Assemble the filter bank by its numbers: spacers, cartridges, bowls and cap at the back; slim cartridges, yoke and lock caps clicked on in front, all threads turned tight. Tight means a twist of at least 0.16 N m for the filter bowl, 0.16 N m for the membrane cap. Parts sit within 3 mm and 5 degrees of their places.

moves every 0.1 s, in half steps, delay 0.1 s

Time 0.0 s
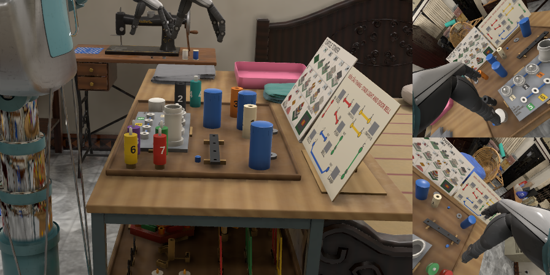C518 R496550610500600500600500495096t515488623i521606624m504606625e457508539 L458562704500600500400500505096t515512623i521394624m504394625e374546730

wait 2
L504500495498502499500
L509500489
L514498482496504498500
L521498476492508499500e525508498
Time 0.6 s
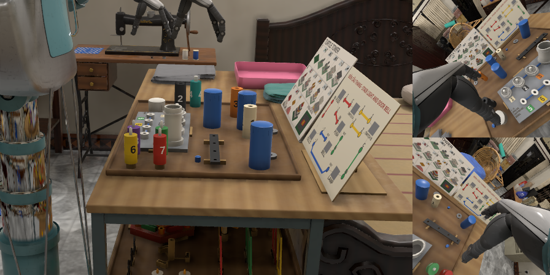C518 R496550610500600500600500495096t515488623i521606624m504606625e457508539 L460562702501600498400501507096t515512623i521394624m504394625e376546730

L526496470490510498500e532512496
L532494462491510496500e538510497
L534492456489512495500e544508499
L537490451488516497500e551506498
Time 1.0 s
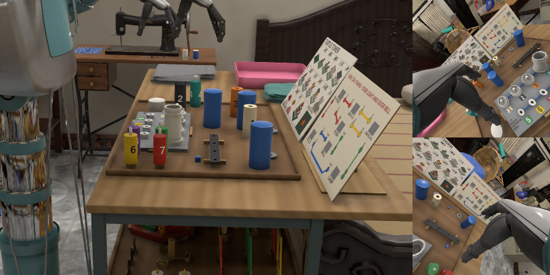C518 R496550610500600500600500495096t515488623i521606624m504606625e457508539 L466561695502600492401503513096t515512623i521394624m504394625e381548730

L541488446488516497500
L543484442488518497500
L542482440488520497500
L542478440491520496500e566490498
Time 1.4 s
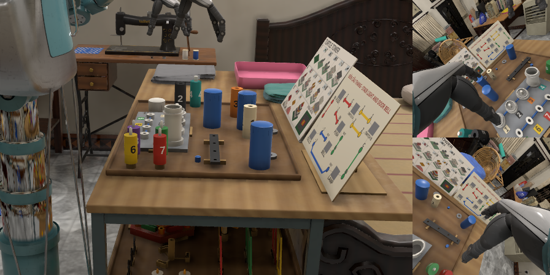C518 R496550610500600500600500495096t515488623i521606624m504606625e457508539 L474558683502599483404506526096t515512623i521394624m504394625e394548729

L540476439493520497500e569482502
L539474441494518498500e569476502
L535474443496518498500e568470499
L533474449498518499500e565464500
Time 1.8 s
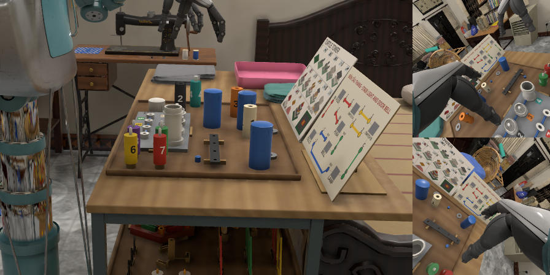C518 R496550610500600500600500495096t515488623i521606624m504606625e457508539 L483553670501598479408509539096t515512623i521394624m504394625e409545729

L533474455501516498500e563458501
L532474462504514500500e561452500
L533474469504512500500e555448500
L532476477506508501500e548444501
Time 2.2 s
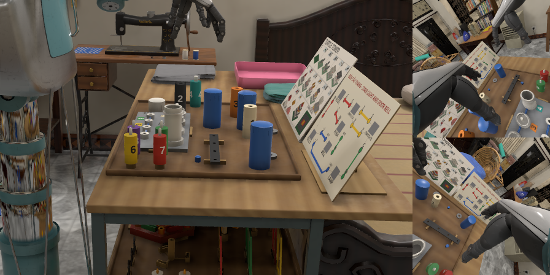C518 R496550610500600500600500495096t515488623i521606624m504606625e457508539 L491547660498598482414508550096t515512623i521394624m504394625e426533729

L530478487508506501500e542440503
L530476496509504500500e534440506
L532476503509500500500e528440506
L531476509509498500500e524438504
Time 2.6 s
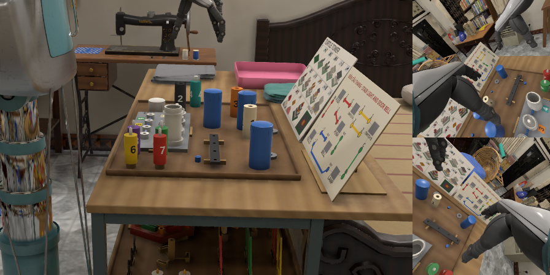C518 R496550610500600500600500495096t515488623i521606624m504606625e457508539 L497542659497599488415504553096t515512623i521394624m504394625e434520730

L530476515509496500500e517440505
L528476521507494499500e510446507
L526474525507492499500e506448507
L525476528507492499500e505454504
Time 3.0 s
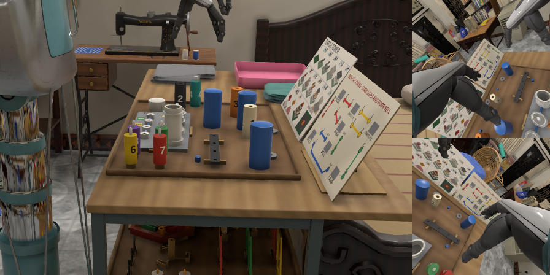C518 R496550610500600500600500495096t515488623i521606624m504606625e457508539 L503538663498600494414501550096t515512623i521394624m504394625e437511730

L524476530507490499500e499458506
L522478529505490498500e498460506
L519478528505492498500e495462507
L515482526503492499500e496472505
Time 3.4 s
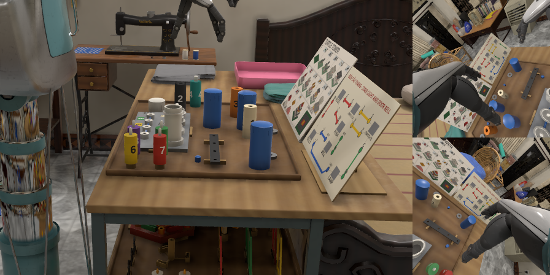C518 R496550610500600500600500495096t515488623i521606624m504606625e457508539 L508533669499600498410500544096t515512623i521394624m504394625e437501731

L512484523503492499500e497476503
L510486517503494499500e497482503
L507490514501496498500e497484501
L505494509
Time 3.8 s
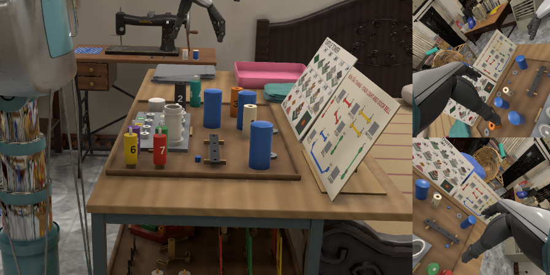C518 R496550610500600500600500495096t515488623i521606624m504606625e457508539 L510530674500600500408500540096t515512623i521394624m504394625e436496732

hold
hold
hold
hold
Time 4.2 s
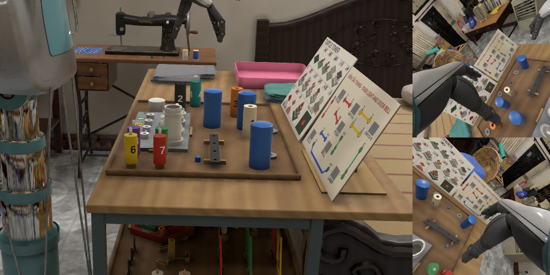C518 R496550610500600500600500495096t515488623i521606624m504606625e456508539 L511529674500600500408500539096t515512623i521394624m504394625e436495732

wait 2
R497502503503500503500
R492508508508502508500
R487512510512502512500e500506496
R480514515519502517500e500502491
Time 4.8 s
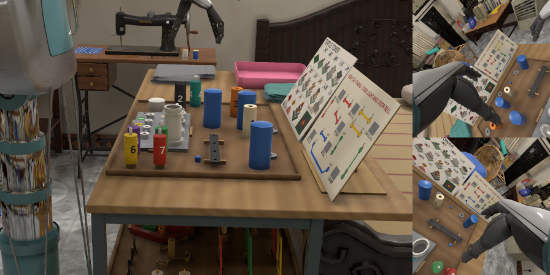C518 R495551611496600504600504494096t515488623i521606624m504606625e456509539 L511529674500600500408500539096t515512623i521394624m504394625e436495732

R476514520524504521500e497504486
R469514526528508525500e497506488
R463512530534510532500e496508485
R459506534540512539500e495508482
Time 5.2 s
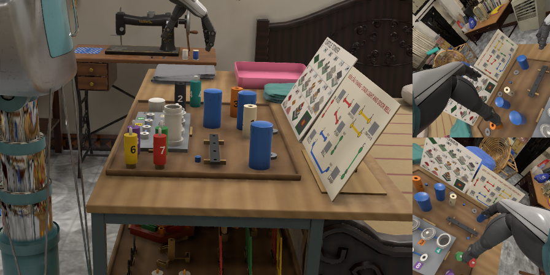C518 R488554617480595522597522493096t515488623i521606624m504606625e456510537 L511529674500600500408500539096t515512623i521394624m504394625e436495732

R455498537543516542500e493512482
R454488541547522549500e492512479
R455476544550526555500e491510476
R460462542553530560500e490512474
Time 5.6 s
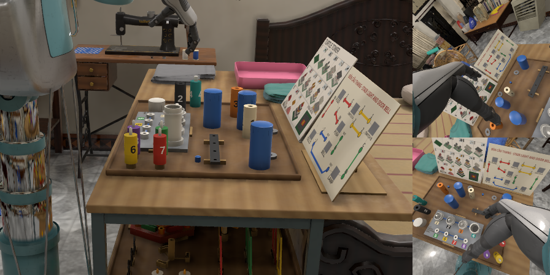C518 R476551628455566560580560494096t515488623i521606624m504606625e454512532 L511529674500600500408500539096t515512623i521394624m504394625e436495732

R470446539555536565500e488514473
R482432536557540570500e487512470
R499420528559544576500e485512469
R520412515558548582500e483516469
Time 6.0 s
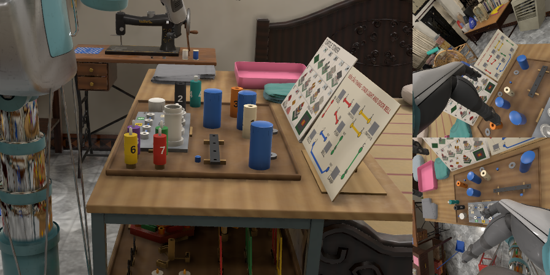C518 R472535637458510590539592508096t515488623i521606624m504606625e451515526 L511529674500600500408500539096t515512623i521394624m504394625e436495732

R540408502558552588500e483516469
R563410486558554593500e481516468
R582418466556554596500e480516470
R599432447557554599500e479514469
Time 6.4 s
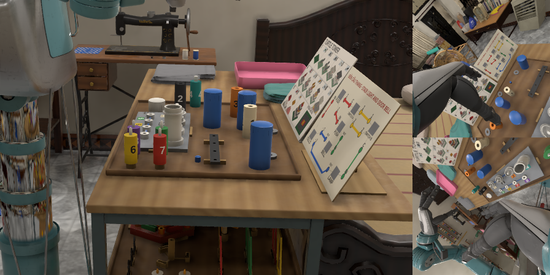C518 R484516635500461592491592539096t515488623i521606624m504606625e449517521 L511529674500600500408500539096t515512623i521394624m504394625e436495732

R611452430557556601500e477514468
R616478413556556603500e478514471
R615502400555556605500e476512470
R609528390555554605500e476510470
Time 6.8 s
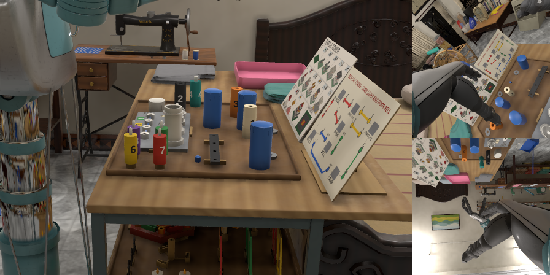C518 R514508615575460552461538584096t515488623i521606624m504606625e443520513 L511529674500600500408500539096t515512623i521394624m504394625e436495732

R593526390551552594500e482492471
R577516394541552581500e490468472
R557510398534550573500
R540514402533548571500
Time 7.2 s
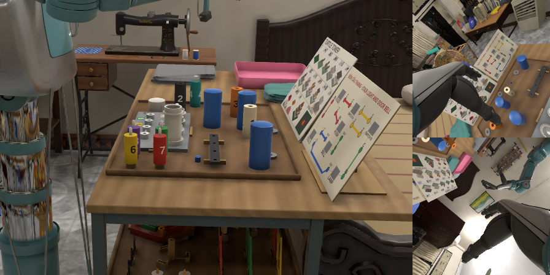C518 R531513593599501515485493599096t515488623i521606624m504606625e441517508 L511529674500600500408500539096t515512623i521394624m504394625e436495732

R524522406530546567500
R508528412529544565500
R492534414529544565500
R475544406534546567500
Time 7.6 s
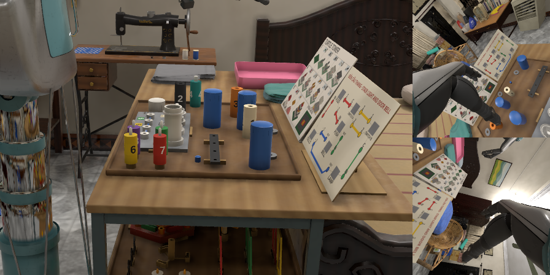C518 R535520572587548489527473593096t515488623i521606624m504606625e438507502 L511529674500600500408500539096t515512623i521394624m504394625e436495732

R459552404540550568500
R449550412541552566500e466488468 L500500500
R443544425537548560500e467482470
R441534440532544553500
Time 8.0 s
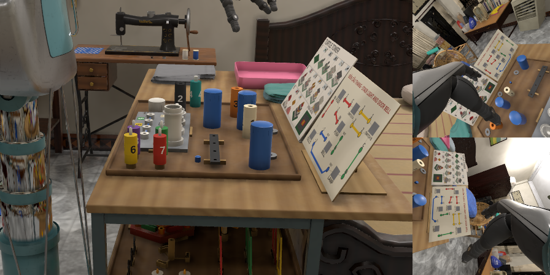C518 R522533550543589485574475563096t515488623i521606624m504606625e430502494 L511529674500600500408500539096t515512623i521394624m504394625e436495732

R443528451526538546500
R447522462523532538500
R454516471519528532500
R462510477514522528500
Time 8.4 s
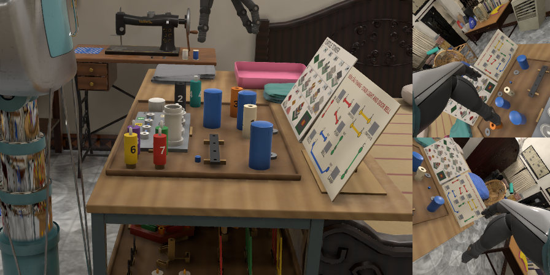C518 R510538543514599493591489541096t515488623i521606624m504606625e426501491 L511529675500600500408500539096t515512623i521394624m504394625e436495732

R471506485510516522500
R480506491507510514500
R489504495504506506500
hold
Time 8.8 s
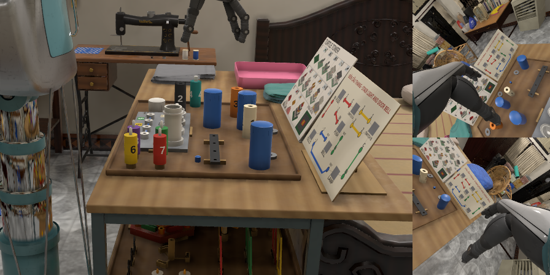C518 R504540540500600500595500530096t515488623i521606624m504606625e423501489 L511529675500600500408500539096t515512623i521394624m504394625e436495732

hold
hold
R502518501 L500518500
R500542500e498508499 L500540500
R501574498e494516498 L500572500502498501500
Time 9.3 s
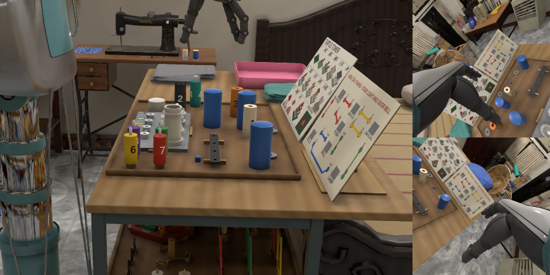C518 R504543540500600500596500530096t515488623i521606624m504606625e423502489 L511532675500600500408500539096t515512623i521394624m504394625e436497733

R501592498 L500596500
R500586500 L500606500
R502566501 L499602502e495530502
R502544501 L499584502e498522499
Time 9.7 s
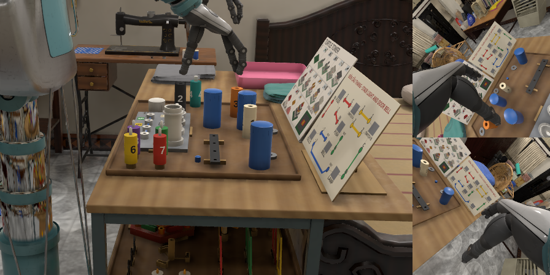C518 R504558540500600500596500530096t515488623i521606624m504606625e422506489 L511549674500600501408499538096t515512623i521394624m504394625e435502733

R500528500 L500564500
R500518500 L499544497
R500512500 L498528499
L500516500
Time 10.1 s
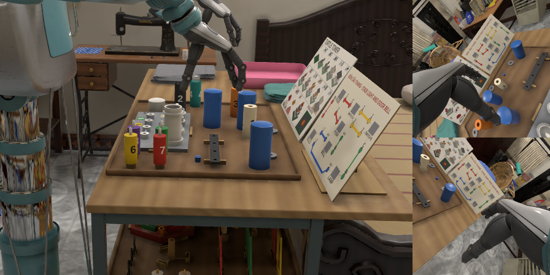C518 R504566540500600500596500530096t515488623i521606624m504606625e423509490 L511564675500600501408500538096t515512623i521394624m504394625e435507733

L502510501
hold
L500500500
hold
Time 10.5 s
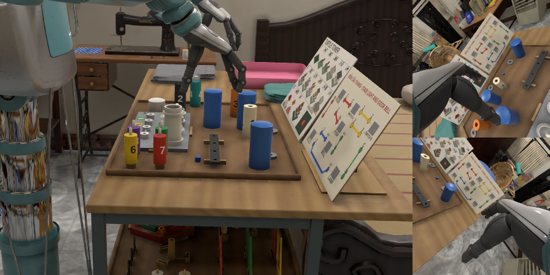C518 R504566540500600500596500530096t515488623i521606624m504606625e423509490 L511566675500600500408500538096t515512623i521394624m504394625e435508732

hold
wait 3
R500498500e501504498 L500498500e499504502
Re501508498 Le501508503
Re501510498 Le501510503
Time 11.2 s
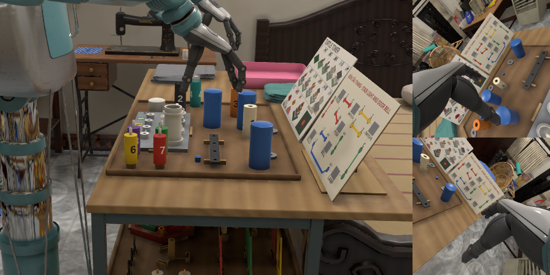C518 R504566540500600500596500530096t515488623i521606624m504606625e423509490 L511566675500600500408500538096t515512623i521394624m504394625e435508732

Re501512498 Le501510503
Re501514498 Le501514503
Re502516496 Le500516504
Re502518496 Le500518504
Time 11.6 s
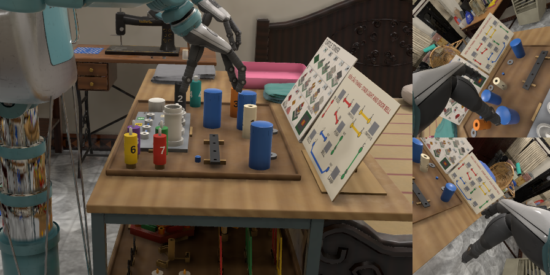C518 R504566540500600500596500530096t515488623i521606624m504606625e423512489 L511566675500600500408500538096t515512623i521394624m504394625e435511733

Re502520496 Le501520503
Re503520497 Le501520503
Re503524497 L500498500e503524503
R500498500e503526497 Le503526503
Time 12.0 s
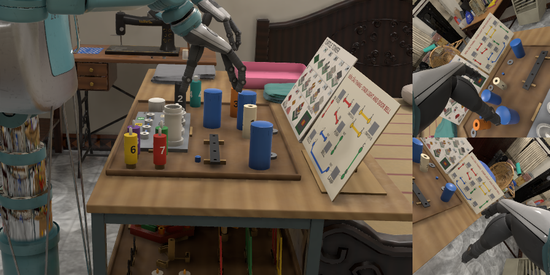C518 R504566540500600500596500530096t515488623i521606624m504606625e423516488 L511566675500600500408500538096t515512623i521394624m504394625e435515734

Re503526497 Le503526503
Re505524498 Le503524503
Re505524498 Le505524504
Re508528497 Le506528502
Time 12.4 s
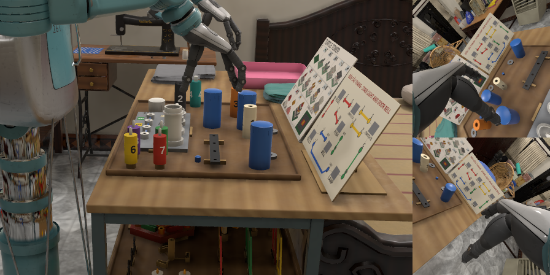C518 R504566540500600500596500530096t515488623i521606624m504606625e424523487 L511566675500600500408500538096t515512623i521394624m504394625e436521735

Re508532497 Le506532502
R500498500e510532498 Le508532501
Re510530498 Le508532501
Re512532498 Le508532501
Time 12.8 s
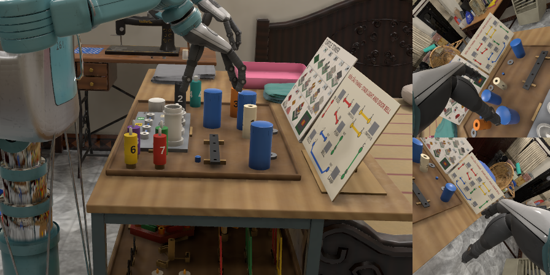C518 R504566540500600500596500530096t515488623i521606624m504606625e425528487 L511566675500600500408500538096t515512623i521394624m504394625e437527735

Re512532498 Le509532500
Re511530500 Le511532500
Re511528500 Le511528500
Re513528501 Le511528500
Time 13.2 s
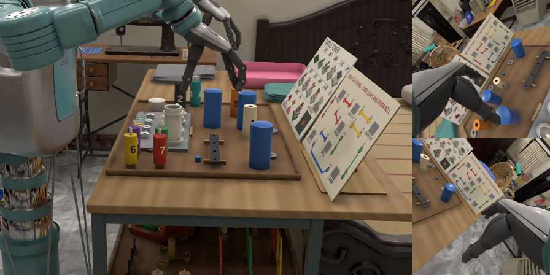C518 R504566540500600500596500530096t515488623i521606624m504606625e427535486 L511566675500600500408500538096t515512623i521394624m504394625e439534735

Re513530501 Le513530499
Re514530502 Le513530499
Re514530502 Le514530497
Re514524502 Le512524498
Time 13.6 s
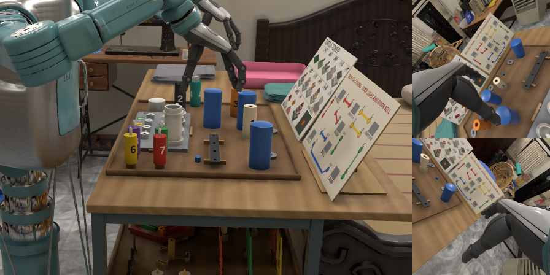C518 R504566540500600500596500530096t515488623i521606624m504606625e431543486 L511566675500600500408500538096t515512623i521394624m504394625e443542735

Re514524502 Le514526497
R500502500e516528503 Le514528497
Re516524503 Le514524497
R500502500e516526503 Le517526496
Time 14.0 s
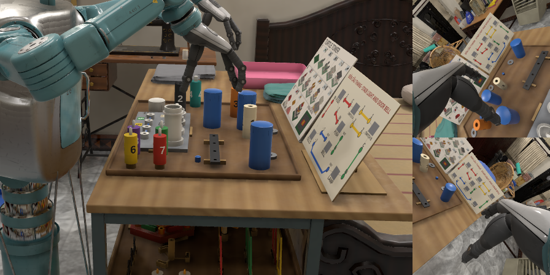C518 R504566540500600500596500530096t515488623i521606624m504606625e433547487 L511566675500600500408500538096t515512623i521394624m504394625e445546735

Re518528503 L500502500e517528496
Re516522503 Le512524497
Re514516504 Le512518497
Re512514503 Le510514498
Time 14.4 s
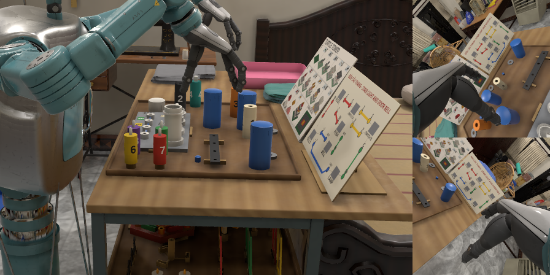C518 R504566540500600500596500530096t515488623i521606624m504606625e436553487 L511566675500600500408500539096t515512623i521394624m504394625e448551734

hold
Re508510501 Le505510498
R499502502 L500502500
Re508508501 Le506512496
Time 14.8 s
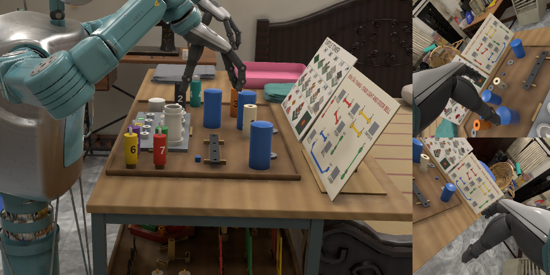C518 R504566540500600500596500530096t515488623i521606624m504606625e438555487 L510566675500600500408500538096t515512623i521394624m504394625e449553733

hold
hold
hold
hold
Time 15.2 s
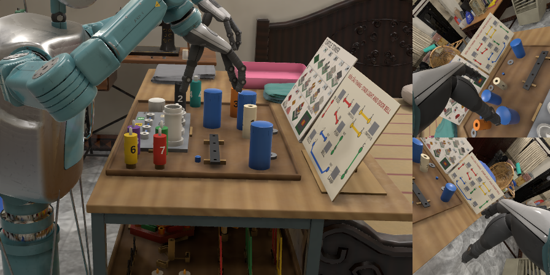C518 R504566540500600500596500530096t515488623i521606624m504606625e439556488 L511566675500600500408500539096t515512623i521394624m504394625e450555733

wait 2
Li499500500m500507500
Li497500500m500533494
Li495500500m501555473
Li495500500m502550457
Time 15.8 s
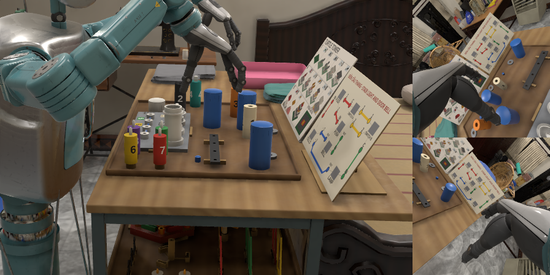C518 R504566540500600500596500530096t515488623i521606624m504606625e439556488 L511566675500600500408500539096t515512623i520394624m504406625e450555733

Lm502527461
hold
Lm500503492
Lm500501495
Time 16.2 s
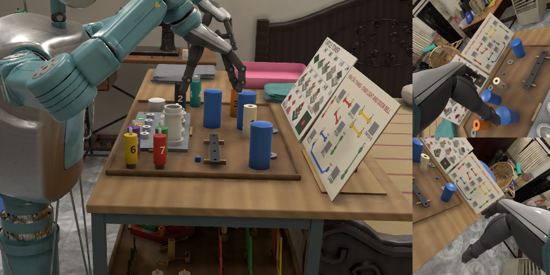C518 R504566540500600500596500530096t515488623i521606624m504606625e439556488 L511566675500600500408500539072t515512623i515395624m506456580e450555733

Lm500500496
hold
hold
hold
hold
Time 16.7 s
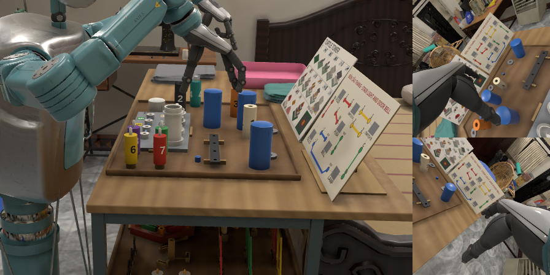C518 R504566540500600500596500530096t515488623i521606624m504606625e439556488 L511566675500600500408500539072t515512623i515395624m506457575e450555733

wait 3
L513514499500488500500t500496501i500509502
L531530498500472500500t500491502i500515502
L549548497500456500500t500489501i500516497
L560558498500446500500t500488499i500511492
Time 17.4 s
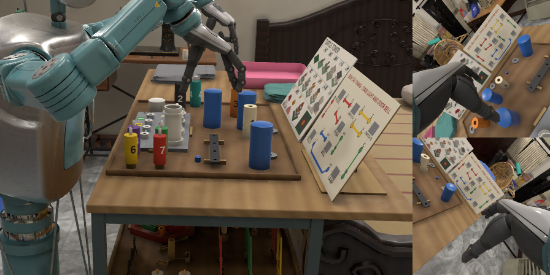C518 R504566540500600500596500530096t515488623i521606624m504606625e439556487 L515570674500600500403499525059t515506625i515407626m506457574e452555732

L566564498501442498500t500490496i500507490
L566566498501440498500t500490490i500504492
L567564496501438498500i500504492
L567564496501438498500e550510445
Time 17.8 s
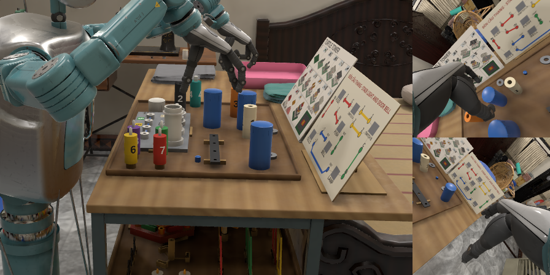C518 R504566540500600500596500530096t515488623i521606624m504606625e439556487 L529584674499600500402499482039t516491618i515418614m506457574e460558725

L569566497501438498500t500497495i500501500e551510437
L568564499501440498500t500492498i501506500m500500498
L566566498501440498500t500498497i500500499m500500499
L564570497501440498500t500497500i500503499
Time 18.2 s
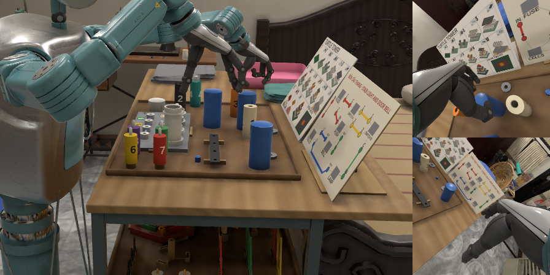C518 R504566540500600500596500530096t515488623i521606624m504606625e439556488 L544598674499600500419499441031t516486613i516423611m506456573e471561712

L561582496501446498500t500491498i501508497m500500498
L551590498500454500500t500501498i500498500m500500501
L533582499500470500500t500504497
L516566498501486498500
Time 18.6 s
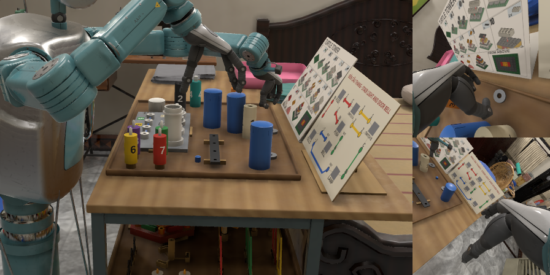C518 R504566540500600500596500530096t515488623i521606624m504606625e439556488 L555615673499600500446499416027t516482611i516424610m506457573e480568693

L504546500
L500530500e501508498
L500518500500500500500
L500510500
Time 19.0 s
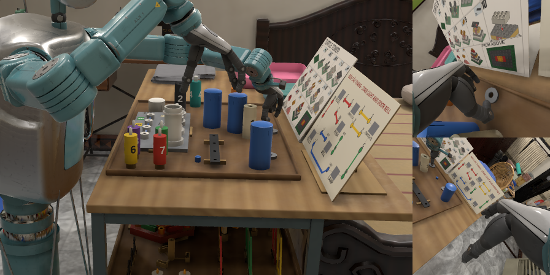C518 R504566540500600500596500530096t515488623i521606624m504606625e439556488 L556624673500600500449500414034t516487609i516420610m506457574e481573689

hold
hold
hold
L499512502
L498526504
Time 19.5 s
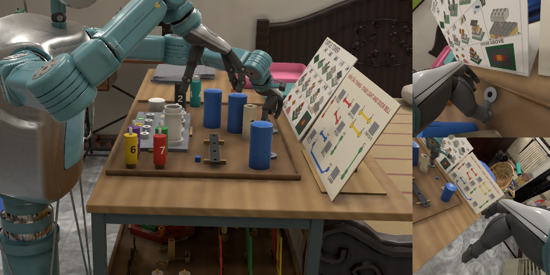C518 R504566540500600500596500530096t515488623i521606624m504606625e439556487 L556625673500600500449500414034t516487609i516420610m506457574e481574689

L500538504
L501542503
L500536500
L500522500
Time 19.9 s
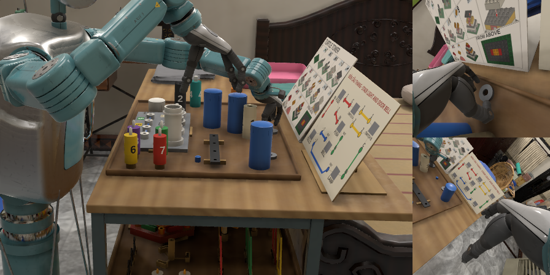C518 R504566540500600500596500530096t515488623i521606624m504606625e439556487 L556632674500600500450500414034t516487609i516420610m506457574e480577689

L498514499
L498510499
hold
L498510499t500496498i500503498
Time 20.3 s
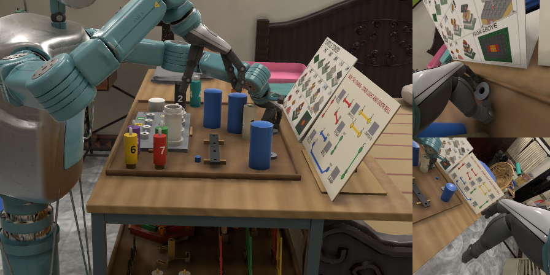C518 R504566540500600500596500530096t515488623i521606624m504606625e439556487 L556635674501600500450501414034t516487609i516420610m506457574e480579688

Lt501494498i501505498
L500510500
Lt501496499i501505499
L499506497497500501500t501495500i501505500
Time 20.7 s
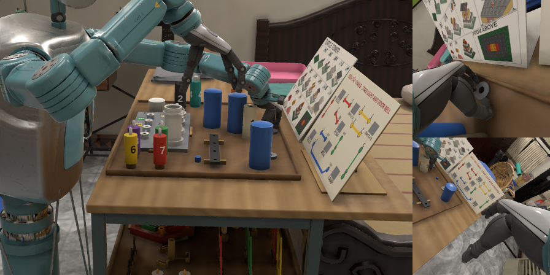C518 R504566540500600500596500530096t515488623i521606624m504606625e439556488 L556635674500600501450501413027t516482607i516423608m506457574e480579688

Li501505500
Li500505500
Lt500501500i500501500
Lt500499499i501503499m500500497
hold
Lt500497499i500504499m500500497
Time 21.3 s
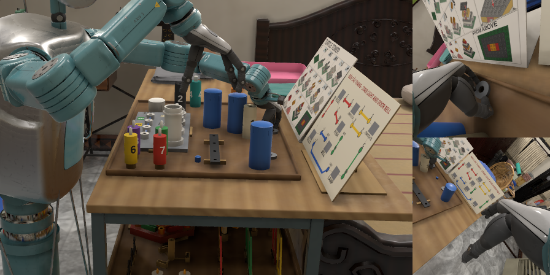C518 R504566540500600500596500530096t515488623i521606624m504606625e439556487 L556635674500600500450500413023t517480606i517427607m506456573e480579689

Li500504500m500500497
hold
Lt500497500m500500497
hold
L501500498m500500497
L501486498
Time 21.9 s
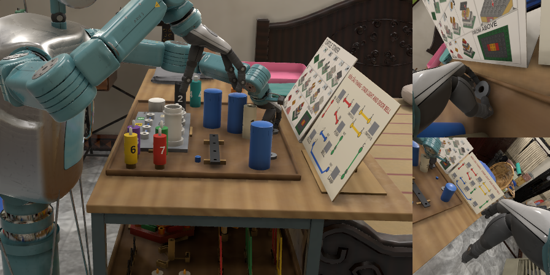C518 R504566540500600500596500530096t515488623i521606624m504606625e439556488 L556635674500600500450500413022t516479606i517428607m506456568e480579688

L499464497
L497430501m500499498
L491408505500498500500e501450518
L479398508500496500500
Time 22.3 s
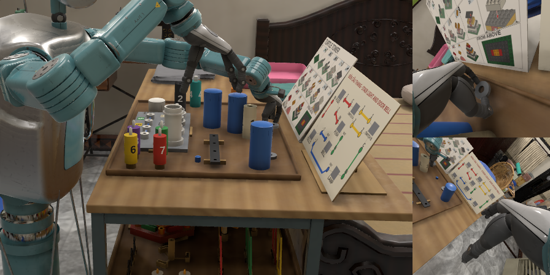C518 R504566540500600500596500530096t515488623i521606624m504606625e439556487 L556628673500600500450500413022t516479607i517428607m506456565e480576690

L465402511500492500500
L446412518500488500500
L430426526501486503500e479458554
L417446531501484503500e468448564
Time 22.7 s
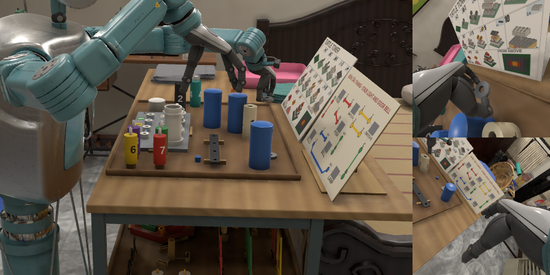C518 R504566540500600500596500530096t515488623i521606624m504606625e439556488 L549607676501600500455500411023t516479607i517428607m506455564e478566698

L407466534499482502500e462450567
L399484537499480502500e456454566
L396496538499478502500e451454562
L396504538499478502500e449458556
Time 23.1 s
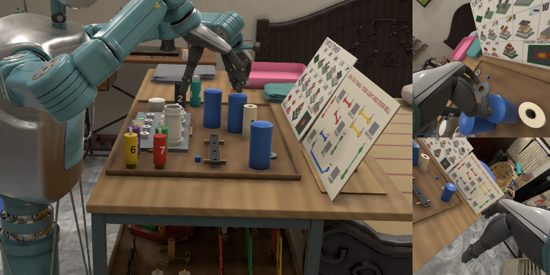C518 R504566540500600500596500530096t515488623i521606624m504606625e439556488 L530599683501600500466500406023t516479607i517428607m506455564e470555712

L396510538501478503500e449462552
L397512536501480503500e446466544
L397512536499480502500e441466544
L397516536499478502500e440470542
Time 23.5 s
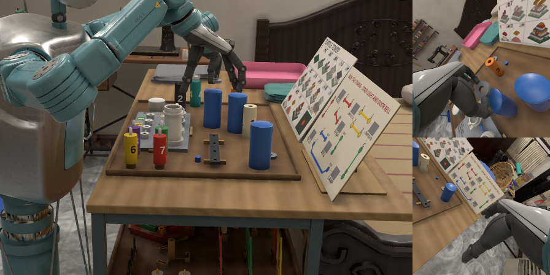C518 R504566540500600500596500530096t515488623i521606624m504606625e439556487 L508600691501600500480501402023t516479607i517428607m506455564e459547723

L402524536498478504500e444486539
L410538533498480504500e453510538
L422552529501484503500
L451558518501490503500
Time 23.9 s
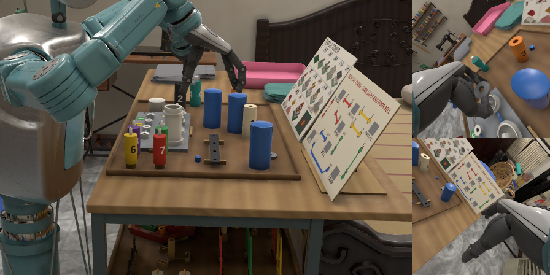C518 R504566540500600500596500530096t515488623i521606624m504606625e439556488 L487605698501600499495500400023t516479607i517428607m506455564e447545732

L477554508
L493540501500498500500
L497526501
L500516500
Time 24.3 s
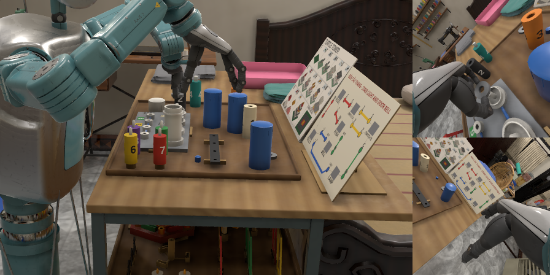C518 R504566540500600500596500530096t515488623i521606624m504606625e439556488 L480616701500600500500500400023t516479607i517428607m506455564e445550735

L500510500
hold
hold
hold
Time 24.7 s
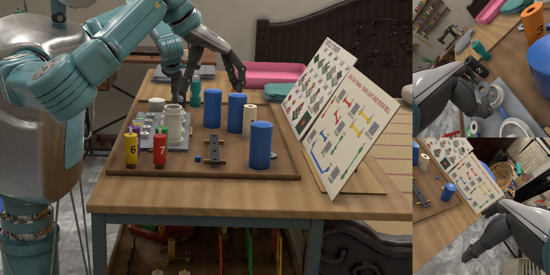C518 R504566540500600500596500530096t515488623i521606624m504606625e439556488 L480618701500600500500500400023t516479607i517428607m506455564e446551735

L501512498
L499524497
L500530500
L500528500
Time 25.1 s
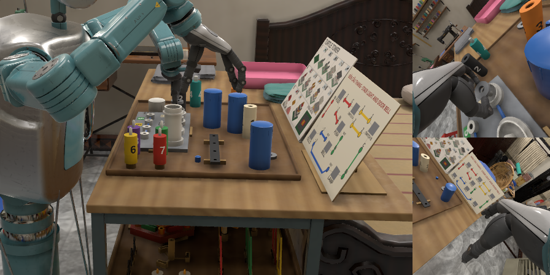C518 R504566540500600500596500530096t515488623i521606624m504606625e439556488 L480621700500600500500500400023t516479607i517428607m506455564e447552735

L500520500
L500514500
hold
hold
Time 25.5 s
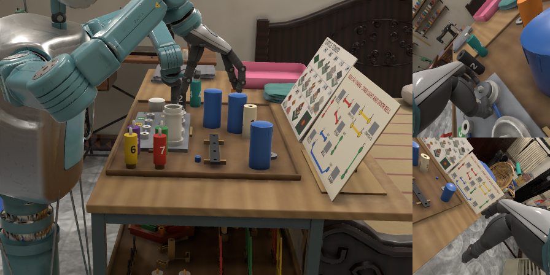C518 R504566540500600500596500530096t515488623i521606624m504606625e439556488 L480626700500600500500500400023t516479607i517428607m506455564e448554734

hold
Lt500498500i500502500
Lt501500500i500501500
L500500500500502500500t500501500i500499500e500494500
Lt500502500i500498500e500494500
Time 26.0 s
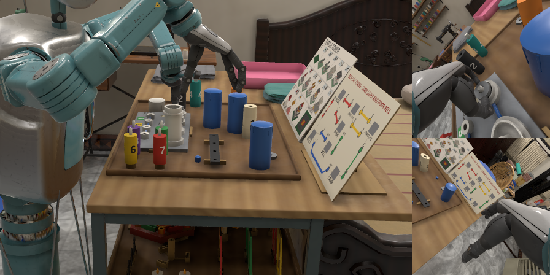C518 R504566540500600500596500530096t515488623i521606624m504606625e439556488 L480626701500600500500500400023t517479607i516427608m506455564e448554734

L500500500500502500500t498503500i500498500
L500496500t499503500i500497500
L500482500t500503500i500497499m500501502
L503462503500502500500m500501505
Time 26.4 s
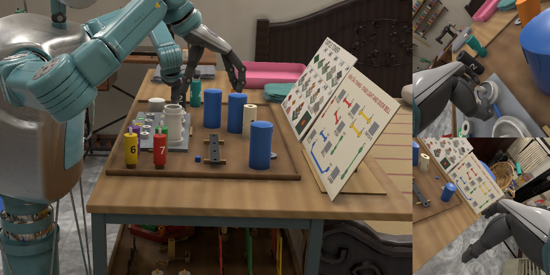C518 R504566540500600500596500530096t515488623i521606624m504606625e439556488 L480625700500600500499500400028t516483607i516424608m506455564e448553734

L519438512500510500500t500504503i499496503m500501507
L537424525500518500500m500500506
L558438538499528502500t499502502m500500505e468488512
L573460547500534500500e473496512
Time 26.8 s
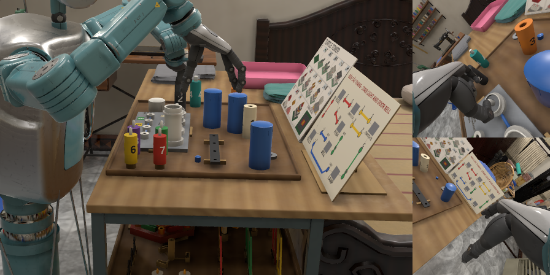C518 R504566540500600500596500530096t515488623i521606624m504606625e439556488 L485612704500600500489500401034t516487609i516420610m506457572e443551737

L581480550500538500500
L581492550500538500500
L581504550501538498500
L582510551501540498500
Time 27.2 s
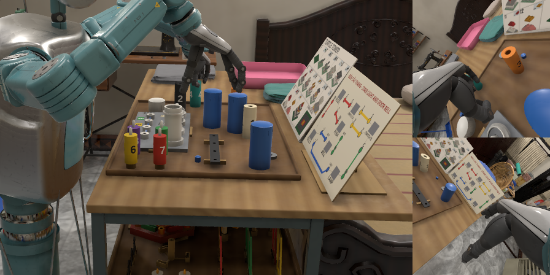C518 R504566540500600500596500530096t515488623i521606624m504606625e439556487 L504608716499600499459499409034t515487610i515420611m506457574e438552740

L582512553501540498500e502526505
L581512550501538498500e507526503
L581514550501538498500
L579514549501538498500
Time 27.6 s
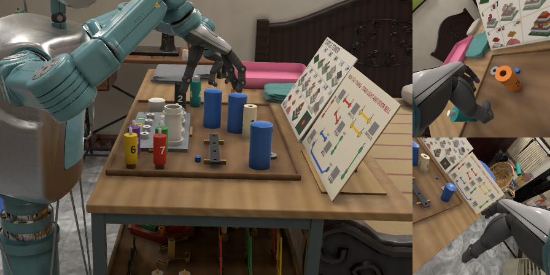C518 R504566540500600500596500530096t515488623i521606624m504606625e439556487 L521610727499600500435499424034t515487610i515420611m506457574e439556740

L569512543501534498500
L557510535501528498500
L540508524501518498500
L527506514501512498500
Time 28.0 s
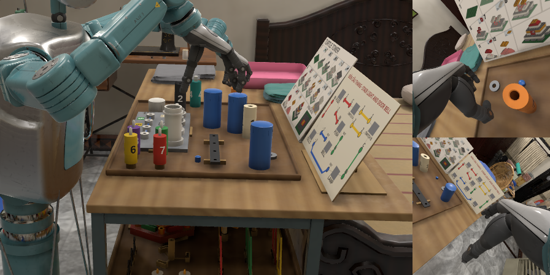C518 R504566540500600500596500530096t515488623i521606624m504606625e439556488 L534612735499600500421499438034t515487610i515420611m506457574e443557738

L517504507500508500500
L509502504498504499500
hold
hold
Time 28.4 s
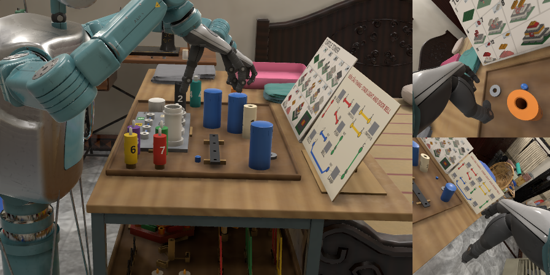C518 R504566540500600500596500530096t515488623i521606624m504606625e439556488 L536612736499600500419499441034t515487610i515420611m506457574e445557737

L500500500
hold
R500498500
R498486499e510504507 L500488500e497512501
R496468500e518502514 L498468499e497520503
R496456500e518494519 L497456501501500498500e496516500
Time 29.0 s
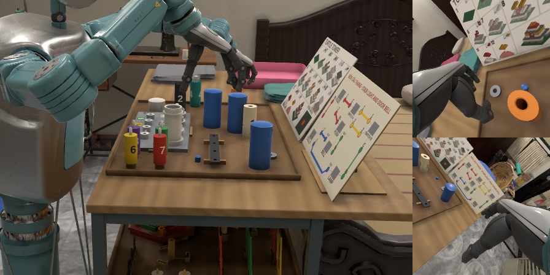C518 R504565540500600500596500530096t515488623i521606624m504606625e440557488 L536611736500600500419500441034t515487610i515420611m506457574e444558737

R498454499e517486521 L499452502e498510495
R503458499e516486522 L502456501500500500500e502508490
R504470500e513490521 L503470499e506510485
R506488501e513502516 L503490499e508524486
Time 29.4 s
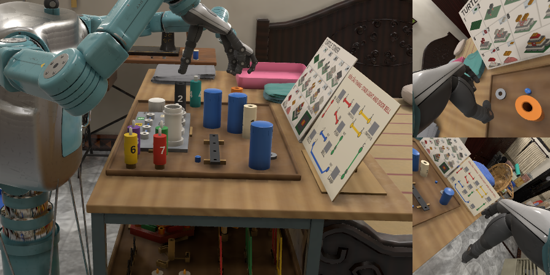C518 R504555540500600500596500530096t515488623i521606624m504606625e443554492 L536601736500600500419500441034t515487610i515420611m506457574e444560736

Re510508511 Le506524492
hold
R500498500 L501498498500500500500
L498496499
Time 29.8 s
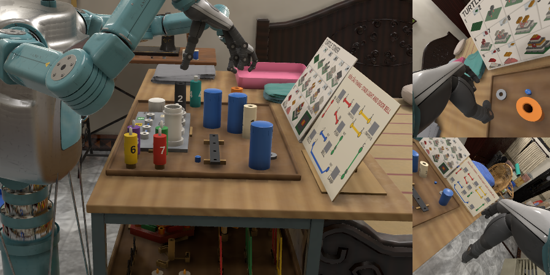C518 R505554540500600500596500530096t515488623i521606624m504606625e445555495 L536600736500600500419500441034t515487610i515420611m506457574e445564734

L500498500
L507514503500504500500
L512534507500506500500
L520560513500510500500
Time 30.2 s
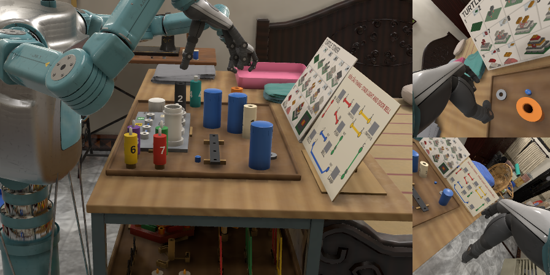C518 R504554540500600500596500530096t515488623i521606624m504606625e445555494 L536601737500600500418500442034t515487610i515420611m506457574e445564734

L530582517500514500500
L526582516500512500500
L516568509500508500500
L507546505
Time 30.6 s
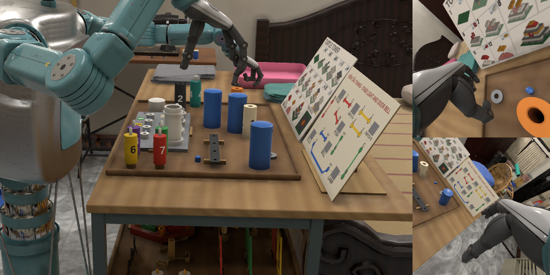C518 R504554540500600500596500530096t515488623i521606624m504606625e445555494 L542618740499600500414499449034t515487610i515420611m506457574e448571731

L502530501
L500518500501500498500
L500512500
hold
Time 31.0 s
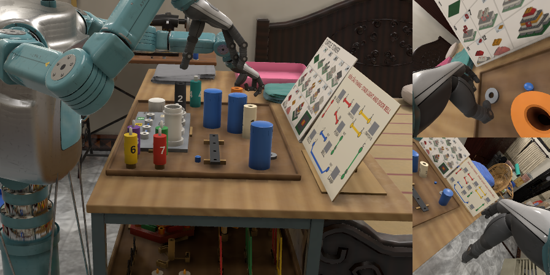C518 R504554540500600500596500530096t515488623i521606624m504606625e445555494 L542624740499600500413500451034t515487610i515420611m506457574e448573730

hold
hold
L499512502
L499526502
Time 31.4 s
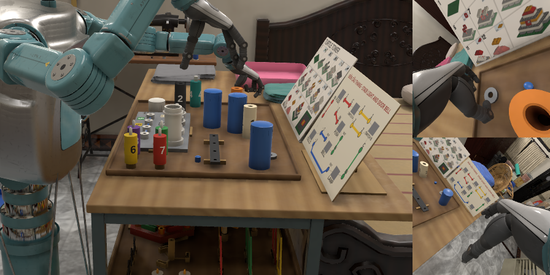C518 R504554540500600500596500530096t515488623i521606624m504606625e445555494 L542624740500600500413500451034t515487610i515420611m506457574e448573730

L499540502498500499500
L499544502
L500536500
L500524500
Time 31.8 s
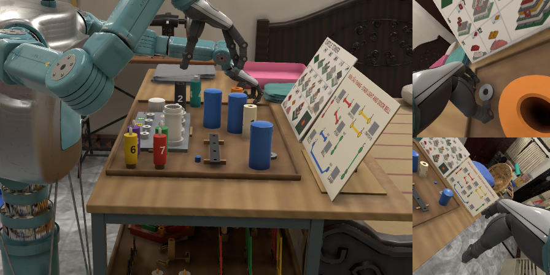C518 R504554540500600500596500530096t515488623i521606624m504606625e445555494 L542633741500600499413500450034t515487610i515420611m506457574e448577729

L500514500
L500512500
hold
Lt501497498i501503498
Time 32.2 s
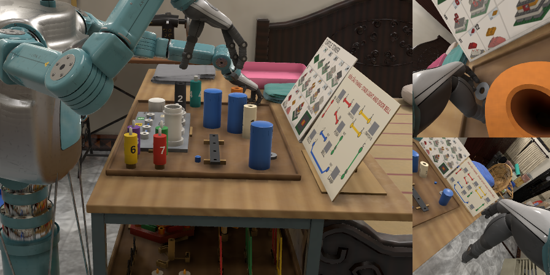C518 R504553540500600500596500530096t515488623i521606624m504606625e445555494 L542634741501600499413500450033t515487609i515420610m506457574e449577728

Lt501495497i501505497
Lt501495498i501505498
Lt501496499i501505500
Lt501495500i500505501
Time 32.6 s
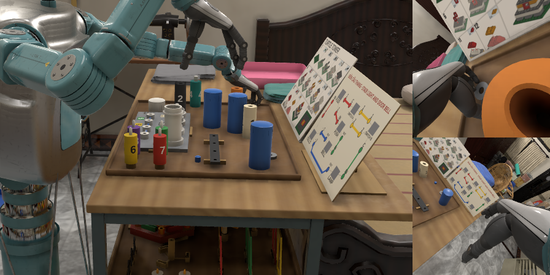C518 R504554540500600500596500530096t515488623i521606624m504606625e445555494 L543635741500600499413500450027t516482607i516423607m506457574e449577728

hold
Li500505500
Lt500501500i500501500
Li500502499m500500499
Lt500499499i501503499m500500497
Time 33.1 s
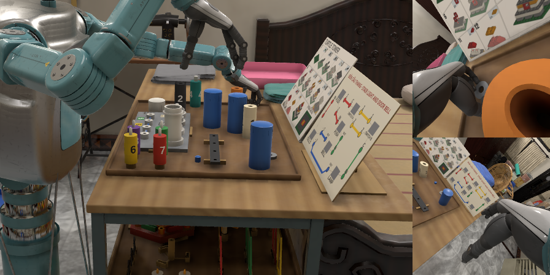C518 R504554540500600500596500530096t515488623i521606624m504606625e445555494 L543635741501600500413500450023t517479607i516426607m506457574e449577728

hold
Lt500497500i500504500m500500497
Lt500497500i500504500m500500497
Lm500500497
L498504499t500497499m500500497
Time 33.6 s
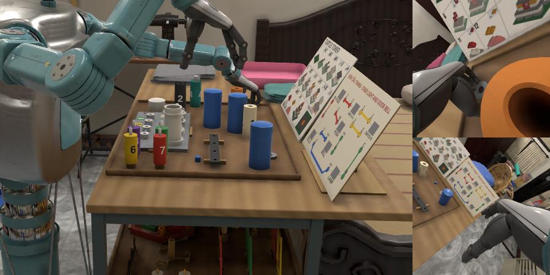C518 R504554540500600500596500530096t515488623i521606624m504606625e445555494 L543635741500600499413500450022t516479606i517428607m506457569e449577728

L498502499m500500497
L498486499m500500497
L496464498
L493430495500498500500e489468519
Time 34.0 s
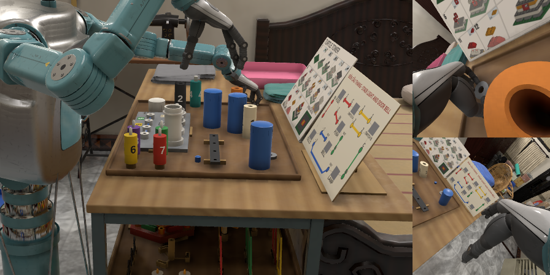C518 R504554540500600500596500530096t515488623i521606624m504606625e445555494 L542633741500600499413500450021t516479606i517428607m506456566e448577728

L487408485500496500500
L474402474500492500500i501504499m500499499
L460410461500486500500
L448424449500482500500
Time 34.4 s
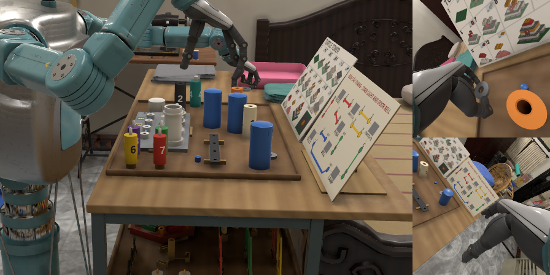C518 R504554540500600500596500530096t515488623i521606624m504606625e445555494 L538615736501600500415500447022t516478606i517428608m506456565e445570733

L438438438499480502500
L430456430499478502500
L427470427499476502500
L424484423499476502500
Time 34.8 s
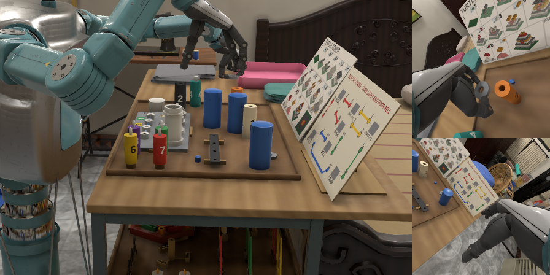C518 R504554540500600500596500530096t515488623i521606624m504606625e445555494 L524603723501600500425501434022t516478606i517428608m506456564e440566737

L423494421499474502500e505496498
L423502421499474502500
L424504423499476502500
L431506429498478504500e523504486
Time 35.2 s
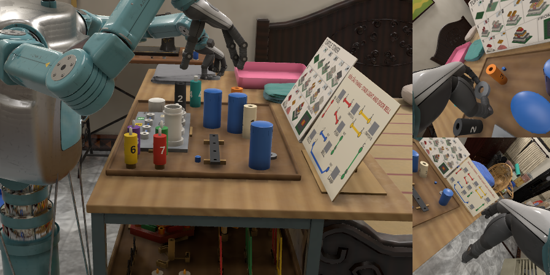C518 R504554540500600500596500530096t515488623i521606624m504606625e445555495 L508601706501600500438501422022t516478606i517428608m506456564e440566738

L439506434499480502500e531470485
L441506435499480502500e535436485
L435508433499478502500e541420476
L429514432499476502500e549428462
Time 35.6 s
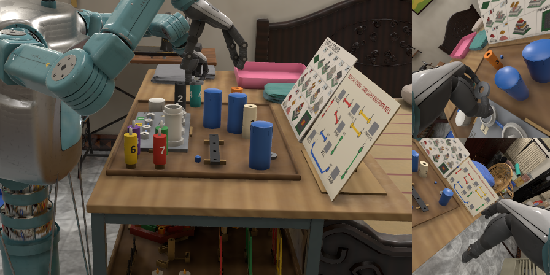C518 R504554540500600500596500530096t515488623i521606624m504606625e445555495 L495602692501600500450501413022t516478606i517428608m506456564e446560735

L430532435499478502500e552452455
L443548445499480502500e551474448
L466554463499488502500e538488462
L482550481498494504500e524496475
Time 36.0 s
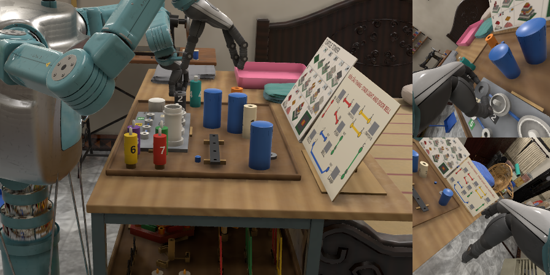C518 R504553540500600500596500530096t515488623i521606624m504606625e445555495 L482610680501600500464501407022t516478606i517428608m506456564e456550726

L494538493t501497500e512498488
L500524500e505498489
L500514500500500500500
L500510500
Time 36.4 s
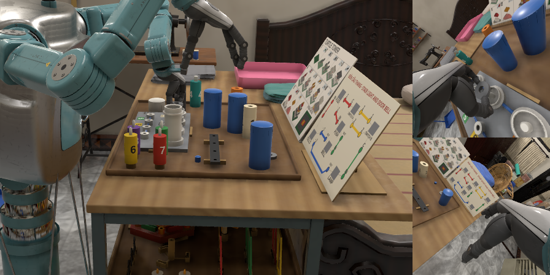C518 R504553540500600500596500530096t515488623i521606624m504606625e445555495 L480617678500600500466500406022t517479607i517428608m506456564e460549722

hold
hold
hold
L498512499
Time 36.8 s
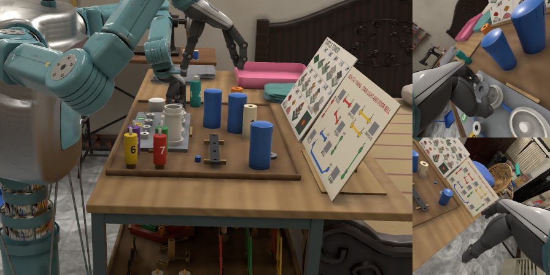C518 R504554540500600500596500530096t515488623i521606624m504606625e445555494 L480618678500600500465500406022t517479607i517428608m506456564e460549722

L498524499
L498530499
L500528500
L500520500
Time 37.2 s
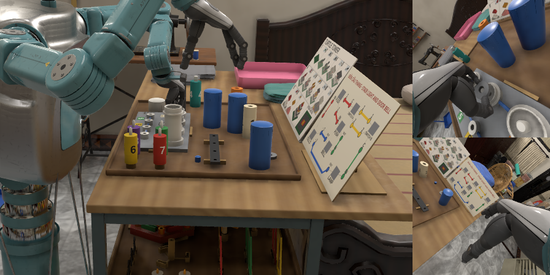C518 R504554540500600500596500530096t515488623i521606624m504606625e445555494 L480623678500600500465500406022t517479607i517428608m506456564e460552721

L500514500
hold
hold
hold
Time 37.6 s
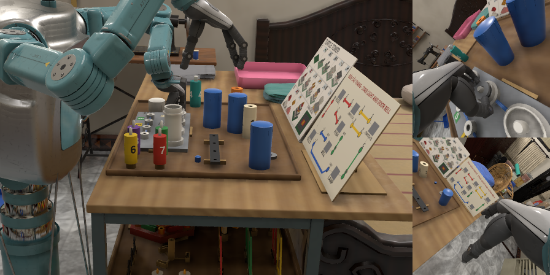C518 R504554540500600500596500530096t515488623i521606624m504606625e445555494 L480625678500600500465500406022t517479607i517428608m506456564e461554721

Lt500498500i500502500
L500500500500502500500t499500500i500501500
Lt500501500i500499500
Lt500502500i500498500
L500500500500502500500t500503500i500498500
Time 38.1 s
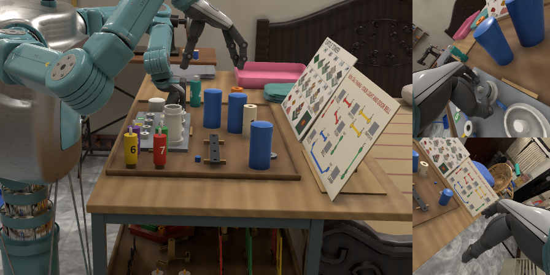C518 R504554540500600500596500530096t515488623i521606624m504606625e445555494 L480625678500600500465500406024t517480607i517427608m506456564e461554721

L500496500t500503500i500497500
L500480500t499503500i499496499m500501504
L503460497500502500500i499498500m500500506
L516434487500510500500t499504503i499496503m500501507e498454499
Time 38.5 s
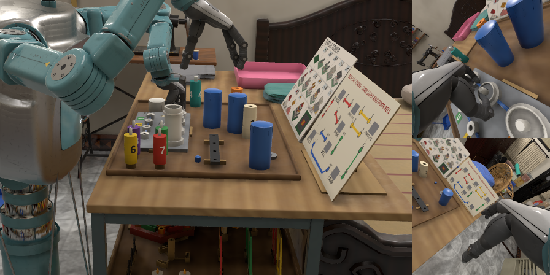C518 R504554540500600500596500530096t515488623i521606624m504606625e445555494 L480623678500600500464500407029t516483607i516423608m506456566e460553721

L532418472500520500500i499497503m500500506e503426482
L546428459500530500500t499502502e508434471
L556450452500536500500
L559470449500538500500m500500501
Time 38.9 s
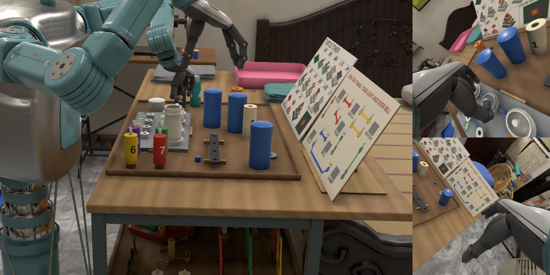C518 R504553540500600500596500530096t515488623i521606624m504606625e445555494 L489607670500600500445500416033t515486610i515420610m506456573e461539717

L562482446500540500500
L561490446500540500500
L560494447500540500500
L560496447498538499500
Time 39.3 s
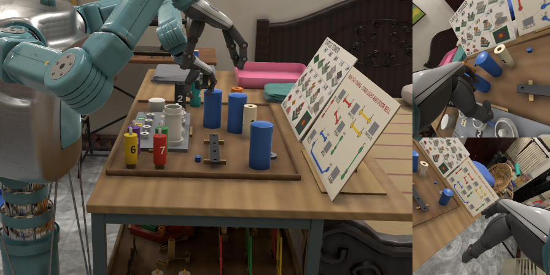C518 R504554540500600500596500530096t515488623i521606624m504606625e445555494 L501604660499600500426500433033t515486610i515420610m506457574e464538712

L560498447498538499500
L560500447499540497500
L560502447499540497500
L560500447500538500500
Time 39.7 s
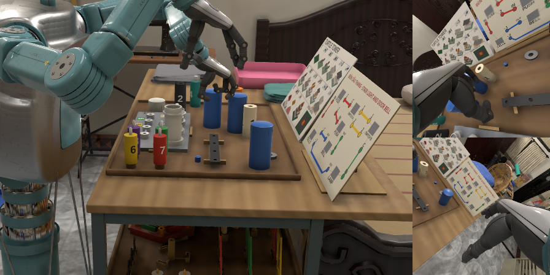C518 R504554540500600500596500530096t515488623i521606624m504606625e445555494 L515603648500600500408500460033t515486610i515420610m506457574e469539705

L560500447500538500500
L560500447498540499500
L562502448498540499500
L562504448498538499500
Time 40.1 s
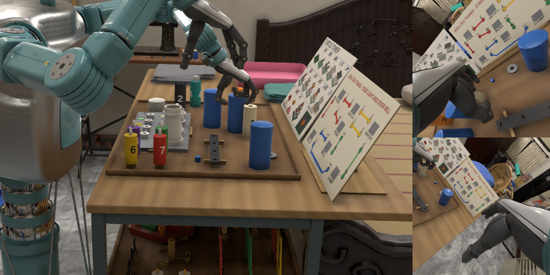C518 R504554540500600500596500530096t515488623i521606624m504606625e445555494 L527603638500600501401500485033t515486610i515420610m506457574e471540700

L560508447498538499500
L560518447498540499500e516518457
L559528449498540499500
L556546450498536499500
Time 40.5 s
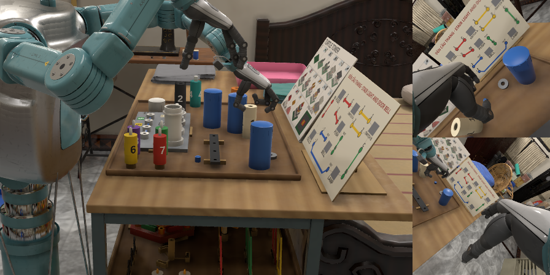C518 R504554540500600500596500530096t515488623i521606624m504606625e445555494 L540605626500600500401500514033t515486610i515420610m506457574e475544691

L552564455498532499500
L535570469501522498500
L517564486501512498500
L504548495
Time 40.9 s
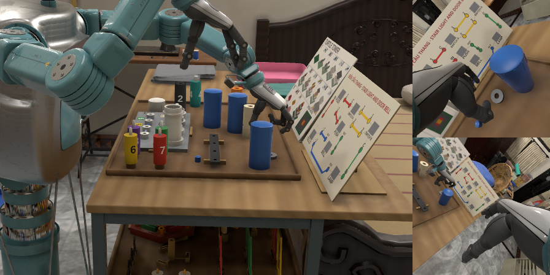C518 R504554540500600500596500530096t515488623i521606624m504606625e445555494 L549618618500600501406500534033t515486610i515420610m506457574e478554680

L500532500
L500520500498500499500
L500514500
hold
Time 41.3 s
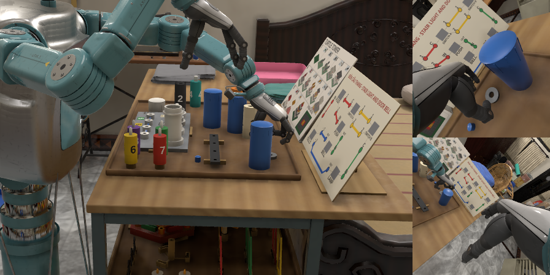C518 R504554540500600500596500530096t515488623i521606624m504606625e445555494 L549624618500600500406500535033t515486610i515420610m506457574e478559678

hold
hold
L500512500
L501526498
L501540498
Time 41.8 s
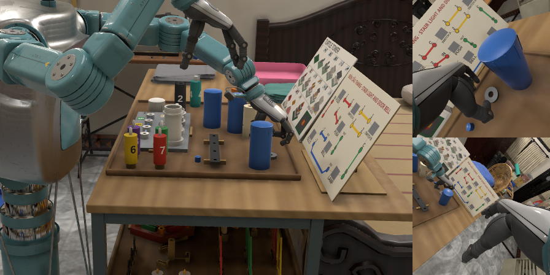C518 R504554540500600500596500530096t515488623i521606624m504606625e445555494 L549625618500600500406500535033t515486610i515420610m506457574e478560678

L500544500e501518487
L500536500
L500522500
L500514500
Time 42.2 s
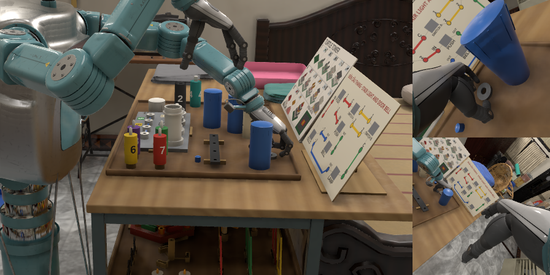C518 R504554540500600500596500530096t515488623i521606624m504606625e445555494 L549634618500600500406500535033t515486610i515420610m506457574e477564676

L500510500
hold
Lt501495497i501505497
hold
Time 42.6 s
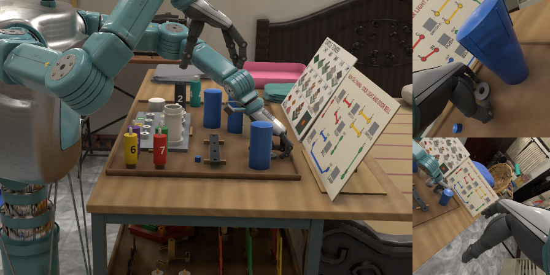C518 R504553540500600500596500530096t515488623i521606624m504606625e445555495 L549634618501600500406501535033t515486609i515420610m506457574e477565676

Lt501495498
Lt501495499i501505500
Lt501495500
Li501505501
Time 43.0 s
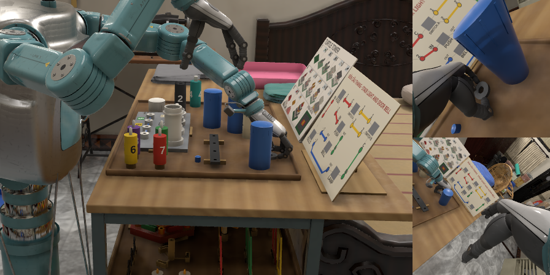C518 R504554540500600500596500530096t515488623i521606624m504606625e445555494 L550635618501600500406501535023t516479606i517426607m506457574e477565676

Lt500502500i500501500
Lt500500499i500502499m500500499
Lt500499499i500503499m500500497
Lt500497499
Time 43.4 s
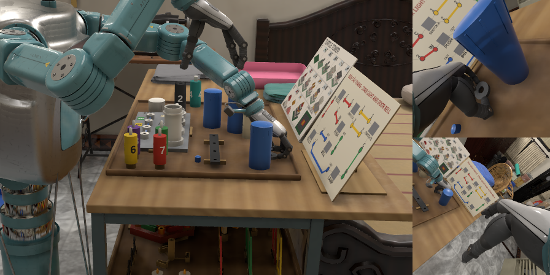C518 R504554540500600500596500530096t515488623i521606624m504606625e445555494 L549635618501600500406501535023t516480606i517427607m506456573e477565676

L499502502t500497500i500504500m500500497
Lm500500497
Lt500497500m500500497
Lm500500497
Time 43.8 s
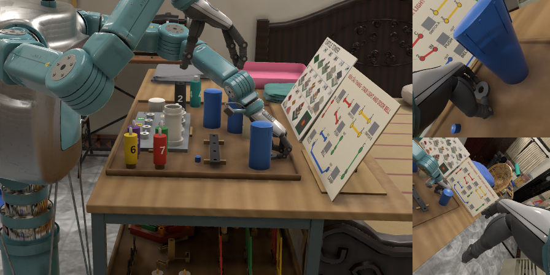C518 R504554540500600500596500530096t515488623i521606624m504606625e445555494 L549635618501600500406501535022t516479606i517428607m506456569e477565676

Lm500500497
L499494502m500500497
L499478502
L494450504500502500500
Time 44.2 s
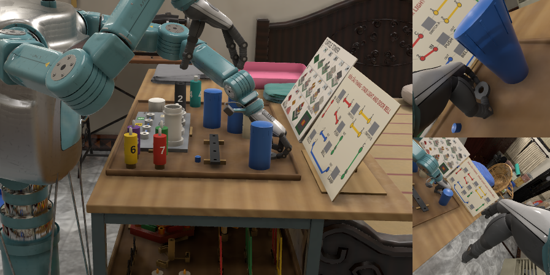C518 R504554540500600500596500530096t515488623i521606624m504606625e445555494 L549635618500600500406500535022t516479606i517428608m506456566e477565676

L481422509499506502500
L463414521499510502500
L443422532500516500500e487442580
L428434541500522500500e475444592
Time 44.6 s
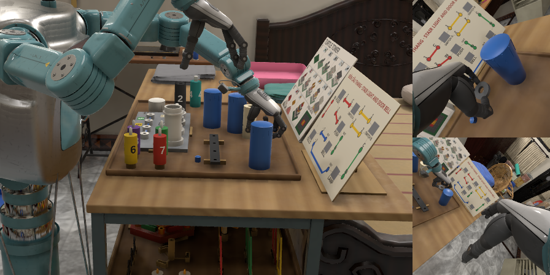C518 R504554540500600500596500530096t515488623i521606624m504606625e445555494 L542617622500600500409501542022t516479606i517428608m506456565e476553689

L419448546501524503500
L413460549501526503500
L410470551499526502500
L408476552499528502500
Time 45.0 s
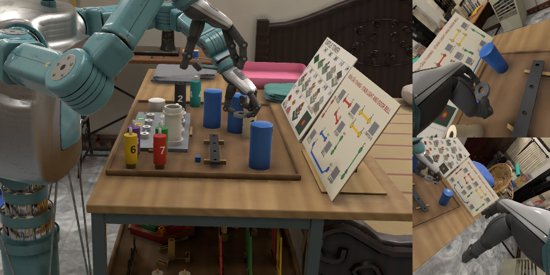C518 R504554540500600500596500530096t515488623i521606624m504606625e445555494 L526608631501600500417500556022t516479606i517428608m506456565e471547704

L406480551501528503500e445488581
L406484551501528503500e441490575
L408486552501528503500e436498572
L407492553500528500500t500496499i500504499m500499499e428502571
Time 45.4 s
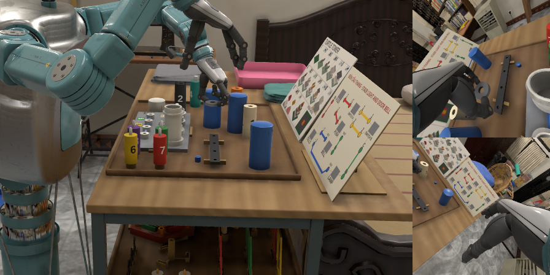C518 R504554540500600500596500530096t515488623i521606624m504606625e445555495 L506604642500600500430500571022t516479606i517428608m506456565e459545722

L405498553499528502500
L411514549501526503500
L423538543501524503500
L443552532501518503500
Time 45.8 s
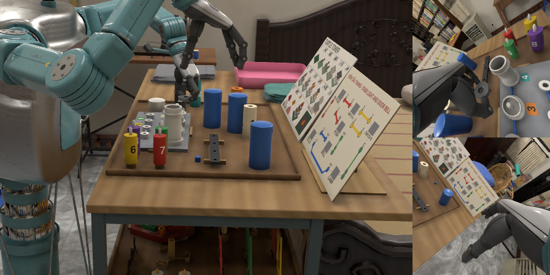C518 R504554540500600500596500530096t515488623i521606624m504606625e445555494 L485607654500600500446500584022t516479606i517428608m506455564e440549738

L469552517499510502500
L489544506
L497532501
L500520500
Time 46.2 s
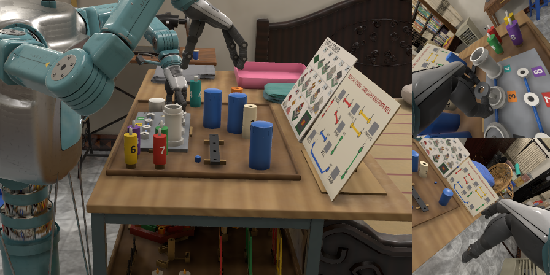C518 R504554540500600500596500530096t515488623i521606624m504606625e445555494 L481616656500600500450500587022t516479606i517428608m506455564e437553740

L500514500
L500508500
hold
hold
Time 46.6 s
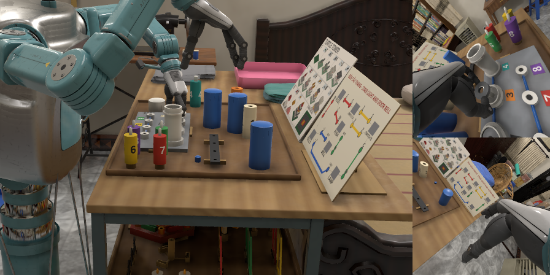C518 R504554540500600500596500530096t515488623i521606624m504606625e445555495 L481618656500600500450500587022t516479606i517428608m506455564e437554740

L500512500
L501524498
L501530498
L500528500
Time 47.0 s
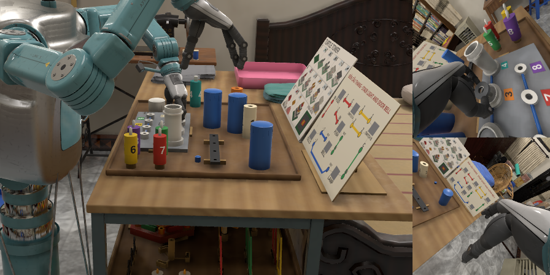C518 R504554540500600500596500530096t515488623i521606624m504606625e445555495 L481621656500600500450500587022t516479606i517428608m506455564e438555739

L500522500
L500514500
L500506500
hold
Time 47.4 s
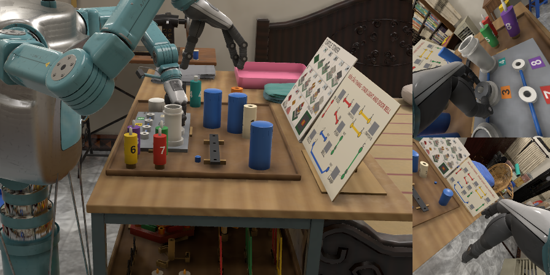C518 R504554540500600500596500530096t515488623i521606624m504606625e445555495 L481625656500600500450500587022t516479606i517428608m506455564e439557739

hold
Lt500498500
Lt500499500i500501500
L500500500500498500500t500501500i500499500
Lt500501500i500499500
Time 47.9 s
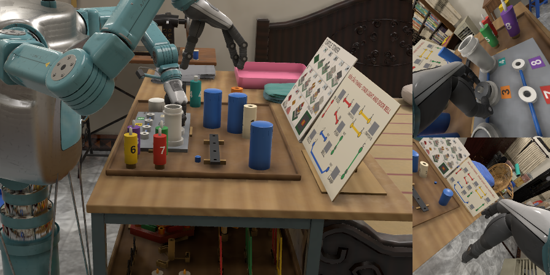C518 R504554540500600500596500530096t515488623i521606624m504606625e445555495 L481625656500600500450500587022t516479607i517428608m506455564e439557739

Lt500502500i500498500
L500498500t499503500i500498500
L500486500t498504500i500496499
L500468500t499503500m500501503e497480501
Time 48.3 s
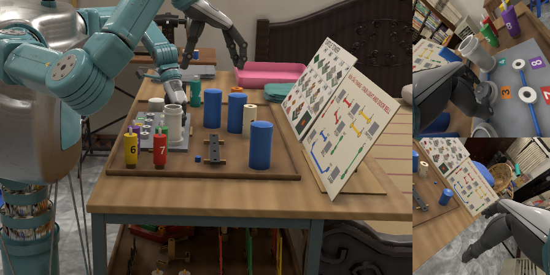C518 R504554540500600500596500530096t515488623i521606624m504606625e445555495 L481625656500600500449500586026t516481607i516426608m506455564e439557739

L500442500t500502500m500501506
L500422500m500500506
L500426500t501500500m500500506
L500444500m500500504
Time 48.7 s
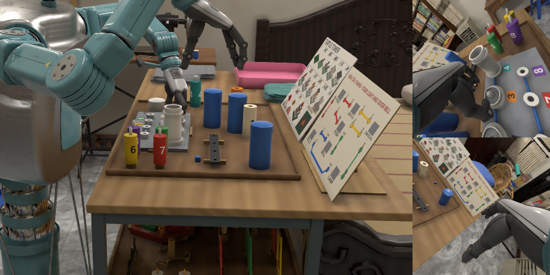C518 R504554540500600500596500530096t515488623i521606624m504606625e445555495 L481612656500600500449500586030t515484607i516422607m506456570e437551740

L500466500m500500503
L500482500500498500500
L500492500
hold
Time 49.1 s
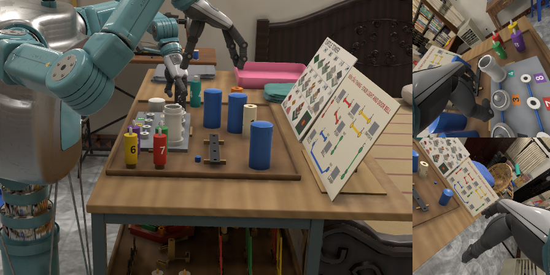C518 R504554540500600500596500530096t515488623i521606624m504606625e445555495 L481605656500600500449500586030t516484607i516422607m506456574e436550740

hold
Li499500501
Lt501502504i499497506m500500505
Lt503509512i500488514m499495523
Lt500518516i502479516m498472544
Lt498524511i504478509m498449543
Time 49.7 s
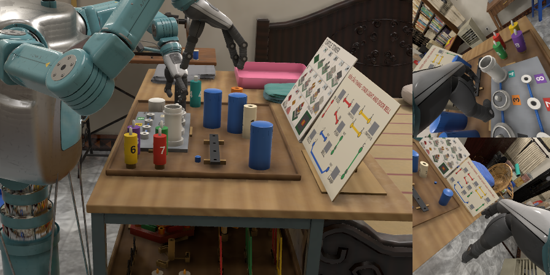C518 R504554540500600500596500530096t515488623i521606624m504606625e445555495 L481605656500600500449500586041t518490616i515413619m506455590e436550740

Lt499518504i505487502m499446525
Lt499510500i504494500m500463507
Lt499504499m500483500
hold
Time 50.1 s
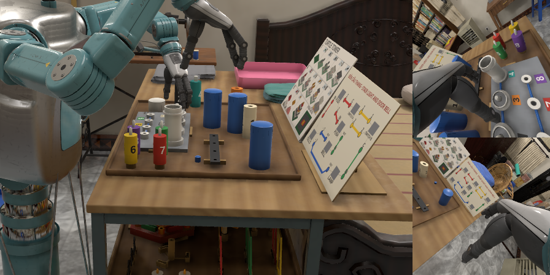C518 R504554540500600500596500530096t515488623i521606624m504606625e445555495 L481605656500600500449500586096t516512623i521394624m504397626e436550740

hold
hold
hold
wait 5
L515498491500496500500t500491502i500507502m500503500
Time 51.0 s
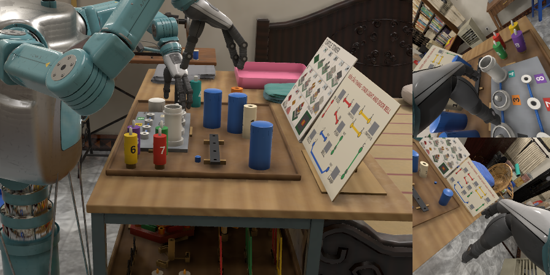C518 R504554540500600500596500530096t515488623i521606624m504606625e445555495 L481605656500600500449500586096t515512623i521394624m504394625e436550740

L532494481500490500500t500485502i500513502m500509500
L556492467502484501500t500483501i500515501m500512500
L574488456502478501500t500488500i500511500m500512500
L585486450501472498500t500489500i500509499m500512500e573476442
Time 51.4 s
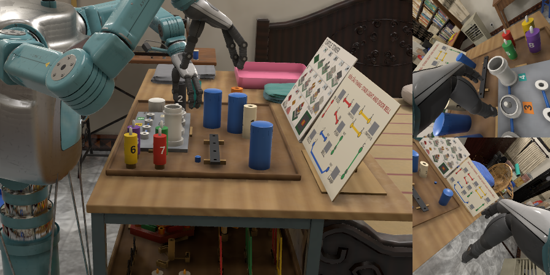C518 R504554540500600500596500530096t515488623i521606624m504606625e445555495 L490604651499600500441499581075t515497625i521409626m504404625e443548736

L588486447499472497500i500509500m500512500e569476436
L588486447499472497500t500495500i500501500m500501500e564478432
L588486447501472498500t500491499i500502500m501500500
L588486447501472498500t500499500i500503500m500504500
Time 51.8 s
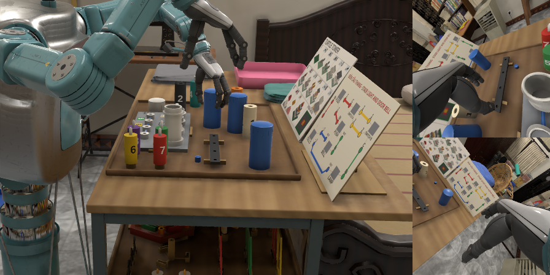C518 R504553540500600500596500530096t515488623i521606624m504606625e445555495 L508601639500600500426499567058t515488624i521416626m504414625e458543723

L588486447499472497500t500499500i500503500m500503500
L590484449499472497500t500503500
L588484449501472498500t500501500i500501500m500501500
L585486450501472498500t500501500m500503500e537492405
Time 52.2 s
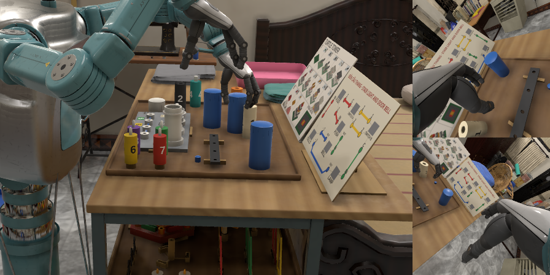C518 R504554540500600500596500530096t515488623i521606624m504606625e445555495 L527597628500600500414499550054t515486624i521419626m504416625e469542706

L582488453501474498500t500501500e527492407
L566490463501480498500
L547492472499484497500
L534494482499490497500
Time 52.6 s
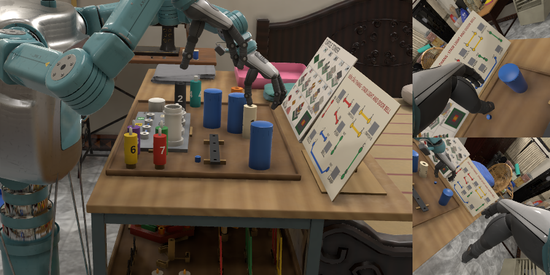C518 R504554540500600500596500530096t515488623i521606624m504606625e445555495 L543595619499600501406499535053t515487624i521419626m504419625e475541686

L523496488501494498500
L514500493500496500500
L508500497500496500500
L504500500
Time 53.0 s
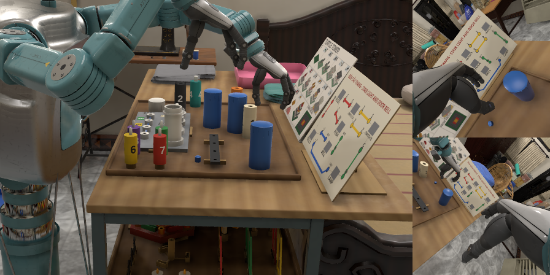C518 R504554540500600500596500530096t515488623i521606624m504606625e445555494 L547594616500600501405499530053t515487624i521419626m504419625e477542679

hold
hold
B500501500
B497508501
B491520503
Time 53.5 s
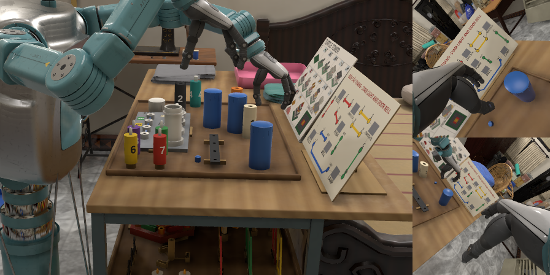C518 R504554540500600500596500530096t515488623i521606624m504606625e445555495 L547594617500600501405500530053t515487624i521419626m504419625e477542679

B484533506
B480543508
B478549508
B477550508
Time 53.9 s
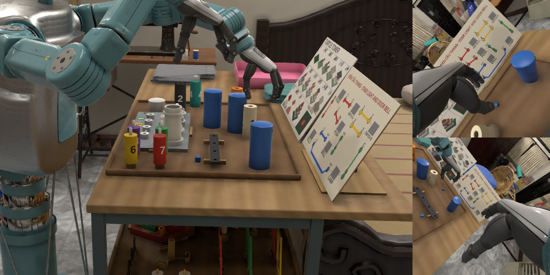C518 R498554562500600500595500532096t515488623i521606624m504606625e440555516 L539594640500600501404500528053t515487624i521419626m504419625e467542701

B478547508
B481540507
B487530505
B493516502
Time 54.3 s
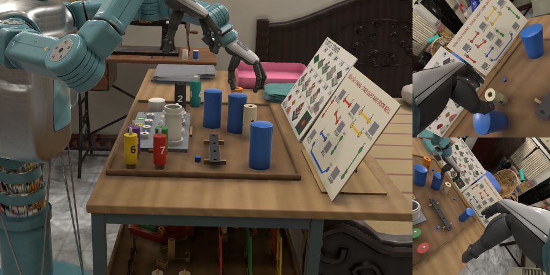C518 R491553584500600500594500534096t515488623i521606624m504606625e434555536 L531594662500600500403500526053t515487624i521419626m504419625e458542721

hold
hold
hold
hold
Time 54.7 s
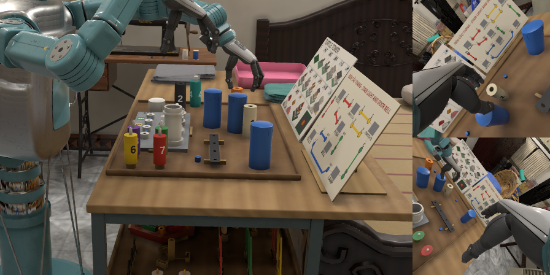C518 R491554584500600500594500534096t515488623i521606624m504606625e434555536 L531594662500600501403500526053t515487624i521419626m504419625e457542722

hold
hold
hold
hold
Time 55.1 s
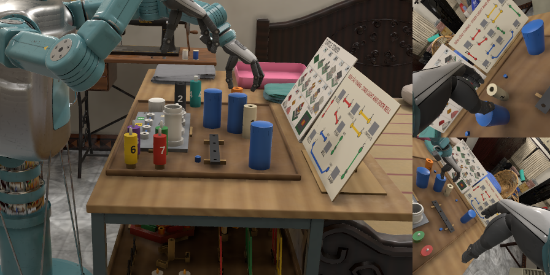C518 R491554584500600500594500534096t515488623i521606624m504606625e434555537 L531594663500600501403500526053t515487624i521419626m504419625e457542722

L514500494500496500500
L528502487498490499500
L532510484498488499500
L528516487498490499500
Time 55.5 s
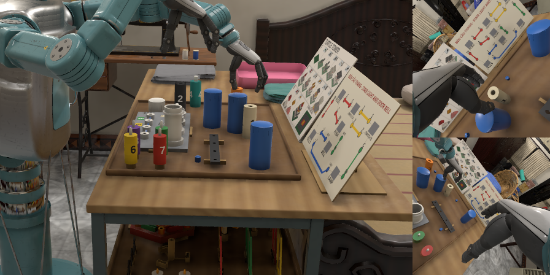C518 R491554584500600500594500534096t515488623i521606624m504606625e434555537 L535595661500600500402500521053t515487624i521419626m504419625e458543718

L517518493
L505518498
L500514500
L500510500
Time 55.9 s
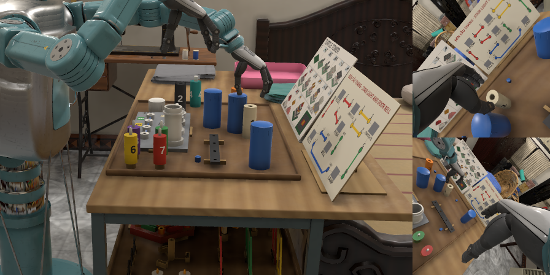C518 R491554584500600500594500534096t515488623i521606624m504606625e434555537 L537599660500600499402500518053t515487624i521419626m504419625e459546713

hold
L500502500
hold
hold
L500514500502500501500
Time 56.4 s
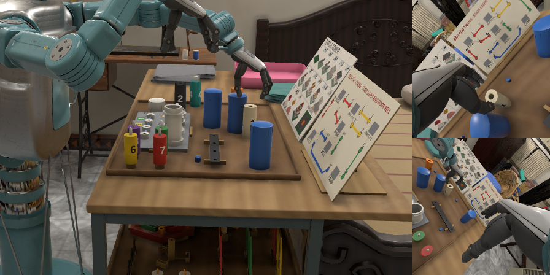C518 R491554584500600500594500534096t515488623i521606624m504606625e434555537 L538599660500600499402500518053t515487624i521419626m504419625e459547713

L502530501
L502544501
L500550500t500497500i500503500m500503500
L500542500t500492500i500508500m500508500
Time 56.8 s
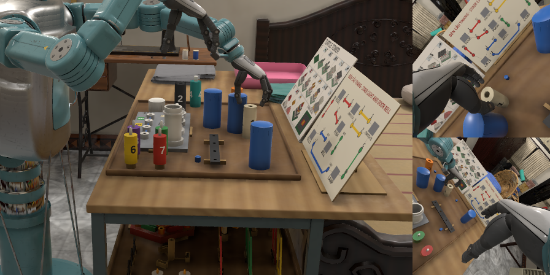C518 R491554584500600500594500534096t515488623i521606624m504606625e434555537 L538606660500600500402500518053t515487624i521419626m504419625e459550712

L500528500t500488500i500512500m500512500
L500516500t500493500i500507500m500507500
L500510500t500496499i500503499m500501499
L500506500t501491498i500505498m500501499
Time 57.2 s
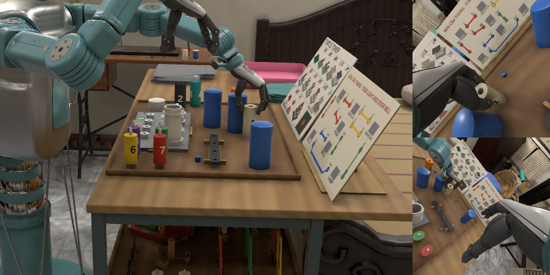C518 R491553584500600500594500534096t515488623i521606624m504606625e434555537 L538612660500600500402500518035t515479624i521429626m504429625e459554712

Lt501485497i500509498m500503499
Lm500504499
Lt501486497i499510498m500505499
Li499511498
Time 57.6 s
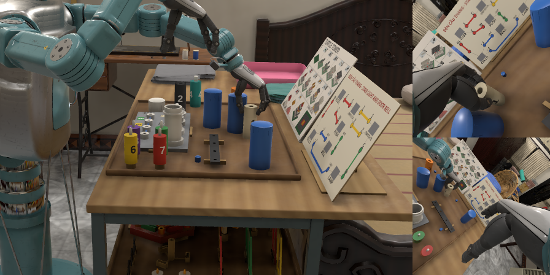C518 R491554584500600500594500534096t515488623i521606624m504606625e434555537 L538612660500600500402500518033t515477624i521429625m504429625e459554712

L500502500t502486497
hold
hold
L500484500e500484500
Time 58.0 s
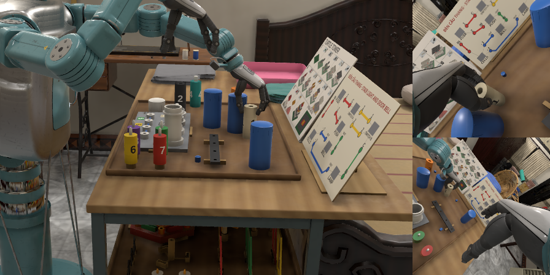C518 R491554584500600500594500534096t515488623i521606624m504606625e434555537 L538612660500600500402500518033t515477624i521429625m504430625e459554712

L500464500
L500430500
L500406500
L496394503
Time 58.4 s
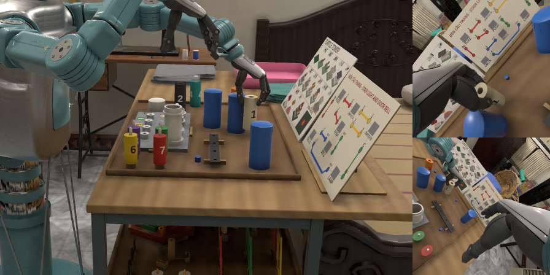C518 R491554584500600500594500534096t515488623i521606624m504606625e434555537 L538602660500600500402500518033t515477624i521429625m504430625e459549712

L490396506
L476402517500504500500e487440531
L459410529500508500500
L441428544502510501500
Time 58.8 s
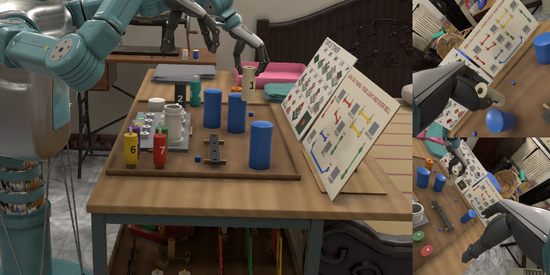C518 R491554584500600500594500534096t515488623i521606624m504606625e434555537 L534580662500600500402500520033t515477624i521429625m504430625e457538715

L428448552500512500500
L418472558499514502500
L415490561499516502500e457486606
L414504563501516503500
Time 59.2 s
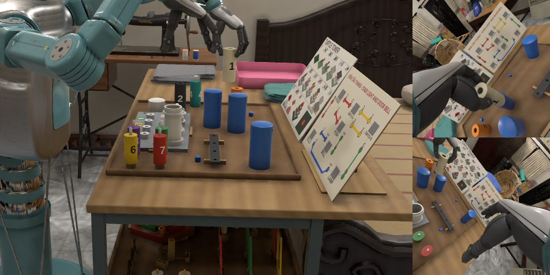C518 R491554584500600500594500534096t515488623i521606624m504606625e434555537 L516571675501600500405501531033t515477624i521429625m504430625e449530741

L412510562501514503500
L413516560499514502500
L415520561499516502500
L415528561501516503500
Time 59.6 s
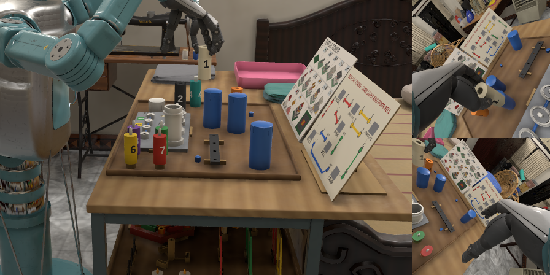C518 R491554584500600500594500534096t515488623i521606624m504606625e434555537 L497573688501600500409501541033t515477624i521429625m504430625e437532761

L419538556501514503500
L432554549499512502500e439532561
L446568538499510502500
L466566524
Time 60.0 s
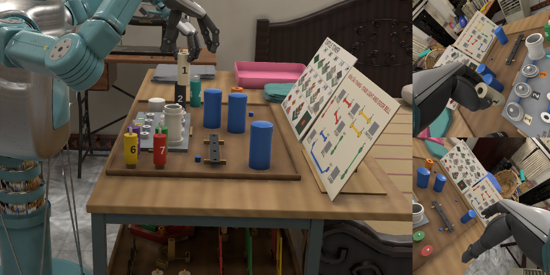C518 R491554584500600500594500534096t515488623i521606624m504606625e434555537 L484582698501600500412500548033t515477624i521429625m504430625e427538772

L484556510502504501500
L496538503
L500524500
L500516500
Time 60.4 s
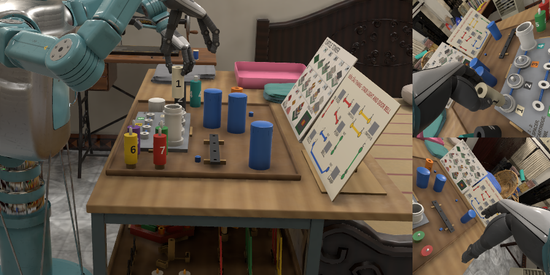C518 R491554584500600500594500534096t515488623i521606624m504606625e434555537 L481593700500600501414500550033t515477624i521429625m504430625e423544776

L500510500
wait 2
L500500500
hold
L500502500
L499510502497500501500
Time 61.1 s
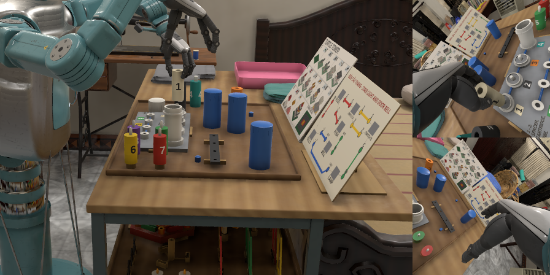C518 R491554584500600500594500534096t515488623i521606624m504606625e434555537 L481595700500600501414500550033t515477624i521429625m504430625e424544776

L499518502496500503500
L499526502
L500530500
L498528499
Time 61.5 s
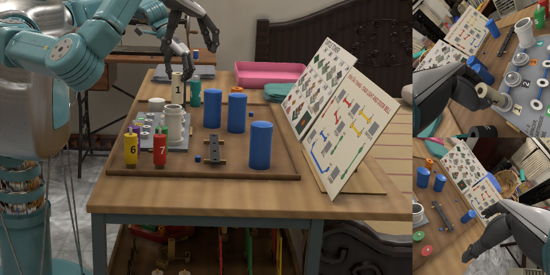C518 R491554584500600500594500534096t515488623i521606624m504606625e434555537 L480598700499600499414500550033t515477624i521429625m504430625e423546776

L498522499
L500516500
L500508500t500486497
L500504500
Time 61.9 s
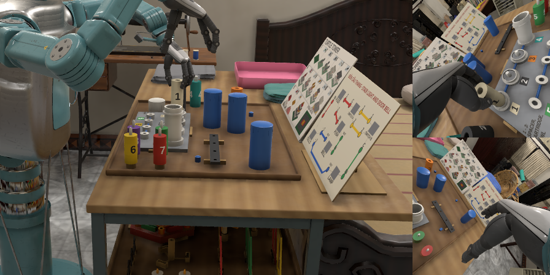C518 R491554584500600500594500534096t515488623i521606624m504606625e434555537 L480603700499600499414500550033t515477624i521429625m504430625e424548776

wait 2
Lt501493499i500505499m500502500
Lt501500500i500500501m500501500
L500502500500502500500t500501500i500499500m500499500
Lt500501500i500499500m500498500
Lt500502500i500498500m500497500
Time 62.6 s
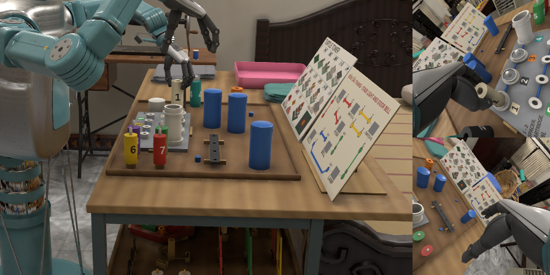C518 R491554584500600500594500534096t515488623i521606624m504606625e434555537 L480604700499600499414500551036t515479624i521428626m504429625e424548776

L500498500t500502500i500497500m500497500
L500484500500502500500t500507500i500492500m500493500
L502464501t500502500i500498499m500498500
L503436508500508500500t500505500i500495499m500495500e489472504
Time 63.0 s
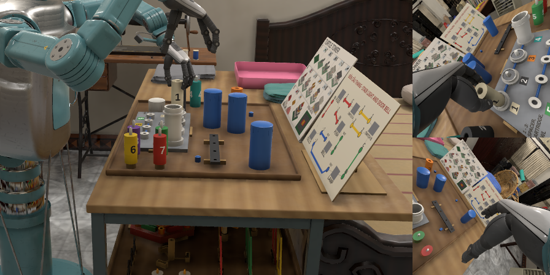C518 R491554584500600500594500534096t515488623i521606624m504606625e434555537 L480603700499600499414500552043t515482624i521424626m504425625e423548777

L502418519500520500500i500497500e477472511
L500424531500534500500e473482514
L501440543500546500500
L503462548500552500500m500499500
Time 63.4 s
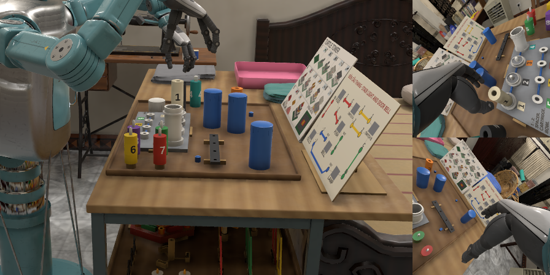C518 R491553584500600500594500534096t515488623i521606624m504606625e434555537 L480586705499600499425500566052t515487624i521419626m504420625e418543779

L503480548500552500500
L503492548500552500500
L501498547501554498500
L501510547501554498500
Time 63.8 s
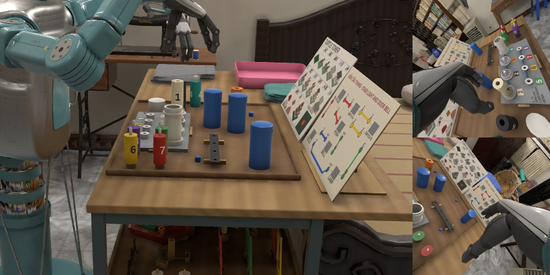C518 R491554584500600500594500534096t515488623i521606624m504606625e434555537 L481582715499600499451500587053t515487624i521419626m504419625e416545780

L503522548500554500500
L503542544500548500500
L502558537503540499500e514512494
L501558525503526499500
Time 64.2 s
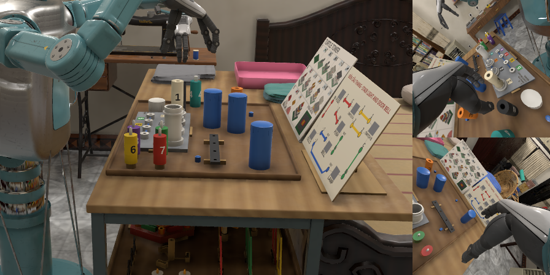C518 R491554584500600500594500534096t515488623i521606624m504606625e434555537 L481588726500600499491501600053t515487624i521419626m504419625e420549779

L501546512500512500500
L501536503500504500500
L500524500
L498514499
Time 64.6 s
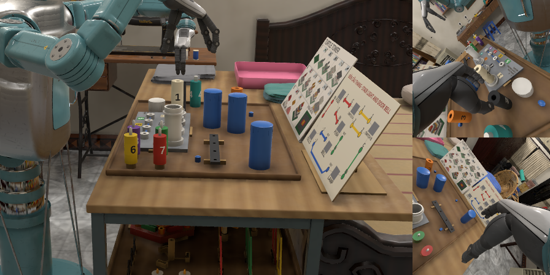C518 R491554584500600500594500534096t515488623i521606624m504606625e434555537 L482597728499600499500501600053t515487624i521419626m504419625e420551779

L500508500
hold
L500502500
hold
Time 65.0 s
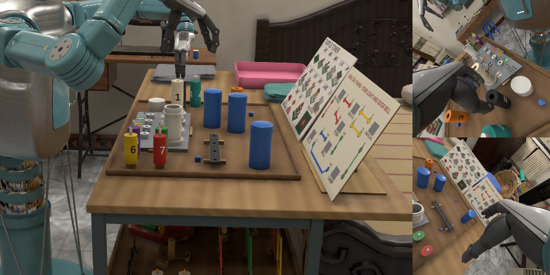C518 R491554584500600500594500534096t515488623i521606624m504606625e434555537 L482599728500600500500500600053t515487624i521419626m504419625e420552779

L500500500
L500502500
L501514498
L501528498
L500542500
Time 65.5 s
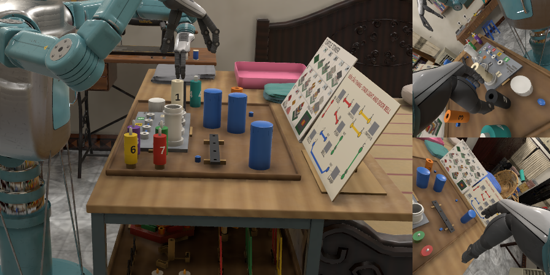C518 R491554584500600500594500534096t515488623i521606624m504606625e434555537 L482601728500600500500500600053t515487624i521419626m504419625e420552779

L500550500501500498500t501497500i500503500m500503500
L500542500t501491500i500508500m500508500
L500528500t500488500i500512500m500512500
L500516500t500499500i500501500m500501500
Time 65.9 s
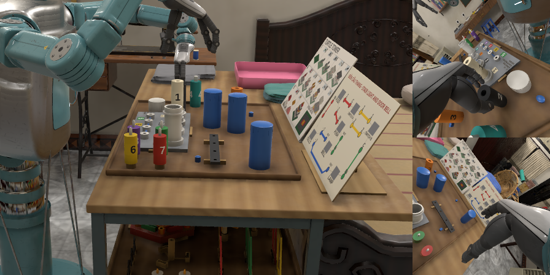C518 R491554584500600500594500534096t515488623i521606624m504606625e434555537 L482610728500600500500500600047t515484624i521422626m504422625e420555779

L500510500t500494499i500504499m500502499
Lt501489498i500507498m500502499
Lt501484497i499511498m500506499
hold
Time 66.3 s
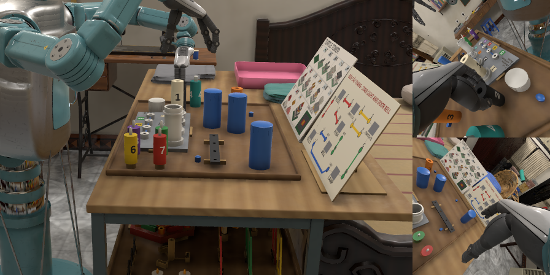C518 R491554584500600500594500534096t515488623i521606624m504606625e434555537 L482612728501600500500500600035t515477624i521428625m504428625e420556779

Lt501491498i500507499m500503499
hold
hold
L500482500
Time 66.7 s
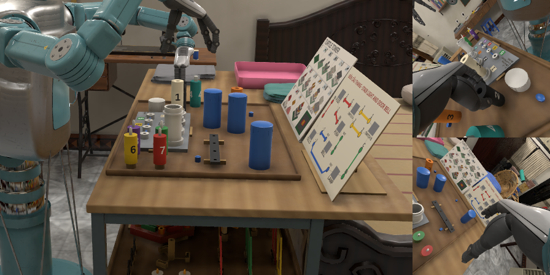C518 R491554584500600500594500534096t515488623i521606624m504606625e434555537 L482612728501600500500500600033t515477624i522429625m504428625e420556779

L500458500e503480499
L500428496
L500404491t501490498
L500394482500498500500t501488497i499508498m501504499
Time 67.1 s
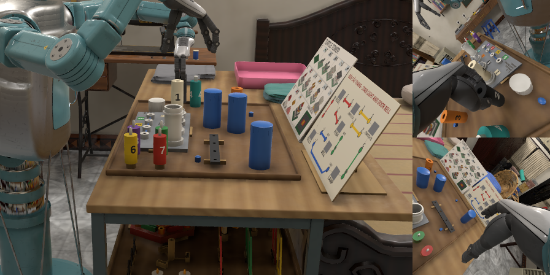C518 R491554584500600500594500534096t515488623i521606624m504606625e434555537 L482601727501600500500500600033t515477624i522429625m504428625e420553779

L499394470t501486497i499509498
L497400456501496503500i499510498m500505499e519460485
L498410441501494503500e520458481
L498430421500492500500t502486497e527464476
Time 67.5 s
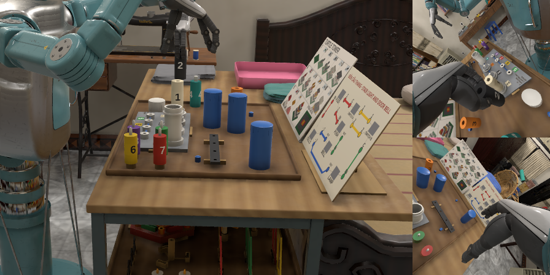C518 R491554584500600500594500534096t515488623i521606624m504606625e434555537 L481577718500600501497499600033t515477624i521429625m504429625e424543775

L499452406500490500500e534470472
L497476396500488500500e534474467
L496496394498490499500e537480465
L497520396498490499500e537490465
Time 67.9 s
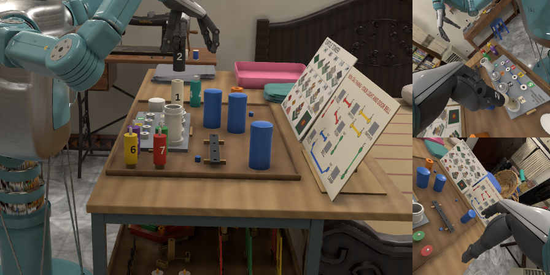C518 R491554584500600500594500534096t515488623i521606624m504606625e434555537 L481570699500600501490499600033t515477624i521429625m504429625e429538770

L496542403498490499500e537496465
L497566423498492499500
L498582445498494499500
L499578470
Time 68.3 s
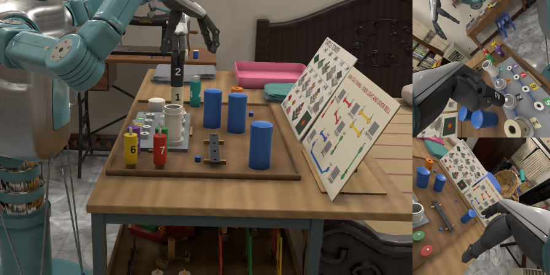C518 R491554584500600500594500534096t515488623i521606624m504606625e434555537 L480581681500600501484499599033t515477624i521429625m504429625e437538763

L499562488
L499542497
L500528500t501491498i500506498m501503499e499504502
L500516500
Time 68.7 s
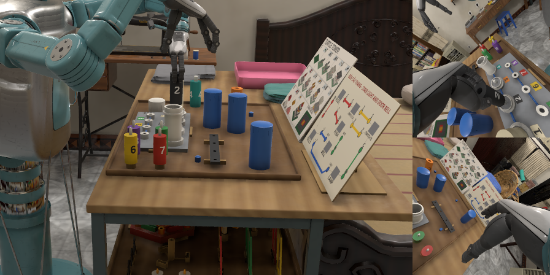C518 R491554584500600500594500534096t515488623i521606624m504606625e434555537 L480593678500600500483500599033t515477624i521429625m504429625e440543762

L500510500i500506499
hold
Lt501489498i499507499
Lt501487497i499508498m500504499
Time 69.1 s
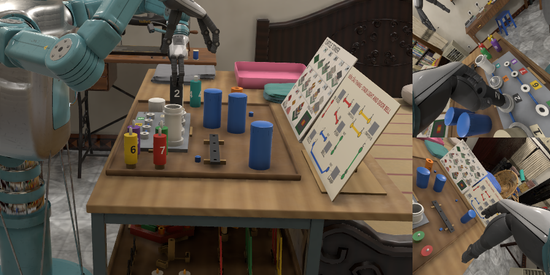C518 R491554584500600500594500534096t515488623i521606624m504606625e434555537 L480595678500600500483500599033t515477624i522429625m504429625e440543762

Lt501485497i499509498
L500502500
L499510502t501486497
L499520502m500505499
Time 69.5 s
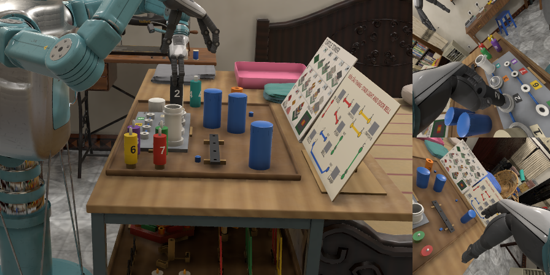C518 R491554584500600500594500534096t515488623i521606624m504606625e434555537 L480595678500600500483500599033t515476624i521429625m504429625e440543762

L499526502
L500530500
L500528500
L500522500
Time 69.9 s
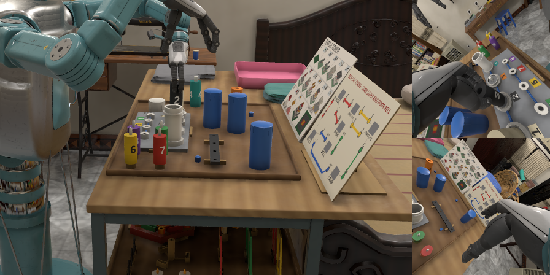C518 R491554584500600500594500534096t515488623i521606624m504606625e434555537 L480601678500600500483500599033t515477624i521429625m504429625e440546762

L499514502
L500510500
hold
hold
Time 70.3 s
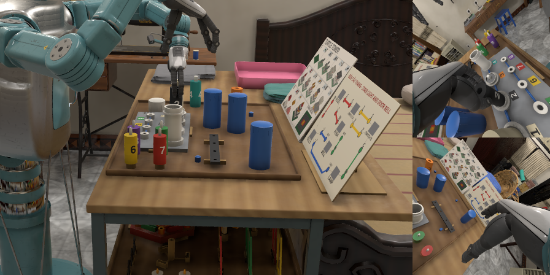C518 R491554584500600500594500534096t515488623i521606624m504606625e434555537 L480604678500600500483500599033t515477624i521429625m504429625e440548762

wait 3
Lt501493499i500505499m500502499
L500500500500498500500t500501500i500501500m500501500
Li500499500m500499500
Lt500501500i500498500m500498500
L500500500500498500500t500501500i500497500m500497500
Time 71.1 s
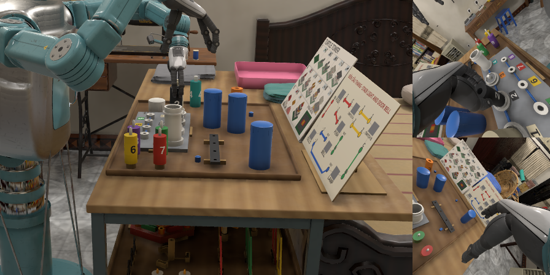C518 R491554584500600500594500534096t515488623i521606624m504606625e434555537 L480604678500600500482500598036t515479624i521428625m504428625e440547762

L500498500t500502500i500497500m500497500
L502482501t500508500i500493500m500493500
L505460503t500503500i500498500m500498500
L516436512500494500500t500505500i500495500m500495500
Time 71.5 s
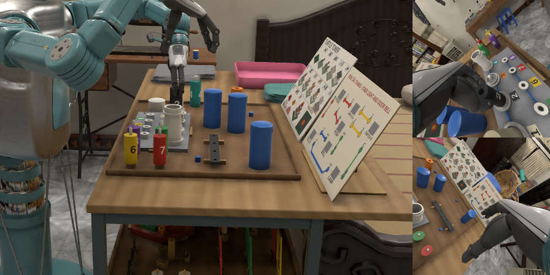C518 R491554584500600500594500534096t515488623i521606624m504606625e434555537 L480600678500600500481500598047t515484624i521422625m504422625e440546762

L532420525502490501500t500503500e493466501
L556426541502484501500e493470501
L572444553500480500500e496478498
L581466562500476500500
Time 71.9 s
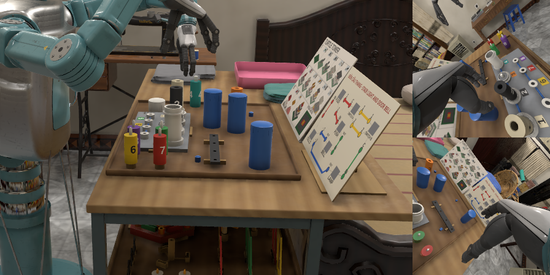C518 R491554584500600500594500534096t515488623i521606624m504606625e434555537 L491585686500600500470500596053t515487624i521419625m504419625e438540762

L587480564500474500500
L589492563500474500500
L590500566500474500500
L588508565501474498500e520502477
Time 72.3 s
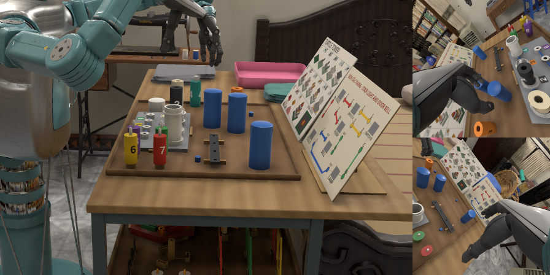C518 R491554584500600500594500534096t515488623i521606624m504606625e434555537 L510582700499600500453500588053t515487624i521419625m504419625e441541760

L587516564501474498500
L582532560501476498500
L570552552501480498500
L548558534503486499500
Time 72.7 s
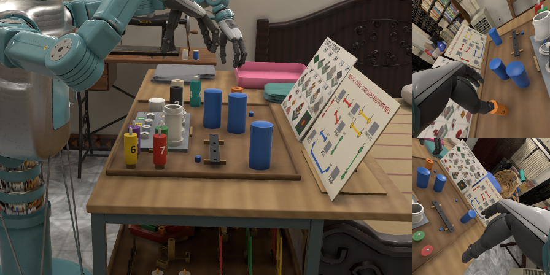C518 R491554584500600500594500534096t515488623i521606624m504606625e434555537 L525587712499600499440500580053t515487624i521419625m504419625e445543755

L525554517
L509542504501498498500
L502530501
L500518500
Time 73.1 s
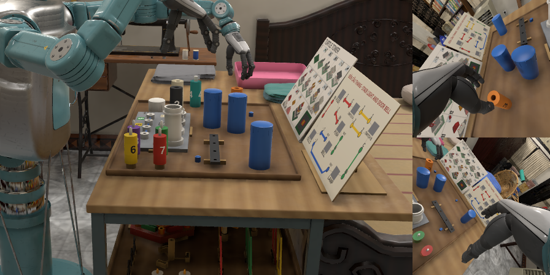C518 R491554584500600500594500534096t515488623i521606624m504606625e434555537 L530597715500600500436500577053t515487624i521419625m504419625e448549751

L500510500
hold
hold
hold
L500514500
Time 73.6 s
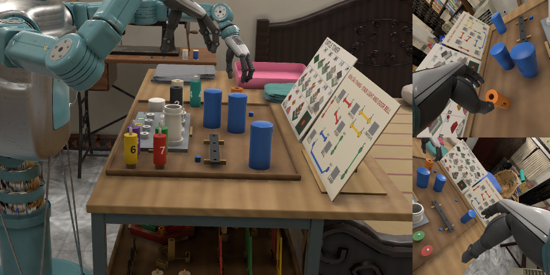C518 R491554584500600500594500534096t515488623i521606624m504606625e434555537 L530599715500600500436500577053t515487624i521419625m504419625e448551752

L500530500
L500546500e500516500
L502550501t500496500i500503500m500503500e498518499
L500542500t500491500i500508500m500508500
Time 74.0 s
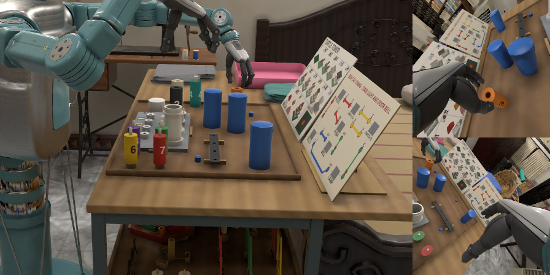C518 R491554584500600500594500534096t515488623i521606624m504606625e434555537 L530605716500600500436500577053t515487624i521419625m504419625e448553752

L500530500t500488500i500512500m500512500
L500516500t500499500i500502500m500501500
L500510500t501495499i500503499m500501499
Lt501490498i499505499m500502499
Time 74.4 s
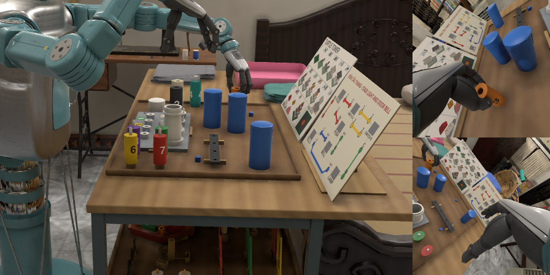C518 R491554584500600500594500534096t515488623i521606624m504606625e434555537 L530612716500600500436500577036t515479624i521428625m504428625e448556751

Lt501484497i499510498m501506499
Lt501491499i500506499m500503500
Li500507499m500503500
hold
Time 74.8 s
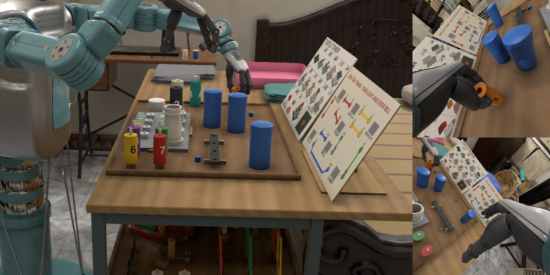C518 R491554584500600500594500534096t515488623i521606624m504606625e434555537 L530612716500600500436500577033t515476624i521428625m504428625e448556751

Lt500491498
Li500506499
hold
hold
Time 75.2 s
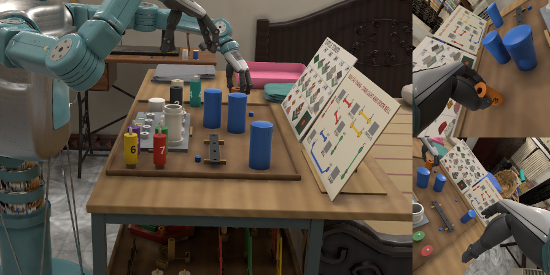C518 R491554584500600500594500534096t515488623i521606624m504606625e434555537 L530612716500600500436500577033t515477624i522429625m504428625e448556751

L500482500
L498458499
L495426493
L487404485e492444507
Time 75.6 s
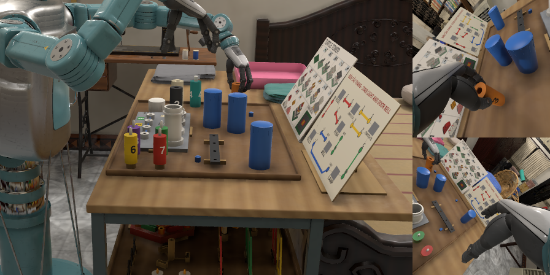C518 R491554584500600500594500534096t515488623i521606624m504606625e434555537 L530604715500600500436500577033t515476624i522429625m504428625e448553752

L476396471t501489498i499507499m501504499e486438511
L465404458t501488497i499508498
L452420443t501486497i499509498m500505498
L442436432
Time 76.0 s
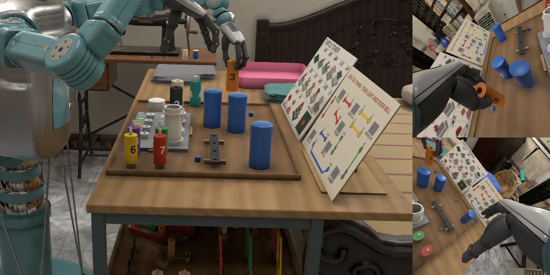C518 R491554584500600500594500534096t515488623i521606624m504606625e434555537 L524586708500600500436500577033t515476624i521429625m504428625e446543754

L436456422
L431470418e486466506
L429484417e487464500
L428492414
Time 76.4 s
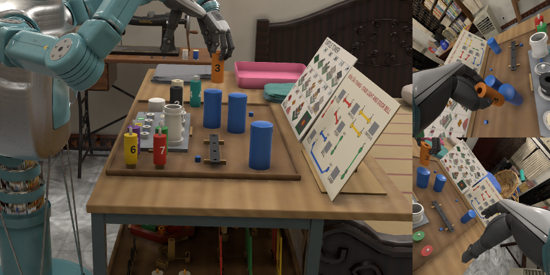C518 R491553584500600500594500534096t515488623i521606624m504606625e434555537 L508576689500600500436500577033t515476624i521429625m504428625e441533756

L427500413
L429502412
L428508414
L429516417e509470464
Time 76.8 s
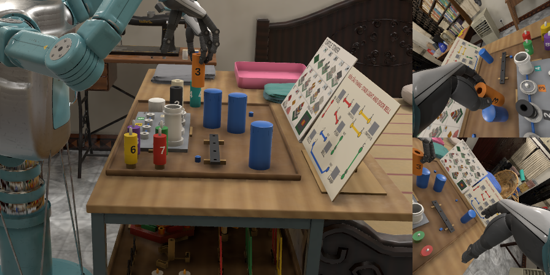C518 R491554584500600500594500534096t515488623i521606624m504606625e434555537 L493577670500600500436500577033t515476624i521429625m504428625e442528752

L436536422
L444552433
L462558455
L480556477
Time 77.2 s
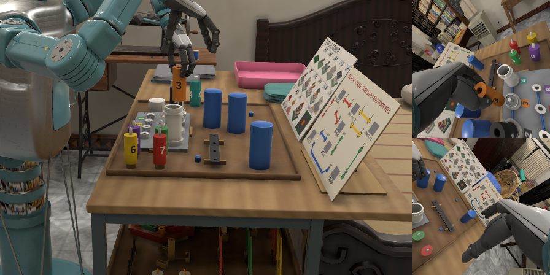C518 R491554584500600500594500534096t515488623i521606624m504606625e434555537 L482585657500600500436500577033t515476624i521429625m504428625e445525745

L495544493
L498530499
L500518500
L500510500
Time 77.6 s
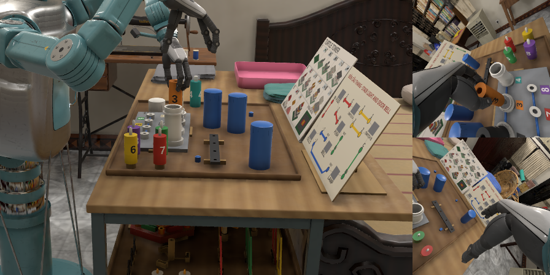C518 R491554584500600500594500534096t515488623i521606624m504606625e434555537 L480594655500600500436500577033t515476624i521429625m504428625e448529743

hold
hold
hold
L500510500
L497520501e504506497
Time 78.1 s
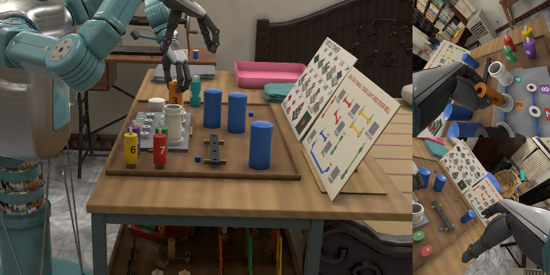C518 R491554584500600500594500534096t515488623i521606624m504606625e434555537 L480595655500600500436500577033t515476624i521429625m504428625e448529743

L497528501e504506495
L498530499
L500528500
L500522500
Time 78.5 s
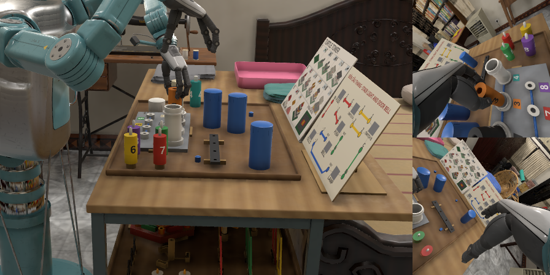C518 R491553584500600500594500534096t515488623i521606624m504606625e434555537 L480600655500600500436500577033t515476624i521429625m504428625e449531742

L500516500
L500510500
hold
hold
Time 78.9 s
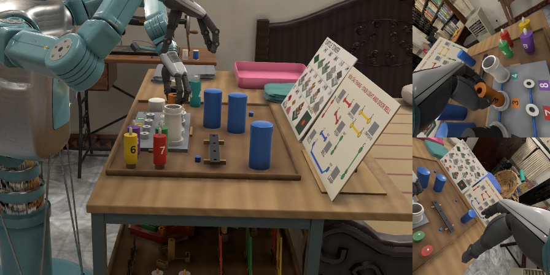C518 R491554584500600500594500534096t515488623i521606624m504606625e434555537 L480604655500600500436500577033t515476624i521429625m504428625e450533742

L500502500500498500500t501490498i500507499m501503499
Lt500497500i500502500m500501500
L500502500t500501500i500499500m500499500
L500502500500498500500t500501500i500499500
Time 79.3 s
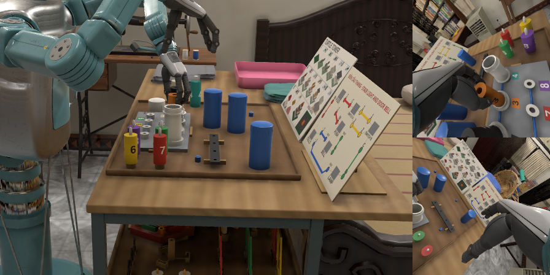C518 R491554584500600500594500534096t515488623i521606624m504606625e434555537 L480604655500600500435500576034t515477624i521429625m504428625e450533742

Lt500501500i500498500m500498500
L500498500t500502500i500497500m500497500
L500484500t500506500i500494500m500494500
L501464503t501497500i500503500m501503500
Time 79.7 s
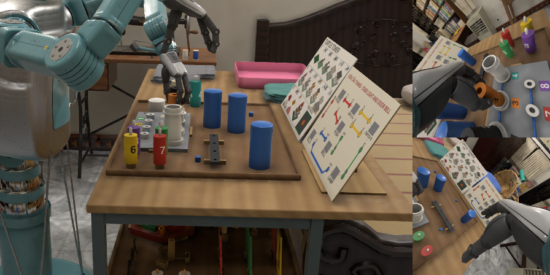C518 R491554584500600500594500534096t515488623i521606624m504606625e434555537 L480604655500600500435500576039t515479624i522426625m504425625e450533742

L503438517t501494500
L506420534500504500500t500494500m500504500
L510422558500508500500t500497500i500504500m500504500e458474555
L513436578500510500500t500497499m500501500e452488566
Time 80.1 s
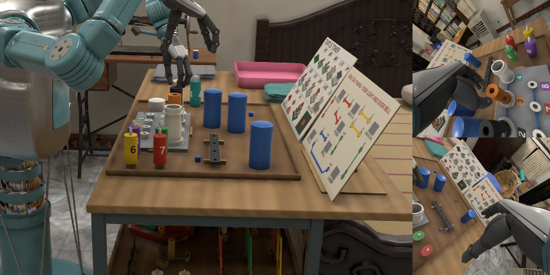C518 R491554584500600500594500534096t515488623i521606624m504606625e434555537 L481590660500600500436500577032t515475624i521429625m504428625e446528746

L515454592499510502500t501491498i499506499m500503500
L517466597500510500500t500501500i500501500m500499500
L519478603502512501500t500497500i500503500m500502500
L519486603502514501500t499504501i500498500
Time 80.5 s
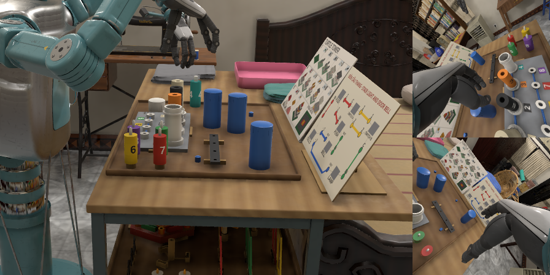C518 R491554584500600500594500534096t515488623i521606624m504606625e434555537 L484580683500600499443500582026t516472624i521433625m504430625e433531764

L519492603500512500500e459530547
L518496604500512500500i500498500e461524539
L518498604503512499500
L519500603503514499500
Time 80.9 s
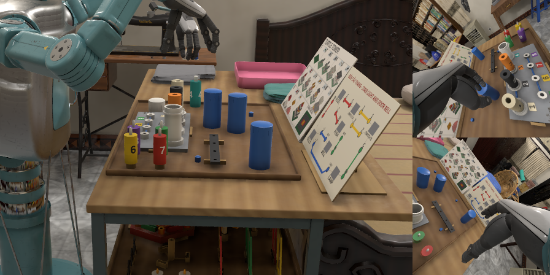C518 R491554584500600500594500534096t515488623i521606624m504606625e434555537 L488579703500600499450501586027t515474624i521432625m504432625e426536772

L519502603502514501500
L518504604500512500500
L516512604501512498500e487514514
L518522600503512499500e492510507
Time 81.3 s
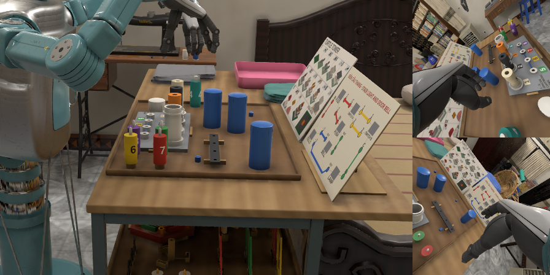C518 R491553584500600500594500534096t515488623i521606624m504606625e434555537 L492580728500600499459501591028t515474624i521432625m504432625e420542778

L515540588502510501500e498512504
L513556573502508501500
L509556546503506499500
L503548521
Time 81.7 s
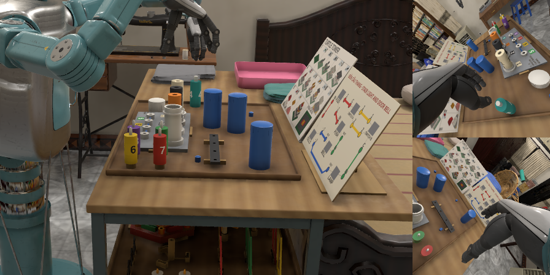C518 R491554584500600500594500534096t515488623i521606624m504606625e434555537 L495590743500600500465500594028t515474624i521432625m504432625e420546778

L502536505
L502524501500500500500
L500516500
L500510500
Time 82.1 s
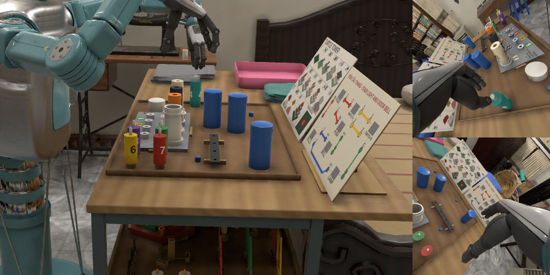C518 R491554584500600500594500534096t515488623i521606624m504606625e434555537 L495596744500600500466500594028t515474624i521432625m504432625e420548778

hold
hold
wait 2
L499518497
L499536497t500497500i500502500m500502500
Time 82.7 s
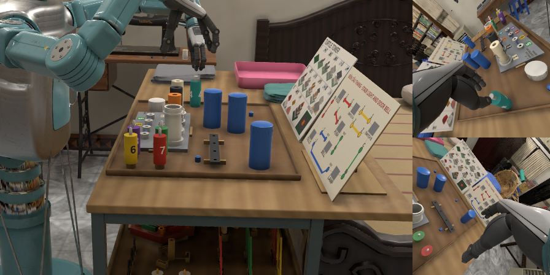C518 R491554584500600500594500534096t515488623i521606624m504606625e434555537 L495597744500600500466500594028t515474624i521432625m504432625e420548779

L500542500t500495500i500504500m500504500
L499536502i500504500m500504500
L500526500t500496500i500504500m500504500
L500514500t500496500i500504500m500504500
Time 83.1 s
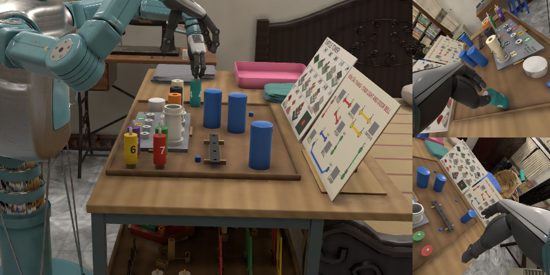C518 R491554584500600500594500534096t515488623i521606624m504606625e434555537 L495604744500600500466500594020t515470624i521435625m504435625e420551779

L500506500t500496500i500505500m500504500
L500502500t500496500i500505500m500504500
Lt500496500i500505500m500504500
Lt500496500i500505500m500504500
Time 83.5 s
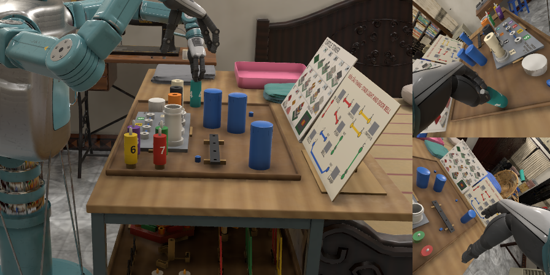C518 R491554584500600500594500534096t515488623i521606624m504606625e434555537 L495606744500600500466500594011t515466624i521440625m504440625e420552779

Lt500501500i500502500m500505500
Lt500497499i500502499m500500499
L500498500t500492497i500503498m500500499
L500482500t501488496i499505498m500500499
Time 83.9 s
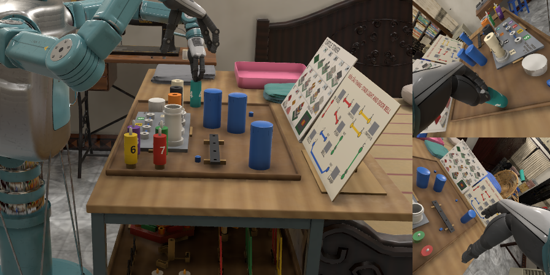C518 R491554584500600500594500534096t515488623i521606624m504606625e434555537 L495606744500600500466500594008t515466625i521443626m504443625e420552779

L499458497t501490497m500502499
L498430486t501492498m500503499e501474498
L496410471i500506498m500504499e504466495
L494406453t501491498i500507498e504464493
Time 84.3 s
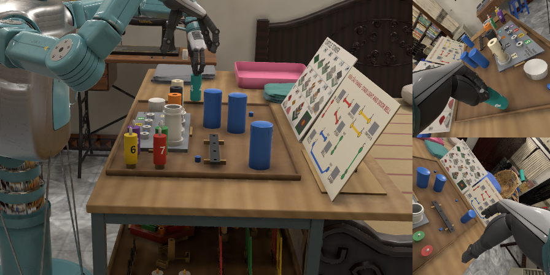C518 R491554584500600500594500534096t515488623i521606624m504606625e434555537 L495598743500600500466500594006t515463624i521443625m504441625e420549779

L491414436t501491497e509468491
L489424421i499506498e514468485
L489434412m501504498e518470482
L488442405e521470479
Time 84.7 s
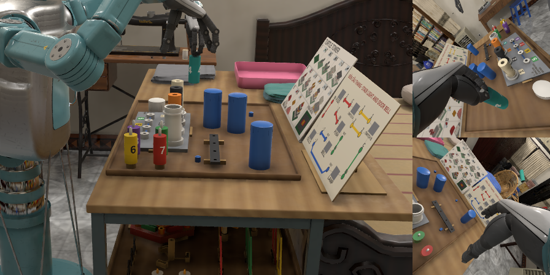C518 R491554584500600500594500534096t515488623i521606624m504606625e434555537 L493580730500600500466500594005t515463624i521444625m504442625e422542777

L486452402e526470475
L486458397e528466469
L486464395e531464464
L486470395e534464459
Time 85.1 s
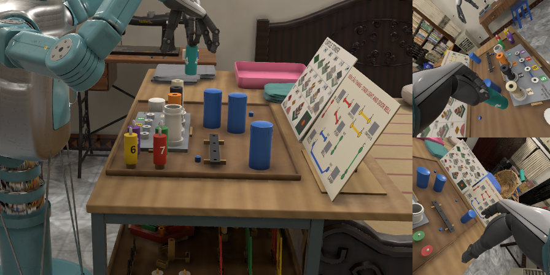C518 R491554584500600500594500534096t515488623i521606624m504606625e434555537 L490569709500600500466500594005t515463624i521444625m504442625e427535771

L486472395e533466456
L485474395e535470450
L486476393e534466443
L486476393e532464438
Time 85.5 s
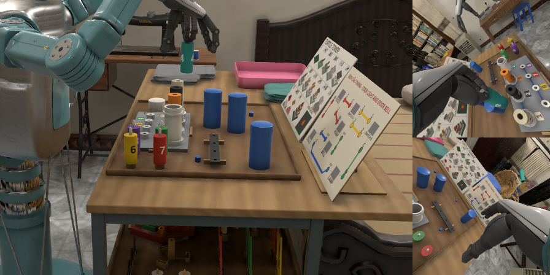C518 R491554584500600500594500534096t515488623i521606624m504606625e434555537 L487563686500600500466500594005t515463624i521444625m504442625e434527761

L486476393e530466434
L486480393e529468427
L485486393e525472426
L486494393e523474420
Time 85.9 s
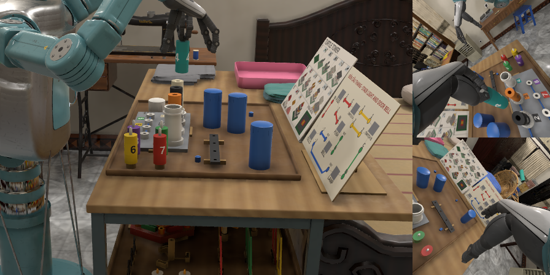C518 R491554584500600500594500534096t515488623i521606624m504606625e434555537 L484558663500600500466500594005t515463624i521444625m504442625e441520747

L486504393e522482417
L487526403e522494424
L489548417e518502435
L493556446e515510460
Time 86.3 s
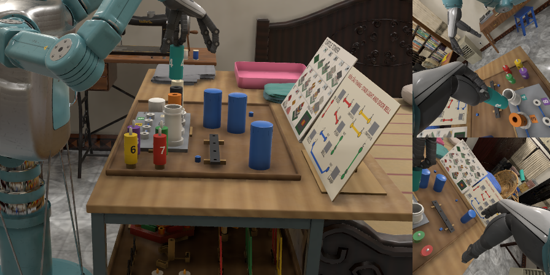C518 R491554584500600500594500534096t515488623i521606624m504606625e434555537 L481559640500600500466500594005t515463624i521444625m504442625e446516729

L497554474e511514481
L499540493
L500528500
L499516502
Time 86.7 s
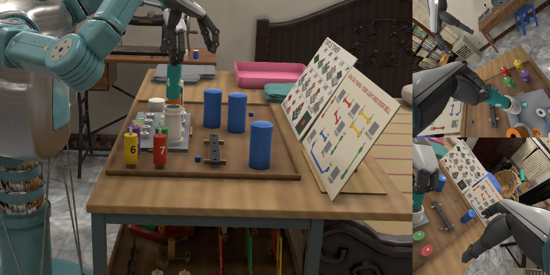C518 R491554584500600500594500534096t515488623i521606624m504606625e434555537 L480570633500600500466500594005t515463624i521444625m504442625e449518723

L499510502
hold
hold
hold
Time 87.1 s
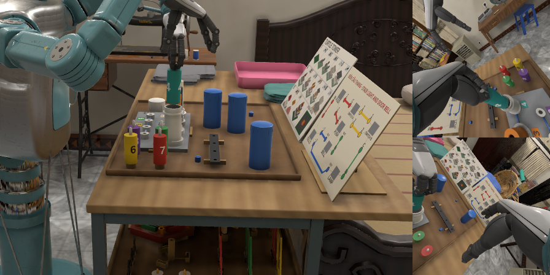C518 R491554584500600500594500534096t515488623i521606624m504606625e434555537 L480573633500600500466500594005t515463624i521444625m504442625e449519723

L500504496
L500510491
L499516493
L499518497
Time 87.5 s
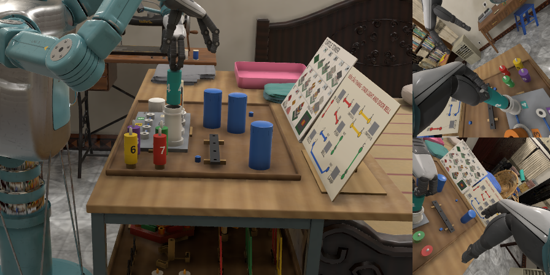C518 R491554584500600500594500534096t515488623i521606624m504606625e434555537 L480574632500600500466500594005t515463624i521444625m504442625e449520723

L500518500
L500514500
L500510500
L500506500
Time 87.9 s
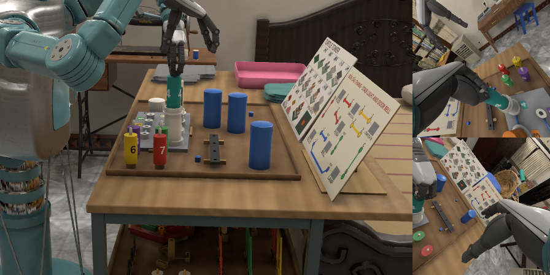C518 R491554584500600500594500534096t515488623i521606624m504606625e434555537 L480578632500600500466500594005t515463624i521444625m504442625e450521722

hold
hold
L500500500t500492497i500505498
hold
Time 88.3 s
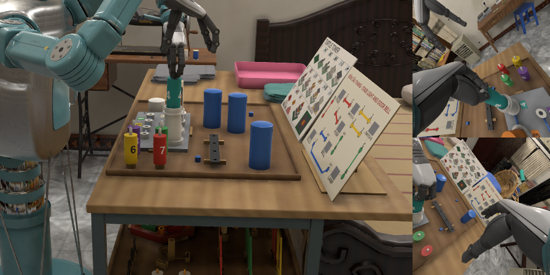C518 R491554584500600500594500534096t515488623i521606624m504606625e434555537 L480578632500600500466500594005t515463624i521444625m504442625e450521722

L500502500
L499514502
L499528502e502504501
L499540502e504506497
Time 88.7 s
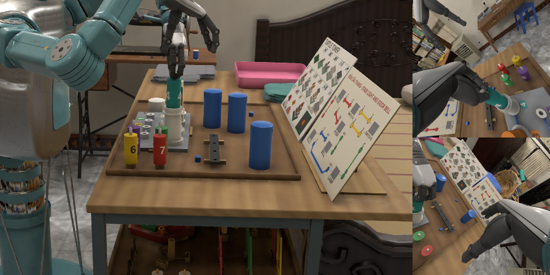C518 R491554584500600500594500534096t515488623i521606624m504606625e434555537 L480580632500600500466500594005t515464624i521444625m505442625e451522723

L499548502
L499554502
L498554504
L499546502
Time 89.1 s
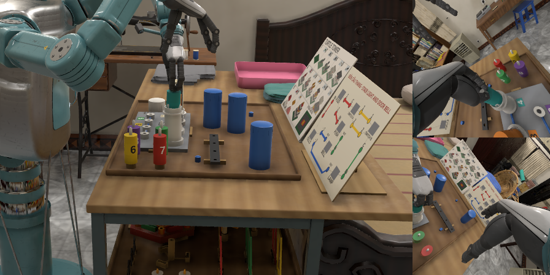C518 R491554584500600500594500534096t515488623i521606624m504606625e434555537 L480591632500600500466500594005t515464624i521445625m505442625e452525722

L499538502
L500528500e504506493
L502520501e501500494
L502510501e501502498
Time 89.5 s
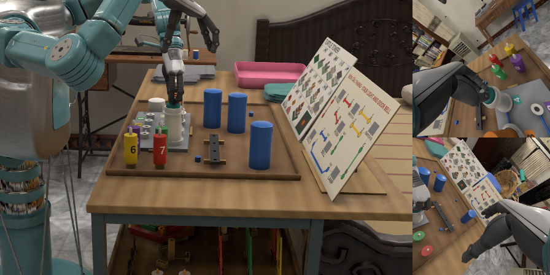C518 R491554584500600500594500534096t515488623i521606624m504606625e434555537 L480598633500600500466500594005t515464624i521445625m505442625e453527721

L502508501
hold
L500500500
hold
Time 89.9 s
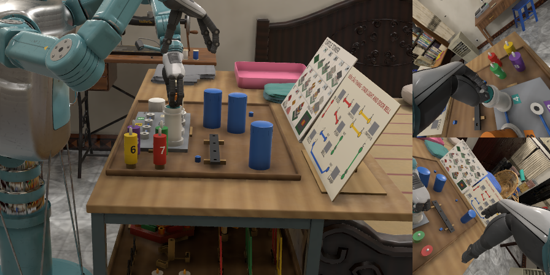C518 R491554584500600500594500534096t515488623i521606624m504606625e434555537 L480600633500600500466500594005t515464624i521445625m505443625e454528721

hold
Lt500495499i500502500m500502499
Lt499500500i500501500m500501500
L500500500500498500500t500501500i500499500m500499500
Lt500501500i500498500m500498500
Lt500502500i500497500m500497500
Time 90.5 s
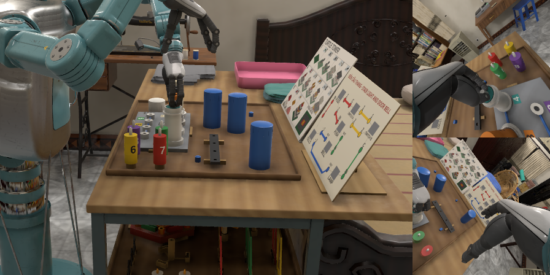C518 R491554584500600500594500534096t515488623i521606624m504606625e434555537 L480600633500600500465500594008t515466624i522444625m504442625e453528721

L500498500t500503500i500497500m500497500
L500484500500498500500t500507500i500492500m500493500
L504464502t500502500i500496500m500498500
L513440511t500506500i500492500m500494500
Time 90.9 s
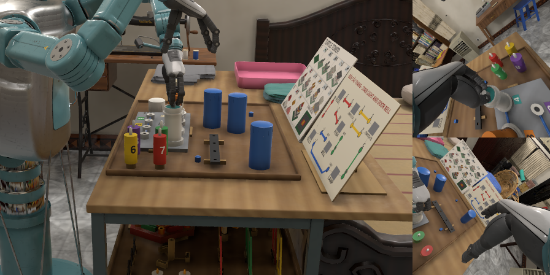C518 R491554584500600500594500534096t515488623i521606624m504606625e434555537 L480598633500600500464500593018t515470624i522438625m504436625e453527721

L527422522500498500500t500510500i500489500m500490500
L544424537500496500500t500515500i500484500m500485500e489488532
L559438549500494500500t500517500i500483500m500483500e492496530
L568454557500494500500t500517500i500484500m500484500e497508530
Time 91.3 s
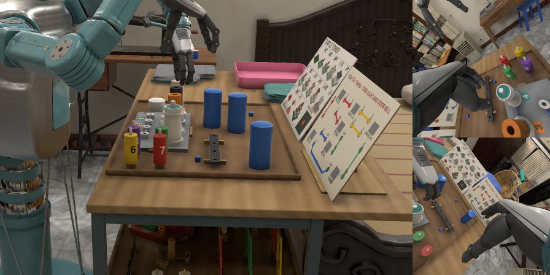C518 R491553584500600500594500534096t515488623i521606624m504606625e434555537 L487582639500600500462500593043t515482624i522424625m504424625e451524726

L574468563500494500500e501516525
L577478566500494500500e504520520
L578488567500492500500e505520513
L578496567500492500500
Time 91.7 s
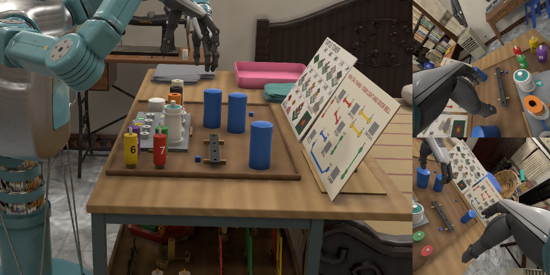C518 R491554584500600500594500534096t515488623i521606624m504606625e434555537 L503576652500600500458501591070t515496624i522411625m504411625e451527732

L578500567500492500500
L577514566502492501500
L574528563503494499500
L563548553501494498500
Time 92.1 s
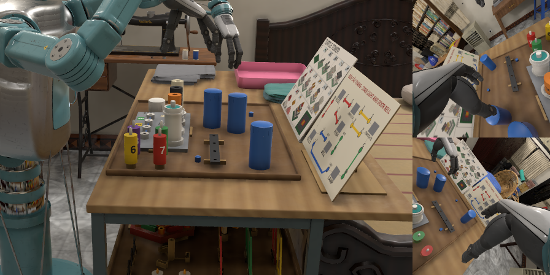C518 R491554584500600500594500534096t515488623i521606624m504606625e434555537 L521579669499600500452500588071t515497624i522411625m504411625e454536731

L548562539
L527560522
L511550510501498498500
L504534502e500510504
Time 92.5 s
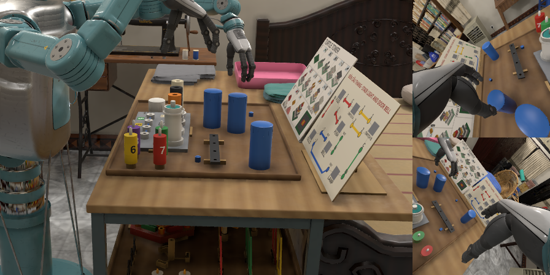C518 R491554584500600500594500534096t515488623i521606624m504606625e434555537 L528589674500600500451500587071t515497624i522411625m504411625e456543730

L500524500e502504501
L500514500
L500510500
hold
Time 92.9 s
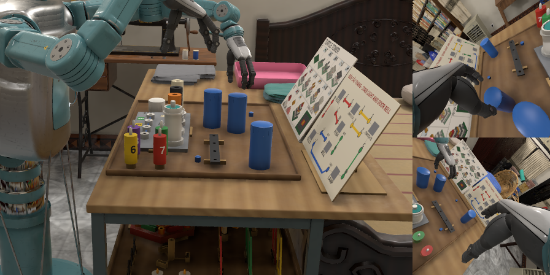C518 R491554584500600500594500534096t515488623i521606624m504606625e434555537 L528594674500600500450500587071t515497624i522411625m504411625e456544731

hold
hold
L500514500
L499530502
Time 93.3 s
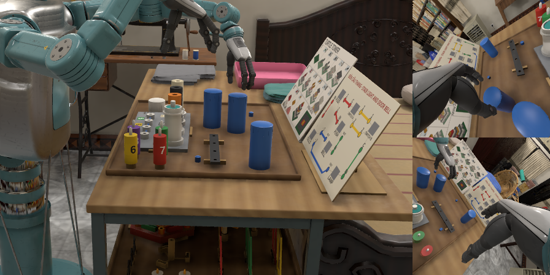C518 R491554584500600500594500534096t515488623i521606624m504606625e434555537 L528596674500600500450500587071t515497624i522411625m504411625e456545731

L499546502
L500552500t500497500i499504500m500503500
L500542500t500491500i499509500m500508500
L500528500t500488500i500512500m500512500
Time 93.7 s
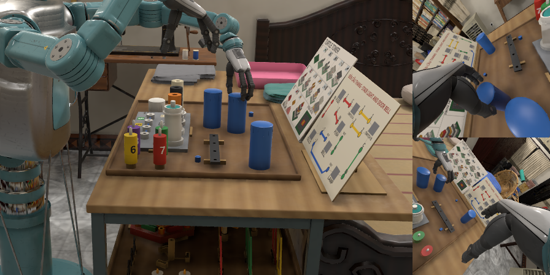C518 R491554584500600500594500534096t515488623i521606624m504606625e434555537 L528605674500600500450500587068t515495624i521413625m504412625e457550731

L500516500t500489500i500506500m500506500
L500510500t500497500i500501500m500505500
Lt500497500i500503500m500501500
L500506500t501490499i500508499m500503499
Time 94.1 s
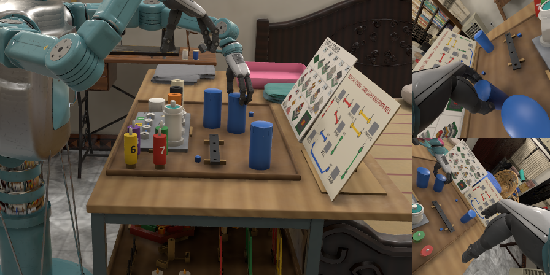C518 R491553584500600500594500534096t515488623i521606624m504606625e434555537 L528607674501600500450500587053t515488625i521420625m504420625e457552731

Lt501482498i500513499m500506499
Lt501481497i499512498
Lt501479497i499514498m500508499
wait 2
L500484500
L499460502e500472500
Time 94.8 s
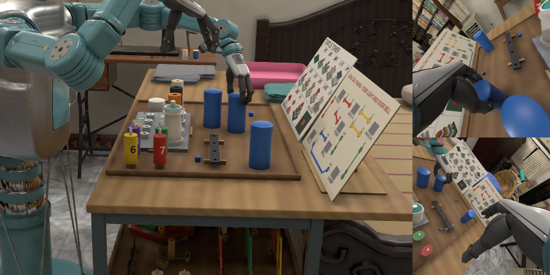C518 R491554584500600500594500534096t515488623i521606624m504606625e434555537 L528607674500600500450500587051t515487624i521422625m504421625e457552731

L497424501e497454501
L494400504e495446502
L488388507500498500500e489440508
L480390510502496501500
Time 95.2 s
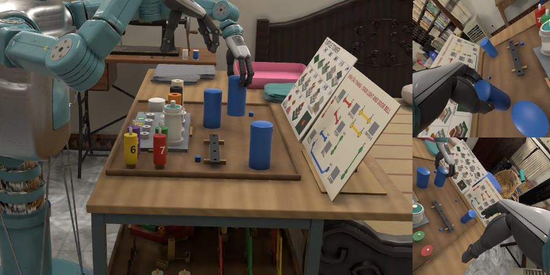C518 R491554584500600500594500534096t515488623i521606624m504606625e434555537 L527587675501600500450500587051t515487624i521422625m504421625e455540732

L470394516501492503500
L457400524499490502500
L442412532500488500500e456442559
L430426539500486500500e444444569
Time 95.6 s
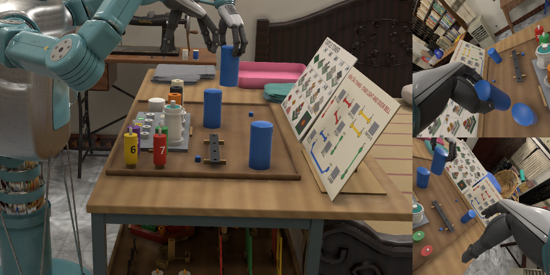C518 R491554584500600500594500534096t515488623i521606624m504606625e434555537 L520568679500600500445500583051t515487624i521422625m504421625e451531738

L415448546500482500500e434456581
L407468548499480502500e428470585
L404480551499480502500e422480582
L403492553501480503500e421490575
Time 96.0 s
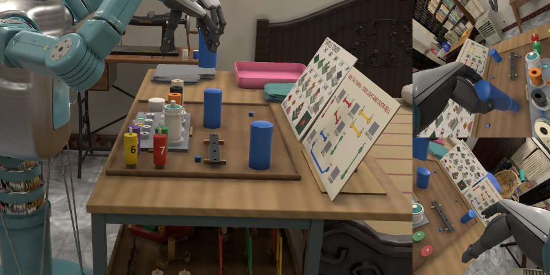C518 R491553584500600500594500534096t515488623i521606624m504606625e434555537 L501558689500600500434500575051t515487624i521422625m504421625e437522754

L407508550502482501500
L416526544500484500500
L443544530499488502500
L470550516
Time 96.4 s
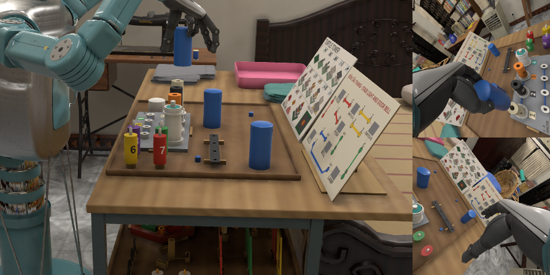C518 R491554584500600500594500534096t515488623i521606624m504606625e434555537 L483561699501600500425501566051t515487624i521422625m504421625e421522770

L490542506501498503500
L497530501
L500518500
L500510500
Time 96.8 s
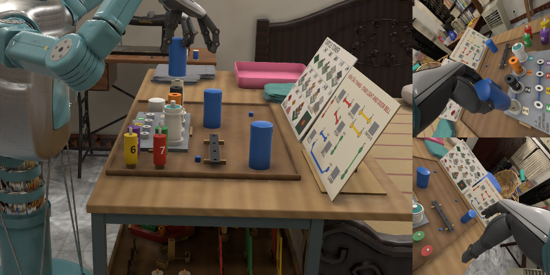C518 R491554584500600500594500534096t515488623i521606624m504606625e434555537 L480569700500600500424500564051t515487624i521422625m504421625e418527774

hold
hold
hold
L501512498501484498500e497488496
L501528498501466498500
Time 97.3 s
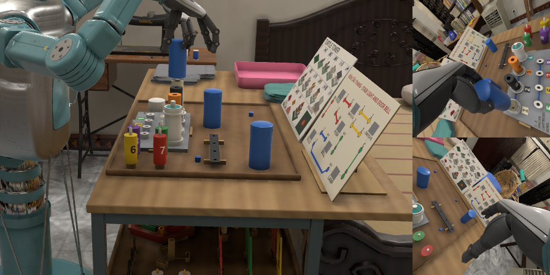C518 R491554584500600500594500534096t515488623i521606624m504606625e434555537 L480570700500600500424500565051t515487624i521422625m504421625e419527774

L499546497501444498500
L501562498501424498500
L503568499501408498500e555498460
L503568499500400500500e577508442
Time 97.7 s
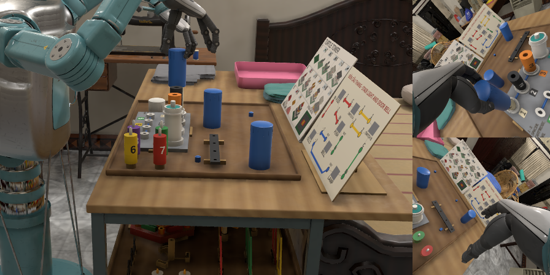C518 R491554584500600500594500534096t515488623i521606624m504606625e434555537 L480580700500600501405500531051t515487624i521422625m504421625e421524771

L505562498498392499500
L503554499499388497500
L502538501501386498500e573494400
L502522501500386500500e555486400
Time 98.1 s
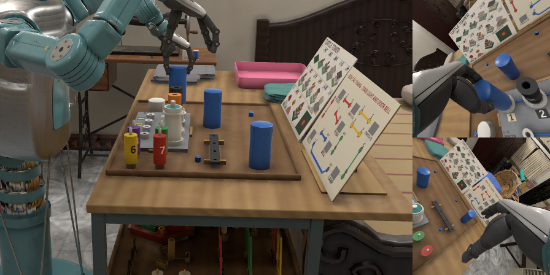C518 R491554584500600500594500534096t515488623i521606624m504606625e434555537 L481593700500600501411500455051t515487624i521422625m504421625e438525756

L502508501500394500500e540492417
L500500500503406499500e532504435
L499498502502428501500
L500500500500452500500e510498471
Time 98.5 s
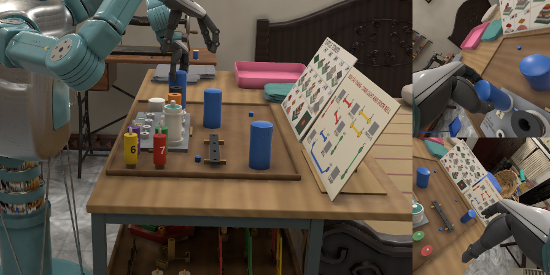C518 R491554584500600500594500534096t515488623i521606624m504606625e434555537 L481596700499600501468501405051t515487624i521422625m504421625e447524738

L500502500500474500500
L500506500e499490488
L500510500e500494491
L500512500e499496497
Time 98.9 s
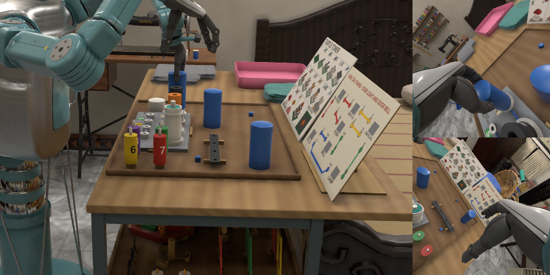C518 R491554584500600500594500534096t515488623i521606624m504606625e434555537 L481597700498600501491501400051t515487624i521422625m504421625e449523733

L500510500e502504501
Le502504501
hold
hold
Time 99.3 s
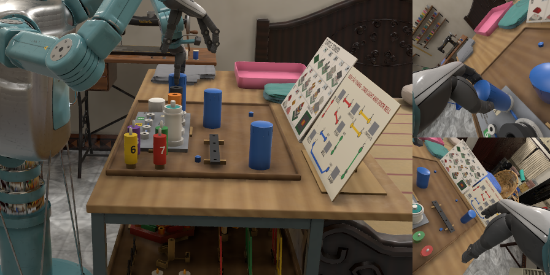C518 R491553585500600500594500534096t515488623i521606624m504606625e434555537 L481599700499600501491501400051t515486624i521421625m504420625e449523733

L500500500500516500500
L501500498500534500500t501482497i499513498
L499500497500558500500t501483498i499512499m501507499
L499500497498578499500t501484498i499511499e476488544
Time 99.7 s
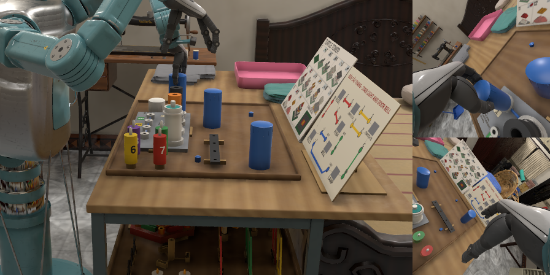C518 R491554584500600500594500534096t515488623i521606624m504606625e434555537 L481599700499600501474501403051t515487624i521421625m504420625e448523735

L499502497498596499500t501485498m501506499
L499502497500608500500e458496577
L498502499500614500500t501486498
L496502498499614502500i500510498
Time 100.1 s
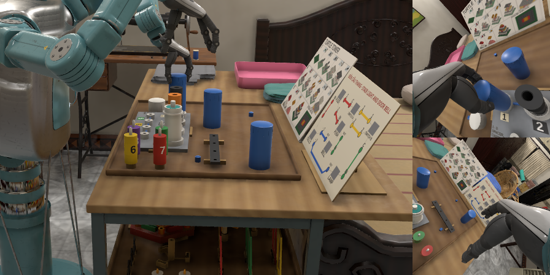C518 R491553584500600500594500534096t515488623i521606624m504606625e434555537 L481599700500600501416501446051t515487624i520421626m504420625e442521747

L496502498499614502500e434550604
L496502498500612500500
L497502501500600500500
L497502501500586500500
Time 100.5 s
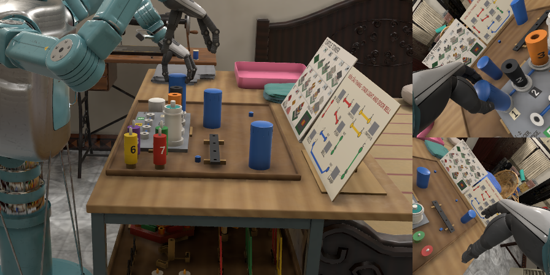C518 R491554585500600500594500534096t515488623i521606624m504606625e434555537 L480599700501600501403500525051t515487624i521421625m504420625e428529768

L497502501499580502500
L499502502500578500500
L500502500500576500500e503544512
Re498496499 L500502500500576500500e514564509
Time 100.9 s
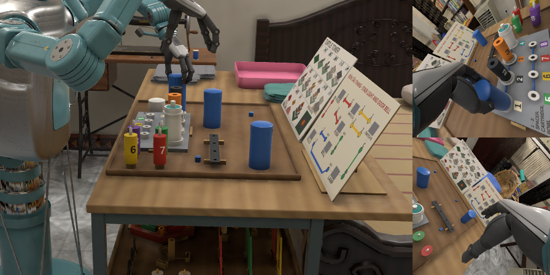C518 R491553584500600500594500534096t515488623i521606624m504606625e434555537 L480599700501600501439500579051t515488624i521422625m504421625e422537775

L499502502500584500500e526568497
L499502502500592500500t499486498i499509499m500505499
L499502502500602500500
L501502503500610500500
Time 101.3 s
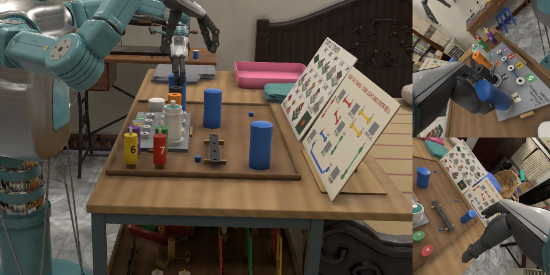C518 R491554584500600500594500534096t515488623i521606624m504606625e434555536 L480599700501600499490501599051t516487624i521422625m504421625e427547774

L501502503500608500500
L502500501502598501500
L502500501503578499500
L502500501503558499500
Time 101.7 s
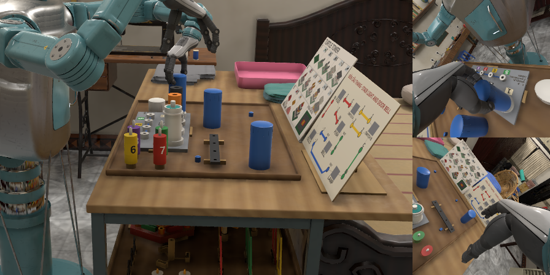C518 R491554584500600500594500534096t515488623i521606624m504606625e434555536 L480599701500600498564501577051t516487624i520421625m504421625e442551760

L502500501503534499500
L501500498503514499500
L501500498
hold
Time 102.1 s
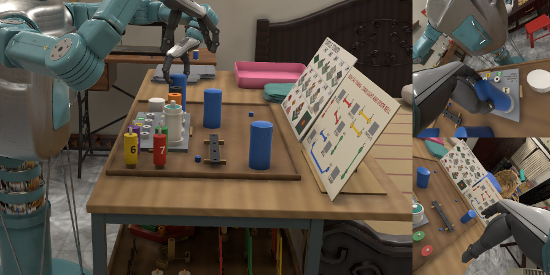C518 R491553584500600500594500534096t515488623i521606624m504606625e434555536 L480599701500600498575501566051t516487624i520422625m504421625e445551757

Lt498487499i500509499
Lt499494500i500504500m500502500
Lt500501500i499500500m500499500
L502502501500490500500i500499500e495492506
L500502500500476500500t500501500i500498500m500498500
L500500500500454500500t500502500i500498500m500498500
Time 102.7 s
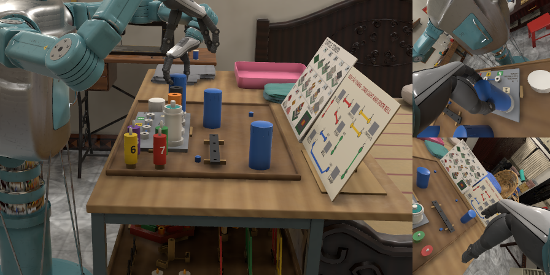C518 R491554584500600500594500534096t515488623i521606624m504606625e434555536 L480599701500600498571501570055t516489624i521420625m504419625e445551757

L500500500502430501500t500503500i500497500m500497500
L498500499502408501500t500505500i500494500m500494500e444492560
L499500497501394498500t500503500i500495500
L499500497499394497500m500497500
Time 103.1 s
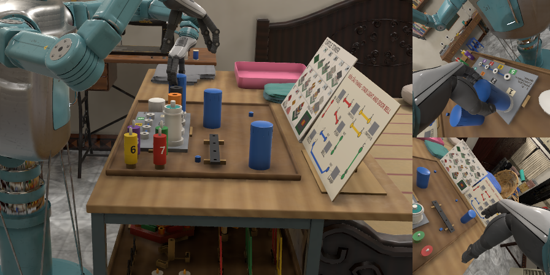C518 R491554584500600500594500534096t515488623i521606624m504606625e434555536 L480599701501600500523499597063t516493624i521415625m504415625e436550766

L501500498498402499500
L501498498498408499500e458480526
L501498498497412501500t499500500
L499498497497416501500
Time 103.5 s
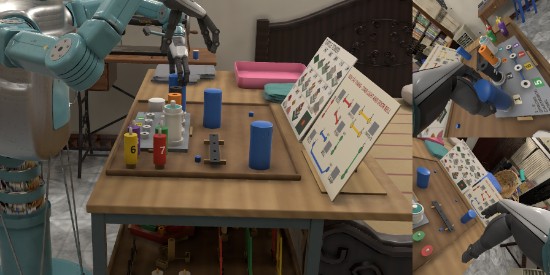C518 R491554584500600500594500534096t515488623i521606624m504606625e434555536 L480599700501600501453500588065t516494624i521413625m504413625e425547776

L500502500500416500500
L503502499500412500500t500499500
L504498497500408500500
L503498499500400500500
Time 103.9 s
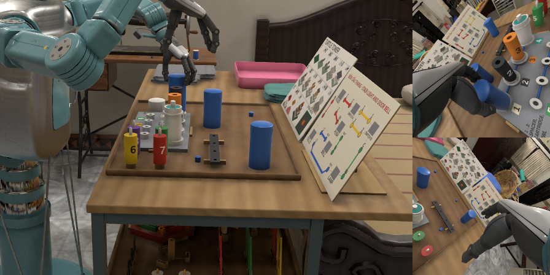C518 R491554584500600500594500534096t515488623i521606624m504606625e434555536 L480600700500600501410500544065t515494624i521413625m504413625e424544776

L504500500500392500500
L504500500499386497500e577476424
L504500500501384498500
L502500501500384500500e568476406
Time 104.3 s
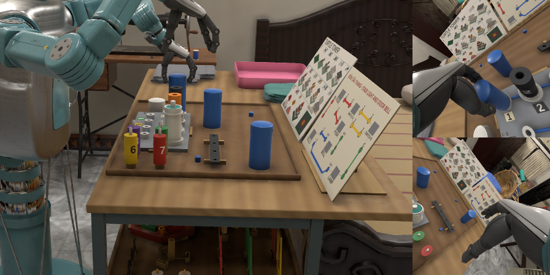C518 R491554584500600500594500534096t515488623i521606624m504606625e434555536 L481599700500600500406500466065t515493624i521413625m504413625e437541764

L500502500501386503500e553444397
Re500500500 L499500502502392501500e532428402
L501496503503404499500t500498500i500502500m500502500e518440418
L501498503500426500500t500492500i500508500m500507500e513472442
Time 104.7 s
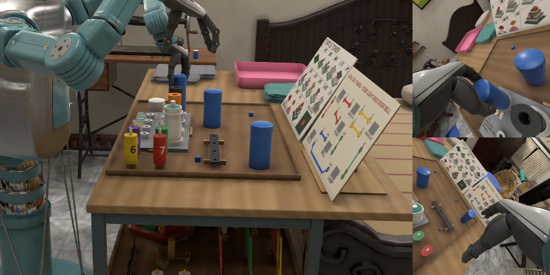C518 R491554584500600500594500534096t515488623i521606624m504606625e434555536 L481599700500600500460500409065t515493624i521413625m504413625e448531744

L502500501500450500500t500488500i500512500m500512500e506482465
L500500500500484500500t500488500i500512500m500512500e498480481
L498500499500518500500t501500500i501500500m500502500
L499500497500548500500t501495500i500502500
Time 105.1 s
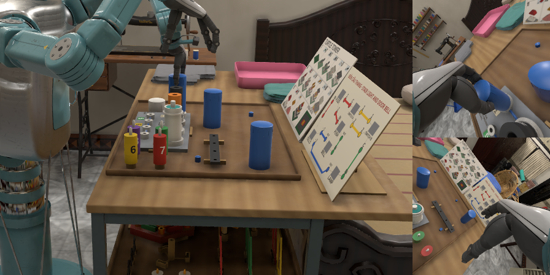C518 R491554584500600500594500534096t515488623i521606624m504606625e434555536 L481599700500600500482500402052t516488625i521421626m504421626e449524735

L499502497500570500500t500489499i500506499m500502499
L499502497500588500500t499486499i500509499m500504499
L498500499499600502500
L498500499499606502500t500486498i500510499m501506499
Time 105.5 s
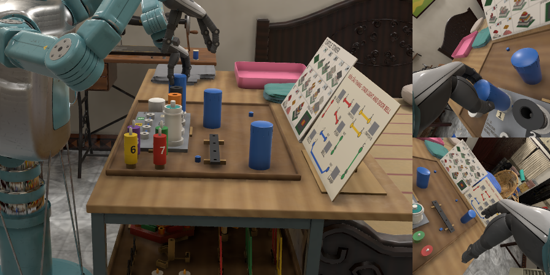C518 R491554584500600500594500534096t515488623i521606624m504606625e434555536 L481599700500600501436500423051t515486625i521420625m504420626e446524742

L498502499500606500500i499510499e445514589
L497502501500606500500
L497500501499606502500e431528587
L497502501499600502500
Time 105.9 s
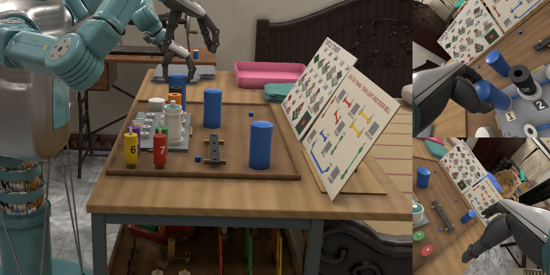C518 R491554584500600500594500534096t515488623i521606624m504606625e434555536 L481599700500600501400500492051t515487624i521421625m504420626e434527761

L497502501499594502500
L499502502499586502500e464518533
L499502502499580502500
L499502502500574500500e493530514
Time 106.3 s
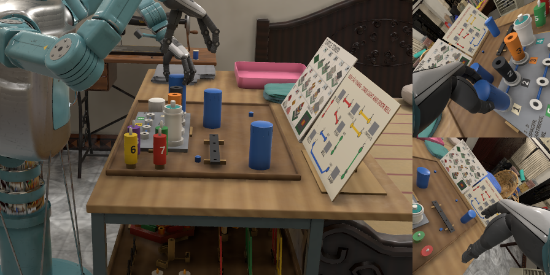C518 R491554584500600500594500534096t515488623i521606624m504606625e434555536 L480599700500600501417499556051t515487624i521421625m504420626e424532773

L502502501498574499500e504556515
Re502500501 L501500503500578500500e514562507
L501500503500582500500e528560493
L501502503500590500500
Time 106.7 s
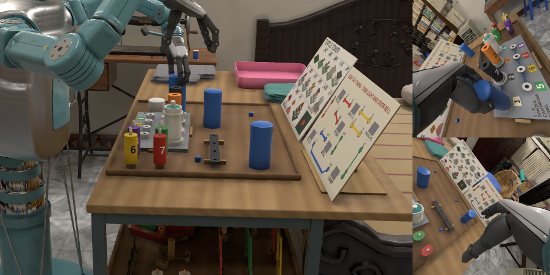C518 R491554584500600500594500534096t515488623i521606624m504606625e434555536 L480599700500600500459500591051t516487624i521421626m504421626e424542775

L501502503500600500500
L502502501502606501500
L502502501502608501500
L502500501500600500500e564504433
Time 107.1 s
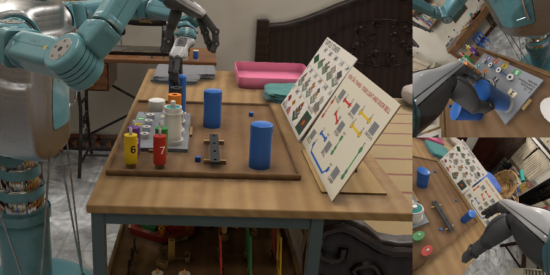C518 R491554584500600500594500534096t515488623i521606624m504606625e434555536 L480600701500600499539501592051t516487624i521421626m504421626e438550765

L502500501500590500500
L503500499503570499500
L501500498503550499500
L501500498503528499500t498486499
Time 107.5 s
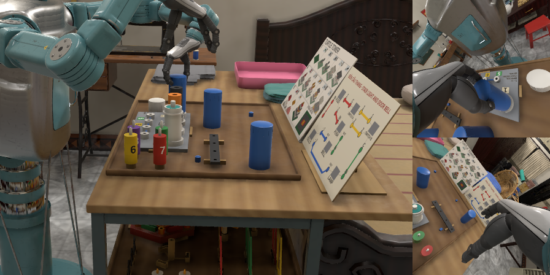C518 R491554584500600500594500534096t515488623i521606624m504606625e434555536 L480600701500600499578501563051t517487624i521421626m504421626e445550756

hold
hold
Lt497488499i500508499m500504499
L501500498503498499500t499495500i500503500m500502500
L501500498503486499500t500501500i500499500m500499500
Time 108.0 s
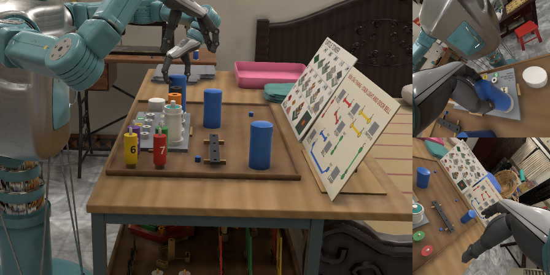C518 R491553584500600500594500534096t515488623i521606624m504606625e434555536 L480600701500600499582501557051t516487625i521421626m504421626e447550754

L501500498502470501500e486496520
L500502500500448500500t500501500i500498500m500498500
L500502500501428498500t501502500i500498500m500498500e459496553
L498500499500410500500t501504500i500495500m500495500
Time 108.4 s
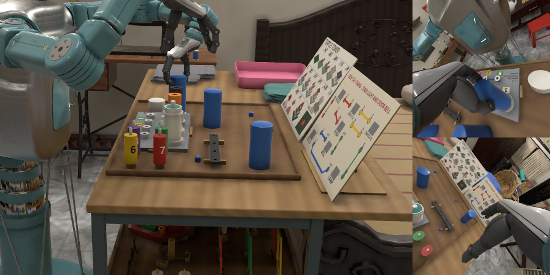C518 R491554584500600500594500534096t515488623i521606624m504606625e434555536 L480600700500600499568500573055t516489625i522419626m504419626e444550758

L498498499500398500500t500505500i500494500m500494500e435488564
L500500500500394500500t499503500
L498500499500396500500
L499500497500404500500
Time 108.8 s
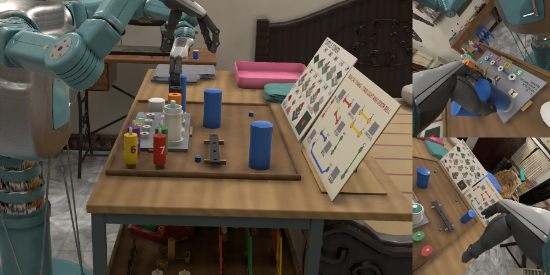C518 R491553584500600500594500534096t515488623i521606624m504606625e434555536 L480600701500600501503499600065t516494625i522413626m504413626e431548771

L502498496498412499500e462476524
L501498498498418499500t499499500
L498500499500418500500
L501500498500416500500
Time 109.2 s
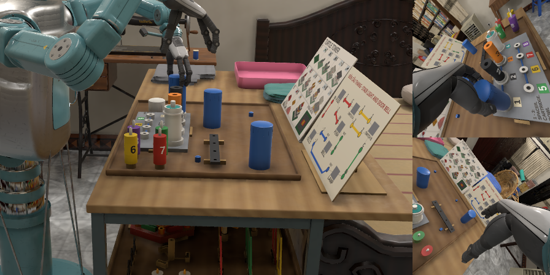C518 R491554584500600500594500534096t515488623i521606624m504606625e434555536 L480600700500600501440500580066t516494625i522413626m504413626e423544776

L504500497500412500500
L504498500498406499500
L504498500499400497500
L504500500501396498500
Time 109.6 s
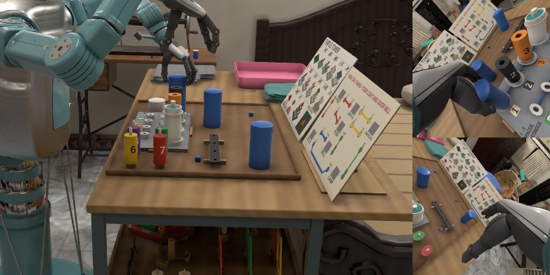C518 R491554584500600500594500534096t515488623i521606624m504606625e434555536 L480600700499600501404499528065t515493625i522413626m504413626e427541773

L504500497500394500500e576480421
L503500499500392500500
L502500501500392500500e563484413
L500500500502394501500e549460408
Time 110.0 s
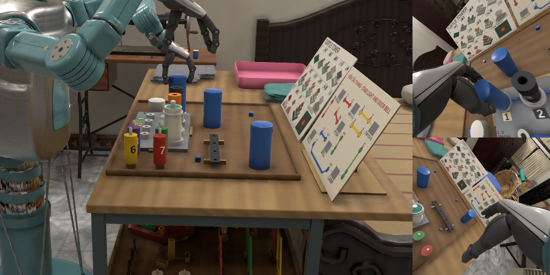C518 R491554584500600500594500534096t515488623i521606624m504606625e434555537 L481600700500600500412500453065t515493625i522413626m504413626e441538758

Re498502499 L499500502502400501500e533444409
L502498501502408501500t500502500m500501500e519446420
L502500501500426500500t500496500i500505500m500506500e511464441
L500500500500448500500t500490500i500511500m500512500e506478461
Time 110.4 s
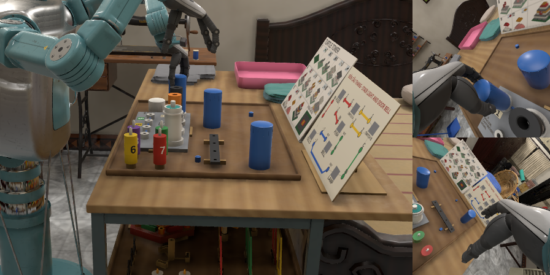C518 R491554584500600500594500534096t515488623i521606624m504606625e434555537 L481600700499600500466500406066t515493625i522413626m504413626e449529740

L499500502500480500500i500511500m500512500
L500500500500512500500t500490500i500512500m500506500
L501500498500542500500t500499500i499501500m500502499e489490517
L499500497500568500500t500493499i499503499m500503498
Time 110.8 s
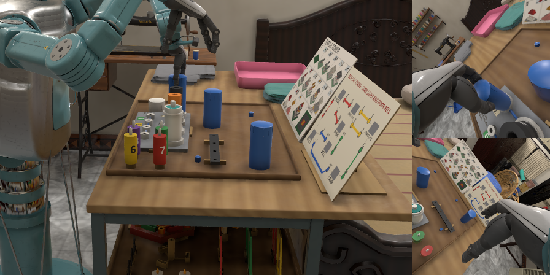C518 R491554584500600500594500534096t515488623i521606624m504606625e434555537 L481600701500600500484500401052t515488625i522421626m504421627e449526736

L499500497500586500500t500488498i499506498m500505498
L499500497500598500500i500508498
L498500499500604500500t500487498i500510499m500507499
L498500499499606502500
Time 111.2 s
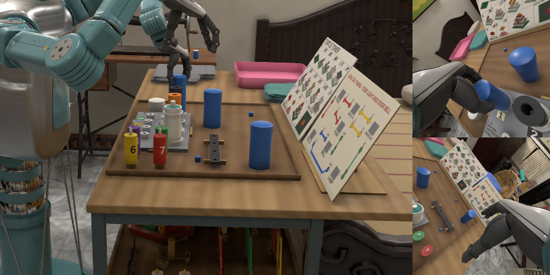C518 R491554584500600500594500534096t515488623i521606624m504606625e434555537 L481600700500600501425500434051t515487624i521421625m504421625e442525750

L498500499499606502500e437520592
L496500500500606500500
L496500500500602500500
L497500501499596502500e443524557
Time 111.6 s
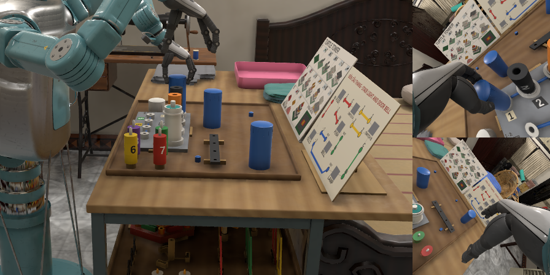C518 R491554584500600500594500534096t515488623i521606624m504606625e434555537 L481600700500600501400500497051t516487624i521421625m504421626e432529765

L497500501499588502500
L497500501499580502500
L499500502499576502500e487526518
L499500502499574502500e499544515
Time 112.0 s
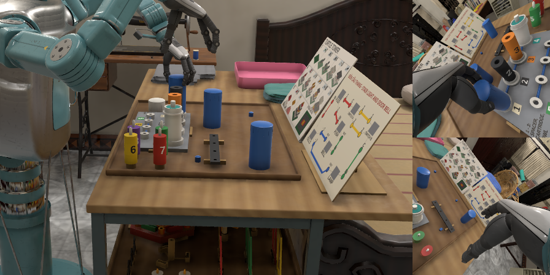C518 R491554584500600500594500534096t515488623i521606624m504606625e434555537 L480600700501600501420500559051t516487624i521421625m504421626e423534774

Re498496499 L499500502499576502500e512560508
L499500502500580500500e523564498
L501500503500588500500t499487499
L501500503500598500500
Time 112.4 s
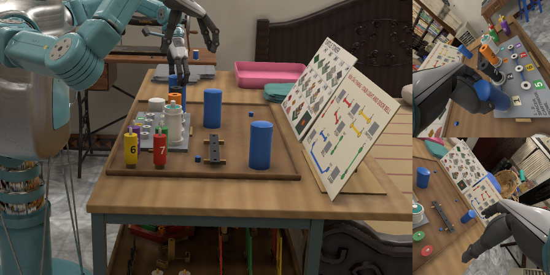C518 R491554584500600500594500534096t515488623i521606624m504606625e434555536 L480600700500600500471500596051t516487624i521421625m504421626e427547774

L501500503500604500500
L501500503500608500500
L502500501501602498500e566504432
L502500501503592499500
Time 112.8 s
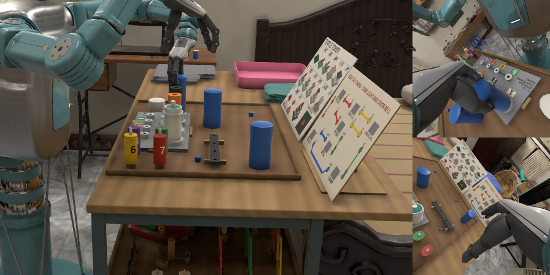C518 R491553584500600500594500534096t515488623i521606624m504606625e434555536 L480600701500600499536501593051t516487624i521421625m504421626e437550766

L502500501503572499500
L503500499503552499500t498486498i500508499e530490457
L503500499503532499500
hold
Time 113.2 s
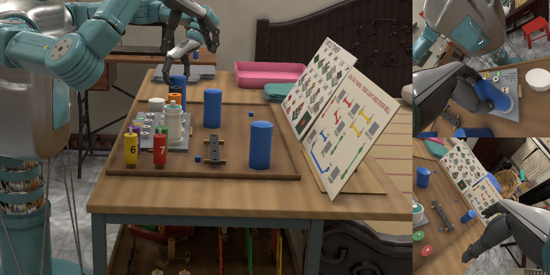C518 R491553585500600500594500534096t515488623i521606624m504606625e434555536 L480600701500600499581501559051t516488624i522422625m504421626e447550754

hold
Lt498487499
Lt499494500i500504500m500503500
L503500499501496498500t500501500i500499500m500499500
L503500499501486498500
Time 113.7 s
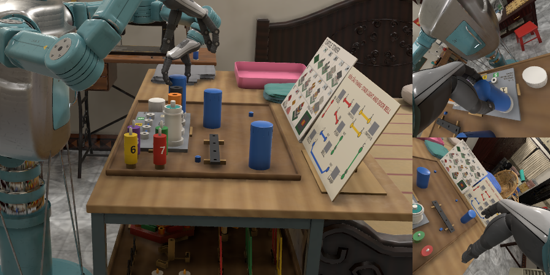C518 R491554584500600500594500534096t515488623i521606624m504606625e434555536 L480600701499600499583501556052t515488624i522422626m504421626e447550753

L500500500503470499500t500501500i500498500m500498500
L500500500503446499500t500502500i500498500m500498500e473492538
L500500500501426498500t500503500i500497500m500497500
L500500500500410500500t500505500i499493500m500494500
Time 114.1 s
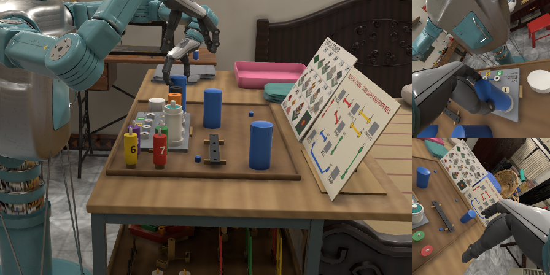C518 R491554584500600500594500534096t515488623i521606624m504606625e434555536 L480600701500600500568500573056t515490624i522419626m504419626e444549758

L500500500500400500500t500503500i499495500e434492566
L498500499500394500500t500501500
L499500497500396500500e435480551
L499500497498406499500e451472532
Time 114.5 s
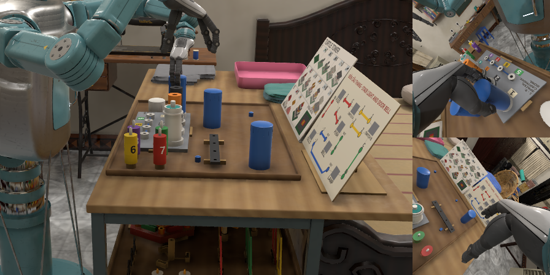C518 R491554584500600500594500534096t515488623i521606624m504606625e434555536 L480600701500600501493499600065t515494624i521413626m504413626e428546773

L501498498498416499500
L501498498500420500500
L499500497500420500500
L501500498500420500500
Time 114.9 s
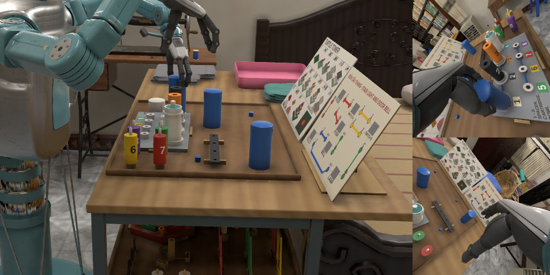C518 R491554584500600500594500534096t515488623i521606624m504606625e434555536 L480600700500600501436499577065t515493624i521413626m504413626e423542776

L503500499500416500500
L504500500498408499500
L504498500499402497500
L503498499501396498500
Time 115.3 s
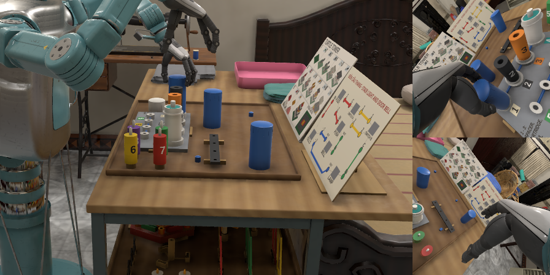C518 R491554584500600500594500534096t515488623i521606624m504606625e434555536 L480600700499600501405499532065t515493624i521413626m504413626e426540773

L503498499500394500500
L504500500500392500500e572482415
L503500499500392500500
L500502500502392501500e555480411
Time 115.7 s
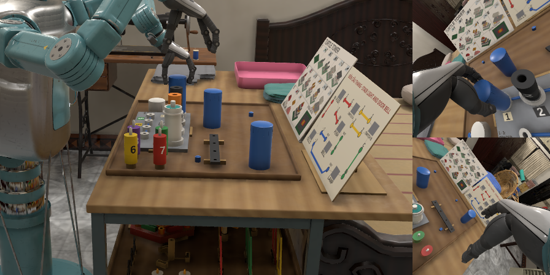C518 R491554584500600500594500534096t515488623i521606624m504606625e434555536 L481600700500600500414500448065t515493624i521413626m504413626e444536754

Re498496499 L500502500502398501500e538462412
L502498501503408499500e524456418
L501498503500422500500t500495500i500504500m500505500e512462439
L499500502500444500500t500489500i500510500m500511500e505472458
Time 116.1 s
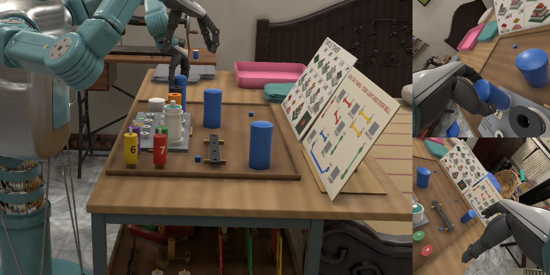C518 R491554584500600500594500534096t515488623i521606624m504606625e434554536 L481600700500600501470500405065t515493624i521414626m504413626e449528738

L500500500500472500500t500488500i500511500m500512500e502482474
L501500498500506500500t500489500i500512500m500512499
L501500498500536500500t501497500i500501500m500502499
L499500497500562500500t501492499i500503499m501503498
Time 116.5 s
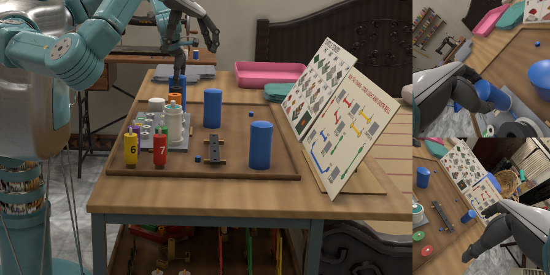C518 R491554584500600500594500534096t515488623i521606624m504606625e434555536 L481600701500600500485500401052t515487625i521421626m504421627e449526735

L499500497500582500500t500486498i500506498m501504498
L499500497499596502500t500487498
L498500499499604502500t500486498i500509499m500507498
L498500499498606499500e446512592
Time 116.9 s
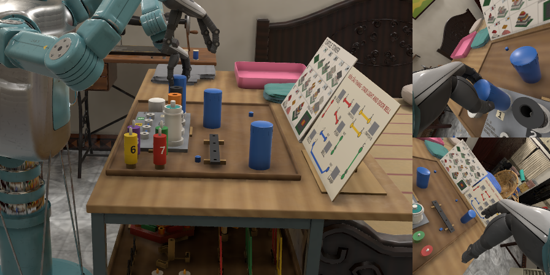C518 R491554584500600500594500534096t515488623i521606624m504606625e434555536 L481600700499600501434500425051t515486624i521420625m504420626e445525745

L498500499498606499500m500507499
L498500499500606500500e432522589
L498500499500604500500
L498500499500596500500
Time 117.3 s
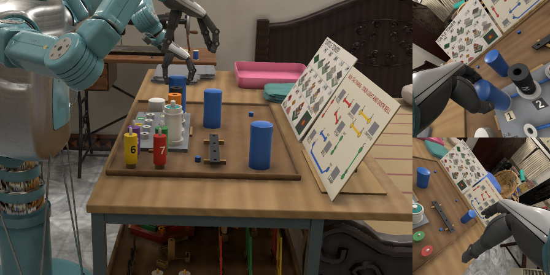C518 R491554584500600500594500534096t515488623i521606624m504606625e434555536 L481601700500600500400500493051t516487624i522421625m504421625e432529764

L497500501499590502500
L497500501499582502500e471508524
L499500502500576500500e488514512
L500500500501572498500e497538514
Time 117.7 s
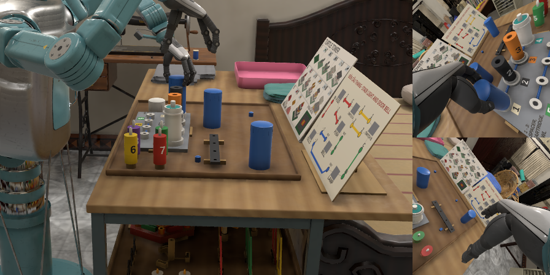C518 R491554584500600500594500534096t515488623i521606624m504606625e434555536 L480600700499600500418500557051t515487624i522421625m504420626e423533773

Re500498500 L500500500500574500500e509558509
Re503504504 L500500500500578500500e521562503
L499500502500586500500e533552487
L499500502500596500500
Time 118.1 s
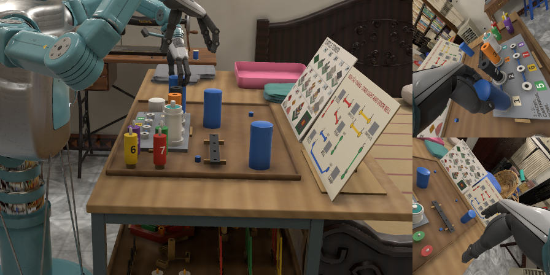C518 R491553584500600500594500534096t515488623i521606624m504606625e434555536 L480601700500600500459500591051t516487624i522421625m504421626e424543775

L499500502500604500500
L499500502500608500500
L502500501500604500500
L502500501500594500500e559500433
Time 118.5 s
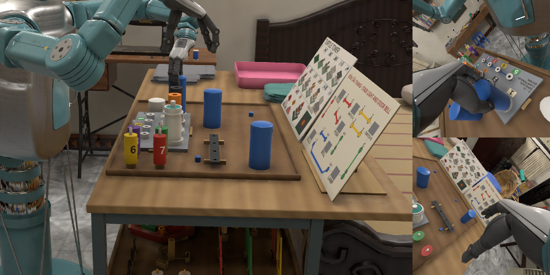C518 R491554584500600500594500534096t515488623i521606624m504606625e434555537 L480601701500600499540501592051t516487624i522421625m504421626e440551763

L500500500501580498500
L500500500503558499500
L500500500502536501500
L500500500501518498500
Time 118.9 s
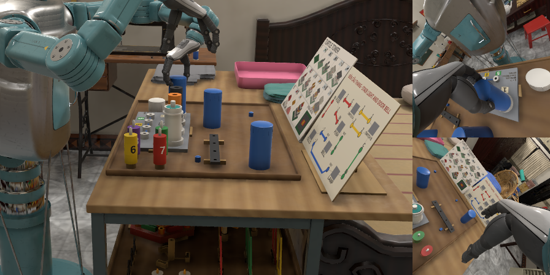C518 R491554584500600500594500534096t515488623i521606624m504606625e434555537 L480601701500600499578501562051t516487624i522421625m504421626e446550755

hold
hold
hold
L501500498502498501500t499492499i499505499m501504499
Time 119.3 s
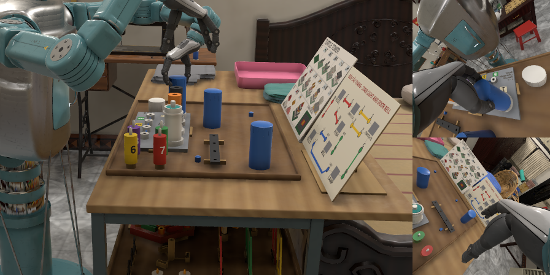C518 R491554584500600500594500534096t515488623i521606624m504606625e434555537 L480601701500600499583500556051t516487624i522421625m504421626e447550753

L500500500502496501500t500499500i500501500m500501500
L500500500500486500500t500501500i500499500m500499500
L500500500500470500500t500501500i500498500m500498500
L500500500500446500500t500501500i500498500m500498500e472496540
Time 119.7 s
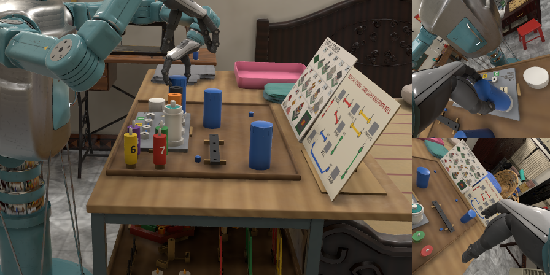C518 R491554584500600500594500534096t515488623i521606624m504606625e434555537 L480601701500600500578500562054t516489624i522420625m504420626e447551754

L500500500500426500500t500502500i500497500m500497500
L500500500500410500500t500506500i500494500m500494500
L498500499498400499500t500504500e434492566
L499500497499394497500
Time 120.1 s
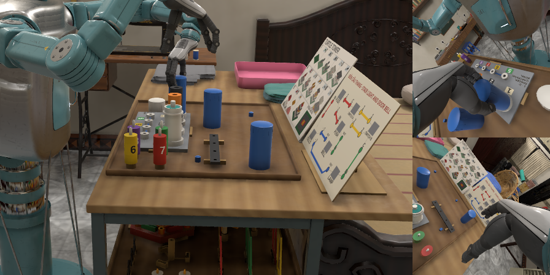C518 R491554584500600500594500534096t515488623i521606624m504606625e434555537 L480601701500600500522500597064t516493624i522414625m504414626e435549768

L499498497500396500500t499500500
L499498497498404499500e450478534
L501500498498412499500i499500500
L501500498498418499500
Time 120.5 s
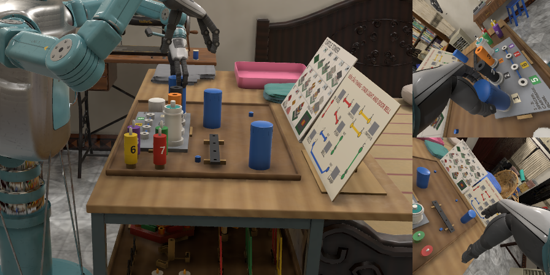C518 R491554584500600500594500534096t515488623i521606624m504606625e434555537 L480601700501600501460500592066t515494624i522413625m504413626e426546775

L501500498499418502500
L501500498499416502500
L503498499500412500500
L504498500501406498500
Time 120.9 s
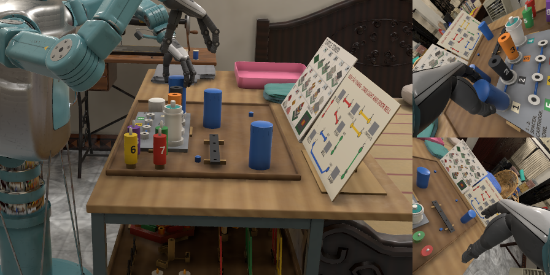C518 R491554584500600500594500534096t515488623i521606624m504606625e434555537 L480601700499600501415499552066t515494624i521413625m504413626e423543776

L503498499499400497500
L503500499499396497500
L504500500500394500500e575476419
L504500500500392500500
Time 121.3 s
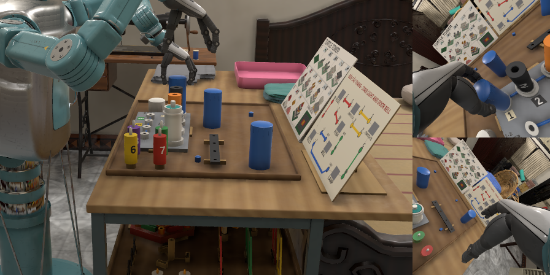C518 R491554584500600500594500534096t515488623i521606624m504606625e434555537 L480601700500600500402500481066t515494624i521413625m504413626e434541767

L502500501502392501500e564484409
L500502500502394501500e551464405
Re500498500 L500500500502400501500e533442409
L500498500500408500500i500501500m500501499e519450425
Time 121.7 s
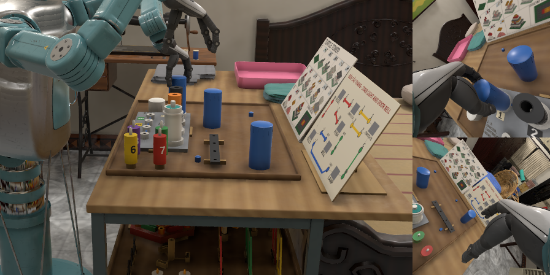C518 R491553584500600500594500534096t515488623i521606624m504606625e434555537 L481601700500600500443500418066t515494624i521413625m504413626e447535749

L501498503500426500500t500494500i500507500m500506499e513474446
L501500503500448500500t500488500i500512500m500512500e507482463
L500500500500480500500t500488500i500512500m500512500
L501500498500512500500t500499500i500504500
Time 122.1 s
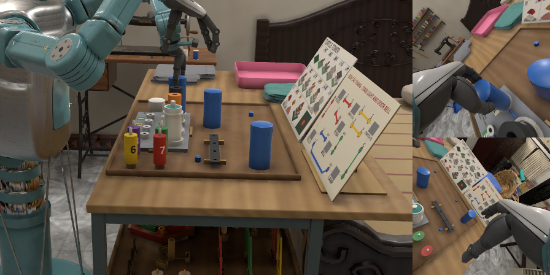C518 R491554584500600500594500534096t515488623i521606624m504606625e434555537 L481601700500600500488500401052t515488625i521421626m504420626e450527736

L499500497500542500500t501495499m500501499e489486514
L499500497500566500500t501487499i500507499m500502499
L499500497500586500500t501482498i500510499m501504499
L499500497499600502500m501505499
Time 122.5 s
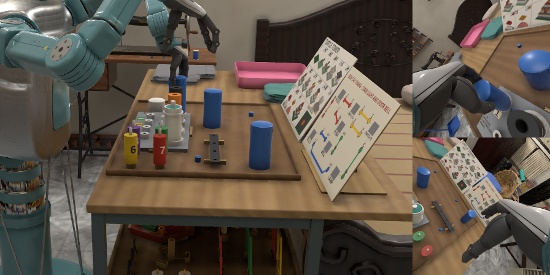C518 R491554584500600500594500534096t515488623i521606624m504606625e434555537 L481601700500600500447500415051t516487624i521421625m504420625e446525742

L498500499499606502500t500482497i500513498m501508498
L498502499500606500500
L498502499500606500500
L498500499499606502500e432528589
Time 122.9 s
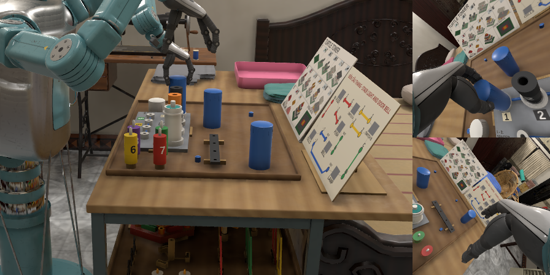C518 R491554584500600500594500534096t515488623i521606624m504606625e434555537 L481601700500600501405500468051t515487624i521421625m504421625e439527755

L497500501499602502500
L497502501500596500500e444524555
L497502501500588500500
L497502501499580502500
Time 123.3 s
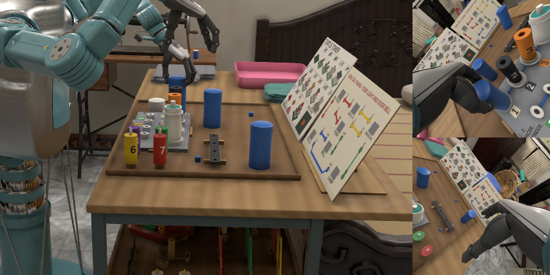C518 R491554584500600500594500534096t515488623i521606624m504606625e434555536 L480601700500600501412500547051t515487624i522422625m504421625e424534773

L499502502499576502500e489522514
L499500502500576500500e501544512
Re502504501 L500500500500578500500e513558506
L499500502500580500500e525558494
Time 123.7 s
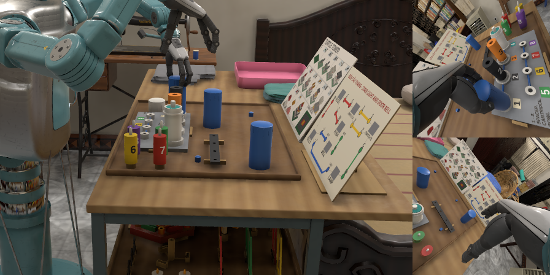C518 R491554584500600500594500534096t515488623i521606624m504606625e434555537 L480601700500600500444500583051t515487624i522422625m504421625e423539775

L499502502500586500500
L499502502500598500500
L501500503500606500500
L501500503500608500500
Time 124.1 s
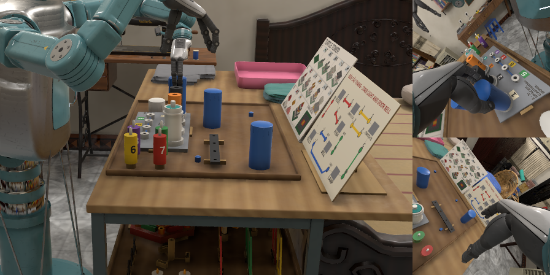C518 R491554584500600500594500534096t515488623i521606624m504606625e434555537 L480601701500600500517500599050t518487624i521421625m504421625e433549769

L499500502500602500500
L500500500501594498500t494482497m500506499e557502434
L504500500501576498500t489483497
L506500496501554498500
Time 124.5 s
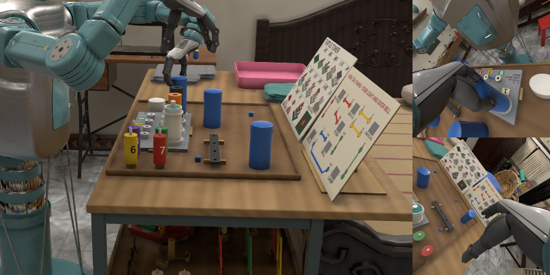C518 R491553585500600500594500534096t515488623i521606624m504606625e434555537 L479601701500600499570501571047t524485624i521424625m503421625e443551759

L504500495501532498500t486485498i500509499m501507499
Lt484485498
L505500494
hold
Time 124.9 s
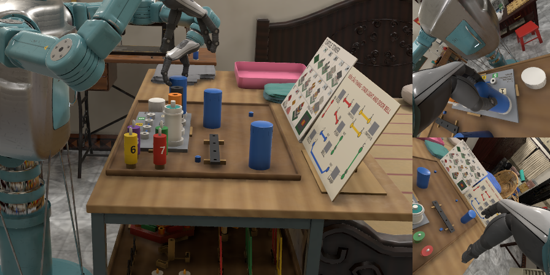C518 R491553585500600500594500534096t515488623i521606624m504606625e434555537 L479601702499600500582501557045t525483625i521425625m504422625e447551754

Lt487486498i500508499
Lt492494499i500504499m501503499
Lt500501500i499500500m499500500
Li500499500m500499500
L505500494501500498500t499501500i500499500m500498500
Lt498501500i500498500m500497500
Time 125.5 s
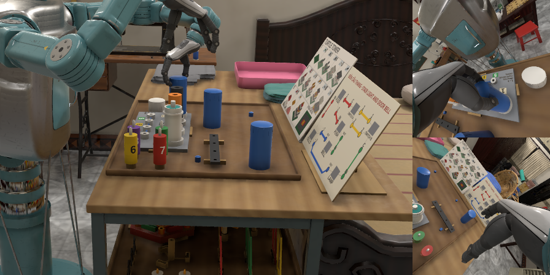C518 R491554584500600500594500534096t515488623i521606624m504606625e434555537 L480601701499600499582501557049t527486625i522423625m503421625e447551753

L501500498501498498500t497503500i500497500m500497500
L501490498t493508500i500490500m500493500
L501472498t489504500i500497500m500499500
L506446496500492500500t490505500i499495500m500497500e499470497
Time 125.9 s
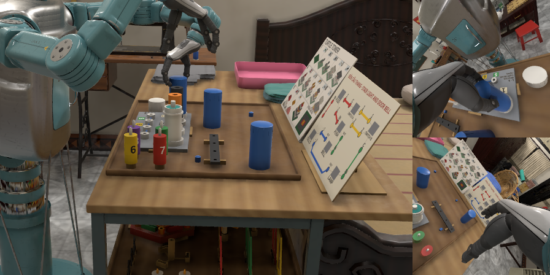C518 R491554584500600500594500534096t515488623i521606624m504606625e434555537 L480599701500600500582500558061t523491625i522416626m504415625e447550753

L517420493500482500500t495505500i499495500m501495500e499458493
L528418487500470500500
L539434479500456500500i500497500
L548456474500446500500m500499500
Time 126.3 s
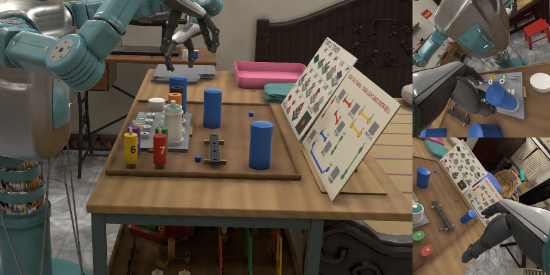C518 R491553584500600500594500534096t515488623i521606624m504606625e434555537 L483586699500600499574500567069t516496625i521411626m504411625e447544752

L551472474500444500500
L548484474501446498500e502482492
L548492474501446498500
L548500474500446500500
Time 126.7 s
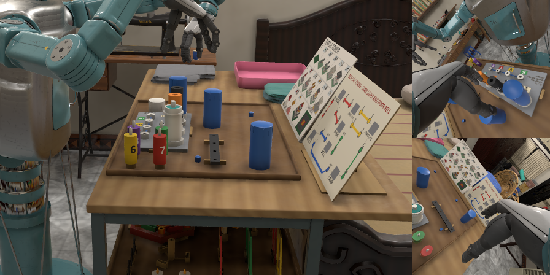C518 R491554584500600500594500534096t515488623i521606624m504606625e434555537 L494579694500600500542500591071t516497625i521410626m504410625e448540749

L550510475500446500500
L547526476501446498500
L544546477499450497500
L533556483498462499500e501512503
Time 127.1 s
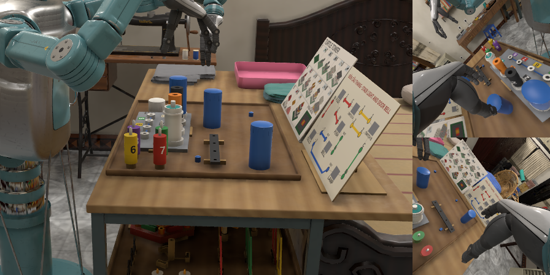C518 R491554584500600500594500534096t515488623i521606624m504606625e434555537 L504581688500600501502499600071t516497625i521410626m504410625e448540748

L518556491500480500500
L506544496501492498500
L501532498
L499520502
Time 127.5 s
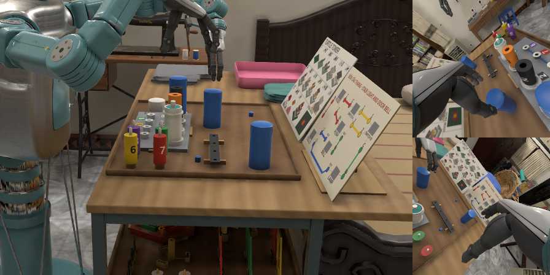C518 R491554584500600500594500534096t515488623i521606624m504606625e434555537 L509592685500600500484500599071t516497625i521410626m504410625e449543748

L499514502
L500506500
hold
hold
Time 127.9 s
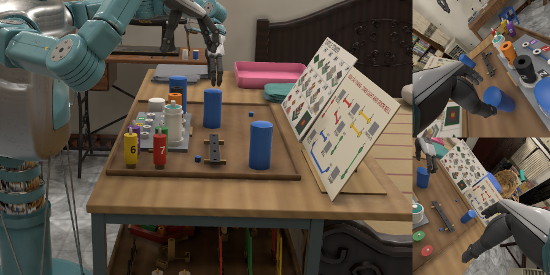C518 R491554584500600500594500534096t515488623i521606624m504606625e434555537 L509595686500600500483500599071t516497625i521410626m504410625e449544749

L500502500
L500514500
L500530500
L500546500
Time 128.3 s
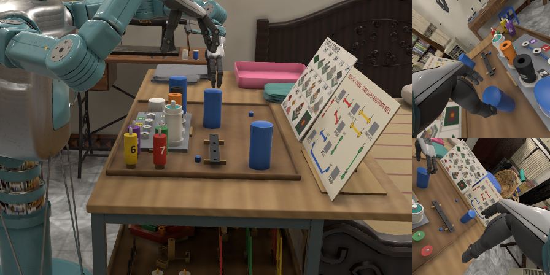C518 R491554584500600500594500534096t515488623i521606624m504606625e434555537 L509597686500600500484500599071t516497625i521410626m504410625e449545749

L500552500t500498500i500502500m500503500
L500542500t500492500i500507500m500508500e503516499
L500528500t500489500i500511500m500512500e500510500
L500516500t499489500i500511500m500507500e500508500
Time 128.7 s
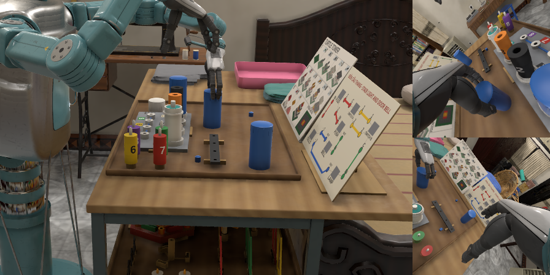C518 R491554584500600500594500534096t515488623i521606624m504606625e434555537 L509606686500600500484500599062t516492625i521415626m504416625e450550749

L500510500t499497500i500505500m500505500e501504498
Lt500499500i500501500m500501500e501500498
Lt501491499i500505499m500504499
Lt502482498i500510499m500506499
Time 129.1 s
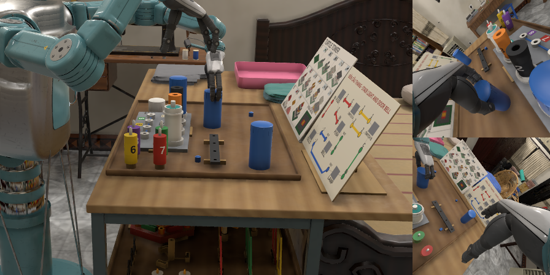C518 R491554584500600500594500534096t515488623i521606624m504606625e434555537 L509608686500600500484500599054t515489625i521421626m504420625e450550749

Lt501480497i500511498
Lt501479497i500513498m500509499
hold
Li499513498m500509498
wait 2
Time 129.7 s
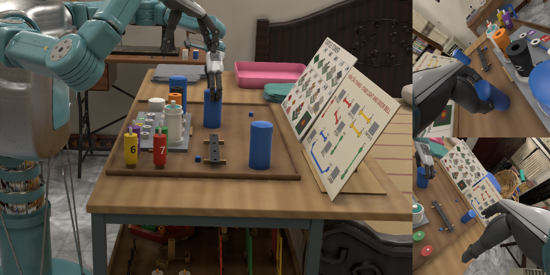C518 R491554584500600500594500534096t515488623i521606624m504606625e434555537 L509608686500600500484500599050t516487625i521422625m504421625e450550749

L500484500
L500460500
L498426499
L495404497e493452501
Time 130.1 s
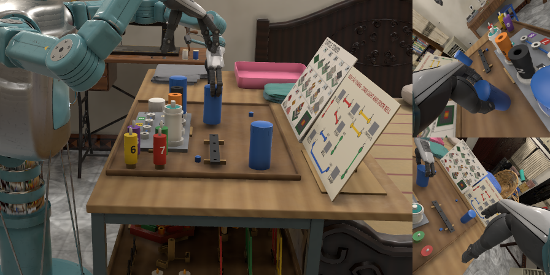C518 R491554584500600500594500534096t515488623i521606624m504606625e434555537 L509602686500600500484500599050t516487625i521422625m504422625e449549749

L490392497499496502500e488444503
L485392495499494502500e485446504
L477392493500492500500e478446509
L462400491500488500500e472448515
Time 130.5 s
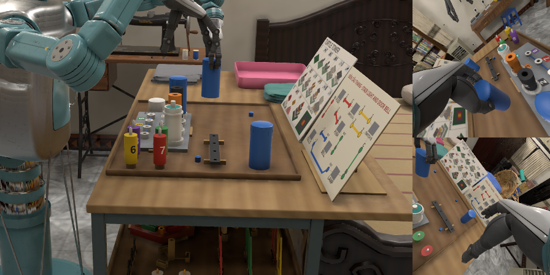C518 R491554584500600500594500534096t515488623i521606624m504606625e434555537 L506579685500600500481500598050t516487625i521422625m504422625e447538749

L443414485500480500500e464444525
L426436479500474500500
L412464475500468500500
L410492474499468502500
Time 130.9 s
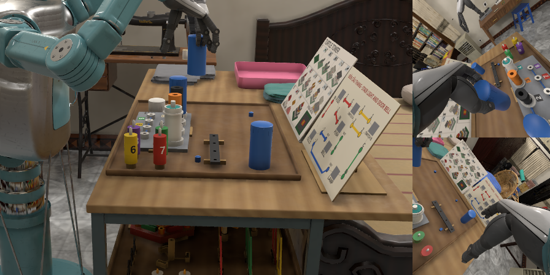C518 R491554584500600500594500534096t515488623i521606624m504606625e434555537 L493563681501600500465500594050t516487625i521422625m504422625e440527754

L434518481499476502500e465480525
L461534490499486502500e480494517
L485536495e494502508
L496526498
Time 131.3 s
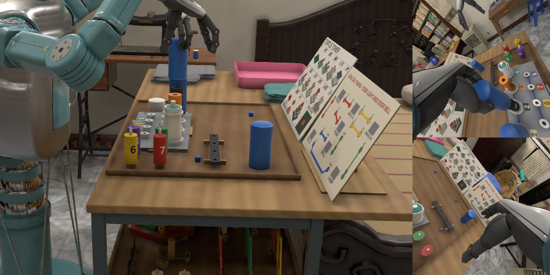C518 R491554584500600500594500534096t515488623i521606624m504606625e434555537 L481567678500600500451500587050t516487625i521422625m504422625e432522760

L500516500
L500510500
L500506500
hold
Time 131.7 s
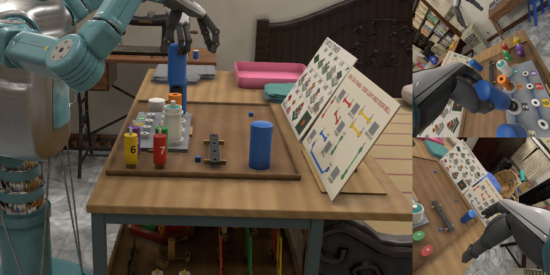C518 R491554584500600500594500534096t515488623i521606624m504606625e434555537 L481571678500600500451500587050t516487625i521422625m504422625e433523760

hold
hold
L500510500501484498500
L499526497502466496500
L499542497502448496500
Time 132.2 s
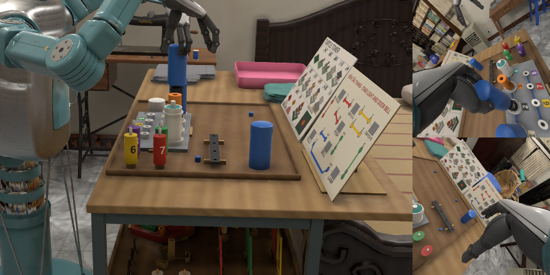C518 R491554584500600500594500534096t515488623i521606624m504606625e434555537 L481572678501600500444500583050t516487625i521422625m504422625e432521760

L501556498501432498500
L501562498500422500500e522490468
L501560498500416500500e546526469
L503556499498410499500e557532452
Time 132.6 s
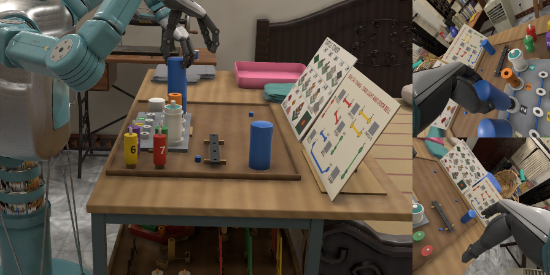C518 R491553584500600500594500534096t515488623i521606624m504606625e434555537 L480583677501600502415499553050t516487625i521422625m504422625e433518756

L504552500498402499500e555510424
L505544498501394498500e553496401
L503530499501388498500t500479496m501508498e546496391
L502516501501388498500e537502398
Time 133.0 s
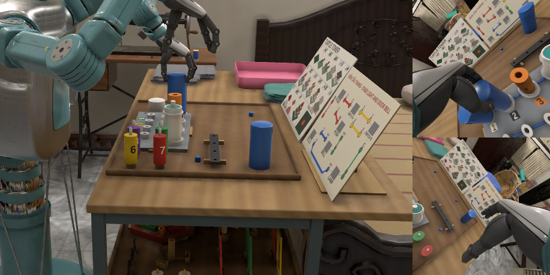C518 R491554584500600500594500534096t515488623i521606624m504606625e434555537 L481594677499600502401500484050t516487625i521422625m504422625e445521741

L501504503500388500500e526506410
L501502503500392500500e517506419
L502500501500402500500
L500498500500416500500e509510449
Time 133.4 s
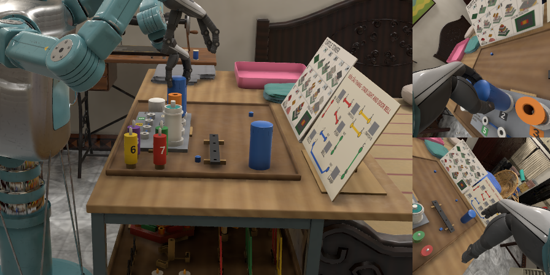C518 R491554584500600500594500534096t515488623i521606624m504606625e434555537 L482597678498600501452500412050t515487624i521422625m504421625e452523718

L499498502500438500500
L499500502501462498500
L500506500500482500500
L502508501
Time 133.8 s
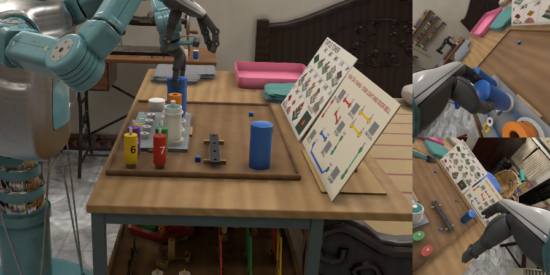C518 R491554584500600500594500534096t515488623i521606624m504606625e434555537 L481596678499600500489500401050t515487624i521422625m504421625e453524714

L500510500
L500512500
hold
hold
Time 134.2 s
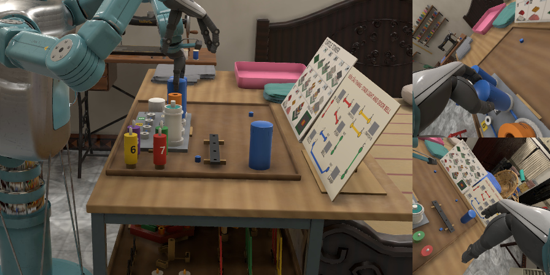C518 R491554584500600500594500534096t515488623i521606624m504606625e434555537 L482599678498600500491500400050t515487624i521422625m504421625e453526714

hold
hold
L501498498500516500500
L501498498500534500500t501481497i499512498
L501500498500558500500t501483498i499511499
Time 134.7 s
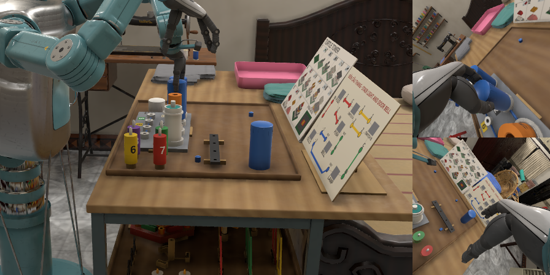C518 R491554584500600500594500534096t515488623i521606624m504606625e434555537 L482599678498600500487500401050t515487624i521422625m504421625e453526714

L499500497500580500500t501484498m500508498e488478534
L499500497500598500500i500510499m500507499
L499500497500608500500t501485499
L498500499500612500500i500509499e476492586
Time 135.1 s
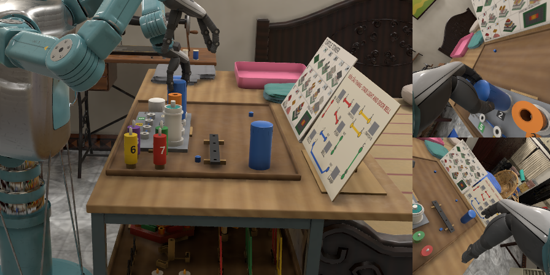C518 R491553584500600500594500534096t515488623i521606624m504606625e434555537 L482599678499600501436500423051t515487624i520422626m504421625e451522722

L498500499499612502500
L496500498499614502500e463508602
L496502498500614500500t500485498
L496502500500608500500
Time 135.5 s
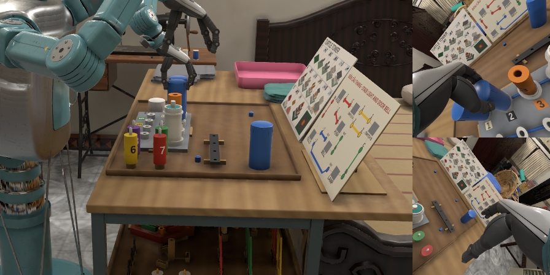C518 R491554584500600500594500534096t515488623i521606624m504606625e434555537 L481599677499600502400500496051t516488625i521422626m504422625e445522742

L497502501499602502500e463514567
L496502503499590502500e471498537
L497502501500576500500
L500500500500568500500e498532523
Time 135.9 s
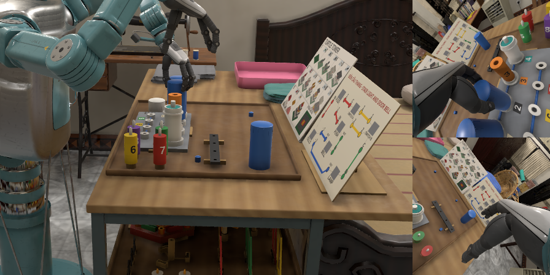C518 R491554584500600500594500534096t515488623i521606624m504606625e434555537 L480599677501600501429500570051t516487624i521422626m504421626e437525757

L500500500499568502500e507570532
L499500502499574502500e517600524
L499500502500576500500e522600511
L499502502501584498500e528588489
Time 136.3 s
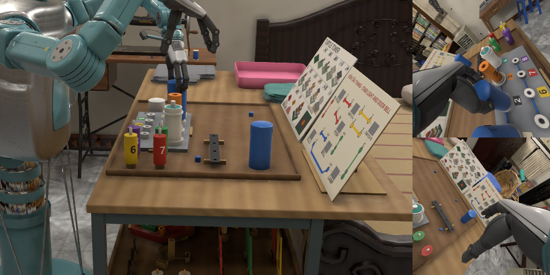C518 R491554584500600500594500534096t515488623i521606624m504606625e434556537 L480599677501600500466500594051t516488624i521422626m504421626e438538761

L501502503501598498500t499486498
L501502503500606500500
L501500503500602500500
L501500503500586500500
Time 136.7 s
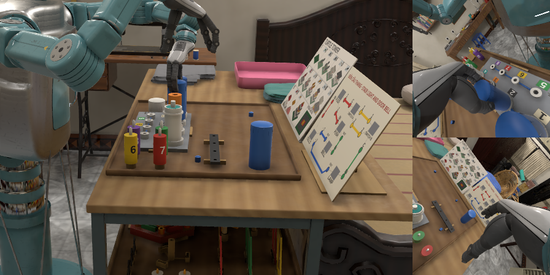C518 R491554584500600500594500534096t515488623i521606624m504606625e434555537 L480599678501600499542501591051t516488624i521422626m504421626e449553751

L502500501501562498500
L502500501501540498500
hold
hold
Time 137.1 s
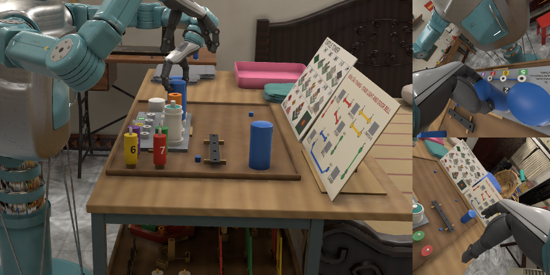C518 R491554584500600500594500534096t515488623i521606624m504606625e434555537 L480599678501600498575501567051t516488624i521422626m504421626e453554743

hold
Lt499491499i500505499m501504499
L501500498502498501500t500499500i500501500m500501500
L501500498500484500500t500501500i500499500m500499500
L500500500500468500500t500501500i500499500m500498500e486492529
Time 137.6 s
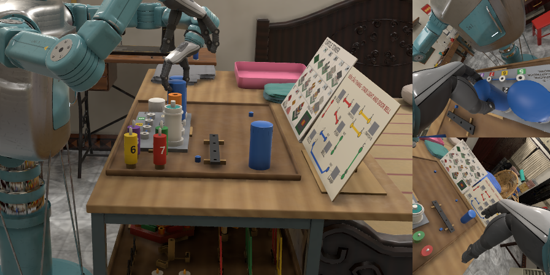C518 R491554584500600500594500534096t515488623i521606624m504606625e434555537 L480599678501600499573500568053t516489624i521421626m504421626e452554744

L500500500500444500500t500501500i500498500m500498500
L501502498500422500500t500502500i500497500m500498500
L501502498500402500500t500506500i500492500m500494500e454482571
L498500499500394500500i500494500
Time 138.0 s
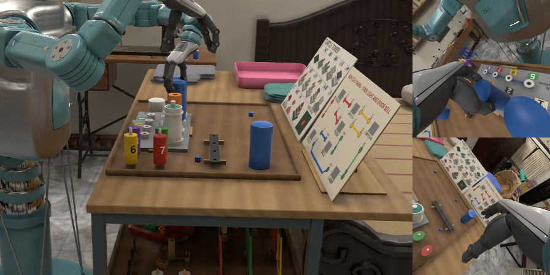C518 R491554584500600500594500534096t515488623i521606624m504606625e434555537 L480600678501600499543500590057t516490624i521419626m504419626e448553752

L499498497500400500500t499502500e458458549
L499498497498412499500
L501498498497418501500
L501500498499420502500t500499500
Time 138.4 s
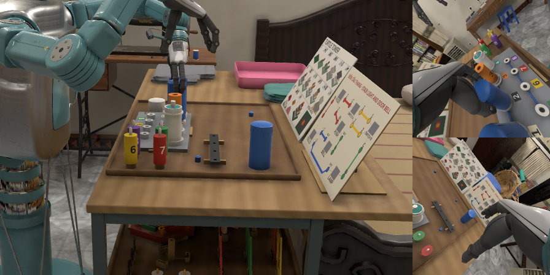C518 R491554584500600500594500534096t515488623i521606624m504606625e434555537 L480599678502600501472500596066t515494624i521413626m504413626e439545763

L501500498500420500500e503490495
L501500498500416500500
L503500499498408499500
L505498498498402499500
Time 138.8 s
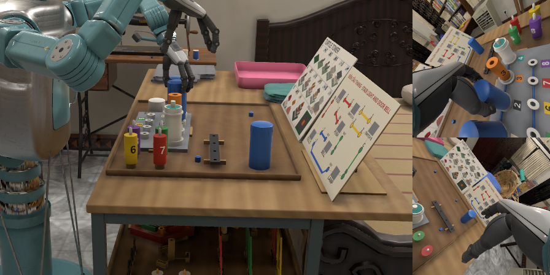C518 R491553584500600500594500534096t515488623i521606624m504606625e434555537 L480600677500600502423499564065t515494624i521413626m504413626e439542762

L505498498498394499500e548484425
L503500499500388500500
L504500502500384500500e548484397
L502500501500384500500e539478392
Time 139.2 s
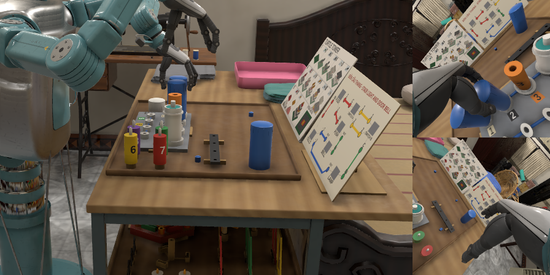C518 R491554584500600500594500534096t515488623i521606624m504606625e434555537 L481599677500600500400500493065t515493624i521413626m504413626e449539748

L500500500502384501500e522444386
Re500502500 L499502502502386501500e507436390
L501496503503394499500
L501498503501408498500t500497500i500501500m500503500e505496440
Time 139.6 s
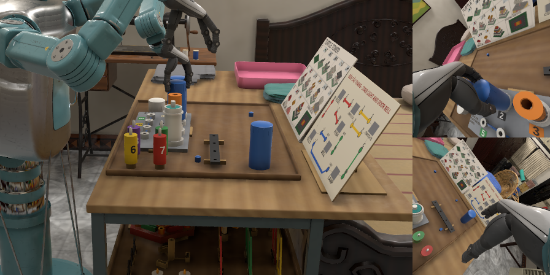C518 R491553584500600500594500534096t515488623i521606624m504606625e434555537 L481599678500600500448500415065t515493624i521413626m504413626e454530721

L502502501500432500500t500491500i500507500m500508500
L500500500500458500500t500488500i500511500m500512500e496488471
L498502499500492500500t500488500i500511500m500512500e493478483
L500500500500524500500t500501500i500504500m500501499e491478505
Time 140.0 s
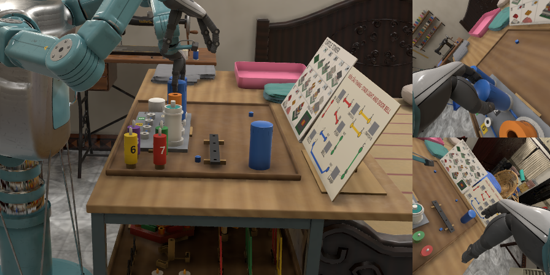C518 R491554584500600500594500534096t515488623i521606624m504606625e434555537 L481599678499600500488500401053t515488624i521419626m504420626e454529715

L500500500500554500500t500495500i500502500m500502499
L501500498500574500500t501489499i500505499m500503498
L499500497500590500500t500485498i500507499m500504499
L499500497500602500500m500505499
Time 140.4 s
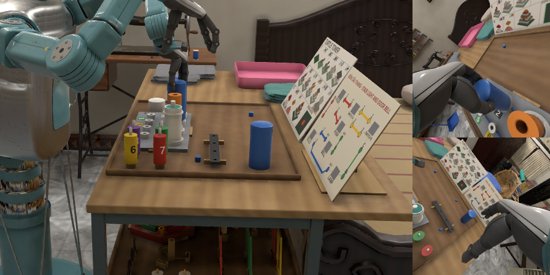C518 R491554584500600500594500534096t515488623i521606624m504606625e434556537 L481599678500600500448500415052t515488625i521420626m504420625e452524722

L500500500500606500500t500486498i500509499m501506499
L500500500500606500500
L498500499499606502500e467508595
L498500499499606502500
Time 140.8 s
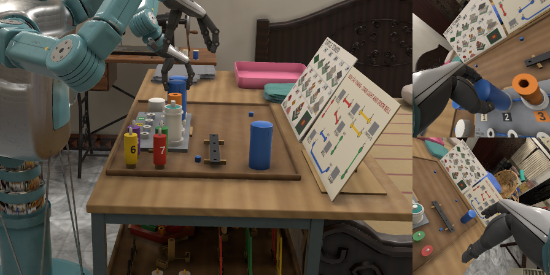C518 R491554584500600500594500534096t515488623i521606624m504606625e434556537 L481600677500600501403500476052t515487624i521421626m504421625e447525741

L497500501500606500500e457520593
L497500501500604500500
L497500501499592502500
L499500502499578502500e478506532
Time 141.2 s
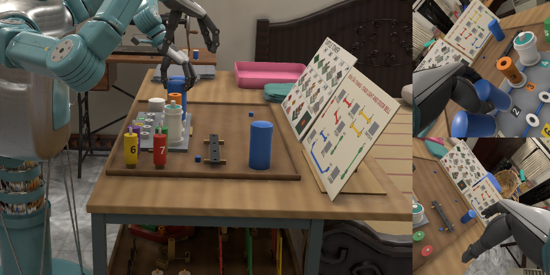C518 R491554584500600500594500534096t515488623i521606624m504606625e434556537 L481600677500600501410500543052t515487624i522421626m504421625e440528755

L499500502499572502500
L500500500500570500500e498528517
L500500500500568500500e509562518
Re498498499 L500500500500570500500e518584513
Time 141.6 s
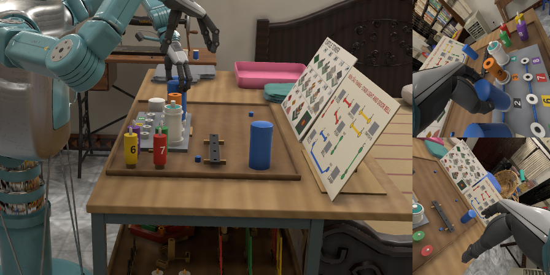C518 R491554584500600500594500534096t515488623i521606624m504606625e434555537 L480600678501600500446500584052t515487624i522421626m504421626e437531760

L500500500500582500500e527590495
L499500502500594500500
L501500503500604500500
L502500501500606500500
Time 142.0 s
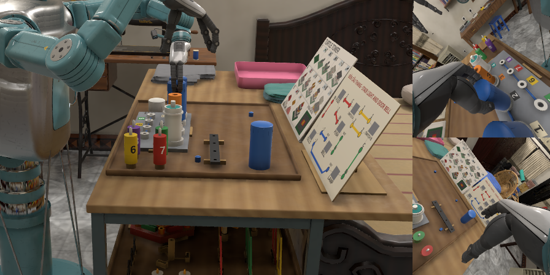C518 R491554584500600500594500534096t515488623i521606624m504606625e434555537 L480600678500600500511500599052t515487624i522421626m504421625e445550757

L500500500500600500500e546512424
L500500500500588500500
L500500500503568499500
L500500500503548499500
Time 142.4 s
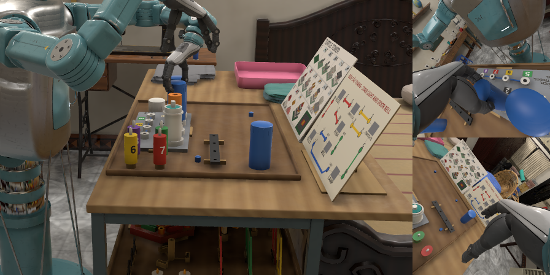C518 R491553584500600500594500534096t515488623i521606624m504606625e434555537 L480600678500600499567501574052t515487624i522421626m504421626e452552745

L500500500501528498500
hold
hold
Lt501488499i499507499m500505499
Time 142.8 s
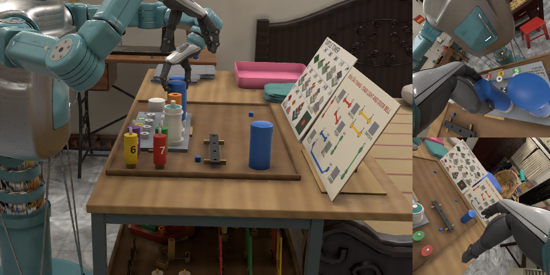C518 R491554584500600500594500534096t515488623i521606624m504606625e434555537 L481600678500600499583501556052t515487624i522421626m504421625e454553739

L500500500502496501500t500495500i500503500m500502500
L500500500500484500500t500501500i500499500m500499500
L500500500500470500500t500501500e489494528
L500500500500448500500t500501500i500498500m500498500
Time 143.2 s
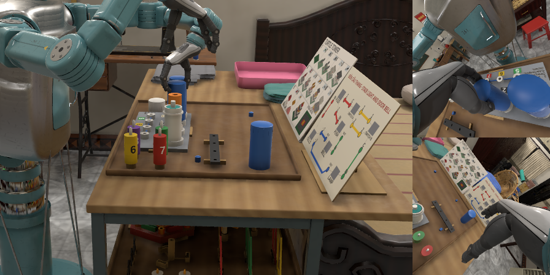C518 R491554584500600500594500534096t515488623i521606624m504606625e434555537 L480600678500600499578500563054t515489624i522420626m504420626e453553742

L500500500500426500500t500502500i500498500m500498500
L500500500500410500500t500504500i500495500m500495500e460490572
L500500500500400500500t500504500i500495500m500494500
L499500497500396500500m500496500e451466565
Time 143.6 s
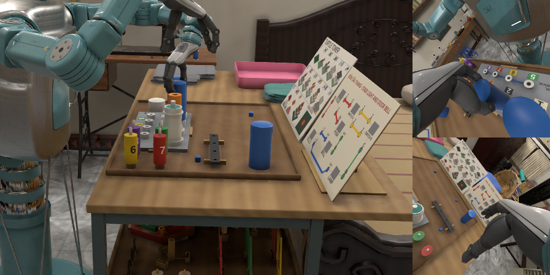C518 R491554584500600500594500534096t515488623i521606624m504606625e434555537 L481600678500600500541500591059t515491624i522417626m504417626e448551752

L499498497498398499500t500501500i499498500
L499498497498408499500e465444530
L499500497498418499500
L501500498500422500500
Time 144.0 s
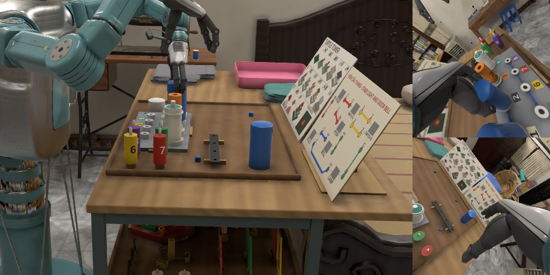C518 R491554584500600500594500534096t515488623i521606624m504606625e434555537 L480600678501600500469500595065t515493624i521413626m504413626e439543762

Re500502500 L500500500499422502500e503494495
L501498498500418500500
L503500499498410499500
L505498498499402497500
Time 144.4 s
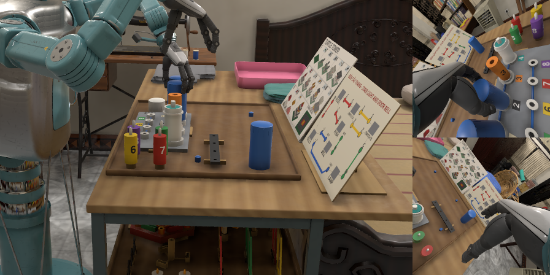C518 R491554584500600500594500534096t515488623i521606624m504606625e434555537 L480600678500600501422499563065t515493624i521413626m504413626e439538761

L505498498500396500500
L504498497500392500500e550480406
L503500499501392498500
L502500501501392498500
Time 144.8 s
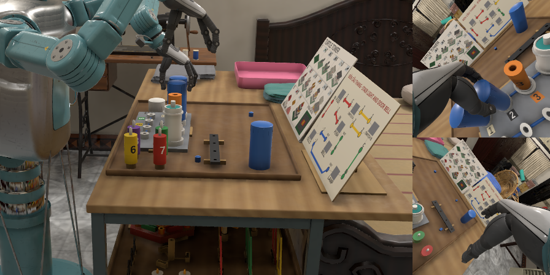C518 R491554584500600500594500534096t515488623i521606624m504606625e434555537 L481600677500600500400500493065t515493624i521413626m504413626e448536747

L502502501500392500500e528482402
Re498498499 L500502500501394503500e510452398
L500498500502398501500e504460411
L501498503501408498500
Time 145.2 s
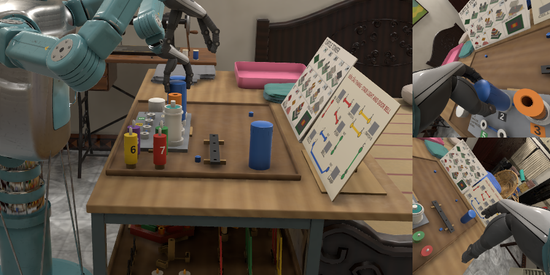C518 R491554584500600500594500534096t515488623i521606624m504606625e434555537 L481600678500600500442500418065t515493624i521413626m504413626e454529722

L501500503500426500500t500494500i500504500m500506500e508506457
Re500498500 L500502500500448500500t500488500i500510500m500511500e501496467
Lt500488500i500511500m500512500e494480477
L500500500500508500500t500501500i500511500m500509500
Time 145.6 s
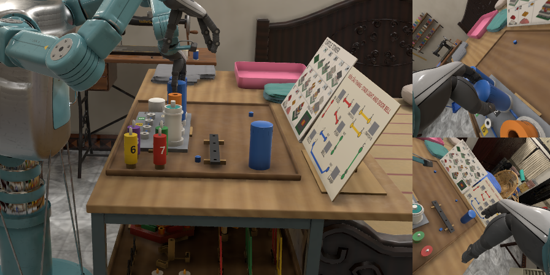C518 R491554584500600500594500534096t515488623i521606624m504606625e434555537 L481600678500600500487500401053t515488624i521419626m504420626e454528715

L500500500500538500500t501498500i500501500m500502499
L501500498500564500500t501491499i500503499m500502498
L500500496499586502500t501484498i500505498m500502498
L499500497499598502500i500507499m500504499
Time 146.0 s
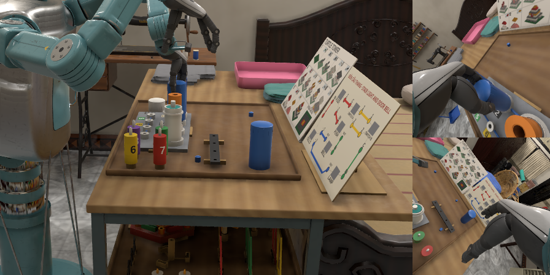C518 R491554584500600500594500534096t515488623i521606624m504606625e434555537 L481600678500600501463501407053t515489624i521420626m504421626e453526718

L500500500500604500500t500486498i500509499m500506499
L500500500500606500500m500507499e475492583
L498500499500606500500t500486499
L498500499500606500500
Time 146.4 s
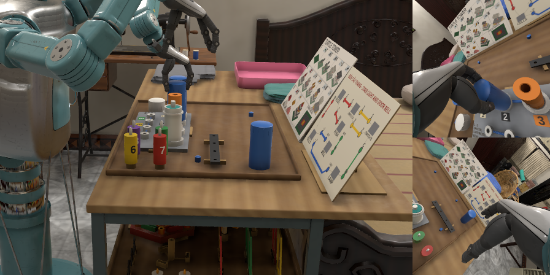C518 R491553584500600500594500534096t515488623i521606624m504606625e434555537 L481600677500600501406500466052t515487624i521421625m504421625e448524738

L498500499499606502500e460518596
L497500501499606502500
L497500501500598500500e462514564
L497502501499586502500
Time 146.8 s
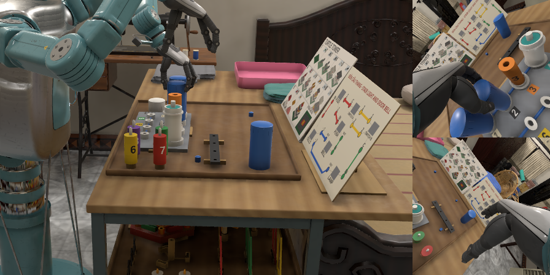C518 R491553584500600500594500534096t515488623i521606624m504606625e434555537 L481600677500600501406500534051t515487624i521421625m504421625e441527753

L497502501499576502500
L499500502499570502500
L500500500500568500500e505546518
L500500500498570499500e510574520
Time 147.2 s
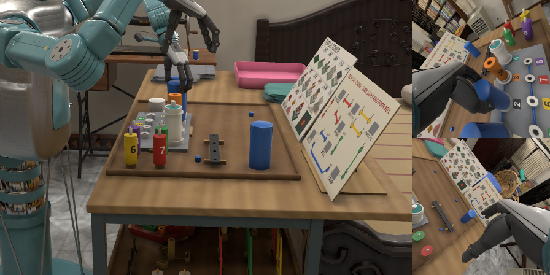C518 R491554584500600500594500534096t515488623i521606624m504606625e434555537 L480600678500600500440500580051t515487625i521420625m504421625e437530760

L499500502498576499500e518590509
L499500502500588500500
L501502503500600500500
L501502503500606500500
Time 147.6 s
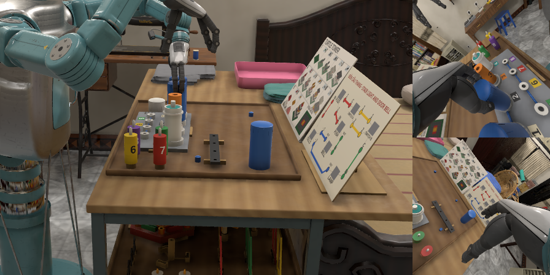C518 R491553584500600500594500534096t515488623i521606624m504606625e434555537 L480600678500600500502500600051t515487625i521421625m504421625e444548758

L501500503500604500500
L502500501500594500500
L502500501500578500500
L500500500501558498500e525498448
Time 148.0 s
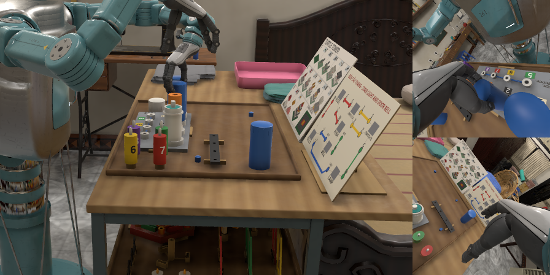C518 R491554584500600500594500534096t515488623i521606624m504606625e434555537 L480600678499600499562501579051t516487625i521420625m504421625e451553746

L500500500501538498500t499486498m501505499
hold
L500500500500504500500
hold
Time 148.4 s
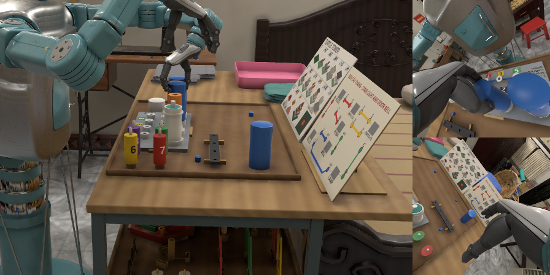C518 R491554584500600500594500534096t515488623i521606624m504606625e434555537 L481600678500600500582500557051t516487625i521421625m504421625e454553739

hold
Lt499491499i500505499m500503499
L500500500500496500500t500499500i500501500m500501500
L500500500500486500500t500501500i500499500m500499500
L500500500500470500500t500501500i500498500m500498500
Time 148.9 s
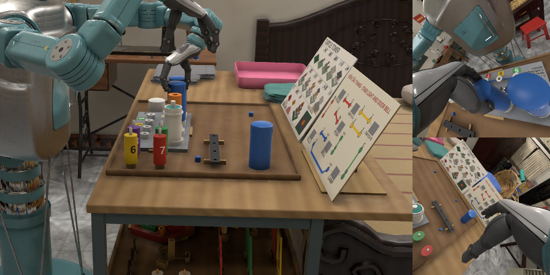C518 R491554584500600500594500534096t515488623i521606624m504606625e434555537 L480600678500600500581500559053t515489624i521420625m504420626e454553740

L500500500500448500500t500502500i500498500m500498500e480494546
L500500500500426500500i500497500m500497500
L498500499500410500500t500505500i500495500m500494500
L498500499500400500500t500503500e454480571
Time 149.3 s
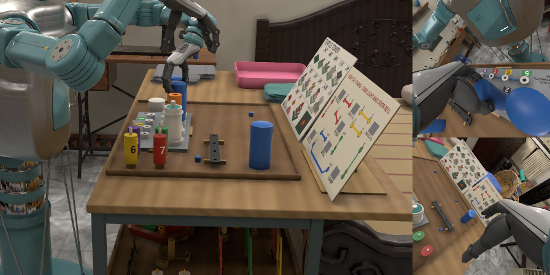C518 R491554584500600500594500534096t515488623i521606624m504606625e434555537 L481600678500600500548500587058t515491624i521417625m504417626e448552752

L500498500500396500500
L501498498498398499500m500499500e458454546
L499498497498408499500
L499498497498418499500e480450510
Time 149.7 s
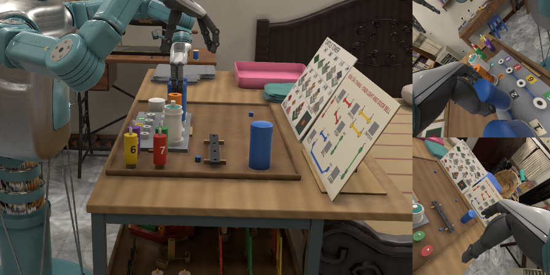C518 R491554584500600500594500534096t515488623i521606624m504606625e434555537 L481600678500600501485499599065t515493624i521414625m504413626e441545761

L499502497500422500500
Re501500503 L501502498499422502500e503488495
L503498499498418499500
L503498499498410499500
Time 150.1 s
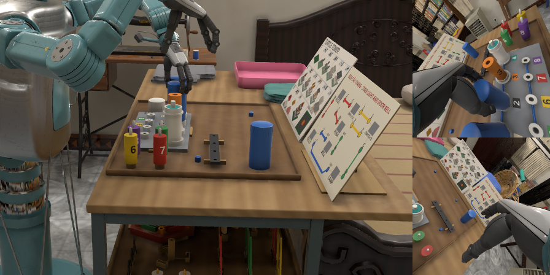C518 R491554584500600500594500534096t515488623i521606624m504606625e434555537 L480601678500600501432499574065t515493624i521414625m504413626e438538762

L504500497500402500500
L505500498501396498500e548484425
L503500499501392498500
L504498500501392498500e546486402
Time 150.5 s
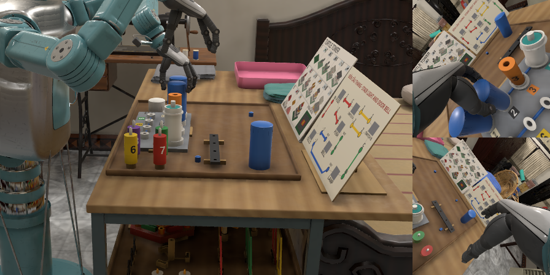C518 R491554584500600500594500534096t515488623i521606624m504606625e434556537 L481601677500600500401500513065t515493624i521414625m504413626e446536752

L503498499500392500500
L500500500500392500500e528482402
L499502502502392501500e515462401
Re500498500 L502498501502398501500e504464413
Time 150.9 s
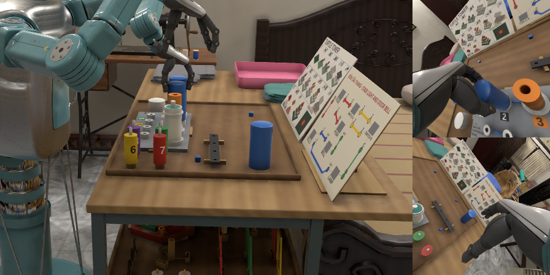C518 R491554584500600500594500534096t515488623i521606624m504606625e434556537 L481600677500600500422500438065t515493624i521414625m504413626e454534732

L500498500501408498500
L499502502501426498500t500494500i500506500m500506500e508506457
L502500501500448500500t500489500i500512500m500511500e499492466
Lt500488500i500513500m500512500
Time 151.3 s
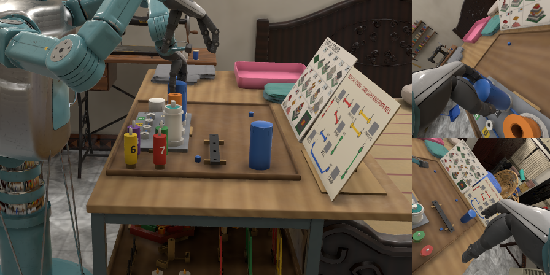C518 R491554584500600500594500534096t515488623i521606624m504606625e434555537 L481600678500600500478500403063t515492624i521415625m504414626e455531717

L500498500500510500500t500501500i500504500m500512500
L500500500500540500500t501496500m500500499e493484514
L499500497500564500500t501490499i499505499m500500498
L500500496500584500500t501484498i499507499m500501498
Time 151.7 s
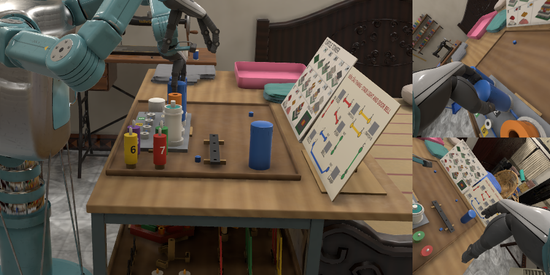C518 R491554585500600500594500534096t515488623i521606624m504606625e434555537 L481600678500600501476501403053t515490625i522421626m504422626e454528716

L499500497499598502500t500486498
L498500499499604502500t500486498i500510499m500506499
L498500499500606500500
L498500499500606500500
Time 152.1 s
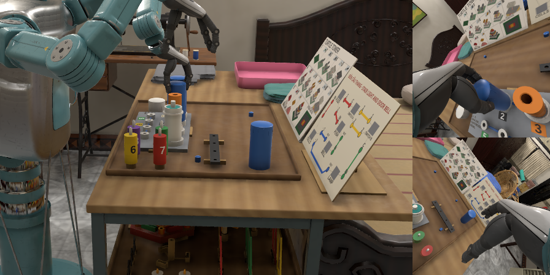C518 R491554584500600500594500534096t515488623i521606624m504606625e434555537 L481601677500600501414500449052t515487624i521420625m504420625e450525733

L498500499499606502500e463512602
L497500501499606502500
L497500501499606502500e455518587
L497502501499598502500
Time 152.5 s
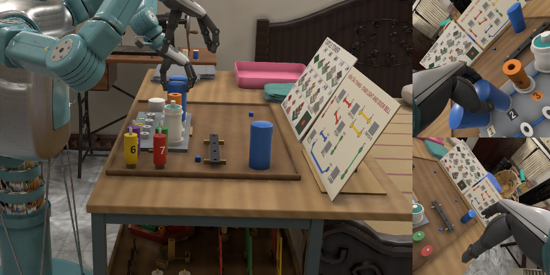C518 R491554584500600500594500534096t515488623i521606624m504606625e434555537 L481601677500600501403500525051t515487624i521421625m504421625e441529753

L499500502499584502500
L499502502499576502500e482502523
L499502502500572500500
L500500500500568500500e505546518
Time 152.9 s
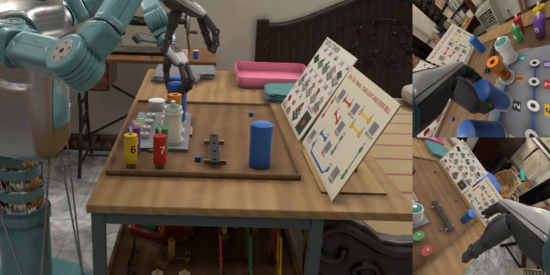C518 R491554584500600500594500534096t515488623i521606624m504606625e434555537 L480601677500600500431500572051t515487624i521421625m504421625e438530759

L500500500500568500500e514580516
Re498498499 L501500503500576500500e522590506
L501500503502590501500
L501500503502600501500
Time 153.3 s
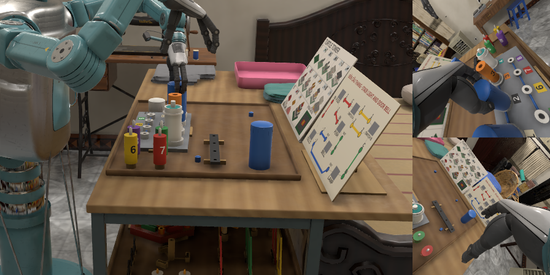C518 R491554585500600500594500534096t515488623i521606624m504606625e434556537 L480601678500600500476500597052t515487624i521421625m504421625e440544762

L501502503500604500500t498486499m501504500
L501500503500604500500
L502500501500596500500
L502500501501580498500e536502431
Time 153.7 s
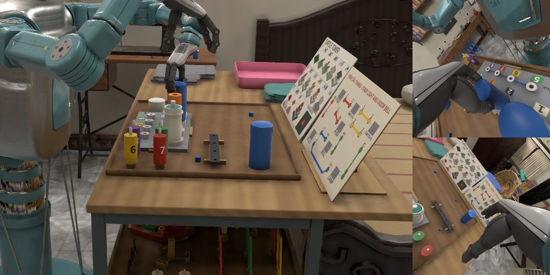C518 R491554584500600500594500534096t515488623i521606624m504606625e434555537 L480601678500600499548501588052t515487624i521420625m504420626e449552751

L500500500501558498500
L501500498503536499500
L501500498503518499500
hold
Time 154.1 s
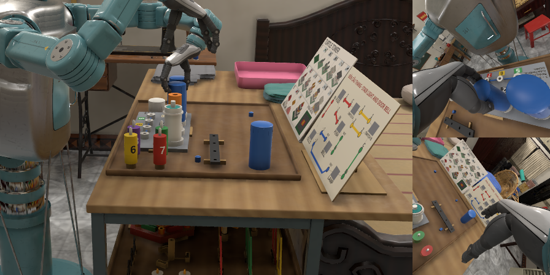C518 R491554584500600500594500534096t515488623i521606624m504606625e434555537 L480601678499600499581501558052t514487625i522421625m504420626e454553740

hold
Lt500488499i499508499
L501500498500496500500t500495500i500503500m500502500
L501500498500484500500t500501500i500499500m500499500
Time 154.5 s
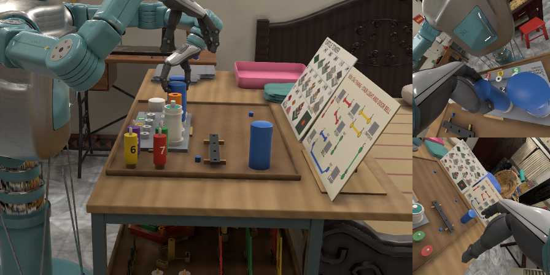C518 R491554584500600500594500534096t515488623i521606624m504606625e434555537 L480601678500600500583500556052t514488625i521421625m504421626e454553739

L500500500500468500500t500501500
L500500500501448498500t500501500i500498500m500498500e479494548
L500500500501428498500t500502500i500498500m500497500
L500500500500410500500t500504500i500495500m500495500e458486573
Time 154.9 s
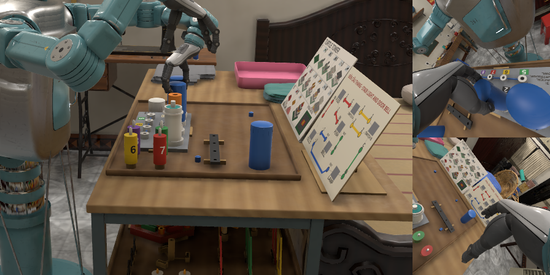C518 R491554584500600500594500534096t515488623i521606624m504606625e434555537 L481601678501600500556499583057t514490625i522418626m504418626e450552748

L500502500500398500500t501504500i500494500m500495500
L498500499498396499500i499496500
L499500497498398499500e456454550
L499498497497408501500
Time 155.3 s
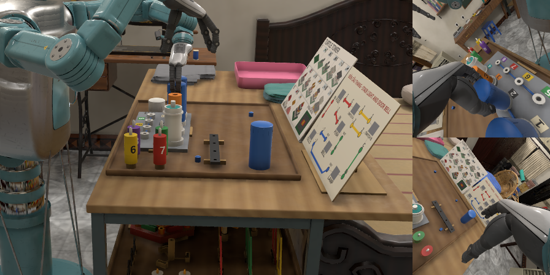C518 R491554584500600500594500534096t515488623i521606624m504606625e434555537 L481601678501600501485499599065t515493625i521413626m504414626e441546761

L499498497497418501500
L500500500499422502500
L501500498500422500500e504492493
L502500496500418500500e517524488
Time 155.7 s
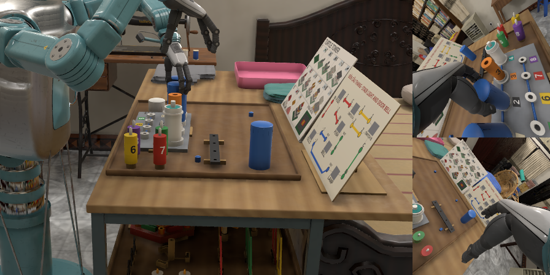C518 R491554584500600500594500534096t515488623i521606624m504606625e434555537 L480601678500600501438499578065t515494625i521413626m504413626e438540763

L504500497498410499500
L504500500499402497500
L505496498501396498500
L503498499500392500500e552488412
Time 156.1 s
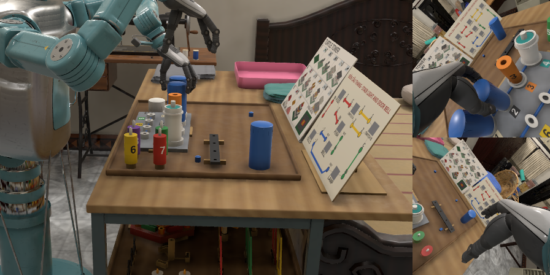C518 R491554584500600500594500534096t515488623i521606624m504606625e434555537 L481601677500600500403500522065t515494625i521413626m504413626e443542757

L503500499500392500500e546478400
L502500501502392501500e538476399
L502500501502392501500e524454396
L502500501503392499500e511434396
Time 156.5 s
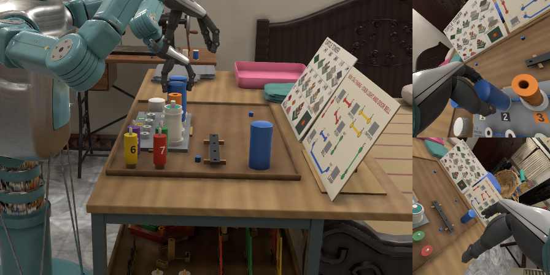C518 R491553584500600500594500534096t515488623i521606624m504606625e434555537 L481601677499600500416499446065t515494625i521413626m504413626e453539738

L502498501503398499500e505456411
L502498501500408500500e507492436
L501500503500426500500t500495500i500505500m500506500e505496453
L499500502500448500500t500490500i500510500m500511500e496484462
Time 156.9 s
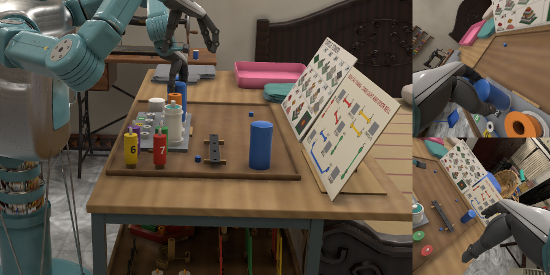C518 R491554584500600500594500534096t515488623i521606624m504606625e434555537 L481601678500600500477500403063t515493625i521414626m504415626e455530717

Lt500489500i500511500m500512500
L500500500500508500500t500490500i500512500m500509500
L500500500500540500500t501498500i500502500m500502499
L499500497500564500500t501490499i500505499m500503498e491482527
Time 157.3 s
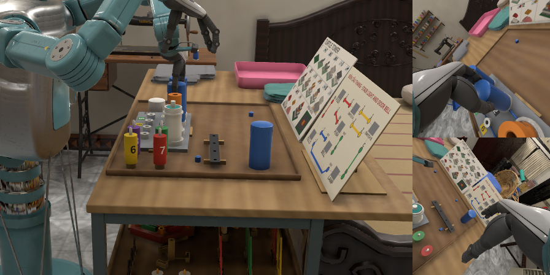C518 R491554584500600500594500534096t515488623i521606624m504606625e434555537 L481601678500600500476500403053t515489625i521421626m504421627e454528717

L499502497500584500500t501483497i500508498m500505497
L501502498500598500500t500483497i500510498m500506498
L501500498500604500500t500482497i500512498m500508498
L498500499500604500500
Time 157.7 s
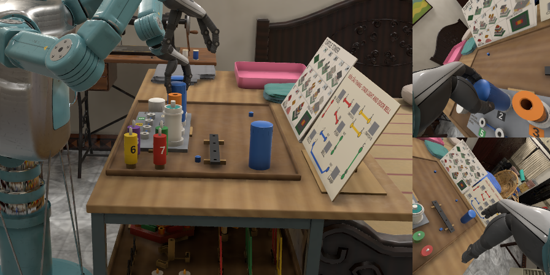C518 R491554584500600500594500534096t515488623i521606624m504606625e434555537 L481601678500600500426500433051t515487624i521421625m504421625e452525724

L498500499500606500500
L498500499499606502500e463510598
L497500501499606502500
L497500501500606500500e456518585
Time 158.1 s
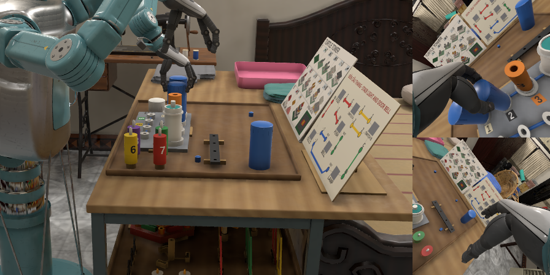C518 R491554584500600500594500534096t515488623i521606624m504606625e434555537 L481601677500600500401500515051t515487624i521421625m504421625e444527749

L497500501500598500500
L497500501499584502500
L499500502499574502500
L499500502499570502500
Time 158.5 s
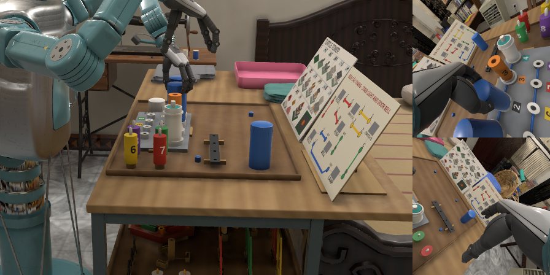C518 R491554584500600500594500534096t515488623i521606624m504606625e434555537 L480601677500600500431500572051t515487624i521421625m504421625e438530759

L500500500500568500500e505540513
L500500500500566500500e510566516
L500500500499572502500e519586507
L499500502502586501500
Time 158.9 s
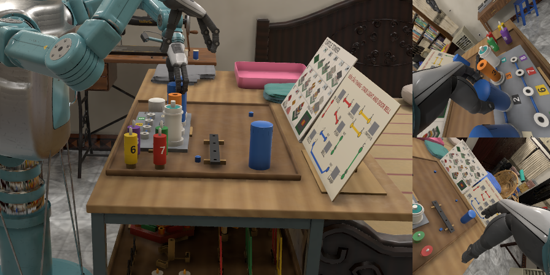C518 R491553584500600500594500534096t515488623i521606624m504606625e434555537 L480601678500600500474500597051t515487624i521421625m504421625e440542762

L501500503500598500500
L501500503500606500500
L499500502500606500500
L499500502500596500500t496483498m501507499
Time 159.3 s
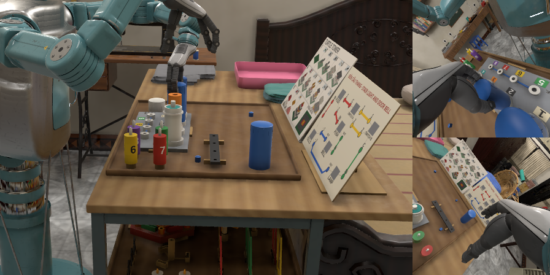C518 R491554584500600500594500534096t515488623i521606624m504606625e434555537 L481601678500600500537500593051t519487624i521420625m503422625e446550755

L499500502500582500500
L502500501501562498500t490484498e524498447
L504500500501542498500t487485498m502508499
L506500496501522498500t485486497
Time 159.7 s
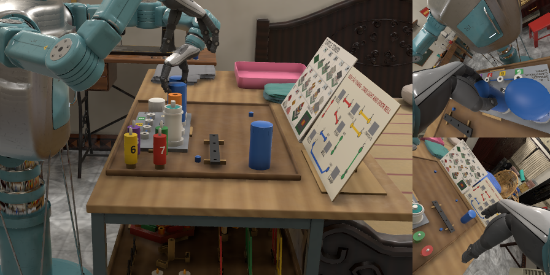C518 R491553585500600500594500534096t515488623i521606624m504606625e434555537 L480601679499600499580501560046t525483624i521423625m504421625e454553740

Lt483487497m502509498
hold
hold
R516510503500498500500t500504501i500497501m500496500 Lt492492499i500506499m501506499
R536520509500496500500t500509501i500491501m500490500 Lt497498500i500501500m500501500
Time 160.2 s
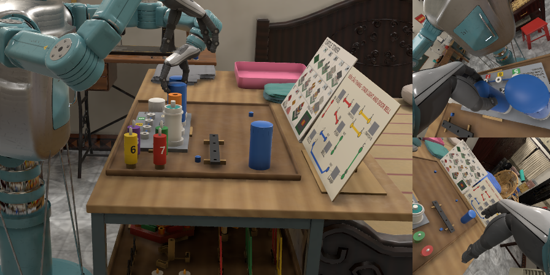C518 R491553585500600500594500534096t515488623i521606624m504606625e434555537 L480601679499600499582502558047t525484624i521423625m504422625e454553739

R560534518500494500500t500510501i500489501m500488500 Lt500501500i500499500m500499500
R580542523500494500500t500511500i500488500m500488500 L506500496501500498500i500499500m500498500
R589548528500492500500t500514501i500493501m500496500 L504500497501498498500t498502500i500498500m500498500
R591550529500490500500t500501500i500499500m500499500 L503498499t498502500i500498500m500498500
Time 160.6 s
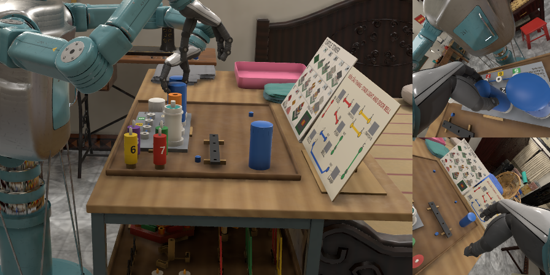C518 R502560588500600500593500537079t515499624i521593626m504594625e439557542 L480601678499600499582501557050t528486624i521421625m505420626e454553739

R590550530501490498500t500506500i500497500m500498500 L502482501t495507500i500493500m500494500
R590550530499492497500t501524497i500484499m500490499 L501462503501496498500t492504500i500496500m500498500
R588552529499492497500t500499500i500501500m500498500 L498436513501478498500t492507500i500493500m500494500
R584556528499492497500i500504500 L495420524500458500500t494506500m500495499e472454553
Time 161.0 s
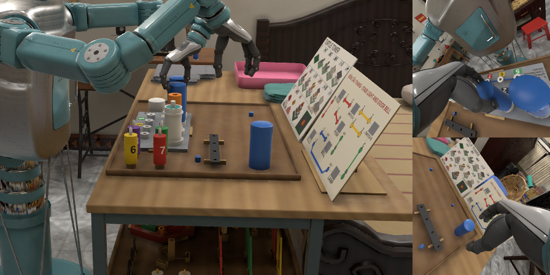C518 R522570594499600500590501544060t515512625i521585626m504589625e448560553 L481597678500600499581501558061t523491624i521415625m505415626e454551739

R575566525499492497500 L491428536500440500500t496504500
R560574518i500502499 L491450542500428500500m500498500
R537568511501498498500 L492472545500424500500
R517554506 L492484545500422500500t499500500
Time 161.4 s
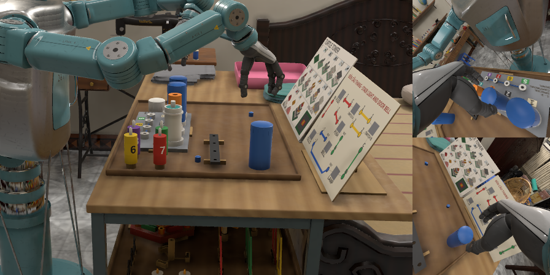C518 R538586600500600500587500548070t515504625i521589625m504590625e454562568 L479582686500600500545500589070t516496624i521411625m504410625e442543758

R506538501 L492490545500422500500e427490576
R503526499 L492496545500422500500t499500500e428490565
R501516498 L492500545499422502500e431492555
R500510500 L490500544499424502500e430496548
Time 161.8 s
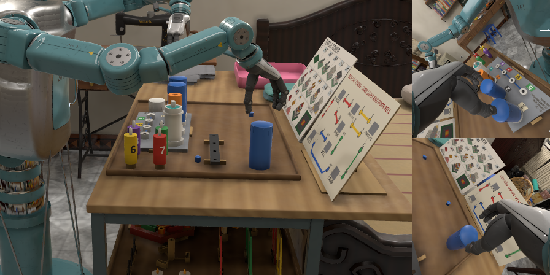C518 R540594600500600500587500549071t515504625i521590625m504590625e454565568 L477580696501600500488500599071t515496624i521411625m504410625e427541773

L491500542500424500500e432498543
L492500543500422500500
L492500545500422500500
L492500545500422500500
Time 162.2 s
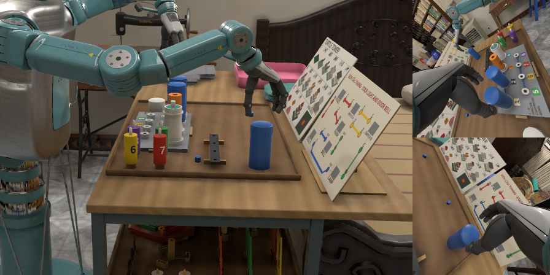C518 R540595600500600500587500549071t515504625i521590625m504590625e454566568 L475580704501600500442500581071t515496624i521411625m504410625e417541779

L492500545500422500500
L492500543500422500500
L492500543500422500500
L492500543500422500500e498490499
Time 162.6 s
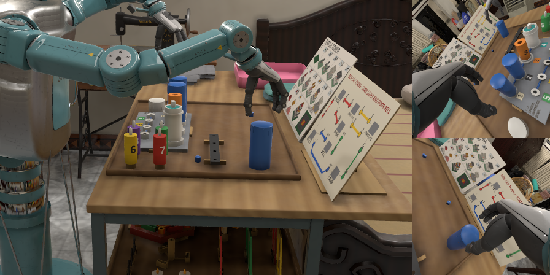C518 R540594600500600500587500549071t515504625i521590625m504590625e454566568 L474581714500600500407500537071t515496624i521411625m504410625e410542783

L492500545500422500500e505482494
L492500543500422500500
L494502539500428500500
L494502535500438500500
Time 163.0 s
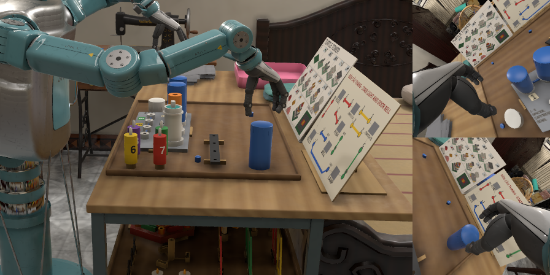C518 R540595600500600500587500549071t515504625i521590625m504590625e454566568 L472581725501600500404501473071t515496624i521411625m504410625e411539781

L494500526502454501500
L497500516502470501500
R500500500500498500500 L498500508500482500500
L499500506500488500500
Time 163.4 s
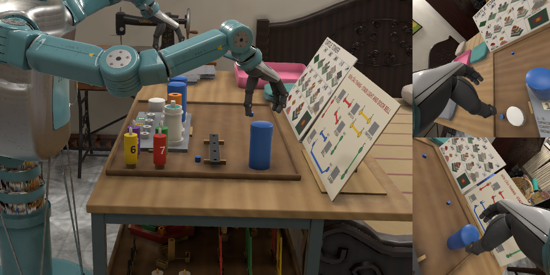C518 R540594600500600500587500549071t515504625i521590625m504590625e454566568 L471581729500600501415501447071t515496624i521411625m504410625e414538780

R500500500
hold
hold
hold
R501514498
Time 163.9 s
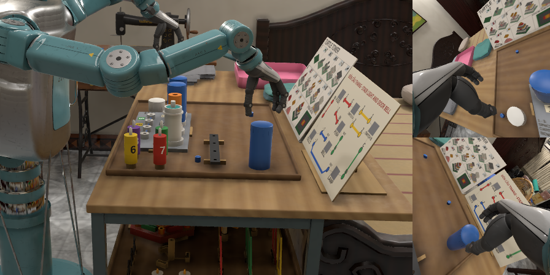C518 R540595600500600500587500549071t515504625i521590625m504590625e454566568 L471581730500600501418501442071t515496624i521411625m504410625e414538780

R501532498499502502500
R499546497
R500552500t500501499i500496500m500497500
R500544500t500506499i500490500m500492500
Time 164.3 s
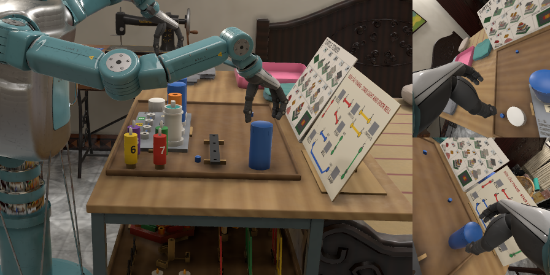C518 R540602600499600500587501549071t515504625i521589625m504590625e453570568 L471581730500600501418501443071t515496624i521411625m504410625e414538780

R500528500t500511500i500488500m500488500
R500516500t500512500i500494500m500490500
R500510500t500505500i500499500m500495500
Ri500497500m500500499
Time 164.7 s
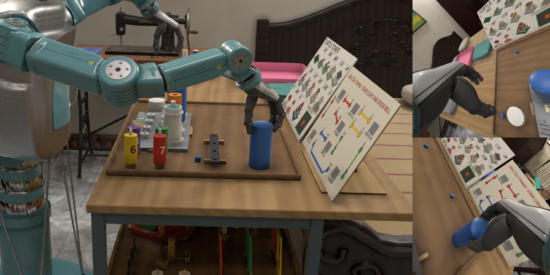C518 R540607600500600500587500549053t515511624i521580625m504580625e452572568 L471581730500600501418501443071t515496624i521411625m504410625e414538780

Rt500510499i500491499m500498499
Rt501518498i499487499m500495499
Rt501519497i499487498m500494499
Rt501520497i499485498m500492499
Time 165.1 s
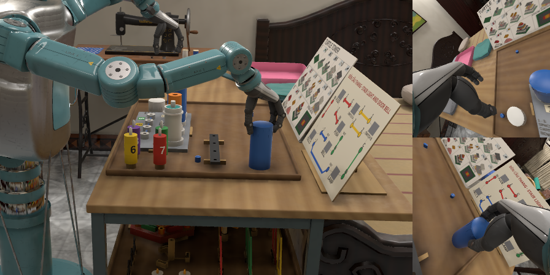C518 R540607600500600500587500549052t515512624i521579625m504579625e452572568 L471581730500600501418501443071t515496624i521411625m504410625e414538780

Rt501521497
hold
Rt502521497
hold
R500500500e500494496
R500486500e500486496
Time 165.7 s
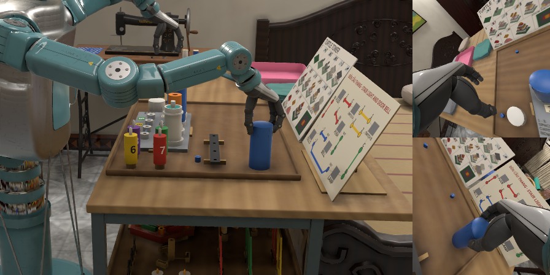C518 R540607600500600500587500549051t515512624i521578625m504578625e452572568 L471581730500600501418501443071t515496624i521411625m504410625e414538780

R497466501
R490434511500498500500
R480414519500496500500
R467408531500494500500
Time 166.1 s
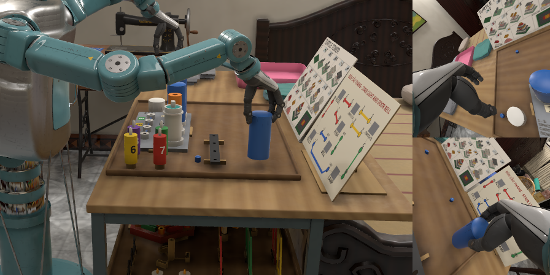C518 R538598602500600500587500549051t515512624i521578625m504578625e453569567 L471581730500600501418501443071t515496624i521411625m504410625e414538780

R456416541500492500500
R447426550500492500500
R442432556500490500500
R438440559500488500500
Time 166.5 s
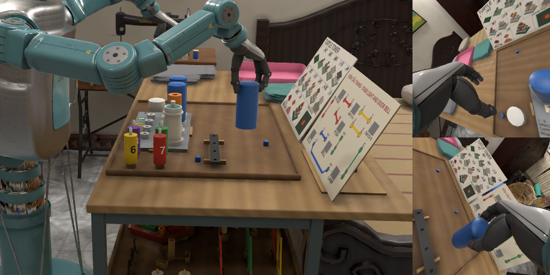C518 R528581611500600499584500554051t515512624i521578625m504578625e453563565 L471581730500600501418501443071t515496624i521411625m504410625e414538780

R434444561502488501500
R432448562501490503500e504480506
R431454564499488502500e505478509
R430458566500488500500
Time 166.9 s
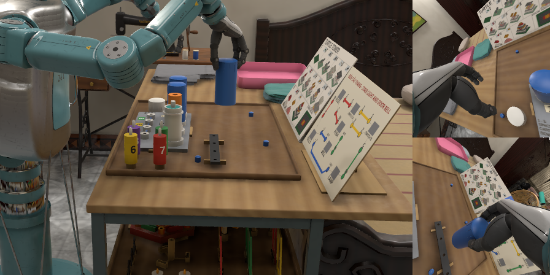C518 R512568626500600499578500562051t515512624i521578625m504578625e454559566 L471581730500600501418501443071t515496624i521411625m504410625e414538780

R429460568502488501500
R429462568501488503500
R426468569499486502500
R426476571500486500500
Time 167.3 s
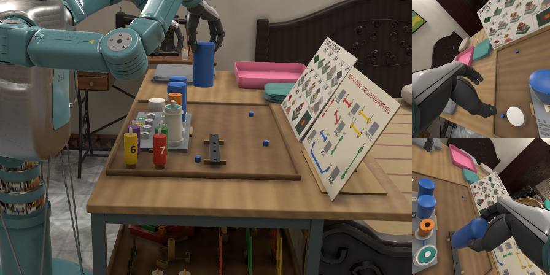C518 R499561638500600500573500568051t515512624i521578625m504578625e455556570 L471581730500600501418501443071t515496624i521411625m504410625e414538779

R426486569500488500500
R432510562502488501500
R443532552502490501500
R465544532
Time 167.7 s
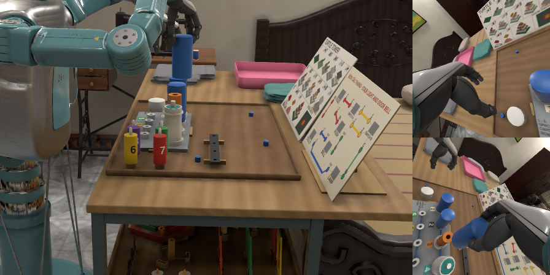C518 R484560652500600500567500574051t515512624i521578625m504578625e457555577 L471581730500600501418501443071t515496624i521411625m504410625e414538779

R484544514499498502500
R496536505
R499524502
R500516500
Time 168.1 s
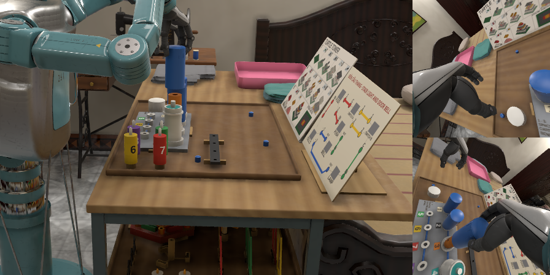C518 R480569656500600499566501576051t515512624i521578625m504578625e457561578 L471581730500600501418501443071t515496624i521411625m504410625e414538780

R501510498
hold
hold
hold
R501512503501484498500
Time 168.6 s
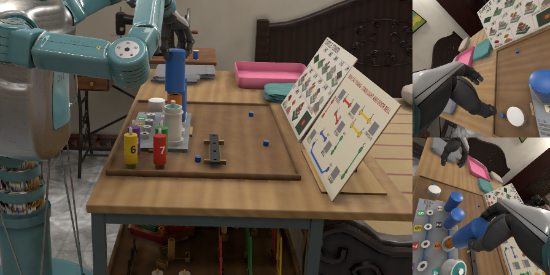C518 R480571655500600499566501576051t515512624i521578625m504578625e457562577 L471581730500600501418501443071t515496624i521411625m504410625e414538780

R501526503503466499500
R500546500502446501500
R500564500500426500500
R501574498500410500500
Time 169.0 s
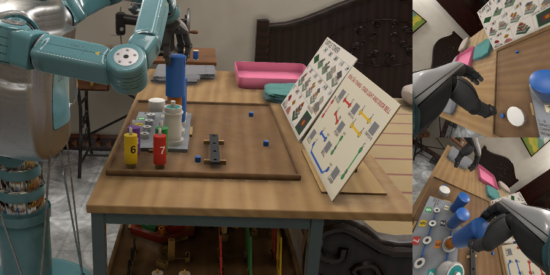C518 R480576656500600500546500589051t515512624i521578625m504578625e456567576 L471581730500600501418501443071t515496624i521411625m504410625e414538780

R499574497500398500500
R499564497501394498500
R500554500501394498500e510490552
R500534500500402500500e518454551
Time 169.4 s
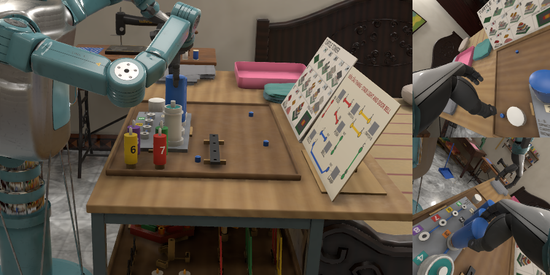C518 R480593655500600500467499594051t515512624i521578625m504578625e455574583 L471581730500600501418501443071t515496624i521411625m504410625e414538780

R501516498500414500500e517434546
R502506496501436498500e512444539
R501502498501456498500e507462532
R500502500500478500500
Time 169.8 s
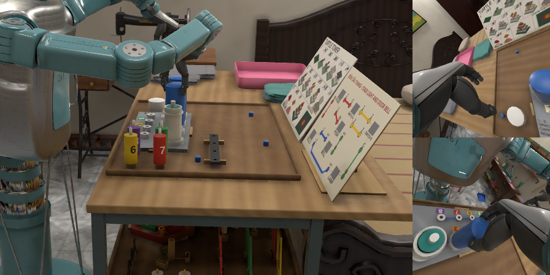C518 R480597655499600501422499562051t515512624i521578625m504578625e458563591 L471581730500600501418501443071t515496624i521411625m504410625e414538779

R502506501
R502510501 L500500500
R500512500
R500508500501500498500
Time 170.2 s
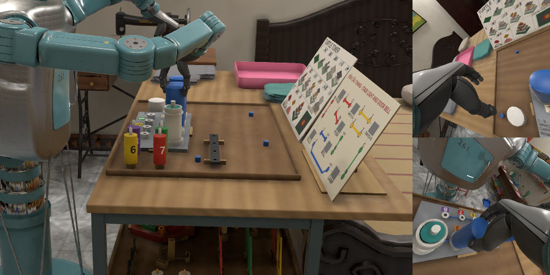C518 R480598655499600500418499557051t515512624i521578625m504578625e458563592 L471581730500600501418501443071t515496624i521411625m504410625e414538780

hold
hold
R502502501500516500500t500519498i500486498m501494499
R502502501500536500500t500518498i500487498
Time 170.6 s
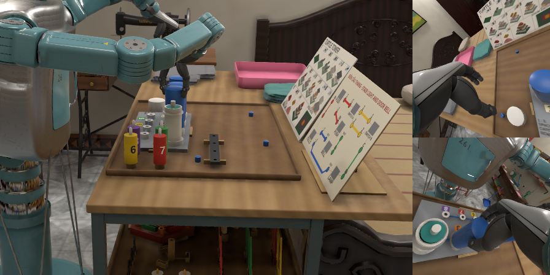C518 R480599655500600501419499558051t516513624i521578625m504579625e458564591 L470581730500600501418501443071t515496624i521411625m504410625e414538780

R502502501500558500500t500517498i499488498
R502502501500580500500t500516498m500495499e489512421
R502504501500600500500t501515498i499489498
R502504501500610500500
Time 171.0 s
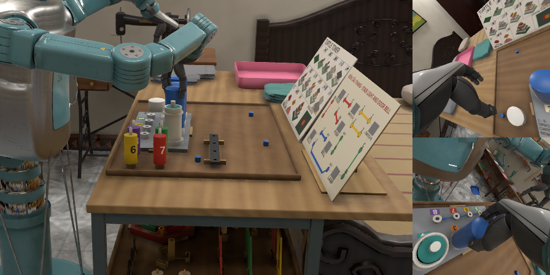C518 R480599655500600500455500589051t515512624i521578625m505579625e456566576 L470581730500600501418501443071t515496624i521411625m504410625e414538780

R502502501502608501500
R502502501502604501500t501514499i499490499
R502504501502602501500
R502502501500604500500e500496500
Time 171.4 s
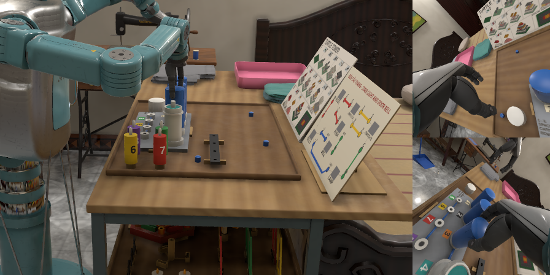C518 R480599656500600500521500598051t515512624i522578625m504579625e453565566 L471581730500600500418501443071t515496624i521411625m504410625e414538780

R502502501500608500500
R504504502501612498500
R504504500501614498500
R504502500500614500500e521484588
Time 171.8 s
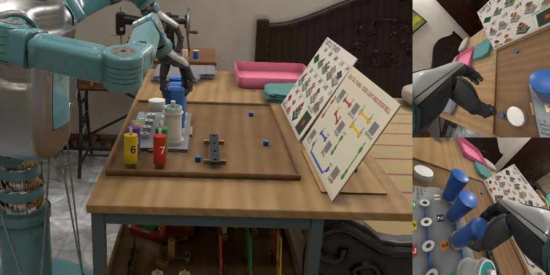C518 R480599656500600500584500554051t515512624i521578625m504579625e455564571 L471581730500600501418501443071t515496624i521411625m504410625e414538780

R502504501500616500500e520446596
R502504501498616499500e512412599
R503504499497616501500e499398602
R504502497498616499500e489422599
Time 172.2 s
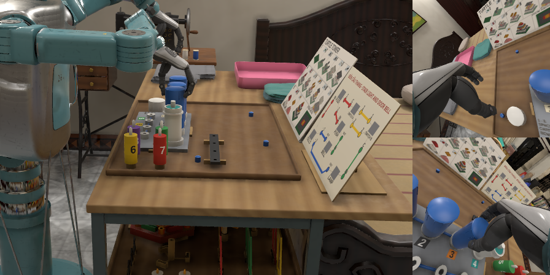C518 R481599656500600500593500463051t514512624i521578625m504578625e458549595 L471581730500600501418501443071t515496624i521411625m504410625e414538779

R504502497498610499500e487472585
R501502498500600500500e486484575
R501502498500580500500t504515499m500496500e485480557
R500502500500558500500e487482540
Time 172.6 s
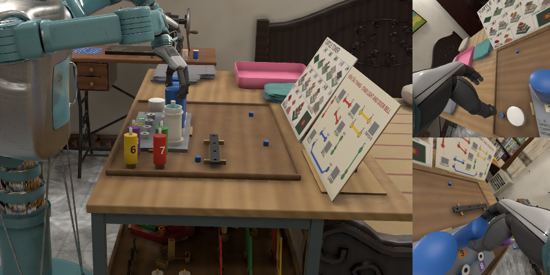C518 R481599655500600500547500412051t513512624i521577625m504578625e456544608 L470581730500600501418501443071t515496624i521411625m504410625e414538780

R500502500500536500500
hold
hold
Rt505515498
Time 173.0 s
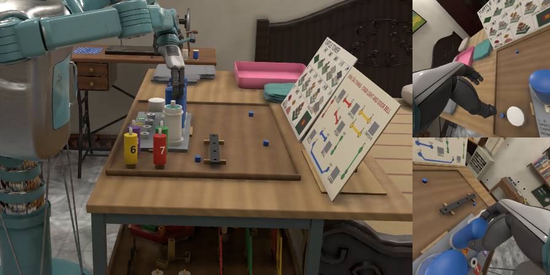C518 R481599655501600499520499402051t514512624i521578625m504579626e454542613 L470581730500600501418501443071t515496624i521411625m504410625e414538780

hold
R502502501501500503500t502508500i500495500m500498500
Rt499500500i500499500m501500500
R502502501499490502500t499499500i500501500m500501500
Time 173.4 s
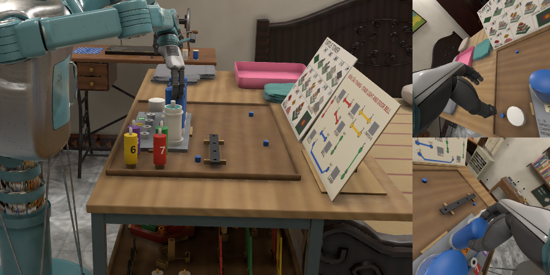C518 R481599655501600499520499402051t515512624i521578626m504579626e454542613 L470581730500600501418501443071t515496624i521411625m504410625e414538780

R501502503499476502500t500499500i500502500m500502500
R499502502502456501500t500498500i500502500m500502500
R499502502502432501500t500497500i500503500m500503500e509492458
R499500502500412500500t500496500i500507500m500507500
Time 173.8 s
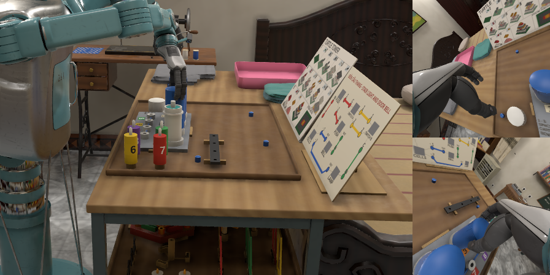C518 R482599655500600499537499407056t514509624i521580626m504581626e455541611 L471581730500600501418501443071t515496624i521411625m504410625e414538780

R499500502500396500500t501498500m500506500e504468428
R497500501500388500500
R496500500499386502500
R497500501501386503500
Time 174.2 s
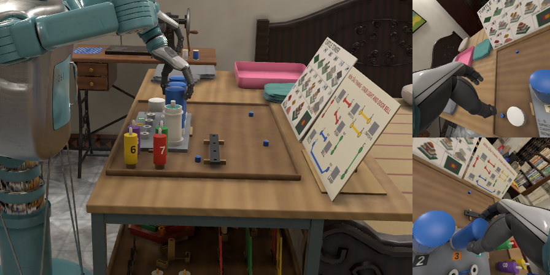C518 R481600656501600500590499456065t514506624i521587626m504587626e456536596 L471581730500600500418501443071t515496624i521411625m504410625e414538780

R497500501502386501500
R496500500502390501500
R496500498500394500500e482518413
R499500497500398500500
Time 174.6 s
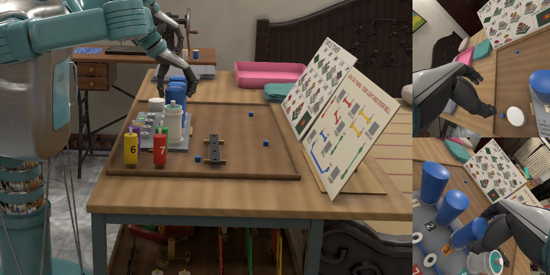C518 R480599656500600500593500537065t515506624i521587626m504587626e454538574 L471581730500600500418501443071t515496624i521411625m504410625e414538780

R501500498502408501500
R503500499501416503500
R503500499499420502500
R502500501500418500500e509560504
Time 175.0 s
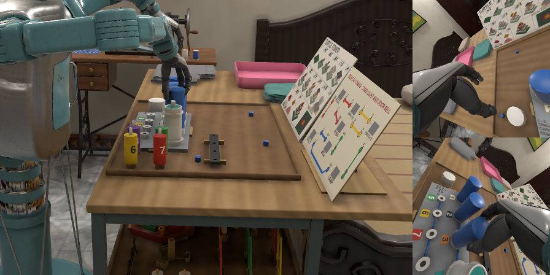C518 R480599656500600500547500588065t515506624i521587626m504587626e452542564 L471581730500600501418501443071t515496624i521411625m504410625e414538780

R500500500500416500500e515588520
R500502496500410500500
R502502496500400500500
R501500498500398500500
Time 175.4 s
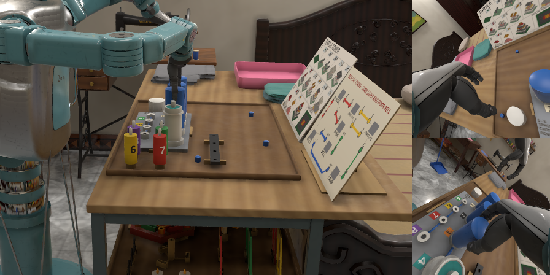C518 R480599655500600500478500598065t515506624i521587626m504587626e456558572 L471581730500600501418501443071t515496624i521411625m504410625e414538780

R500500500500402500500t500501500m500499500
R500500500501422498500t500507500i500495500m500494500
R500500500499444497500t500512500i500489500m500488500
R500500500498476499500t500512500i500489500m500488500
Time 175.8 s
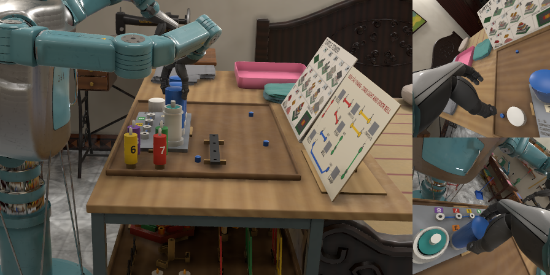C518 R480599655499600501427498569062t515508624i521586626m504586626e458560586 L471581730500600501418501443071t515496624i521411625m504410625e414538780

R502500501498510499500t500501500m500491500
R503502499498542499500t500504500i500499500m500499499
R503502499498566499500t500510499i500496499m500498498e492500429
R503502499498586499500t501515498i499494499m500497498
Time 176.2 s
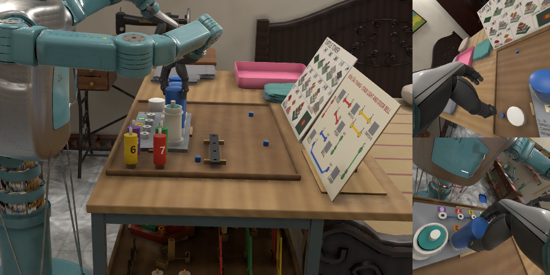C518 R480599655499600500429499570053t515512625i521580626m504579627e458560586 L470581730500600501418501443071t515496624i521411625m504410625e414538780

R502502501501600498500t500513498i499493499
R502500501501604498500t500514498i499490499m500493499e479476421
R502500501502600501500
R502500501502594501500
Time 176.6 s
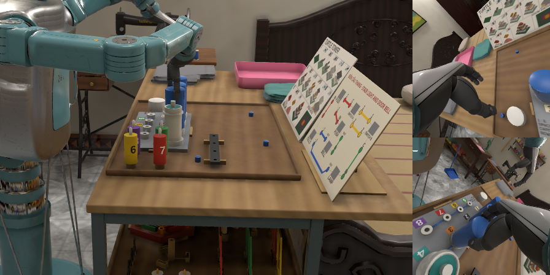C518 R480600655500600499489501599051t516514624i521580625m504580625e455557568 L470581730500600501418501443071t515496624i521411625m504410625e414538780

R502500501501592498500i500491499
R501500503501590498500e498476499
R502500501502594501500
R502500501502600501500
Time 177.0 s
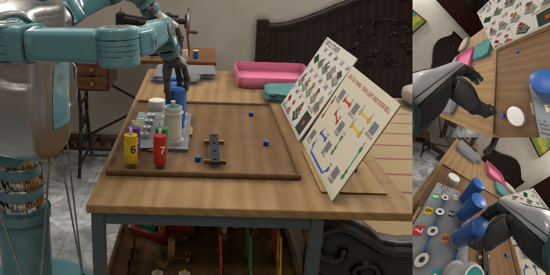C518 R480600656500600500561500579051t515514624i522580625m504580625e453550565 L471581730500600501418501443071t515496624i521411625m504410625e414538780

R504500502500604500500
R504500502500606500500
R504500502500606500500e519488594
R504500502500608500500
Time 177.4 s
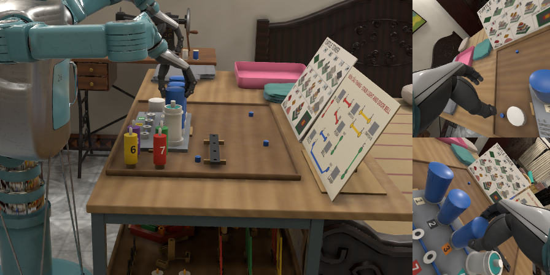C518 R481600656500600500597500525051t515513624i522579625m504579625e456549576 L471581730500600501418501443071t515496624i521411625m504410625e414538780

R502502501498608499500e504468602
R503502499498606499500e491440600
R503500499500608500500e487458596
R503500499500608500500
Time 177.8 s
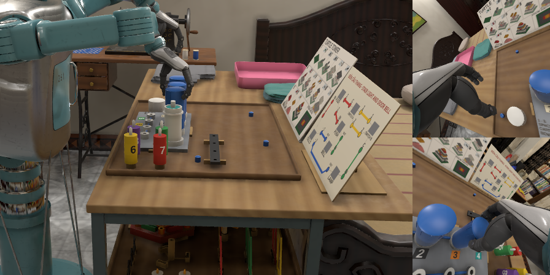C518 R481600656501600500581499441051t514513624i521578625m504579625e457541601 L470581730500600501418501443071t515496624i521411625m504410625e414538780

R503500499500600500500e490516566
R501500498499588502500e487504558
R501500498502568501500e488490543
R500500500502548501500t504515499i499493499m501495499
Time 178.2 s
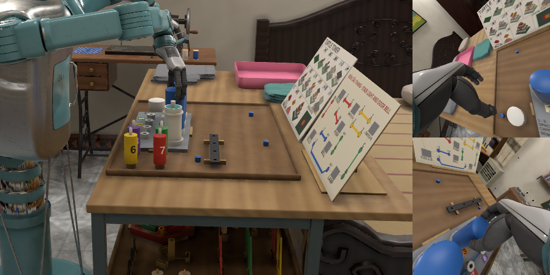C518 R481600655500600499525499403051t513513624i521579625m504579626e454542614 L471581730500600501418501443071t515496624i521411625m504410625e414538780

R502500501500526500500e494498517
R502500501500510500500
hold
hold
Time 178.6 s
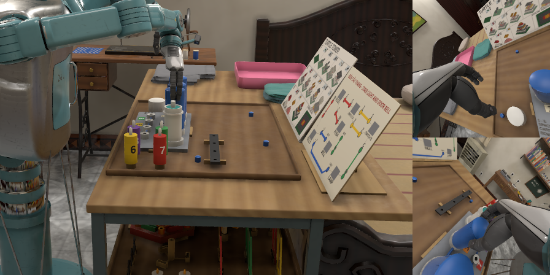C518 R481600655500600499508499400051t514513624i521579625m504580626e453541616 L471581730500600501418501443071t515496624i521411625m504410625e414538780

Rt503513498i500493499m500495499
R502500501502496501500t501505500i500497500m500498500
R502500501502484501500t500499500i500501500m500501500
R502500501500470500500t500499500i500501500
R502500501499448502500t500499500i500502500m500502500e508498470
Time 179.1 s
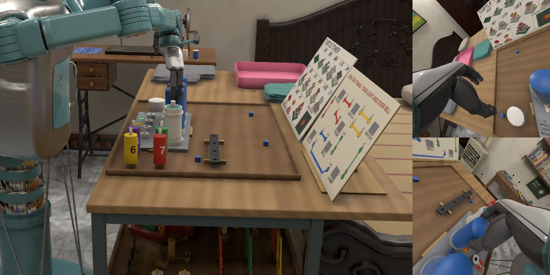C518 R481600655500600500512500401053t514512624i521580625m504580626e454541615 L471581730500600501418501443071t515496624i521411625m504410625e414538780

R499502502499426502500t500498500i500502500m500502500
R497502501502408501500t499496500i500505500m500505500e515502438
R497498501502398501500t500495500i500505500m500505500e510486425
R499500502500396500500t500497500i500504500
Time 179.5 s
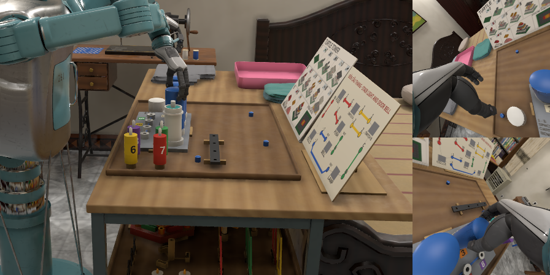C518 R481600656500600500559499420058t514509625i521583625m504583626e456540606 L471581730500600500418501443071t515496624i521411625m504410625e414538780

R497500501500396500500t501499500
R497500501500394500500
R498500499500394500500
R498502499499394502500e488510401
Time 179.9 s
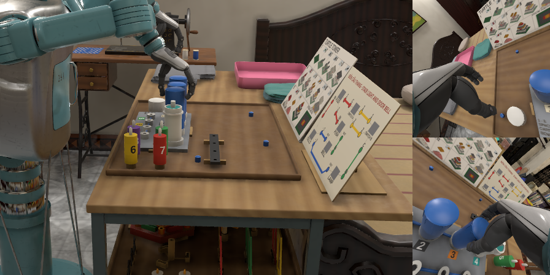C518 R481600656501600500600499495065t515507625i521587625m504587626e456538583 L471581730500600500418501443071t515496624i521411625m504410625e414538780

R498502499501396503500
R499500497502400501500e481512424
R499500497502404501500
R501500498502410501500
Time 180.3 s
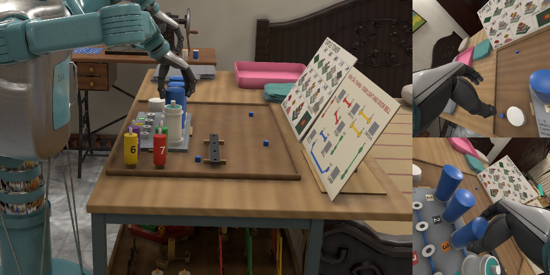C518 R480600656501600500576500565065t515507625i521587625m504587626e452540566 L471581730500600501418501443071t515496624i521411625m504410625e414538780

R503500499502416501500
R503500499500418500500
R500500500500416500500e511562510
R500500500500414500500e515576525
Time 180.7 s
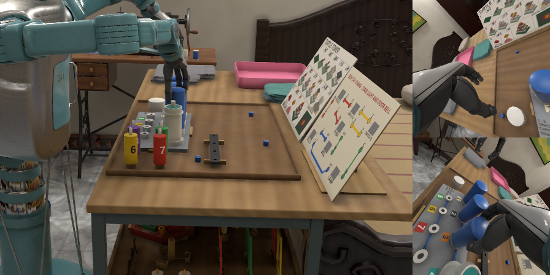C518 R480600655500600500523500597065t515507625i521587625m504587626e453549565 L471581730500600501418501443071t515496624i521411625m504410625e414538780

R501502498500408500500
R501502498498400499500
R500500500500402500500
R500500500500410500500m500499500
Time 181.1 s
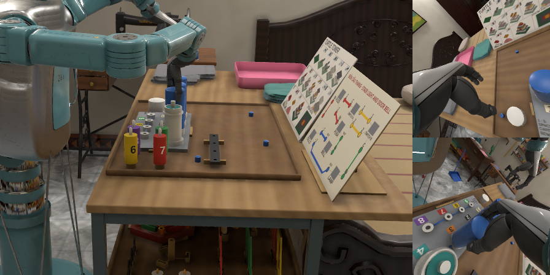C518 R480600655499600500456500590065t515507625i521587625m504587626e457559578 L471581730500600501418501443071t515496624i521411625m504410625e414538780

R501500498501426498500t500506500i500494500m500494500
R501500498499448497500t500512500i500488500m500488500e505488554
R500500500498480499500i500488500m500488500
R500500500498512499500t500506500i500501500m500498500
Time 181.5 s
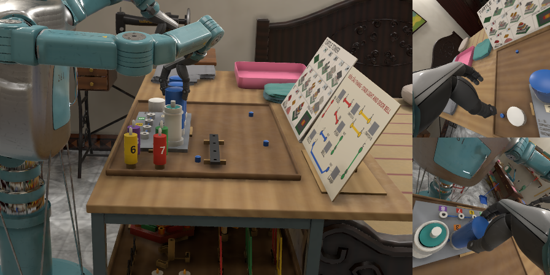C518 R480600655499600501420499560052t515512625i521580626m504580626e458558589 L471581730500600501418501443071t515496624i521411625m504410625e414538780

R501500498498542499500t500504500i500498500m500499499
R501502498498566499500t501509499i500495499m500498498
R500502500500584500500t501512498i499490499m500494498e486494415
R500500500501598498500
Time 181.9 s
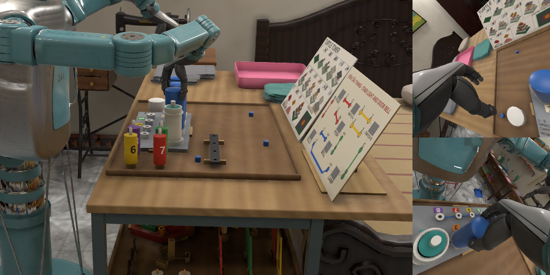C518 R480600655500600500439500579052t515513625i521581626m504581626e458558581 L471581730500600501418501443071t515496624i521411625m504410625e414538780

R500500500501602498500t501513498i499490499m500493499
R502500501502596501500
R502500501502590501500
R502500501500588500500
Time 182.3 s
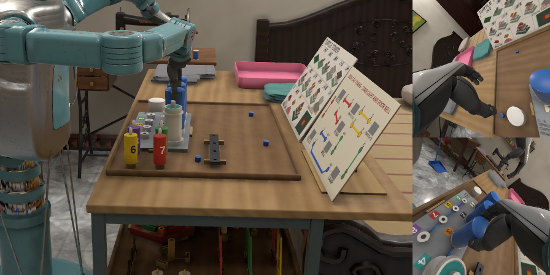C518 R480600655500600500506500600051t515513624i521580625m504580625e454554566 L471581730500600501418501443071t515496624i521411625m504410625e414538780

R500500500500586500500
R502500501500590500500
R501500503500594500500
R502500501500600500500
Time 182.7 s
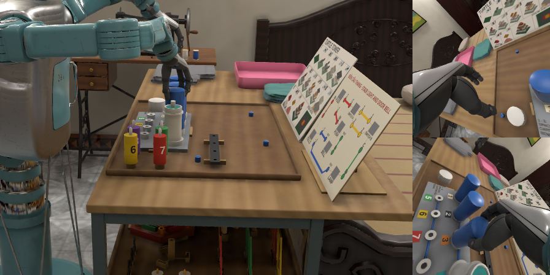C518 R480600656500600500571500570051t515513624i521579625m504579625e454545567 L471581730500600501418501443071t515496624i521411625m504410625e414538780

R502500501500604500500
R504500502501606498500
R504500502501608498500e514494598
R502500501500608500500
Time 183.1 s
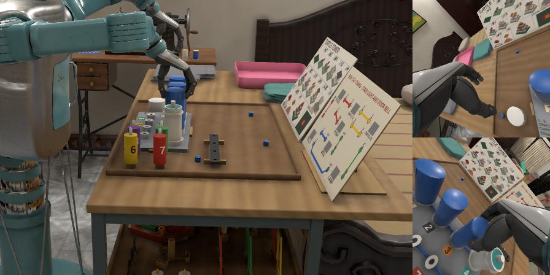C518 R481600656500600500599500511051t515512624i521579625m504579625e457544579 L471581730500600501418501443071t515496624i521411625m504410625e414538779

R502500501499606502500e497474601
R502500501499606502500e491472596
R502500501500608500500
R503500499500602500500
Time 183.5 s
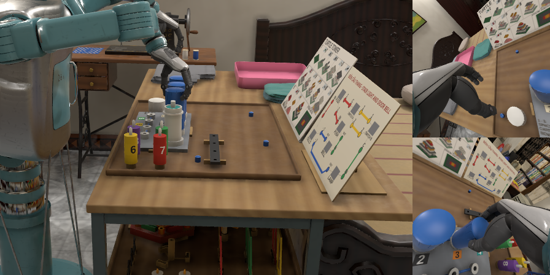C518 R481600656500600500578500438051t514512624i521578625m504579625e457541600 L471581730500600501418501443071t515496624i521411625m504410625e414538779

R501500498500592500500e488504565
R500500500500576500500e484486550
R502500501502556501500e488488534
R502500501502534501500
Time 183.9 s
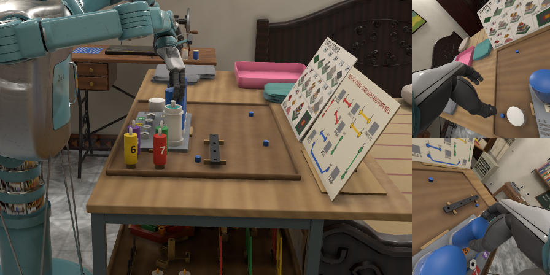C518 R481600655501600499523499403051t513512624i521578625m504579625e454542613 L471581730500600501418501443071t515496624i521411625m504410625e414538780

hold
Rt504515499i500493499m501495499
hold
hold
Rt501507500i500496500m500497500
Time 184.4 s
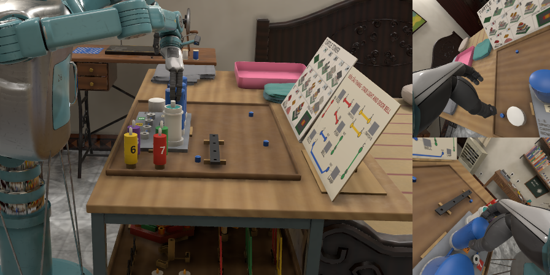C518 R481600655501600499508499400051t514513624i521579625m504579625e454542616 L470581730500600501418501443071t515496624i521411625m504410625e414538780

R502500501502496501500t499500500i500499500m500499500
R502500501502486501500t500499500i500501500m500501500
R502500501501470503500t500498500i500501500m500501500
R501500503501448503500t500498500i500502500m500502500e507494468
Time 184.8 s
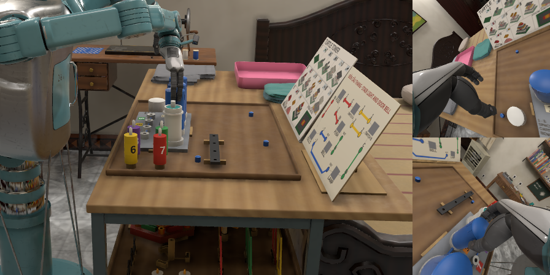C518 R481600655501600499515499401054t514511624i521580626m504580626e454542615 L471581730500600501418501443071t515496624i521411625m504410625e414538780

R499500502500428500500t499497500i500503500m500503500
R499502502500410500500t500495500i500506500m500506500e514502440
R499500502502398501500t501497500e511490427
R499500502502394501500e505476418
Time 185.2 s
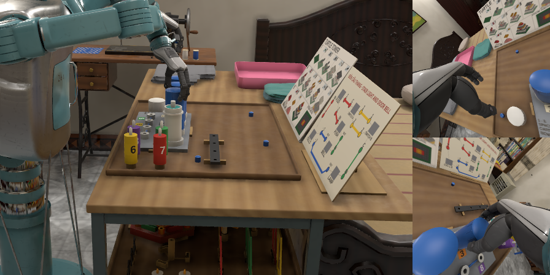C518 R481601656500600499567499425063t514507624i521585626m504585626e456541606 L471581730500600500418501443071t515496624i521411625m504410625e414538780

R497500501500394500500t501500500
R496500500499394502500
R498500499499396502500
R499500497502396501500
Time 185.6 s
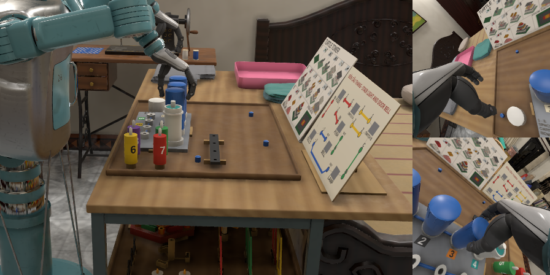C518 R481600656500600499600500505065t515506624i521587626m504587626e456538583 L471581730500600500418501443071t515496624i521411625m504410625e414538780

R498502499502396501500e484516405
R498500499500400500500
R499500497500404500500
R501502498501412503500
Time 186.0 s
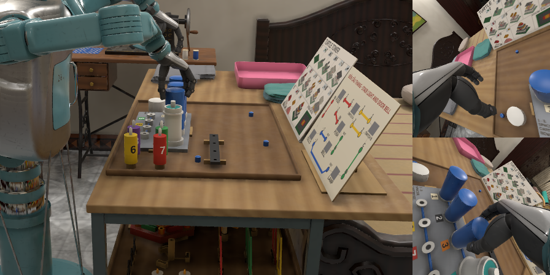C518 R480600656501600499576500565065t515506624i521587626m504587626e453540569 L471581730500600501418501443071t515496624i521411625m504410625e414538780

R501500498501418503500
R503500499502420501500
R502500501500418500500e508552506
R501500498500416500500e515570525
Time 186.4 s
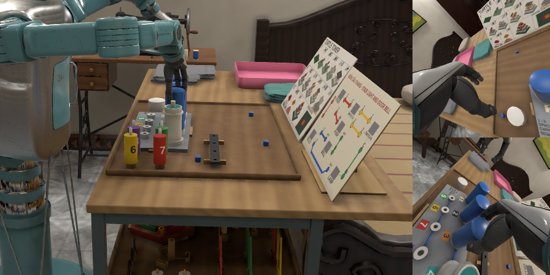C518 R480600655500600500525500597065t515506624i521587626m504587626e452546564 L471581730500600501418501443071t515496624i521411625m504410625e414538780

R499502497500410500500
R501502498500400500500
R500500500501400498500
R500500500501408498500
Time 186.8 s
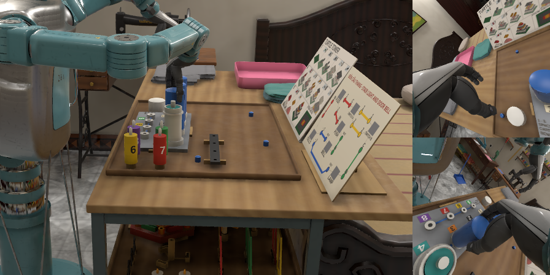C518 R480600655499600500458499591065t515506624i521587626m504587626e456558573 L471581730500600501418501443071t515496624i521411625m504410625e414538780

R500500500498424499500t500506500i500495500m500494500
R500500500498446499500t500511500i500490500m500489500
Rt500512500i500489500m500488500e503488526
R501500498499508497500t500511500i500488500m500491500
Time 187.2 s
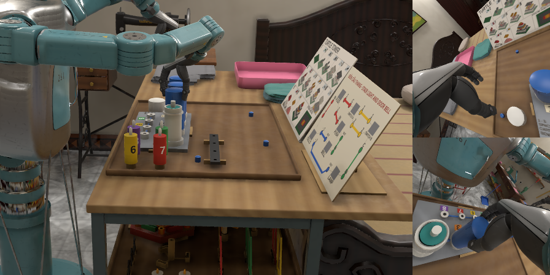C518 R480600655499600501420499560052t515512625i521580626m504580626e458558589 L471581730500600501418501443071t515496624i521411625m504410625e414538780

R501500498498538499500t500503500i500498500m500499499
R503502499500564500500t501509499i500496499m500498498
R503502499500584500500t502514498i499493498m501496498
R502502501500600500500e479484410
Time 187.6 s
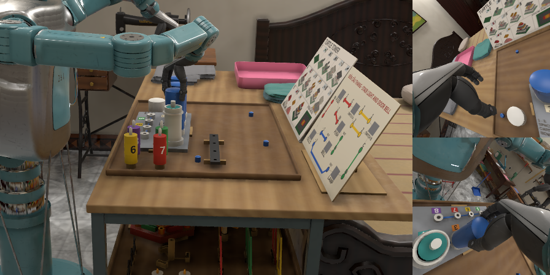C518 R480600655500600500451500587052t515514625i521580625m504580625e457559577 L471581730500600501418501443071t515496624i521411625m504410625e414538780

R500500500500604500500t501511499m500494499
R500500500501598498500
R502500501503592499500
R502500501503588499500
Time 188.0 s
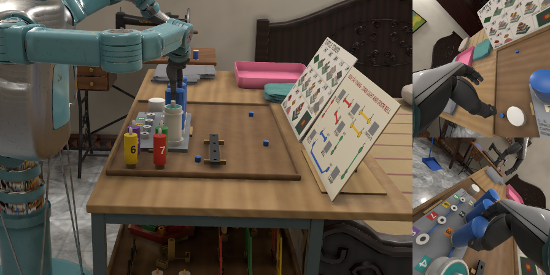C518 R480601655500600500520500598051t516513625i521580625m504580625e453551564 L471581730500600501418501443071t515496624i521411625m504410625e414538780

R499500502502586501500
R499500502500588500500
R501500503500594500500
R502500501502600501500t499512498
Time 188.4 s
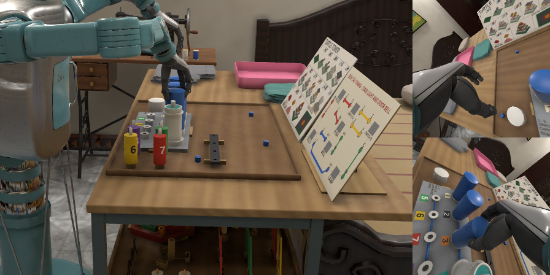C518 R480601656500600499576501565051t516513625i521580625m504580625e453545567 L471581730500600501418501443071t515496624i521411625m504410625e414538780

R504500502503604499500
R504500502501606498500
R504500502500606500500e515494596
R502500501500608500500
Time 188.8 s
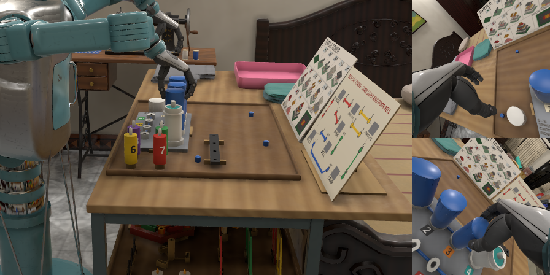C518 R481601656500600500600500504051t514512624i521579625m504579625e457545579 L471581730500600501418501443071t515496624i521411625m504410625e414538779

R503500499500608500500e499478602
R503500499500608500500e492474594
R503500499500608500500t503514499i500495500m501496499
R503500499499602502500
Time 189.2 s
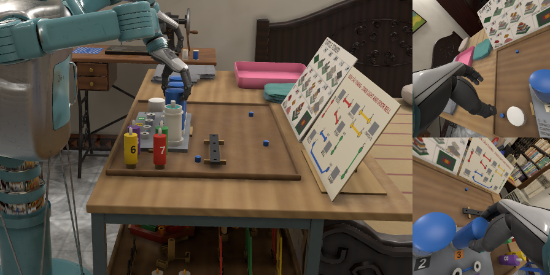C518 R481601656501600500573499431051t513512624i521578625m504579625e457541599 L470581730500600501418501443071t515496624i521411625m504410625e414538779

R501500498499592502500e488508561
R500500500500578500500e484486550
R502500501500558500500e485484535
R503500499502536501500
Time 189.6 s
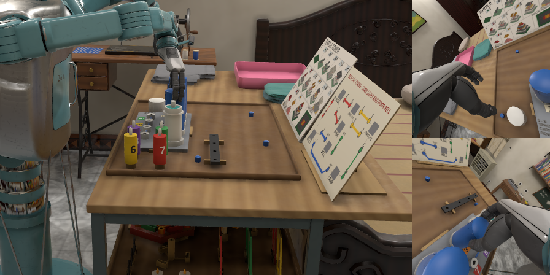C518 R481601655501600499519499402051t514513624i521579625m504580625e455543613 L471581730500600501418501443071t515496624i521411625m504410625e414538780

hold
R502500501502504501500
Rt504512499i500493499m500495499
hold
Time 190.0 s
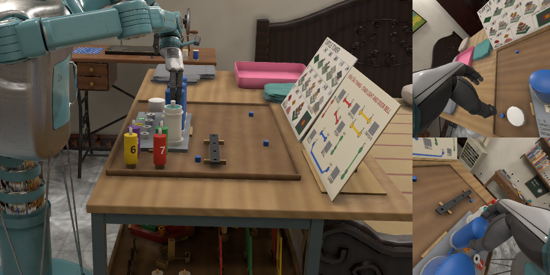C518 R481601655501600499508499400051t513513624i521579625m504580625e454543616 L471581730500600501418501443071t515496624i521411625m504410625e414538780

Rt502507500i500496500m500497500
Rt500501500i499500500m500499500
R503500499502492501500t499499500i500501500m500501500
R502500501501480503500t500499500i500502500m500502500
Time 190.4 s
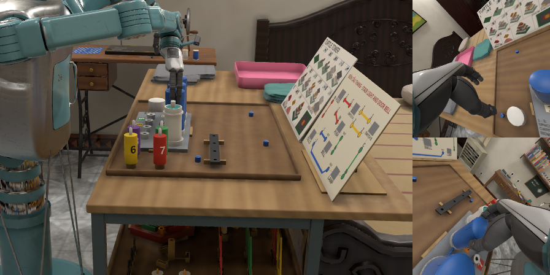C518 R481601655501600499510499401054t513511624i521580625m504581626e454542615 L471581730500600501418501443071t515496624i521411625m504410625e414538780

R500500500501462503500t500498500i500502500m500503500e506496478
R499500502500440500500t500498500i500503500m500503500
R499502502500418500500t500495500i500505500m500505500e512496448
R499500502500404500500t501496500
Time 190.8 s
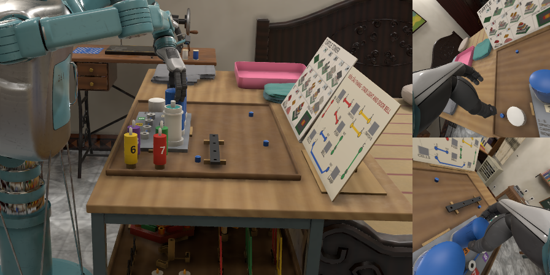C518 R481601656501600499542499409059t514509624i521583625m504584626e455541611 L471581730500600501418501443071t515496624i521411625m504410625e414538780

R500500500502398501500t501498500
R498498499502396501500e502474419
R496500500499394502500t501500500e500488409
R497500501500394500500
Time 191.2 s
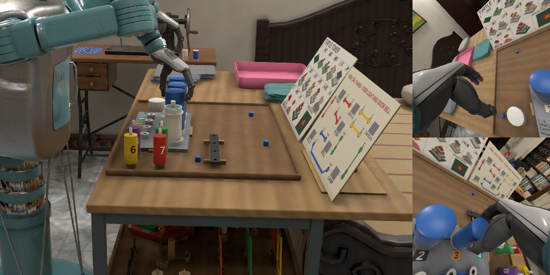C518 R481601656501600500593499464065t514507624i521586625m504587626e456538596 L471581730500600500418501443071t515496624i521411625m504410625e414538780

R498502499500394500500
R498502499500394500500
R498500499501396503500e482510418
R499500497501402503500
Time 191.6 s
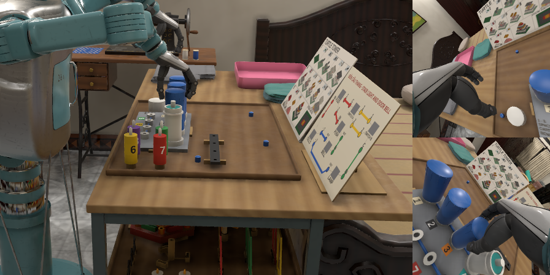C518 R480601656500600500587500549065t515507624i521586625m504587626e454540571 L471581730500600501418501443071t515496624i521411625m504410625e414538780

R501500498502408501500
R501500498502416501500
R503500499500420500500
R503500499500420500500
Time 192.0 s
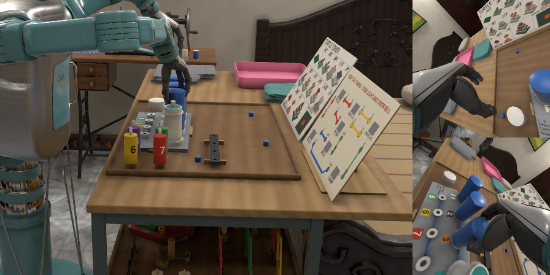C518 R480601655500600500547500588065t515507624i521586625m504587626e452543564 L471581730500600501418501443071t515496624i521411625m504410625e414538780

R502500501500416500500e512568512
R500500500500414500500
R499502497500406500500
R499500497501398498500
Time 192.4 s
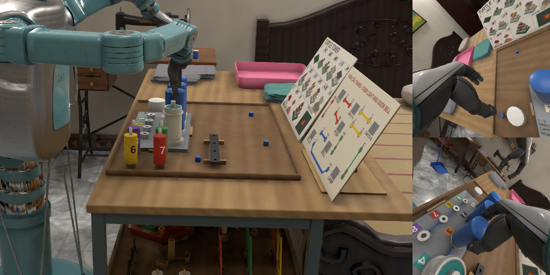C518 R481601655500600500487500599065t515507624i521586625m504587626e454554567 L471581730500600501418501443071t515496624i521411625m504410625e414538780

R500500500500402500500
R500500500500414500500t500502500i500498500m500498500
R500502500500434500500t500508500i500493500m500492500
R500502500499456497500t500512500i500488500m500488500
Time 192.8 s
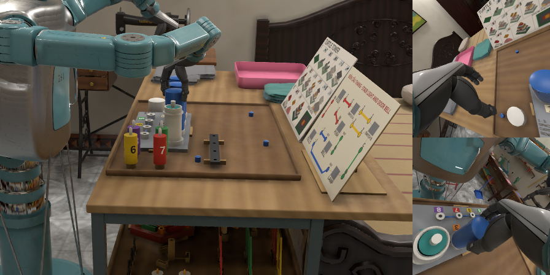C518 R480601655499600501425498566060t515509624i521584626m504584626e458559587 L471581730500600501418501443071t515496624i521411625m504410625e414538780

R500500500499488497500t500512500i500488500m500488500
R501500498498520499500t500501500i500499500m500500499e499492479
R503500499498550499500t500508499i500497499m500499499
R503500499498572499500t501515498i499492498m500497498
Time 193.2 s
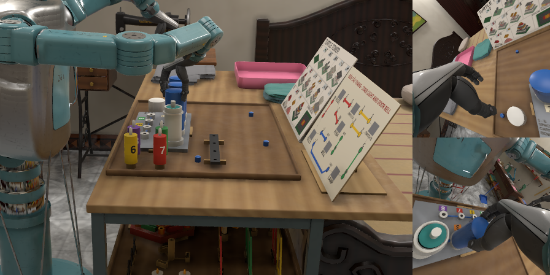C518 R480601655500600500431500573053t515513625i521580626m504581626e458558584 L471581730500600501418501443071t515496624i521411625m504410625e414538780

R500500500500592500500t501517498i499489499m500494499
R500500500500602500500t501517498i499487499m500492499e480480413
R502500501501600498500
R502500501503594499500
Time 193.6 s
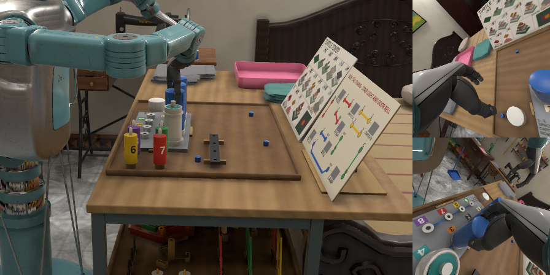C518 R480601655500600499493501600051t516514625i521580626m504580625e454555567 L470581730500600501418501443071t515496624i521411625m504410625e414538780

R502500501503590499500t500518497
R500500500500586500500
R502500501500584500500
R502500501500588500500
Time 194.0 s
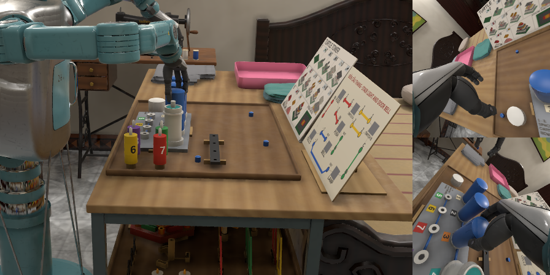C518 R480601656500600500554500584051t515513624i521579626m504579626e453547564 L471581730500600501418501443071t515496624i521411625m504410625e414538780

R502500501500594500500
R502500501502600501500
R504500502501604498500
R504500502500608500500
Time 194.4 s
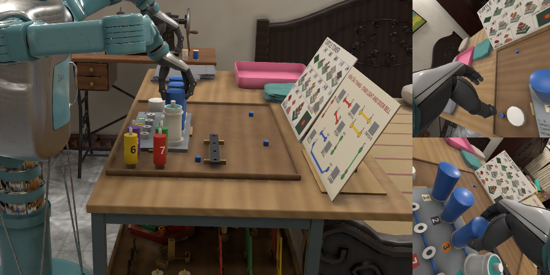C518 R481601656500600500596500527051t515513624i521579626m504579626e456545576 L471581730500600501418501443071t515496624i521411625m504410625e414538780

R504500502500608500500e514496600
R503500499500608500500e506494601
R503500499500606500500e496472600
R503500499500608500500
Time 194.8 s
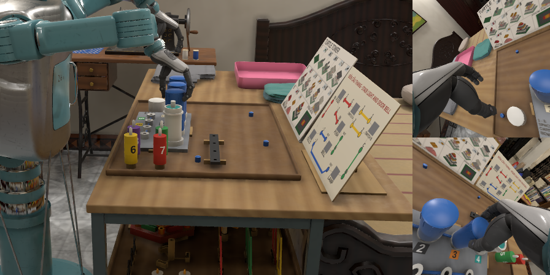C518 R481601656500600500591500459051t513513624i521578626m504579626e458544591 L471581730500600501418501443071t515496624i521411625m504410625e414538779

R503500499500608500500t505519497i499490498e492510581
R501500498499600502500e491518569
R499500497499590502500t510519498e486498560
R499500497500572500500e486488547
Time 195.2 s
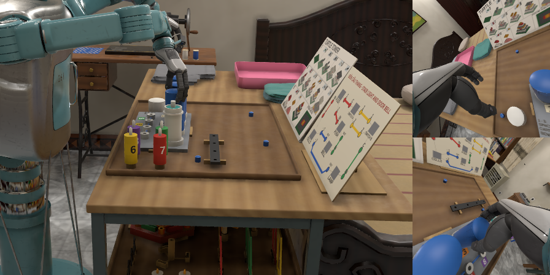C518 R481601655499600499539500408050t506513623i522578625m504579626e456544608 L471581730500600501418501443071t515496624i521411625m504410625e414538780

R502498501501552498500t517519498
R508498502501530498500e494496517
R506500501
R504500500501504498500t515519497i498489498
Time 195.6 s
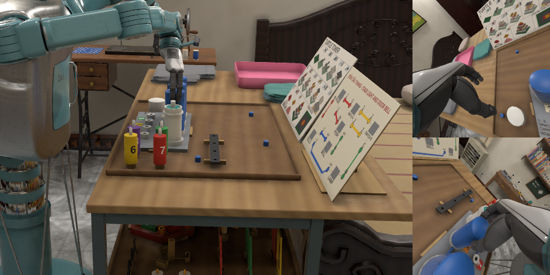C518 R481601655500600499509499400050t509514624i522579625m504579626e454543615 L471581730500600501418501443071t515496624i521411625m504410625e414538780

hold
Rt514517498m500494498
Rt506508500i499495500m500497500
Rt499500500i500501500m500500501
R504500500500500500500t500499500m500501500
Rt500499500i500502500m500502500
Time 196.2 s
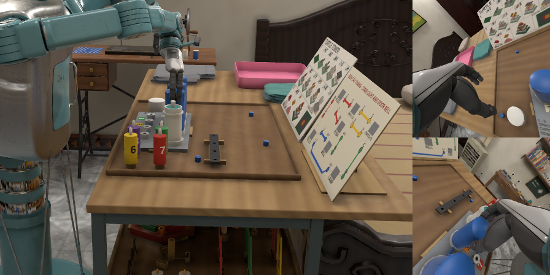C518 R481601655500600499509499400052t509512624i522579625m504580626e454542616 L471581730500600501418501443071t515496624i521411625m504410625e414538780

Rt501498500i500502500m500502499
R500500500t501497500i500504500m500504500
R500488500502498501500t504494500i500506500m500506499
R500470500t507502501i499499500m500498500e495472497
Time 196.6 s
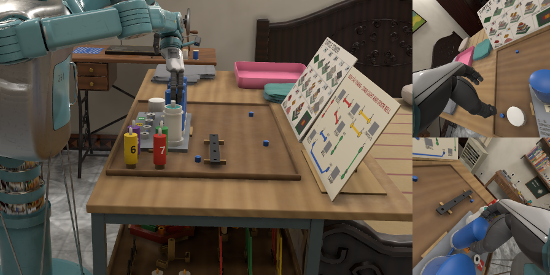C518 R481601655500600499509499400059t509509624i522583625m504584626e454542616 L471581730500600501418501443071t515496624i521411625m504410625e414538780

R501442489500490500500t506506501i499495500m500495500e492448485
R502418474500480500500t503506500e492432465
R505418453500466500500t501505500i500495500m500495500e494432435 L495510497500494500500
R509434436500454500500t500504500e494436412 L489522495500486500500
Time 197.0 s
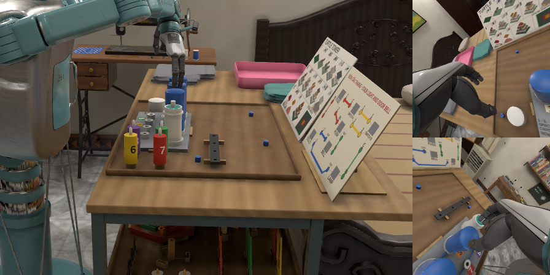C518 R482587652500600500520500402052t515513624i521580625m504580626e452533612 L470581730500600500418501442071t515496624i521411625m504410625e414538780

R512456426500446500500e481428402 L484536492500476500500
R511470423500444500500t500499500e470428401 L479548488500470500500
R509484422499444502500t500501500e472454397 L475556488500466500500
R511490423499444502500 L475560488500464500500
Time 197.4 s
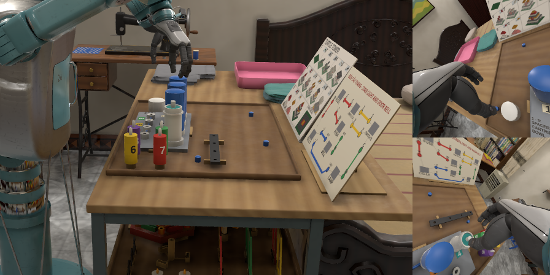C518 R484578636501600500556500417047t515515625i521577625m504577626e449518592 L467590728500600500431501428071t515496624i521411625m504410625e419538777

R511492423500444500500t500501500 L480570490500468500500e543514476
R510492425500444500500 L484582492500474500500e539522479
R510494425500444500500 L487576494499484502500e531526482
R510494425500444500500e457534383 L495560497e520524490
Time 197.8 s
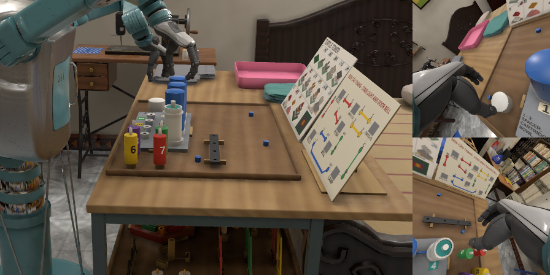C518 R486577619500600500585500448046t515516625i521577625m504577626e443516567 L462605726500600500448500415071t515496624i521411625m504410625e428541773

R511492423500444500500 L498540499500498500500
R511494423500444500500 L500528500
R511494423500444500500 L502516501
R511494423498444499500 L500510500
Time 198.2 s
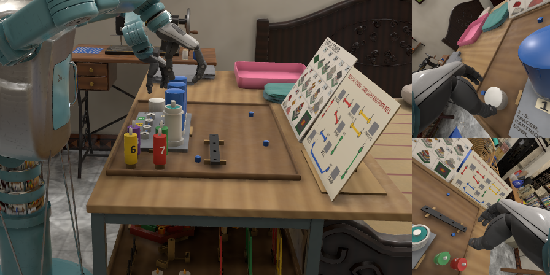C518 R489575601500600501600500492046t515516625i521577625m504577626e428527538 L462614726500600500449500414071t515496624i521411625m504410625e431546771

R508494428498448499500
R508494437500454500500 L500502500
R508496453500464500500
R505498467500474500500
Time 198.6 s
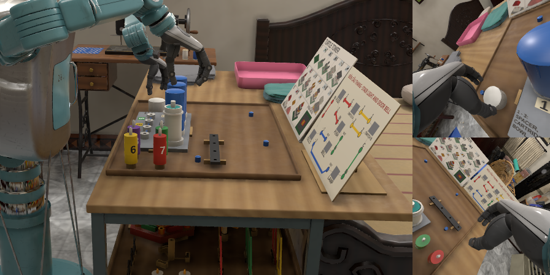C518 R491574588501600501597499525046t515516625i521577625m504577626e417536528 L462614726500600500449500414071t515496624i521411625m504410625e431546771

R503498479497484501500
R503498486497490501500
hold
hold
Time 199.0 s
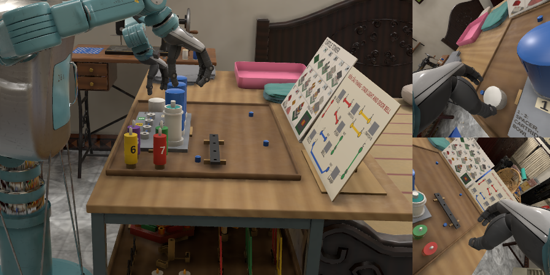C518 R491574584500600500594500534046t515516625i521577625m504577626e416537527 L462614726500600500449500414071t515496624i521411625m504410625e431546771

hold
R500500500 L500514500
L500530500
L500546500
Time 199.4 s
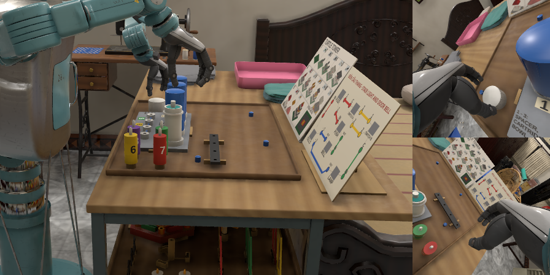C518 R491574584500600500594500534046t515516625i521577625m504577626e416537527 L462616726500600500449500414071t515496624i521411625m504410625e431547771

L500550500t500497500i500504500m500503500
L500542500t500491500i500510500m500508500
L500528500t500488500i500512500m500512500
L500516500t500498500i500502500m500501500
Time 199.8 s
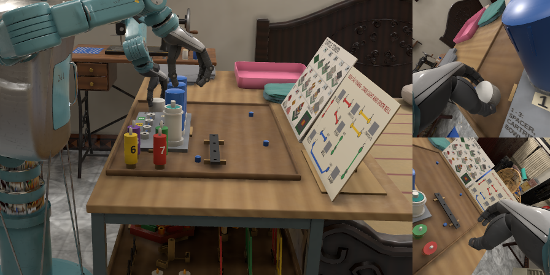C518 R491574584500600500594500534046t515516625i521577625m504577626e416537527 L462626726500600500449500414055t515489624i521419625m504418626e433552769

L500510500t500495500i500503500m500501500
Lt500490499i499506500m500501499e503494499
Lt501486499i499509499m500505499
Lt501488499
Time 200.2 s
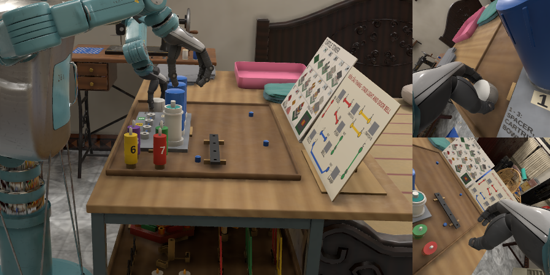C518 R491574584500600500594500534046t515516625i521577625m504577626e416537527 L462627726500600500449500414052t515486624i521420625m504418625e434552769

Lt501487499i500510499m500506500
Lm500505499
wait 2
L500482500
L500458500
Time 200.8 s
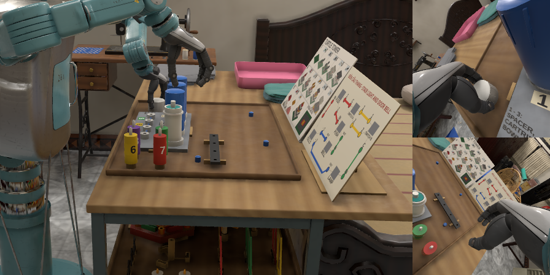C518 R491574584500600500594500534046t515516625i521577625m504577626e416537527 L462626726500600500449500414051t515487625i521421625m504420625e434552769

L501428494498502499500
L503404486500504500500
L505396471500506500500e503440486
Re500500500 L509398458500508500500e510418469
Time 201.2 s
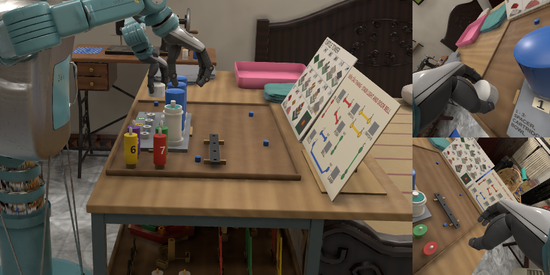C518 R491574584500600500594500534046t515516625i521577625m504577626e416537527 L463608723500600500447500415051t515487625i521421625m504420625e432542769

L512406444500512500500e515402452
Re496494500 L514414431502514501500e518402440
L514426420502518501500e520416427
L519436411500520500500e522436428
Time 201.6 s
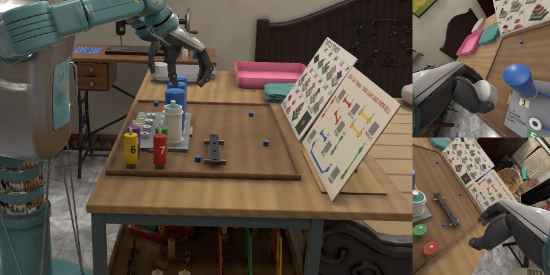C518 R491574584500600500594500534046t515516625i521577625m504577626e416537527 L465591711500600501440501420051t515487625i521421625m504420625e434527761

L520448405497520501500e525456426
L520456399497520501500
L520466396500522500500
L520472394500524500500
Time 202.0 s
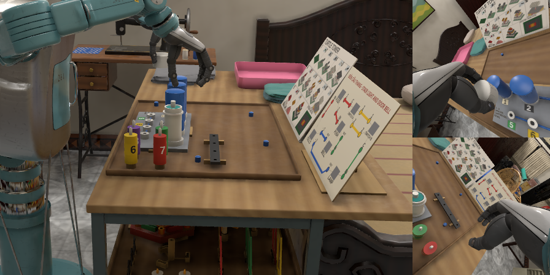C518 R491574584500600500594500534046t515516625i521577625m504577626e416536527 L469580690500600500429500430051t515487625i521421625m504420625e440516745

L523478393500524500500
L523482393498524499500e517490415
L521486392498524499500
L519490392498524499500
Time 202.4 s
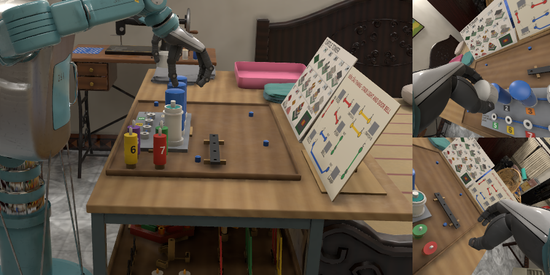C518 R491574584500600500594500534046t515516625i521577625m504577626e416536527 L474575664500600500416500446051t515487625i521421625m504420625e446513721

L521498392498522499500
L523508393498522499500
L521524397498522499500e518542422
L518542409499520497500e528572434
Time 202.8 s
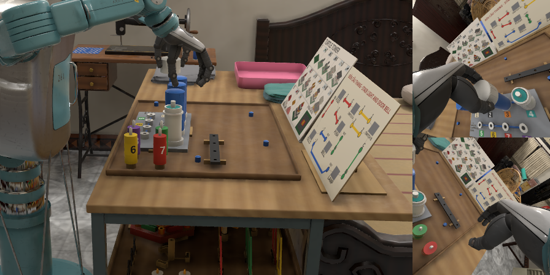C518 R491574584500600500594500534046t515516625i521577625m504577626e416536527 L479577641499600500408500460051t515487625i521421625m504420625e449518703

L512554439499514497500e528576456
L508554470498508499500e523562480
L503542490e513540491
L500530500
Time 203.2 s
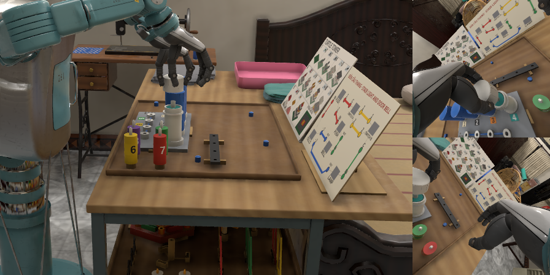C518 R491574584500600500594500534046t515516625i521577625m504577626e416536527 L481586632500600500406500467051t515487625i521421625m504420625e453530697

L500520500
L500512500
hold
hold
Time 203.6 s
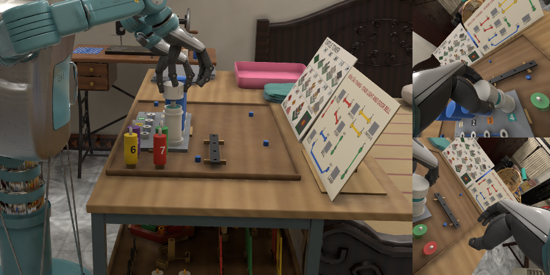C518 R491574584500600500594500534046t515516625i521577625m504577626e416536527 L480590632500600500406500467051t515487625i521421625m504420625e454533697

hold
L503514499500488500500e504524491
L503528499500474500500e505540476
L501528498500456500500e499536462
L502520501500442500500
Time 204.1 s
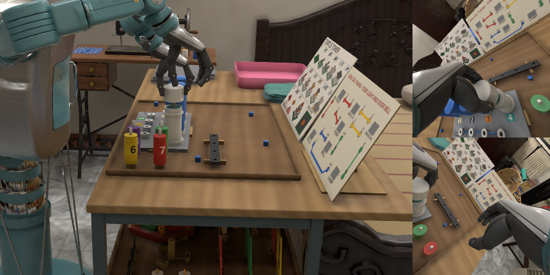C518 R491574584500600500594500534046t515516625i521577625m504577626e416536527 L481593632500600500409500458051t515487625i521421625m504420625e455537695

L500510500501450498500
L500504500501466498500
L500504500500482500500
L500508500
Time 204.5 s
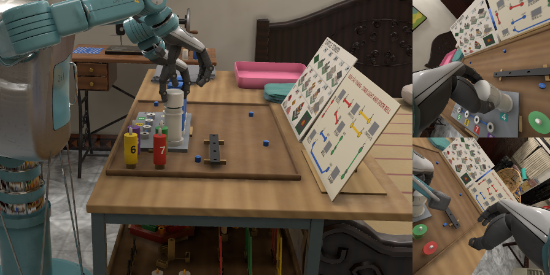C518 R491574584500600500594500534046t515516625i521577625m504577626e416536527 L481596632501600500430500429051t515487625i521421625m504420625e453542686

L500512500
L500512500
L500508500
hold
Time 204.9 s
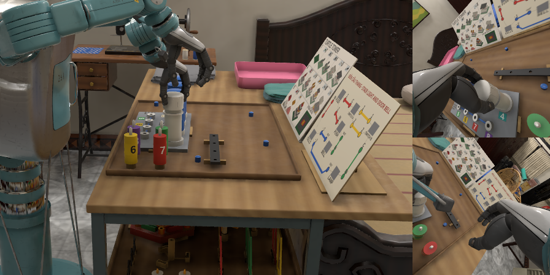C518 R491574584500600500594500534046t515516625i521577625m504577626e416536527 L481598632500600500431500428051t515487625i521421625m504420625e453543685

hold
L500500500500514500500
L500500500500532500500
L498500499500554500500
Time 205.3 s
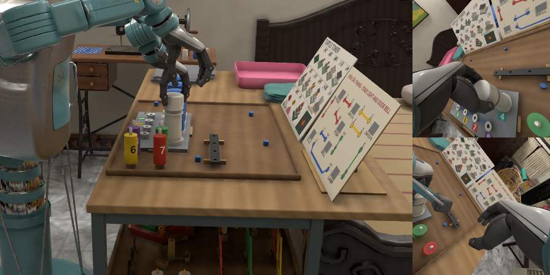C518 R491574584500600500594500534046t515516625i521577625m504577626e416536527 L481598632500600500428500431051t515487625i521421625m504420625e453543686

L498502499500572500500
L498502499500588500500e520508579
L498502499500598500500
L497502501499602502500
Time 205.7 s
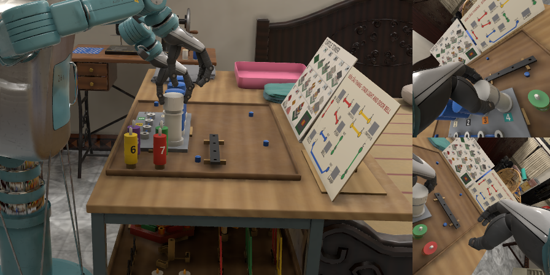C518 R491574584500600500594500534046t515516625i521577625m504577626e416536527 L481598632500600500401500484051t515487625i521421625m504420625e458543704

L497502501499604502500t499486498m500503500e505506596
L497502501500604500500
L496502503500604500500
L498502504499598502500
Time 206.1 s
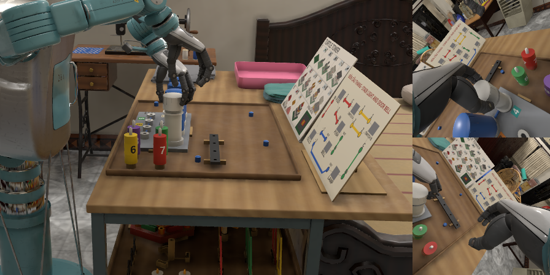C518 R491574584500600500594500534046t515516625i521577625m504577626e416536527 L480598632500600500413500549051t515486624i521421625m504419625e458545718

L499502502499594502500
L499502502499590502500
L501502503501588503500
L501502503502586501500
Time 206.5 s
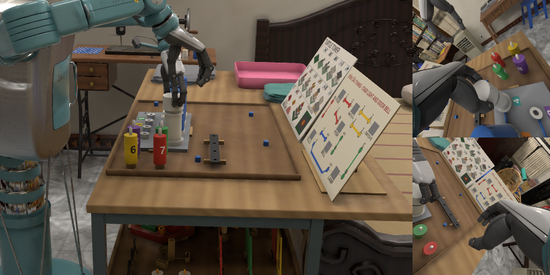C518 R491574584500600500594500534046t515516625i521577625m504577626e416536527 L479598633499600500465500594051t514486624i521421625m504419625e458550726

L501502503500584500500
L501502503498576499500
L502502501500558500500
L500502500501536498500e503500470
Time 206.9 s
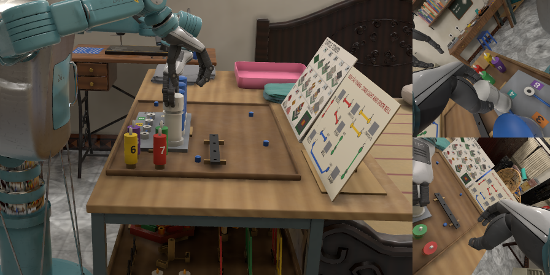C518 R491574584500600500594500534046t515516625i521577625m504577626e416536527 L479598633499600500529501596051t514486624i521421625m504419625e459559717

L500500500501518498500
hold
Lt501487499
hold
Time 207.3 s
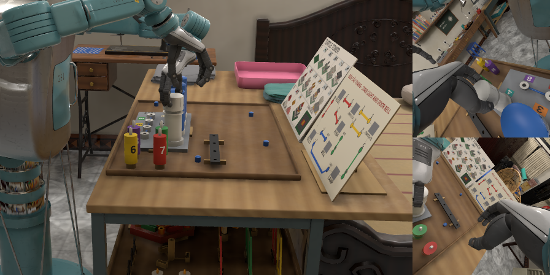C518 R491574584500600500594500534046t515516625i521577625m504577626e416537527 L479598633499600500541500591051t514486624i521421625m504419625e459558716

hold
hold
L501502498
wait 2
L502502501500498500500t501488499i499508499
L500502500500496500500t500495500i500503500m500501500
L501502498500486500500t500501500i500499500m500499500
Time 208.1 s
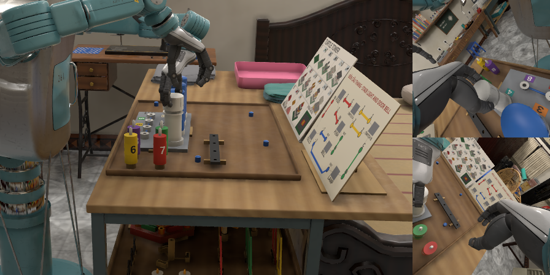C518 R491574584500600500594500534046t515516625i521577625m504577626e416537527 L479598633499600500539500592052t515487625i521421625m504419625e459558716

L501502498500470500500t500501500
L503502499500448500500t500501500i500498500m500498500
L501500498500430500500t500502500i500498500m500497500e494470548
L501500498500418500500t501504500i500495500m500495500
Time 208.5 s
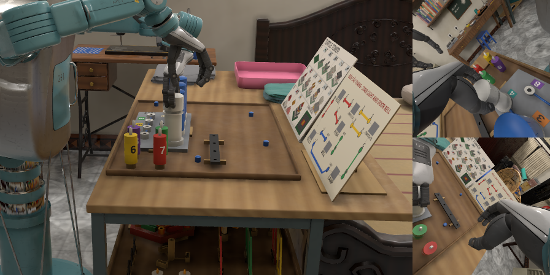C518 R491574584500600500594500534046t515516625i521577625m504577626e416537527 L480599633499600501512500599056t514489625i522419625m504418625e459557720

L499500497500414500500t501505500i500494500
L499500497500412500500t501503500e496474507
L501498498498410499500e502510492
L504498497498406499500
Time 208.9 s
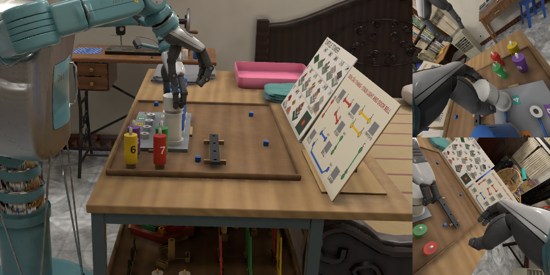C518 R491574584500600500594500534046t515516625i521577625m504577626e416536527 L480599633500600501451499587065t515493625i522413625m504413625e458549726

L504500497498400499500
L504498497501396498500
L503498499500394500500
L503500499500394500500e495484404
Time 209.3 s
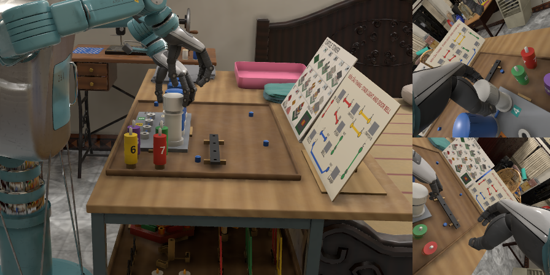C518 R491574584500600500594500534046t515516625i521577625m504577626e416536527 L480599632500600500403500523065t515493625i522413625m504413625e459549712

L503500499501394498500
L502498501503398499500e486500406
L499502502502408501500e481492415
L499502502502424501500t500496500i499504500m500505500e480486432
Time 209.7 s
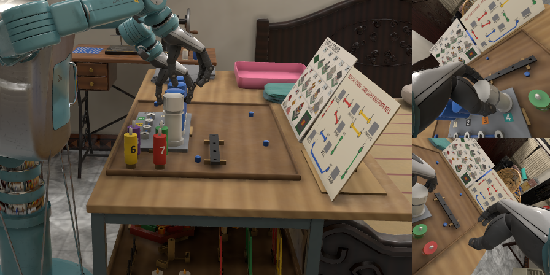C518 R491574584500600500594500534046t515516625i521577625m504577626e416536527 L481599632500600500413500451065t515493625i522413625m504413625e456547693

L500500500500444500500t500491500i499510500m500510500
L500500500500470500500t500489500i500512500m500512500
L502500501500502500500t500490500i500512500m500512500
L498500499500534500500t500499500i500500499m500501500
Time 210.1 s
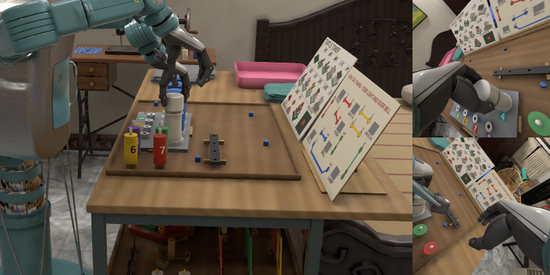C518 R491574584500600500594500534046t515516625i521577625m504577626e416536527 L481599633500600500428500431052t515488625i521421626m504421626e454547687

L498500499500562500500t500493499i500502499m500501499
L498502499500582500500t500487498i500505499m500502498e516482568
L498502499500596500500t500487498i500507499m500504498
L498500499500606500500t500486498i500509499m500506498
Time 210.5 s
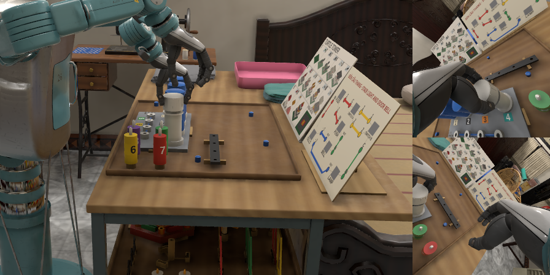C518 R491574584500600500594500534046t515516625i521577625m504577626e416536527 L481599632500600500404500473052t516487624i521421625m504420625e456545696

L499500502499610502500m501507499e508500602
L499500502499610502500
L499500502500608500500
L499500502500606500500e495516564
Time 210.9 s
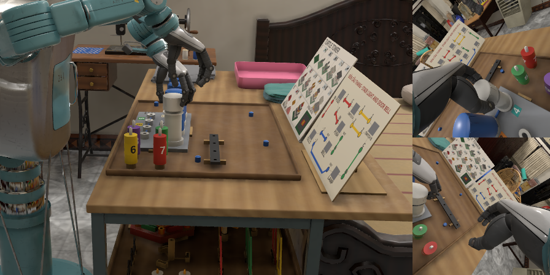C518 R491574584500600500594500534046t515516625i521577625m504577626e416536527 L480599632500600501414500550051t516487624i522421625m504421625e458545716

L499500502499598502500e494508548
L501500503499590502500
L501500503499586502500
L501500503499586502500
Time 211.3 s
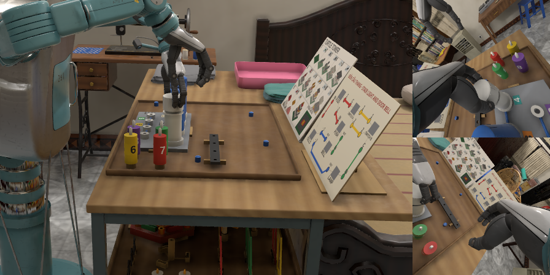C518 R491574584500600500594500534046t515516625i521577625m504577626e416537527 L480599633501600500475500597051t516487624i522421625m504420625e458550726

L501500503499588502500e506558465
L502500501500586500500
L502500501500578500500
L502500501500560500500
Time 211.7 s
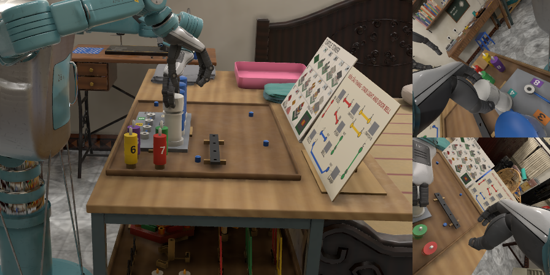C518 R491574584500600500594500534046t515516625i521577625m504577626e416536527 L480599633500600500535500594051t517487624i522421625m504421625e459559717

L502500501500538500500
L500500500500518500500
Lt498487499
hold
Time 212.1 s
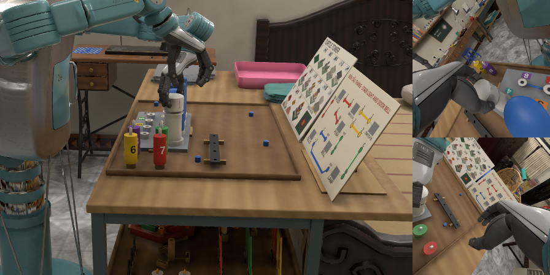C518 R491574584500600500594500534046t515516625i521577625m504577626e416536527 L480599633500600499551501586051t517487624i522421625m504421625e459560712

hold
Lt499492499i499505499m500504499
L502500501501496498500t500498500i500501500m500501500
L502500501501484498500t500501500i500499500m500499500
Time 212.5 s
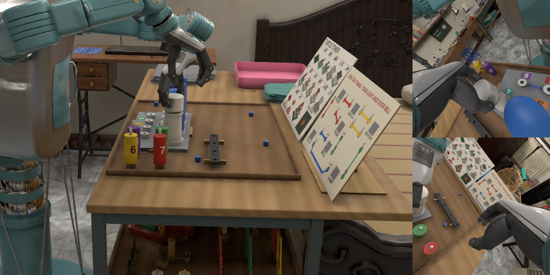C518 R491574584500600500594500534046t515516625i521577625m504577626e416536527 L480599633500600500550500586052t516488624i522421625m504420625e459560712

L502500501500468500500t500501500i500498500m500498500
L500500500500446500500t500502500i500498500m500498500
L500500500500428500500t500502500i500498500m500498500e497480556
L500500500500418500500t500505500i500494500m500495500
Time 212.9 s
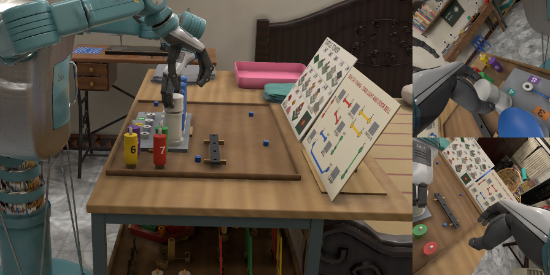C518 R491574584500600500594500534046t515516625i521577625m504577626e416536527 L480599633501600500515499599057t516490625i522418625m504418626e458558721

L499500497499414502500
L499500497497412501500t499503500i499497500
L499500497498412499500t499501500
L501498498500410500500
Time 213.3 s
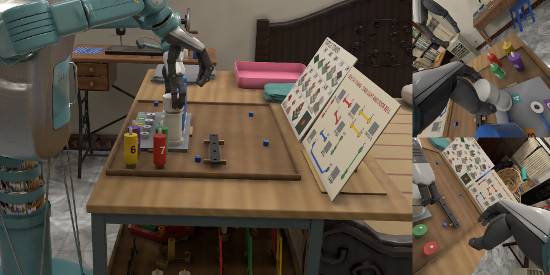C518 R491574584500600500594500534046t515516625i521577625m504577626e416536527 L480599633501600500461500592065t516494625i521413625m504414625e458552726

L501498498499402502500
L504500497500394500500
L504500497498390499500
L503498499498390499500
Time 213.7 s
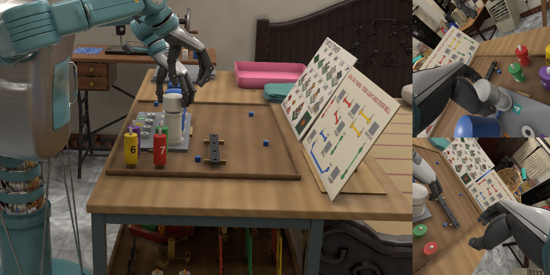C518 R491574584500600500594500534046t515516625i521577625m504577626e416536527 L480599633500600501409500542065t515494625i521413625m504413625e458547719

L503498499500390500500
L501500498502392501500e487502398
L500502500502400501500
L499500502503412499500t500498500i500504500m500503500e480504421
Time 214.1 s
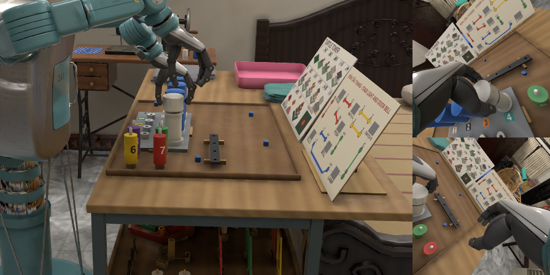C518 R491574584500600500594500534046t515516625i521577625m504577626e416536527 L481599632500600500406500465065t515494625i521413625m504413625e457547699

L499500502500434500500t500492500i500509500m500508500
L500500500500460500500t500489500i500513500m500512500
L500502500500494500500t500489500i500512500m500512500
L498502499500524500500t500499500i500501500m500500499
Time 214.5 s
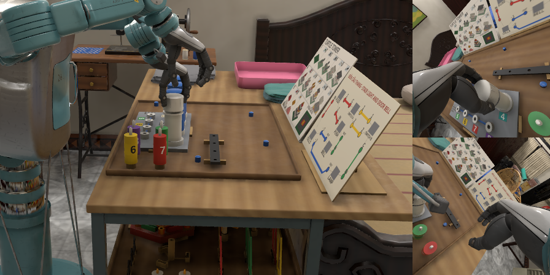C518 R491574584500600500594500534046t515516625i521577625m504577626e416536527 L481599633500600500428500430052t515488625i521421625m504421626e454548687

L496502498500554500500t500494500i500502500m500500499e511480541
L497502496500576500500t500488499i500506499m500502499
L498500499500594500500t500487498i500508499m500504499
L500502500499604502500t500487498i500510499m500507499
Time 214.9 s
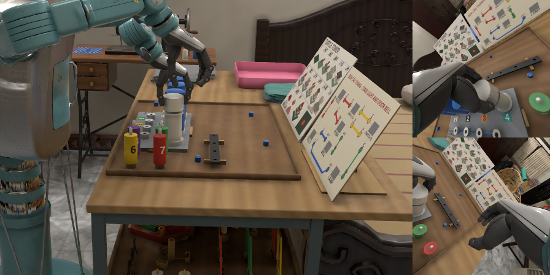C518 R491574584500600500594500534046t515516625i521577625m504577626e416536527 L481599632500600500403500477052t515487625i521421625m504420625e457545699

L499502502499608502500e510502598
L497500501500608500500
L497502501500608500500t500486499
L498502504499608502500e495516573
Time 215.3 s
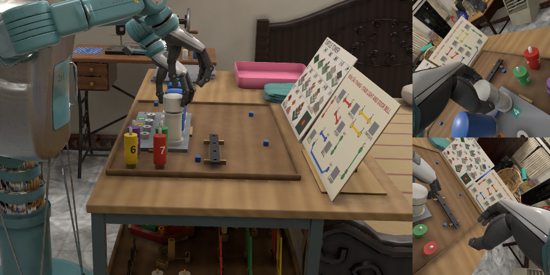C518 R491574584500600500594500534046t515516625i521577625m504577626e416537527 L480599632501600501411500545051t516487624i521422625m504421625e458546715

L498502504499600502500e493502550
L501502503499592502500
L501502503499588502500
L501502503499586502500
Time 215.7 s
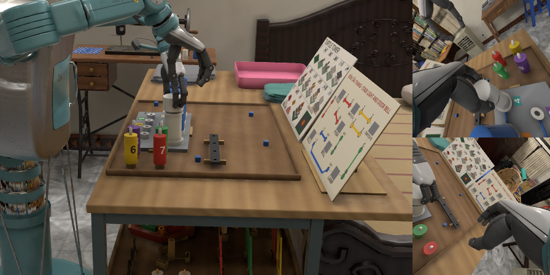C518 R491574584500600500594500534046t515516625i521577625m504577626e416536527 L480599633501600500463500593051t516487625i522421626m504421626e458548726

L501502503502586501500e506558470
L501502503502586501500
L501502503500582500500
L502502501500566500500
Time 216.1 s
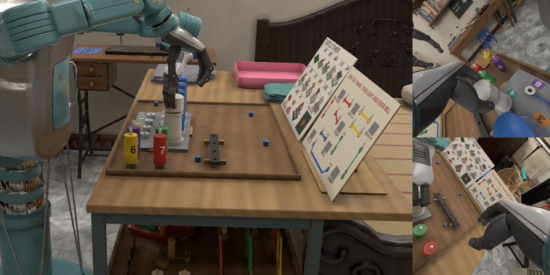C518 R491574584500600500594500534046t515516625i521577625m504577626e416536527 L480599633500600500525500597051t516487625i522421626m504421626e459558721

L502500501500546500500
L502500501500524500500
hold
hold
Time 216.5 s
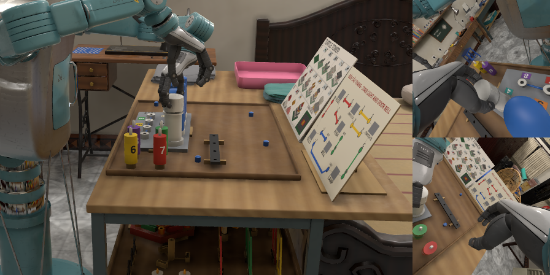C518 R491574584500600500594500534046t515516625i521577625m504577626e416536527 L480599633499600499551501586051t516487625i522421626m504421626e459560712

L502500501501498498500t499490499i499507499m500504499
L502500501501496498500t500497500i500503500m500502500
L502500501500484500500t500501500i500499500m500499500
L502500501500468500500t500501500i500499500m500499500
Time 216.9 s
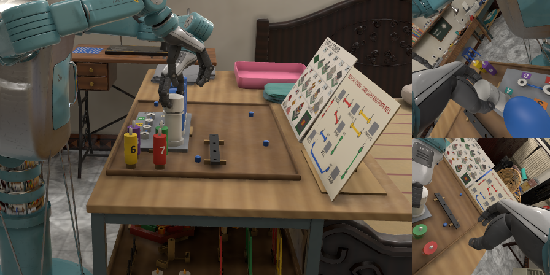C518 R491574584500600500594500534046t515516625i521577625m504577626e416536527 L480599633500600500547500588053t516488625i522420626m504420626e459560713

L500502500500446500500t500502500i500498500m500498500
L501502498500426500500t500502500i500498500m500498500e496480558
L501500498500416500500t500505500i500494500m500495500
L498498499500414500500m500495500
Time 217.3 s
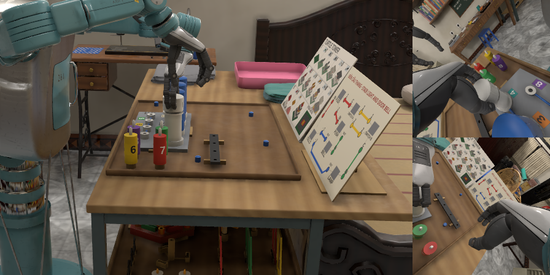C518 R491574584500600500594500534046t515516625i521577625m504577626e416536527 L480600633500600501499499600059t516491625i522417626m504417626e458556724

L498500499500414500500
L499500497498412499500i499499500e499474502
L501500498498410499500t499500500
L502500496497402501500
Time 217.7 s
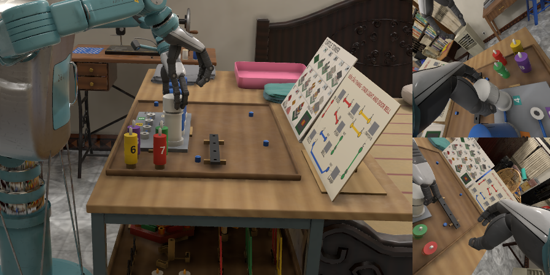C518 R491574584500600500594500534046t515516625i521577625m504577626e416536527 L480600633501600501446500584065t516493625i521413626m504413626e458551726

L504498497500394500500
L502498496500392500500e504482419
L503498499500390500500
L503500499500390500500
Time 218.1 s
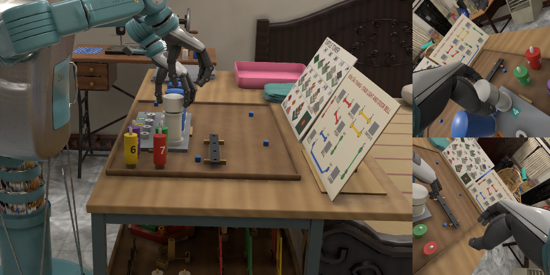C518 R491574584500600500594500534046t515516625i521577625m504577626e416536527 L480599632500600500403500524065t515493625i521413626m504413626e459548714

L503500499501392498500e487502398
L500502500503400499500
L499500502502412501500t500499500i500501500m500503500e480502421
L497502501500434500500t500493500i500507500m500509500
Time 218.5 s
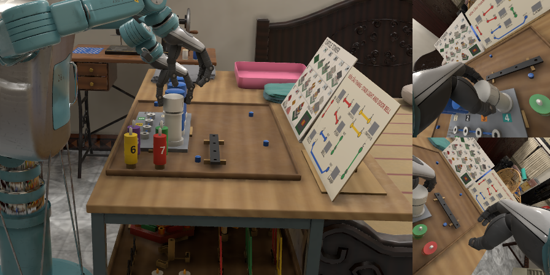C518 R491574584500600500594500534046t515516625i521577625m504577626e416536527 L481599632500600500413500450065t515493625i521413626m504413626e457548694

L500500500500458500500t500490500i500511500m500512500e487490467
L500500500500492500500t500490500i500511500m500513500
L500498500500524500500t500502500i500508500m500499500
L498500499500554500500t500496499i500501499m500501498
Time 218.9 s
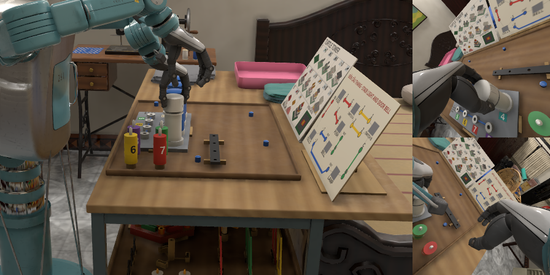C518 R491574584500600500594500534046t515516625i521577625m504577626e416536527 L481599633500600500423500436053t515489625i521422626m504421627e455547688

L498500499500576500500t500490499i500503499m500503498
L496500498500594500500t500485499i500506499m500505499e516484581
L498500499499604502500t500487499i500507499
L497500501499608502500t500486498i500509499m501507499
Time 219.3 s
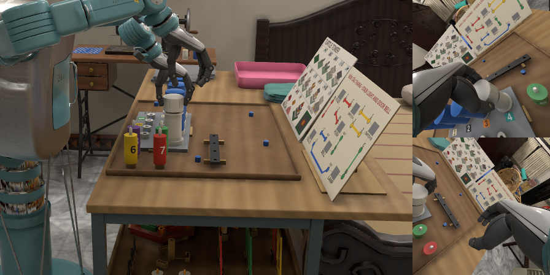C518 R491574584500600500594500534046t515516625i521577625m504577626e416536527 L481600632500600500401500486051t515487625i521421625m504420626e457545699

L499500502500608500500t500487498e504506597
L499500502500608500500
L499500502499608502500
L499500502499600502500
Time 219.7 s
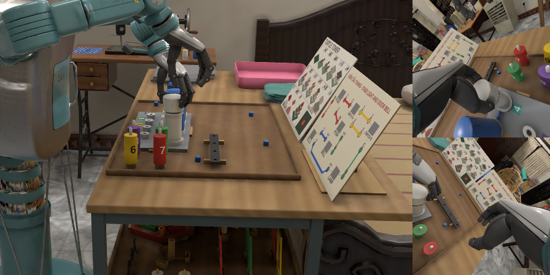C518 R491574584500600500594500534046t515516625i521577625m504577626e416536527 L480600632501600501421500562051t516487624i521421625m504421626e458546719

L499500502499592502500
L499500502499588502500
L501500503499586502500
L501500503500586500500
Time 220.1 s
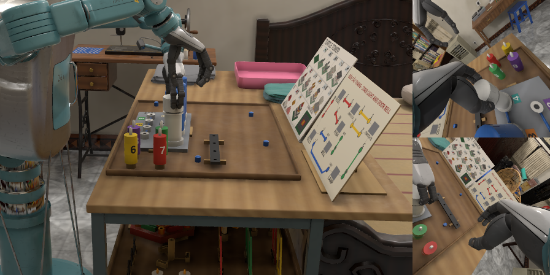C518 R491574584500600500594500534046t515516625i521577625m504577626e416536527 L480600633500600500478500598051t516487624i521421625m504421626e458551726

L501500503500586500500
L501500503502582501500
L502500501500566500500
L502500501500546500500
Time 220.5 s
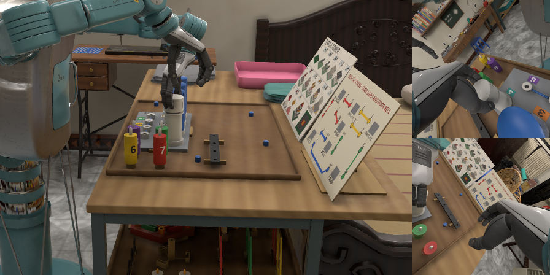C518 R491574584500600500594500534046t515516625i521577625m504577626e416536527 L480600633499600500537501593051t516487624i521421625m504421626e459559718

L500498500501524498500t498487499
hold
hold
L502500501t499490499i500506499m500505499
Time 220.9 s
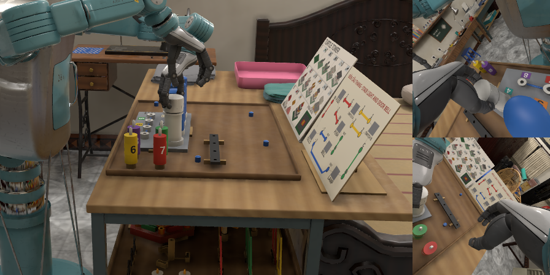C518 R491574584500600500594500534046t515516625i521577625m504577626e416536527 L480600633500600500551500586051t516487625i521421625m504421626e459560712

L502500501500496500500t500497500i500502500m500502500
L502500501500484500500t500501500i500499500m500499500
L502500501500468500500t500501500i500499500m500499500
L500500500500446500500t500502500i500498500m500498500
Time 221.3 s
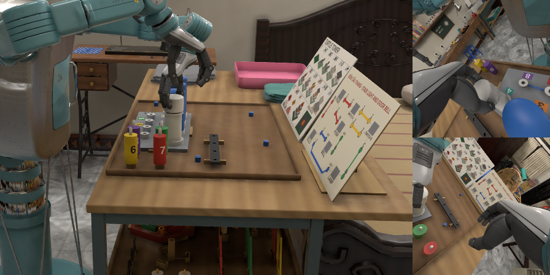C518 R491574584500600500594500534046t515516625i521577625m504577626e416536527 L480600633500600500540500591054t516489625i522420625m504419626e459560715

L500500500500428500500t500502500i500498500m500498500e497478556
L500500500500418500500t500505500i500494500m500494500
L500500500500414500500i499494500
L499500497500412500500i499496500
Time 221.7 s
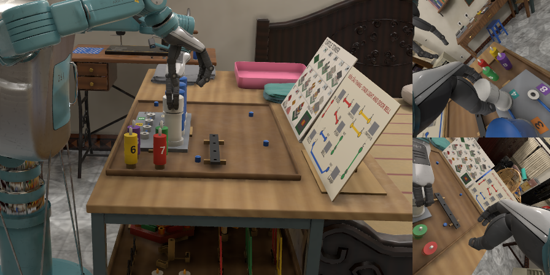C518 R491574584500600500594500534046t515516625i521577625m504577626e416536527 L480600633501600501484499599064t516493625i522414625m504414626e458553726

L497500496499412502500t500501500e499494502
L499500497497410501500e503522484
L504498497498402499500
L504498497501394498500
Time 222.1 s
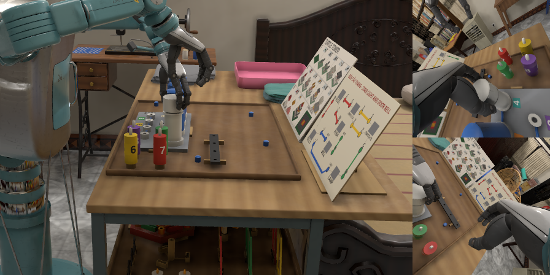C518 R491574584500600500594500534046t515516625i521577625m504577626e416536527 L480600633500600500433500574066t516494625i521413625m504413626e458553725

L504498497501390498500
L503498499500390500500e500480409
L503500499500390500500
L502500501501392498500e486482400
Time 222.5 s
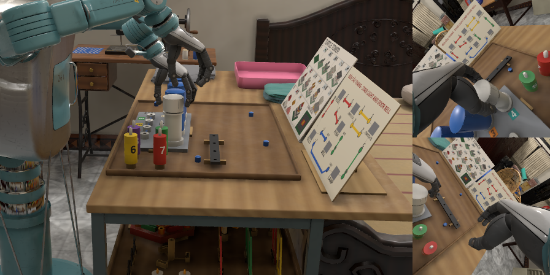C518 R491574584500600500594500534046t515516625i521577625m504577626e416536527 L481600632500600500400500493066t515494625i521413625m504413626e459551704

L500500500503400499500e480480408
L502500501502412501500t500498500i500502500m500503500e479484425
L500500500500434500500t500493500i500508500m500508500
L500500500501460498500t500489500i500512500m500512500
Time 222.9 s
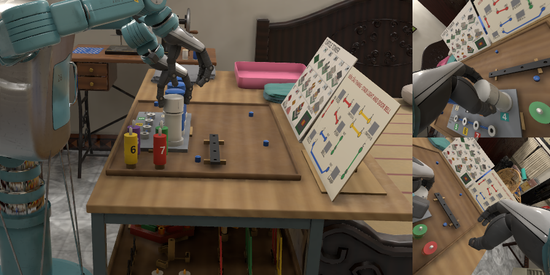C518 R491574584500600500594500534046t515516625i521577625m504577626e416536527 L481600633500600500424500435061t516492625i521416626m504416626e455548688

L500500500500494500500t500490500i500512500m500513500
L498500499500524500500t500501500i500501500m500501499
L498500499500554500500t500496499i500501499m500501498e512484544
L498502499500576500500t499490499i500505499m500502498
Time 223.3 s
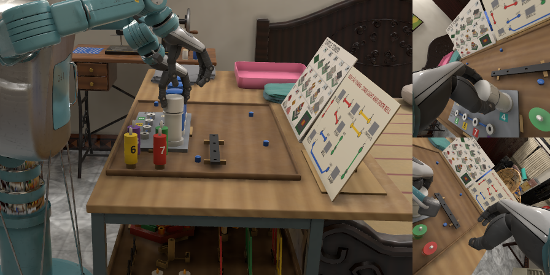C518 R491574585500600500594500534046t515516625i521577625m504577626e416536527 L481600633500600500420500440053t516489625i521421626m504421626e455548688

L498500499500594500500t499487498i500508499m500505499
L498500499499604502500e514490594
L497500501499608502500t500486498i500509499m500507499
L497500501500608500500
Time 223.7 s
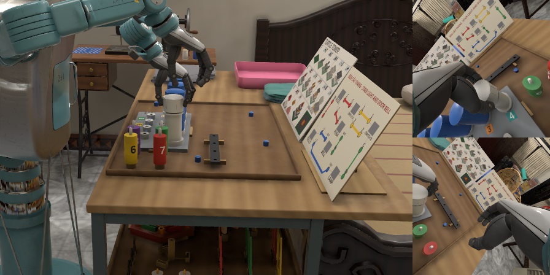C518 R491574584500600500594500534046t515516625i521577625m504577626e416536527 L480600632500600500400500506051t516487624i521421625m504421625e458545704

L498500504500610500500t500487499e498512586
L498500504499608502500
L500500504499600502500e493506555
L501500503499592502500
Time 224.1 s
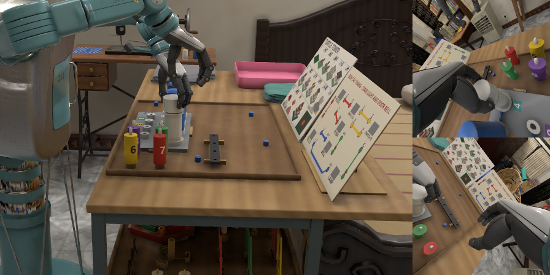C518 R491574584500600500594500534046t515516625i521577625m504577626e416536527 L480600632500600500435500576051t516487624i521421625m504421625e458547722

L501500503499588502500
L501500503499586502500
L501500503500586500500e505556471
L503500504500586500500
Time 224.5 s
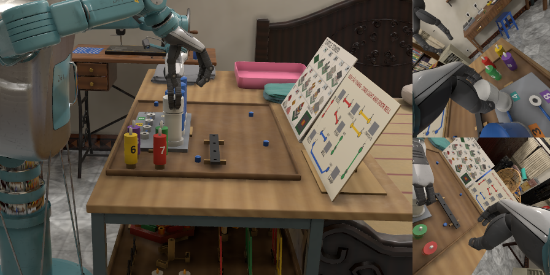C518 R491574584500600500594500534046t515516625i521577625m504577626e416536527 L480600633501600500502500600051t517487624i521421625m504421625e458556724

L504500502499582502500
L502500501499566502500t498487498
L502500501502544501500
L502500501502522501500
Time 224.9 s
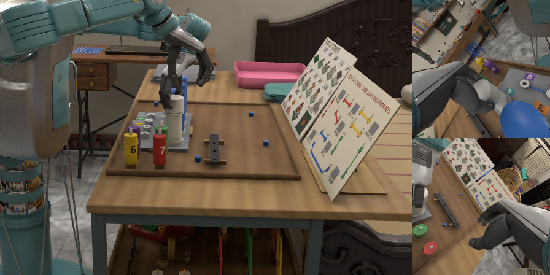C518 R491574584500600500594500534046t515516625i521577625m504577626e416536527 L480600633500600499545501589051t517487624i521421625m504421625e459560715

hold
hold
Lt498490499i499507499m501505499
L502500501500496500500t499497500i500502500m500502500
L502500501500484500500t500501500i500499500m500499500
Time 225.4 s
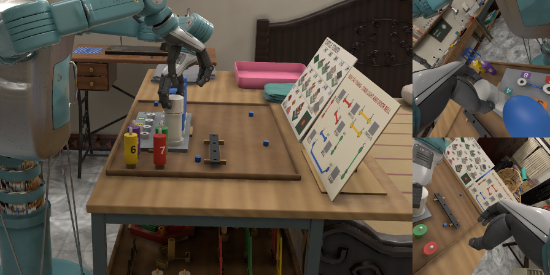C518 R491574584500600500594500534046t515516625i521577625m504577626e416536527 L480600633500600499551501586051t517487624i521421625m504421625e459560712

L502500501502468501500t500501500i500499500m500499500
L503500499502446501500t500502500i500498500m500498500
L501500498501426498500t500502500i500498500m500498500e497478556
L498500499500416500500t500505500i500494500m500494500
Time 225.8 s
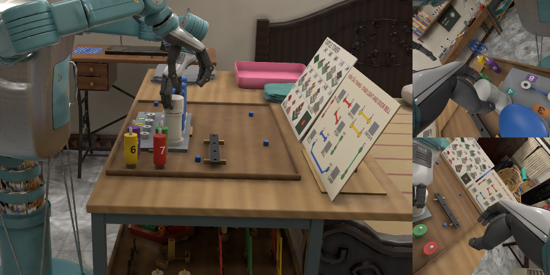C518 R491574584500600500594500534046t515516625i521577625m504577626e416536527 L480600633500600500523500597056t516489624i522418625m504419626e458559721

L498500499499414502500
L499500497499414502500t499503500
L499500497500412500500t499501500
L501500498500410500500e502480481
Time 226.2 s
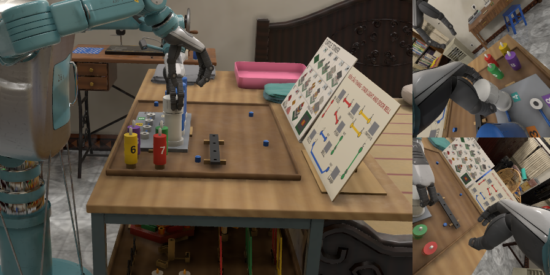C518 R491574584500600500594500534046t515516625i521577625m504577626e416536527 L480600633500600501461499592065t516493624i522413625m504413626e458551726

L501500498498402499500
L503500499498394499500
L504498497498390499500e504484419
L504498497500390500500
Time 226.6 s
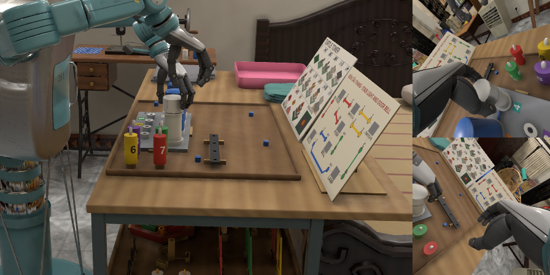C518 R491574584500600500594500534046t515516625i521577625m504577626e416536527 L480600633500600500409500542066t516494624i521413625m504413626e459548714

L503498499500390500500
L502500501500392500500e488504401
L500500500502400501500
L500500500502412501500t500497500i500503500m500503500e480500421
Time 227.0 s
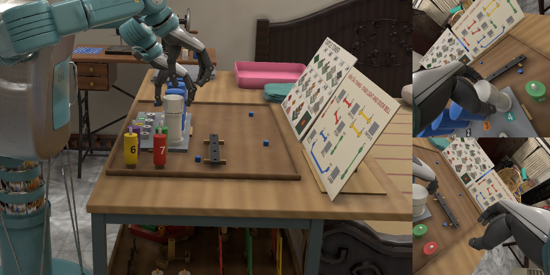C518 R491574584500600500594500534046t515516625i521577625m504577626e416536527 L481600633500600499403500474066t516494624i521413625m504413626e458548699

L500502500502434501500t500491500i500509500m500508500
L500500500501458498500t500488500i500512500m500512500e486492464
L498500499500494500500t499489500i500512500m500512500
L500500500500526500500t500499500i499500500m500500499
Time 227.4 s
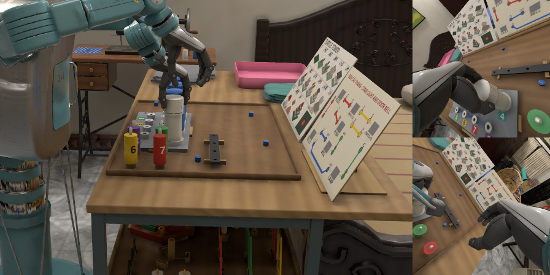C518 R491574584500600500594500534046t515516625i521577625m504577626e416536527 L481600632500600500428500430053t515488625i522420625m504420626e454548687

L498500499500554500500t500494499i499503499m500501498
L498500499500574500500t501488499i499506499m500502499
L497500501500592500500t500487498i500508499m500504499e516480581
L499500502500604500500t500486498i500510499m500506499
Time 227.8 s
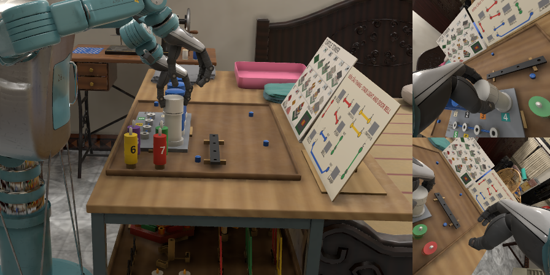C518 R491574584500600500594500534046t515516625i521577625m504577626e416536527 L481600632500600500406500467052t516487624i521421625m504420625e457545699

L499500502499608502500
L499500502499610502500e504506597
L499500502500610500500
L498500504500608500500
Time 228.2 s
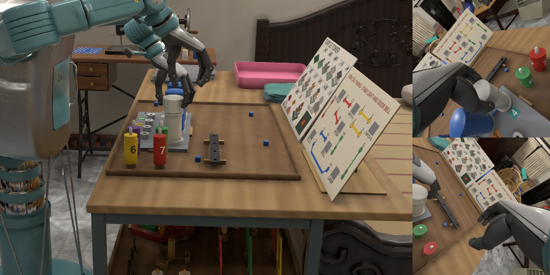C518 R491574584500600500594500534046t515516625i521577625m504577626e416536527 L480600632500600500411500545051t516487624i521421625m504421625e458546719

L500500504499600502500
L501500503499592502500
L501500503499588502500
L503500504499586502500
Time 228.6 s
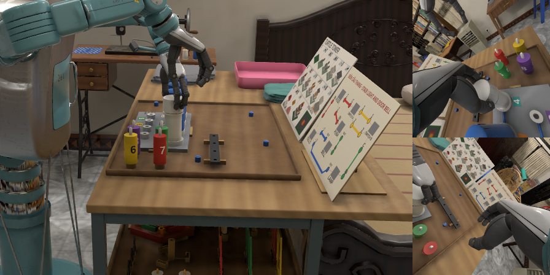C518 R491574584500600500594500534046t515516625i521577625m504577626e416536527 L480600633500600500455500590051t516486624i521421625m504420625e458549726

L504500502500586500500t498487498e505552471
L504500502500586500500
L502500501499582502500
L502500501499566502500
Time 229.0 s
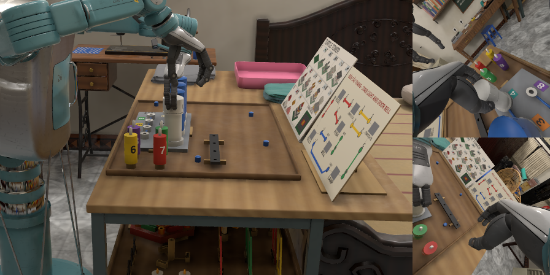C518 R491574584500600500594500534046t515516625i521577625m504577626e416536527 L480600633501600500517500598051t517486624i521421625m504420625e458559721

L502500501499546502500
L502500501502524501500
hold
hold
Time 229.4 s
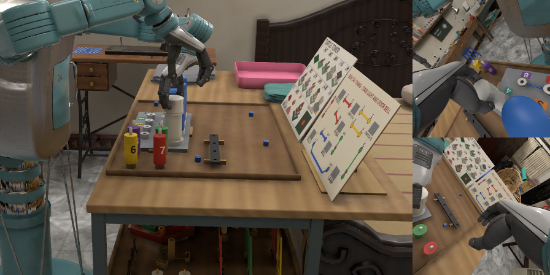C518 R491574584500600500594500534046t515516625i521577625m504577626e416536527 L480600633500600499551500586051t516487624i521421625m504420625e459561712

Lt498490499i500507499m501504499
L503500499500496500500t499497500i500502500m500501500
L503500499500484500500t500501500i500499500m500499500
L503500499500468500500t500501500i500499500
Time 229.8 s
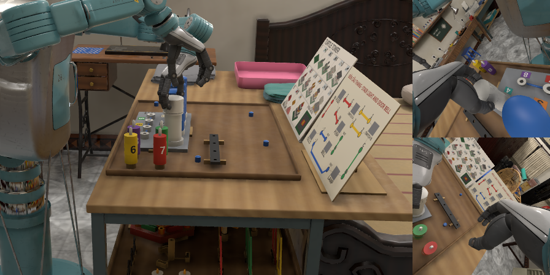C518 R491574584500600500594500534046t515516625i521577625m504577626e416536527 L480600633501600499549500587052t516487624i522420625m504420625e459561712

L503500499502444501500t500502500i500498500m500498500
L501500498502426501500t500502500i500498500m500498500e496480558
L498500499499416502500t500505500i499494500m500495500
L498500499497414501500
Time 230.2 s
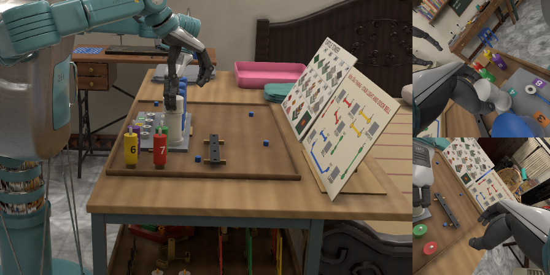C518 R491574584500600500594500534046t515516625i521577625m504577626e416536527 L480601633501600501508499600057t516490624i522418625m504417625e459559721

L498498499498412499500
L499500497500412500500i500499500e499474502
L501500498499410502500m500499500
L502500496499402502500
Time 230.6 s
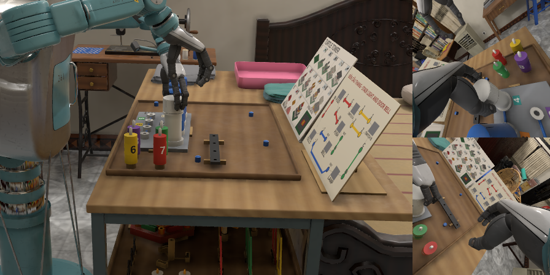C518 R491574584500600500594500534046t515516625i521577625m504577626e416537527 L480601633501600501446500584065t516494624i521413625m504414625e458552726

L504498497500394500500
L504498497498392499500
L503500499499390497500e499488411
L503500499500390500500
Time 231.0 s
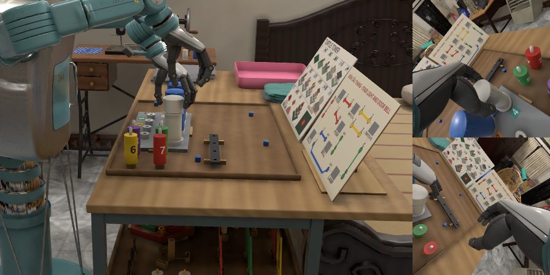C518 R491574584500600500594500534046t515516625i521577625m504577626e416536527 L481600632500600499401500514066t516494624i521413625m504413625e459549710

L503500499502392501500
L500502500502400501500e483502407
L499502502502412501500t499496500i500503500m500503500
L499500502502434501500t499491500i500508500m500508500e482494440
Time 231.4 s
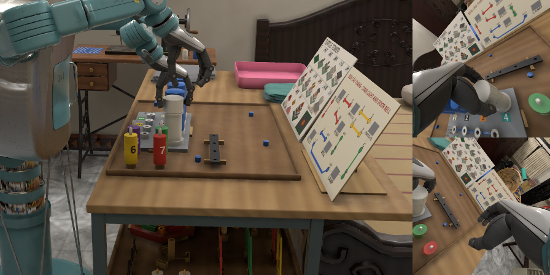C518 R491574584500600500594500534046t515516625i521577625m504577626e416536527 L481600633500600500417500444065t516493624i521413625m504414625e456550691

L498500499500458500500t500487500i500512500m500512500e486482464
L500498500501492498500t500488500i500512500m500512500
L500500500500524500500t501500500i500500499m500500499
L498500499500554500500t501493499i500503499m500501499
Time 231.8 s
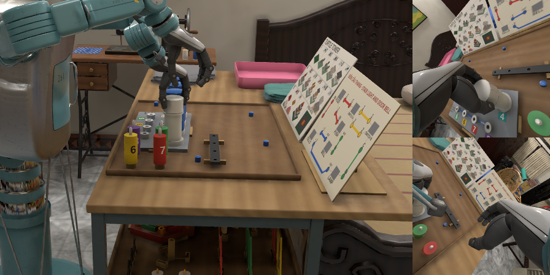C518 R491574584500600500594500534046t515516625i521577625m504577626e416537527 L481600633500600501426501433052t515488625i521421626m504421626e454547687

L498500499500576500500t501486498i500507499m500503499
L500500500500594500500t500482498i500510499m500506499
L500500500499604502500i499511499
L499500502499608502500t500482498i499512499m501507499
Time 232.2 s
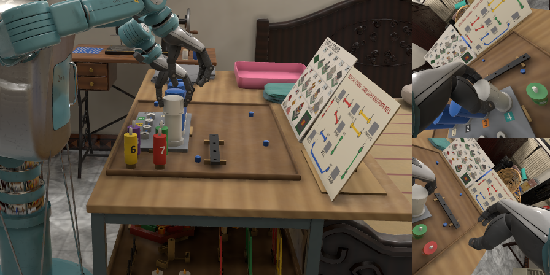C518 R491574584500600500594500534046t515516625i521577625m504577626e416537527 L480600632500600500400500496051t516487624i521421625m504420625e458545704

L499500502500608500500e504506597
L499502502500610500500
L499502502499608502500t499482497
L499502502499600502500
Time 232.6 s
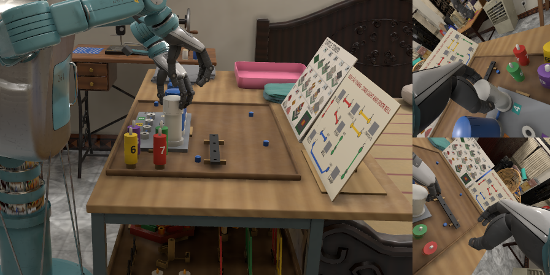C518 R491574584500600500594500534046t515516625i521577625m504577626e416537527 L480601632501600501422500562051t516486625i521421626m504420625e458547719

L501502503499592502500
L501500503499588502500
L501502503499586502500
L502500501500586500500
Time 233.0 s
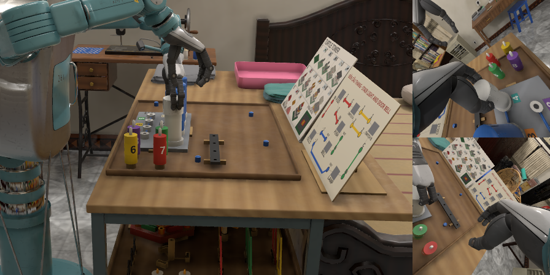C518 R491574584500600500594500534046t515516625i521577625m504577626e416537527 L480601633501600500478500598051t516486624i521421626m504420626e458552726

L502500501500588500500
L502500501500584500500
L499500502500566500500t494482497
L499500502500546500500t489483497i501513498
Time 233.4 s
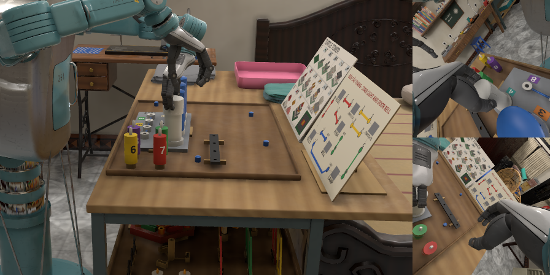C518 R491574584500600500594500534046t515516625i521577625m504577626e416537527 L480601633500600499541501591049t523486624i520422626m504421626e459560716

L504500500500526500500
Lt486483497i501510498m501507498
hold
hold
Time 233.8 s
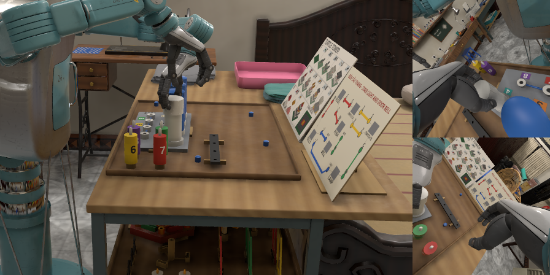C518 R491574585500600500594500534046t515516625i521577625m504577626e416537527 L479601633499600499550501586049t521486624i521422625m504421625e459561713

Lt494491499i500505500m500504500
L505500498501500498500t501500500i499500500m500500501
Lt501501500i500499500m500499500
Lt501501500i500499500m500499500
L503500499501498498500t500502500i500499500m500498500
L500498500t499502500i500498500m500497500
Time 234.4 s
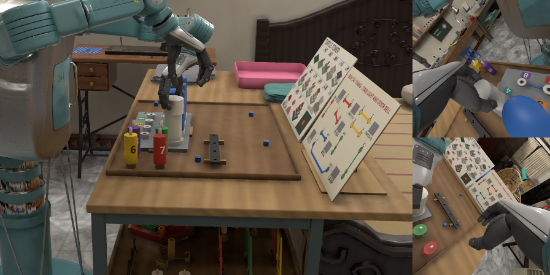C518 R491574584500600500594500534046t515516625i521577625m504577626e416537527 L480600633499600500550501586053t522487625i521420625m504419626e459561712

L500482500t496507500i500493500m500494500
L501460498500496500500t493497500i500502500m500504499
L497430488500482500500m500503499
L494412477500464500500t497487499i500509499m500505499e499442506
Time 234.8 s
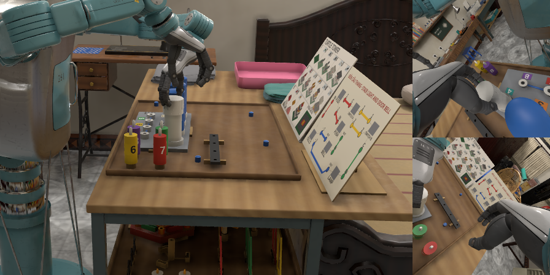C518 R491574584500600500594500534046t515516625i521577625m504577626e416537527 L480596633500600500549500587060t519491625i521416626m504416626e459558712

L491424464500444500500t499497500i500502500m500503500e497438516
L488448456500428500500t500498500i500502500m500502500
L488474452500420500500t500492499i500506500m500504500
L489488450498420499500t500499500i500502500m500501500
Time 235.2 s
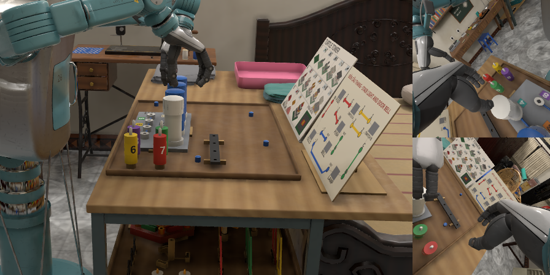C518 R491574584500600500594500534046t515516625i521577625m504577626e416537527 L478580625500600500505500600046t516483624i521423625m504422625e458543714

L485502448498420499500t499502500i500499500
L487512449500420500500
L489532450499422502500t500503500
L489550454497428501500e493502432
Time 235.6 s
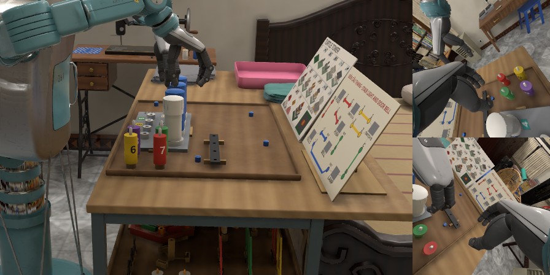C518 R491574584500600500594500534046t515516625i521577625m504577626e416537527 L475582614500600501449499586045t515483624i521423625m504423625e456533705

L491560469498448499500e503542448
L494560484498472499500e508554470
L498546495e506540487
L501530498500498500500e504528500
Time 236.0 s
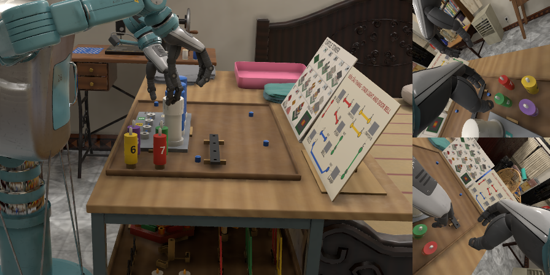C518 R491574584500600500594500534046t515516625i521577625m504577626e416536527 L474594608500600500424500565046t515484624i521423625m504423625e456542698

L500518500e504522502
L500512500e504522502
Le502514501
hold
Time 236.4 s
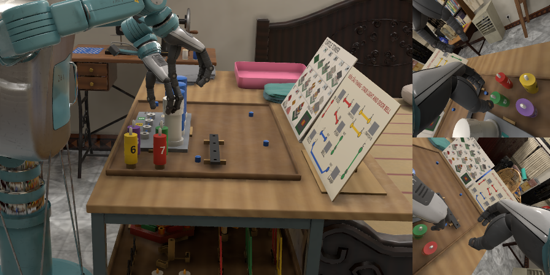C518 R491574584500600500594500534046t515516625i521577625m504577626e416536527 L474597608500600500424500565046t515484624i521423625m504423625e457545697

hold
hold
L500518500
L500538500e504536502
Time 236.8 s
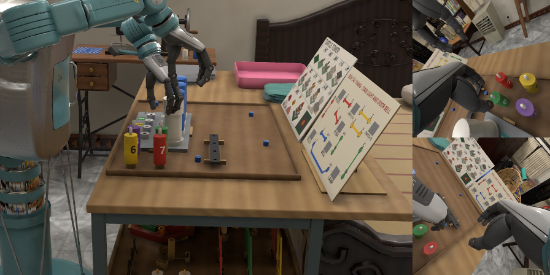C518 R491574584500600500594500534046t515516625i521577625m504577626e416536527 L474597608500600500424500565046t515484624i521423625m504423625e457546698

L498556499e504556502
L500564500t500497500i500502500m500502500e502562501
L500554500500498500500t500491500i500508500m500508500e499550502
L498538499t500488500i500512500m500511500e497542501
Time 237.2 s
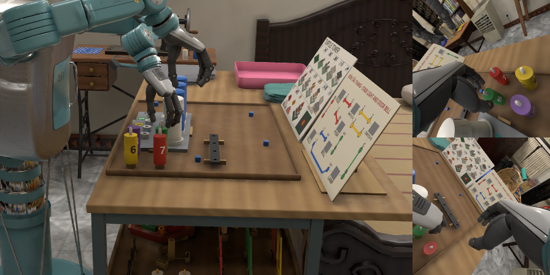C518 R491574584500600500594500534046t515516625i521577625m504577626e416536527 L474608608500600500424500565045t515483624i521423625m504423625e458556697

L498522499t500489500i500511500m500511500e497532501
L500512500t500492498i500505499m500502499e498522504
L501508503500500500500t502479493i499512496m500504498e499514502
Lt504466486i499520492m501508496
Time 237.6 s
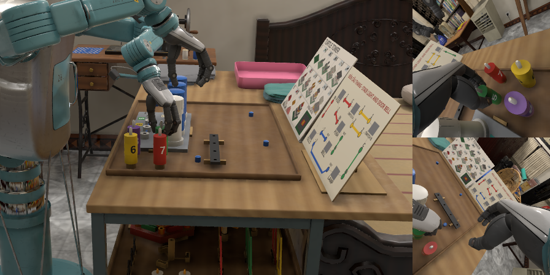C518 R491574584500600500594500534046t515516625i521577625m504577626e416536527 L474613608500600500424500565028t515475625i521433626m504433625e457563697

Lt504465485i499522491m501510496
L500504500t504465486i499525491m501512496
hold
hold
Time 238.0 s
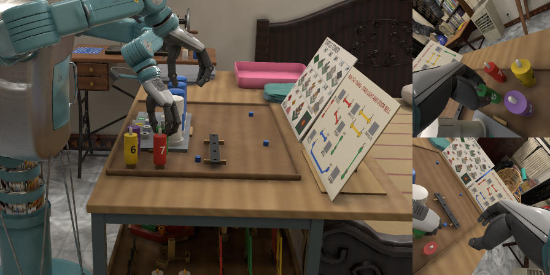C518 R491574584500600500594500534046t515516625i521577625m504577626e416536527 L474614608501600500424500565025t515472624i521432625m504432624e457564698

Lt504465485i499524491
hold
hold
L500486500
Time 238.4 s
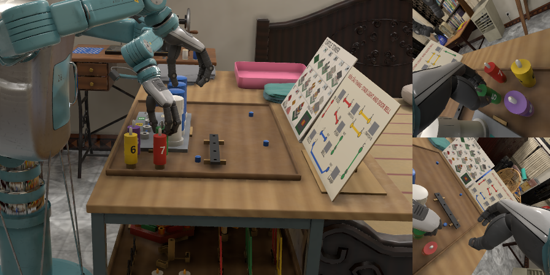C518 R491574584500600500594500534046t515516625i521577625m504577626e416536527 L474614608500600500424500565025t515473624i522433625m504432625e457564698

L500462500
L500428500
L500402504500502500500e503430504
L498390513500504500500e501406512
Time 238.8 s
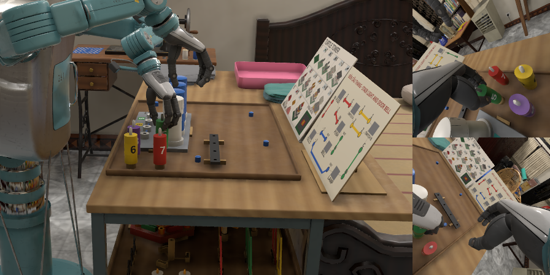C518 R491574584500600500594500534046t515516625i521577625m504577626e416536527 L474603608500600500424500565025t515473624i523433625m504432625e458555698

L497390521500504500500e498410519
L493398537500508500500t506465485e498432537
L492406554500512500500e499452553
L488426574500518500500e500472573
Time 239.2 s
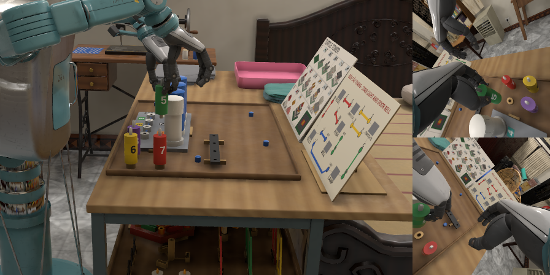C518 R491574584500600500594500534046t515516625i521577625m504577626e416536527 L473583613501600500426501568025t515472624i523433625m505432625e457542703

L485448590501522503500e498488595
L483476603501526503500e495506606
L482498609500526500500e488520616
L481512611500526500500
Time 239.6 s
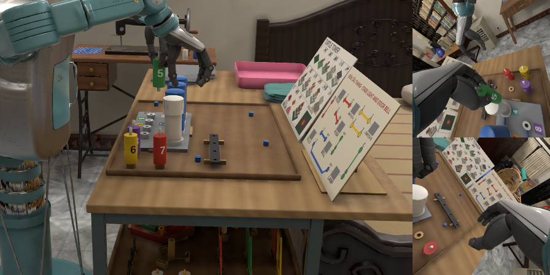C518 R491574584500600500594500534046t515516625i521577625m504577626e416536527 L469571634501600500440501580025t515473624i523433625m505432625e456540728

L481516611502526501500
L482518609501526503500
L483522608501526503500
L483528608502526501500
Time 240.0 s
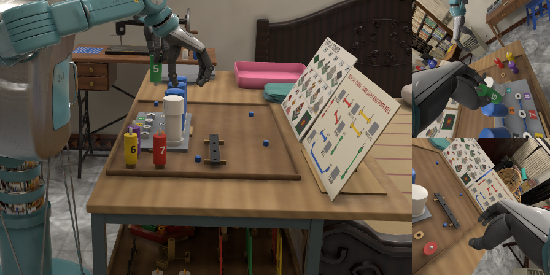C518 R491574584500600500594500534046t515516625i521577625m504577626e416536527 L466573654501600499454501589025t515473624i523433625m505432625e451546746

L481534607502526501500
L481544602501526503500
L485556595501524503500e423532576
L487572581502520501500e427532562
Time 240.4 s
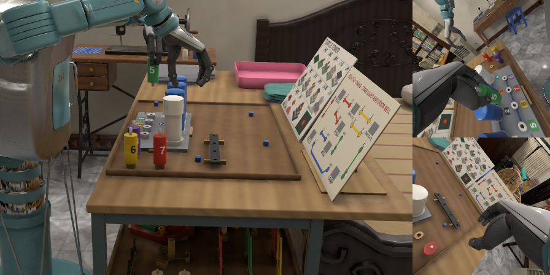C518 R491574584500600500594500534046t515516625i521577625m504577626e416536527 L461582680500600499474501596025t515473624i523433625m505432625e433557770

L489582564502516501500e438534545
L493576541
L497562521502504501500t507465485
L499544506
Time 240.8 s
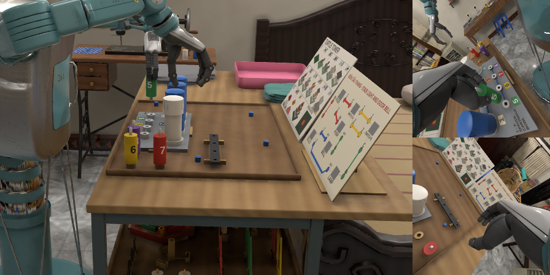C518 R491574584500600500594500534046t515516625i521577625m504577626e416536527 L460596691500600499483501598025t515473624i523433625m505432625e424562776

L500528500
L500516500500500500500
L500510500
hold
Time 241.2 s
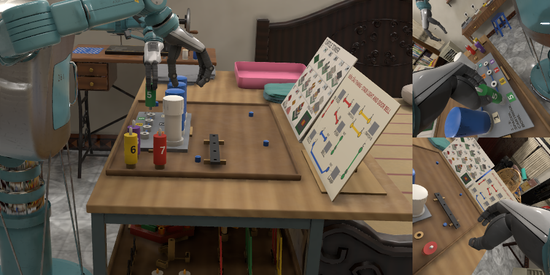C518 R491574584500600500594500534046t515516625i521577625m504577626e416536527 L459603692500600500484500599025t518473624i523433625m505433625e422564777

hold
L500500500
hold
L500502500t503464485
L502510501501500498500
L503518499499500497500
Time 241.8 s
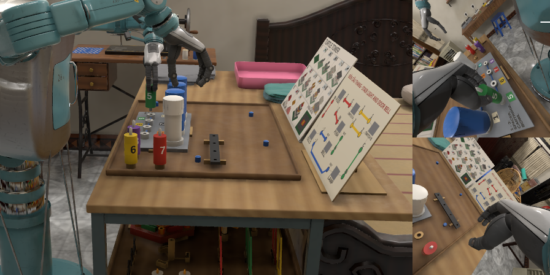C518 R491574584500600500594500534046t515516625i521577625m504577626e416536527 L459604692500600500483500599025t518473624i523433625m505433625e422565777

L500522500499500497500
L500524500
L500526500
L500528500
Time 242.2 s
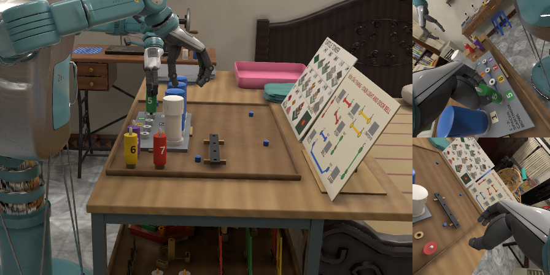C518 R491574584500600500594500534046t515516625i521577625m504577626e416536527 L460608692502600500483501599025t517473624i523433625m505433625e421566777

L500528500
L499532502t502464485
L499532502
hold
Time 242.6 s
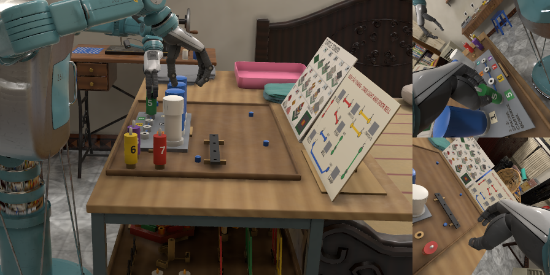C518 R491574584500600500594500534046t515516625i521577625m504577626e416536527 L460611692502600500483501599025t517473624i523433625m505433624e421567777

hold
L501514503
L501504503
L502500501
L502496501
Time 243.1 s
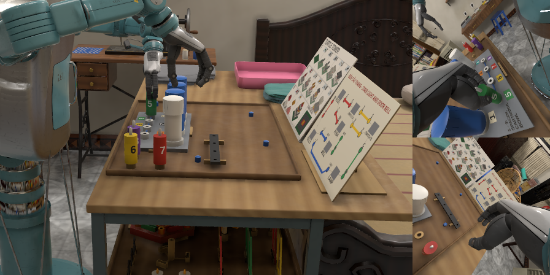C518 R491574584500600500594500534046t515516625i521577625m504577626e416536527 L460610692502600500483500599025t517473624i523433625m504433624e421567777

hold
hold
Lt502472490i498518494m500509497
L500498500500498500500t500490498i499506499m500503499
Lt500501500i500499500m500499500
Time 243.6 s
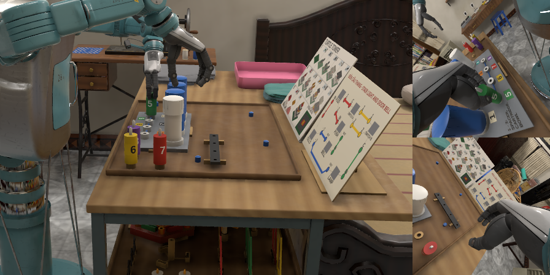C518 R491574584500600500594500534046t515516625i521577625m504577626e416536527 L460610692501600500483500599026t516474624i523433625m504433625e421567777

Lt500501500i500499500m500499500
L500498500500498500500t500501500i500498500m500498500
L500496500t500501500i500498500m500498500
L501480498t500506500i500495500m500495500
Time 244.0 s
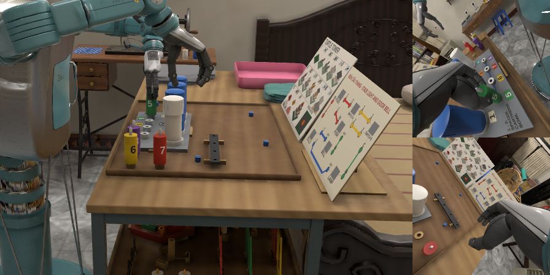C518 R491574584500600500594500534046t515516625i521577625m504577626e416536527 L460610692502600500482501598031t516476624i523430625m504430625e421567777

L500460496t500505500i500497500m500497500
L497436479500498500500t499508500i499493500m500493500e526474488
L499418457500496500500t499505500i499496500m500496500e546468474
L498422432502494501500t499503500i499497500m500497500e567470455
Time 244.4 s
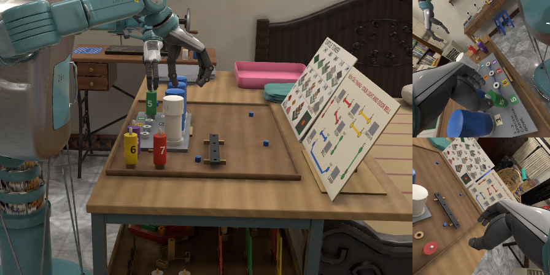C518 R491574584500600500594500534046t515516625i521577625m504577626e416536527 L460599689502600500481501598043t516483624i522424625m504424625e423564776

L496436411500492500500e579472438
L494452399500490500500
L494464393499490502500
L495474391499490502500
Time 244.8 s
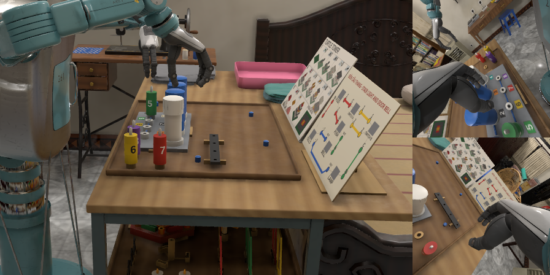C518 R491574584500600500594500534046t515516625i521577625m504577626e416537527 L459586670501600501475500597046t515484624i522423625m504423625e439558764

L494482390500490500500
L494486388498488499500
L494490388498488499500
L494494388498490499500
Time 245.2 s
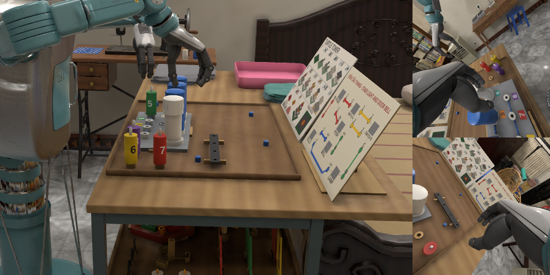C518 R491574584500600500594500534046t515516625i521577625m504577626e416537527 L458582646501600501467500594046t515484624i522423625m504423625e453553741

L494494388498490499500e521474392
L494496388498490499500
L494496388498490499500
L494502388497488501500
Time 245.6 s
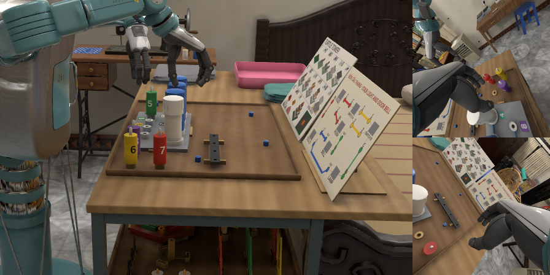C518 R491574584500600500594500534046t515516625i521577625m504577626e416536527 L456581618500600501459499591046t515484624i522423625m504423625e459547711

L496512389498488499500e484464396
L497530396498490499500e476454408
L498544408498492499500e476484417
L499554437498494499500e485518439
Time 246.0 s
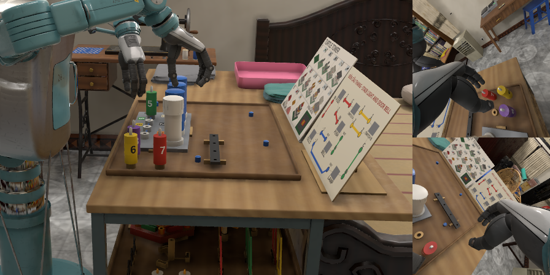C518 R491574584500600500594500534046t515516625i521577625m504577626e416536527 L455585598500600501453499588046t515484624i522423625m504423625e455541694

L501554467e494528471
L502542487e501528494
L501530498e504526502
L502520501
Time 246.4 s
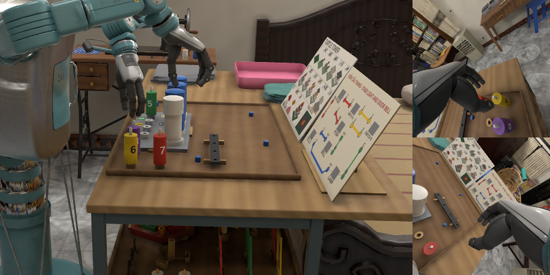C518 R491574584500600500594500534046t515516625i521577625m504577626e416536527 L455595592500600500451500587046t515484624i522423625m504423625e453545685

L502512501
hold
hold
hold
L502518501
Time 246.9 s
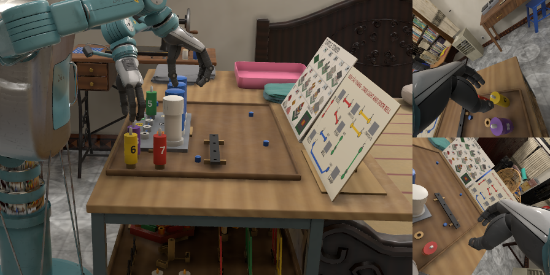C518 R491574584500600500594500534046t515516625i521577625m504577626e416536527 L455597592501600500451500587046t515484624i522423625m504423625e454548686

L500538500499500502500
L500556500
L500564500t500496500i500503500m500503500e502560501
L500554500t500490500i500508500m500508500e500568500
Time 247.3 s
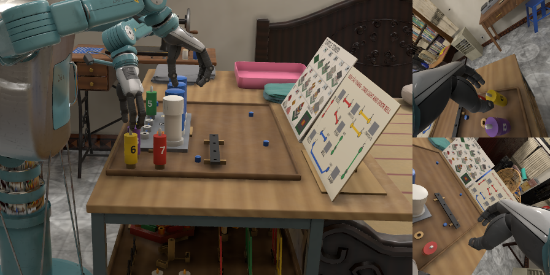C518 R491574584500600500594500534046t515516625i521577625m504577626e416536527 L455605592500600500451500587046t515484624i522423625m504423625e454552686

L500538500t500487500i500512500m500512500e497556501
L500522500t500498500i500503500m500502500e496532498
L500512500t501490498i499506499m500503499
Lt502476492i499514495m500506497
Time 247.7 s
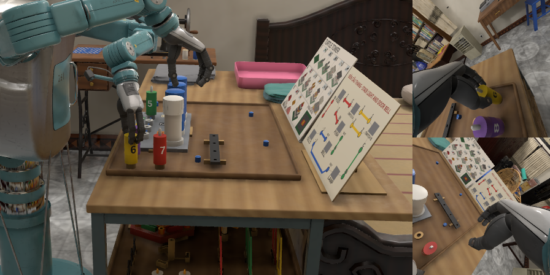C518 R491574584500600500594500534046t515516625i521577625m504577626e416536527 L455613592500600500451500587029t515476625i522431626m504431625e454563686

L500504500t504464486i499523492m500512496
Lt504465485i499523491
Lt504465485i499524491m501513496
hold
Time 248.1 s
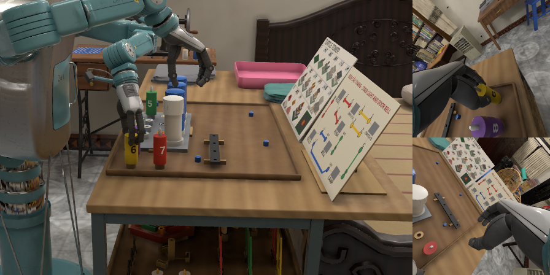C518 R491574584500600500594500534046t515516625i521577625m504577626e416536527 L455614592500600500451500587025t515472624i522432625m504432625e454564686

hold
L500502500
hold
hold
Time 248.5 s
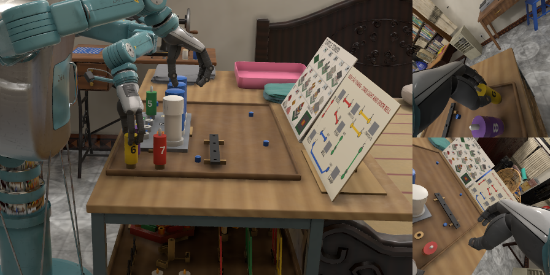C518 R491574584500600500594500534046t515516625i521577625m504577626e416536527 L455614592500600500451500587025t515472624i523433625m504432625e454564686

L500482500
L500460500
L501428503
L500402509e505432507
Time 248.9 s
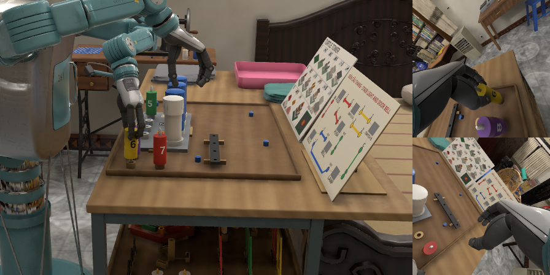C518 R491574584500600500594500534046t515516625i521577625m504577626e416536527 L455608592500600500451500587025t515472624i523433625m505432625e454562686

L500392522e505398518
L502396537e500382536
L503408557e501408556
L503424575e507450572
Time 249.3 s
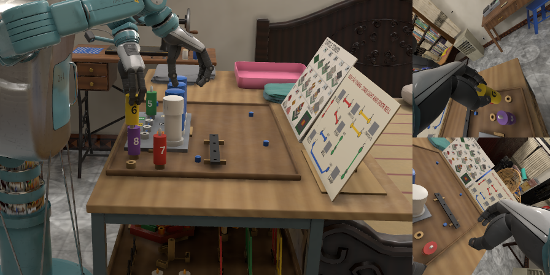C518 R491574584500600500594500534046t515516625i521577625m504577626e416536527 L455584600500600499451501587025t515472624i523433625m505432625e455538694

L505450594
L508472606
L508492611
L506508612
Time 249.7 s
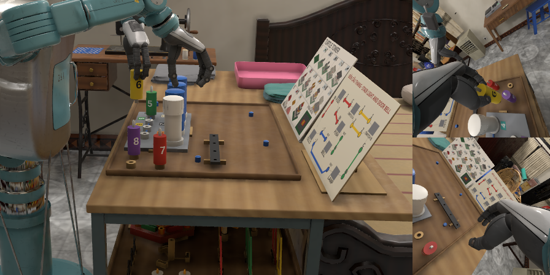C518 R491574584500600500594500534046t515516625i521577625m504577626e416536527 L457576621500600499451501587025t515472624i523433625m505432625e457536715

L506522612e490520611
L506528610e481522611
L506530610e472528607
L506530610e462530610
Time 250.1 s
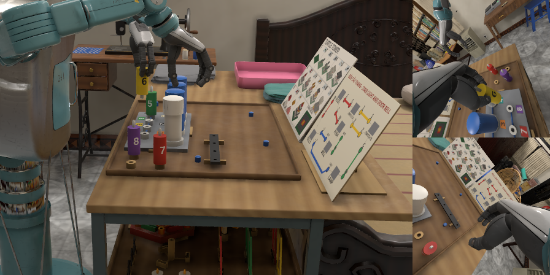C518 R491574584500600500594500534046t515516625i521577625m504577626e416536527 L458581642500600499451501587025t515472624i523433625m505432625e455540733

L506532607t506466485i497524491m500514494
L505536605
L505548596
L504560582
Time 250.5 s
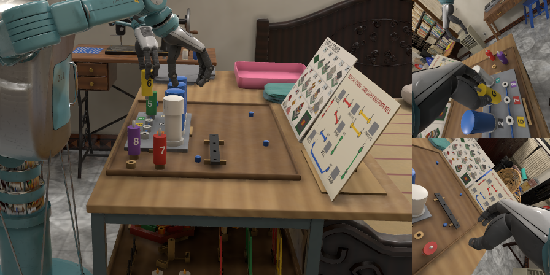C518 R491574584500600500594500534046t515516625i521577625m504577626e416536527 L459590667500600499451501587025t517472624i522432625m504432624e441550761

L502564555
L502558528
L502542510
L502528501
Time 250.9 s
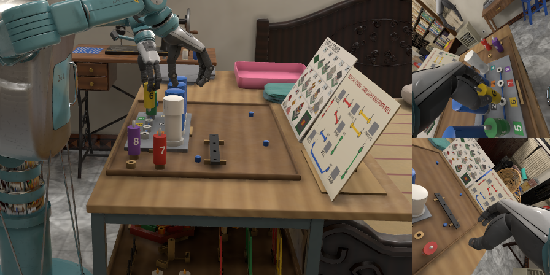C518 R491574584500600500594500534046t515516625i521577625m504577626e416536527 L459602675500600499451500587025t517472624i522432625m504433624e435557768

L501516498t502465485m501512496
L500510500
L500506500
L500502500
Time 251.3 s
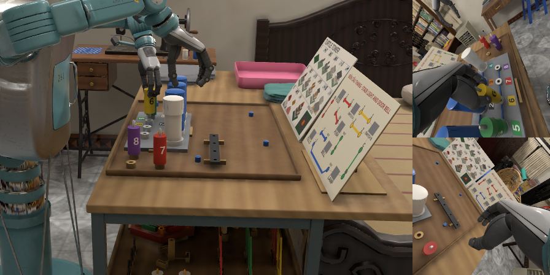C518 R491574584500600500594500534046t515516625i521577625m504577626e416536527 L459604675500600500451500587025t516472624i522432625m504432625e435558768

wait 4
L500498500
hold
hold
hold
L500510500
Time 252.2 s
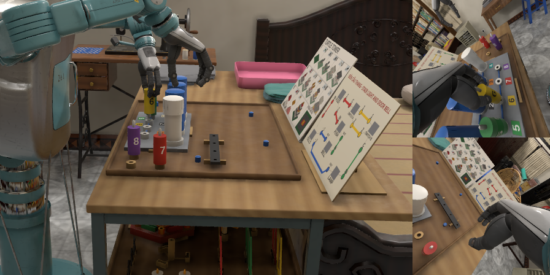C518 R491574584500600500594500534046t515516625i521577625m504577626e416536527 L459604675500600500451500587025t516472624i522432625m504432625e435558768

L500520500e500502500
L498524499
L500524500
L499524502
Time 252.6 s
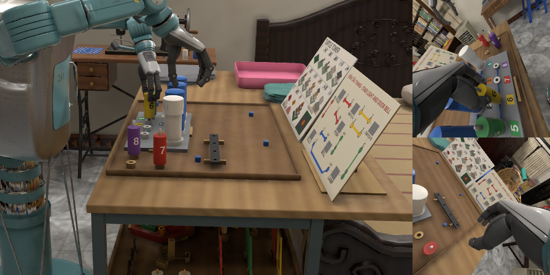C518 R491574584500600500594500534046t515516625i521577625m504577626e416536527 L459608675500600500451500587025t516472624i522432625m504432625e435559768

L499528502
L500530500
L499532502
L501532503
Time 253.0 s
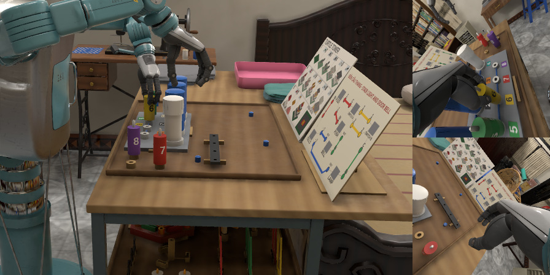C518 R491574584500600500594500534046t515516625i521577625m504577626e416536527 L459610675501600499451501587025t516472624i522432625m504432625e435561768

L501524503
hold
hold
L499514502
L499504502
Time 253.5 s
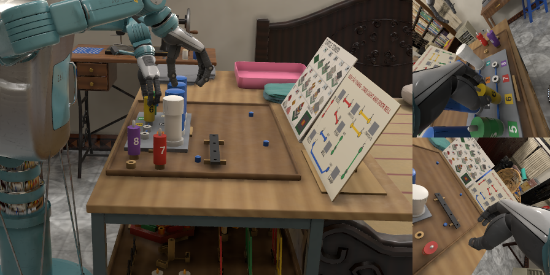C518 R491574584500600500594500534046t515516625i521577625m504577626e416536527 L459611675501600499451501587025t516472624i522433625m504432624e435561768

L501500503
L499496502
L500496500
hold
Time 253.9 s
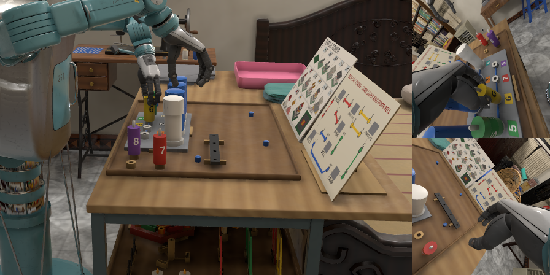C518 R491574584500600500594500534046t515516625i521577625m504577626e416537527 L459611675500600500451500587025t516472624i522433625m504432625e435561768

L500496500
hold
R497502501 Lt502473490i499518494m500509497
R484508506500508500500 L500496500500498500500t501490498i500506499m500503499
R469518514500518500500 Lt500501500i500499500m500499500
R452526521500528500500 L500498500t500501500i500499500
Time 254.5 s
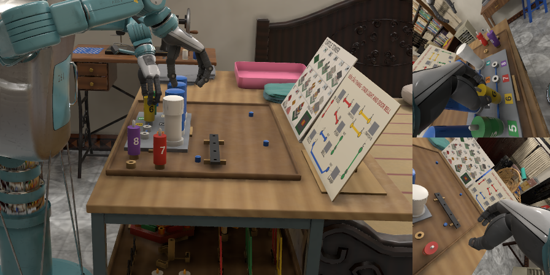C518 R489575585500600500595500530046t515516625i521577625m504577626e415537526 L459610675500600500450500587027t516474624i522432625m504432625e435561768

R443536526500534500500 Lt500501500i500498500m500498500
R443554526500536500500 L500500500500498500500t500501500i500498500m500498500
R448570524502532501500 L500496500t500506500i500495500m500494500
R465570516502520501500e512510503 L500482500t500510500i499493500m500493500
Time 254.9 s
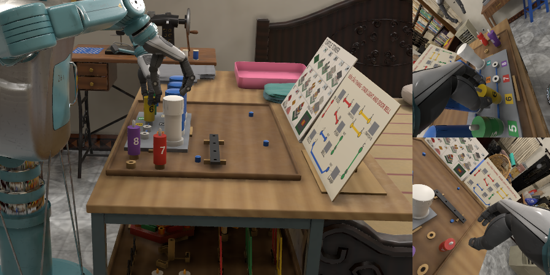C518 R479582590501600499600499509046t515516625i521577625m504577626e414538526 L459610675500600500450500586031t516475624i522429625m504429625e435561768

R483558507500510500500e510508503 L502462501500498500500t500504500i499498500m500499500
R496542503 L509432504502494501500m500501500
R500528500 L518412509502486501500
R500518500 L533414514500476500500t499499500e500448496
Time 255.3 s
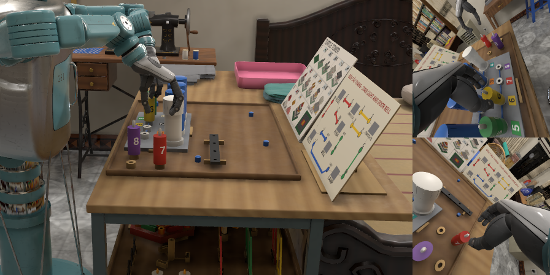C518 R474595592501600500600499499046t515516625i521577625m504577626e417540526 L460602676500600500448500585041t516482624i521425625m504426625e435557768

R500510500 L545430517500468500500
R500506500 L550452520500464500500
L552470521500462500500
L554478522500462500500
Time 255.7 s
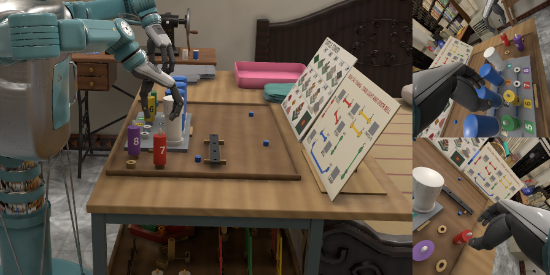C518 R474598592501600500600499499046t515516625i521577625m504577626e417541526 L468587679500600500431500572040t515481624i521426625m504426625e435548767

L553482524501462498500
L553484524501462498500
L552484521500462500500
L552484521500462500500
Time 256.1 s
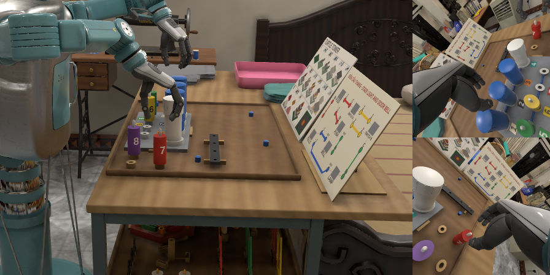C518 R474598592501600500600499499046t515516625i521577625m504577626e417541526 L481582685500600500411500546040t515481624i521426625m504426625e438545764

L551484523501462498500
L546486520501466498500
L540486517501470498500e510482485
L530490512502478501500
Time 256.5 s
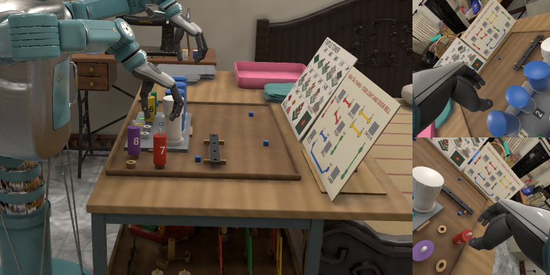C518 R474598592501600500600499499046t515516625i521577625m504577626e417541526 L492579689500600500402500522040t515481624i521426625m504426625e440542761

L521494508500486500500
L513498506500492500500
L507498504501494498500
L504498502
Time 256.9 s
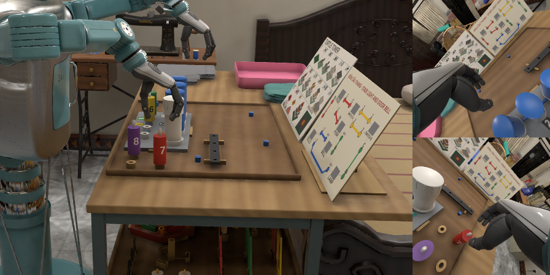C518 R474598592501600500600499499046t515516625i521577625m504577626e417541526 L496577691499600500401500512040t515481624i521426625m504426625e441541760

L500500500500500500500
hold
L500500500
R500502500
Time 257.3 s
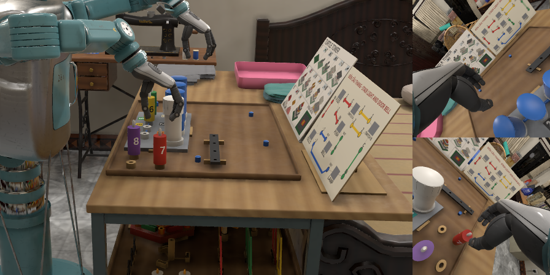C518 R474598592501600500600499499046t515516625i521577625m504577626e417541526 L496577691500600500401500511040t515481624i521426625m504426625e441541759

R500518500
R498536499501500503500
R498554499
R500564500t500503500i500497500m500497500
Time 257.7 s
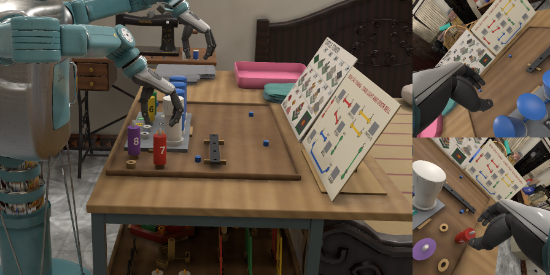C518 R474603592500600500600500499046t515516625i521577625m504577626e418542526 L496577691500600500401500511040t515481624i521426625m504426625e441541759

R500556500t500508500i500492500m500491500
R500538500t500512500i500488500m500487500
R500522500t500509500i500492500m500495500
R500512500t501509498i500494499m501497499
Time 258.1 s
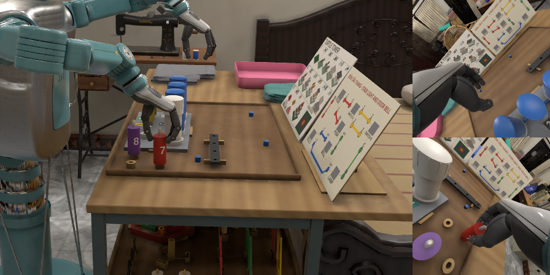C518 R474613592500600500600500499028t515524625i521568626m504567626e420547527 L496577691500600500401500511040t515481624i521426625m504426625e441541759

Rt502523493i499487496m501494497
Rt504535486i499478492m501489495
Rt504535485i499477491m500488495
Rt504536484i499475490m500486495
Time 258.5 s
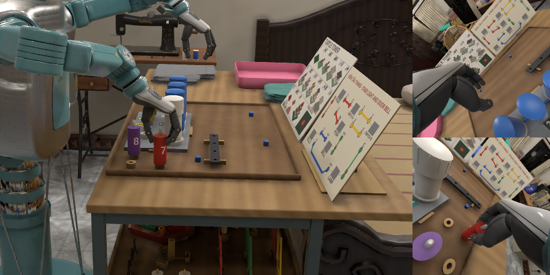C518 R474614592500600500600500499025t515527624i521567625m504567625e420548527 L496577691500600500401500511040t515481624i521426625m504426625e441541759

Rt504536485
hold
hold
hold
R500486500
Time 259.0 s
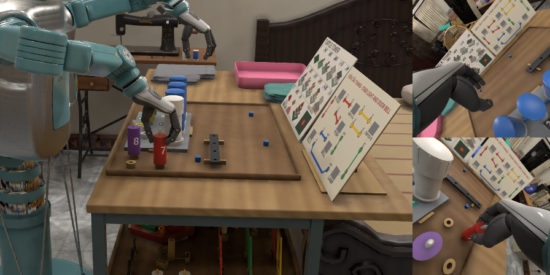C518 R474614592500600500600500499025t515527624i522567625m503566625e420548527 L496577691500600500401500511040t515481624i521426625m504426625e441541759

R499464502
R499434506500498500500e492466498
R498410513500496500500
R494400526500492500500
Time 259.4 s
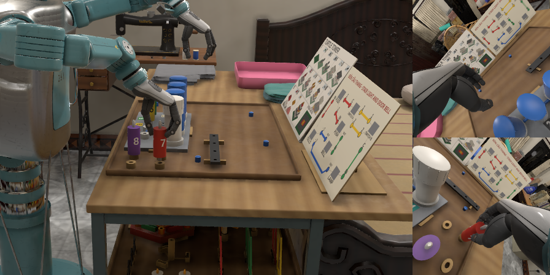C518 R474607593500600500600500500025t515527624i522567625m503566625e419544527 L496577691500600500401500511040t515481624i521426625m504426625e441541759

R490404539500488500500
R487412554500484500500
R485424566500480500500e526444537
R483438581500476500500
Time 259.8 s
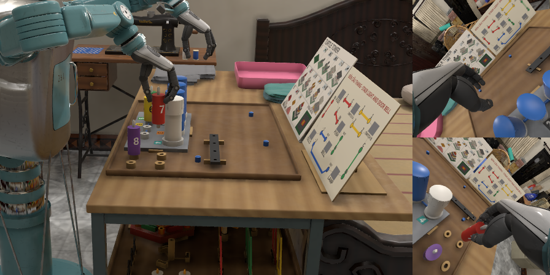C518 R472586600500600500600500508025t515527624i522567625m503566625e420535530 L496577691500600500401500511040t515481624i521426625m504426625e441541759

R480452591500472500500
R480468597500470500500
R479480599500470500500e544462561
R477492602502470501500e545468568
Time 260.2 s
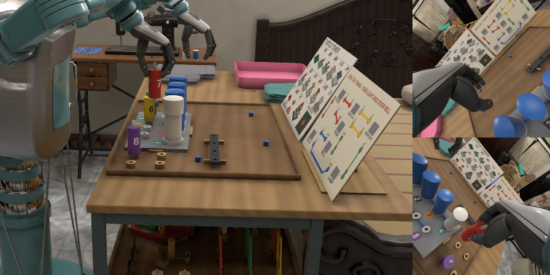C518 R468575619500600500596500527025t515527624i522567625m503566625e429524540 L496577691500600500401500511040t515481624i521426625m504426625e441541759

R477500602502470501500e545478571
R478514600500470500500e549490573
R480530595500470500500e548500575
R481550584503474499500e546516569
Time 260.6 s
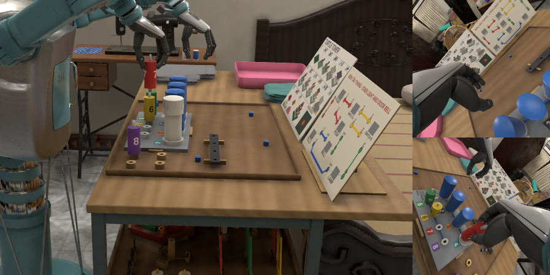C518 R462576644500600499586501551025t515527624i522567625m503566625e441519560 L496577691500600500401500511040t515481624i521426625m504426625e441541759

R484568570503478499500e544528561
R489582550502484501500e540540551
R493588532502490501500e535550537
R497574514t505537484e524542523
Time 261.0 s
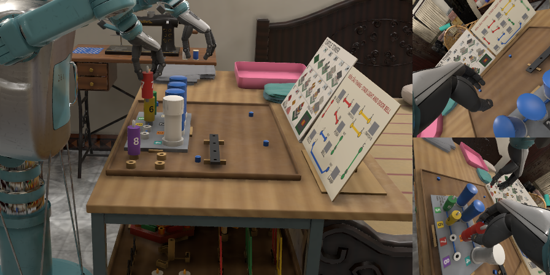C518 R459589657500600500578501562025t515527624i522567625m503566625e448524570 L496577691500600500401500511040t515481624i521426625m504426625e441541759

R498554504e516532512
R498534499
R500524500
R502514501
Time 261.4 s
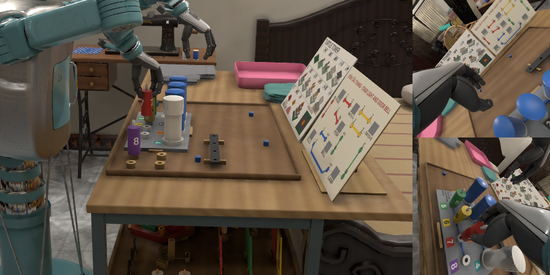C518 R459602659499600500577500563025t515527624i522567625m503566625e452532573 L496577691500600500401500511040t515481624i521426625m504426625e441541759

R500510500
hold
hold
hold
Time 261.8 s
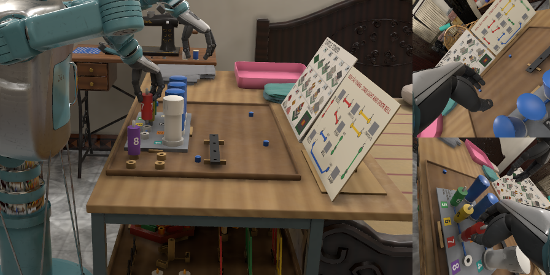C518 R459604659500600500577500563025t515527624i522567625m503566625e453533574 L496577691500600500401500511040t515481624i521426625m504426625e441541759

R500508500
R500518500
R500524500
R500524500
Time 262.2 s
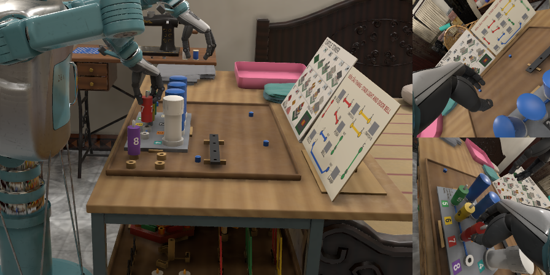C518 R459607659499600500577500563025t515527624i522567625m503566625e453535574 L496577691500600500401500511040t515481624i521426625m504426625e441541759

R500526500
R498528499
R501528498
R499532497
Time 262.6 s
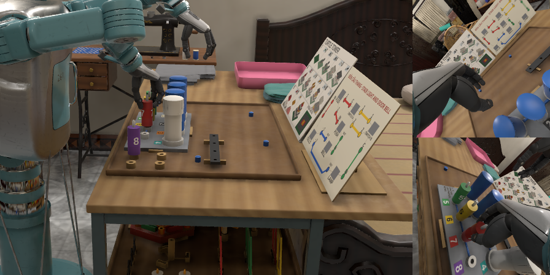C518 R459610659500600501577499563025t515527624i522567625m503566625e454538574 L496577691500600500401500511040t515481624i521426625m504426625e441541759

R500530496497500501500
R499522497
hold
hold
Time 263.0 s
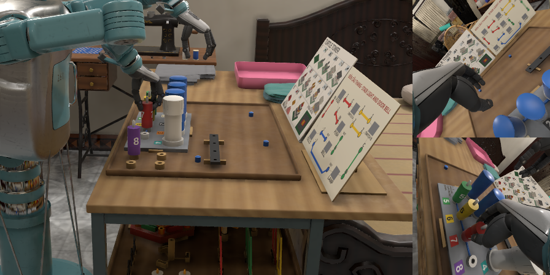C518 R459611659501600500577499563025t515526624i522566625m503566625e455539575 L496577691500600500401500511040t515481624i521426625m504426625e441541759

R499512497
R499504497
R501498498e498492499
R501496498e497488501
R500496500
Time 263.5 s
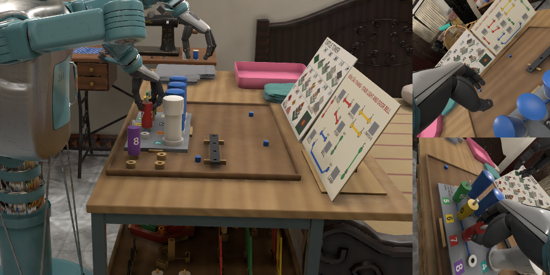C518 R459611659500600500577500563025t515527624i522567625m503566625e454538575 L496577691500600500401500511040t515481624i521426625m504426625e441541759

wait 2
Rt502520495i499488497m501493498
Rt500501500i500499500m500499500
R500496500500502500500t500499500i500501500m500501500
Rt500499500i500501500m500501500
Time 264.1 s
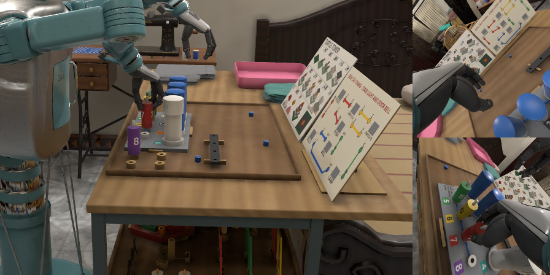C518 R459610659500600500577500563028t515525625i522568625m504567626e454538575 L496577691500600500401500511040t515481624i521426625m504426625e441541759

Rt500499499i500502499m500502499
R498496499t500498499i500502499m500503499
R498484499t500492500i500509500m500508500
R499464497t500496500i500505500m500505500
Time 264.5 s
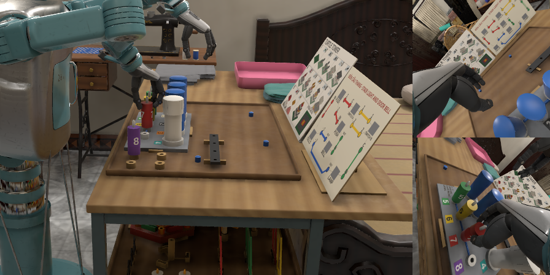C518 R459609659500600500578500563033t515522624i522571625m503570625e454537575 L496577691500600500401500511040t515481624i521426625m504426625e441541759

R499436484500496500500t500495500i499507500m500506500
R498418468500488500500i499502500
R495418446500478500500
R495430428499470502500
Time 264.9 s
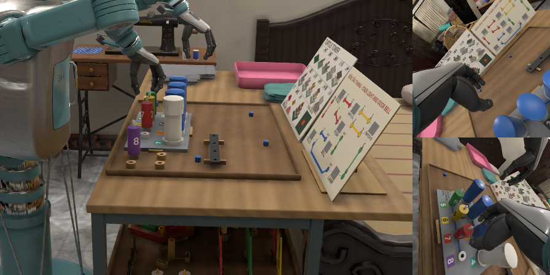C518 R458593652500600500572500569046t515517624i521578625m503577625e447528563 L496577691500600500401500511040t515481624i521426625m504426625e441541759

R495448415499466502500m501500500e431490391
R493464410500464500500
R493476410500464500500
R493484410500462500500
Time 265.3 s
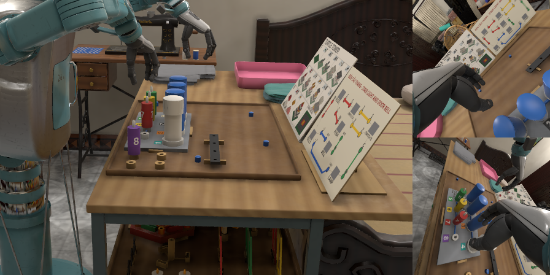C518 R457584633501600500552499585046t515516624i521577625m504578625e432529541 L496577691500600500401500511040t515481624i521426625m504426625e441541759

R494494408499462502500
R494504408497464501500
R495526415497466501500
R496544427497470501500
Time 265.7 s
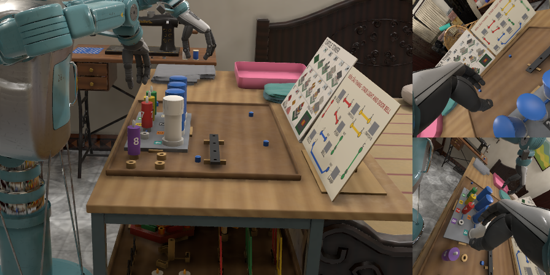C518 R456584617501600501531499595046t515516624i521577625m504578625e421538529 L496577691500600500401500511040t515481624i521426625m504426625e441541759

R497552452497480501500
R498550477500490500500
R499538493500496500500e498510499
R499526497e503500504
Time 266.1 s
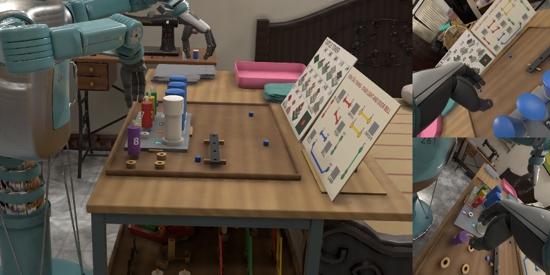C518 R455594608500600501518499598046t515516624i521577625m504578625e414546524 L496577691500600500401500511040t515481624i521426625m504426625e441541759

R500516500
R500510500
hold
hold
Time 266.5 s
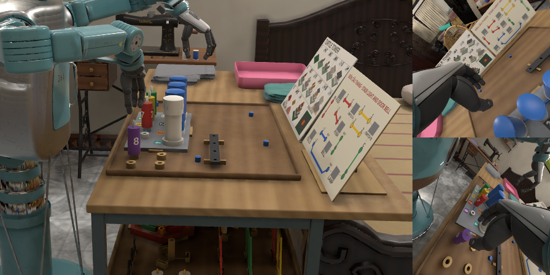C518 R455597608500600500518500598046t515516624i521577625m504578625e414547524 L496577691500600500401500511040t515481624i521426625m504426625e441541759

hold
R499518502
R499538502499500502500
R500558500
R502564501t500502500i500498500m500498500
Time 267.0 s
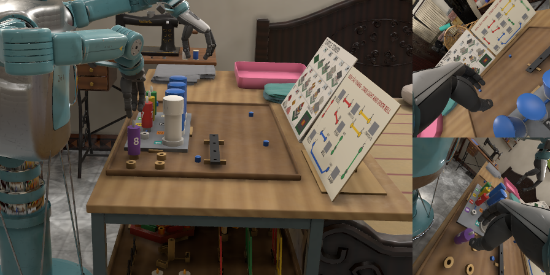C518 R455601608500600500518500598046t515516624i521577625m504578625e414548524 L496577691500600500401500511040t515481624i521426625m504426625e441541759

R500556500t500508500i500492500m500492500
R500538500t500511500i500489500m500489500
R500522500t500511500i500489500m500489500
R500512500t501502500i500499500m500499500
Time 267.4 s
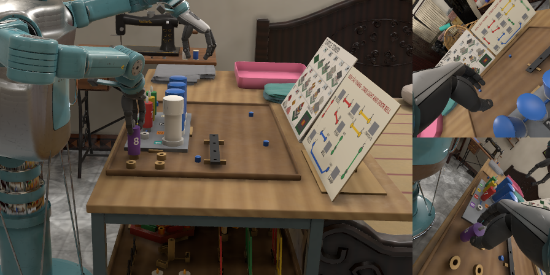C518 R455613608499600500518500598033t515523624i521570625m504571625e416552524 L496577691500600500401500511040t515481624i521426625m504426625e441541759

Rt502514496i500492497m500498498
Rt503529490i499483494m500493497
R500502500t504534486i499478492m500490496
Rm500490496
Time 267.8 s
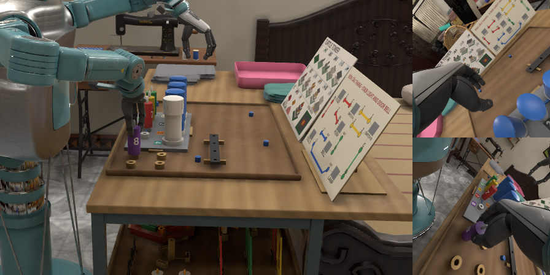C518 R455614608500600500518500598026t515527624i521568625m504568624e416552524 L496577691500600500401500511040t515481624i521426625m504426625e441541759

Rt504534486i499476492m501487496
hold
hold
hold
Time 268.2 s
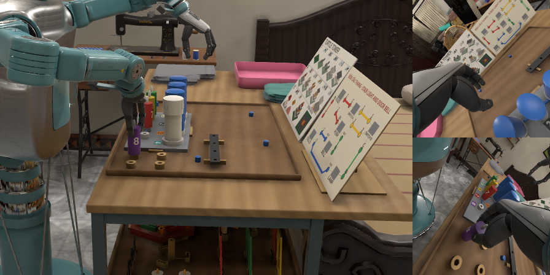C518 R455614608500600500518500598025t515527624i521568625m504567625e416552524 L496577691500600500401500511040t515481624i521426625m504426625e441541759

R500482500
R500460504500502500500
R503430517500508500500e505468504
R504410533500514500500e516456512
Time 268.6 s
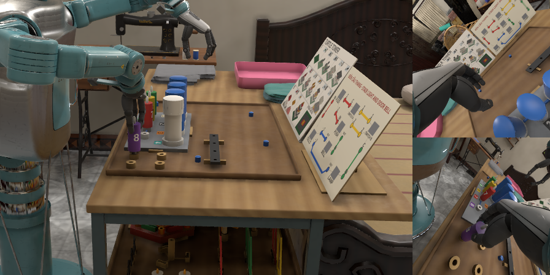C518 R455610608500600500519500598025t515527624i521568625m504567625e416551524 L496577691500600500401500511040t515481624i521426625m504426625e441541759

R505418558500524500500e539450530
R509440578500534500500
R511464588500538500500
R510484589500540500500
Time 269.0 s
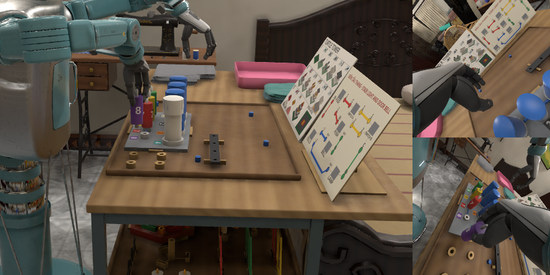C518 R457593622500600499538501592025t515527624i521568625m504567625e427538533 L496577691500600500401500511040t515481624i521426625m504426625e441541759

R509506587500540500500
R508524580503536499500
R506542556503526499500
R505550531502516501500e536520540
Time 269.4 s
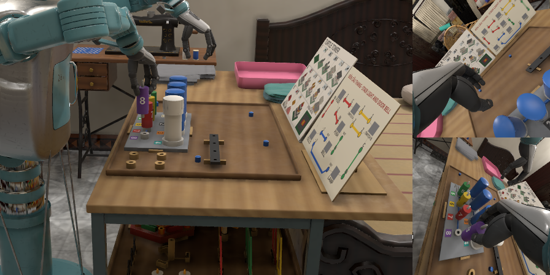C518 R458594638500600499559501581025t515527624i521568625m504567625e439534546 L496577691500600500401500511040t515481624i521426625m504426625e441541759

R503544512e520520519
R501530503e509516509
R498518499
R498512499
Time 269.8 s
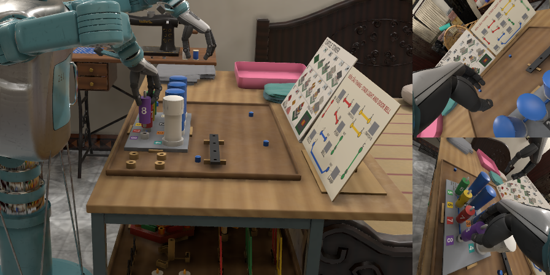C518 R459603642499600500565501576025t515527624i521568625m504567625e445538552 L496577691500600500401500511040t515481624i521426625m504426625e441541759

R501506498
hold
hold
hold
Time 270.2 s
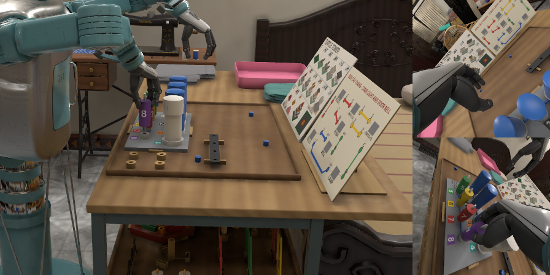C518 R459605642500600500565500576025t515527624i521568625m504567625e445539552 L496577691500600500401500511040t515481624i521426625m504426625e441541759

R500510500501500498500
R500518500
R501524498501500498500
R501524498
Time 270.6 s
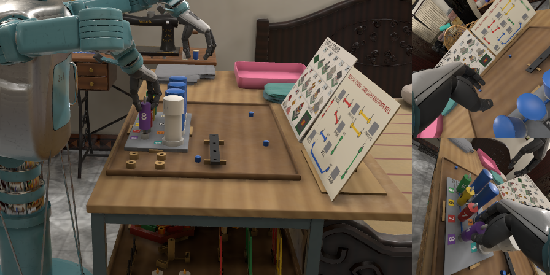C518 R459608642501600500565499576025t515527624i521568625m504567625e445542552 L496577691500600500401500511040t515481624i521426625m504426625e441541759

R500526500
R500528500
R501528498
R501528498
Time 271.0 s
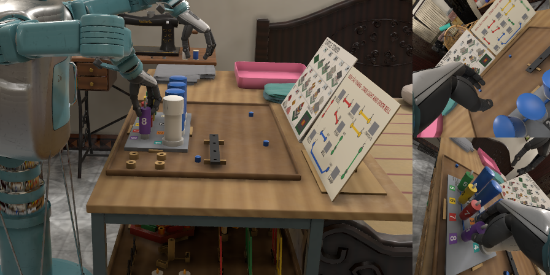C518 R459611642501600501565499576025t515527624i521568625m505567625e446544552 L496577691500600500401500511040t515481624i521426625m504426625e441541759

R501526498
hold
hold
R501514498
R501504498
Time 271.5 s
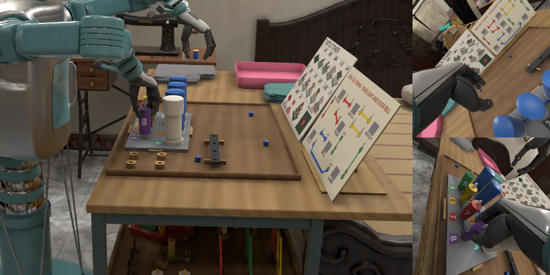C518 R459611642502600501565498576025t515527624i521567625m505567624e446545552 L496577691500600500401500511040t515481624i521426625m504426625e441542759

R501500498
R501496498
R501496498
hold
hold
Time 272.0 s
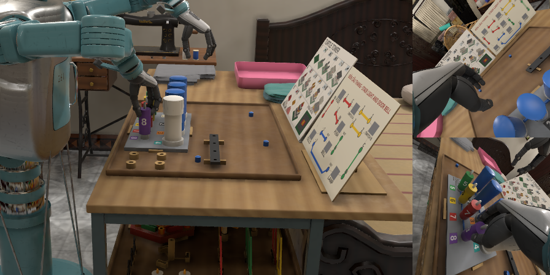C518 R459611642501600501565499576025t515527624i521567625m505567625e446544552 L496577691500600500401500511040t515481624i521426625m504426625e441541759

R500496500500502500500t502519495i499488497m500494498
Rt500499500i500499500m500499500
Ri500501500m500501500
R500498500500502500500t500499500i500501500m500502500
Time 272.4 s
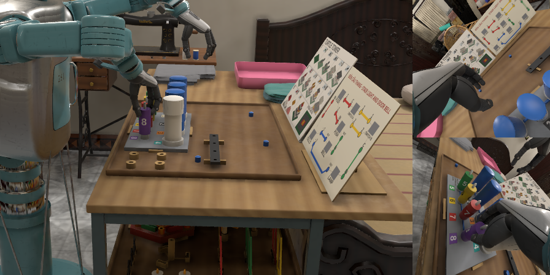C518 R459610642501600501565499576029t515524624i521569625m504568625e446544552 L496577691500600500401500511040t515481624i521426625m504426625e441541759

Rt500499500i500502500m500502500
R500498500t500498500i500502500m500503500e499488502
R500482500t500492500i500508500m500507500e496480503
R502462496t500493500i500507500e490472497
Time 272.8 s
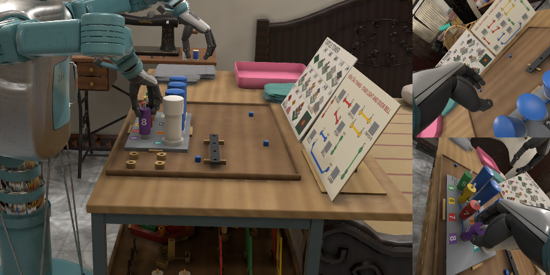C518 R459610642501600501566499575033t515523624i521571625m504571625e446543552 L496577691500600500401500511040t515481624i521426625m504426625e441541759

R507436486500504500500t500496500i500504500e477456482
R515416474500506500500 L502500496
R525416454500508500500 L502506481
R534428434499512502500 L508516461500498500500
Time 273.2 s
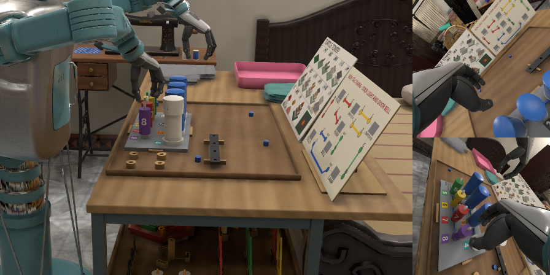C518 R461595638501600501568499573044t515517624i521577625m504576625e441535549 L496577690500600500401500511040t515481624i521426625m504426625e442542759

R545448417499516502500 L513528433500496500500
R548466410500518500500 L520536409500496500500
R550476406500518500500e446512451 L520542399500496500500e548506410
R553480406500518500500e450512460 L520542396500496500500
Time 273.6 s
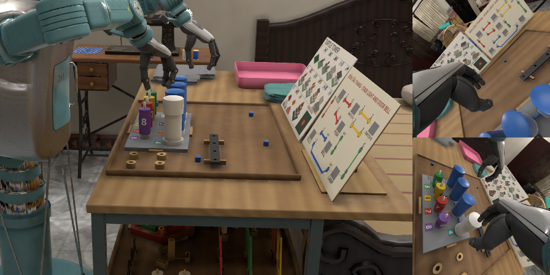C518 R471585620501600501577499564044t515517624i521577625m504576625e429533536 L500584675499600500400499508040t515481624i521426625m504426625e449543748

R552482407498518499500 L520540396501496498500
R550484406497518501500 L521542397501496498500
R550482406497518501500 L521540397498494499500
R548482410500518500500 L519542398498494499500
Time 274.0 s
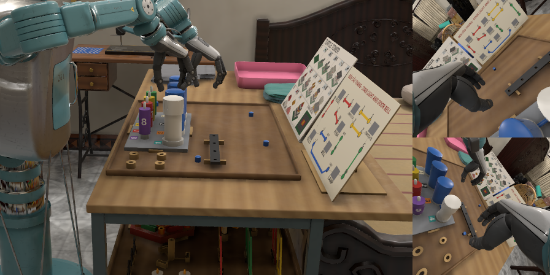C518 R482581600500600500584500554044t515517624i521577625m504576625e419537529 L504592652499600501400499505040t515481624i521426625m504426625e457546727

R540486426500516500500 L519542398e504520391
R530490443498512499500 L520546399499496497500e495522391
R521492461498508499500 L520556409e488532396
R514494476 L517570424498496499500e482550409
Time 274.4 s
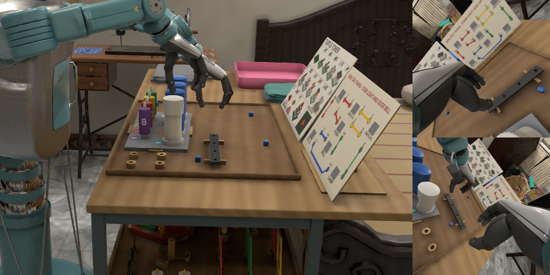C518 R489578585500600500589500545044t515517624i521577625m504576625e415539526 L508602631500600500400500501040t515481624i521426625m504426625e458550703

R509496486500502500500 L511568450e483556438
R504500491500502500500 L505562476
L503546495
L501530498
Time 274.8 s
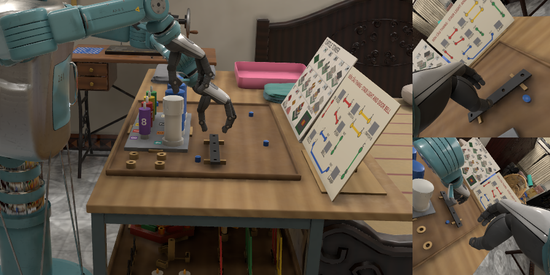C518 R491577582500600500590500543044t515517624i521577625m504576625e414539525 L510617621500600500400500500040t515481624i521426625m504426625e455562688

R500500500 L502518501
L502512501
hold
hold
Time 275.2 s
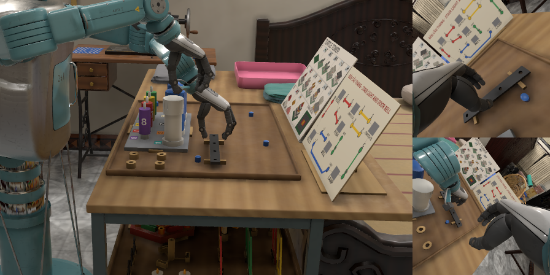C518 R491577582500600500590500543044t515517624i521577625m504576625e414539525 L510620621500600500400500500040t515481624i521426625m504426625e455564688

hold
L499518502
L500536504t500497500i500503500m500503500
L500542504t500492500i500508500m500508500
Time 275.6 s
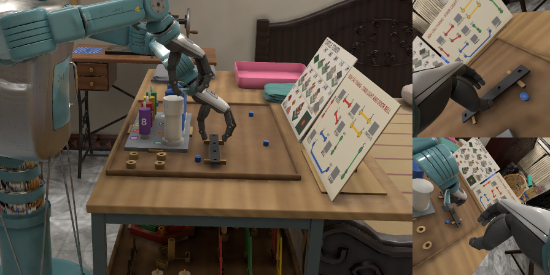C518 R491577582500600500590500543044t515517624i521577625m504576625e414539525 L510623622500600500400500500039t515480624i521427625m504427625e454566688

L501536503t500488500i500512500m500512500
L500526500t500497500i500503500m500502500e495524493
L500514500t501496499i500502499m500501499e495520496
L500508500t501490497i500505498m500501499
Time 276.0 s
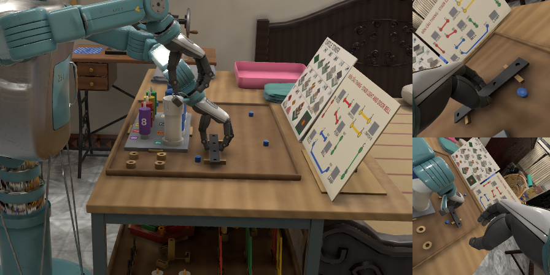C518 R491577582500600500590500543044t515517624i521577625m504576625e414539525 L510629622500600500400500500025t515473624i521434625m504433625e453570688

Lt501485496i499509498m500504499
Lm500504499
Li500509497m500505498
Lt501486496i500510497m500506498
hold
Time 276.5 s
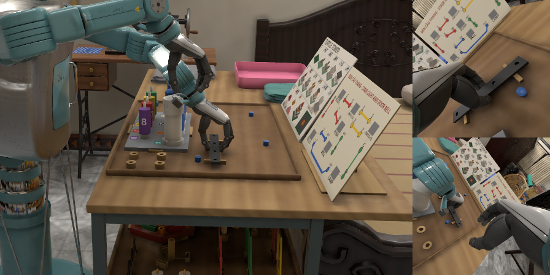C518 R491577582500600500590500543044t515517624i521577625m504576625e414539525 L510629622500600500400500500021t515471624i521435625m504434625e453571688

Lm501505499
hold
hold
L500484500
L498462499
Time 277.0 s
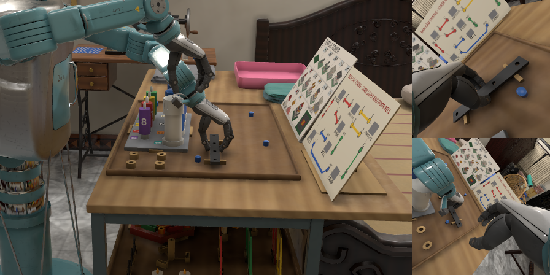C518 R491577582500600500590500543044t515517624i521577625m504576625e414539525 L510629622500600500400500500021t515471624i521435625m504435625e453571688

L496432503
L492408507502500501500
L484398514
L476398522e515444534
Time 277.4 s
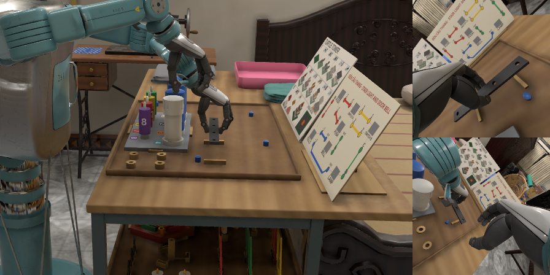C518 R491577582500600500590500543044t515517624i521577625m504576625e414539525 L509613623500600500400500500021t515471624i521435625m505435625e455564690

L465404532e514444545
L454414540500500500500e511436554
L443428552e509442564
L434444561e505458572
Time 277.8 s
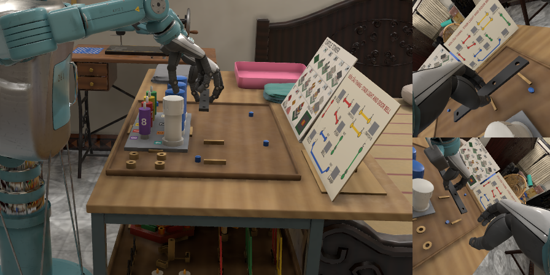C518 R491577582500600500590500543044t515517624i521577625m504576625e414539525 L501593630501600500400501500021t515471624i521435625m505435625e458552700

L426462566
L422474569
L421486571502502501500e493474574
L420492572e487466572
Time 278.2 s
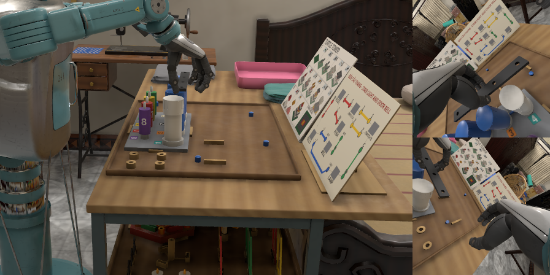C518 R491577582500600500590500543044t515517624i521577625m504576625e414539525 L483585646501600500400501501021t515471624i521435625m505435625e458544720

L418498571501500503500e485474566
L418506571e481470566
L425522568e481478557
L434536559
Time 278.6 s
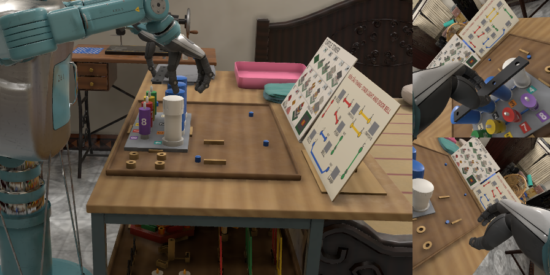C518 R491577582500600500590500543044t515517624i521577625m504576625e414539525 L468586660501600500400501501021t515471624i521435625m505435625e455540731

L455548538
L477550520
L492540507
L497526501
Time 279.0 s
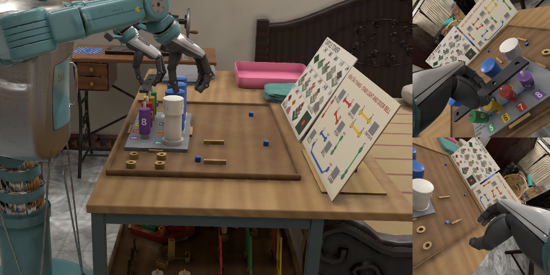C518 R491577582500600500590500543044t515517624i521577625m504576625e414539525 L460595667500600500400500501021t515471624i521435625m505435625e454542737

L500516500t502486497i500509498m500506498
L500510500
hold
hold
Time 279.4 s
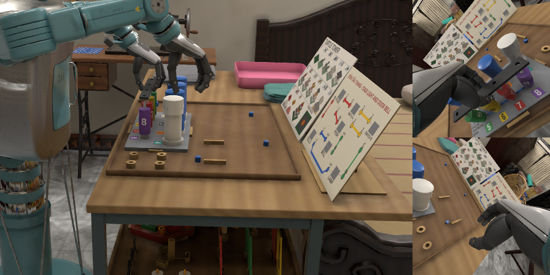C518 R491577582500600500590500543044t515517624i521577625m504576625e414539525 L460598667500600500400500501021t515471624i522435625m504435625e454545737

hold
L500506500502498501500
L500514500
L500518500500498500500
L500516500
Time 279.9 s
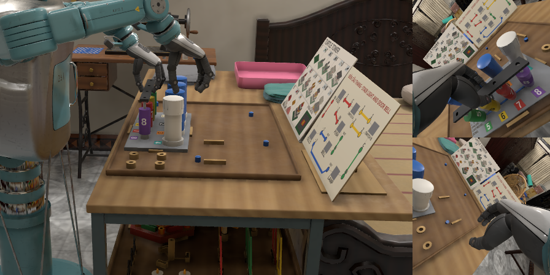C518 R491577582500600500590500543044t515517624i521577625m504576625e414539525 L460600667500600501400500500021t515471624i522435625m504435625e455546737

L500512500
L500508500
hold
hold
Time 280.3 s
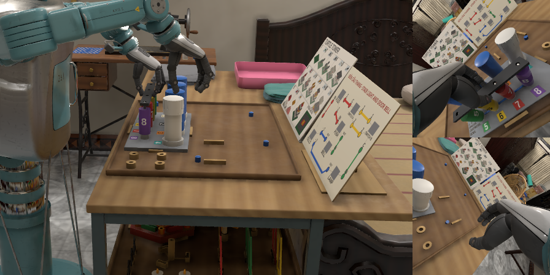C518 R491577582500600500590500543044t515517624i521577625m504576625e414539525 L460603667500600501400500500021t515471624i522435625m504435625e455548737

hold
L500510500
L500518500
L500518500
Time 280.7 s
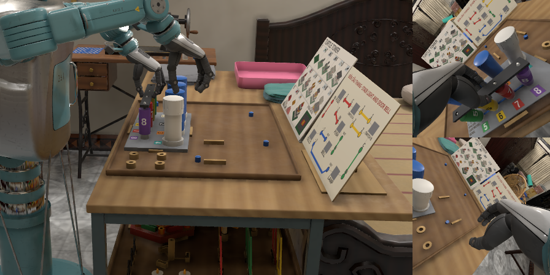C518 R491577582500600500590500543044t515517624i521577625m504576625e414539525 L460604667500600501400500500021t515471624i522435625m504435625e455548736

L500514500
hold
hold
hold
Lt501493498i499504499m500503499
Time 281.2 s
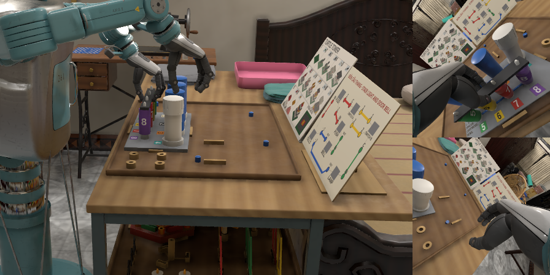C518 R491577582500600500590500543044t515517624i521577625m504576625e414539525 L460606667500600501400500500022t515472624i521435625m504435625e455550736

Lt500499500i500501500m500501500
L500502500500502500500t500501500i500499500m500499500
Lt500501500i500498500m500498500
Lt500502500i500498500m500497500
L500498500500502500500t500503500i500497500m500497500
L500482500t500506500i500494500m500495500
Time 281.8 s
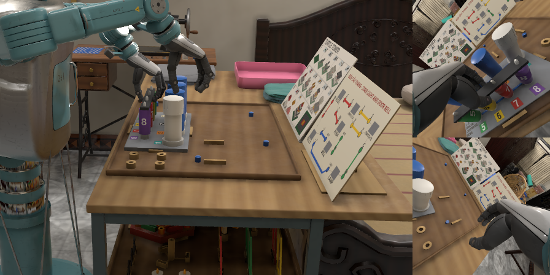C518 R491577582500600500590500543044t515517624i521577625m504576625e414539525 L460607667500600501400500501027t515474625i522433626m504432625e455550737

L500466500e496470500
L500450500m500497500e495462502
R500500500 L501444498
L500460500
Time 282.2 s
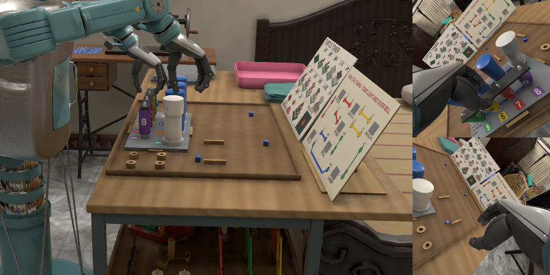C518 R491577582500600500590500543044t515517624i521577625m504576625e414539525 L459598667500600501400500502037t515479625i522427626m504428625e454545737

L500478500
hold
hold
L500500500
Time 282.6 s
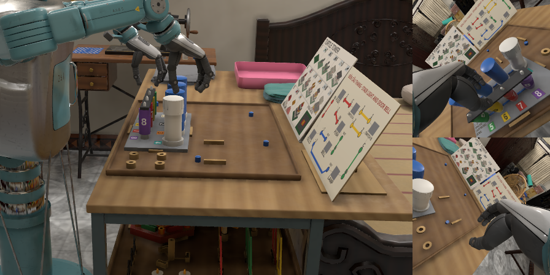C518 R491577582500600500590500543044t515517624i521577625m504576625e415539525 L459594667500600501400500501037t515479625i522427626m504427625e454542737

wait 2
Lt500503501i499495501m500504498
Lt500513502i498485502m500517487
Lt500524500i495475500m501527469
Lt500527498i495474497m502523460
Lt500520496i496483496m502511468
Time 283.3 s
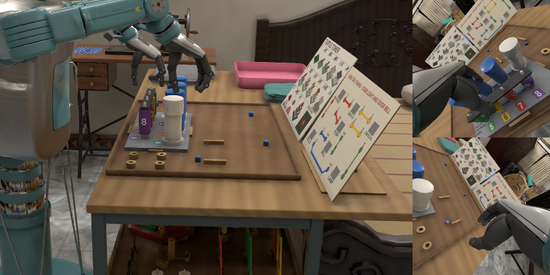C518 R491577582500600500590500543044t515517624i521577625m504576625e415539525 L459594667500600501400500501053t515497626i518406627m505451602e454542737

Lt500511498m501503483
Lm500502493
Lm500500495
hold
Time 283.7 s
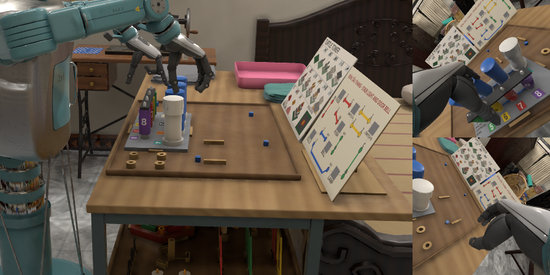C518 R491577582500600500590500543044t515517624i521577625m504576625e415539525 L459594667500600501400500501070t515512623i515397625m506458577e454542737

hold
hold
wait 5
L504482502
L511464505t500493502i500503501
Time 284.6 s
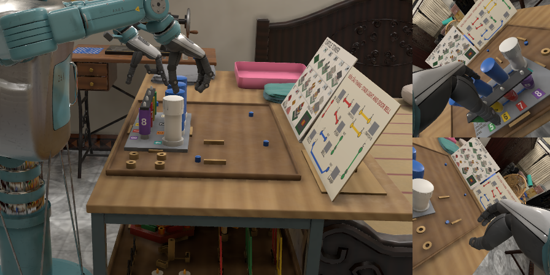C518 R491577582500600500590500543044t515517624i521577625m504576625e415539525 L460593667500600501400500501070t515512623i515397625m506457574e454541738

L531454518t500487502i500509501
L553452533t500485501i500512500
L572466544t500489500i500510500
L583484549t500492499i500509499
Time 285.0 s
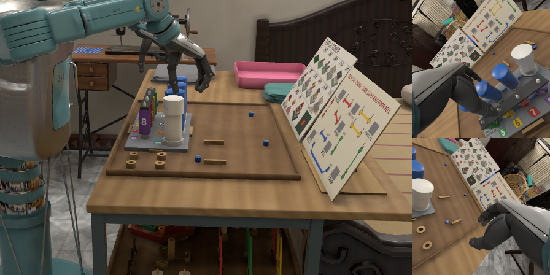C518 R491577582500600500590500543044t515517624i521577625m504576625e415539525 L470583673500600501400500501049t515497625i515410626m506457574e449539746

L586500551t500490500i500512500e475514550
L586508551t500488500i500511500e479514539
L586512551t500489500i500512500e483516530
L586516551t500491500i500512500
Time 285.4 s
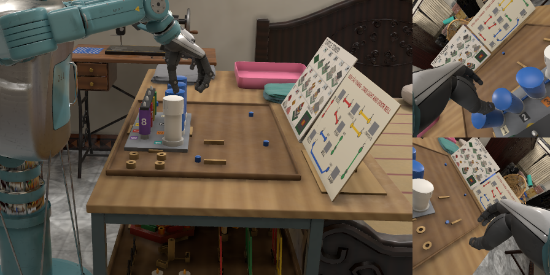C518 R491577582500600500590500543044t515517624i521577625m504576625e414539525 L486584683499600501400499502032t515486625i515422626m506457574e446541753

L586518551t500491500i500505500
L586518551t500492500i500505500
L585518550t500498499i500505499m500500499
L585520550t500499500i500502500m500499500
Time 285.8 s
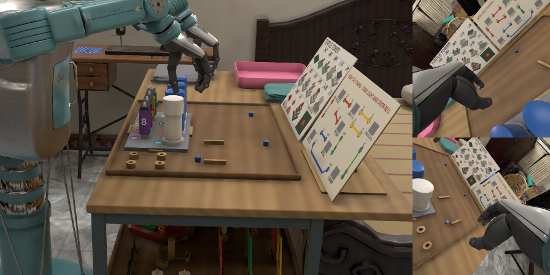C518 R491577582500600500590500543044t515517624i521577625m504576625e414539525 L505588694499600501400499502017t515476625i516430626m506457574e444546757

L583524549t500497499i500503499e504510495
L583528549t501490498i501507498m500500498
L582532547t500499500i500501500m500501500
L578538545t500496499i500504499m500500499
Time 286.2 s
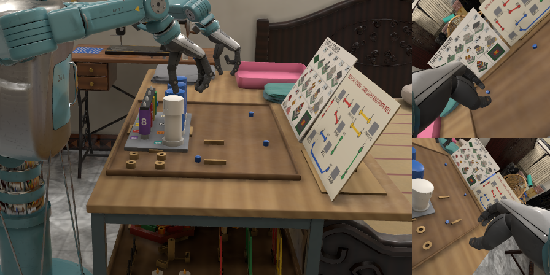C518 R491577582500600500590500543044t515517624i521577625m504576625e414539525 L523593705499600501400499502009t516471623i516437624m506456573e445549756

L576546541498500499500t499504501i499496501m500500501
L572556540
L559568533
L548576525
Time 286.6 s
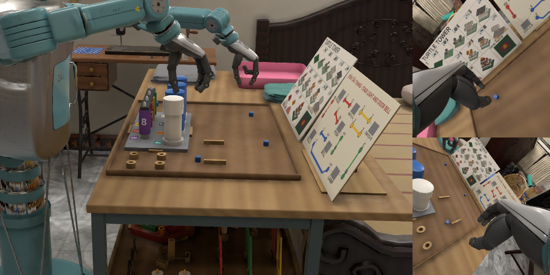C518 R491577582500600500590500543044t515517624i521577625m504576625e414539525 L540606715499600500400499502014t515474624i515433625m506457574e451557747

L529570514
L513556504
L505538498
L501524498
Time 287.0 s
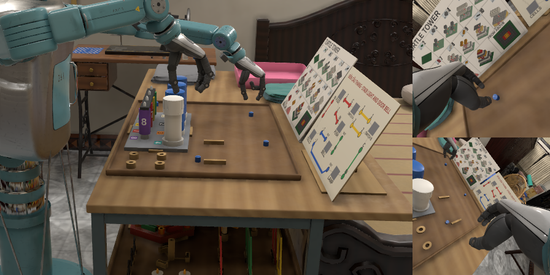C518 R491577582500600500590500543044t515517624i521577625m504576625e415539525 L544617717499600500400499502014t515474624i515433625m506457574e452562743

L499516497
L499510497
hold
L500502500
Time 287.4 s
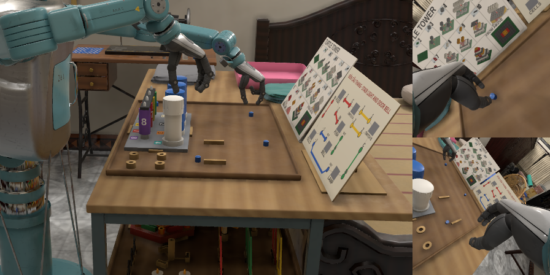C518 R491577582500600500590500543044t515517624i521577625m504576625e414539525 L544621717500600500400500501014t515474624i515433625m506457574e452565743

hold
hold
L500518500e501500498
L500534500500498500500
L501538498
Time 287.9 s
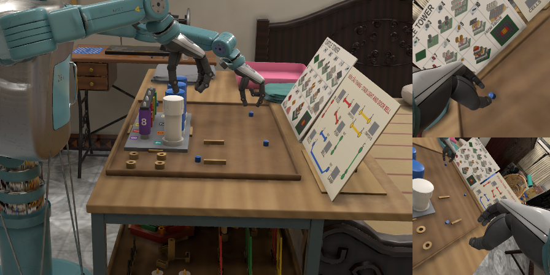C518 R491577582500600500590500543044t515517624i521577625m504576625e415539525 L544623717500600500400500501014t515474624i515433625m506457574e452565742

L500534500t500497500i500501500
L500524500t500495500i500504500
L500514500t500495500
Lt500496500i500504500
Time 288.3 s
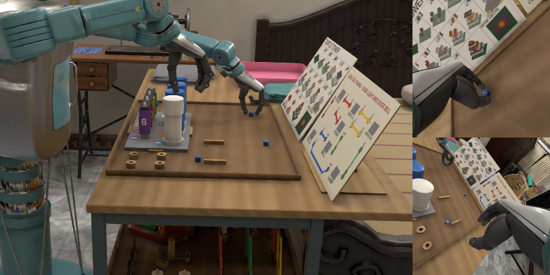C518 R491577582500600500590500543044t515517624i521577625m504576625e415539525 L544629717500600500400500501010t515471624i515435625m506457574e453568741

Lt500496500i500504500
L500500500t500496500i500504500
Lt500496500i500504500
Lt500498499i500502499
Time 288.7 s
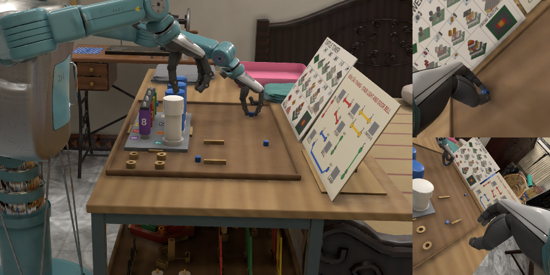C518 R491577582500600500590500543044t515517624i521577625m504576625e415539525 L544630717500600500400500501004t515467625i515439625m506457574e453568741

Lt501493498i501507498m500500498
Lt501488496i502512496m500500497
Lt501487496i502513496m500500497
Lt501486496i502513496m500500497
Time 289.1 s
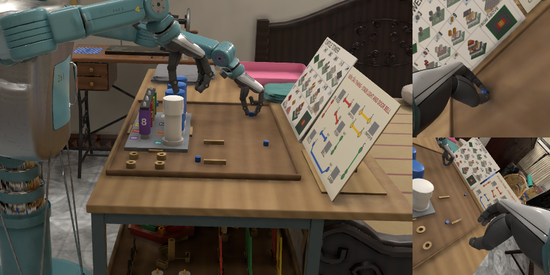C518 R491577582500600500590500543044t515517624i521577625m504576625e415539525 L544630717500600500400500501003t515466624i516440625m507456572e453568741

Lm500500497
Lm500500497
Lm500500497
hold
L500498500i502513495m500500497
L500482500
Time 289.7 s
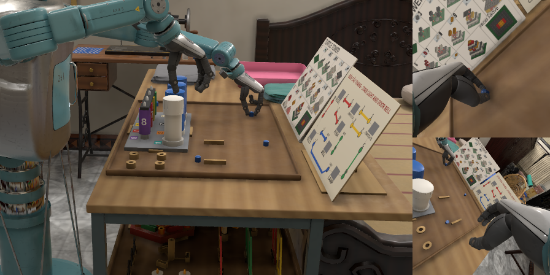C518 R491577582500600500590500543044t515517624i521577625m504576625e415539525 L544630717500600500400500501002t515465624i516440625m507456567e453568741

L496462500500502500500m500500497
L484436497500506500500
L470418492500512500500
L453412486500520500500m500499499
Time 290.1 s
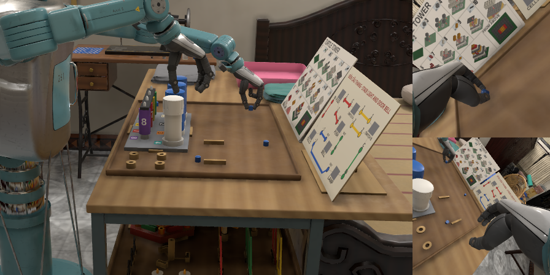C518 R491577582500600500590500543044t515517624i521577625m504576625e415539525 L542620716500600500400500504002t515466624i516440625m507456564e450563747

L438418481500526500500e469458558
L426428477500530500500e462462559
L420436477499534502500
L415442474498536504500
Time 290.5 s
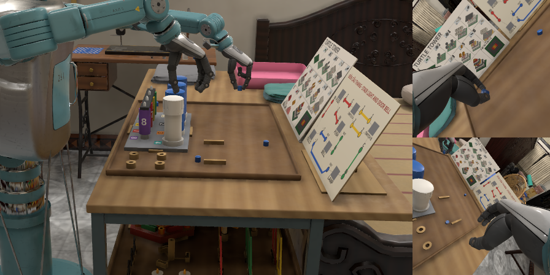C518 R491577582500600500590500543044t515517624i521577625m504576625e414539525 L528603712501600501403501523003t515466624i516440625m507455563e443555760

L413448473499536502500
L411454472499538502500
L411458472499538502500
L411460472499538502500e465484532
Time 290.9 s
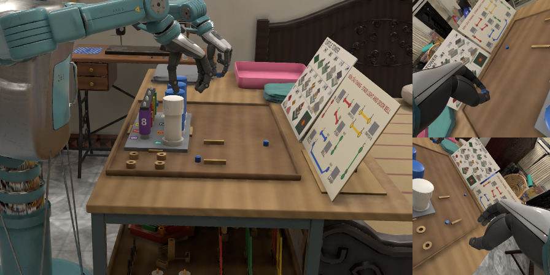C518 R491577582500600500590500543044t515517624i521577625m504576625e414539525 L512593707501600500411501545003t515466624i516440625m507455563e436553766

L411464472499538502500e466484528
L411470472498538504500
L411472472498538504500
L411476472499538502500
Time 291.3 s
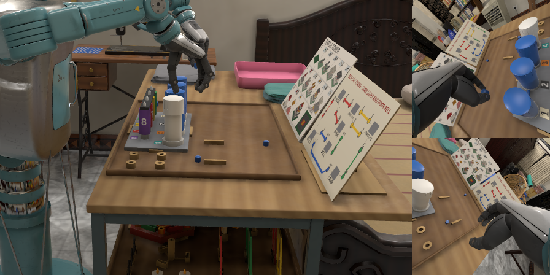C518 R491577582500600500590500543044t515517624i521577625m504576625e414539525 L493585702501600500427501568003t515466624i516440625m507455563e429550772

L411482472501538503500
L411492472499538502500
L413506473499536502500
L423530476499532502500e484508510
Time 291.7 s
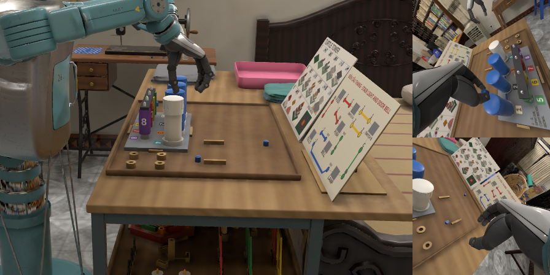C518 R491577582500600500590500543044t515517624i521577625m504576625e414539525 L472582695501600500451501587003t515466624i516440625m507455563e424550777

L436548480499528502500e488514507
L460554487499518502500e490516506
L481550493499508502500
L495538497
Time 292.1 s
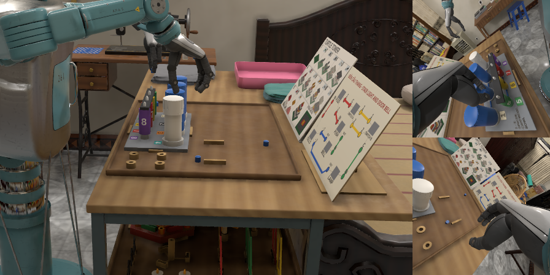C518 R491577582500600500590500543044t515517624i521577625m504576625e415539525 L461590692501600500466500594003t515466624i516440625m507455563e422553778

L498526499
L502516501
L502510501
hold
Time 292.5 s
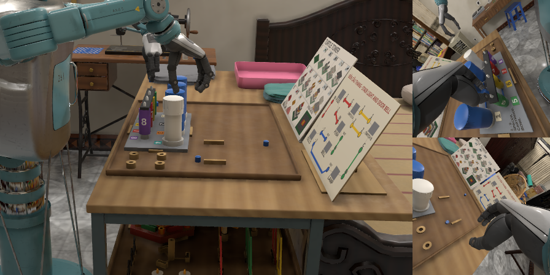C518 R491577582500600500590500543044t515517624i521577625m504576625e415539525 L460596691500600500467500594003t515466624i516440625m507455563e421555778

hold
L500500500
hold
L500502500
L499508502
L499514502
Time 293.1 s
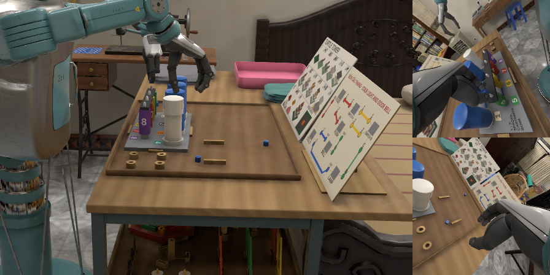C518 R491577582500600500590500543044t515517624i521577625m504576625e415539525 L460597691500600500466500594003t515466624i516440625m507455563e421555778

L500518500
L500520500
L500518500
L500510500
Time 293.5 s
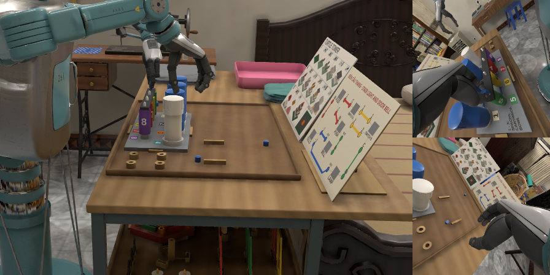C518 R491577582500600500590500543044t515517624i521577625m504576625e415539525 L460601692500600500466500594003t515466624i516440625m507455563e421557779

L500504500
hold
hold
Lt501493498i501506498
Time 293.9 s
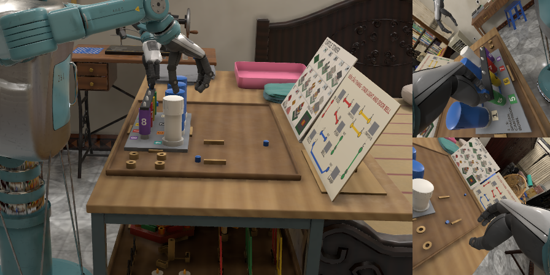C518 R491577582500600500590500543044t515517624i521577625m504576625e415539525 L460602692500600500466500594003t515466624i516440625m507455563e421557779

Lt501500500i500501500
Lt500501500i500499500
Lt500502500i500499500
Lt500502500i500498500
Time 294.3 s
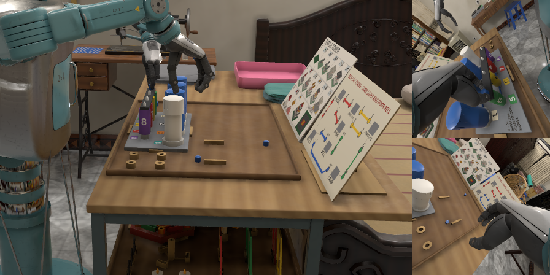C518 R491577582500600500590500543044t515517624i521577625m504576625e415539525 L460602692500600500466500594005t515467624i515439625m507455563e421557779

Lt500503500i500498500
Li500498500
Lt500502500m500501504
hold
Lt500501500m500501508
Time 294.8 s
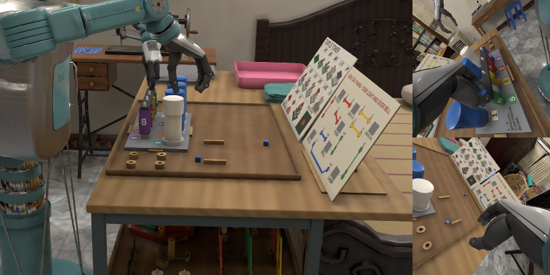C518 R491577582500600500590500543044t515517624i521577625m504576625e415539525 L460602692500600500466500594009t515470624i516436625m507456564e420557779

L500496500
L500488500m499499504
L500482500t500499500m499500504
L501482498t500494499i500504499m500500502
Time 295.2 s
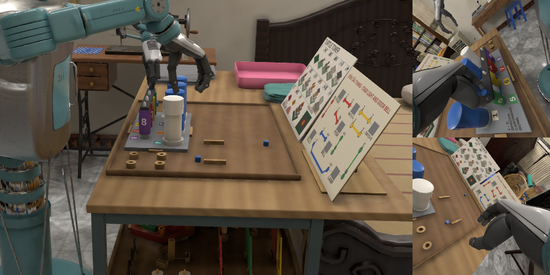C518 R491577582500600500590500543044t515517624i521577625m504576625e415539525 L460601692500600500466500594010t515471624i516436625m507456571e421557779

L501488498t500497500i500502500m500500502
Lt500497499i500502499
Lt501493498i501507498m500500498
Lt500497500i500503500m500500501
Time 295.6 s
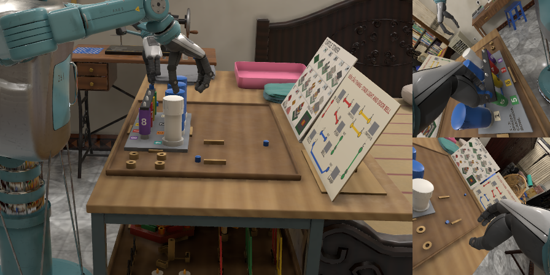C518 R491577582500600500590500543044t515517624i521577625m504576625e415539525 L460598691500600500466500594005t515467624i516438625m506456574e421556778

Li500500501m500500501
Lt499500501i499500501
Lt500498501i500502501
Lt500497500i500503500
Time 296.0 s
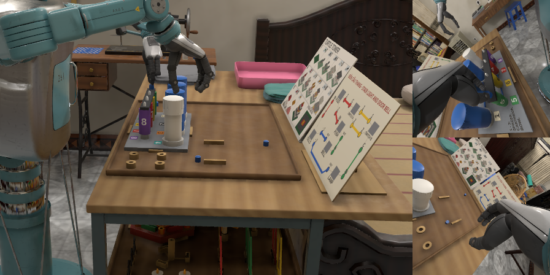C518 R491577582500600500590500543044t515517624i521577625m504576625e415539525 L460598691500600500466500594000t515464624i516441625m506456574e421556778

Lt500496500i501504500
Lt500495500i501505500
hold
Li500504500
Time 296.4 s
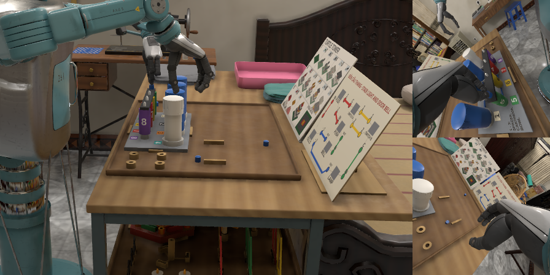C518 R491577582500600500590500543044t515517624i521577625m504576625e415539525 L460598691500600500466500594000t515459625i517446626m506456574e421556778

L500506500t500494498i500506498m500500499
L501512498t501488496i502512496m500500497
L499516497t502483494i503517493
L498522499t501487495i502512495m500500497
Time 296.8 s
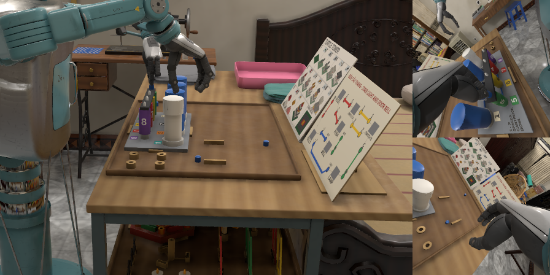C518 R491577582500600500590500543044t515517624i521577625m504576625e415539525 L460599691500600499466501594000t515458624i517448626m506456572e421556778

L500528500t501493498i501507498m500500497
L500530500m500500497
L500532500
hold
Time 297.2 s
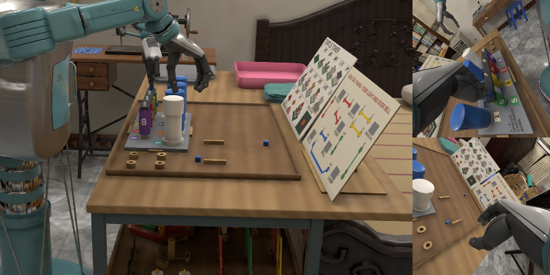C518 R491577582500600500590500543044t515517624i521577625m504576625e415539525 L460599691501600499466501594000t515458624i516448626m506456569e421557778

hold
L502524501
L502516501
L500506500t501496498i501503498m500500502
L500494500t501501499i500498499m500500504
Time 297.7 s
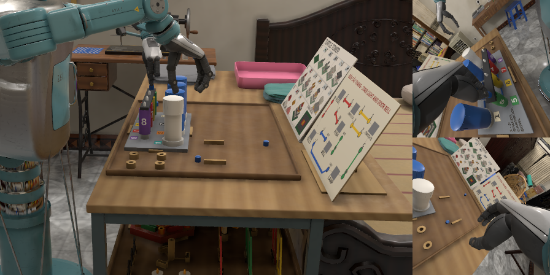C518 R491577582500600500590500543044t515517624i521577625m504576625e415540525 L460599691500600500466500594000t515458625i517448626m506456568e422557778

L500478500t500505500i499495500m500500505
L500464504t500499500i499498500m500500504
L498454526t500503500i499492500
L501452549t500508500i498487500
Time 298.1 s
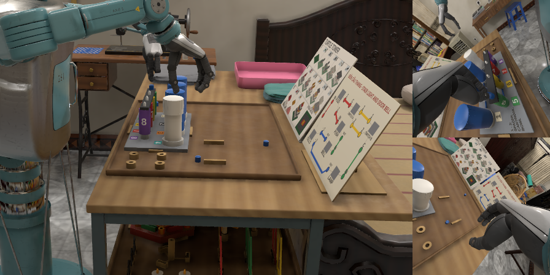C518 R491577582500600500590500543044t515517624i521577625m504576625e415539525 L460595691500600500466500594000t515462625i517449625m506457573e421555778

L501470576t500512500i499485500
L500490596i499489500
L501506603
L501518603
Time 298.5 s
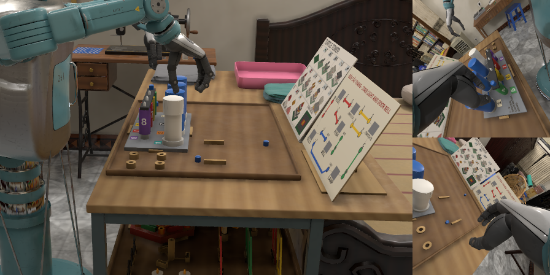C518 R491577582500600500590500543044t515517624i521577625m504576625e414539525 L460588706500600500466501594012t515472625i515434626m506456574e409554784

L500530600
L500540596
L501556585
L502570574
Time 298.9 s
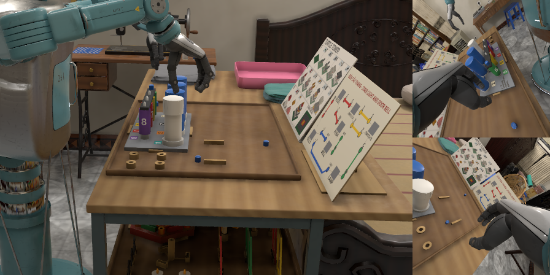C518 R491577582500600500590500543044t515517624i521577625m504576625e414539525 L460594728500600499466501594014t515474625i515433626m506456574e394555788

L500580555
L499584538
L499572520
L501554507
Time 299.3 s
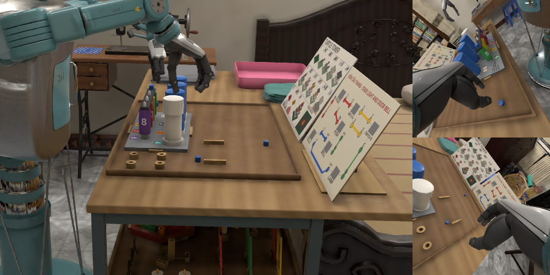C518 R491577582500600500590500543044t515517624i521577625m504576625e414539525 L460611740500600499466501594014t515474625i515433626m506456574e389555788

L502536501
L500524500
L498514499
L500508500
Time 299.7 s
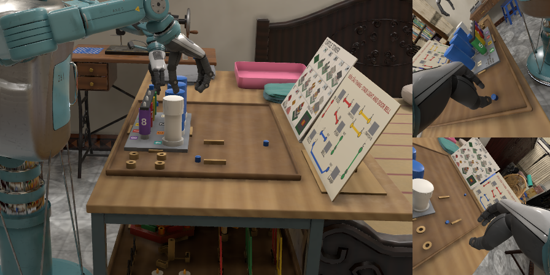C518 R491577582500600500590500543044t515517624i521577625m504576625e415539525 L460619742500600500466500594014t515474625i515433626m506456574e390556788

L500504500
hold
hold
L500518500500502500500
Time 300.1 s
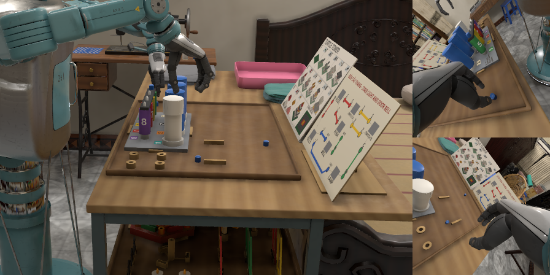C518 R491577582500600500590500543044t515517624i521577625m504576625e415539525 L460621742500600500466500594014t515474625i515433626m506456574e390556788

L500536500
L500540500
L500534500t500496500i500504500
L501524498t500493500i500506500
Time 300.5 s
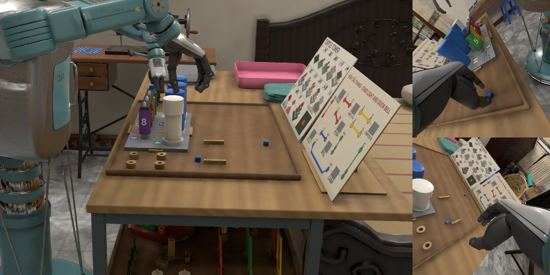C518 R491577582500600500590500543044t515517624i521577625m504576625e415539525 L460626742500600500467500595014t515474625i515433626m506456574e391558788

L500514500i500506500
L500506500t500494500i500506500
Lt500495500i501506500
Lt500498499i500504499
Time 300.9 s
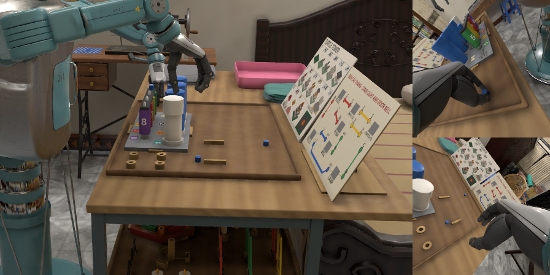C518 R491577582500600500590500543044t515517624i521577625m504576625e415539525 L460630742500600500467500594005t515468625i515439626m506456574e392558788

Lt501492497i501508497m500500498
Lt501487495i502513495m500500497
Lt502485495i503514495m500500497
Lt502485495m500500497
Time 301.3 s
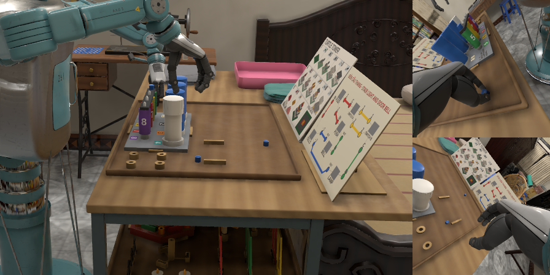C518 R491577582500600500590500543044t515517624i521577625m504576625e415539525 L460630741500600500467500594003t515466624i516441625m506456572e392558788

Li502514495m500500497
Lm500500497
Lm500500497
L500496500
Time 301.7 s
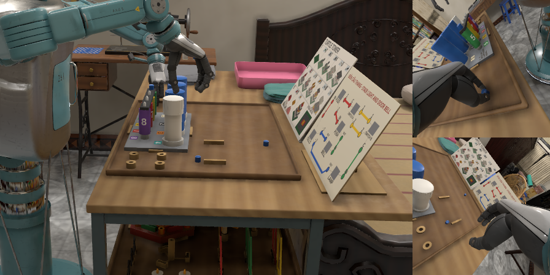C518 R491577582500600500590500543044t515517624i521577625m504576625e415539525 L460630741500600500467500594002t515466624i516441625m507456568e392558788

L500482500m500500497
L499462497
L501432485m500500497
L501412471500502500500
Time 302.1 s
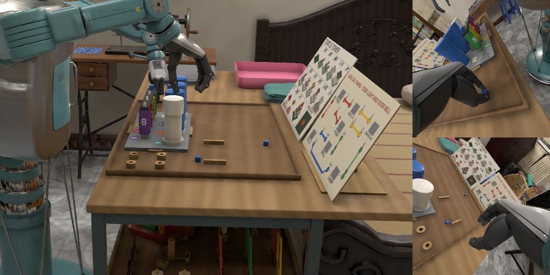C518 R491577582500600500590500543044t515517624i521577625m504576625e415539525 L460626741500600500467500594002t515466624i516441625m507456566e391557788

L500408453500504500500
L500414436500506500500m500499498
L500424422500506500500
L500434413500506500500
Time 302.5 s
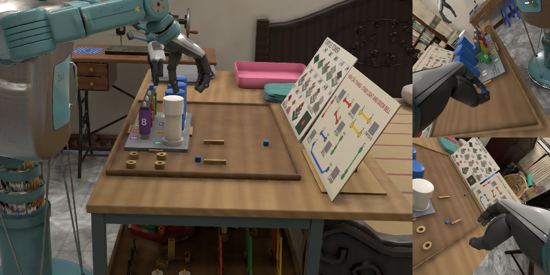C518 R491577582500600500590500543044t515517624i521577625m504576625e415539525 L460605730501600500470500595003t515466624i516441625m507455563e395556787

L499442406499508502500
L499450402499508502500
L500456400500508500500e582494473
L501460398500508500500
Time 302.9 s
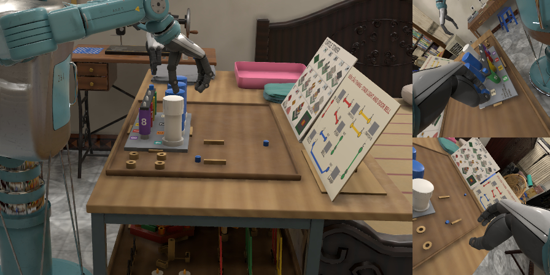C518 R491577582500600500590500543044t515517624i521577625m504576625e415539525 L460594712500600500475500597003t515466624i516441625m507455562e406557785

L500466395498508499500
L498476394498508499500
L498494399498506499500
L500512409498506499500e570496443
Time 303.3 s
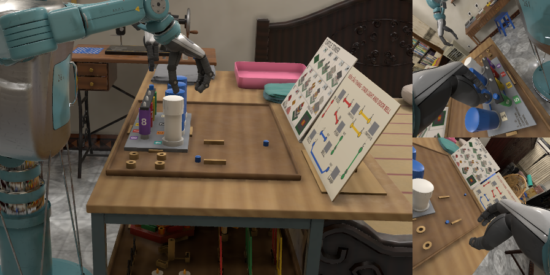C518 R491577582500600500590500543044t515517624i521577625m504576625e415539525 L460587690500600501481499598003t515466624i516441625m507455562e426555775

L499532437
L501542467500502500500
L499538488
L499528497
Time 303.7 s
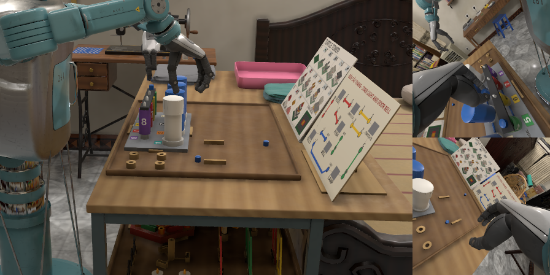C518 R491577582500600500590500543044t515517624i521577625m504576625e415539525 L460592675500600501484499599003t515466624i516441625m507455562e437556766

L500516500
L500510500
L500506500
hold
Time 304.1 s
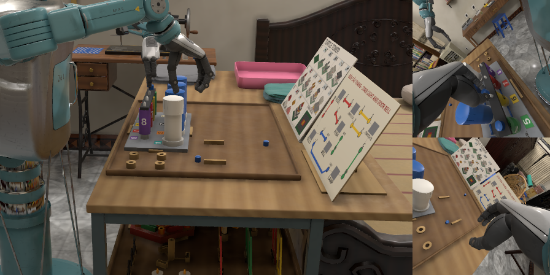C518 R491577582500600500590500543044t515517624i521577625m504576625e414539525 L460597675500600501484499599003t515466624i516441625m507455562e437559766

hold
hold
L502508501
L502514501
L500520500
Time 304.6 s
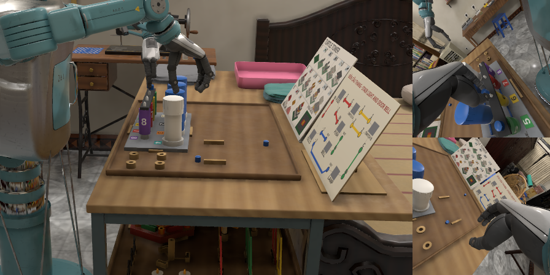C518 R491577582500600500590500543044t515517624i521577625m504576625e414539525 L460598675500600501484499599003t515466624i516441625m507455562e437559766

L500520500
L500516500
L500510500
hold
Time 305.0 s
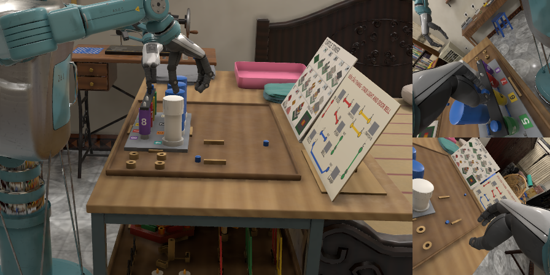C518 R491577582500600500590500543044t515517624i521577625m504576625e414539525 L460601675500600501484500599003t515466624i516441625m507455562e436561766

hold
hold
Lt501493498i501507498
Lt500501500i500501500
Li500499500
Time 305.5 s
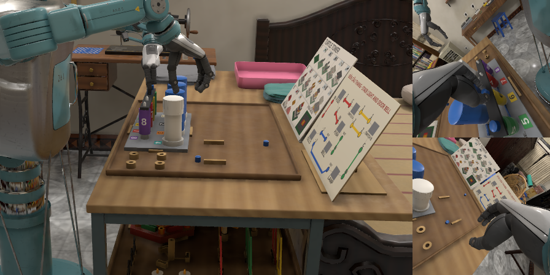C518 R491577582500600500590500543044t515517624i521577625m504576625e414539525 L460602675500600501484499599004t515466624i516440626m507455562e436561767

Lt500501500i500498500
Lt500501500i500498500
Lt500502500i499498500
Lt500503500i499497500
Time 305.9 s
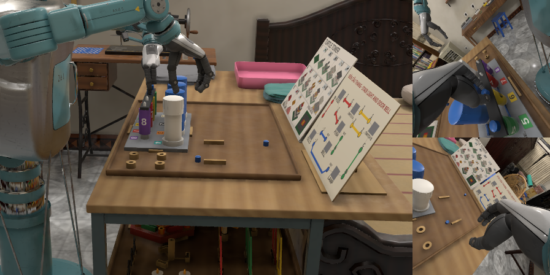C518 R491577582500600500590500543044t515517624i521577625m504576625e414539525 L460602675500600501484499599007t515468624i516438626m507455562e436561767

Lt500502500m500500502
Lm500503504
Lm500500505
L500496500t500501500m500502505
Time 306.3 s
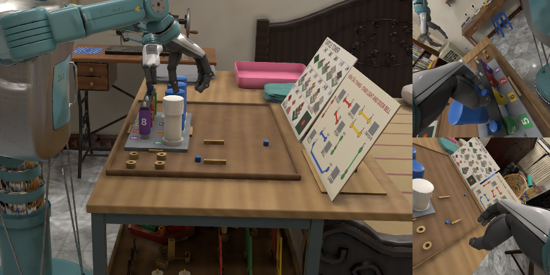C518 R491577582500600500590500543044t515517624i521577625m504576625e414539525 L460602675500600501484499599010t515470624i515435626m507457566e436561767

L500488500m499500507
L500484500t500499500i500503499m499500507
L500482500497502501500t501494499i501507498m500499504
L500486500t500498500i500504500m500499502
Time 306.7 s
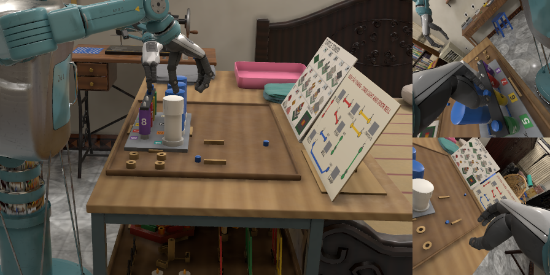C518 R491577582500600500590500543044t515517624i521577625m504576625e414539525 L460600675500600500484500599009t515470624i515437625m506457573e436560766

L500494500t500498500i500502500
Lt500493498i501507498m500500498
Lt500497500i500502500m500500501
Lt500498501i500502501m500500501
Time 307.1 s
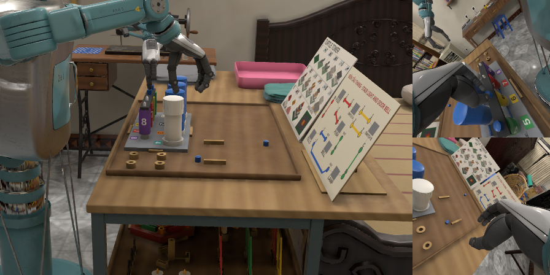C518 R491577582500600500590500543044t515517624i521577625m504576625e414539525 L460598675500600499485501599000t515464623i516443624m506456573e436560767

Lt500500501i500500501
Lt500497500i500504500
Lt500496500i501505500
Lt500496500
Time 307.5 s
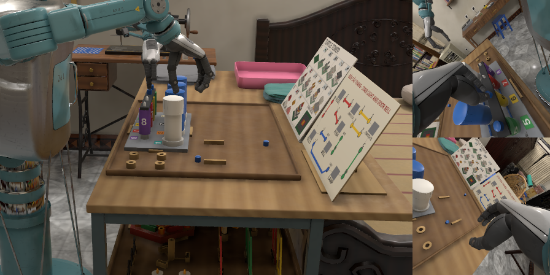C518 R491577582500600500590500543044t515517624i521577625m504576625e414539525 L460598675500600499485501599000t515462624i516445626m506456574e436560767

Lt500496500i501504500
Lt500496500i500503500
Lt500498499i500504499
L501506498t500492498i501509497m500500498
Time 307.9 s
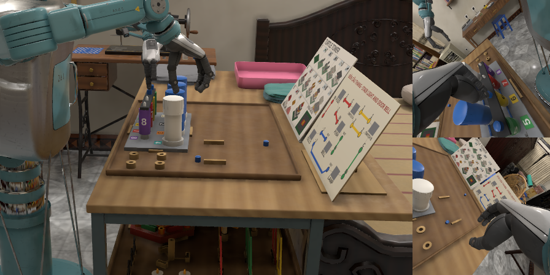C518 R491577582500600500590500543044t515517624i521577625m504576625e414539525 L460598675500600499485501599000t515460625i517448626m506456574e436560767

L501512498t500495498i501506498m500500497
L500516500m500500497
L500522500t501490497i502510497m500500497
L500526500t501491497i501509497m500500497
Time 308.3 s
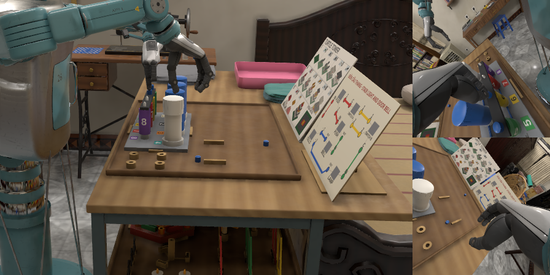C518 R491577582500600500590500543044t515517624i521577625m504576625e414539525 L460599674501600499484501599000t515460624i517449625m506456571e436561766

L499530502t501493498i501507498m500500497
hold
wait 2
Rt500499500i499501500m500499500 Lt501492498i501507498m500500501
Rt500493501i498508501m500490495 Lt501493498i501506498
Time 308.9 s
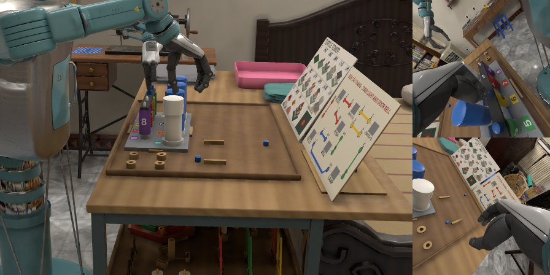C518 R491577582500600500590500543044t515517624i521577625m504576625e415539525 L460600674501600499484501599000t515460624i517450625m506456568e436561766

Rt500483501i497519501m500475479
Rt500476500i495524499m501470460
Rt501478498i496520497m502481462
Rm501492475
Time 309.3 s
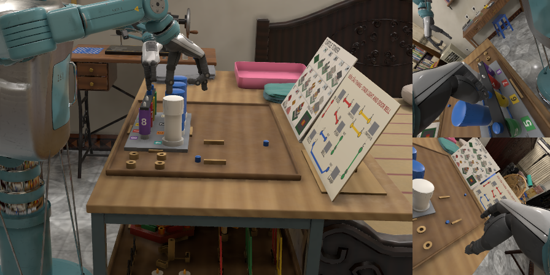C518 R491577582500600500590500543061t515497625i517599626m505546594e415539525 L460600674501600499484501599000t515460624i517450625m506456569e436561766

Rm501499488
Rt500498499m500499494
Rm500500496 Lt501494498i501505498
R505508504500498500500t500504501i500495501 L501526503t501493498i501506498
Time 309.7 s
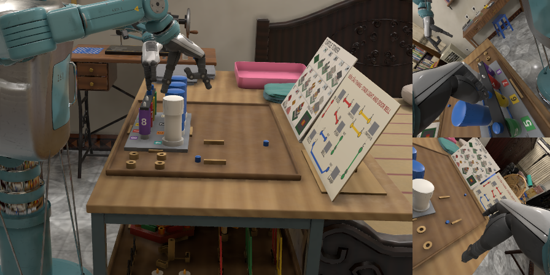C518 R491577582500600500590500543071t516488623i516606624m506543575e415539525 L460600674501600499484501599000t515460624i517450625m506456569e436561766

R508520515500494500500t500510502i500489502 L501518503
R510534525500488500500t500515501i500488501 L499508502t501493498i501505498
R512542530500484500500t499513500i499493499 L500498500t501498499i500501499m500500502
R513546533500482500500t499510499i499496498 L500484500t500502500i499495500m500500505
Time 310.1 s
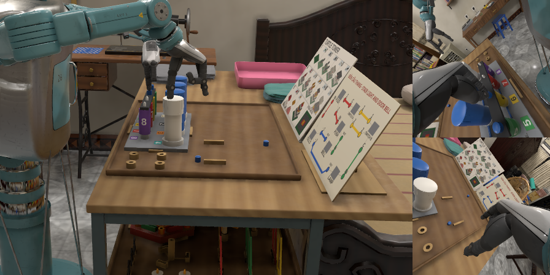C518 R492582586500600500587500549052t516501625i516592627m506543574e416540526 L460599674500600499484501599000t515460624i517449625m506456569e436561766

R512548535500482500500t500511500i500493499 L502468501t500504500i499494500m500500505
R510548534500482500500t500514500i500489500 L505448507500494500500t500505500i499493500e498468504
R510548534500482500500t500513500i500488500 L515428520500486500500t501509500i499490500
R510548534500484500500t500510500i500488500 L524426534500476500500t500513500i499486500
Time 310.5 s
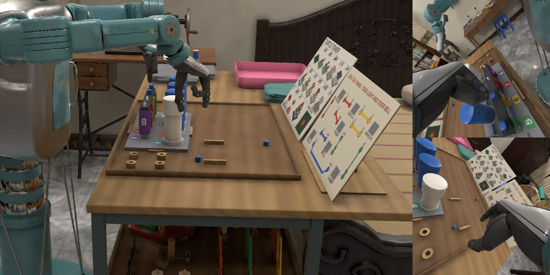C518 R495592593500600500580500560033t515515624i515582625m506543574e422542529 L461591676500600500481500598000t515464624i516443625m506456574e437557766

R512548535501484498500t500508500i500488500 L533442547500470500500t500516500i499483500
R512548535501482498500t500501500i500496500 L536462553500466500500t500516500i500484500
R511548532500482500500t501514497i502484497m500500498e530512521 L538478554500464500500i500490500
R508550529500486500500t500502500i500497500m500500501e526510519 L538486554500462500500
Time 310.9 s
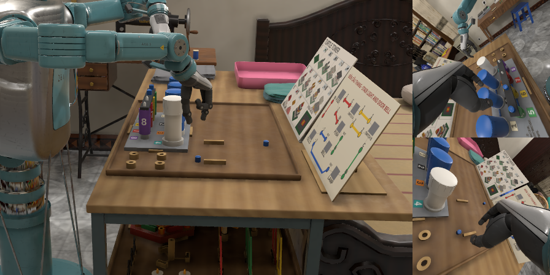C518 R497602601500600500572500570019t515523624i515571625m506543574e428546533 L467579686500600499460501592027t515482624i515423625m506456574e432551771

R509554522500488500500t501507499i501492499m500501500 L537490556500462500500
R506554516500492500500t501518495i502482494m500500498 L538492554502464501500
R502552510500496500500t500497501i499503501m500500501 L538492554502464501500
R500544504t499492502 L538492554501464498500
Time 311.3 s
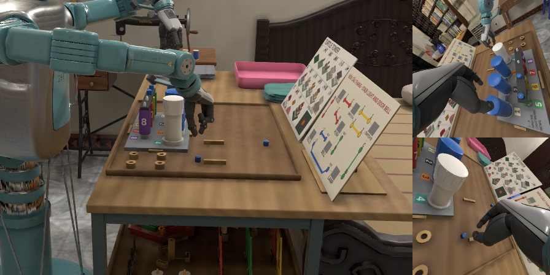C518 R499614605500600500566500575000t516538621i517554622m506544572e434549537 L476577697500600499436500577032t515486624i515421625m506456574e426551775

R502532501i498513503m500500502 L538492554501464498500
R500520500 L538492554500464500500
R500514500 L538492554500464500500e485490508
R500508500 L535492551500466500500
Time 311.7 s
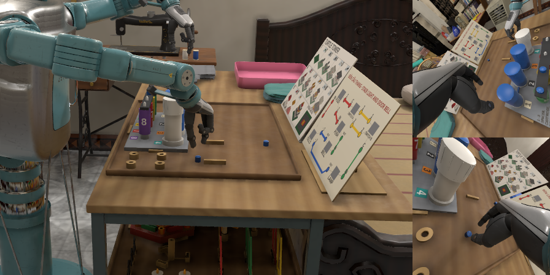C518 R499620605500600500566500575014t515526624i515567625m506543575e435553537 L484575709500600499418501557032t515486624i515421625m506456574e422550777

L530492544501470498500
L524496534503476499500
L517496524502484501500
L510496516500490500500
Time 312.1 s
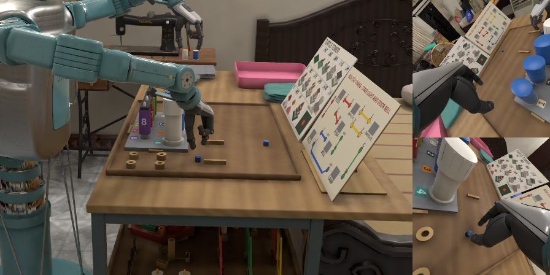C518 R499621605500600500566500575015t515526624i515567625m506543575e435553538 L490574718500600500408500539032t515486624i515421625m506456574e421549778

L506498510500494500500
L505500504501496498500
L502500501
L500500500500500500500
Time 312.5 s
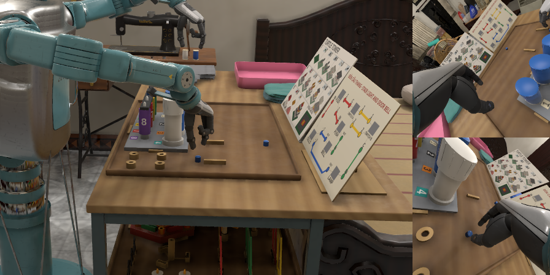C518 R499621605500600500566500575015t515526624i515567625m506543575e435553538 L491573720501600500406501535032t515486624i515421625m506456574e421549778

hold
hold
R500518500502498501500
R500536500
R500542500
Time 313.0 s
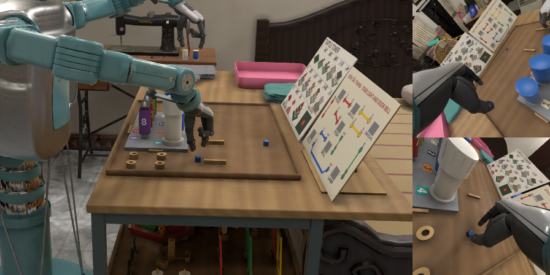C518 R499624605500600500565500576015t515526624i515567625m506543575e435555538 L491573720500600500406500535032t515486624i515421625m506456574e421549778

R500536500t500504500i500497500
R500526500t500506500i500495500
R500514500
R500508500t500505500i500495500
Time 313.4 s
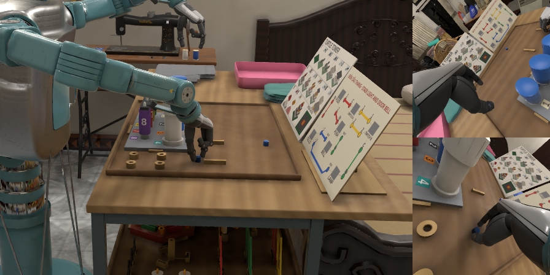C518 R499630605500600500565500576009t515530624i515564625m506543574e436557539 L491573720500600500406500535032t515486624i515421625m506456574e421549778

Rt500505500i500495500
R500500500i501495500
Rt500502499i500497499
Rt501507497i501493497m500500498
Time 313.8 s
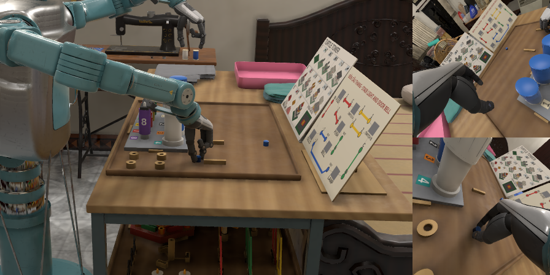C518 R499630606500600500565500576004t515533625i516561626m506543574e436558539 L491573720500600500406500535032t515486624i515421625m506456574e421549778

Rt501513496i502488496m500500497
Rt501514495i502487495m500500497
Rm500500497
Rm500500497
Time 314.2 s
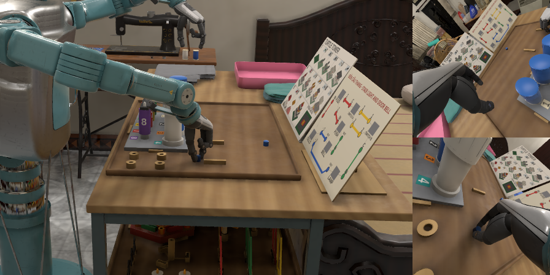C518 R499630605500600500565500576002t515534624i516559625m506544571e436558539 L491573720500600500406500535032t515486624i515421625m506456574e421549778

Rm500500497
Rt502514496m500500497
hold
R500498500m500500497
R500482500e497486496
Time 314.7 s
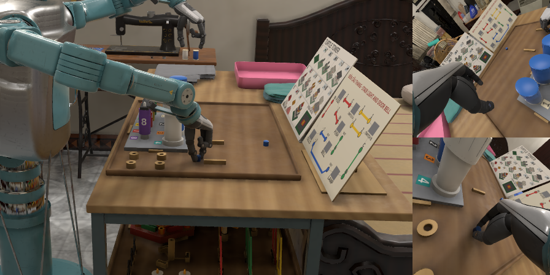C518 R499630605500600500565500576002t515534624i516559625m506544568e436558539 L491573720500600500406500535032t515486624i515421625m506456574e421549778

R499462502i502487496m500500497e497476496
R496434505500498500500e491468491
R494410508t502513496m500501498e492462494
R489400514e493460496
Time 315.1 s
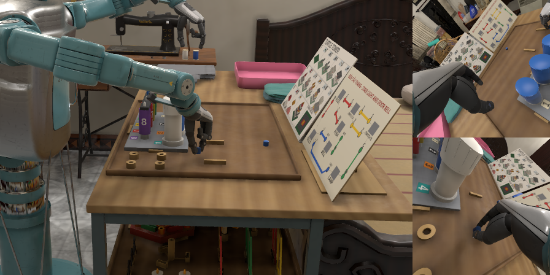C518 R498622606500600501565499576002t515535624i516560625m506544565e435553538 L491573720500600500406500535032t515486624i515421625m506456574e421549778

R481398524500498500500e494460499
R474404536500496500500e497454505
R466412548500496500500
R457428561499494502500
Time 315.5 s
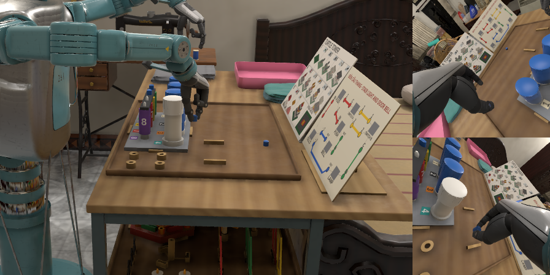C518 R495601611501600501563499577002t515535624i516560625m506545564e433544537 L491573720500600500406500535032t515486624i515421625m506456574e421549778

R449442568499494502500
R443456577500492500500
R440468582502492501500
R439482584502492501500e525470541
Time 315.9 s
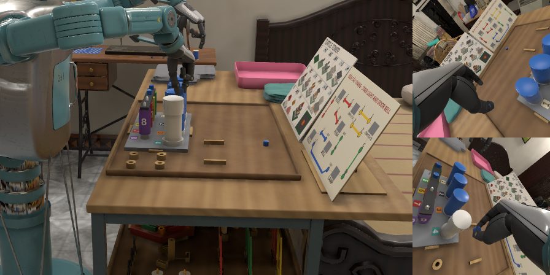C518 R482587627500600500559500581002t515535624i516560625m506545564e437535544 L491573720500600500406500535032t515486624i515421625m506456574e421549778

R438488586500492500500e527468549
R436494587500492500500e529468559
R438500586502492501500e529472563
R442516578502492501500
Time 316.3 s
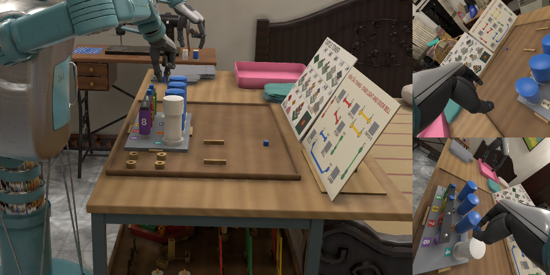C518 R471585644500600500555500583002t515535624i516560625m506545564e442530552 L491574720500600500406500535032t515486624i515421625m506456574e421549778

R449534568500492500500
R466546546
R482546523502498501500
R493536505
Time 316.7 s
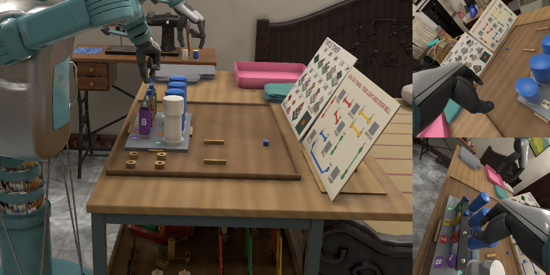C518 R460591658500600500551500586002t515535624i516560625m506545564e448528565 L491574720500600500406500535032t515486624i515421625m506456574e421549778

R500524500
R500516500
R500510500
hold
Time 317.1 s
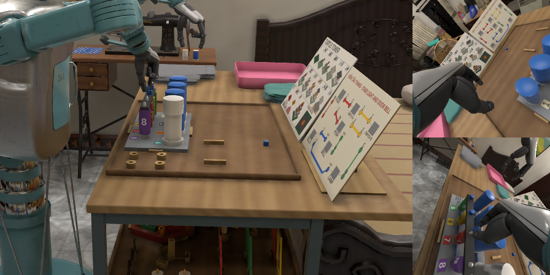C518 R459597659500600501551500586002t515535624i516560625m506545564e450532566 L491573720500600500406500535032t515486624i515421625m506456574e421549778

hold
hold
R501508498
R501516498
R501520498
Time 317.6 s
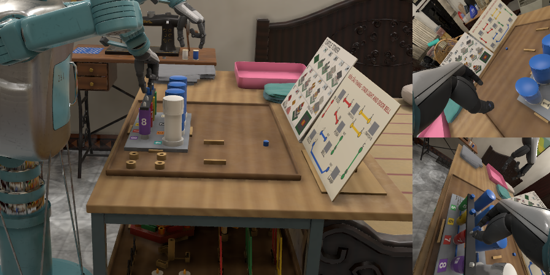C518 R459598659500600501551499586002t515535624i516560625m506545564e450533566 L491573720500600500406500535032t515486624i515421625m506456574e421549778

R500520500
R500516500
R500510500e501500503
hold
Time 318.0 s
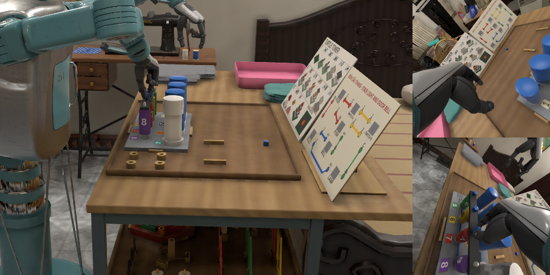C518 R459602658500600501551500586002t515535624i516560625m506545564e451536566 L491573720500600500406500535032t515486624i515421625m506456574e421549778

hold
hold
Rt500506498i501493498
Rt499500500i500499500
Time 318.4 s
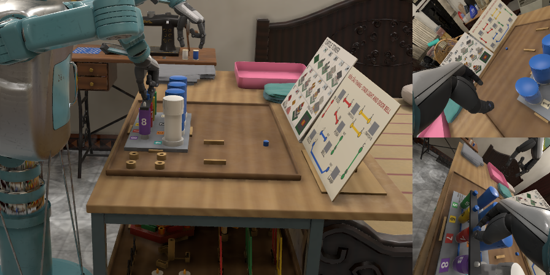C518 R459602658500600501551500586002t516535624i516560625m506545564e451535566 L491573720500600500406500535032t515486624i515421625m506456574e421549778

Rt500499500i500501500
Rt501499500i500502500
Rt501498500i500502500
Rt500498500i499503500
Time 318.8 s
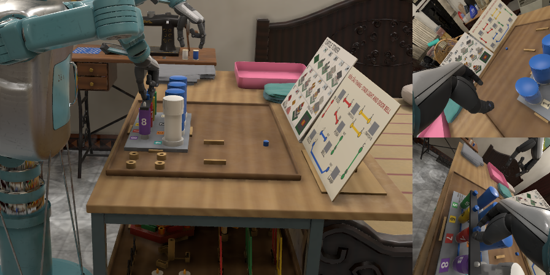C518 R459602658500600501551500586006t516532624i516562626m506545564e451535566 L491573720500600500406500535032t515486624i515421625m506456574e421549778

Rt500498500i500502500
Rt500498500m500498503
Ri500501500m500499504
Rm500498505
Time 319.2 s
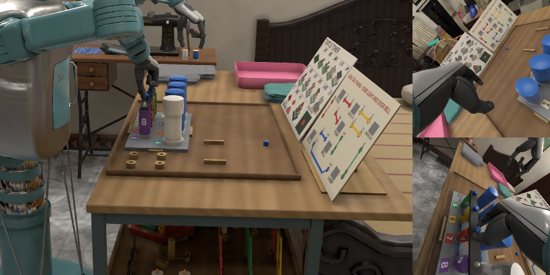C518 R459602658500600501551500586009t516530624i515564626m506544564e451535566 L491573720500600500406500535032t515486624i515421625m506456574e421549778

R500496500t500499500m500500506
R500490500m500500505
R500484500t500501500i500498499m500501505
R501482503498500499500t500506499i501493498m500501502
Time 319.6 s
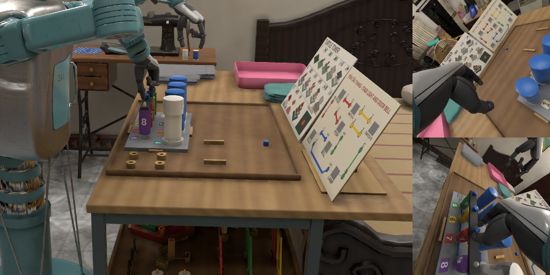C518 R460601658500600501551500586009t515529624i515565626m507543571e451535566 L491573720500600500406500535032t515486624i515421625m506456574e421549778

R501486503t500502500i500497500m500500502
Rt500502500i500499500
Rt500507498i500494498m500500498
R500500500t500503500i500497500m499500500
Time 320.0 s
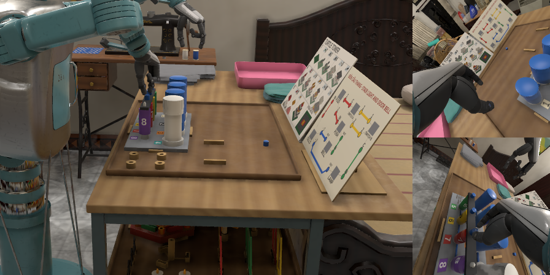C518 R460598659500600500551500586004t516533624i516561625m507543574e450533567 L491573720500600500406500535032t515486624i515421625m506456574e421549778

Rt500502501i500499501m500500501
Rt500500501i500500501
Rt499503501i500497501
Rt500504500
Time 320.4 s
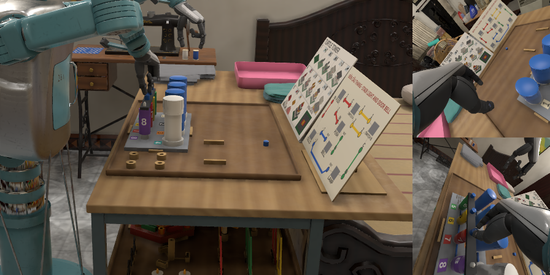C518 R460598659500600500551500586000t515536624i516558625m506543574e450533567 L491573720500600500406500535032t515486624i515421625m506456574e421549778

Rt500505500i501495500
Rt500505500i501494500
R500506500t500504498i501494498m500500499
R502514501t501510496i502488496m500500497
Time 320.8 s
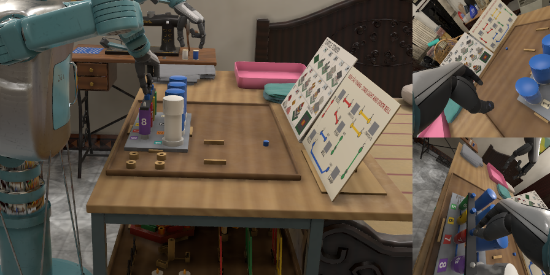C518 R460598659500600500551500586000t515540625i516554626m507543574e450533567 L491573720500600500406500535032t515486624i515421625m506456574e421549778

R502518501t501511496i502488496
R500520500t501513497m500500497
R500526500t501510498i501494498m500500497
R503528499m500500497
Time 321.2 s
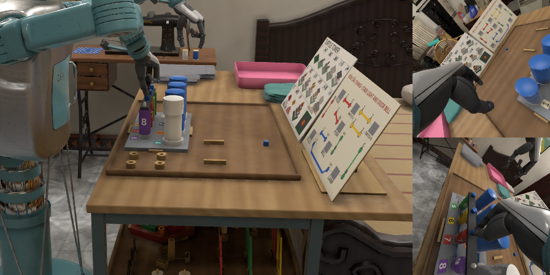C518 R460600659501600500551499586000t515540625i517549625m507543571e451534567 L491573720501600500406501535032t515486624i515421625m506456574e421548778

R503530499t502511497i501492497
Rt502512496i501491496m500501498
Rt502513496i502490496m500501498
Rt502514495i502489496
Rt502515495i501489496m500500498
R503522499t502516494i501488495m500500498
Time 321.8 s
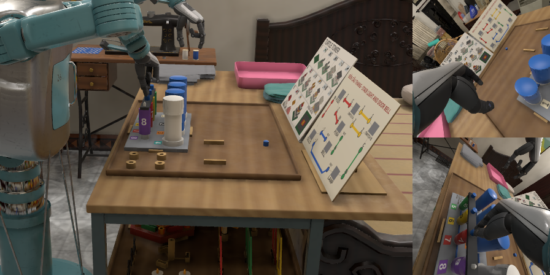C518 R460600659501600500551499586000t514540625i518549625m507544567e451534567 L491573720500600500406500535032t515486624i515421625m506456574e421549778

R504514497i502487495
R504504497t503512496i502492497m500500501
R501492498t502502499i500500499m500499506
R503476499t501496500i498507500m500500506e492478498 Le500498500
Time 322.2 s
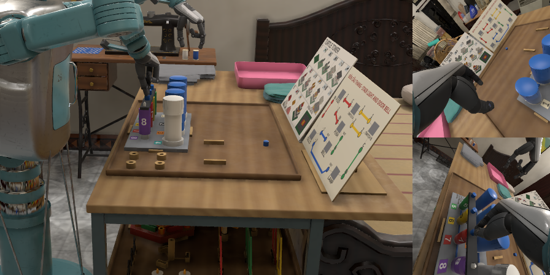C518 R460599659500600500551500586000t514541624i518550625m507544565e451534567 L491574720500600500406500535032t515486624i515421625m506456574e421549778

R507458499t501501500i499502501m500500506
R527438495500506500500t501497500i499506500m500500504
R552428490500512500500t500492500i498510500
R577438484500518500500t500487500i499513499
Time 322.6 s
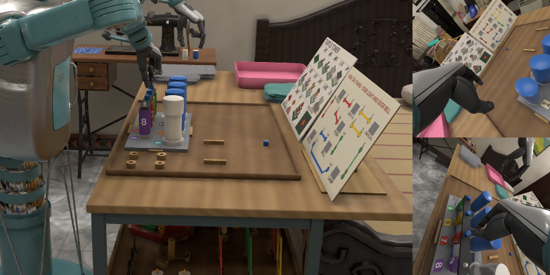C518 R462591659500600500552500585000t515539625i517554626m507544573e449528566 L491573720500600500406501535032t515486624i515421625m506456574e421548778

R594456481500522500500
R605474480500524500500e502498505
R608484479500524500500e505502512
R609490477500524500500e512508521
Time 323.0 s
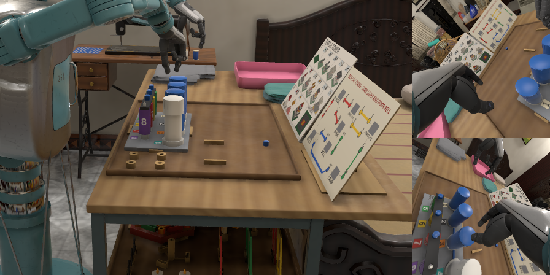C518 R481581655500600500564500577013t515527625i516567625m507544574e448526566 L491573720500600500406500535032t515486624i515421625m506456574e421548778

R609494477500524500500e515512525
R609494477501524498500
R604498479499524497500
R588498485499520497500
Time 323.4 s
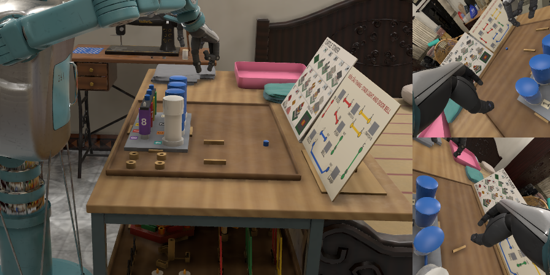C518 R507579649499600500578501562014t515526625i516567625m507544574e452530573 L491573720500600500406500535032t515486624i515421625m506456574e421548778

R566498488499516497500
R545498491501510498500
R529498494501506498500
R520500496499504497500
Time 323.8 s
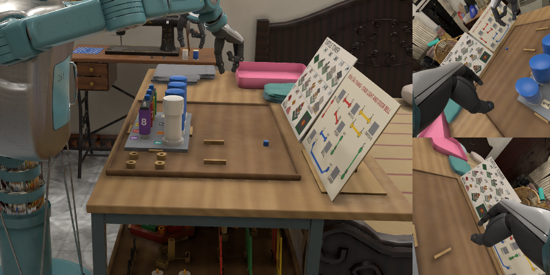C518 R519578647499600500584501554014t515526625i516567625m507544574e453532577 L491573720500600500406500535032t515486624i515421625m506456574e421548778

R512500499
R504500500500502500500
hold
hold
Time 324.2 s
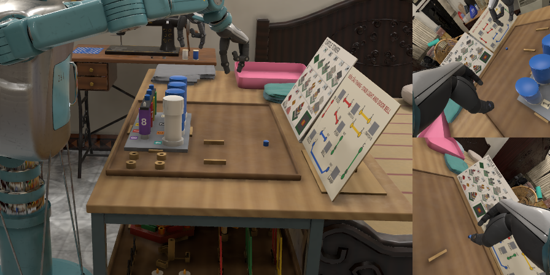C518 R522578647500600500585500553014t515526625i516567625m507544574e454533579 L491573720500600500406500535032t515486624i515421625m506456574e421548778

R500506500 L500504500e502512501
R502516501e509532495 L502516501e509530500
R503530499e518560491 L503530499e513548500
R504544497499500502500e521578488 L503542499e516562499
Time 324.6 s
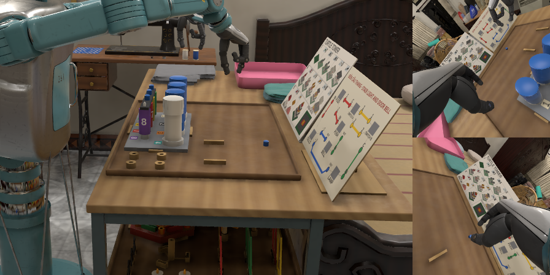C518 R522581647500600500585500552014t515526625i516567625m507544574e456539578 L491576720500600500406500535032t515486624i515421625m506456574e422554778

R503550499e523584489 L503550499499500502500e515566501
R501556503e522586491 L502554501e514568503
R502554501e520580490 L502552501e514566503
R500548500e520574492 L500548500e513562502
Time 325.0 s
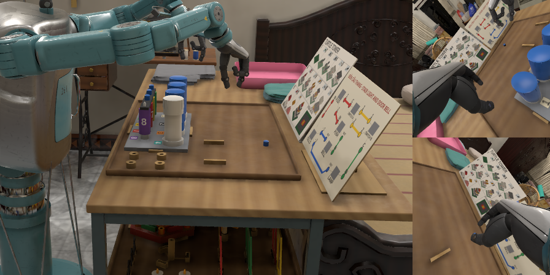C518 R523590647499600500585501552014t515526625i516567625m507544574e459553576 L492586720500600499406500535032t515486624i515421625m506456574e424565778

R500540500e517564493 L500542500e513554502
R500538500e516560494 L500540500e513550502
R500538500e516558494 L500536500e513548502
R500538500e518558495 L500538500e513548502
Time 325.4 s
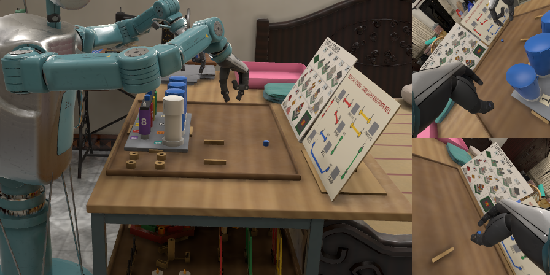C518 R523600646500600500585501552014t515526625i516567625m507544574e463568575 L492595720500600500406500535032t515486624i515421625m506456574e427577779

R500540500e518562495 L500540500e513552502
R500542500e517566497 L500542500e513552502
R498538499e517562497 L500538500e513550502
R497536501e518562500 L498536499e513550502
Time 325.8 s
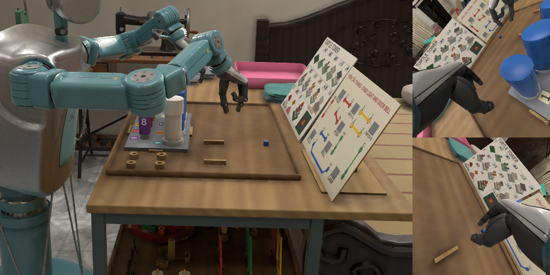C518 R523609646499600500585501552014t515526625i516567625m507544574e467581574 L492604720500600500406500535032t515486624i515421625m506456574e429588780

R499534502e519564502 L498534499e513550502
R497526501e520560505 L497526501e518548500
Re515546505 L497512501501500498500e515536496
R498500499501500498500 Le507516499
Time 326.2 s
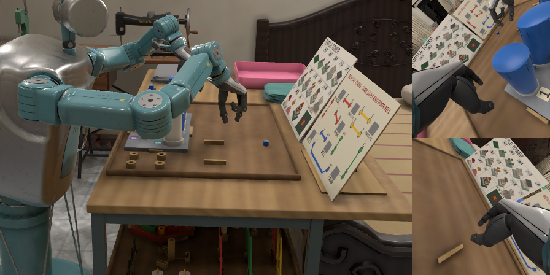C518 R523616647500600500585501552014t515526625i516567625m507544574e471594574 L492611720500600500406500535032t515486624i515421625m506456574e432599780

hold
L498500499
R502506501499500502500 L500504500
hold
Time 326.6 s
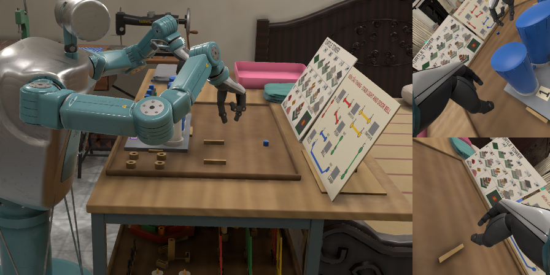C518 R522615646500600500585500552014t515526625i516567625m507544574e472597574 L491611720501600500406501535032t515486624i515421625m506456574e433601780

R507498499500502500500
R524494496500506500500
R551488491500512500500
R578484487500518500500
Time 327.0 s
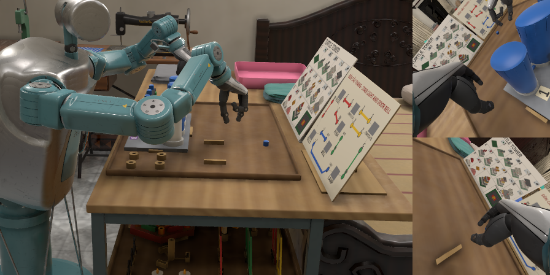C518 R525615646500600500586500551014t515526625i516567625m507544574e472596575 L491611720501600500406501535032t515486624i515421625m506456574e433601780

R593486483500520500500
R596498482500520500500
R576514486500518500500
R546532491
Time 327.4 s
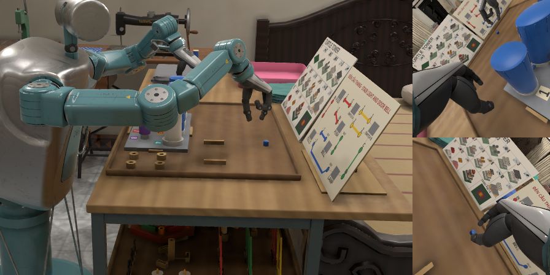C518 R543612643499600500592501538014t515526625i516567625m507544574e474591585 L491611720501600500406501535032t515486624i515421625m506456574e433601780

R522538495499504497500
R507532499
R502522501
R500514500
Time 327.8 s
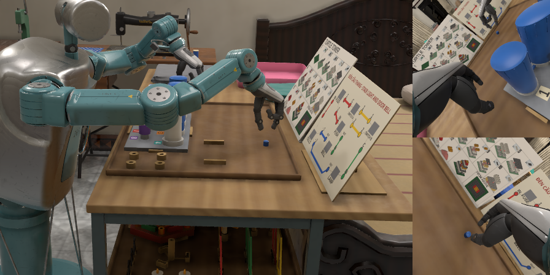C518 R549620642499600500594501534014t515526625i516567625m507544574e474593589 L491611720501600500406501535032t515486624i515421625m506456574e433601780

R500508500
hold
hold
R498518499500502500500
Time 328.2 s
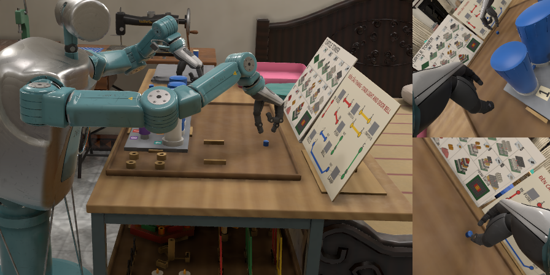C518 R549621642499600500594501534014t515526625i516567625m507544574e474594588 L491611720501600500406501535032t515486624i515421625m506456574e433601780

R498534499
R498540499
R500534500501500498500t500504500i500497500
R500524500t500506500i500495500
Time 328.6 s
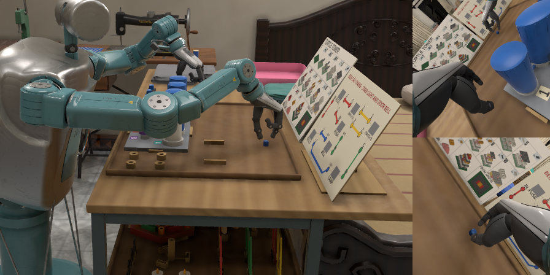C518 R549627642500600500594500533014t515526625i516567625m507544574e474599587 L491611720501600500406501535032t515486624i515421625m506456574e433601780

R500514500t500506500i500495500
R500506500t500505500i500495500
Rt500505500i500495500
Rt500505500i500494500
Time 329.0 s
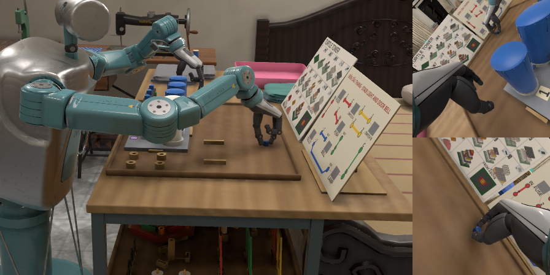C518 R549630642500600500594500533005t515533625i516562626m507544574e473600586 L491611720501600500406501535032t515486624i515421625m506456574e433601780

Rt500505498i500495498
Rt501510496i502490496m500500497
Rt501515494i502486494
Rt501514495i502487495m500500497
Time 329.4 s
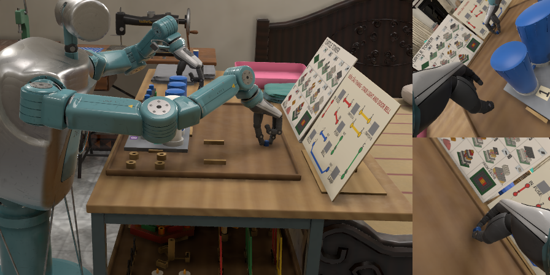C518 R549630642500600500594500533002t515534624i516560625m507544572e473600586 L491611720501600500406501535032t515486624i515421625m506456574e433601780

Rt501514495i502487495m500500497
Rm500500497
Rm500500497
hold
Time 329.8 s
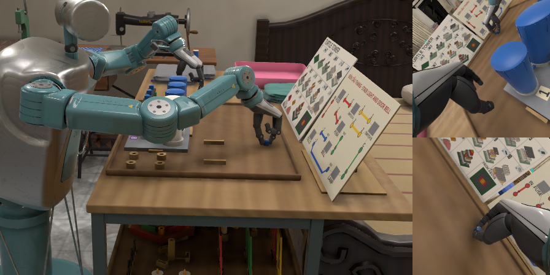C518 R549630642500600500594500533002t515535624i516559625m507544568e473600586 L491611720501600500406501535032t515486624i515421625m506456574e433601780

R500496500t501513496m500500497
R498482499
R496462500500498500500m500500497
R482436500500494500500
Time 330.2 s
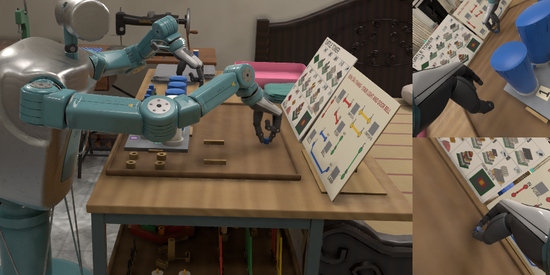C518 R549626642500600500594500533002t515535624i516559625m507544565e474598586 L491611720501600500406501535032t515486624i515421625m506456574e433601780

R466416501500488500500i502487496m500501498e500458482
R446410501500482500500
R429418499499478502500
R418430500499472502500
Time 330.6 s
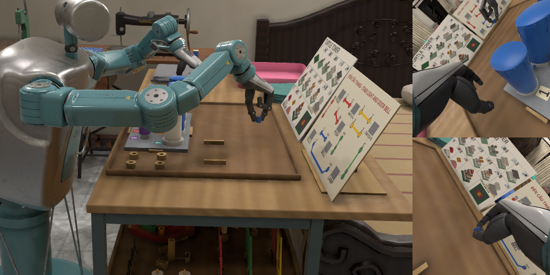C518 R538608642501600500590500545002t515535624i516560625m507545563e473591581 L491611720501600500406501535032t515486624i515421625m506456574e433601780

R411438501499470502500
R404446500499468502500
R402452499501466503500
R400458500501466503500e491490469
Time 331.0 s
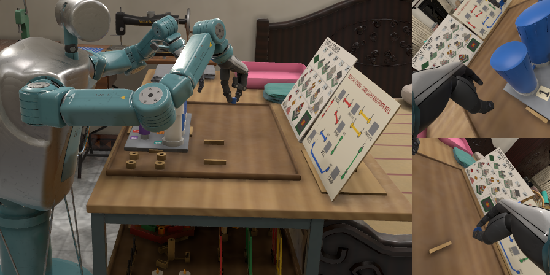C518 R518596642501600500577500564002t515535624i516560625m507545563e471588573 L491611720501600500406501535032t515486624i515421625m506456574e433601780

R397462501499466502500e491488473
R397464501499466502500e493490479
R397466501501464503500
R395470500501464503500
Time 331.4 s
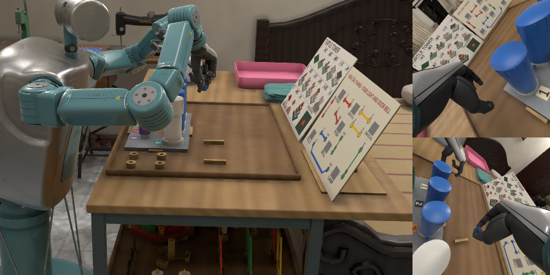C518 R499589642501600500561500579002t515535624i516560625m507545563e470586569 L491611720500600500406500535032t515486624i515421625m506456574e433601780

R393474501499464502500
R391482500499464502500
R393492501501464503500
R399512502501466503500
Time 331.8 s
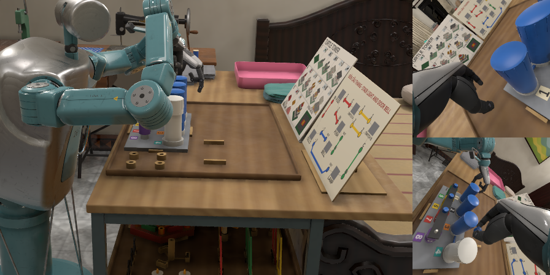C518 R476584642501600500538500593002t515535624i516560625m507545563e469585567 L491611720501600500406501535032t515486624i515421625m506456574e433601780

R411532501501468503500
R439546502501478503500
R470550501501490503500
R490540502499496502500
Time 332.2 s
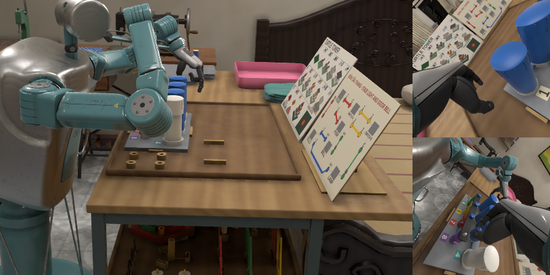C518 R460591642501600500520499598002t515535624i516560625m507545563e469590566 L491611720501600500406501535032t515486624i515421625m506456574e433601780

R497526501
R500516500
R500510500
R500506500
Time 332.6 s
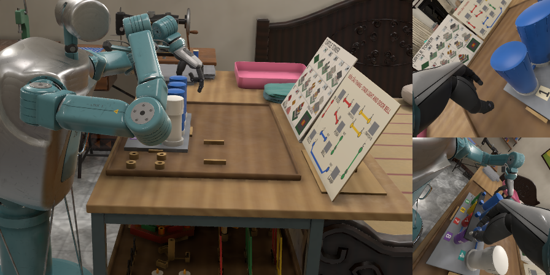C518 R459597642500600500519500598002t515535624i516560625m507545563e469595565 L491611720501600500406501535032t515486624i515421625m506456574e433601780

hold
hold
hold
R500506500
R500514500
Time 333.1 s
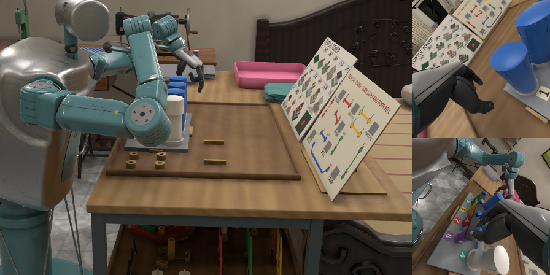C518 R459597642500600500519500598002t515535624i516560625m507545563e469595565 L491611720501600500406501535032t515486624i515421625m506456574e433601780

R500520500
R500520500
R500516500
R500512500
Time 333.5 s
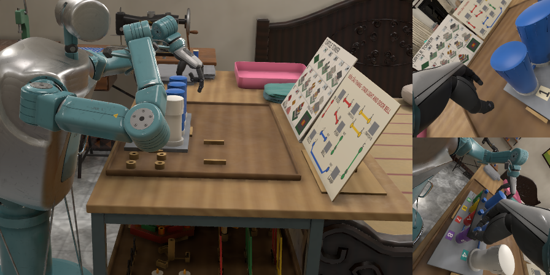C518 R459601642500600500519500598002t515535624i516560625m507545563e468598564 L491611720501600500406501535032t515486624i515421625m506456574e433601780

Rt502511497i502488496m500500499
Rt502507499i501493498
hold
Rt501508498
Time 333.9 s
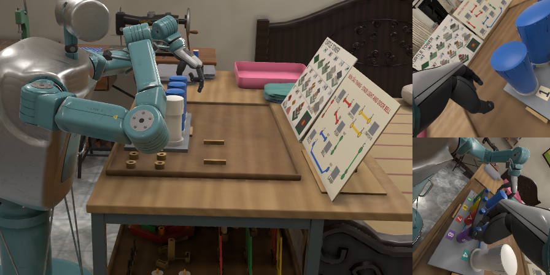C518 R459602642500600500519500598003t516534625i516560625m507545563e468599564 L491611720501600500406501535032t515486624i515421625m506456574e433601780

Rt500506498i501494498
Rt500502499i500498499
Rt500499500i500501500
Rt500499500i500501500
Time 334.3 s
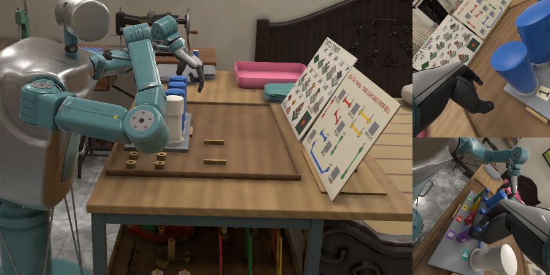C518 R459602642500600500519500598005t516533625i515561625m507545563e468599564 L491611720501600500406501535032t515486624i515421625m506456574e433601780

Rt500498500i500502500
Rt500498500i500502500
Rt500497500i499503500
Rt500497500i500502500m500500502
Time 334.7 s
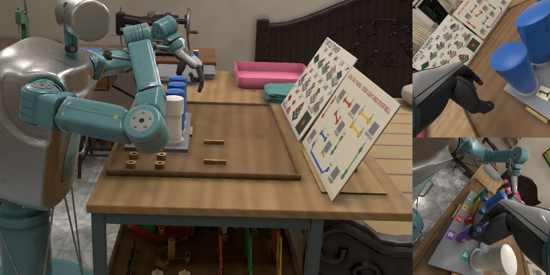C518 R459602642500600500519500598008t516531625i515563625m507545563e468599564 L491611720501600500406501535032t515486624i515421625m506456574e433601780

Rm500499507
Rm499500506
R500498500m499497505
R500492500m500498504
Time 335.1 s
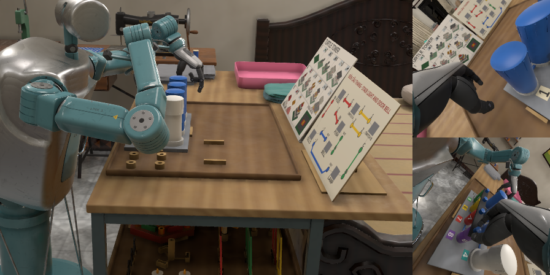C518 R459602642500600500519500598011t515529625i516565625m506544568e468599564 L491611720501600500406501535032t515486624i515421625m506456574e433601780

R500484500t500504500i500498500m500500505
R502482501t500503499
R503484504501500503500t500508498i500493498m500501501
Rt500501500i500499500m500500501
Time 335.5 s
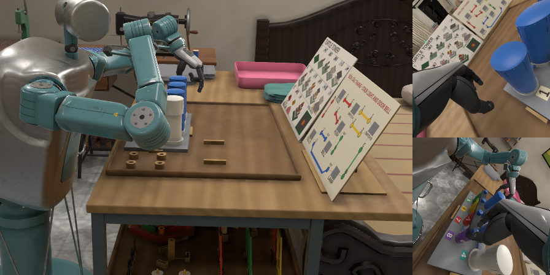C518 R459599642500600500519500598006t516532624i516563625m506543573e469597564 L491611720501600500406501535032t515486624i515421625m506456574e433601780

R500498500500500500500t500505499i501495499m500500499
Rt500509497i501491497m500500497
Rt500502501i500498501m500500501
Ri499501502
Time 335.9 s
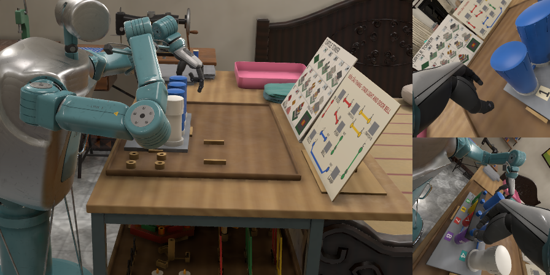C518 R459598642500600500519500598000t516539622i517555623m506543572e469596565 L491611720501600500406501535032t515486624i515421625m506456574e433601780

Rt500498502i500501502
Rt500503500i501496500
Rt500505500i501494500
Ri500495500
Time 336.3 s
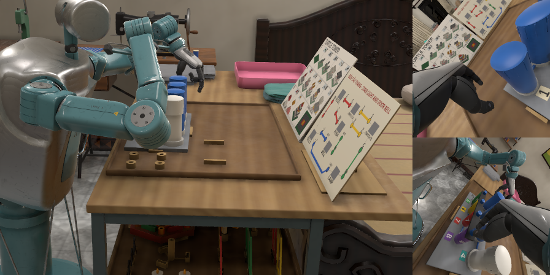C518 R459598642500600500519500598000t516539624i517555626m506543574e469596565 L491611720501600500406501535032t515486624i515421625m506456574e433601780

R500502500
R500508500t500506498i501492497m500500499
R502516501t501512496i502487495m500500497
R501518503t501511496i502489496
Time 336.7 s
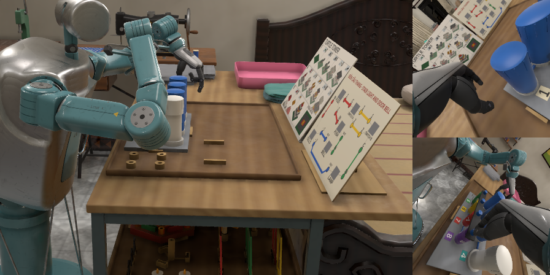C518 R459599642500600500519500598000t515541625i517552626m506543574e469597565 L491611720501600500406501535032t515486624i515421625m506456574e433601780

R501522503t500508498i501492498m500500497
R502526501m500500497
R502528501
Rt501509497i501492497m500501498
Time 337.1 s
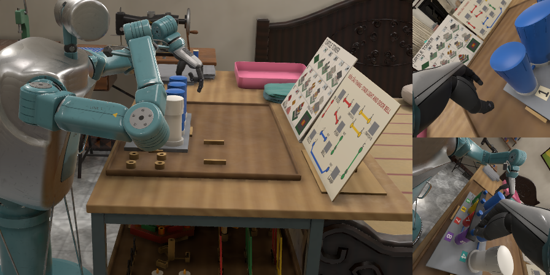C518 R459600643500600501519499598000t515541625i517551625m507544569e468598564 L491611720501600500406501535032t515486624i515421625m506456574e433601780

Rt501510497i501491497m500501498
Rt501511496i502490496
Rt501512496i502489496m500500498
R502524501t501513495i502487495m500500498
R502518501t501508498i501493498m500500499
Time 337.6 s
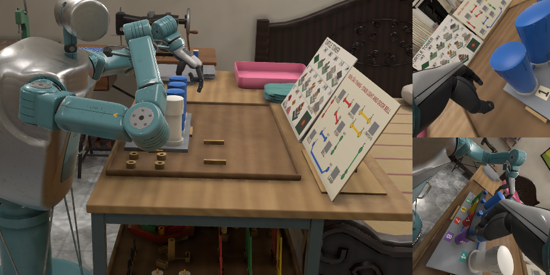C518 R459600643500600501519499598000t515541624i517551625m507544567e469598564 L491611720501600500406501535032t515486624i515421625m506456574e433601780

R502508501t501507498i501494498
R502496501t500502499i500499499m500499504
R502484501t500498500i499504500m500499507
R503468499t500496500i499506500m500500507
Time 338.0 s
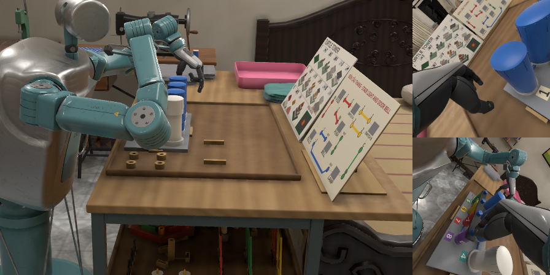C518 R459599643500600500519500598000t515540624i517552626m507543568e469597565 L491611720500600500406500535032t515486624i515421625m506456574e433601780

R505448489500506500500
R512428475500514500500t500492500i499509500
R523426458500522500500t500487500i499513500e481438466
R532442440500530500500t500484500i499516500e466444441
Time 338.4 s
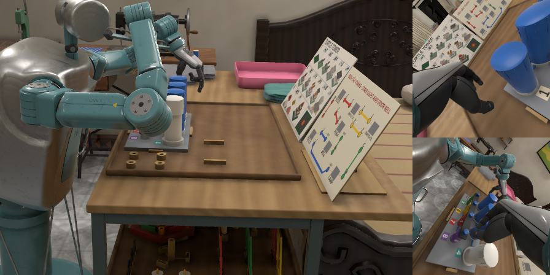C518 R461587639499600500525500597003t515534625i516560625m507544574e469589565 L491611720501600500406501535032t515486624i515421625m506456574e433601780

R536460431500534500500t501482500i500518500e463464435
R540476428500536500500t500483500i500516500e458476435
R540486428500536500500i500511500e454482435
R537488429500538500500
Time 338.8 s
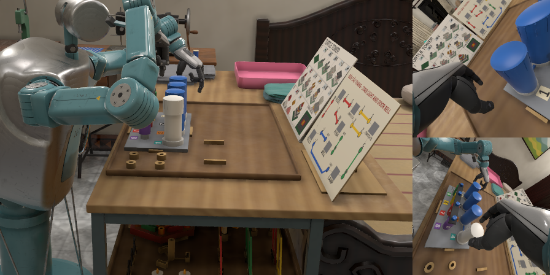C518 R469579625499600500549500587034t515513625i515581626m507544574e461580552 L491611720501600500406501535032t515486624i515421625m506456574e433601780

R539492430500538500500
R540492431498536499500
R540492428498536499500e458488459
R538492427498536499500e452486457
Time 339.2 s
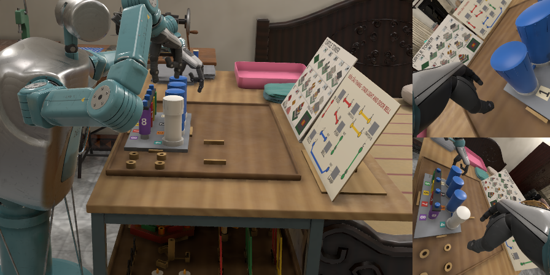C518 R478577609499600501571500571039t515509625i515584626m507544574e453579542 L491611720501600500406501535032t515486624i515421625m506456574e433601780

R537492429500536500500
R539492430500536500500
R536492435498534499500
R530492443498530499500e477490484
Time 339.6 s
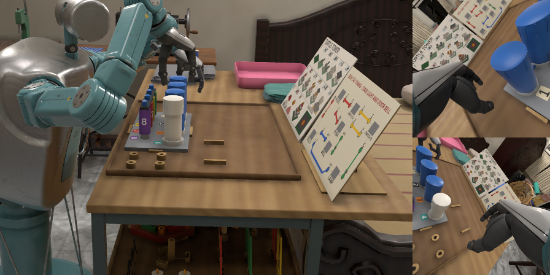C518 R486575594499600501587500549039t515509625i515584626m507544574e445578535 L491611720501600500406501535032t515486624i515421625m506456574e433601780

R523494458498522499500e476484486
R517496470501516498500
R511498483500510500500
R505500489500506500500
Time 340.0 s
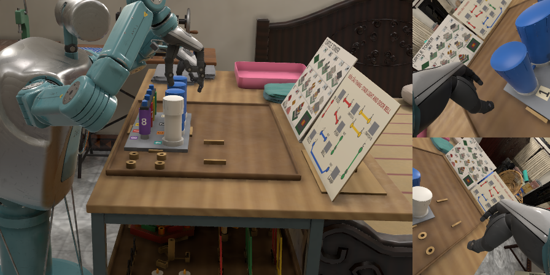C518 R490574586500600501594500535039t515509625i515584626m507544574e441576532 L491611720501600500406501535032t515486624i515421625m506456574e433601780

R503500495
R502500496
hold
hold
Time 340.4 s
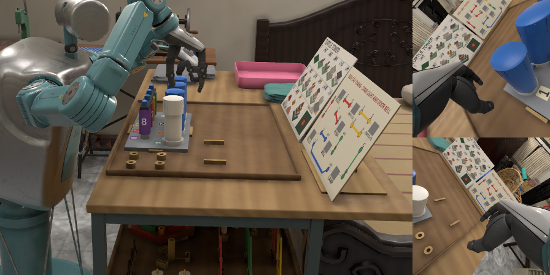C518 R491574584500600501594500534039t515509625i515584626m507544574e440576532 L491611720501600500406501535032t515486624i515421625m506456574e433601780

hold
L499486506t500505500i500495500
L502468514t500511500i500489500
L503442526t500516500i500484500
L503424535t500513500
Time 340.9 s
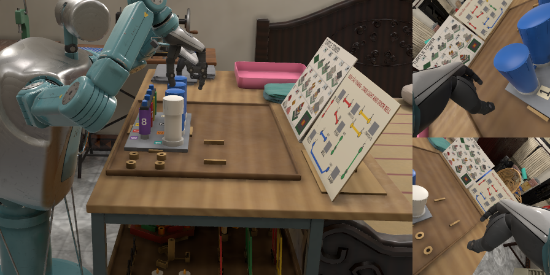C518 R491574584500600501594500534039t515509625i515584626m507544574e440576532 L491608721501600500406501535039t515490624i515416625m506456574e434600780

L501418538i500493500
L501424534
L500440527e512470493
L502458519e500472500
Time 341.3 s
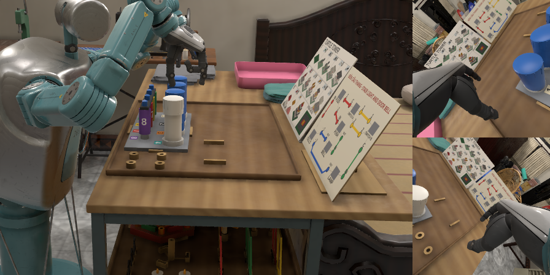C518 R491574584500600501594500534039t515509625i515584626m507544574e440576532 L492591729501600500406501535059t515503624i515403625m506456574e437594778

L501474512e497478501
L501482507
L500490504
L501494503
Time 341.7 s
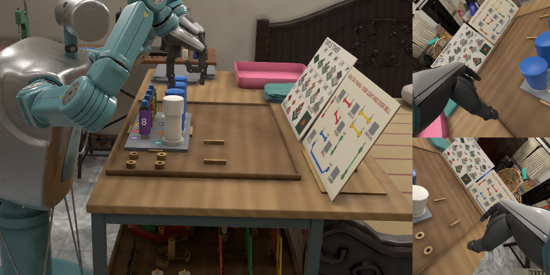C518 R491574584500600501594500534039t515509625i515584626m507544574e441576532 L492584732500600500406501535059t515503624i515403625m506456574e437589778

L501496503e495490502
Le494496504
hold
hold
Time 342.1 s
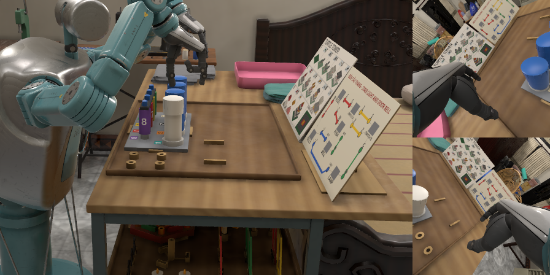C518 R491574584500600501594500534039t515509625i515584626m507544574e440576532 L492583732501600500406501535059t515503624i515403625m506456574e437588778

hold
hold
hold
hold
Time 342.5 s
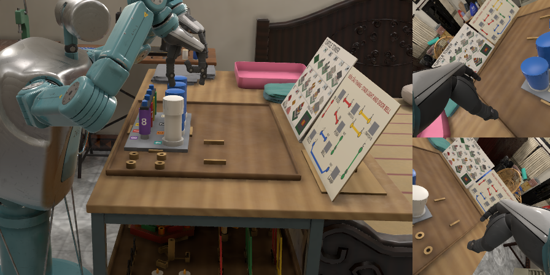C518 R491574584500600501594500534039t515509625i515584626m507544574e441576532 L492583732501600500406501535059t515503624i515403625m506456574e437588778

hold
hold
hold
hold
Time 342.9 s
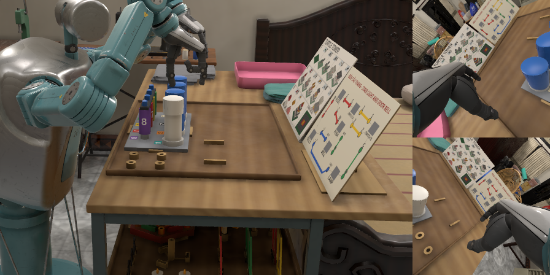C518 R491574584500600501594500534039t515509625i515584626m507544574e441576532 L492584732501600500406501535059t515503624i515403625m506456574e437588778

done
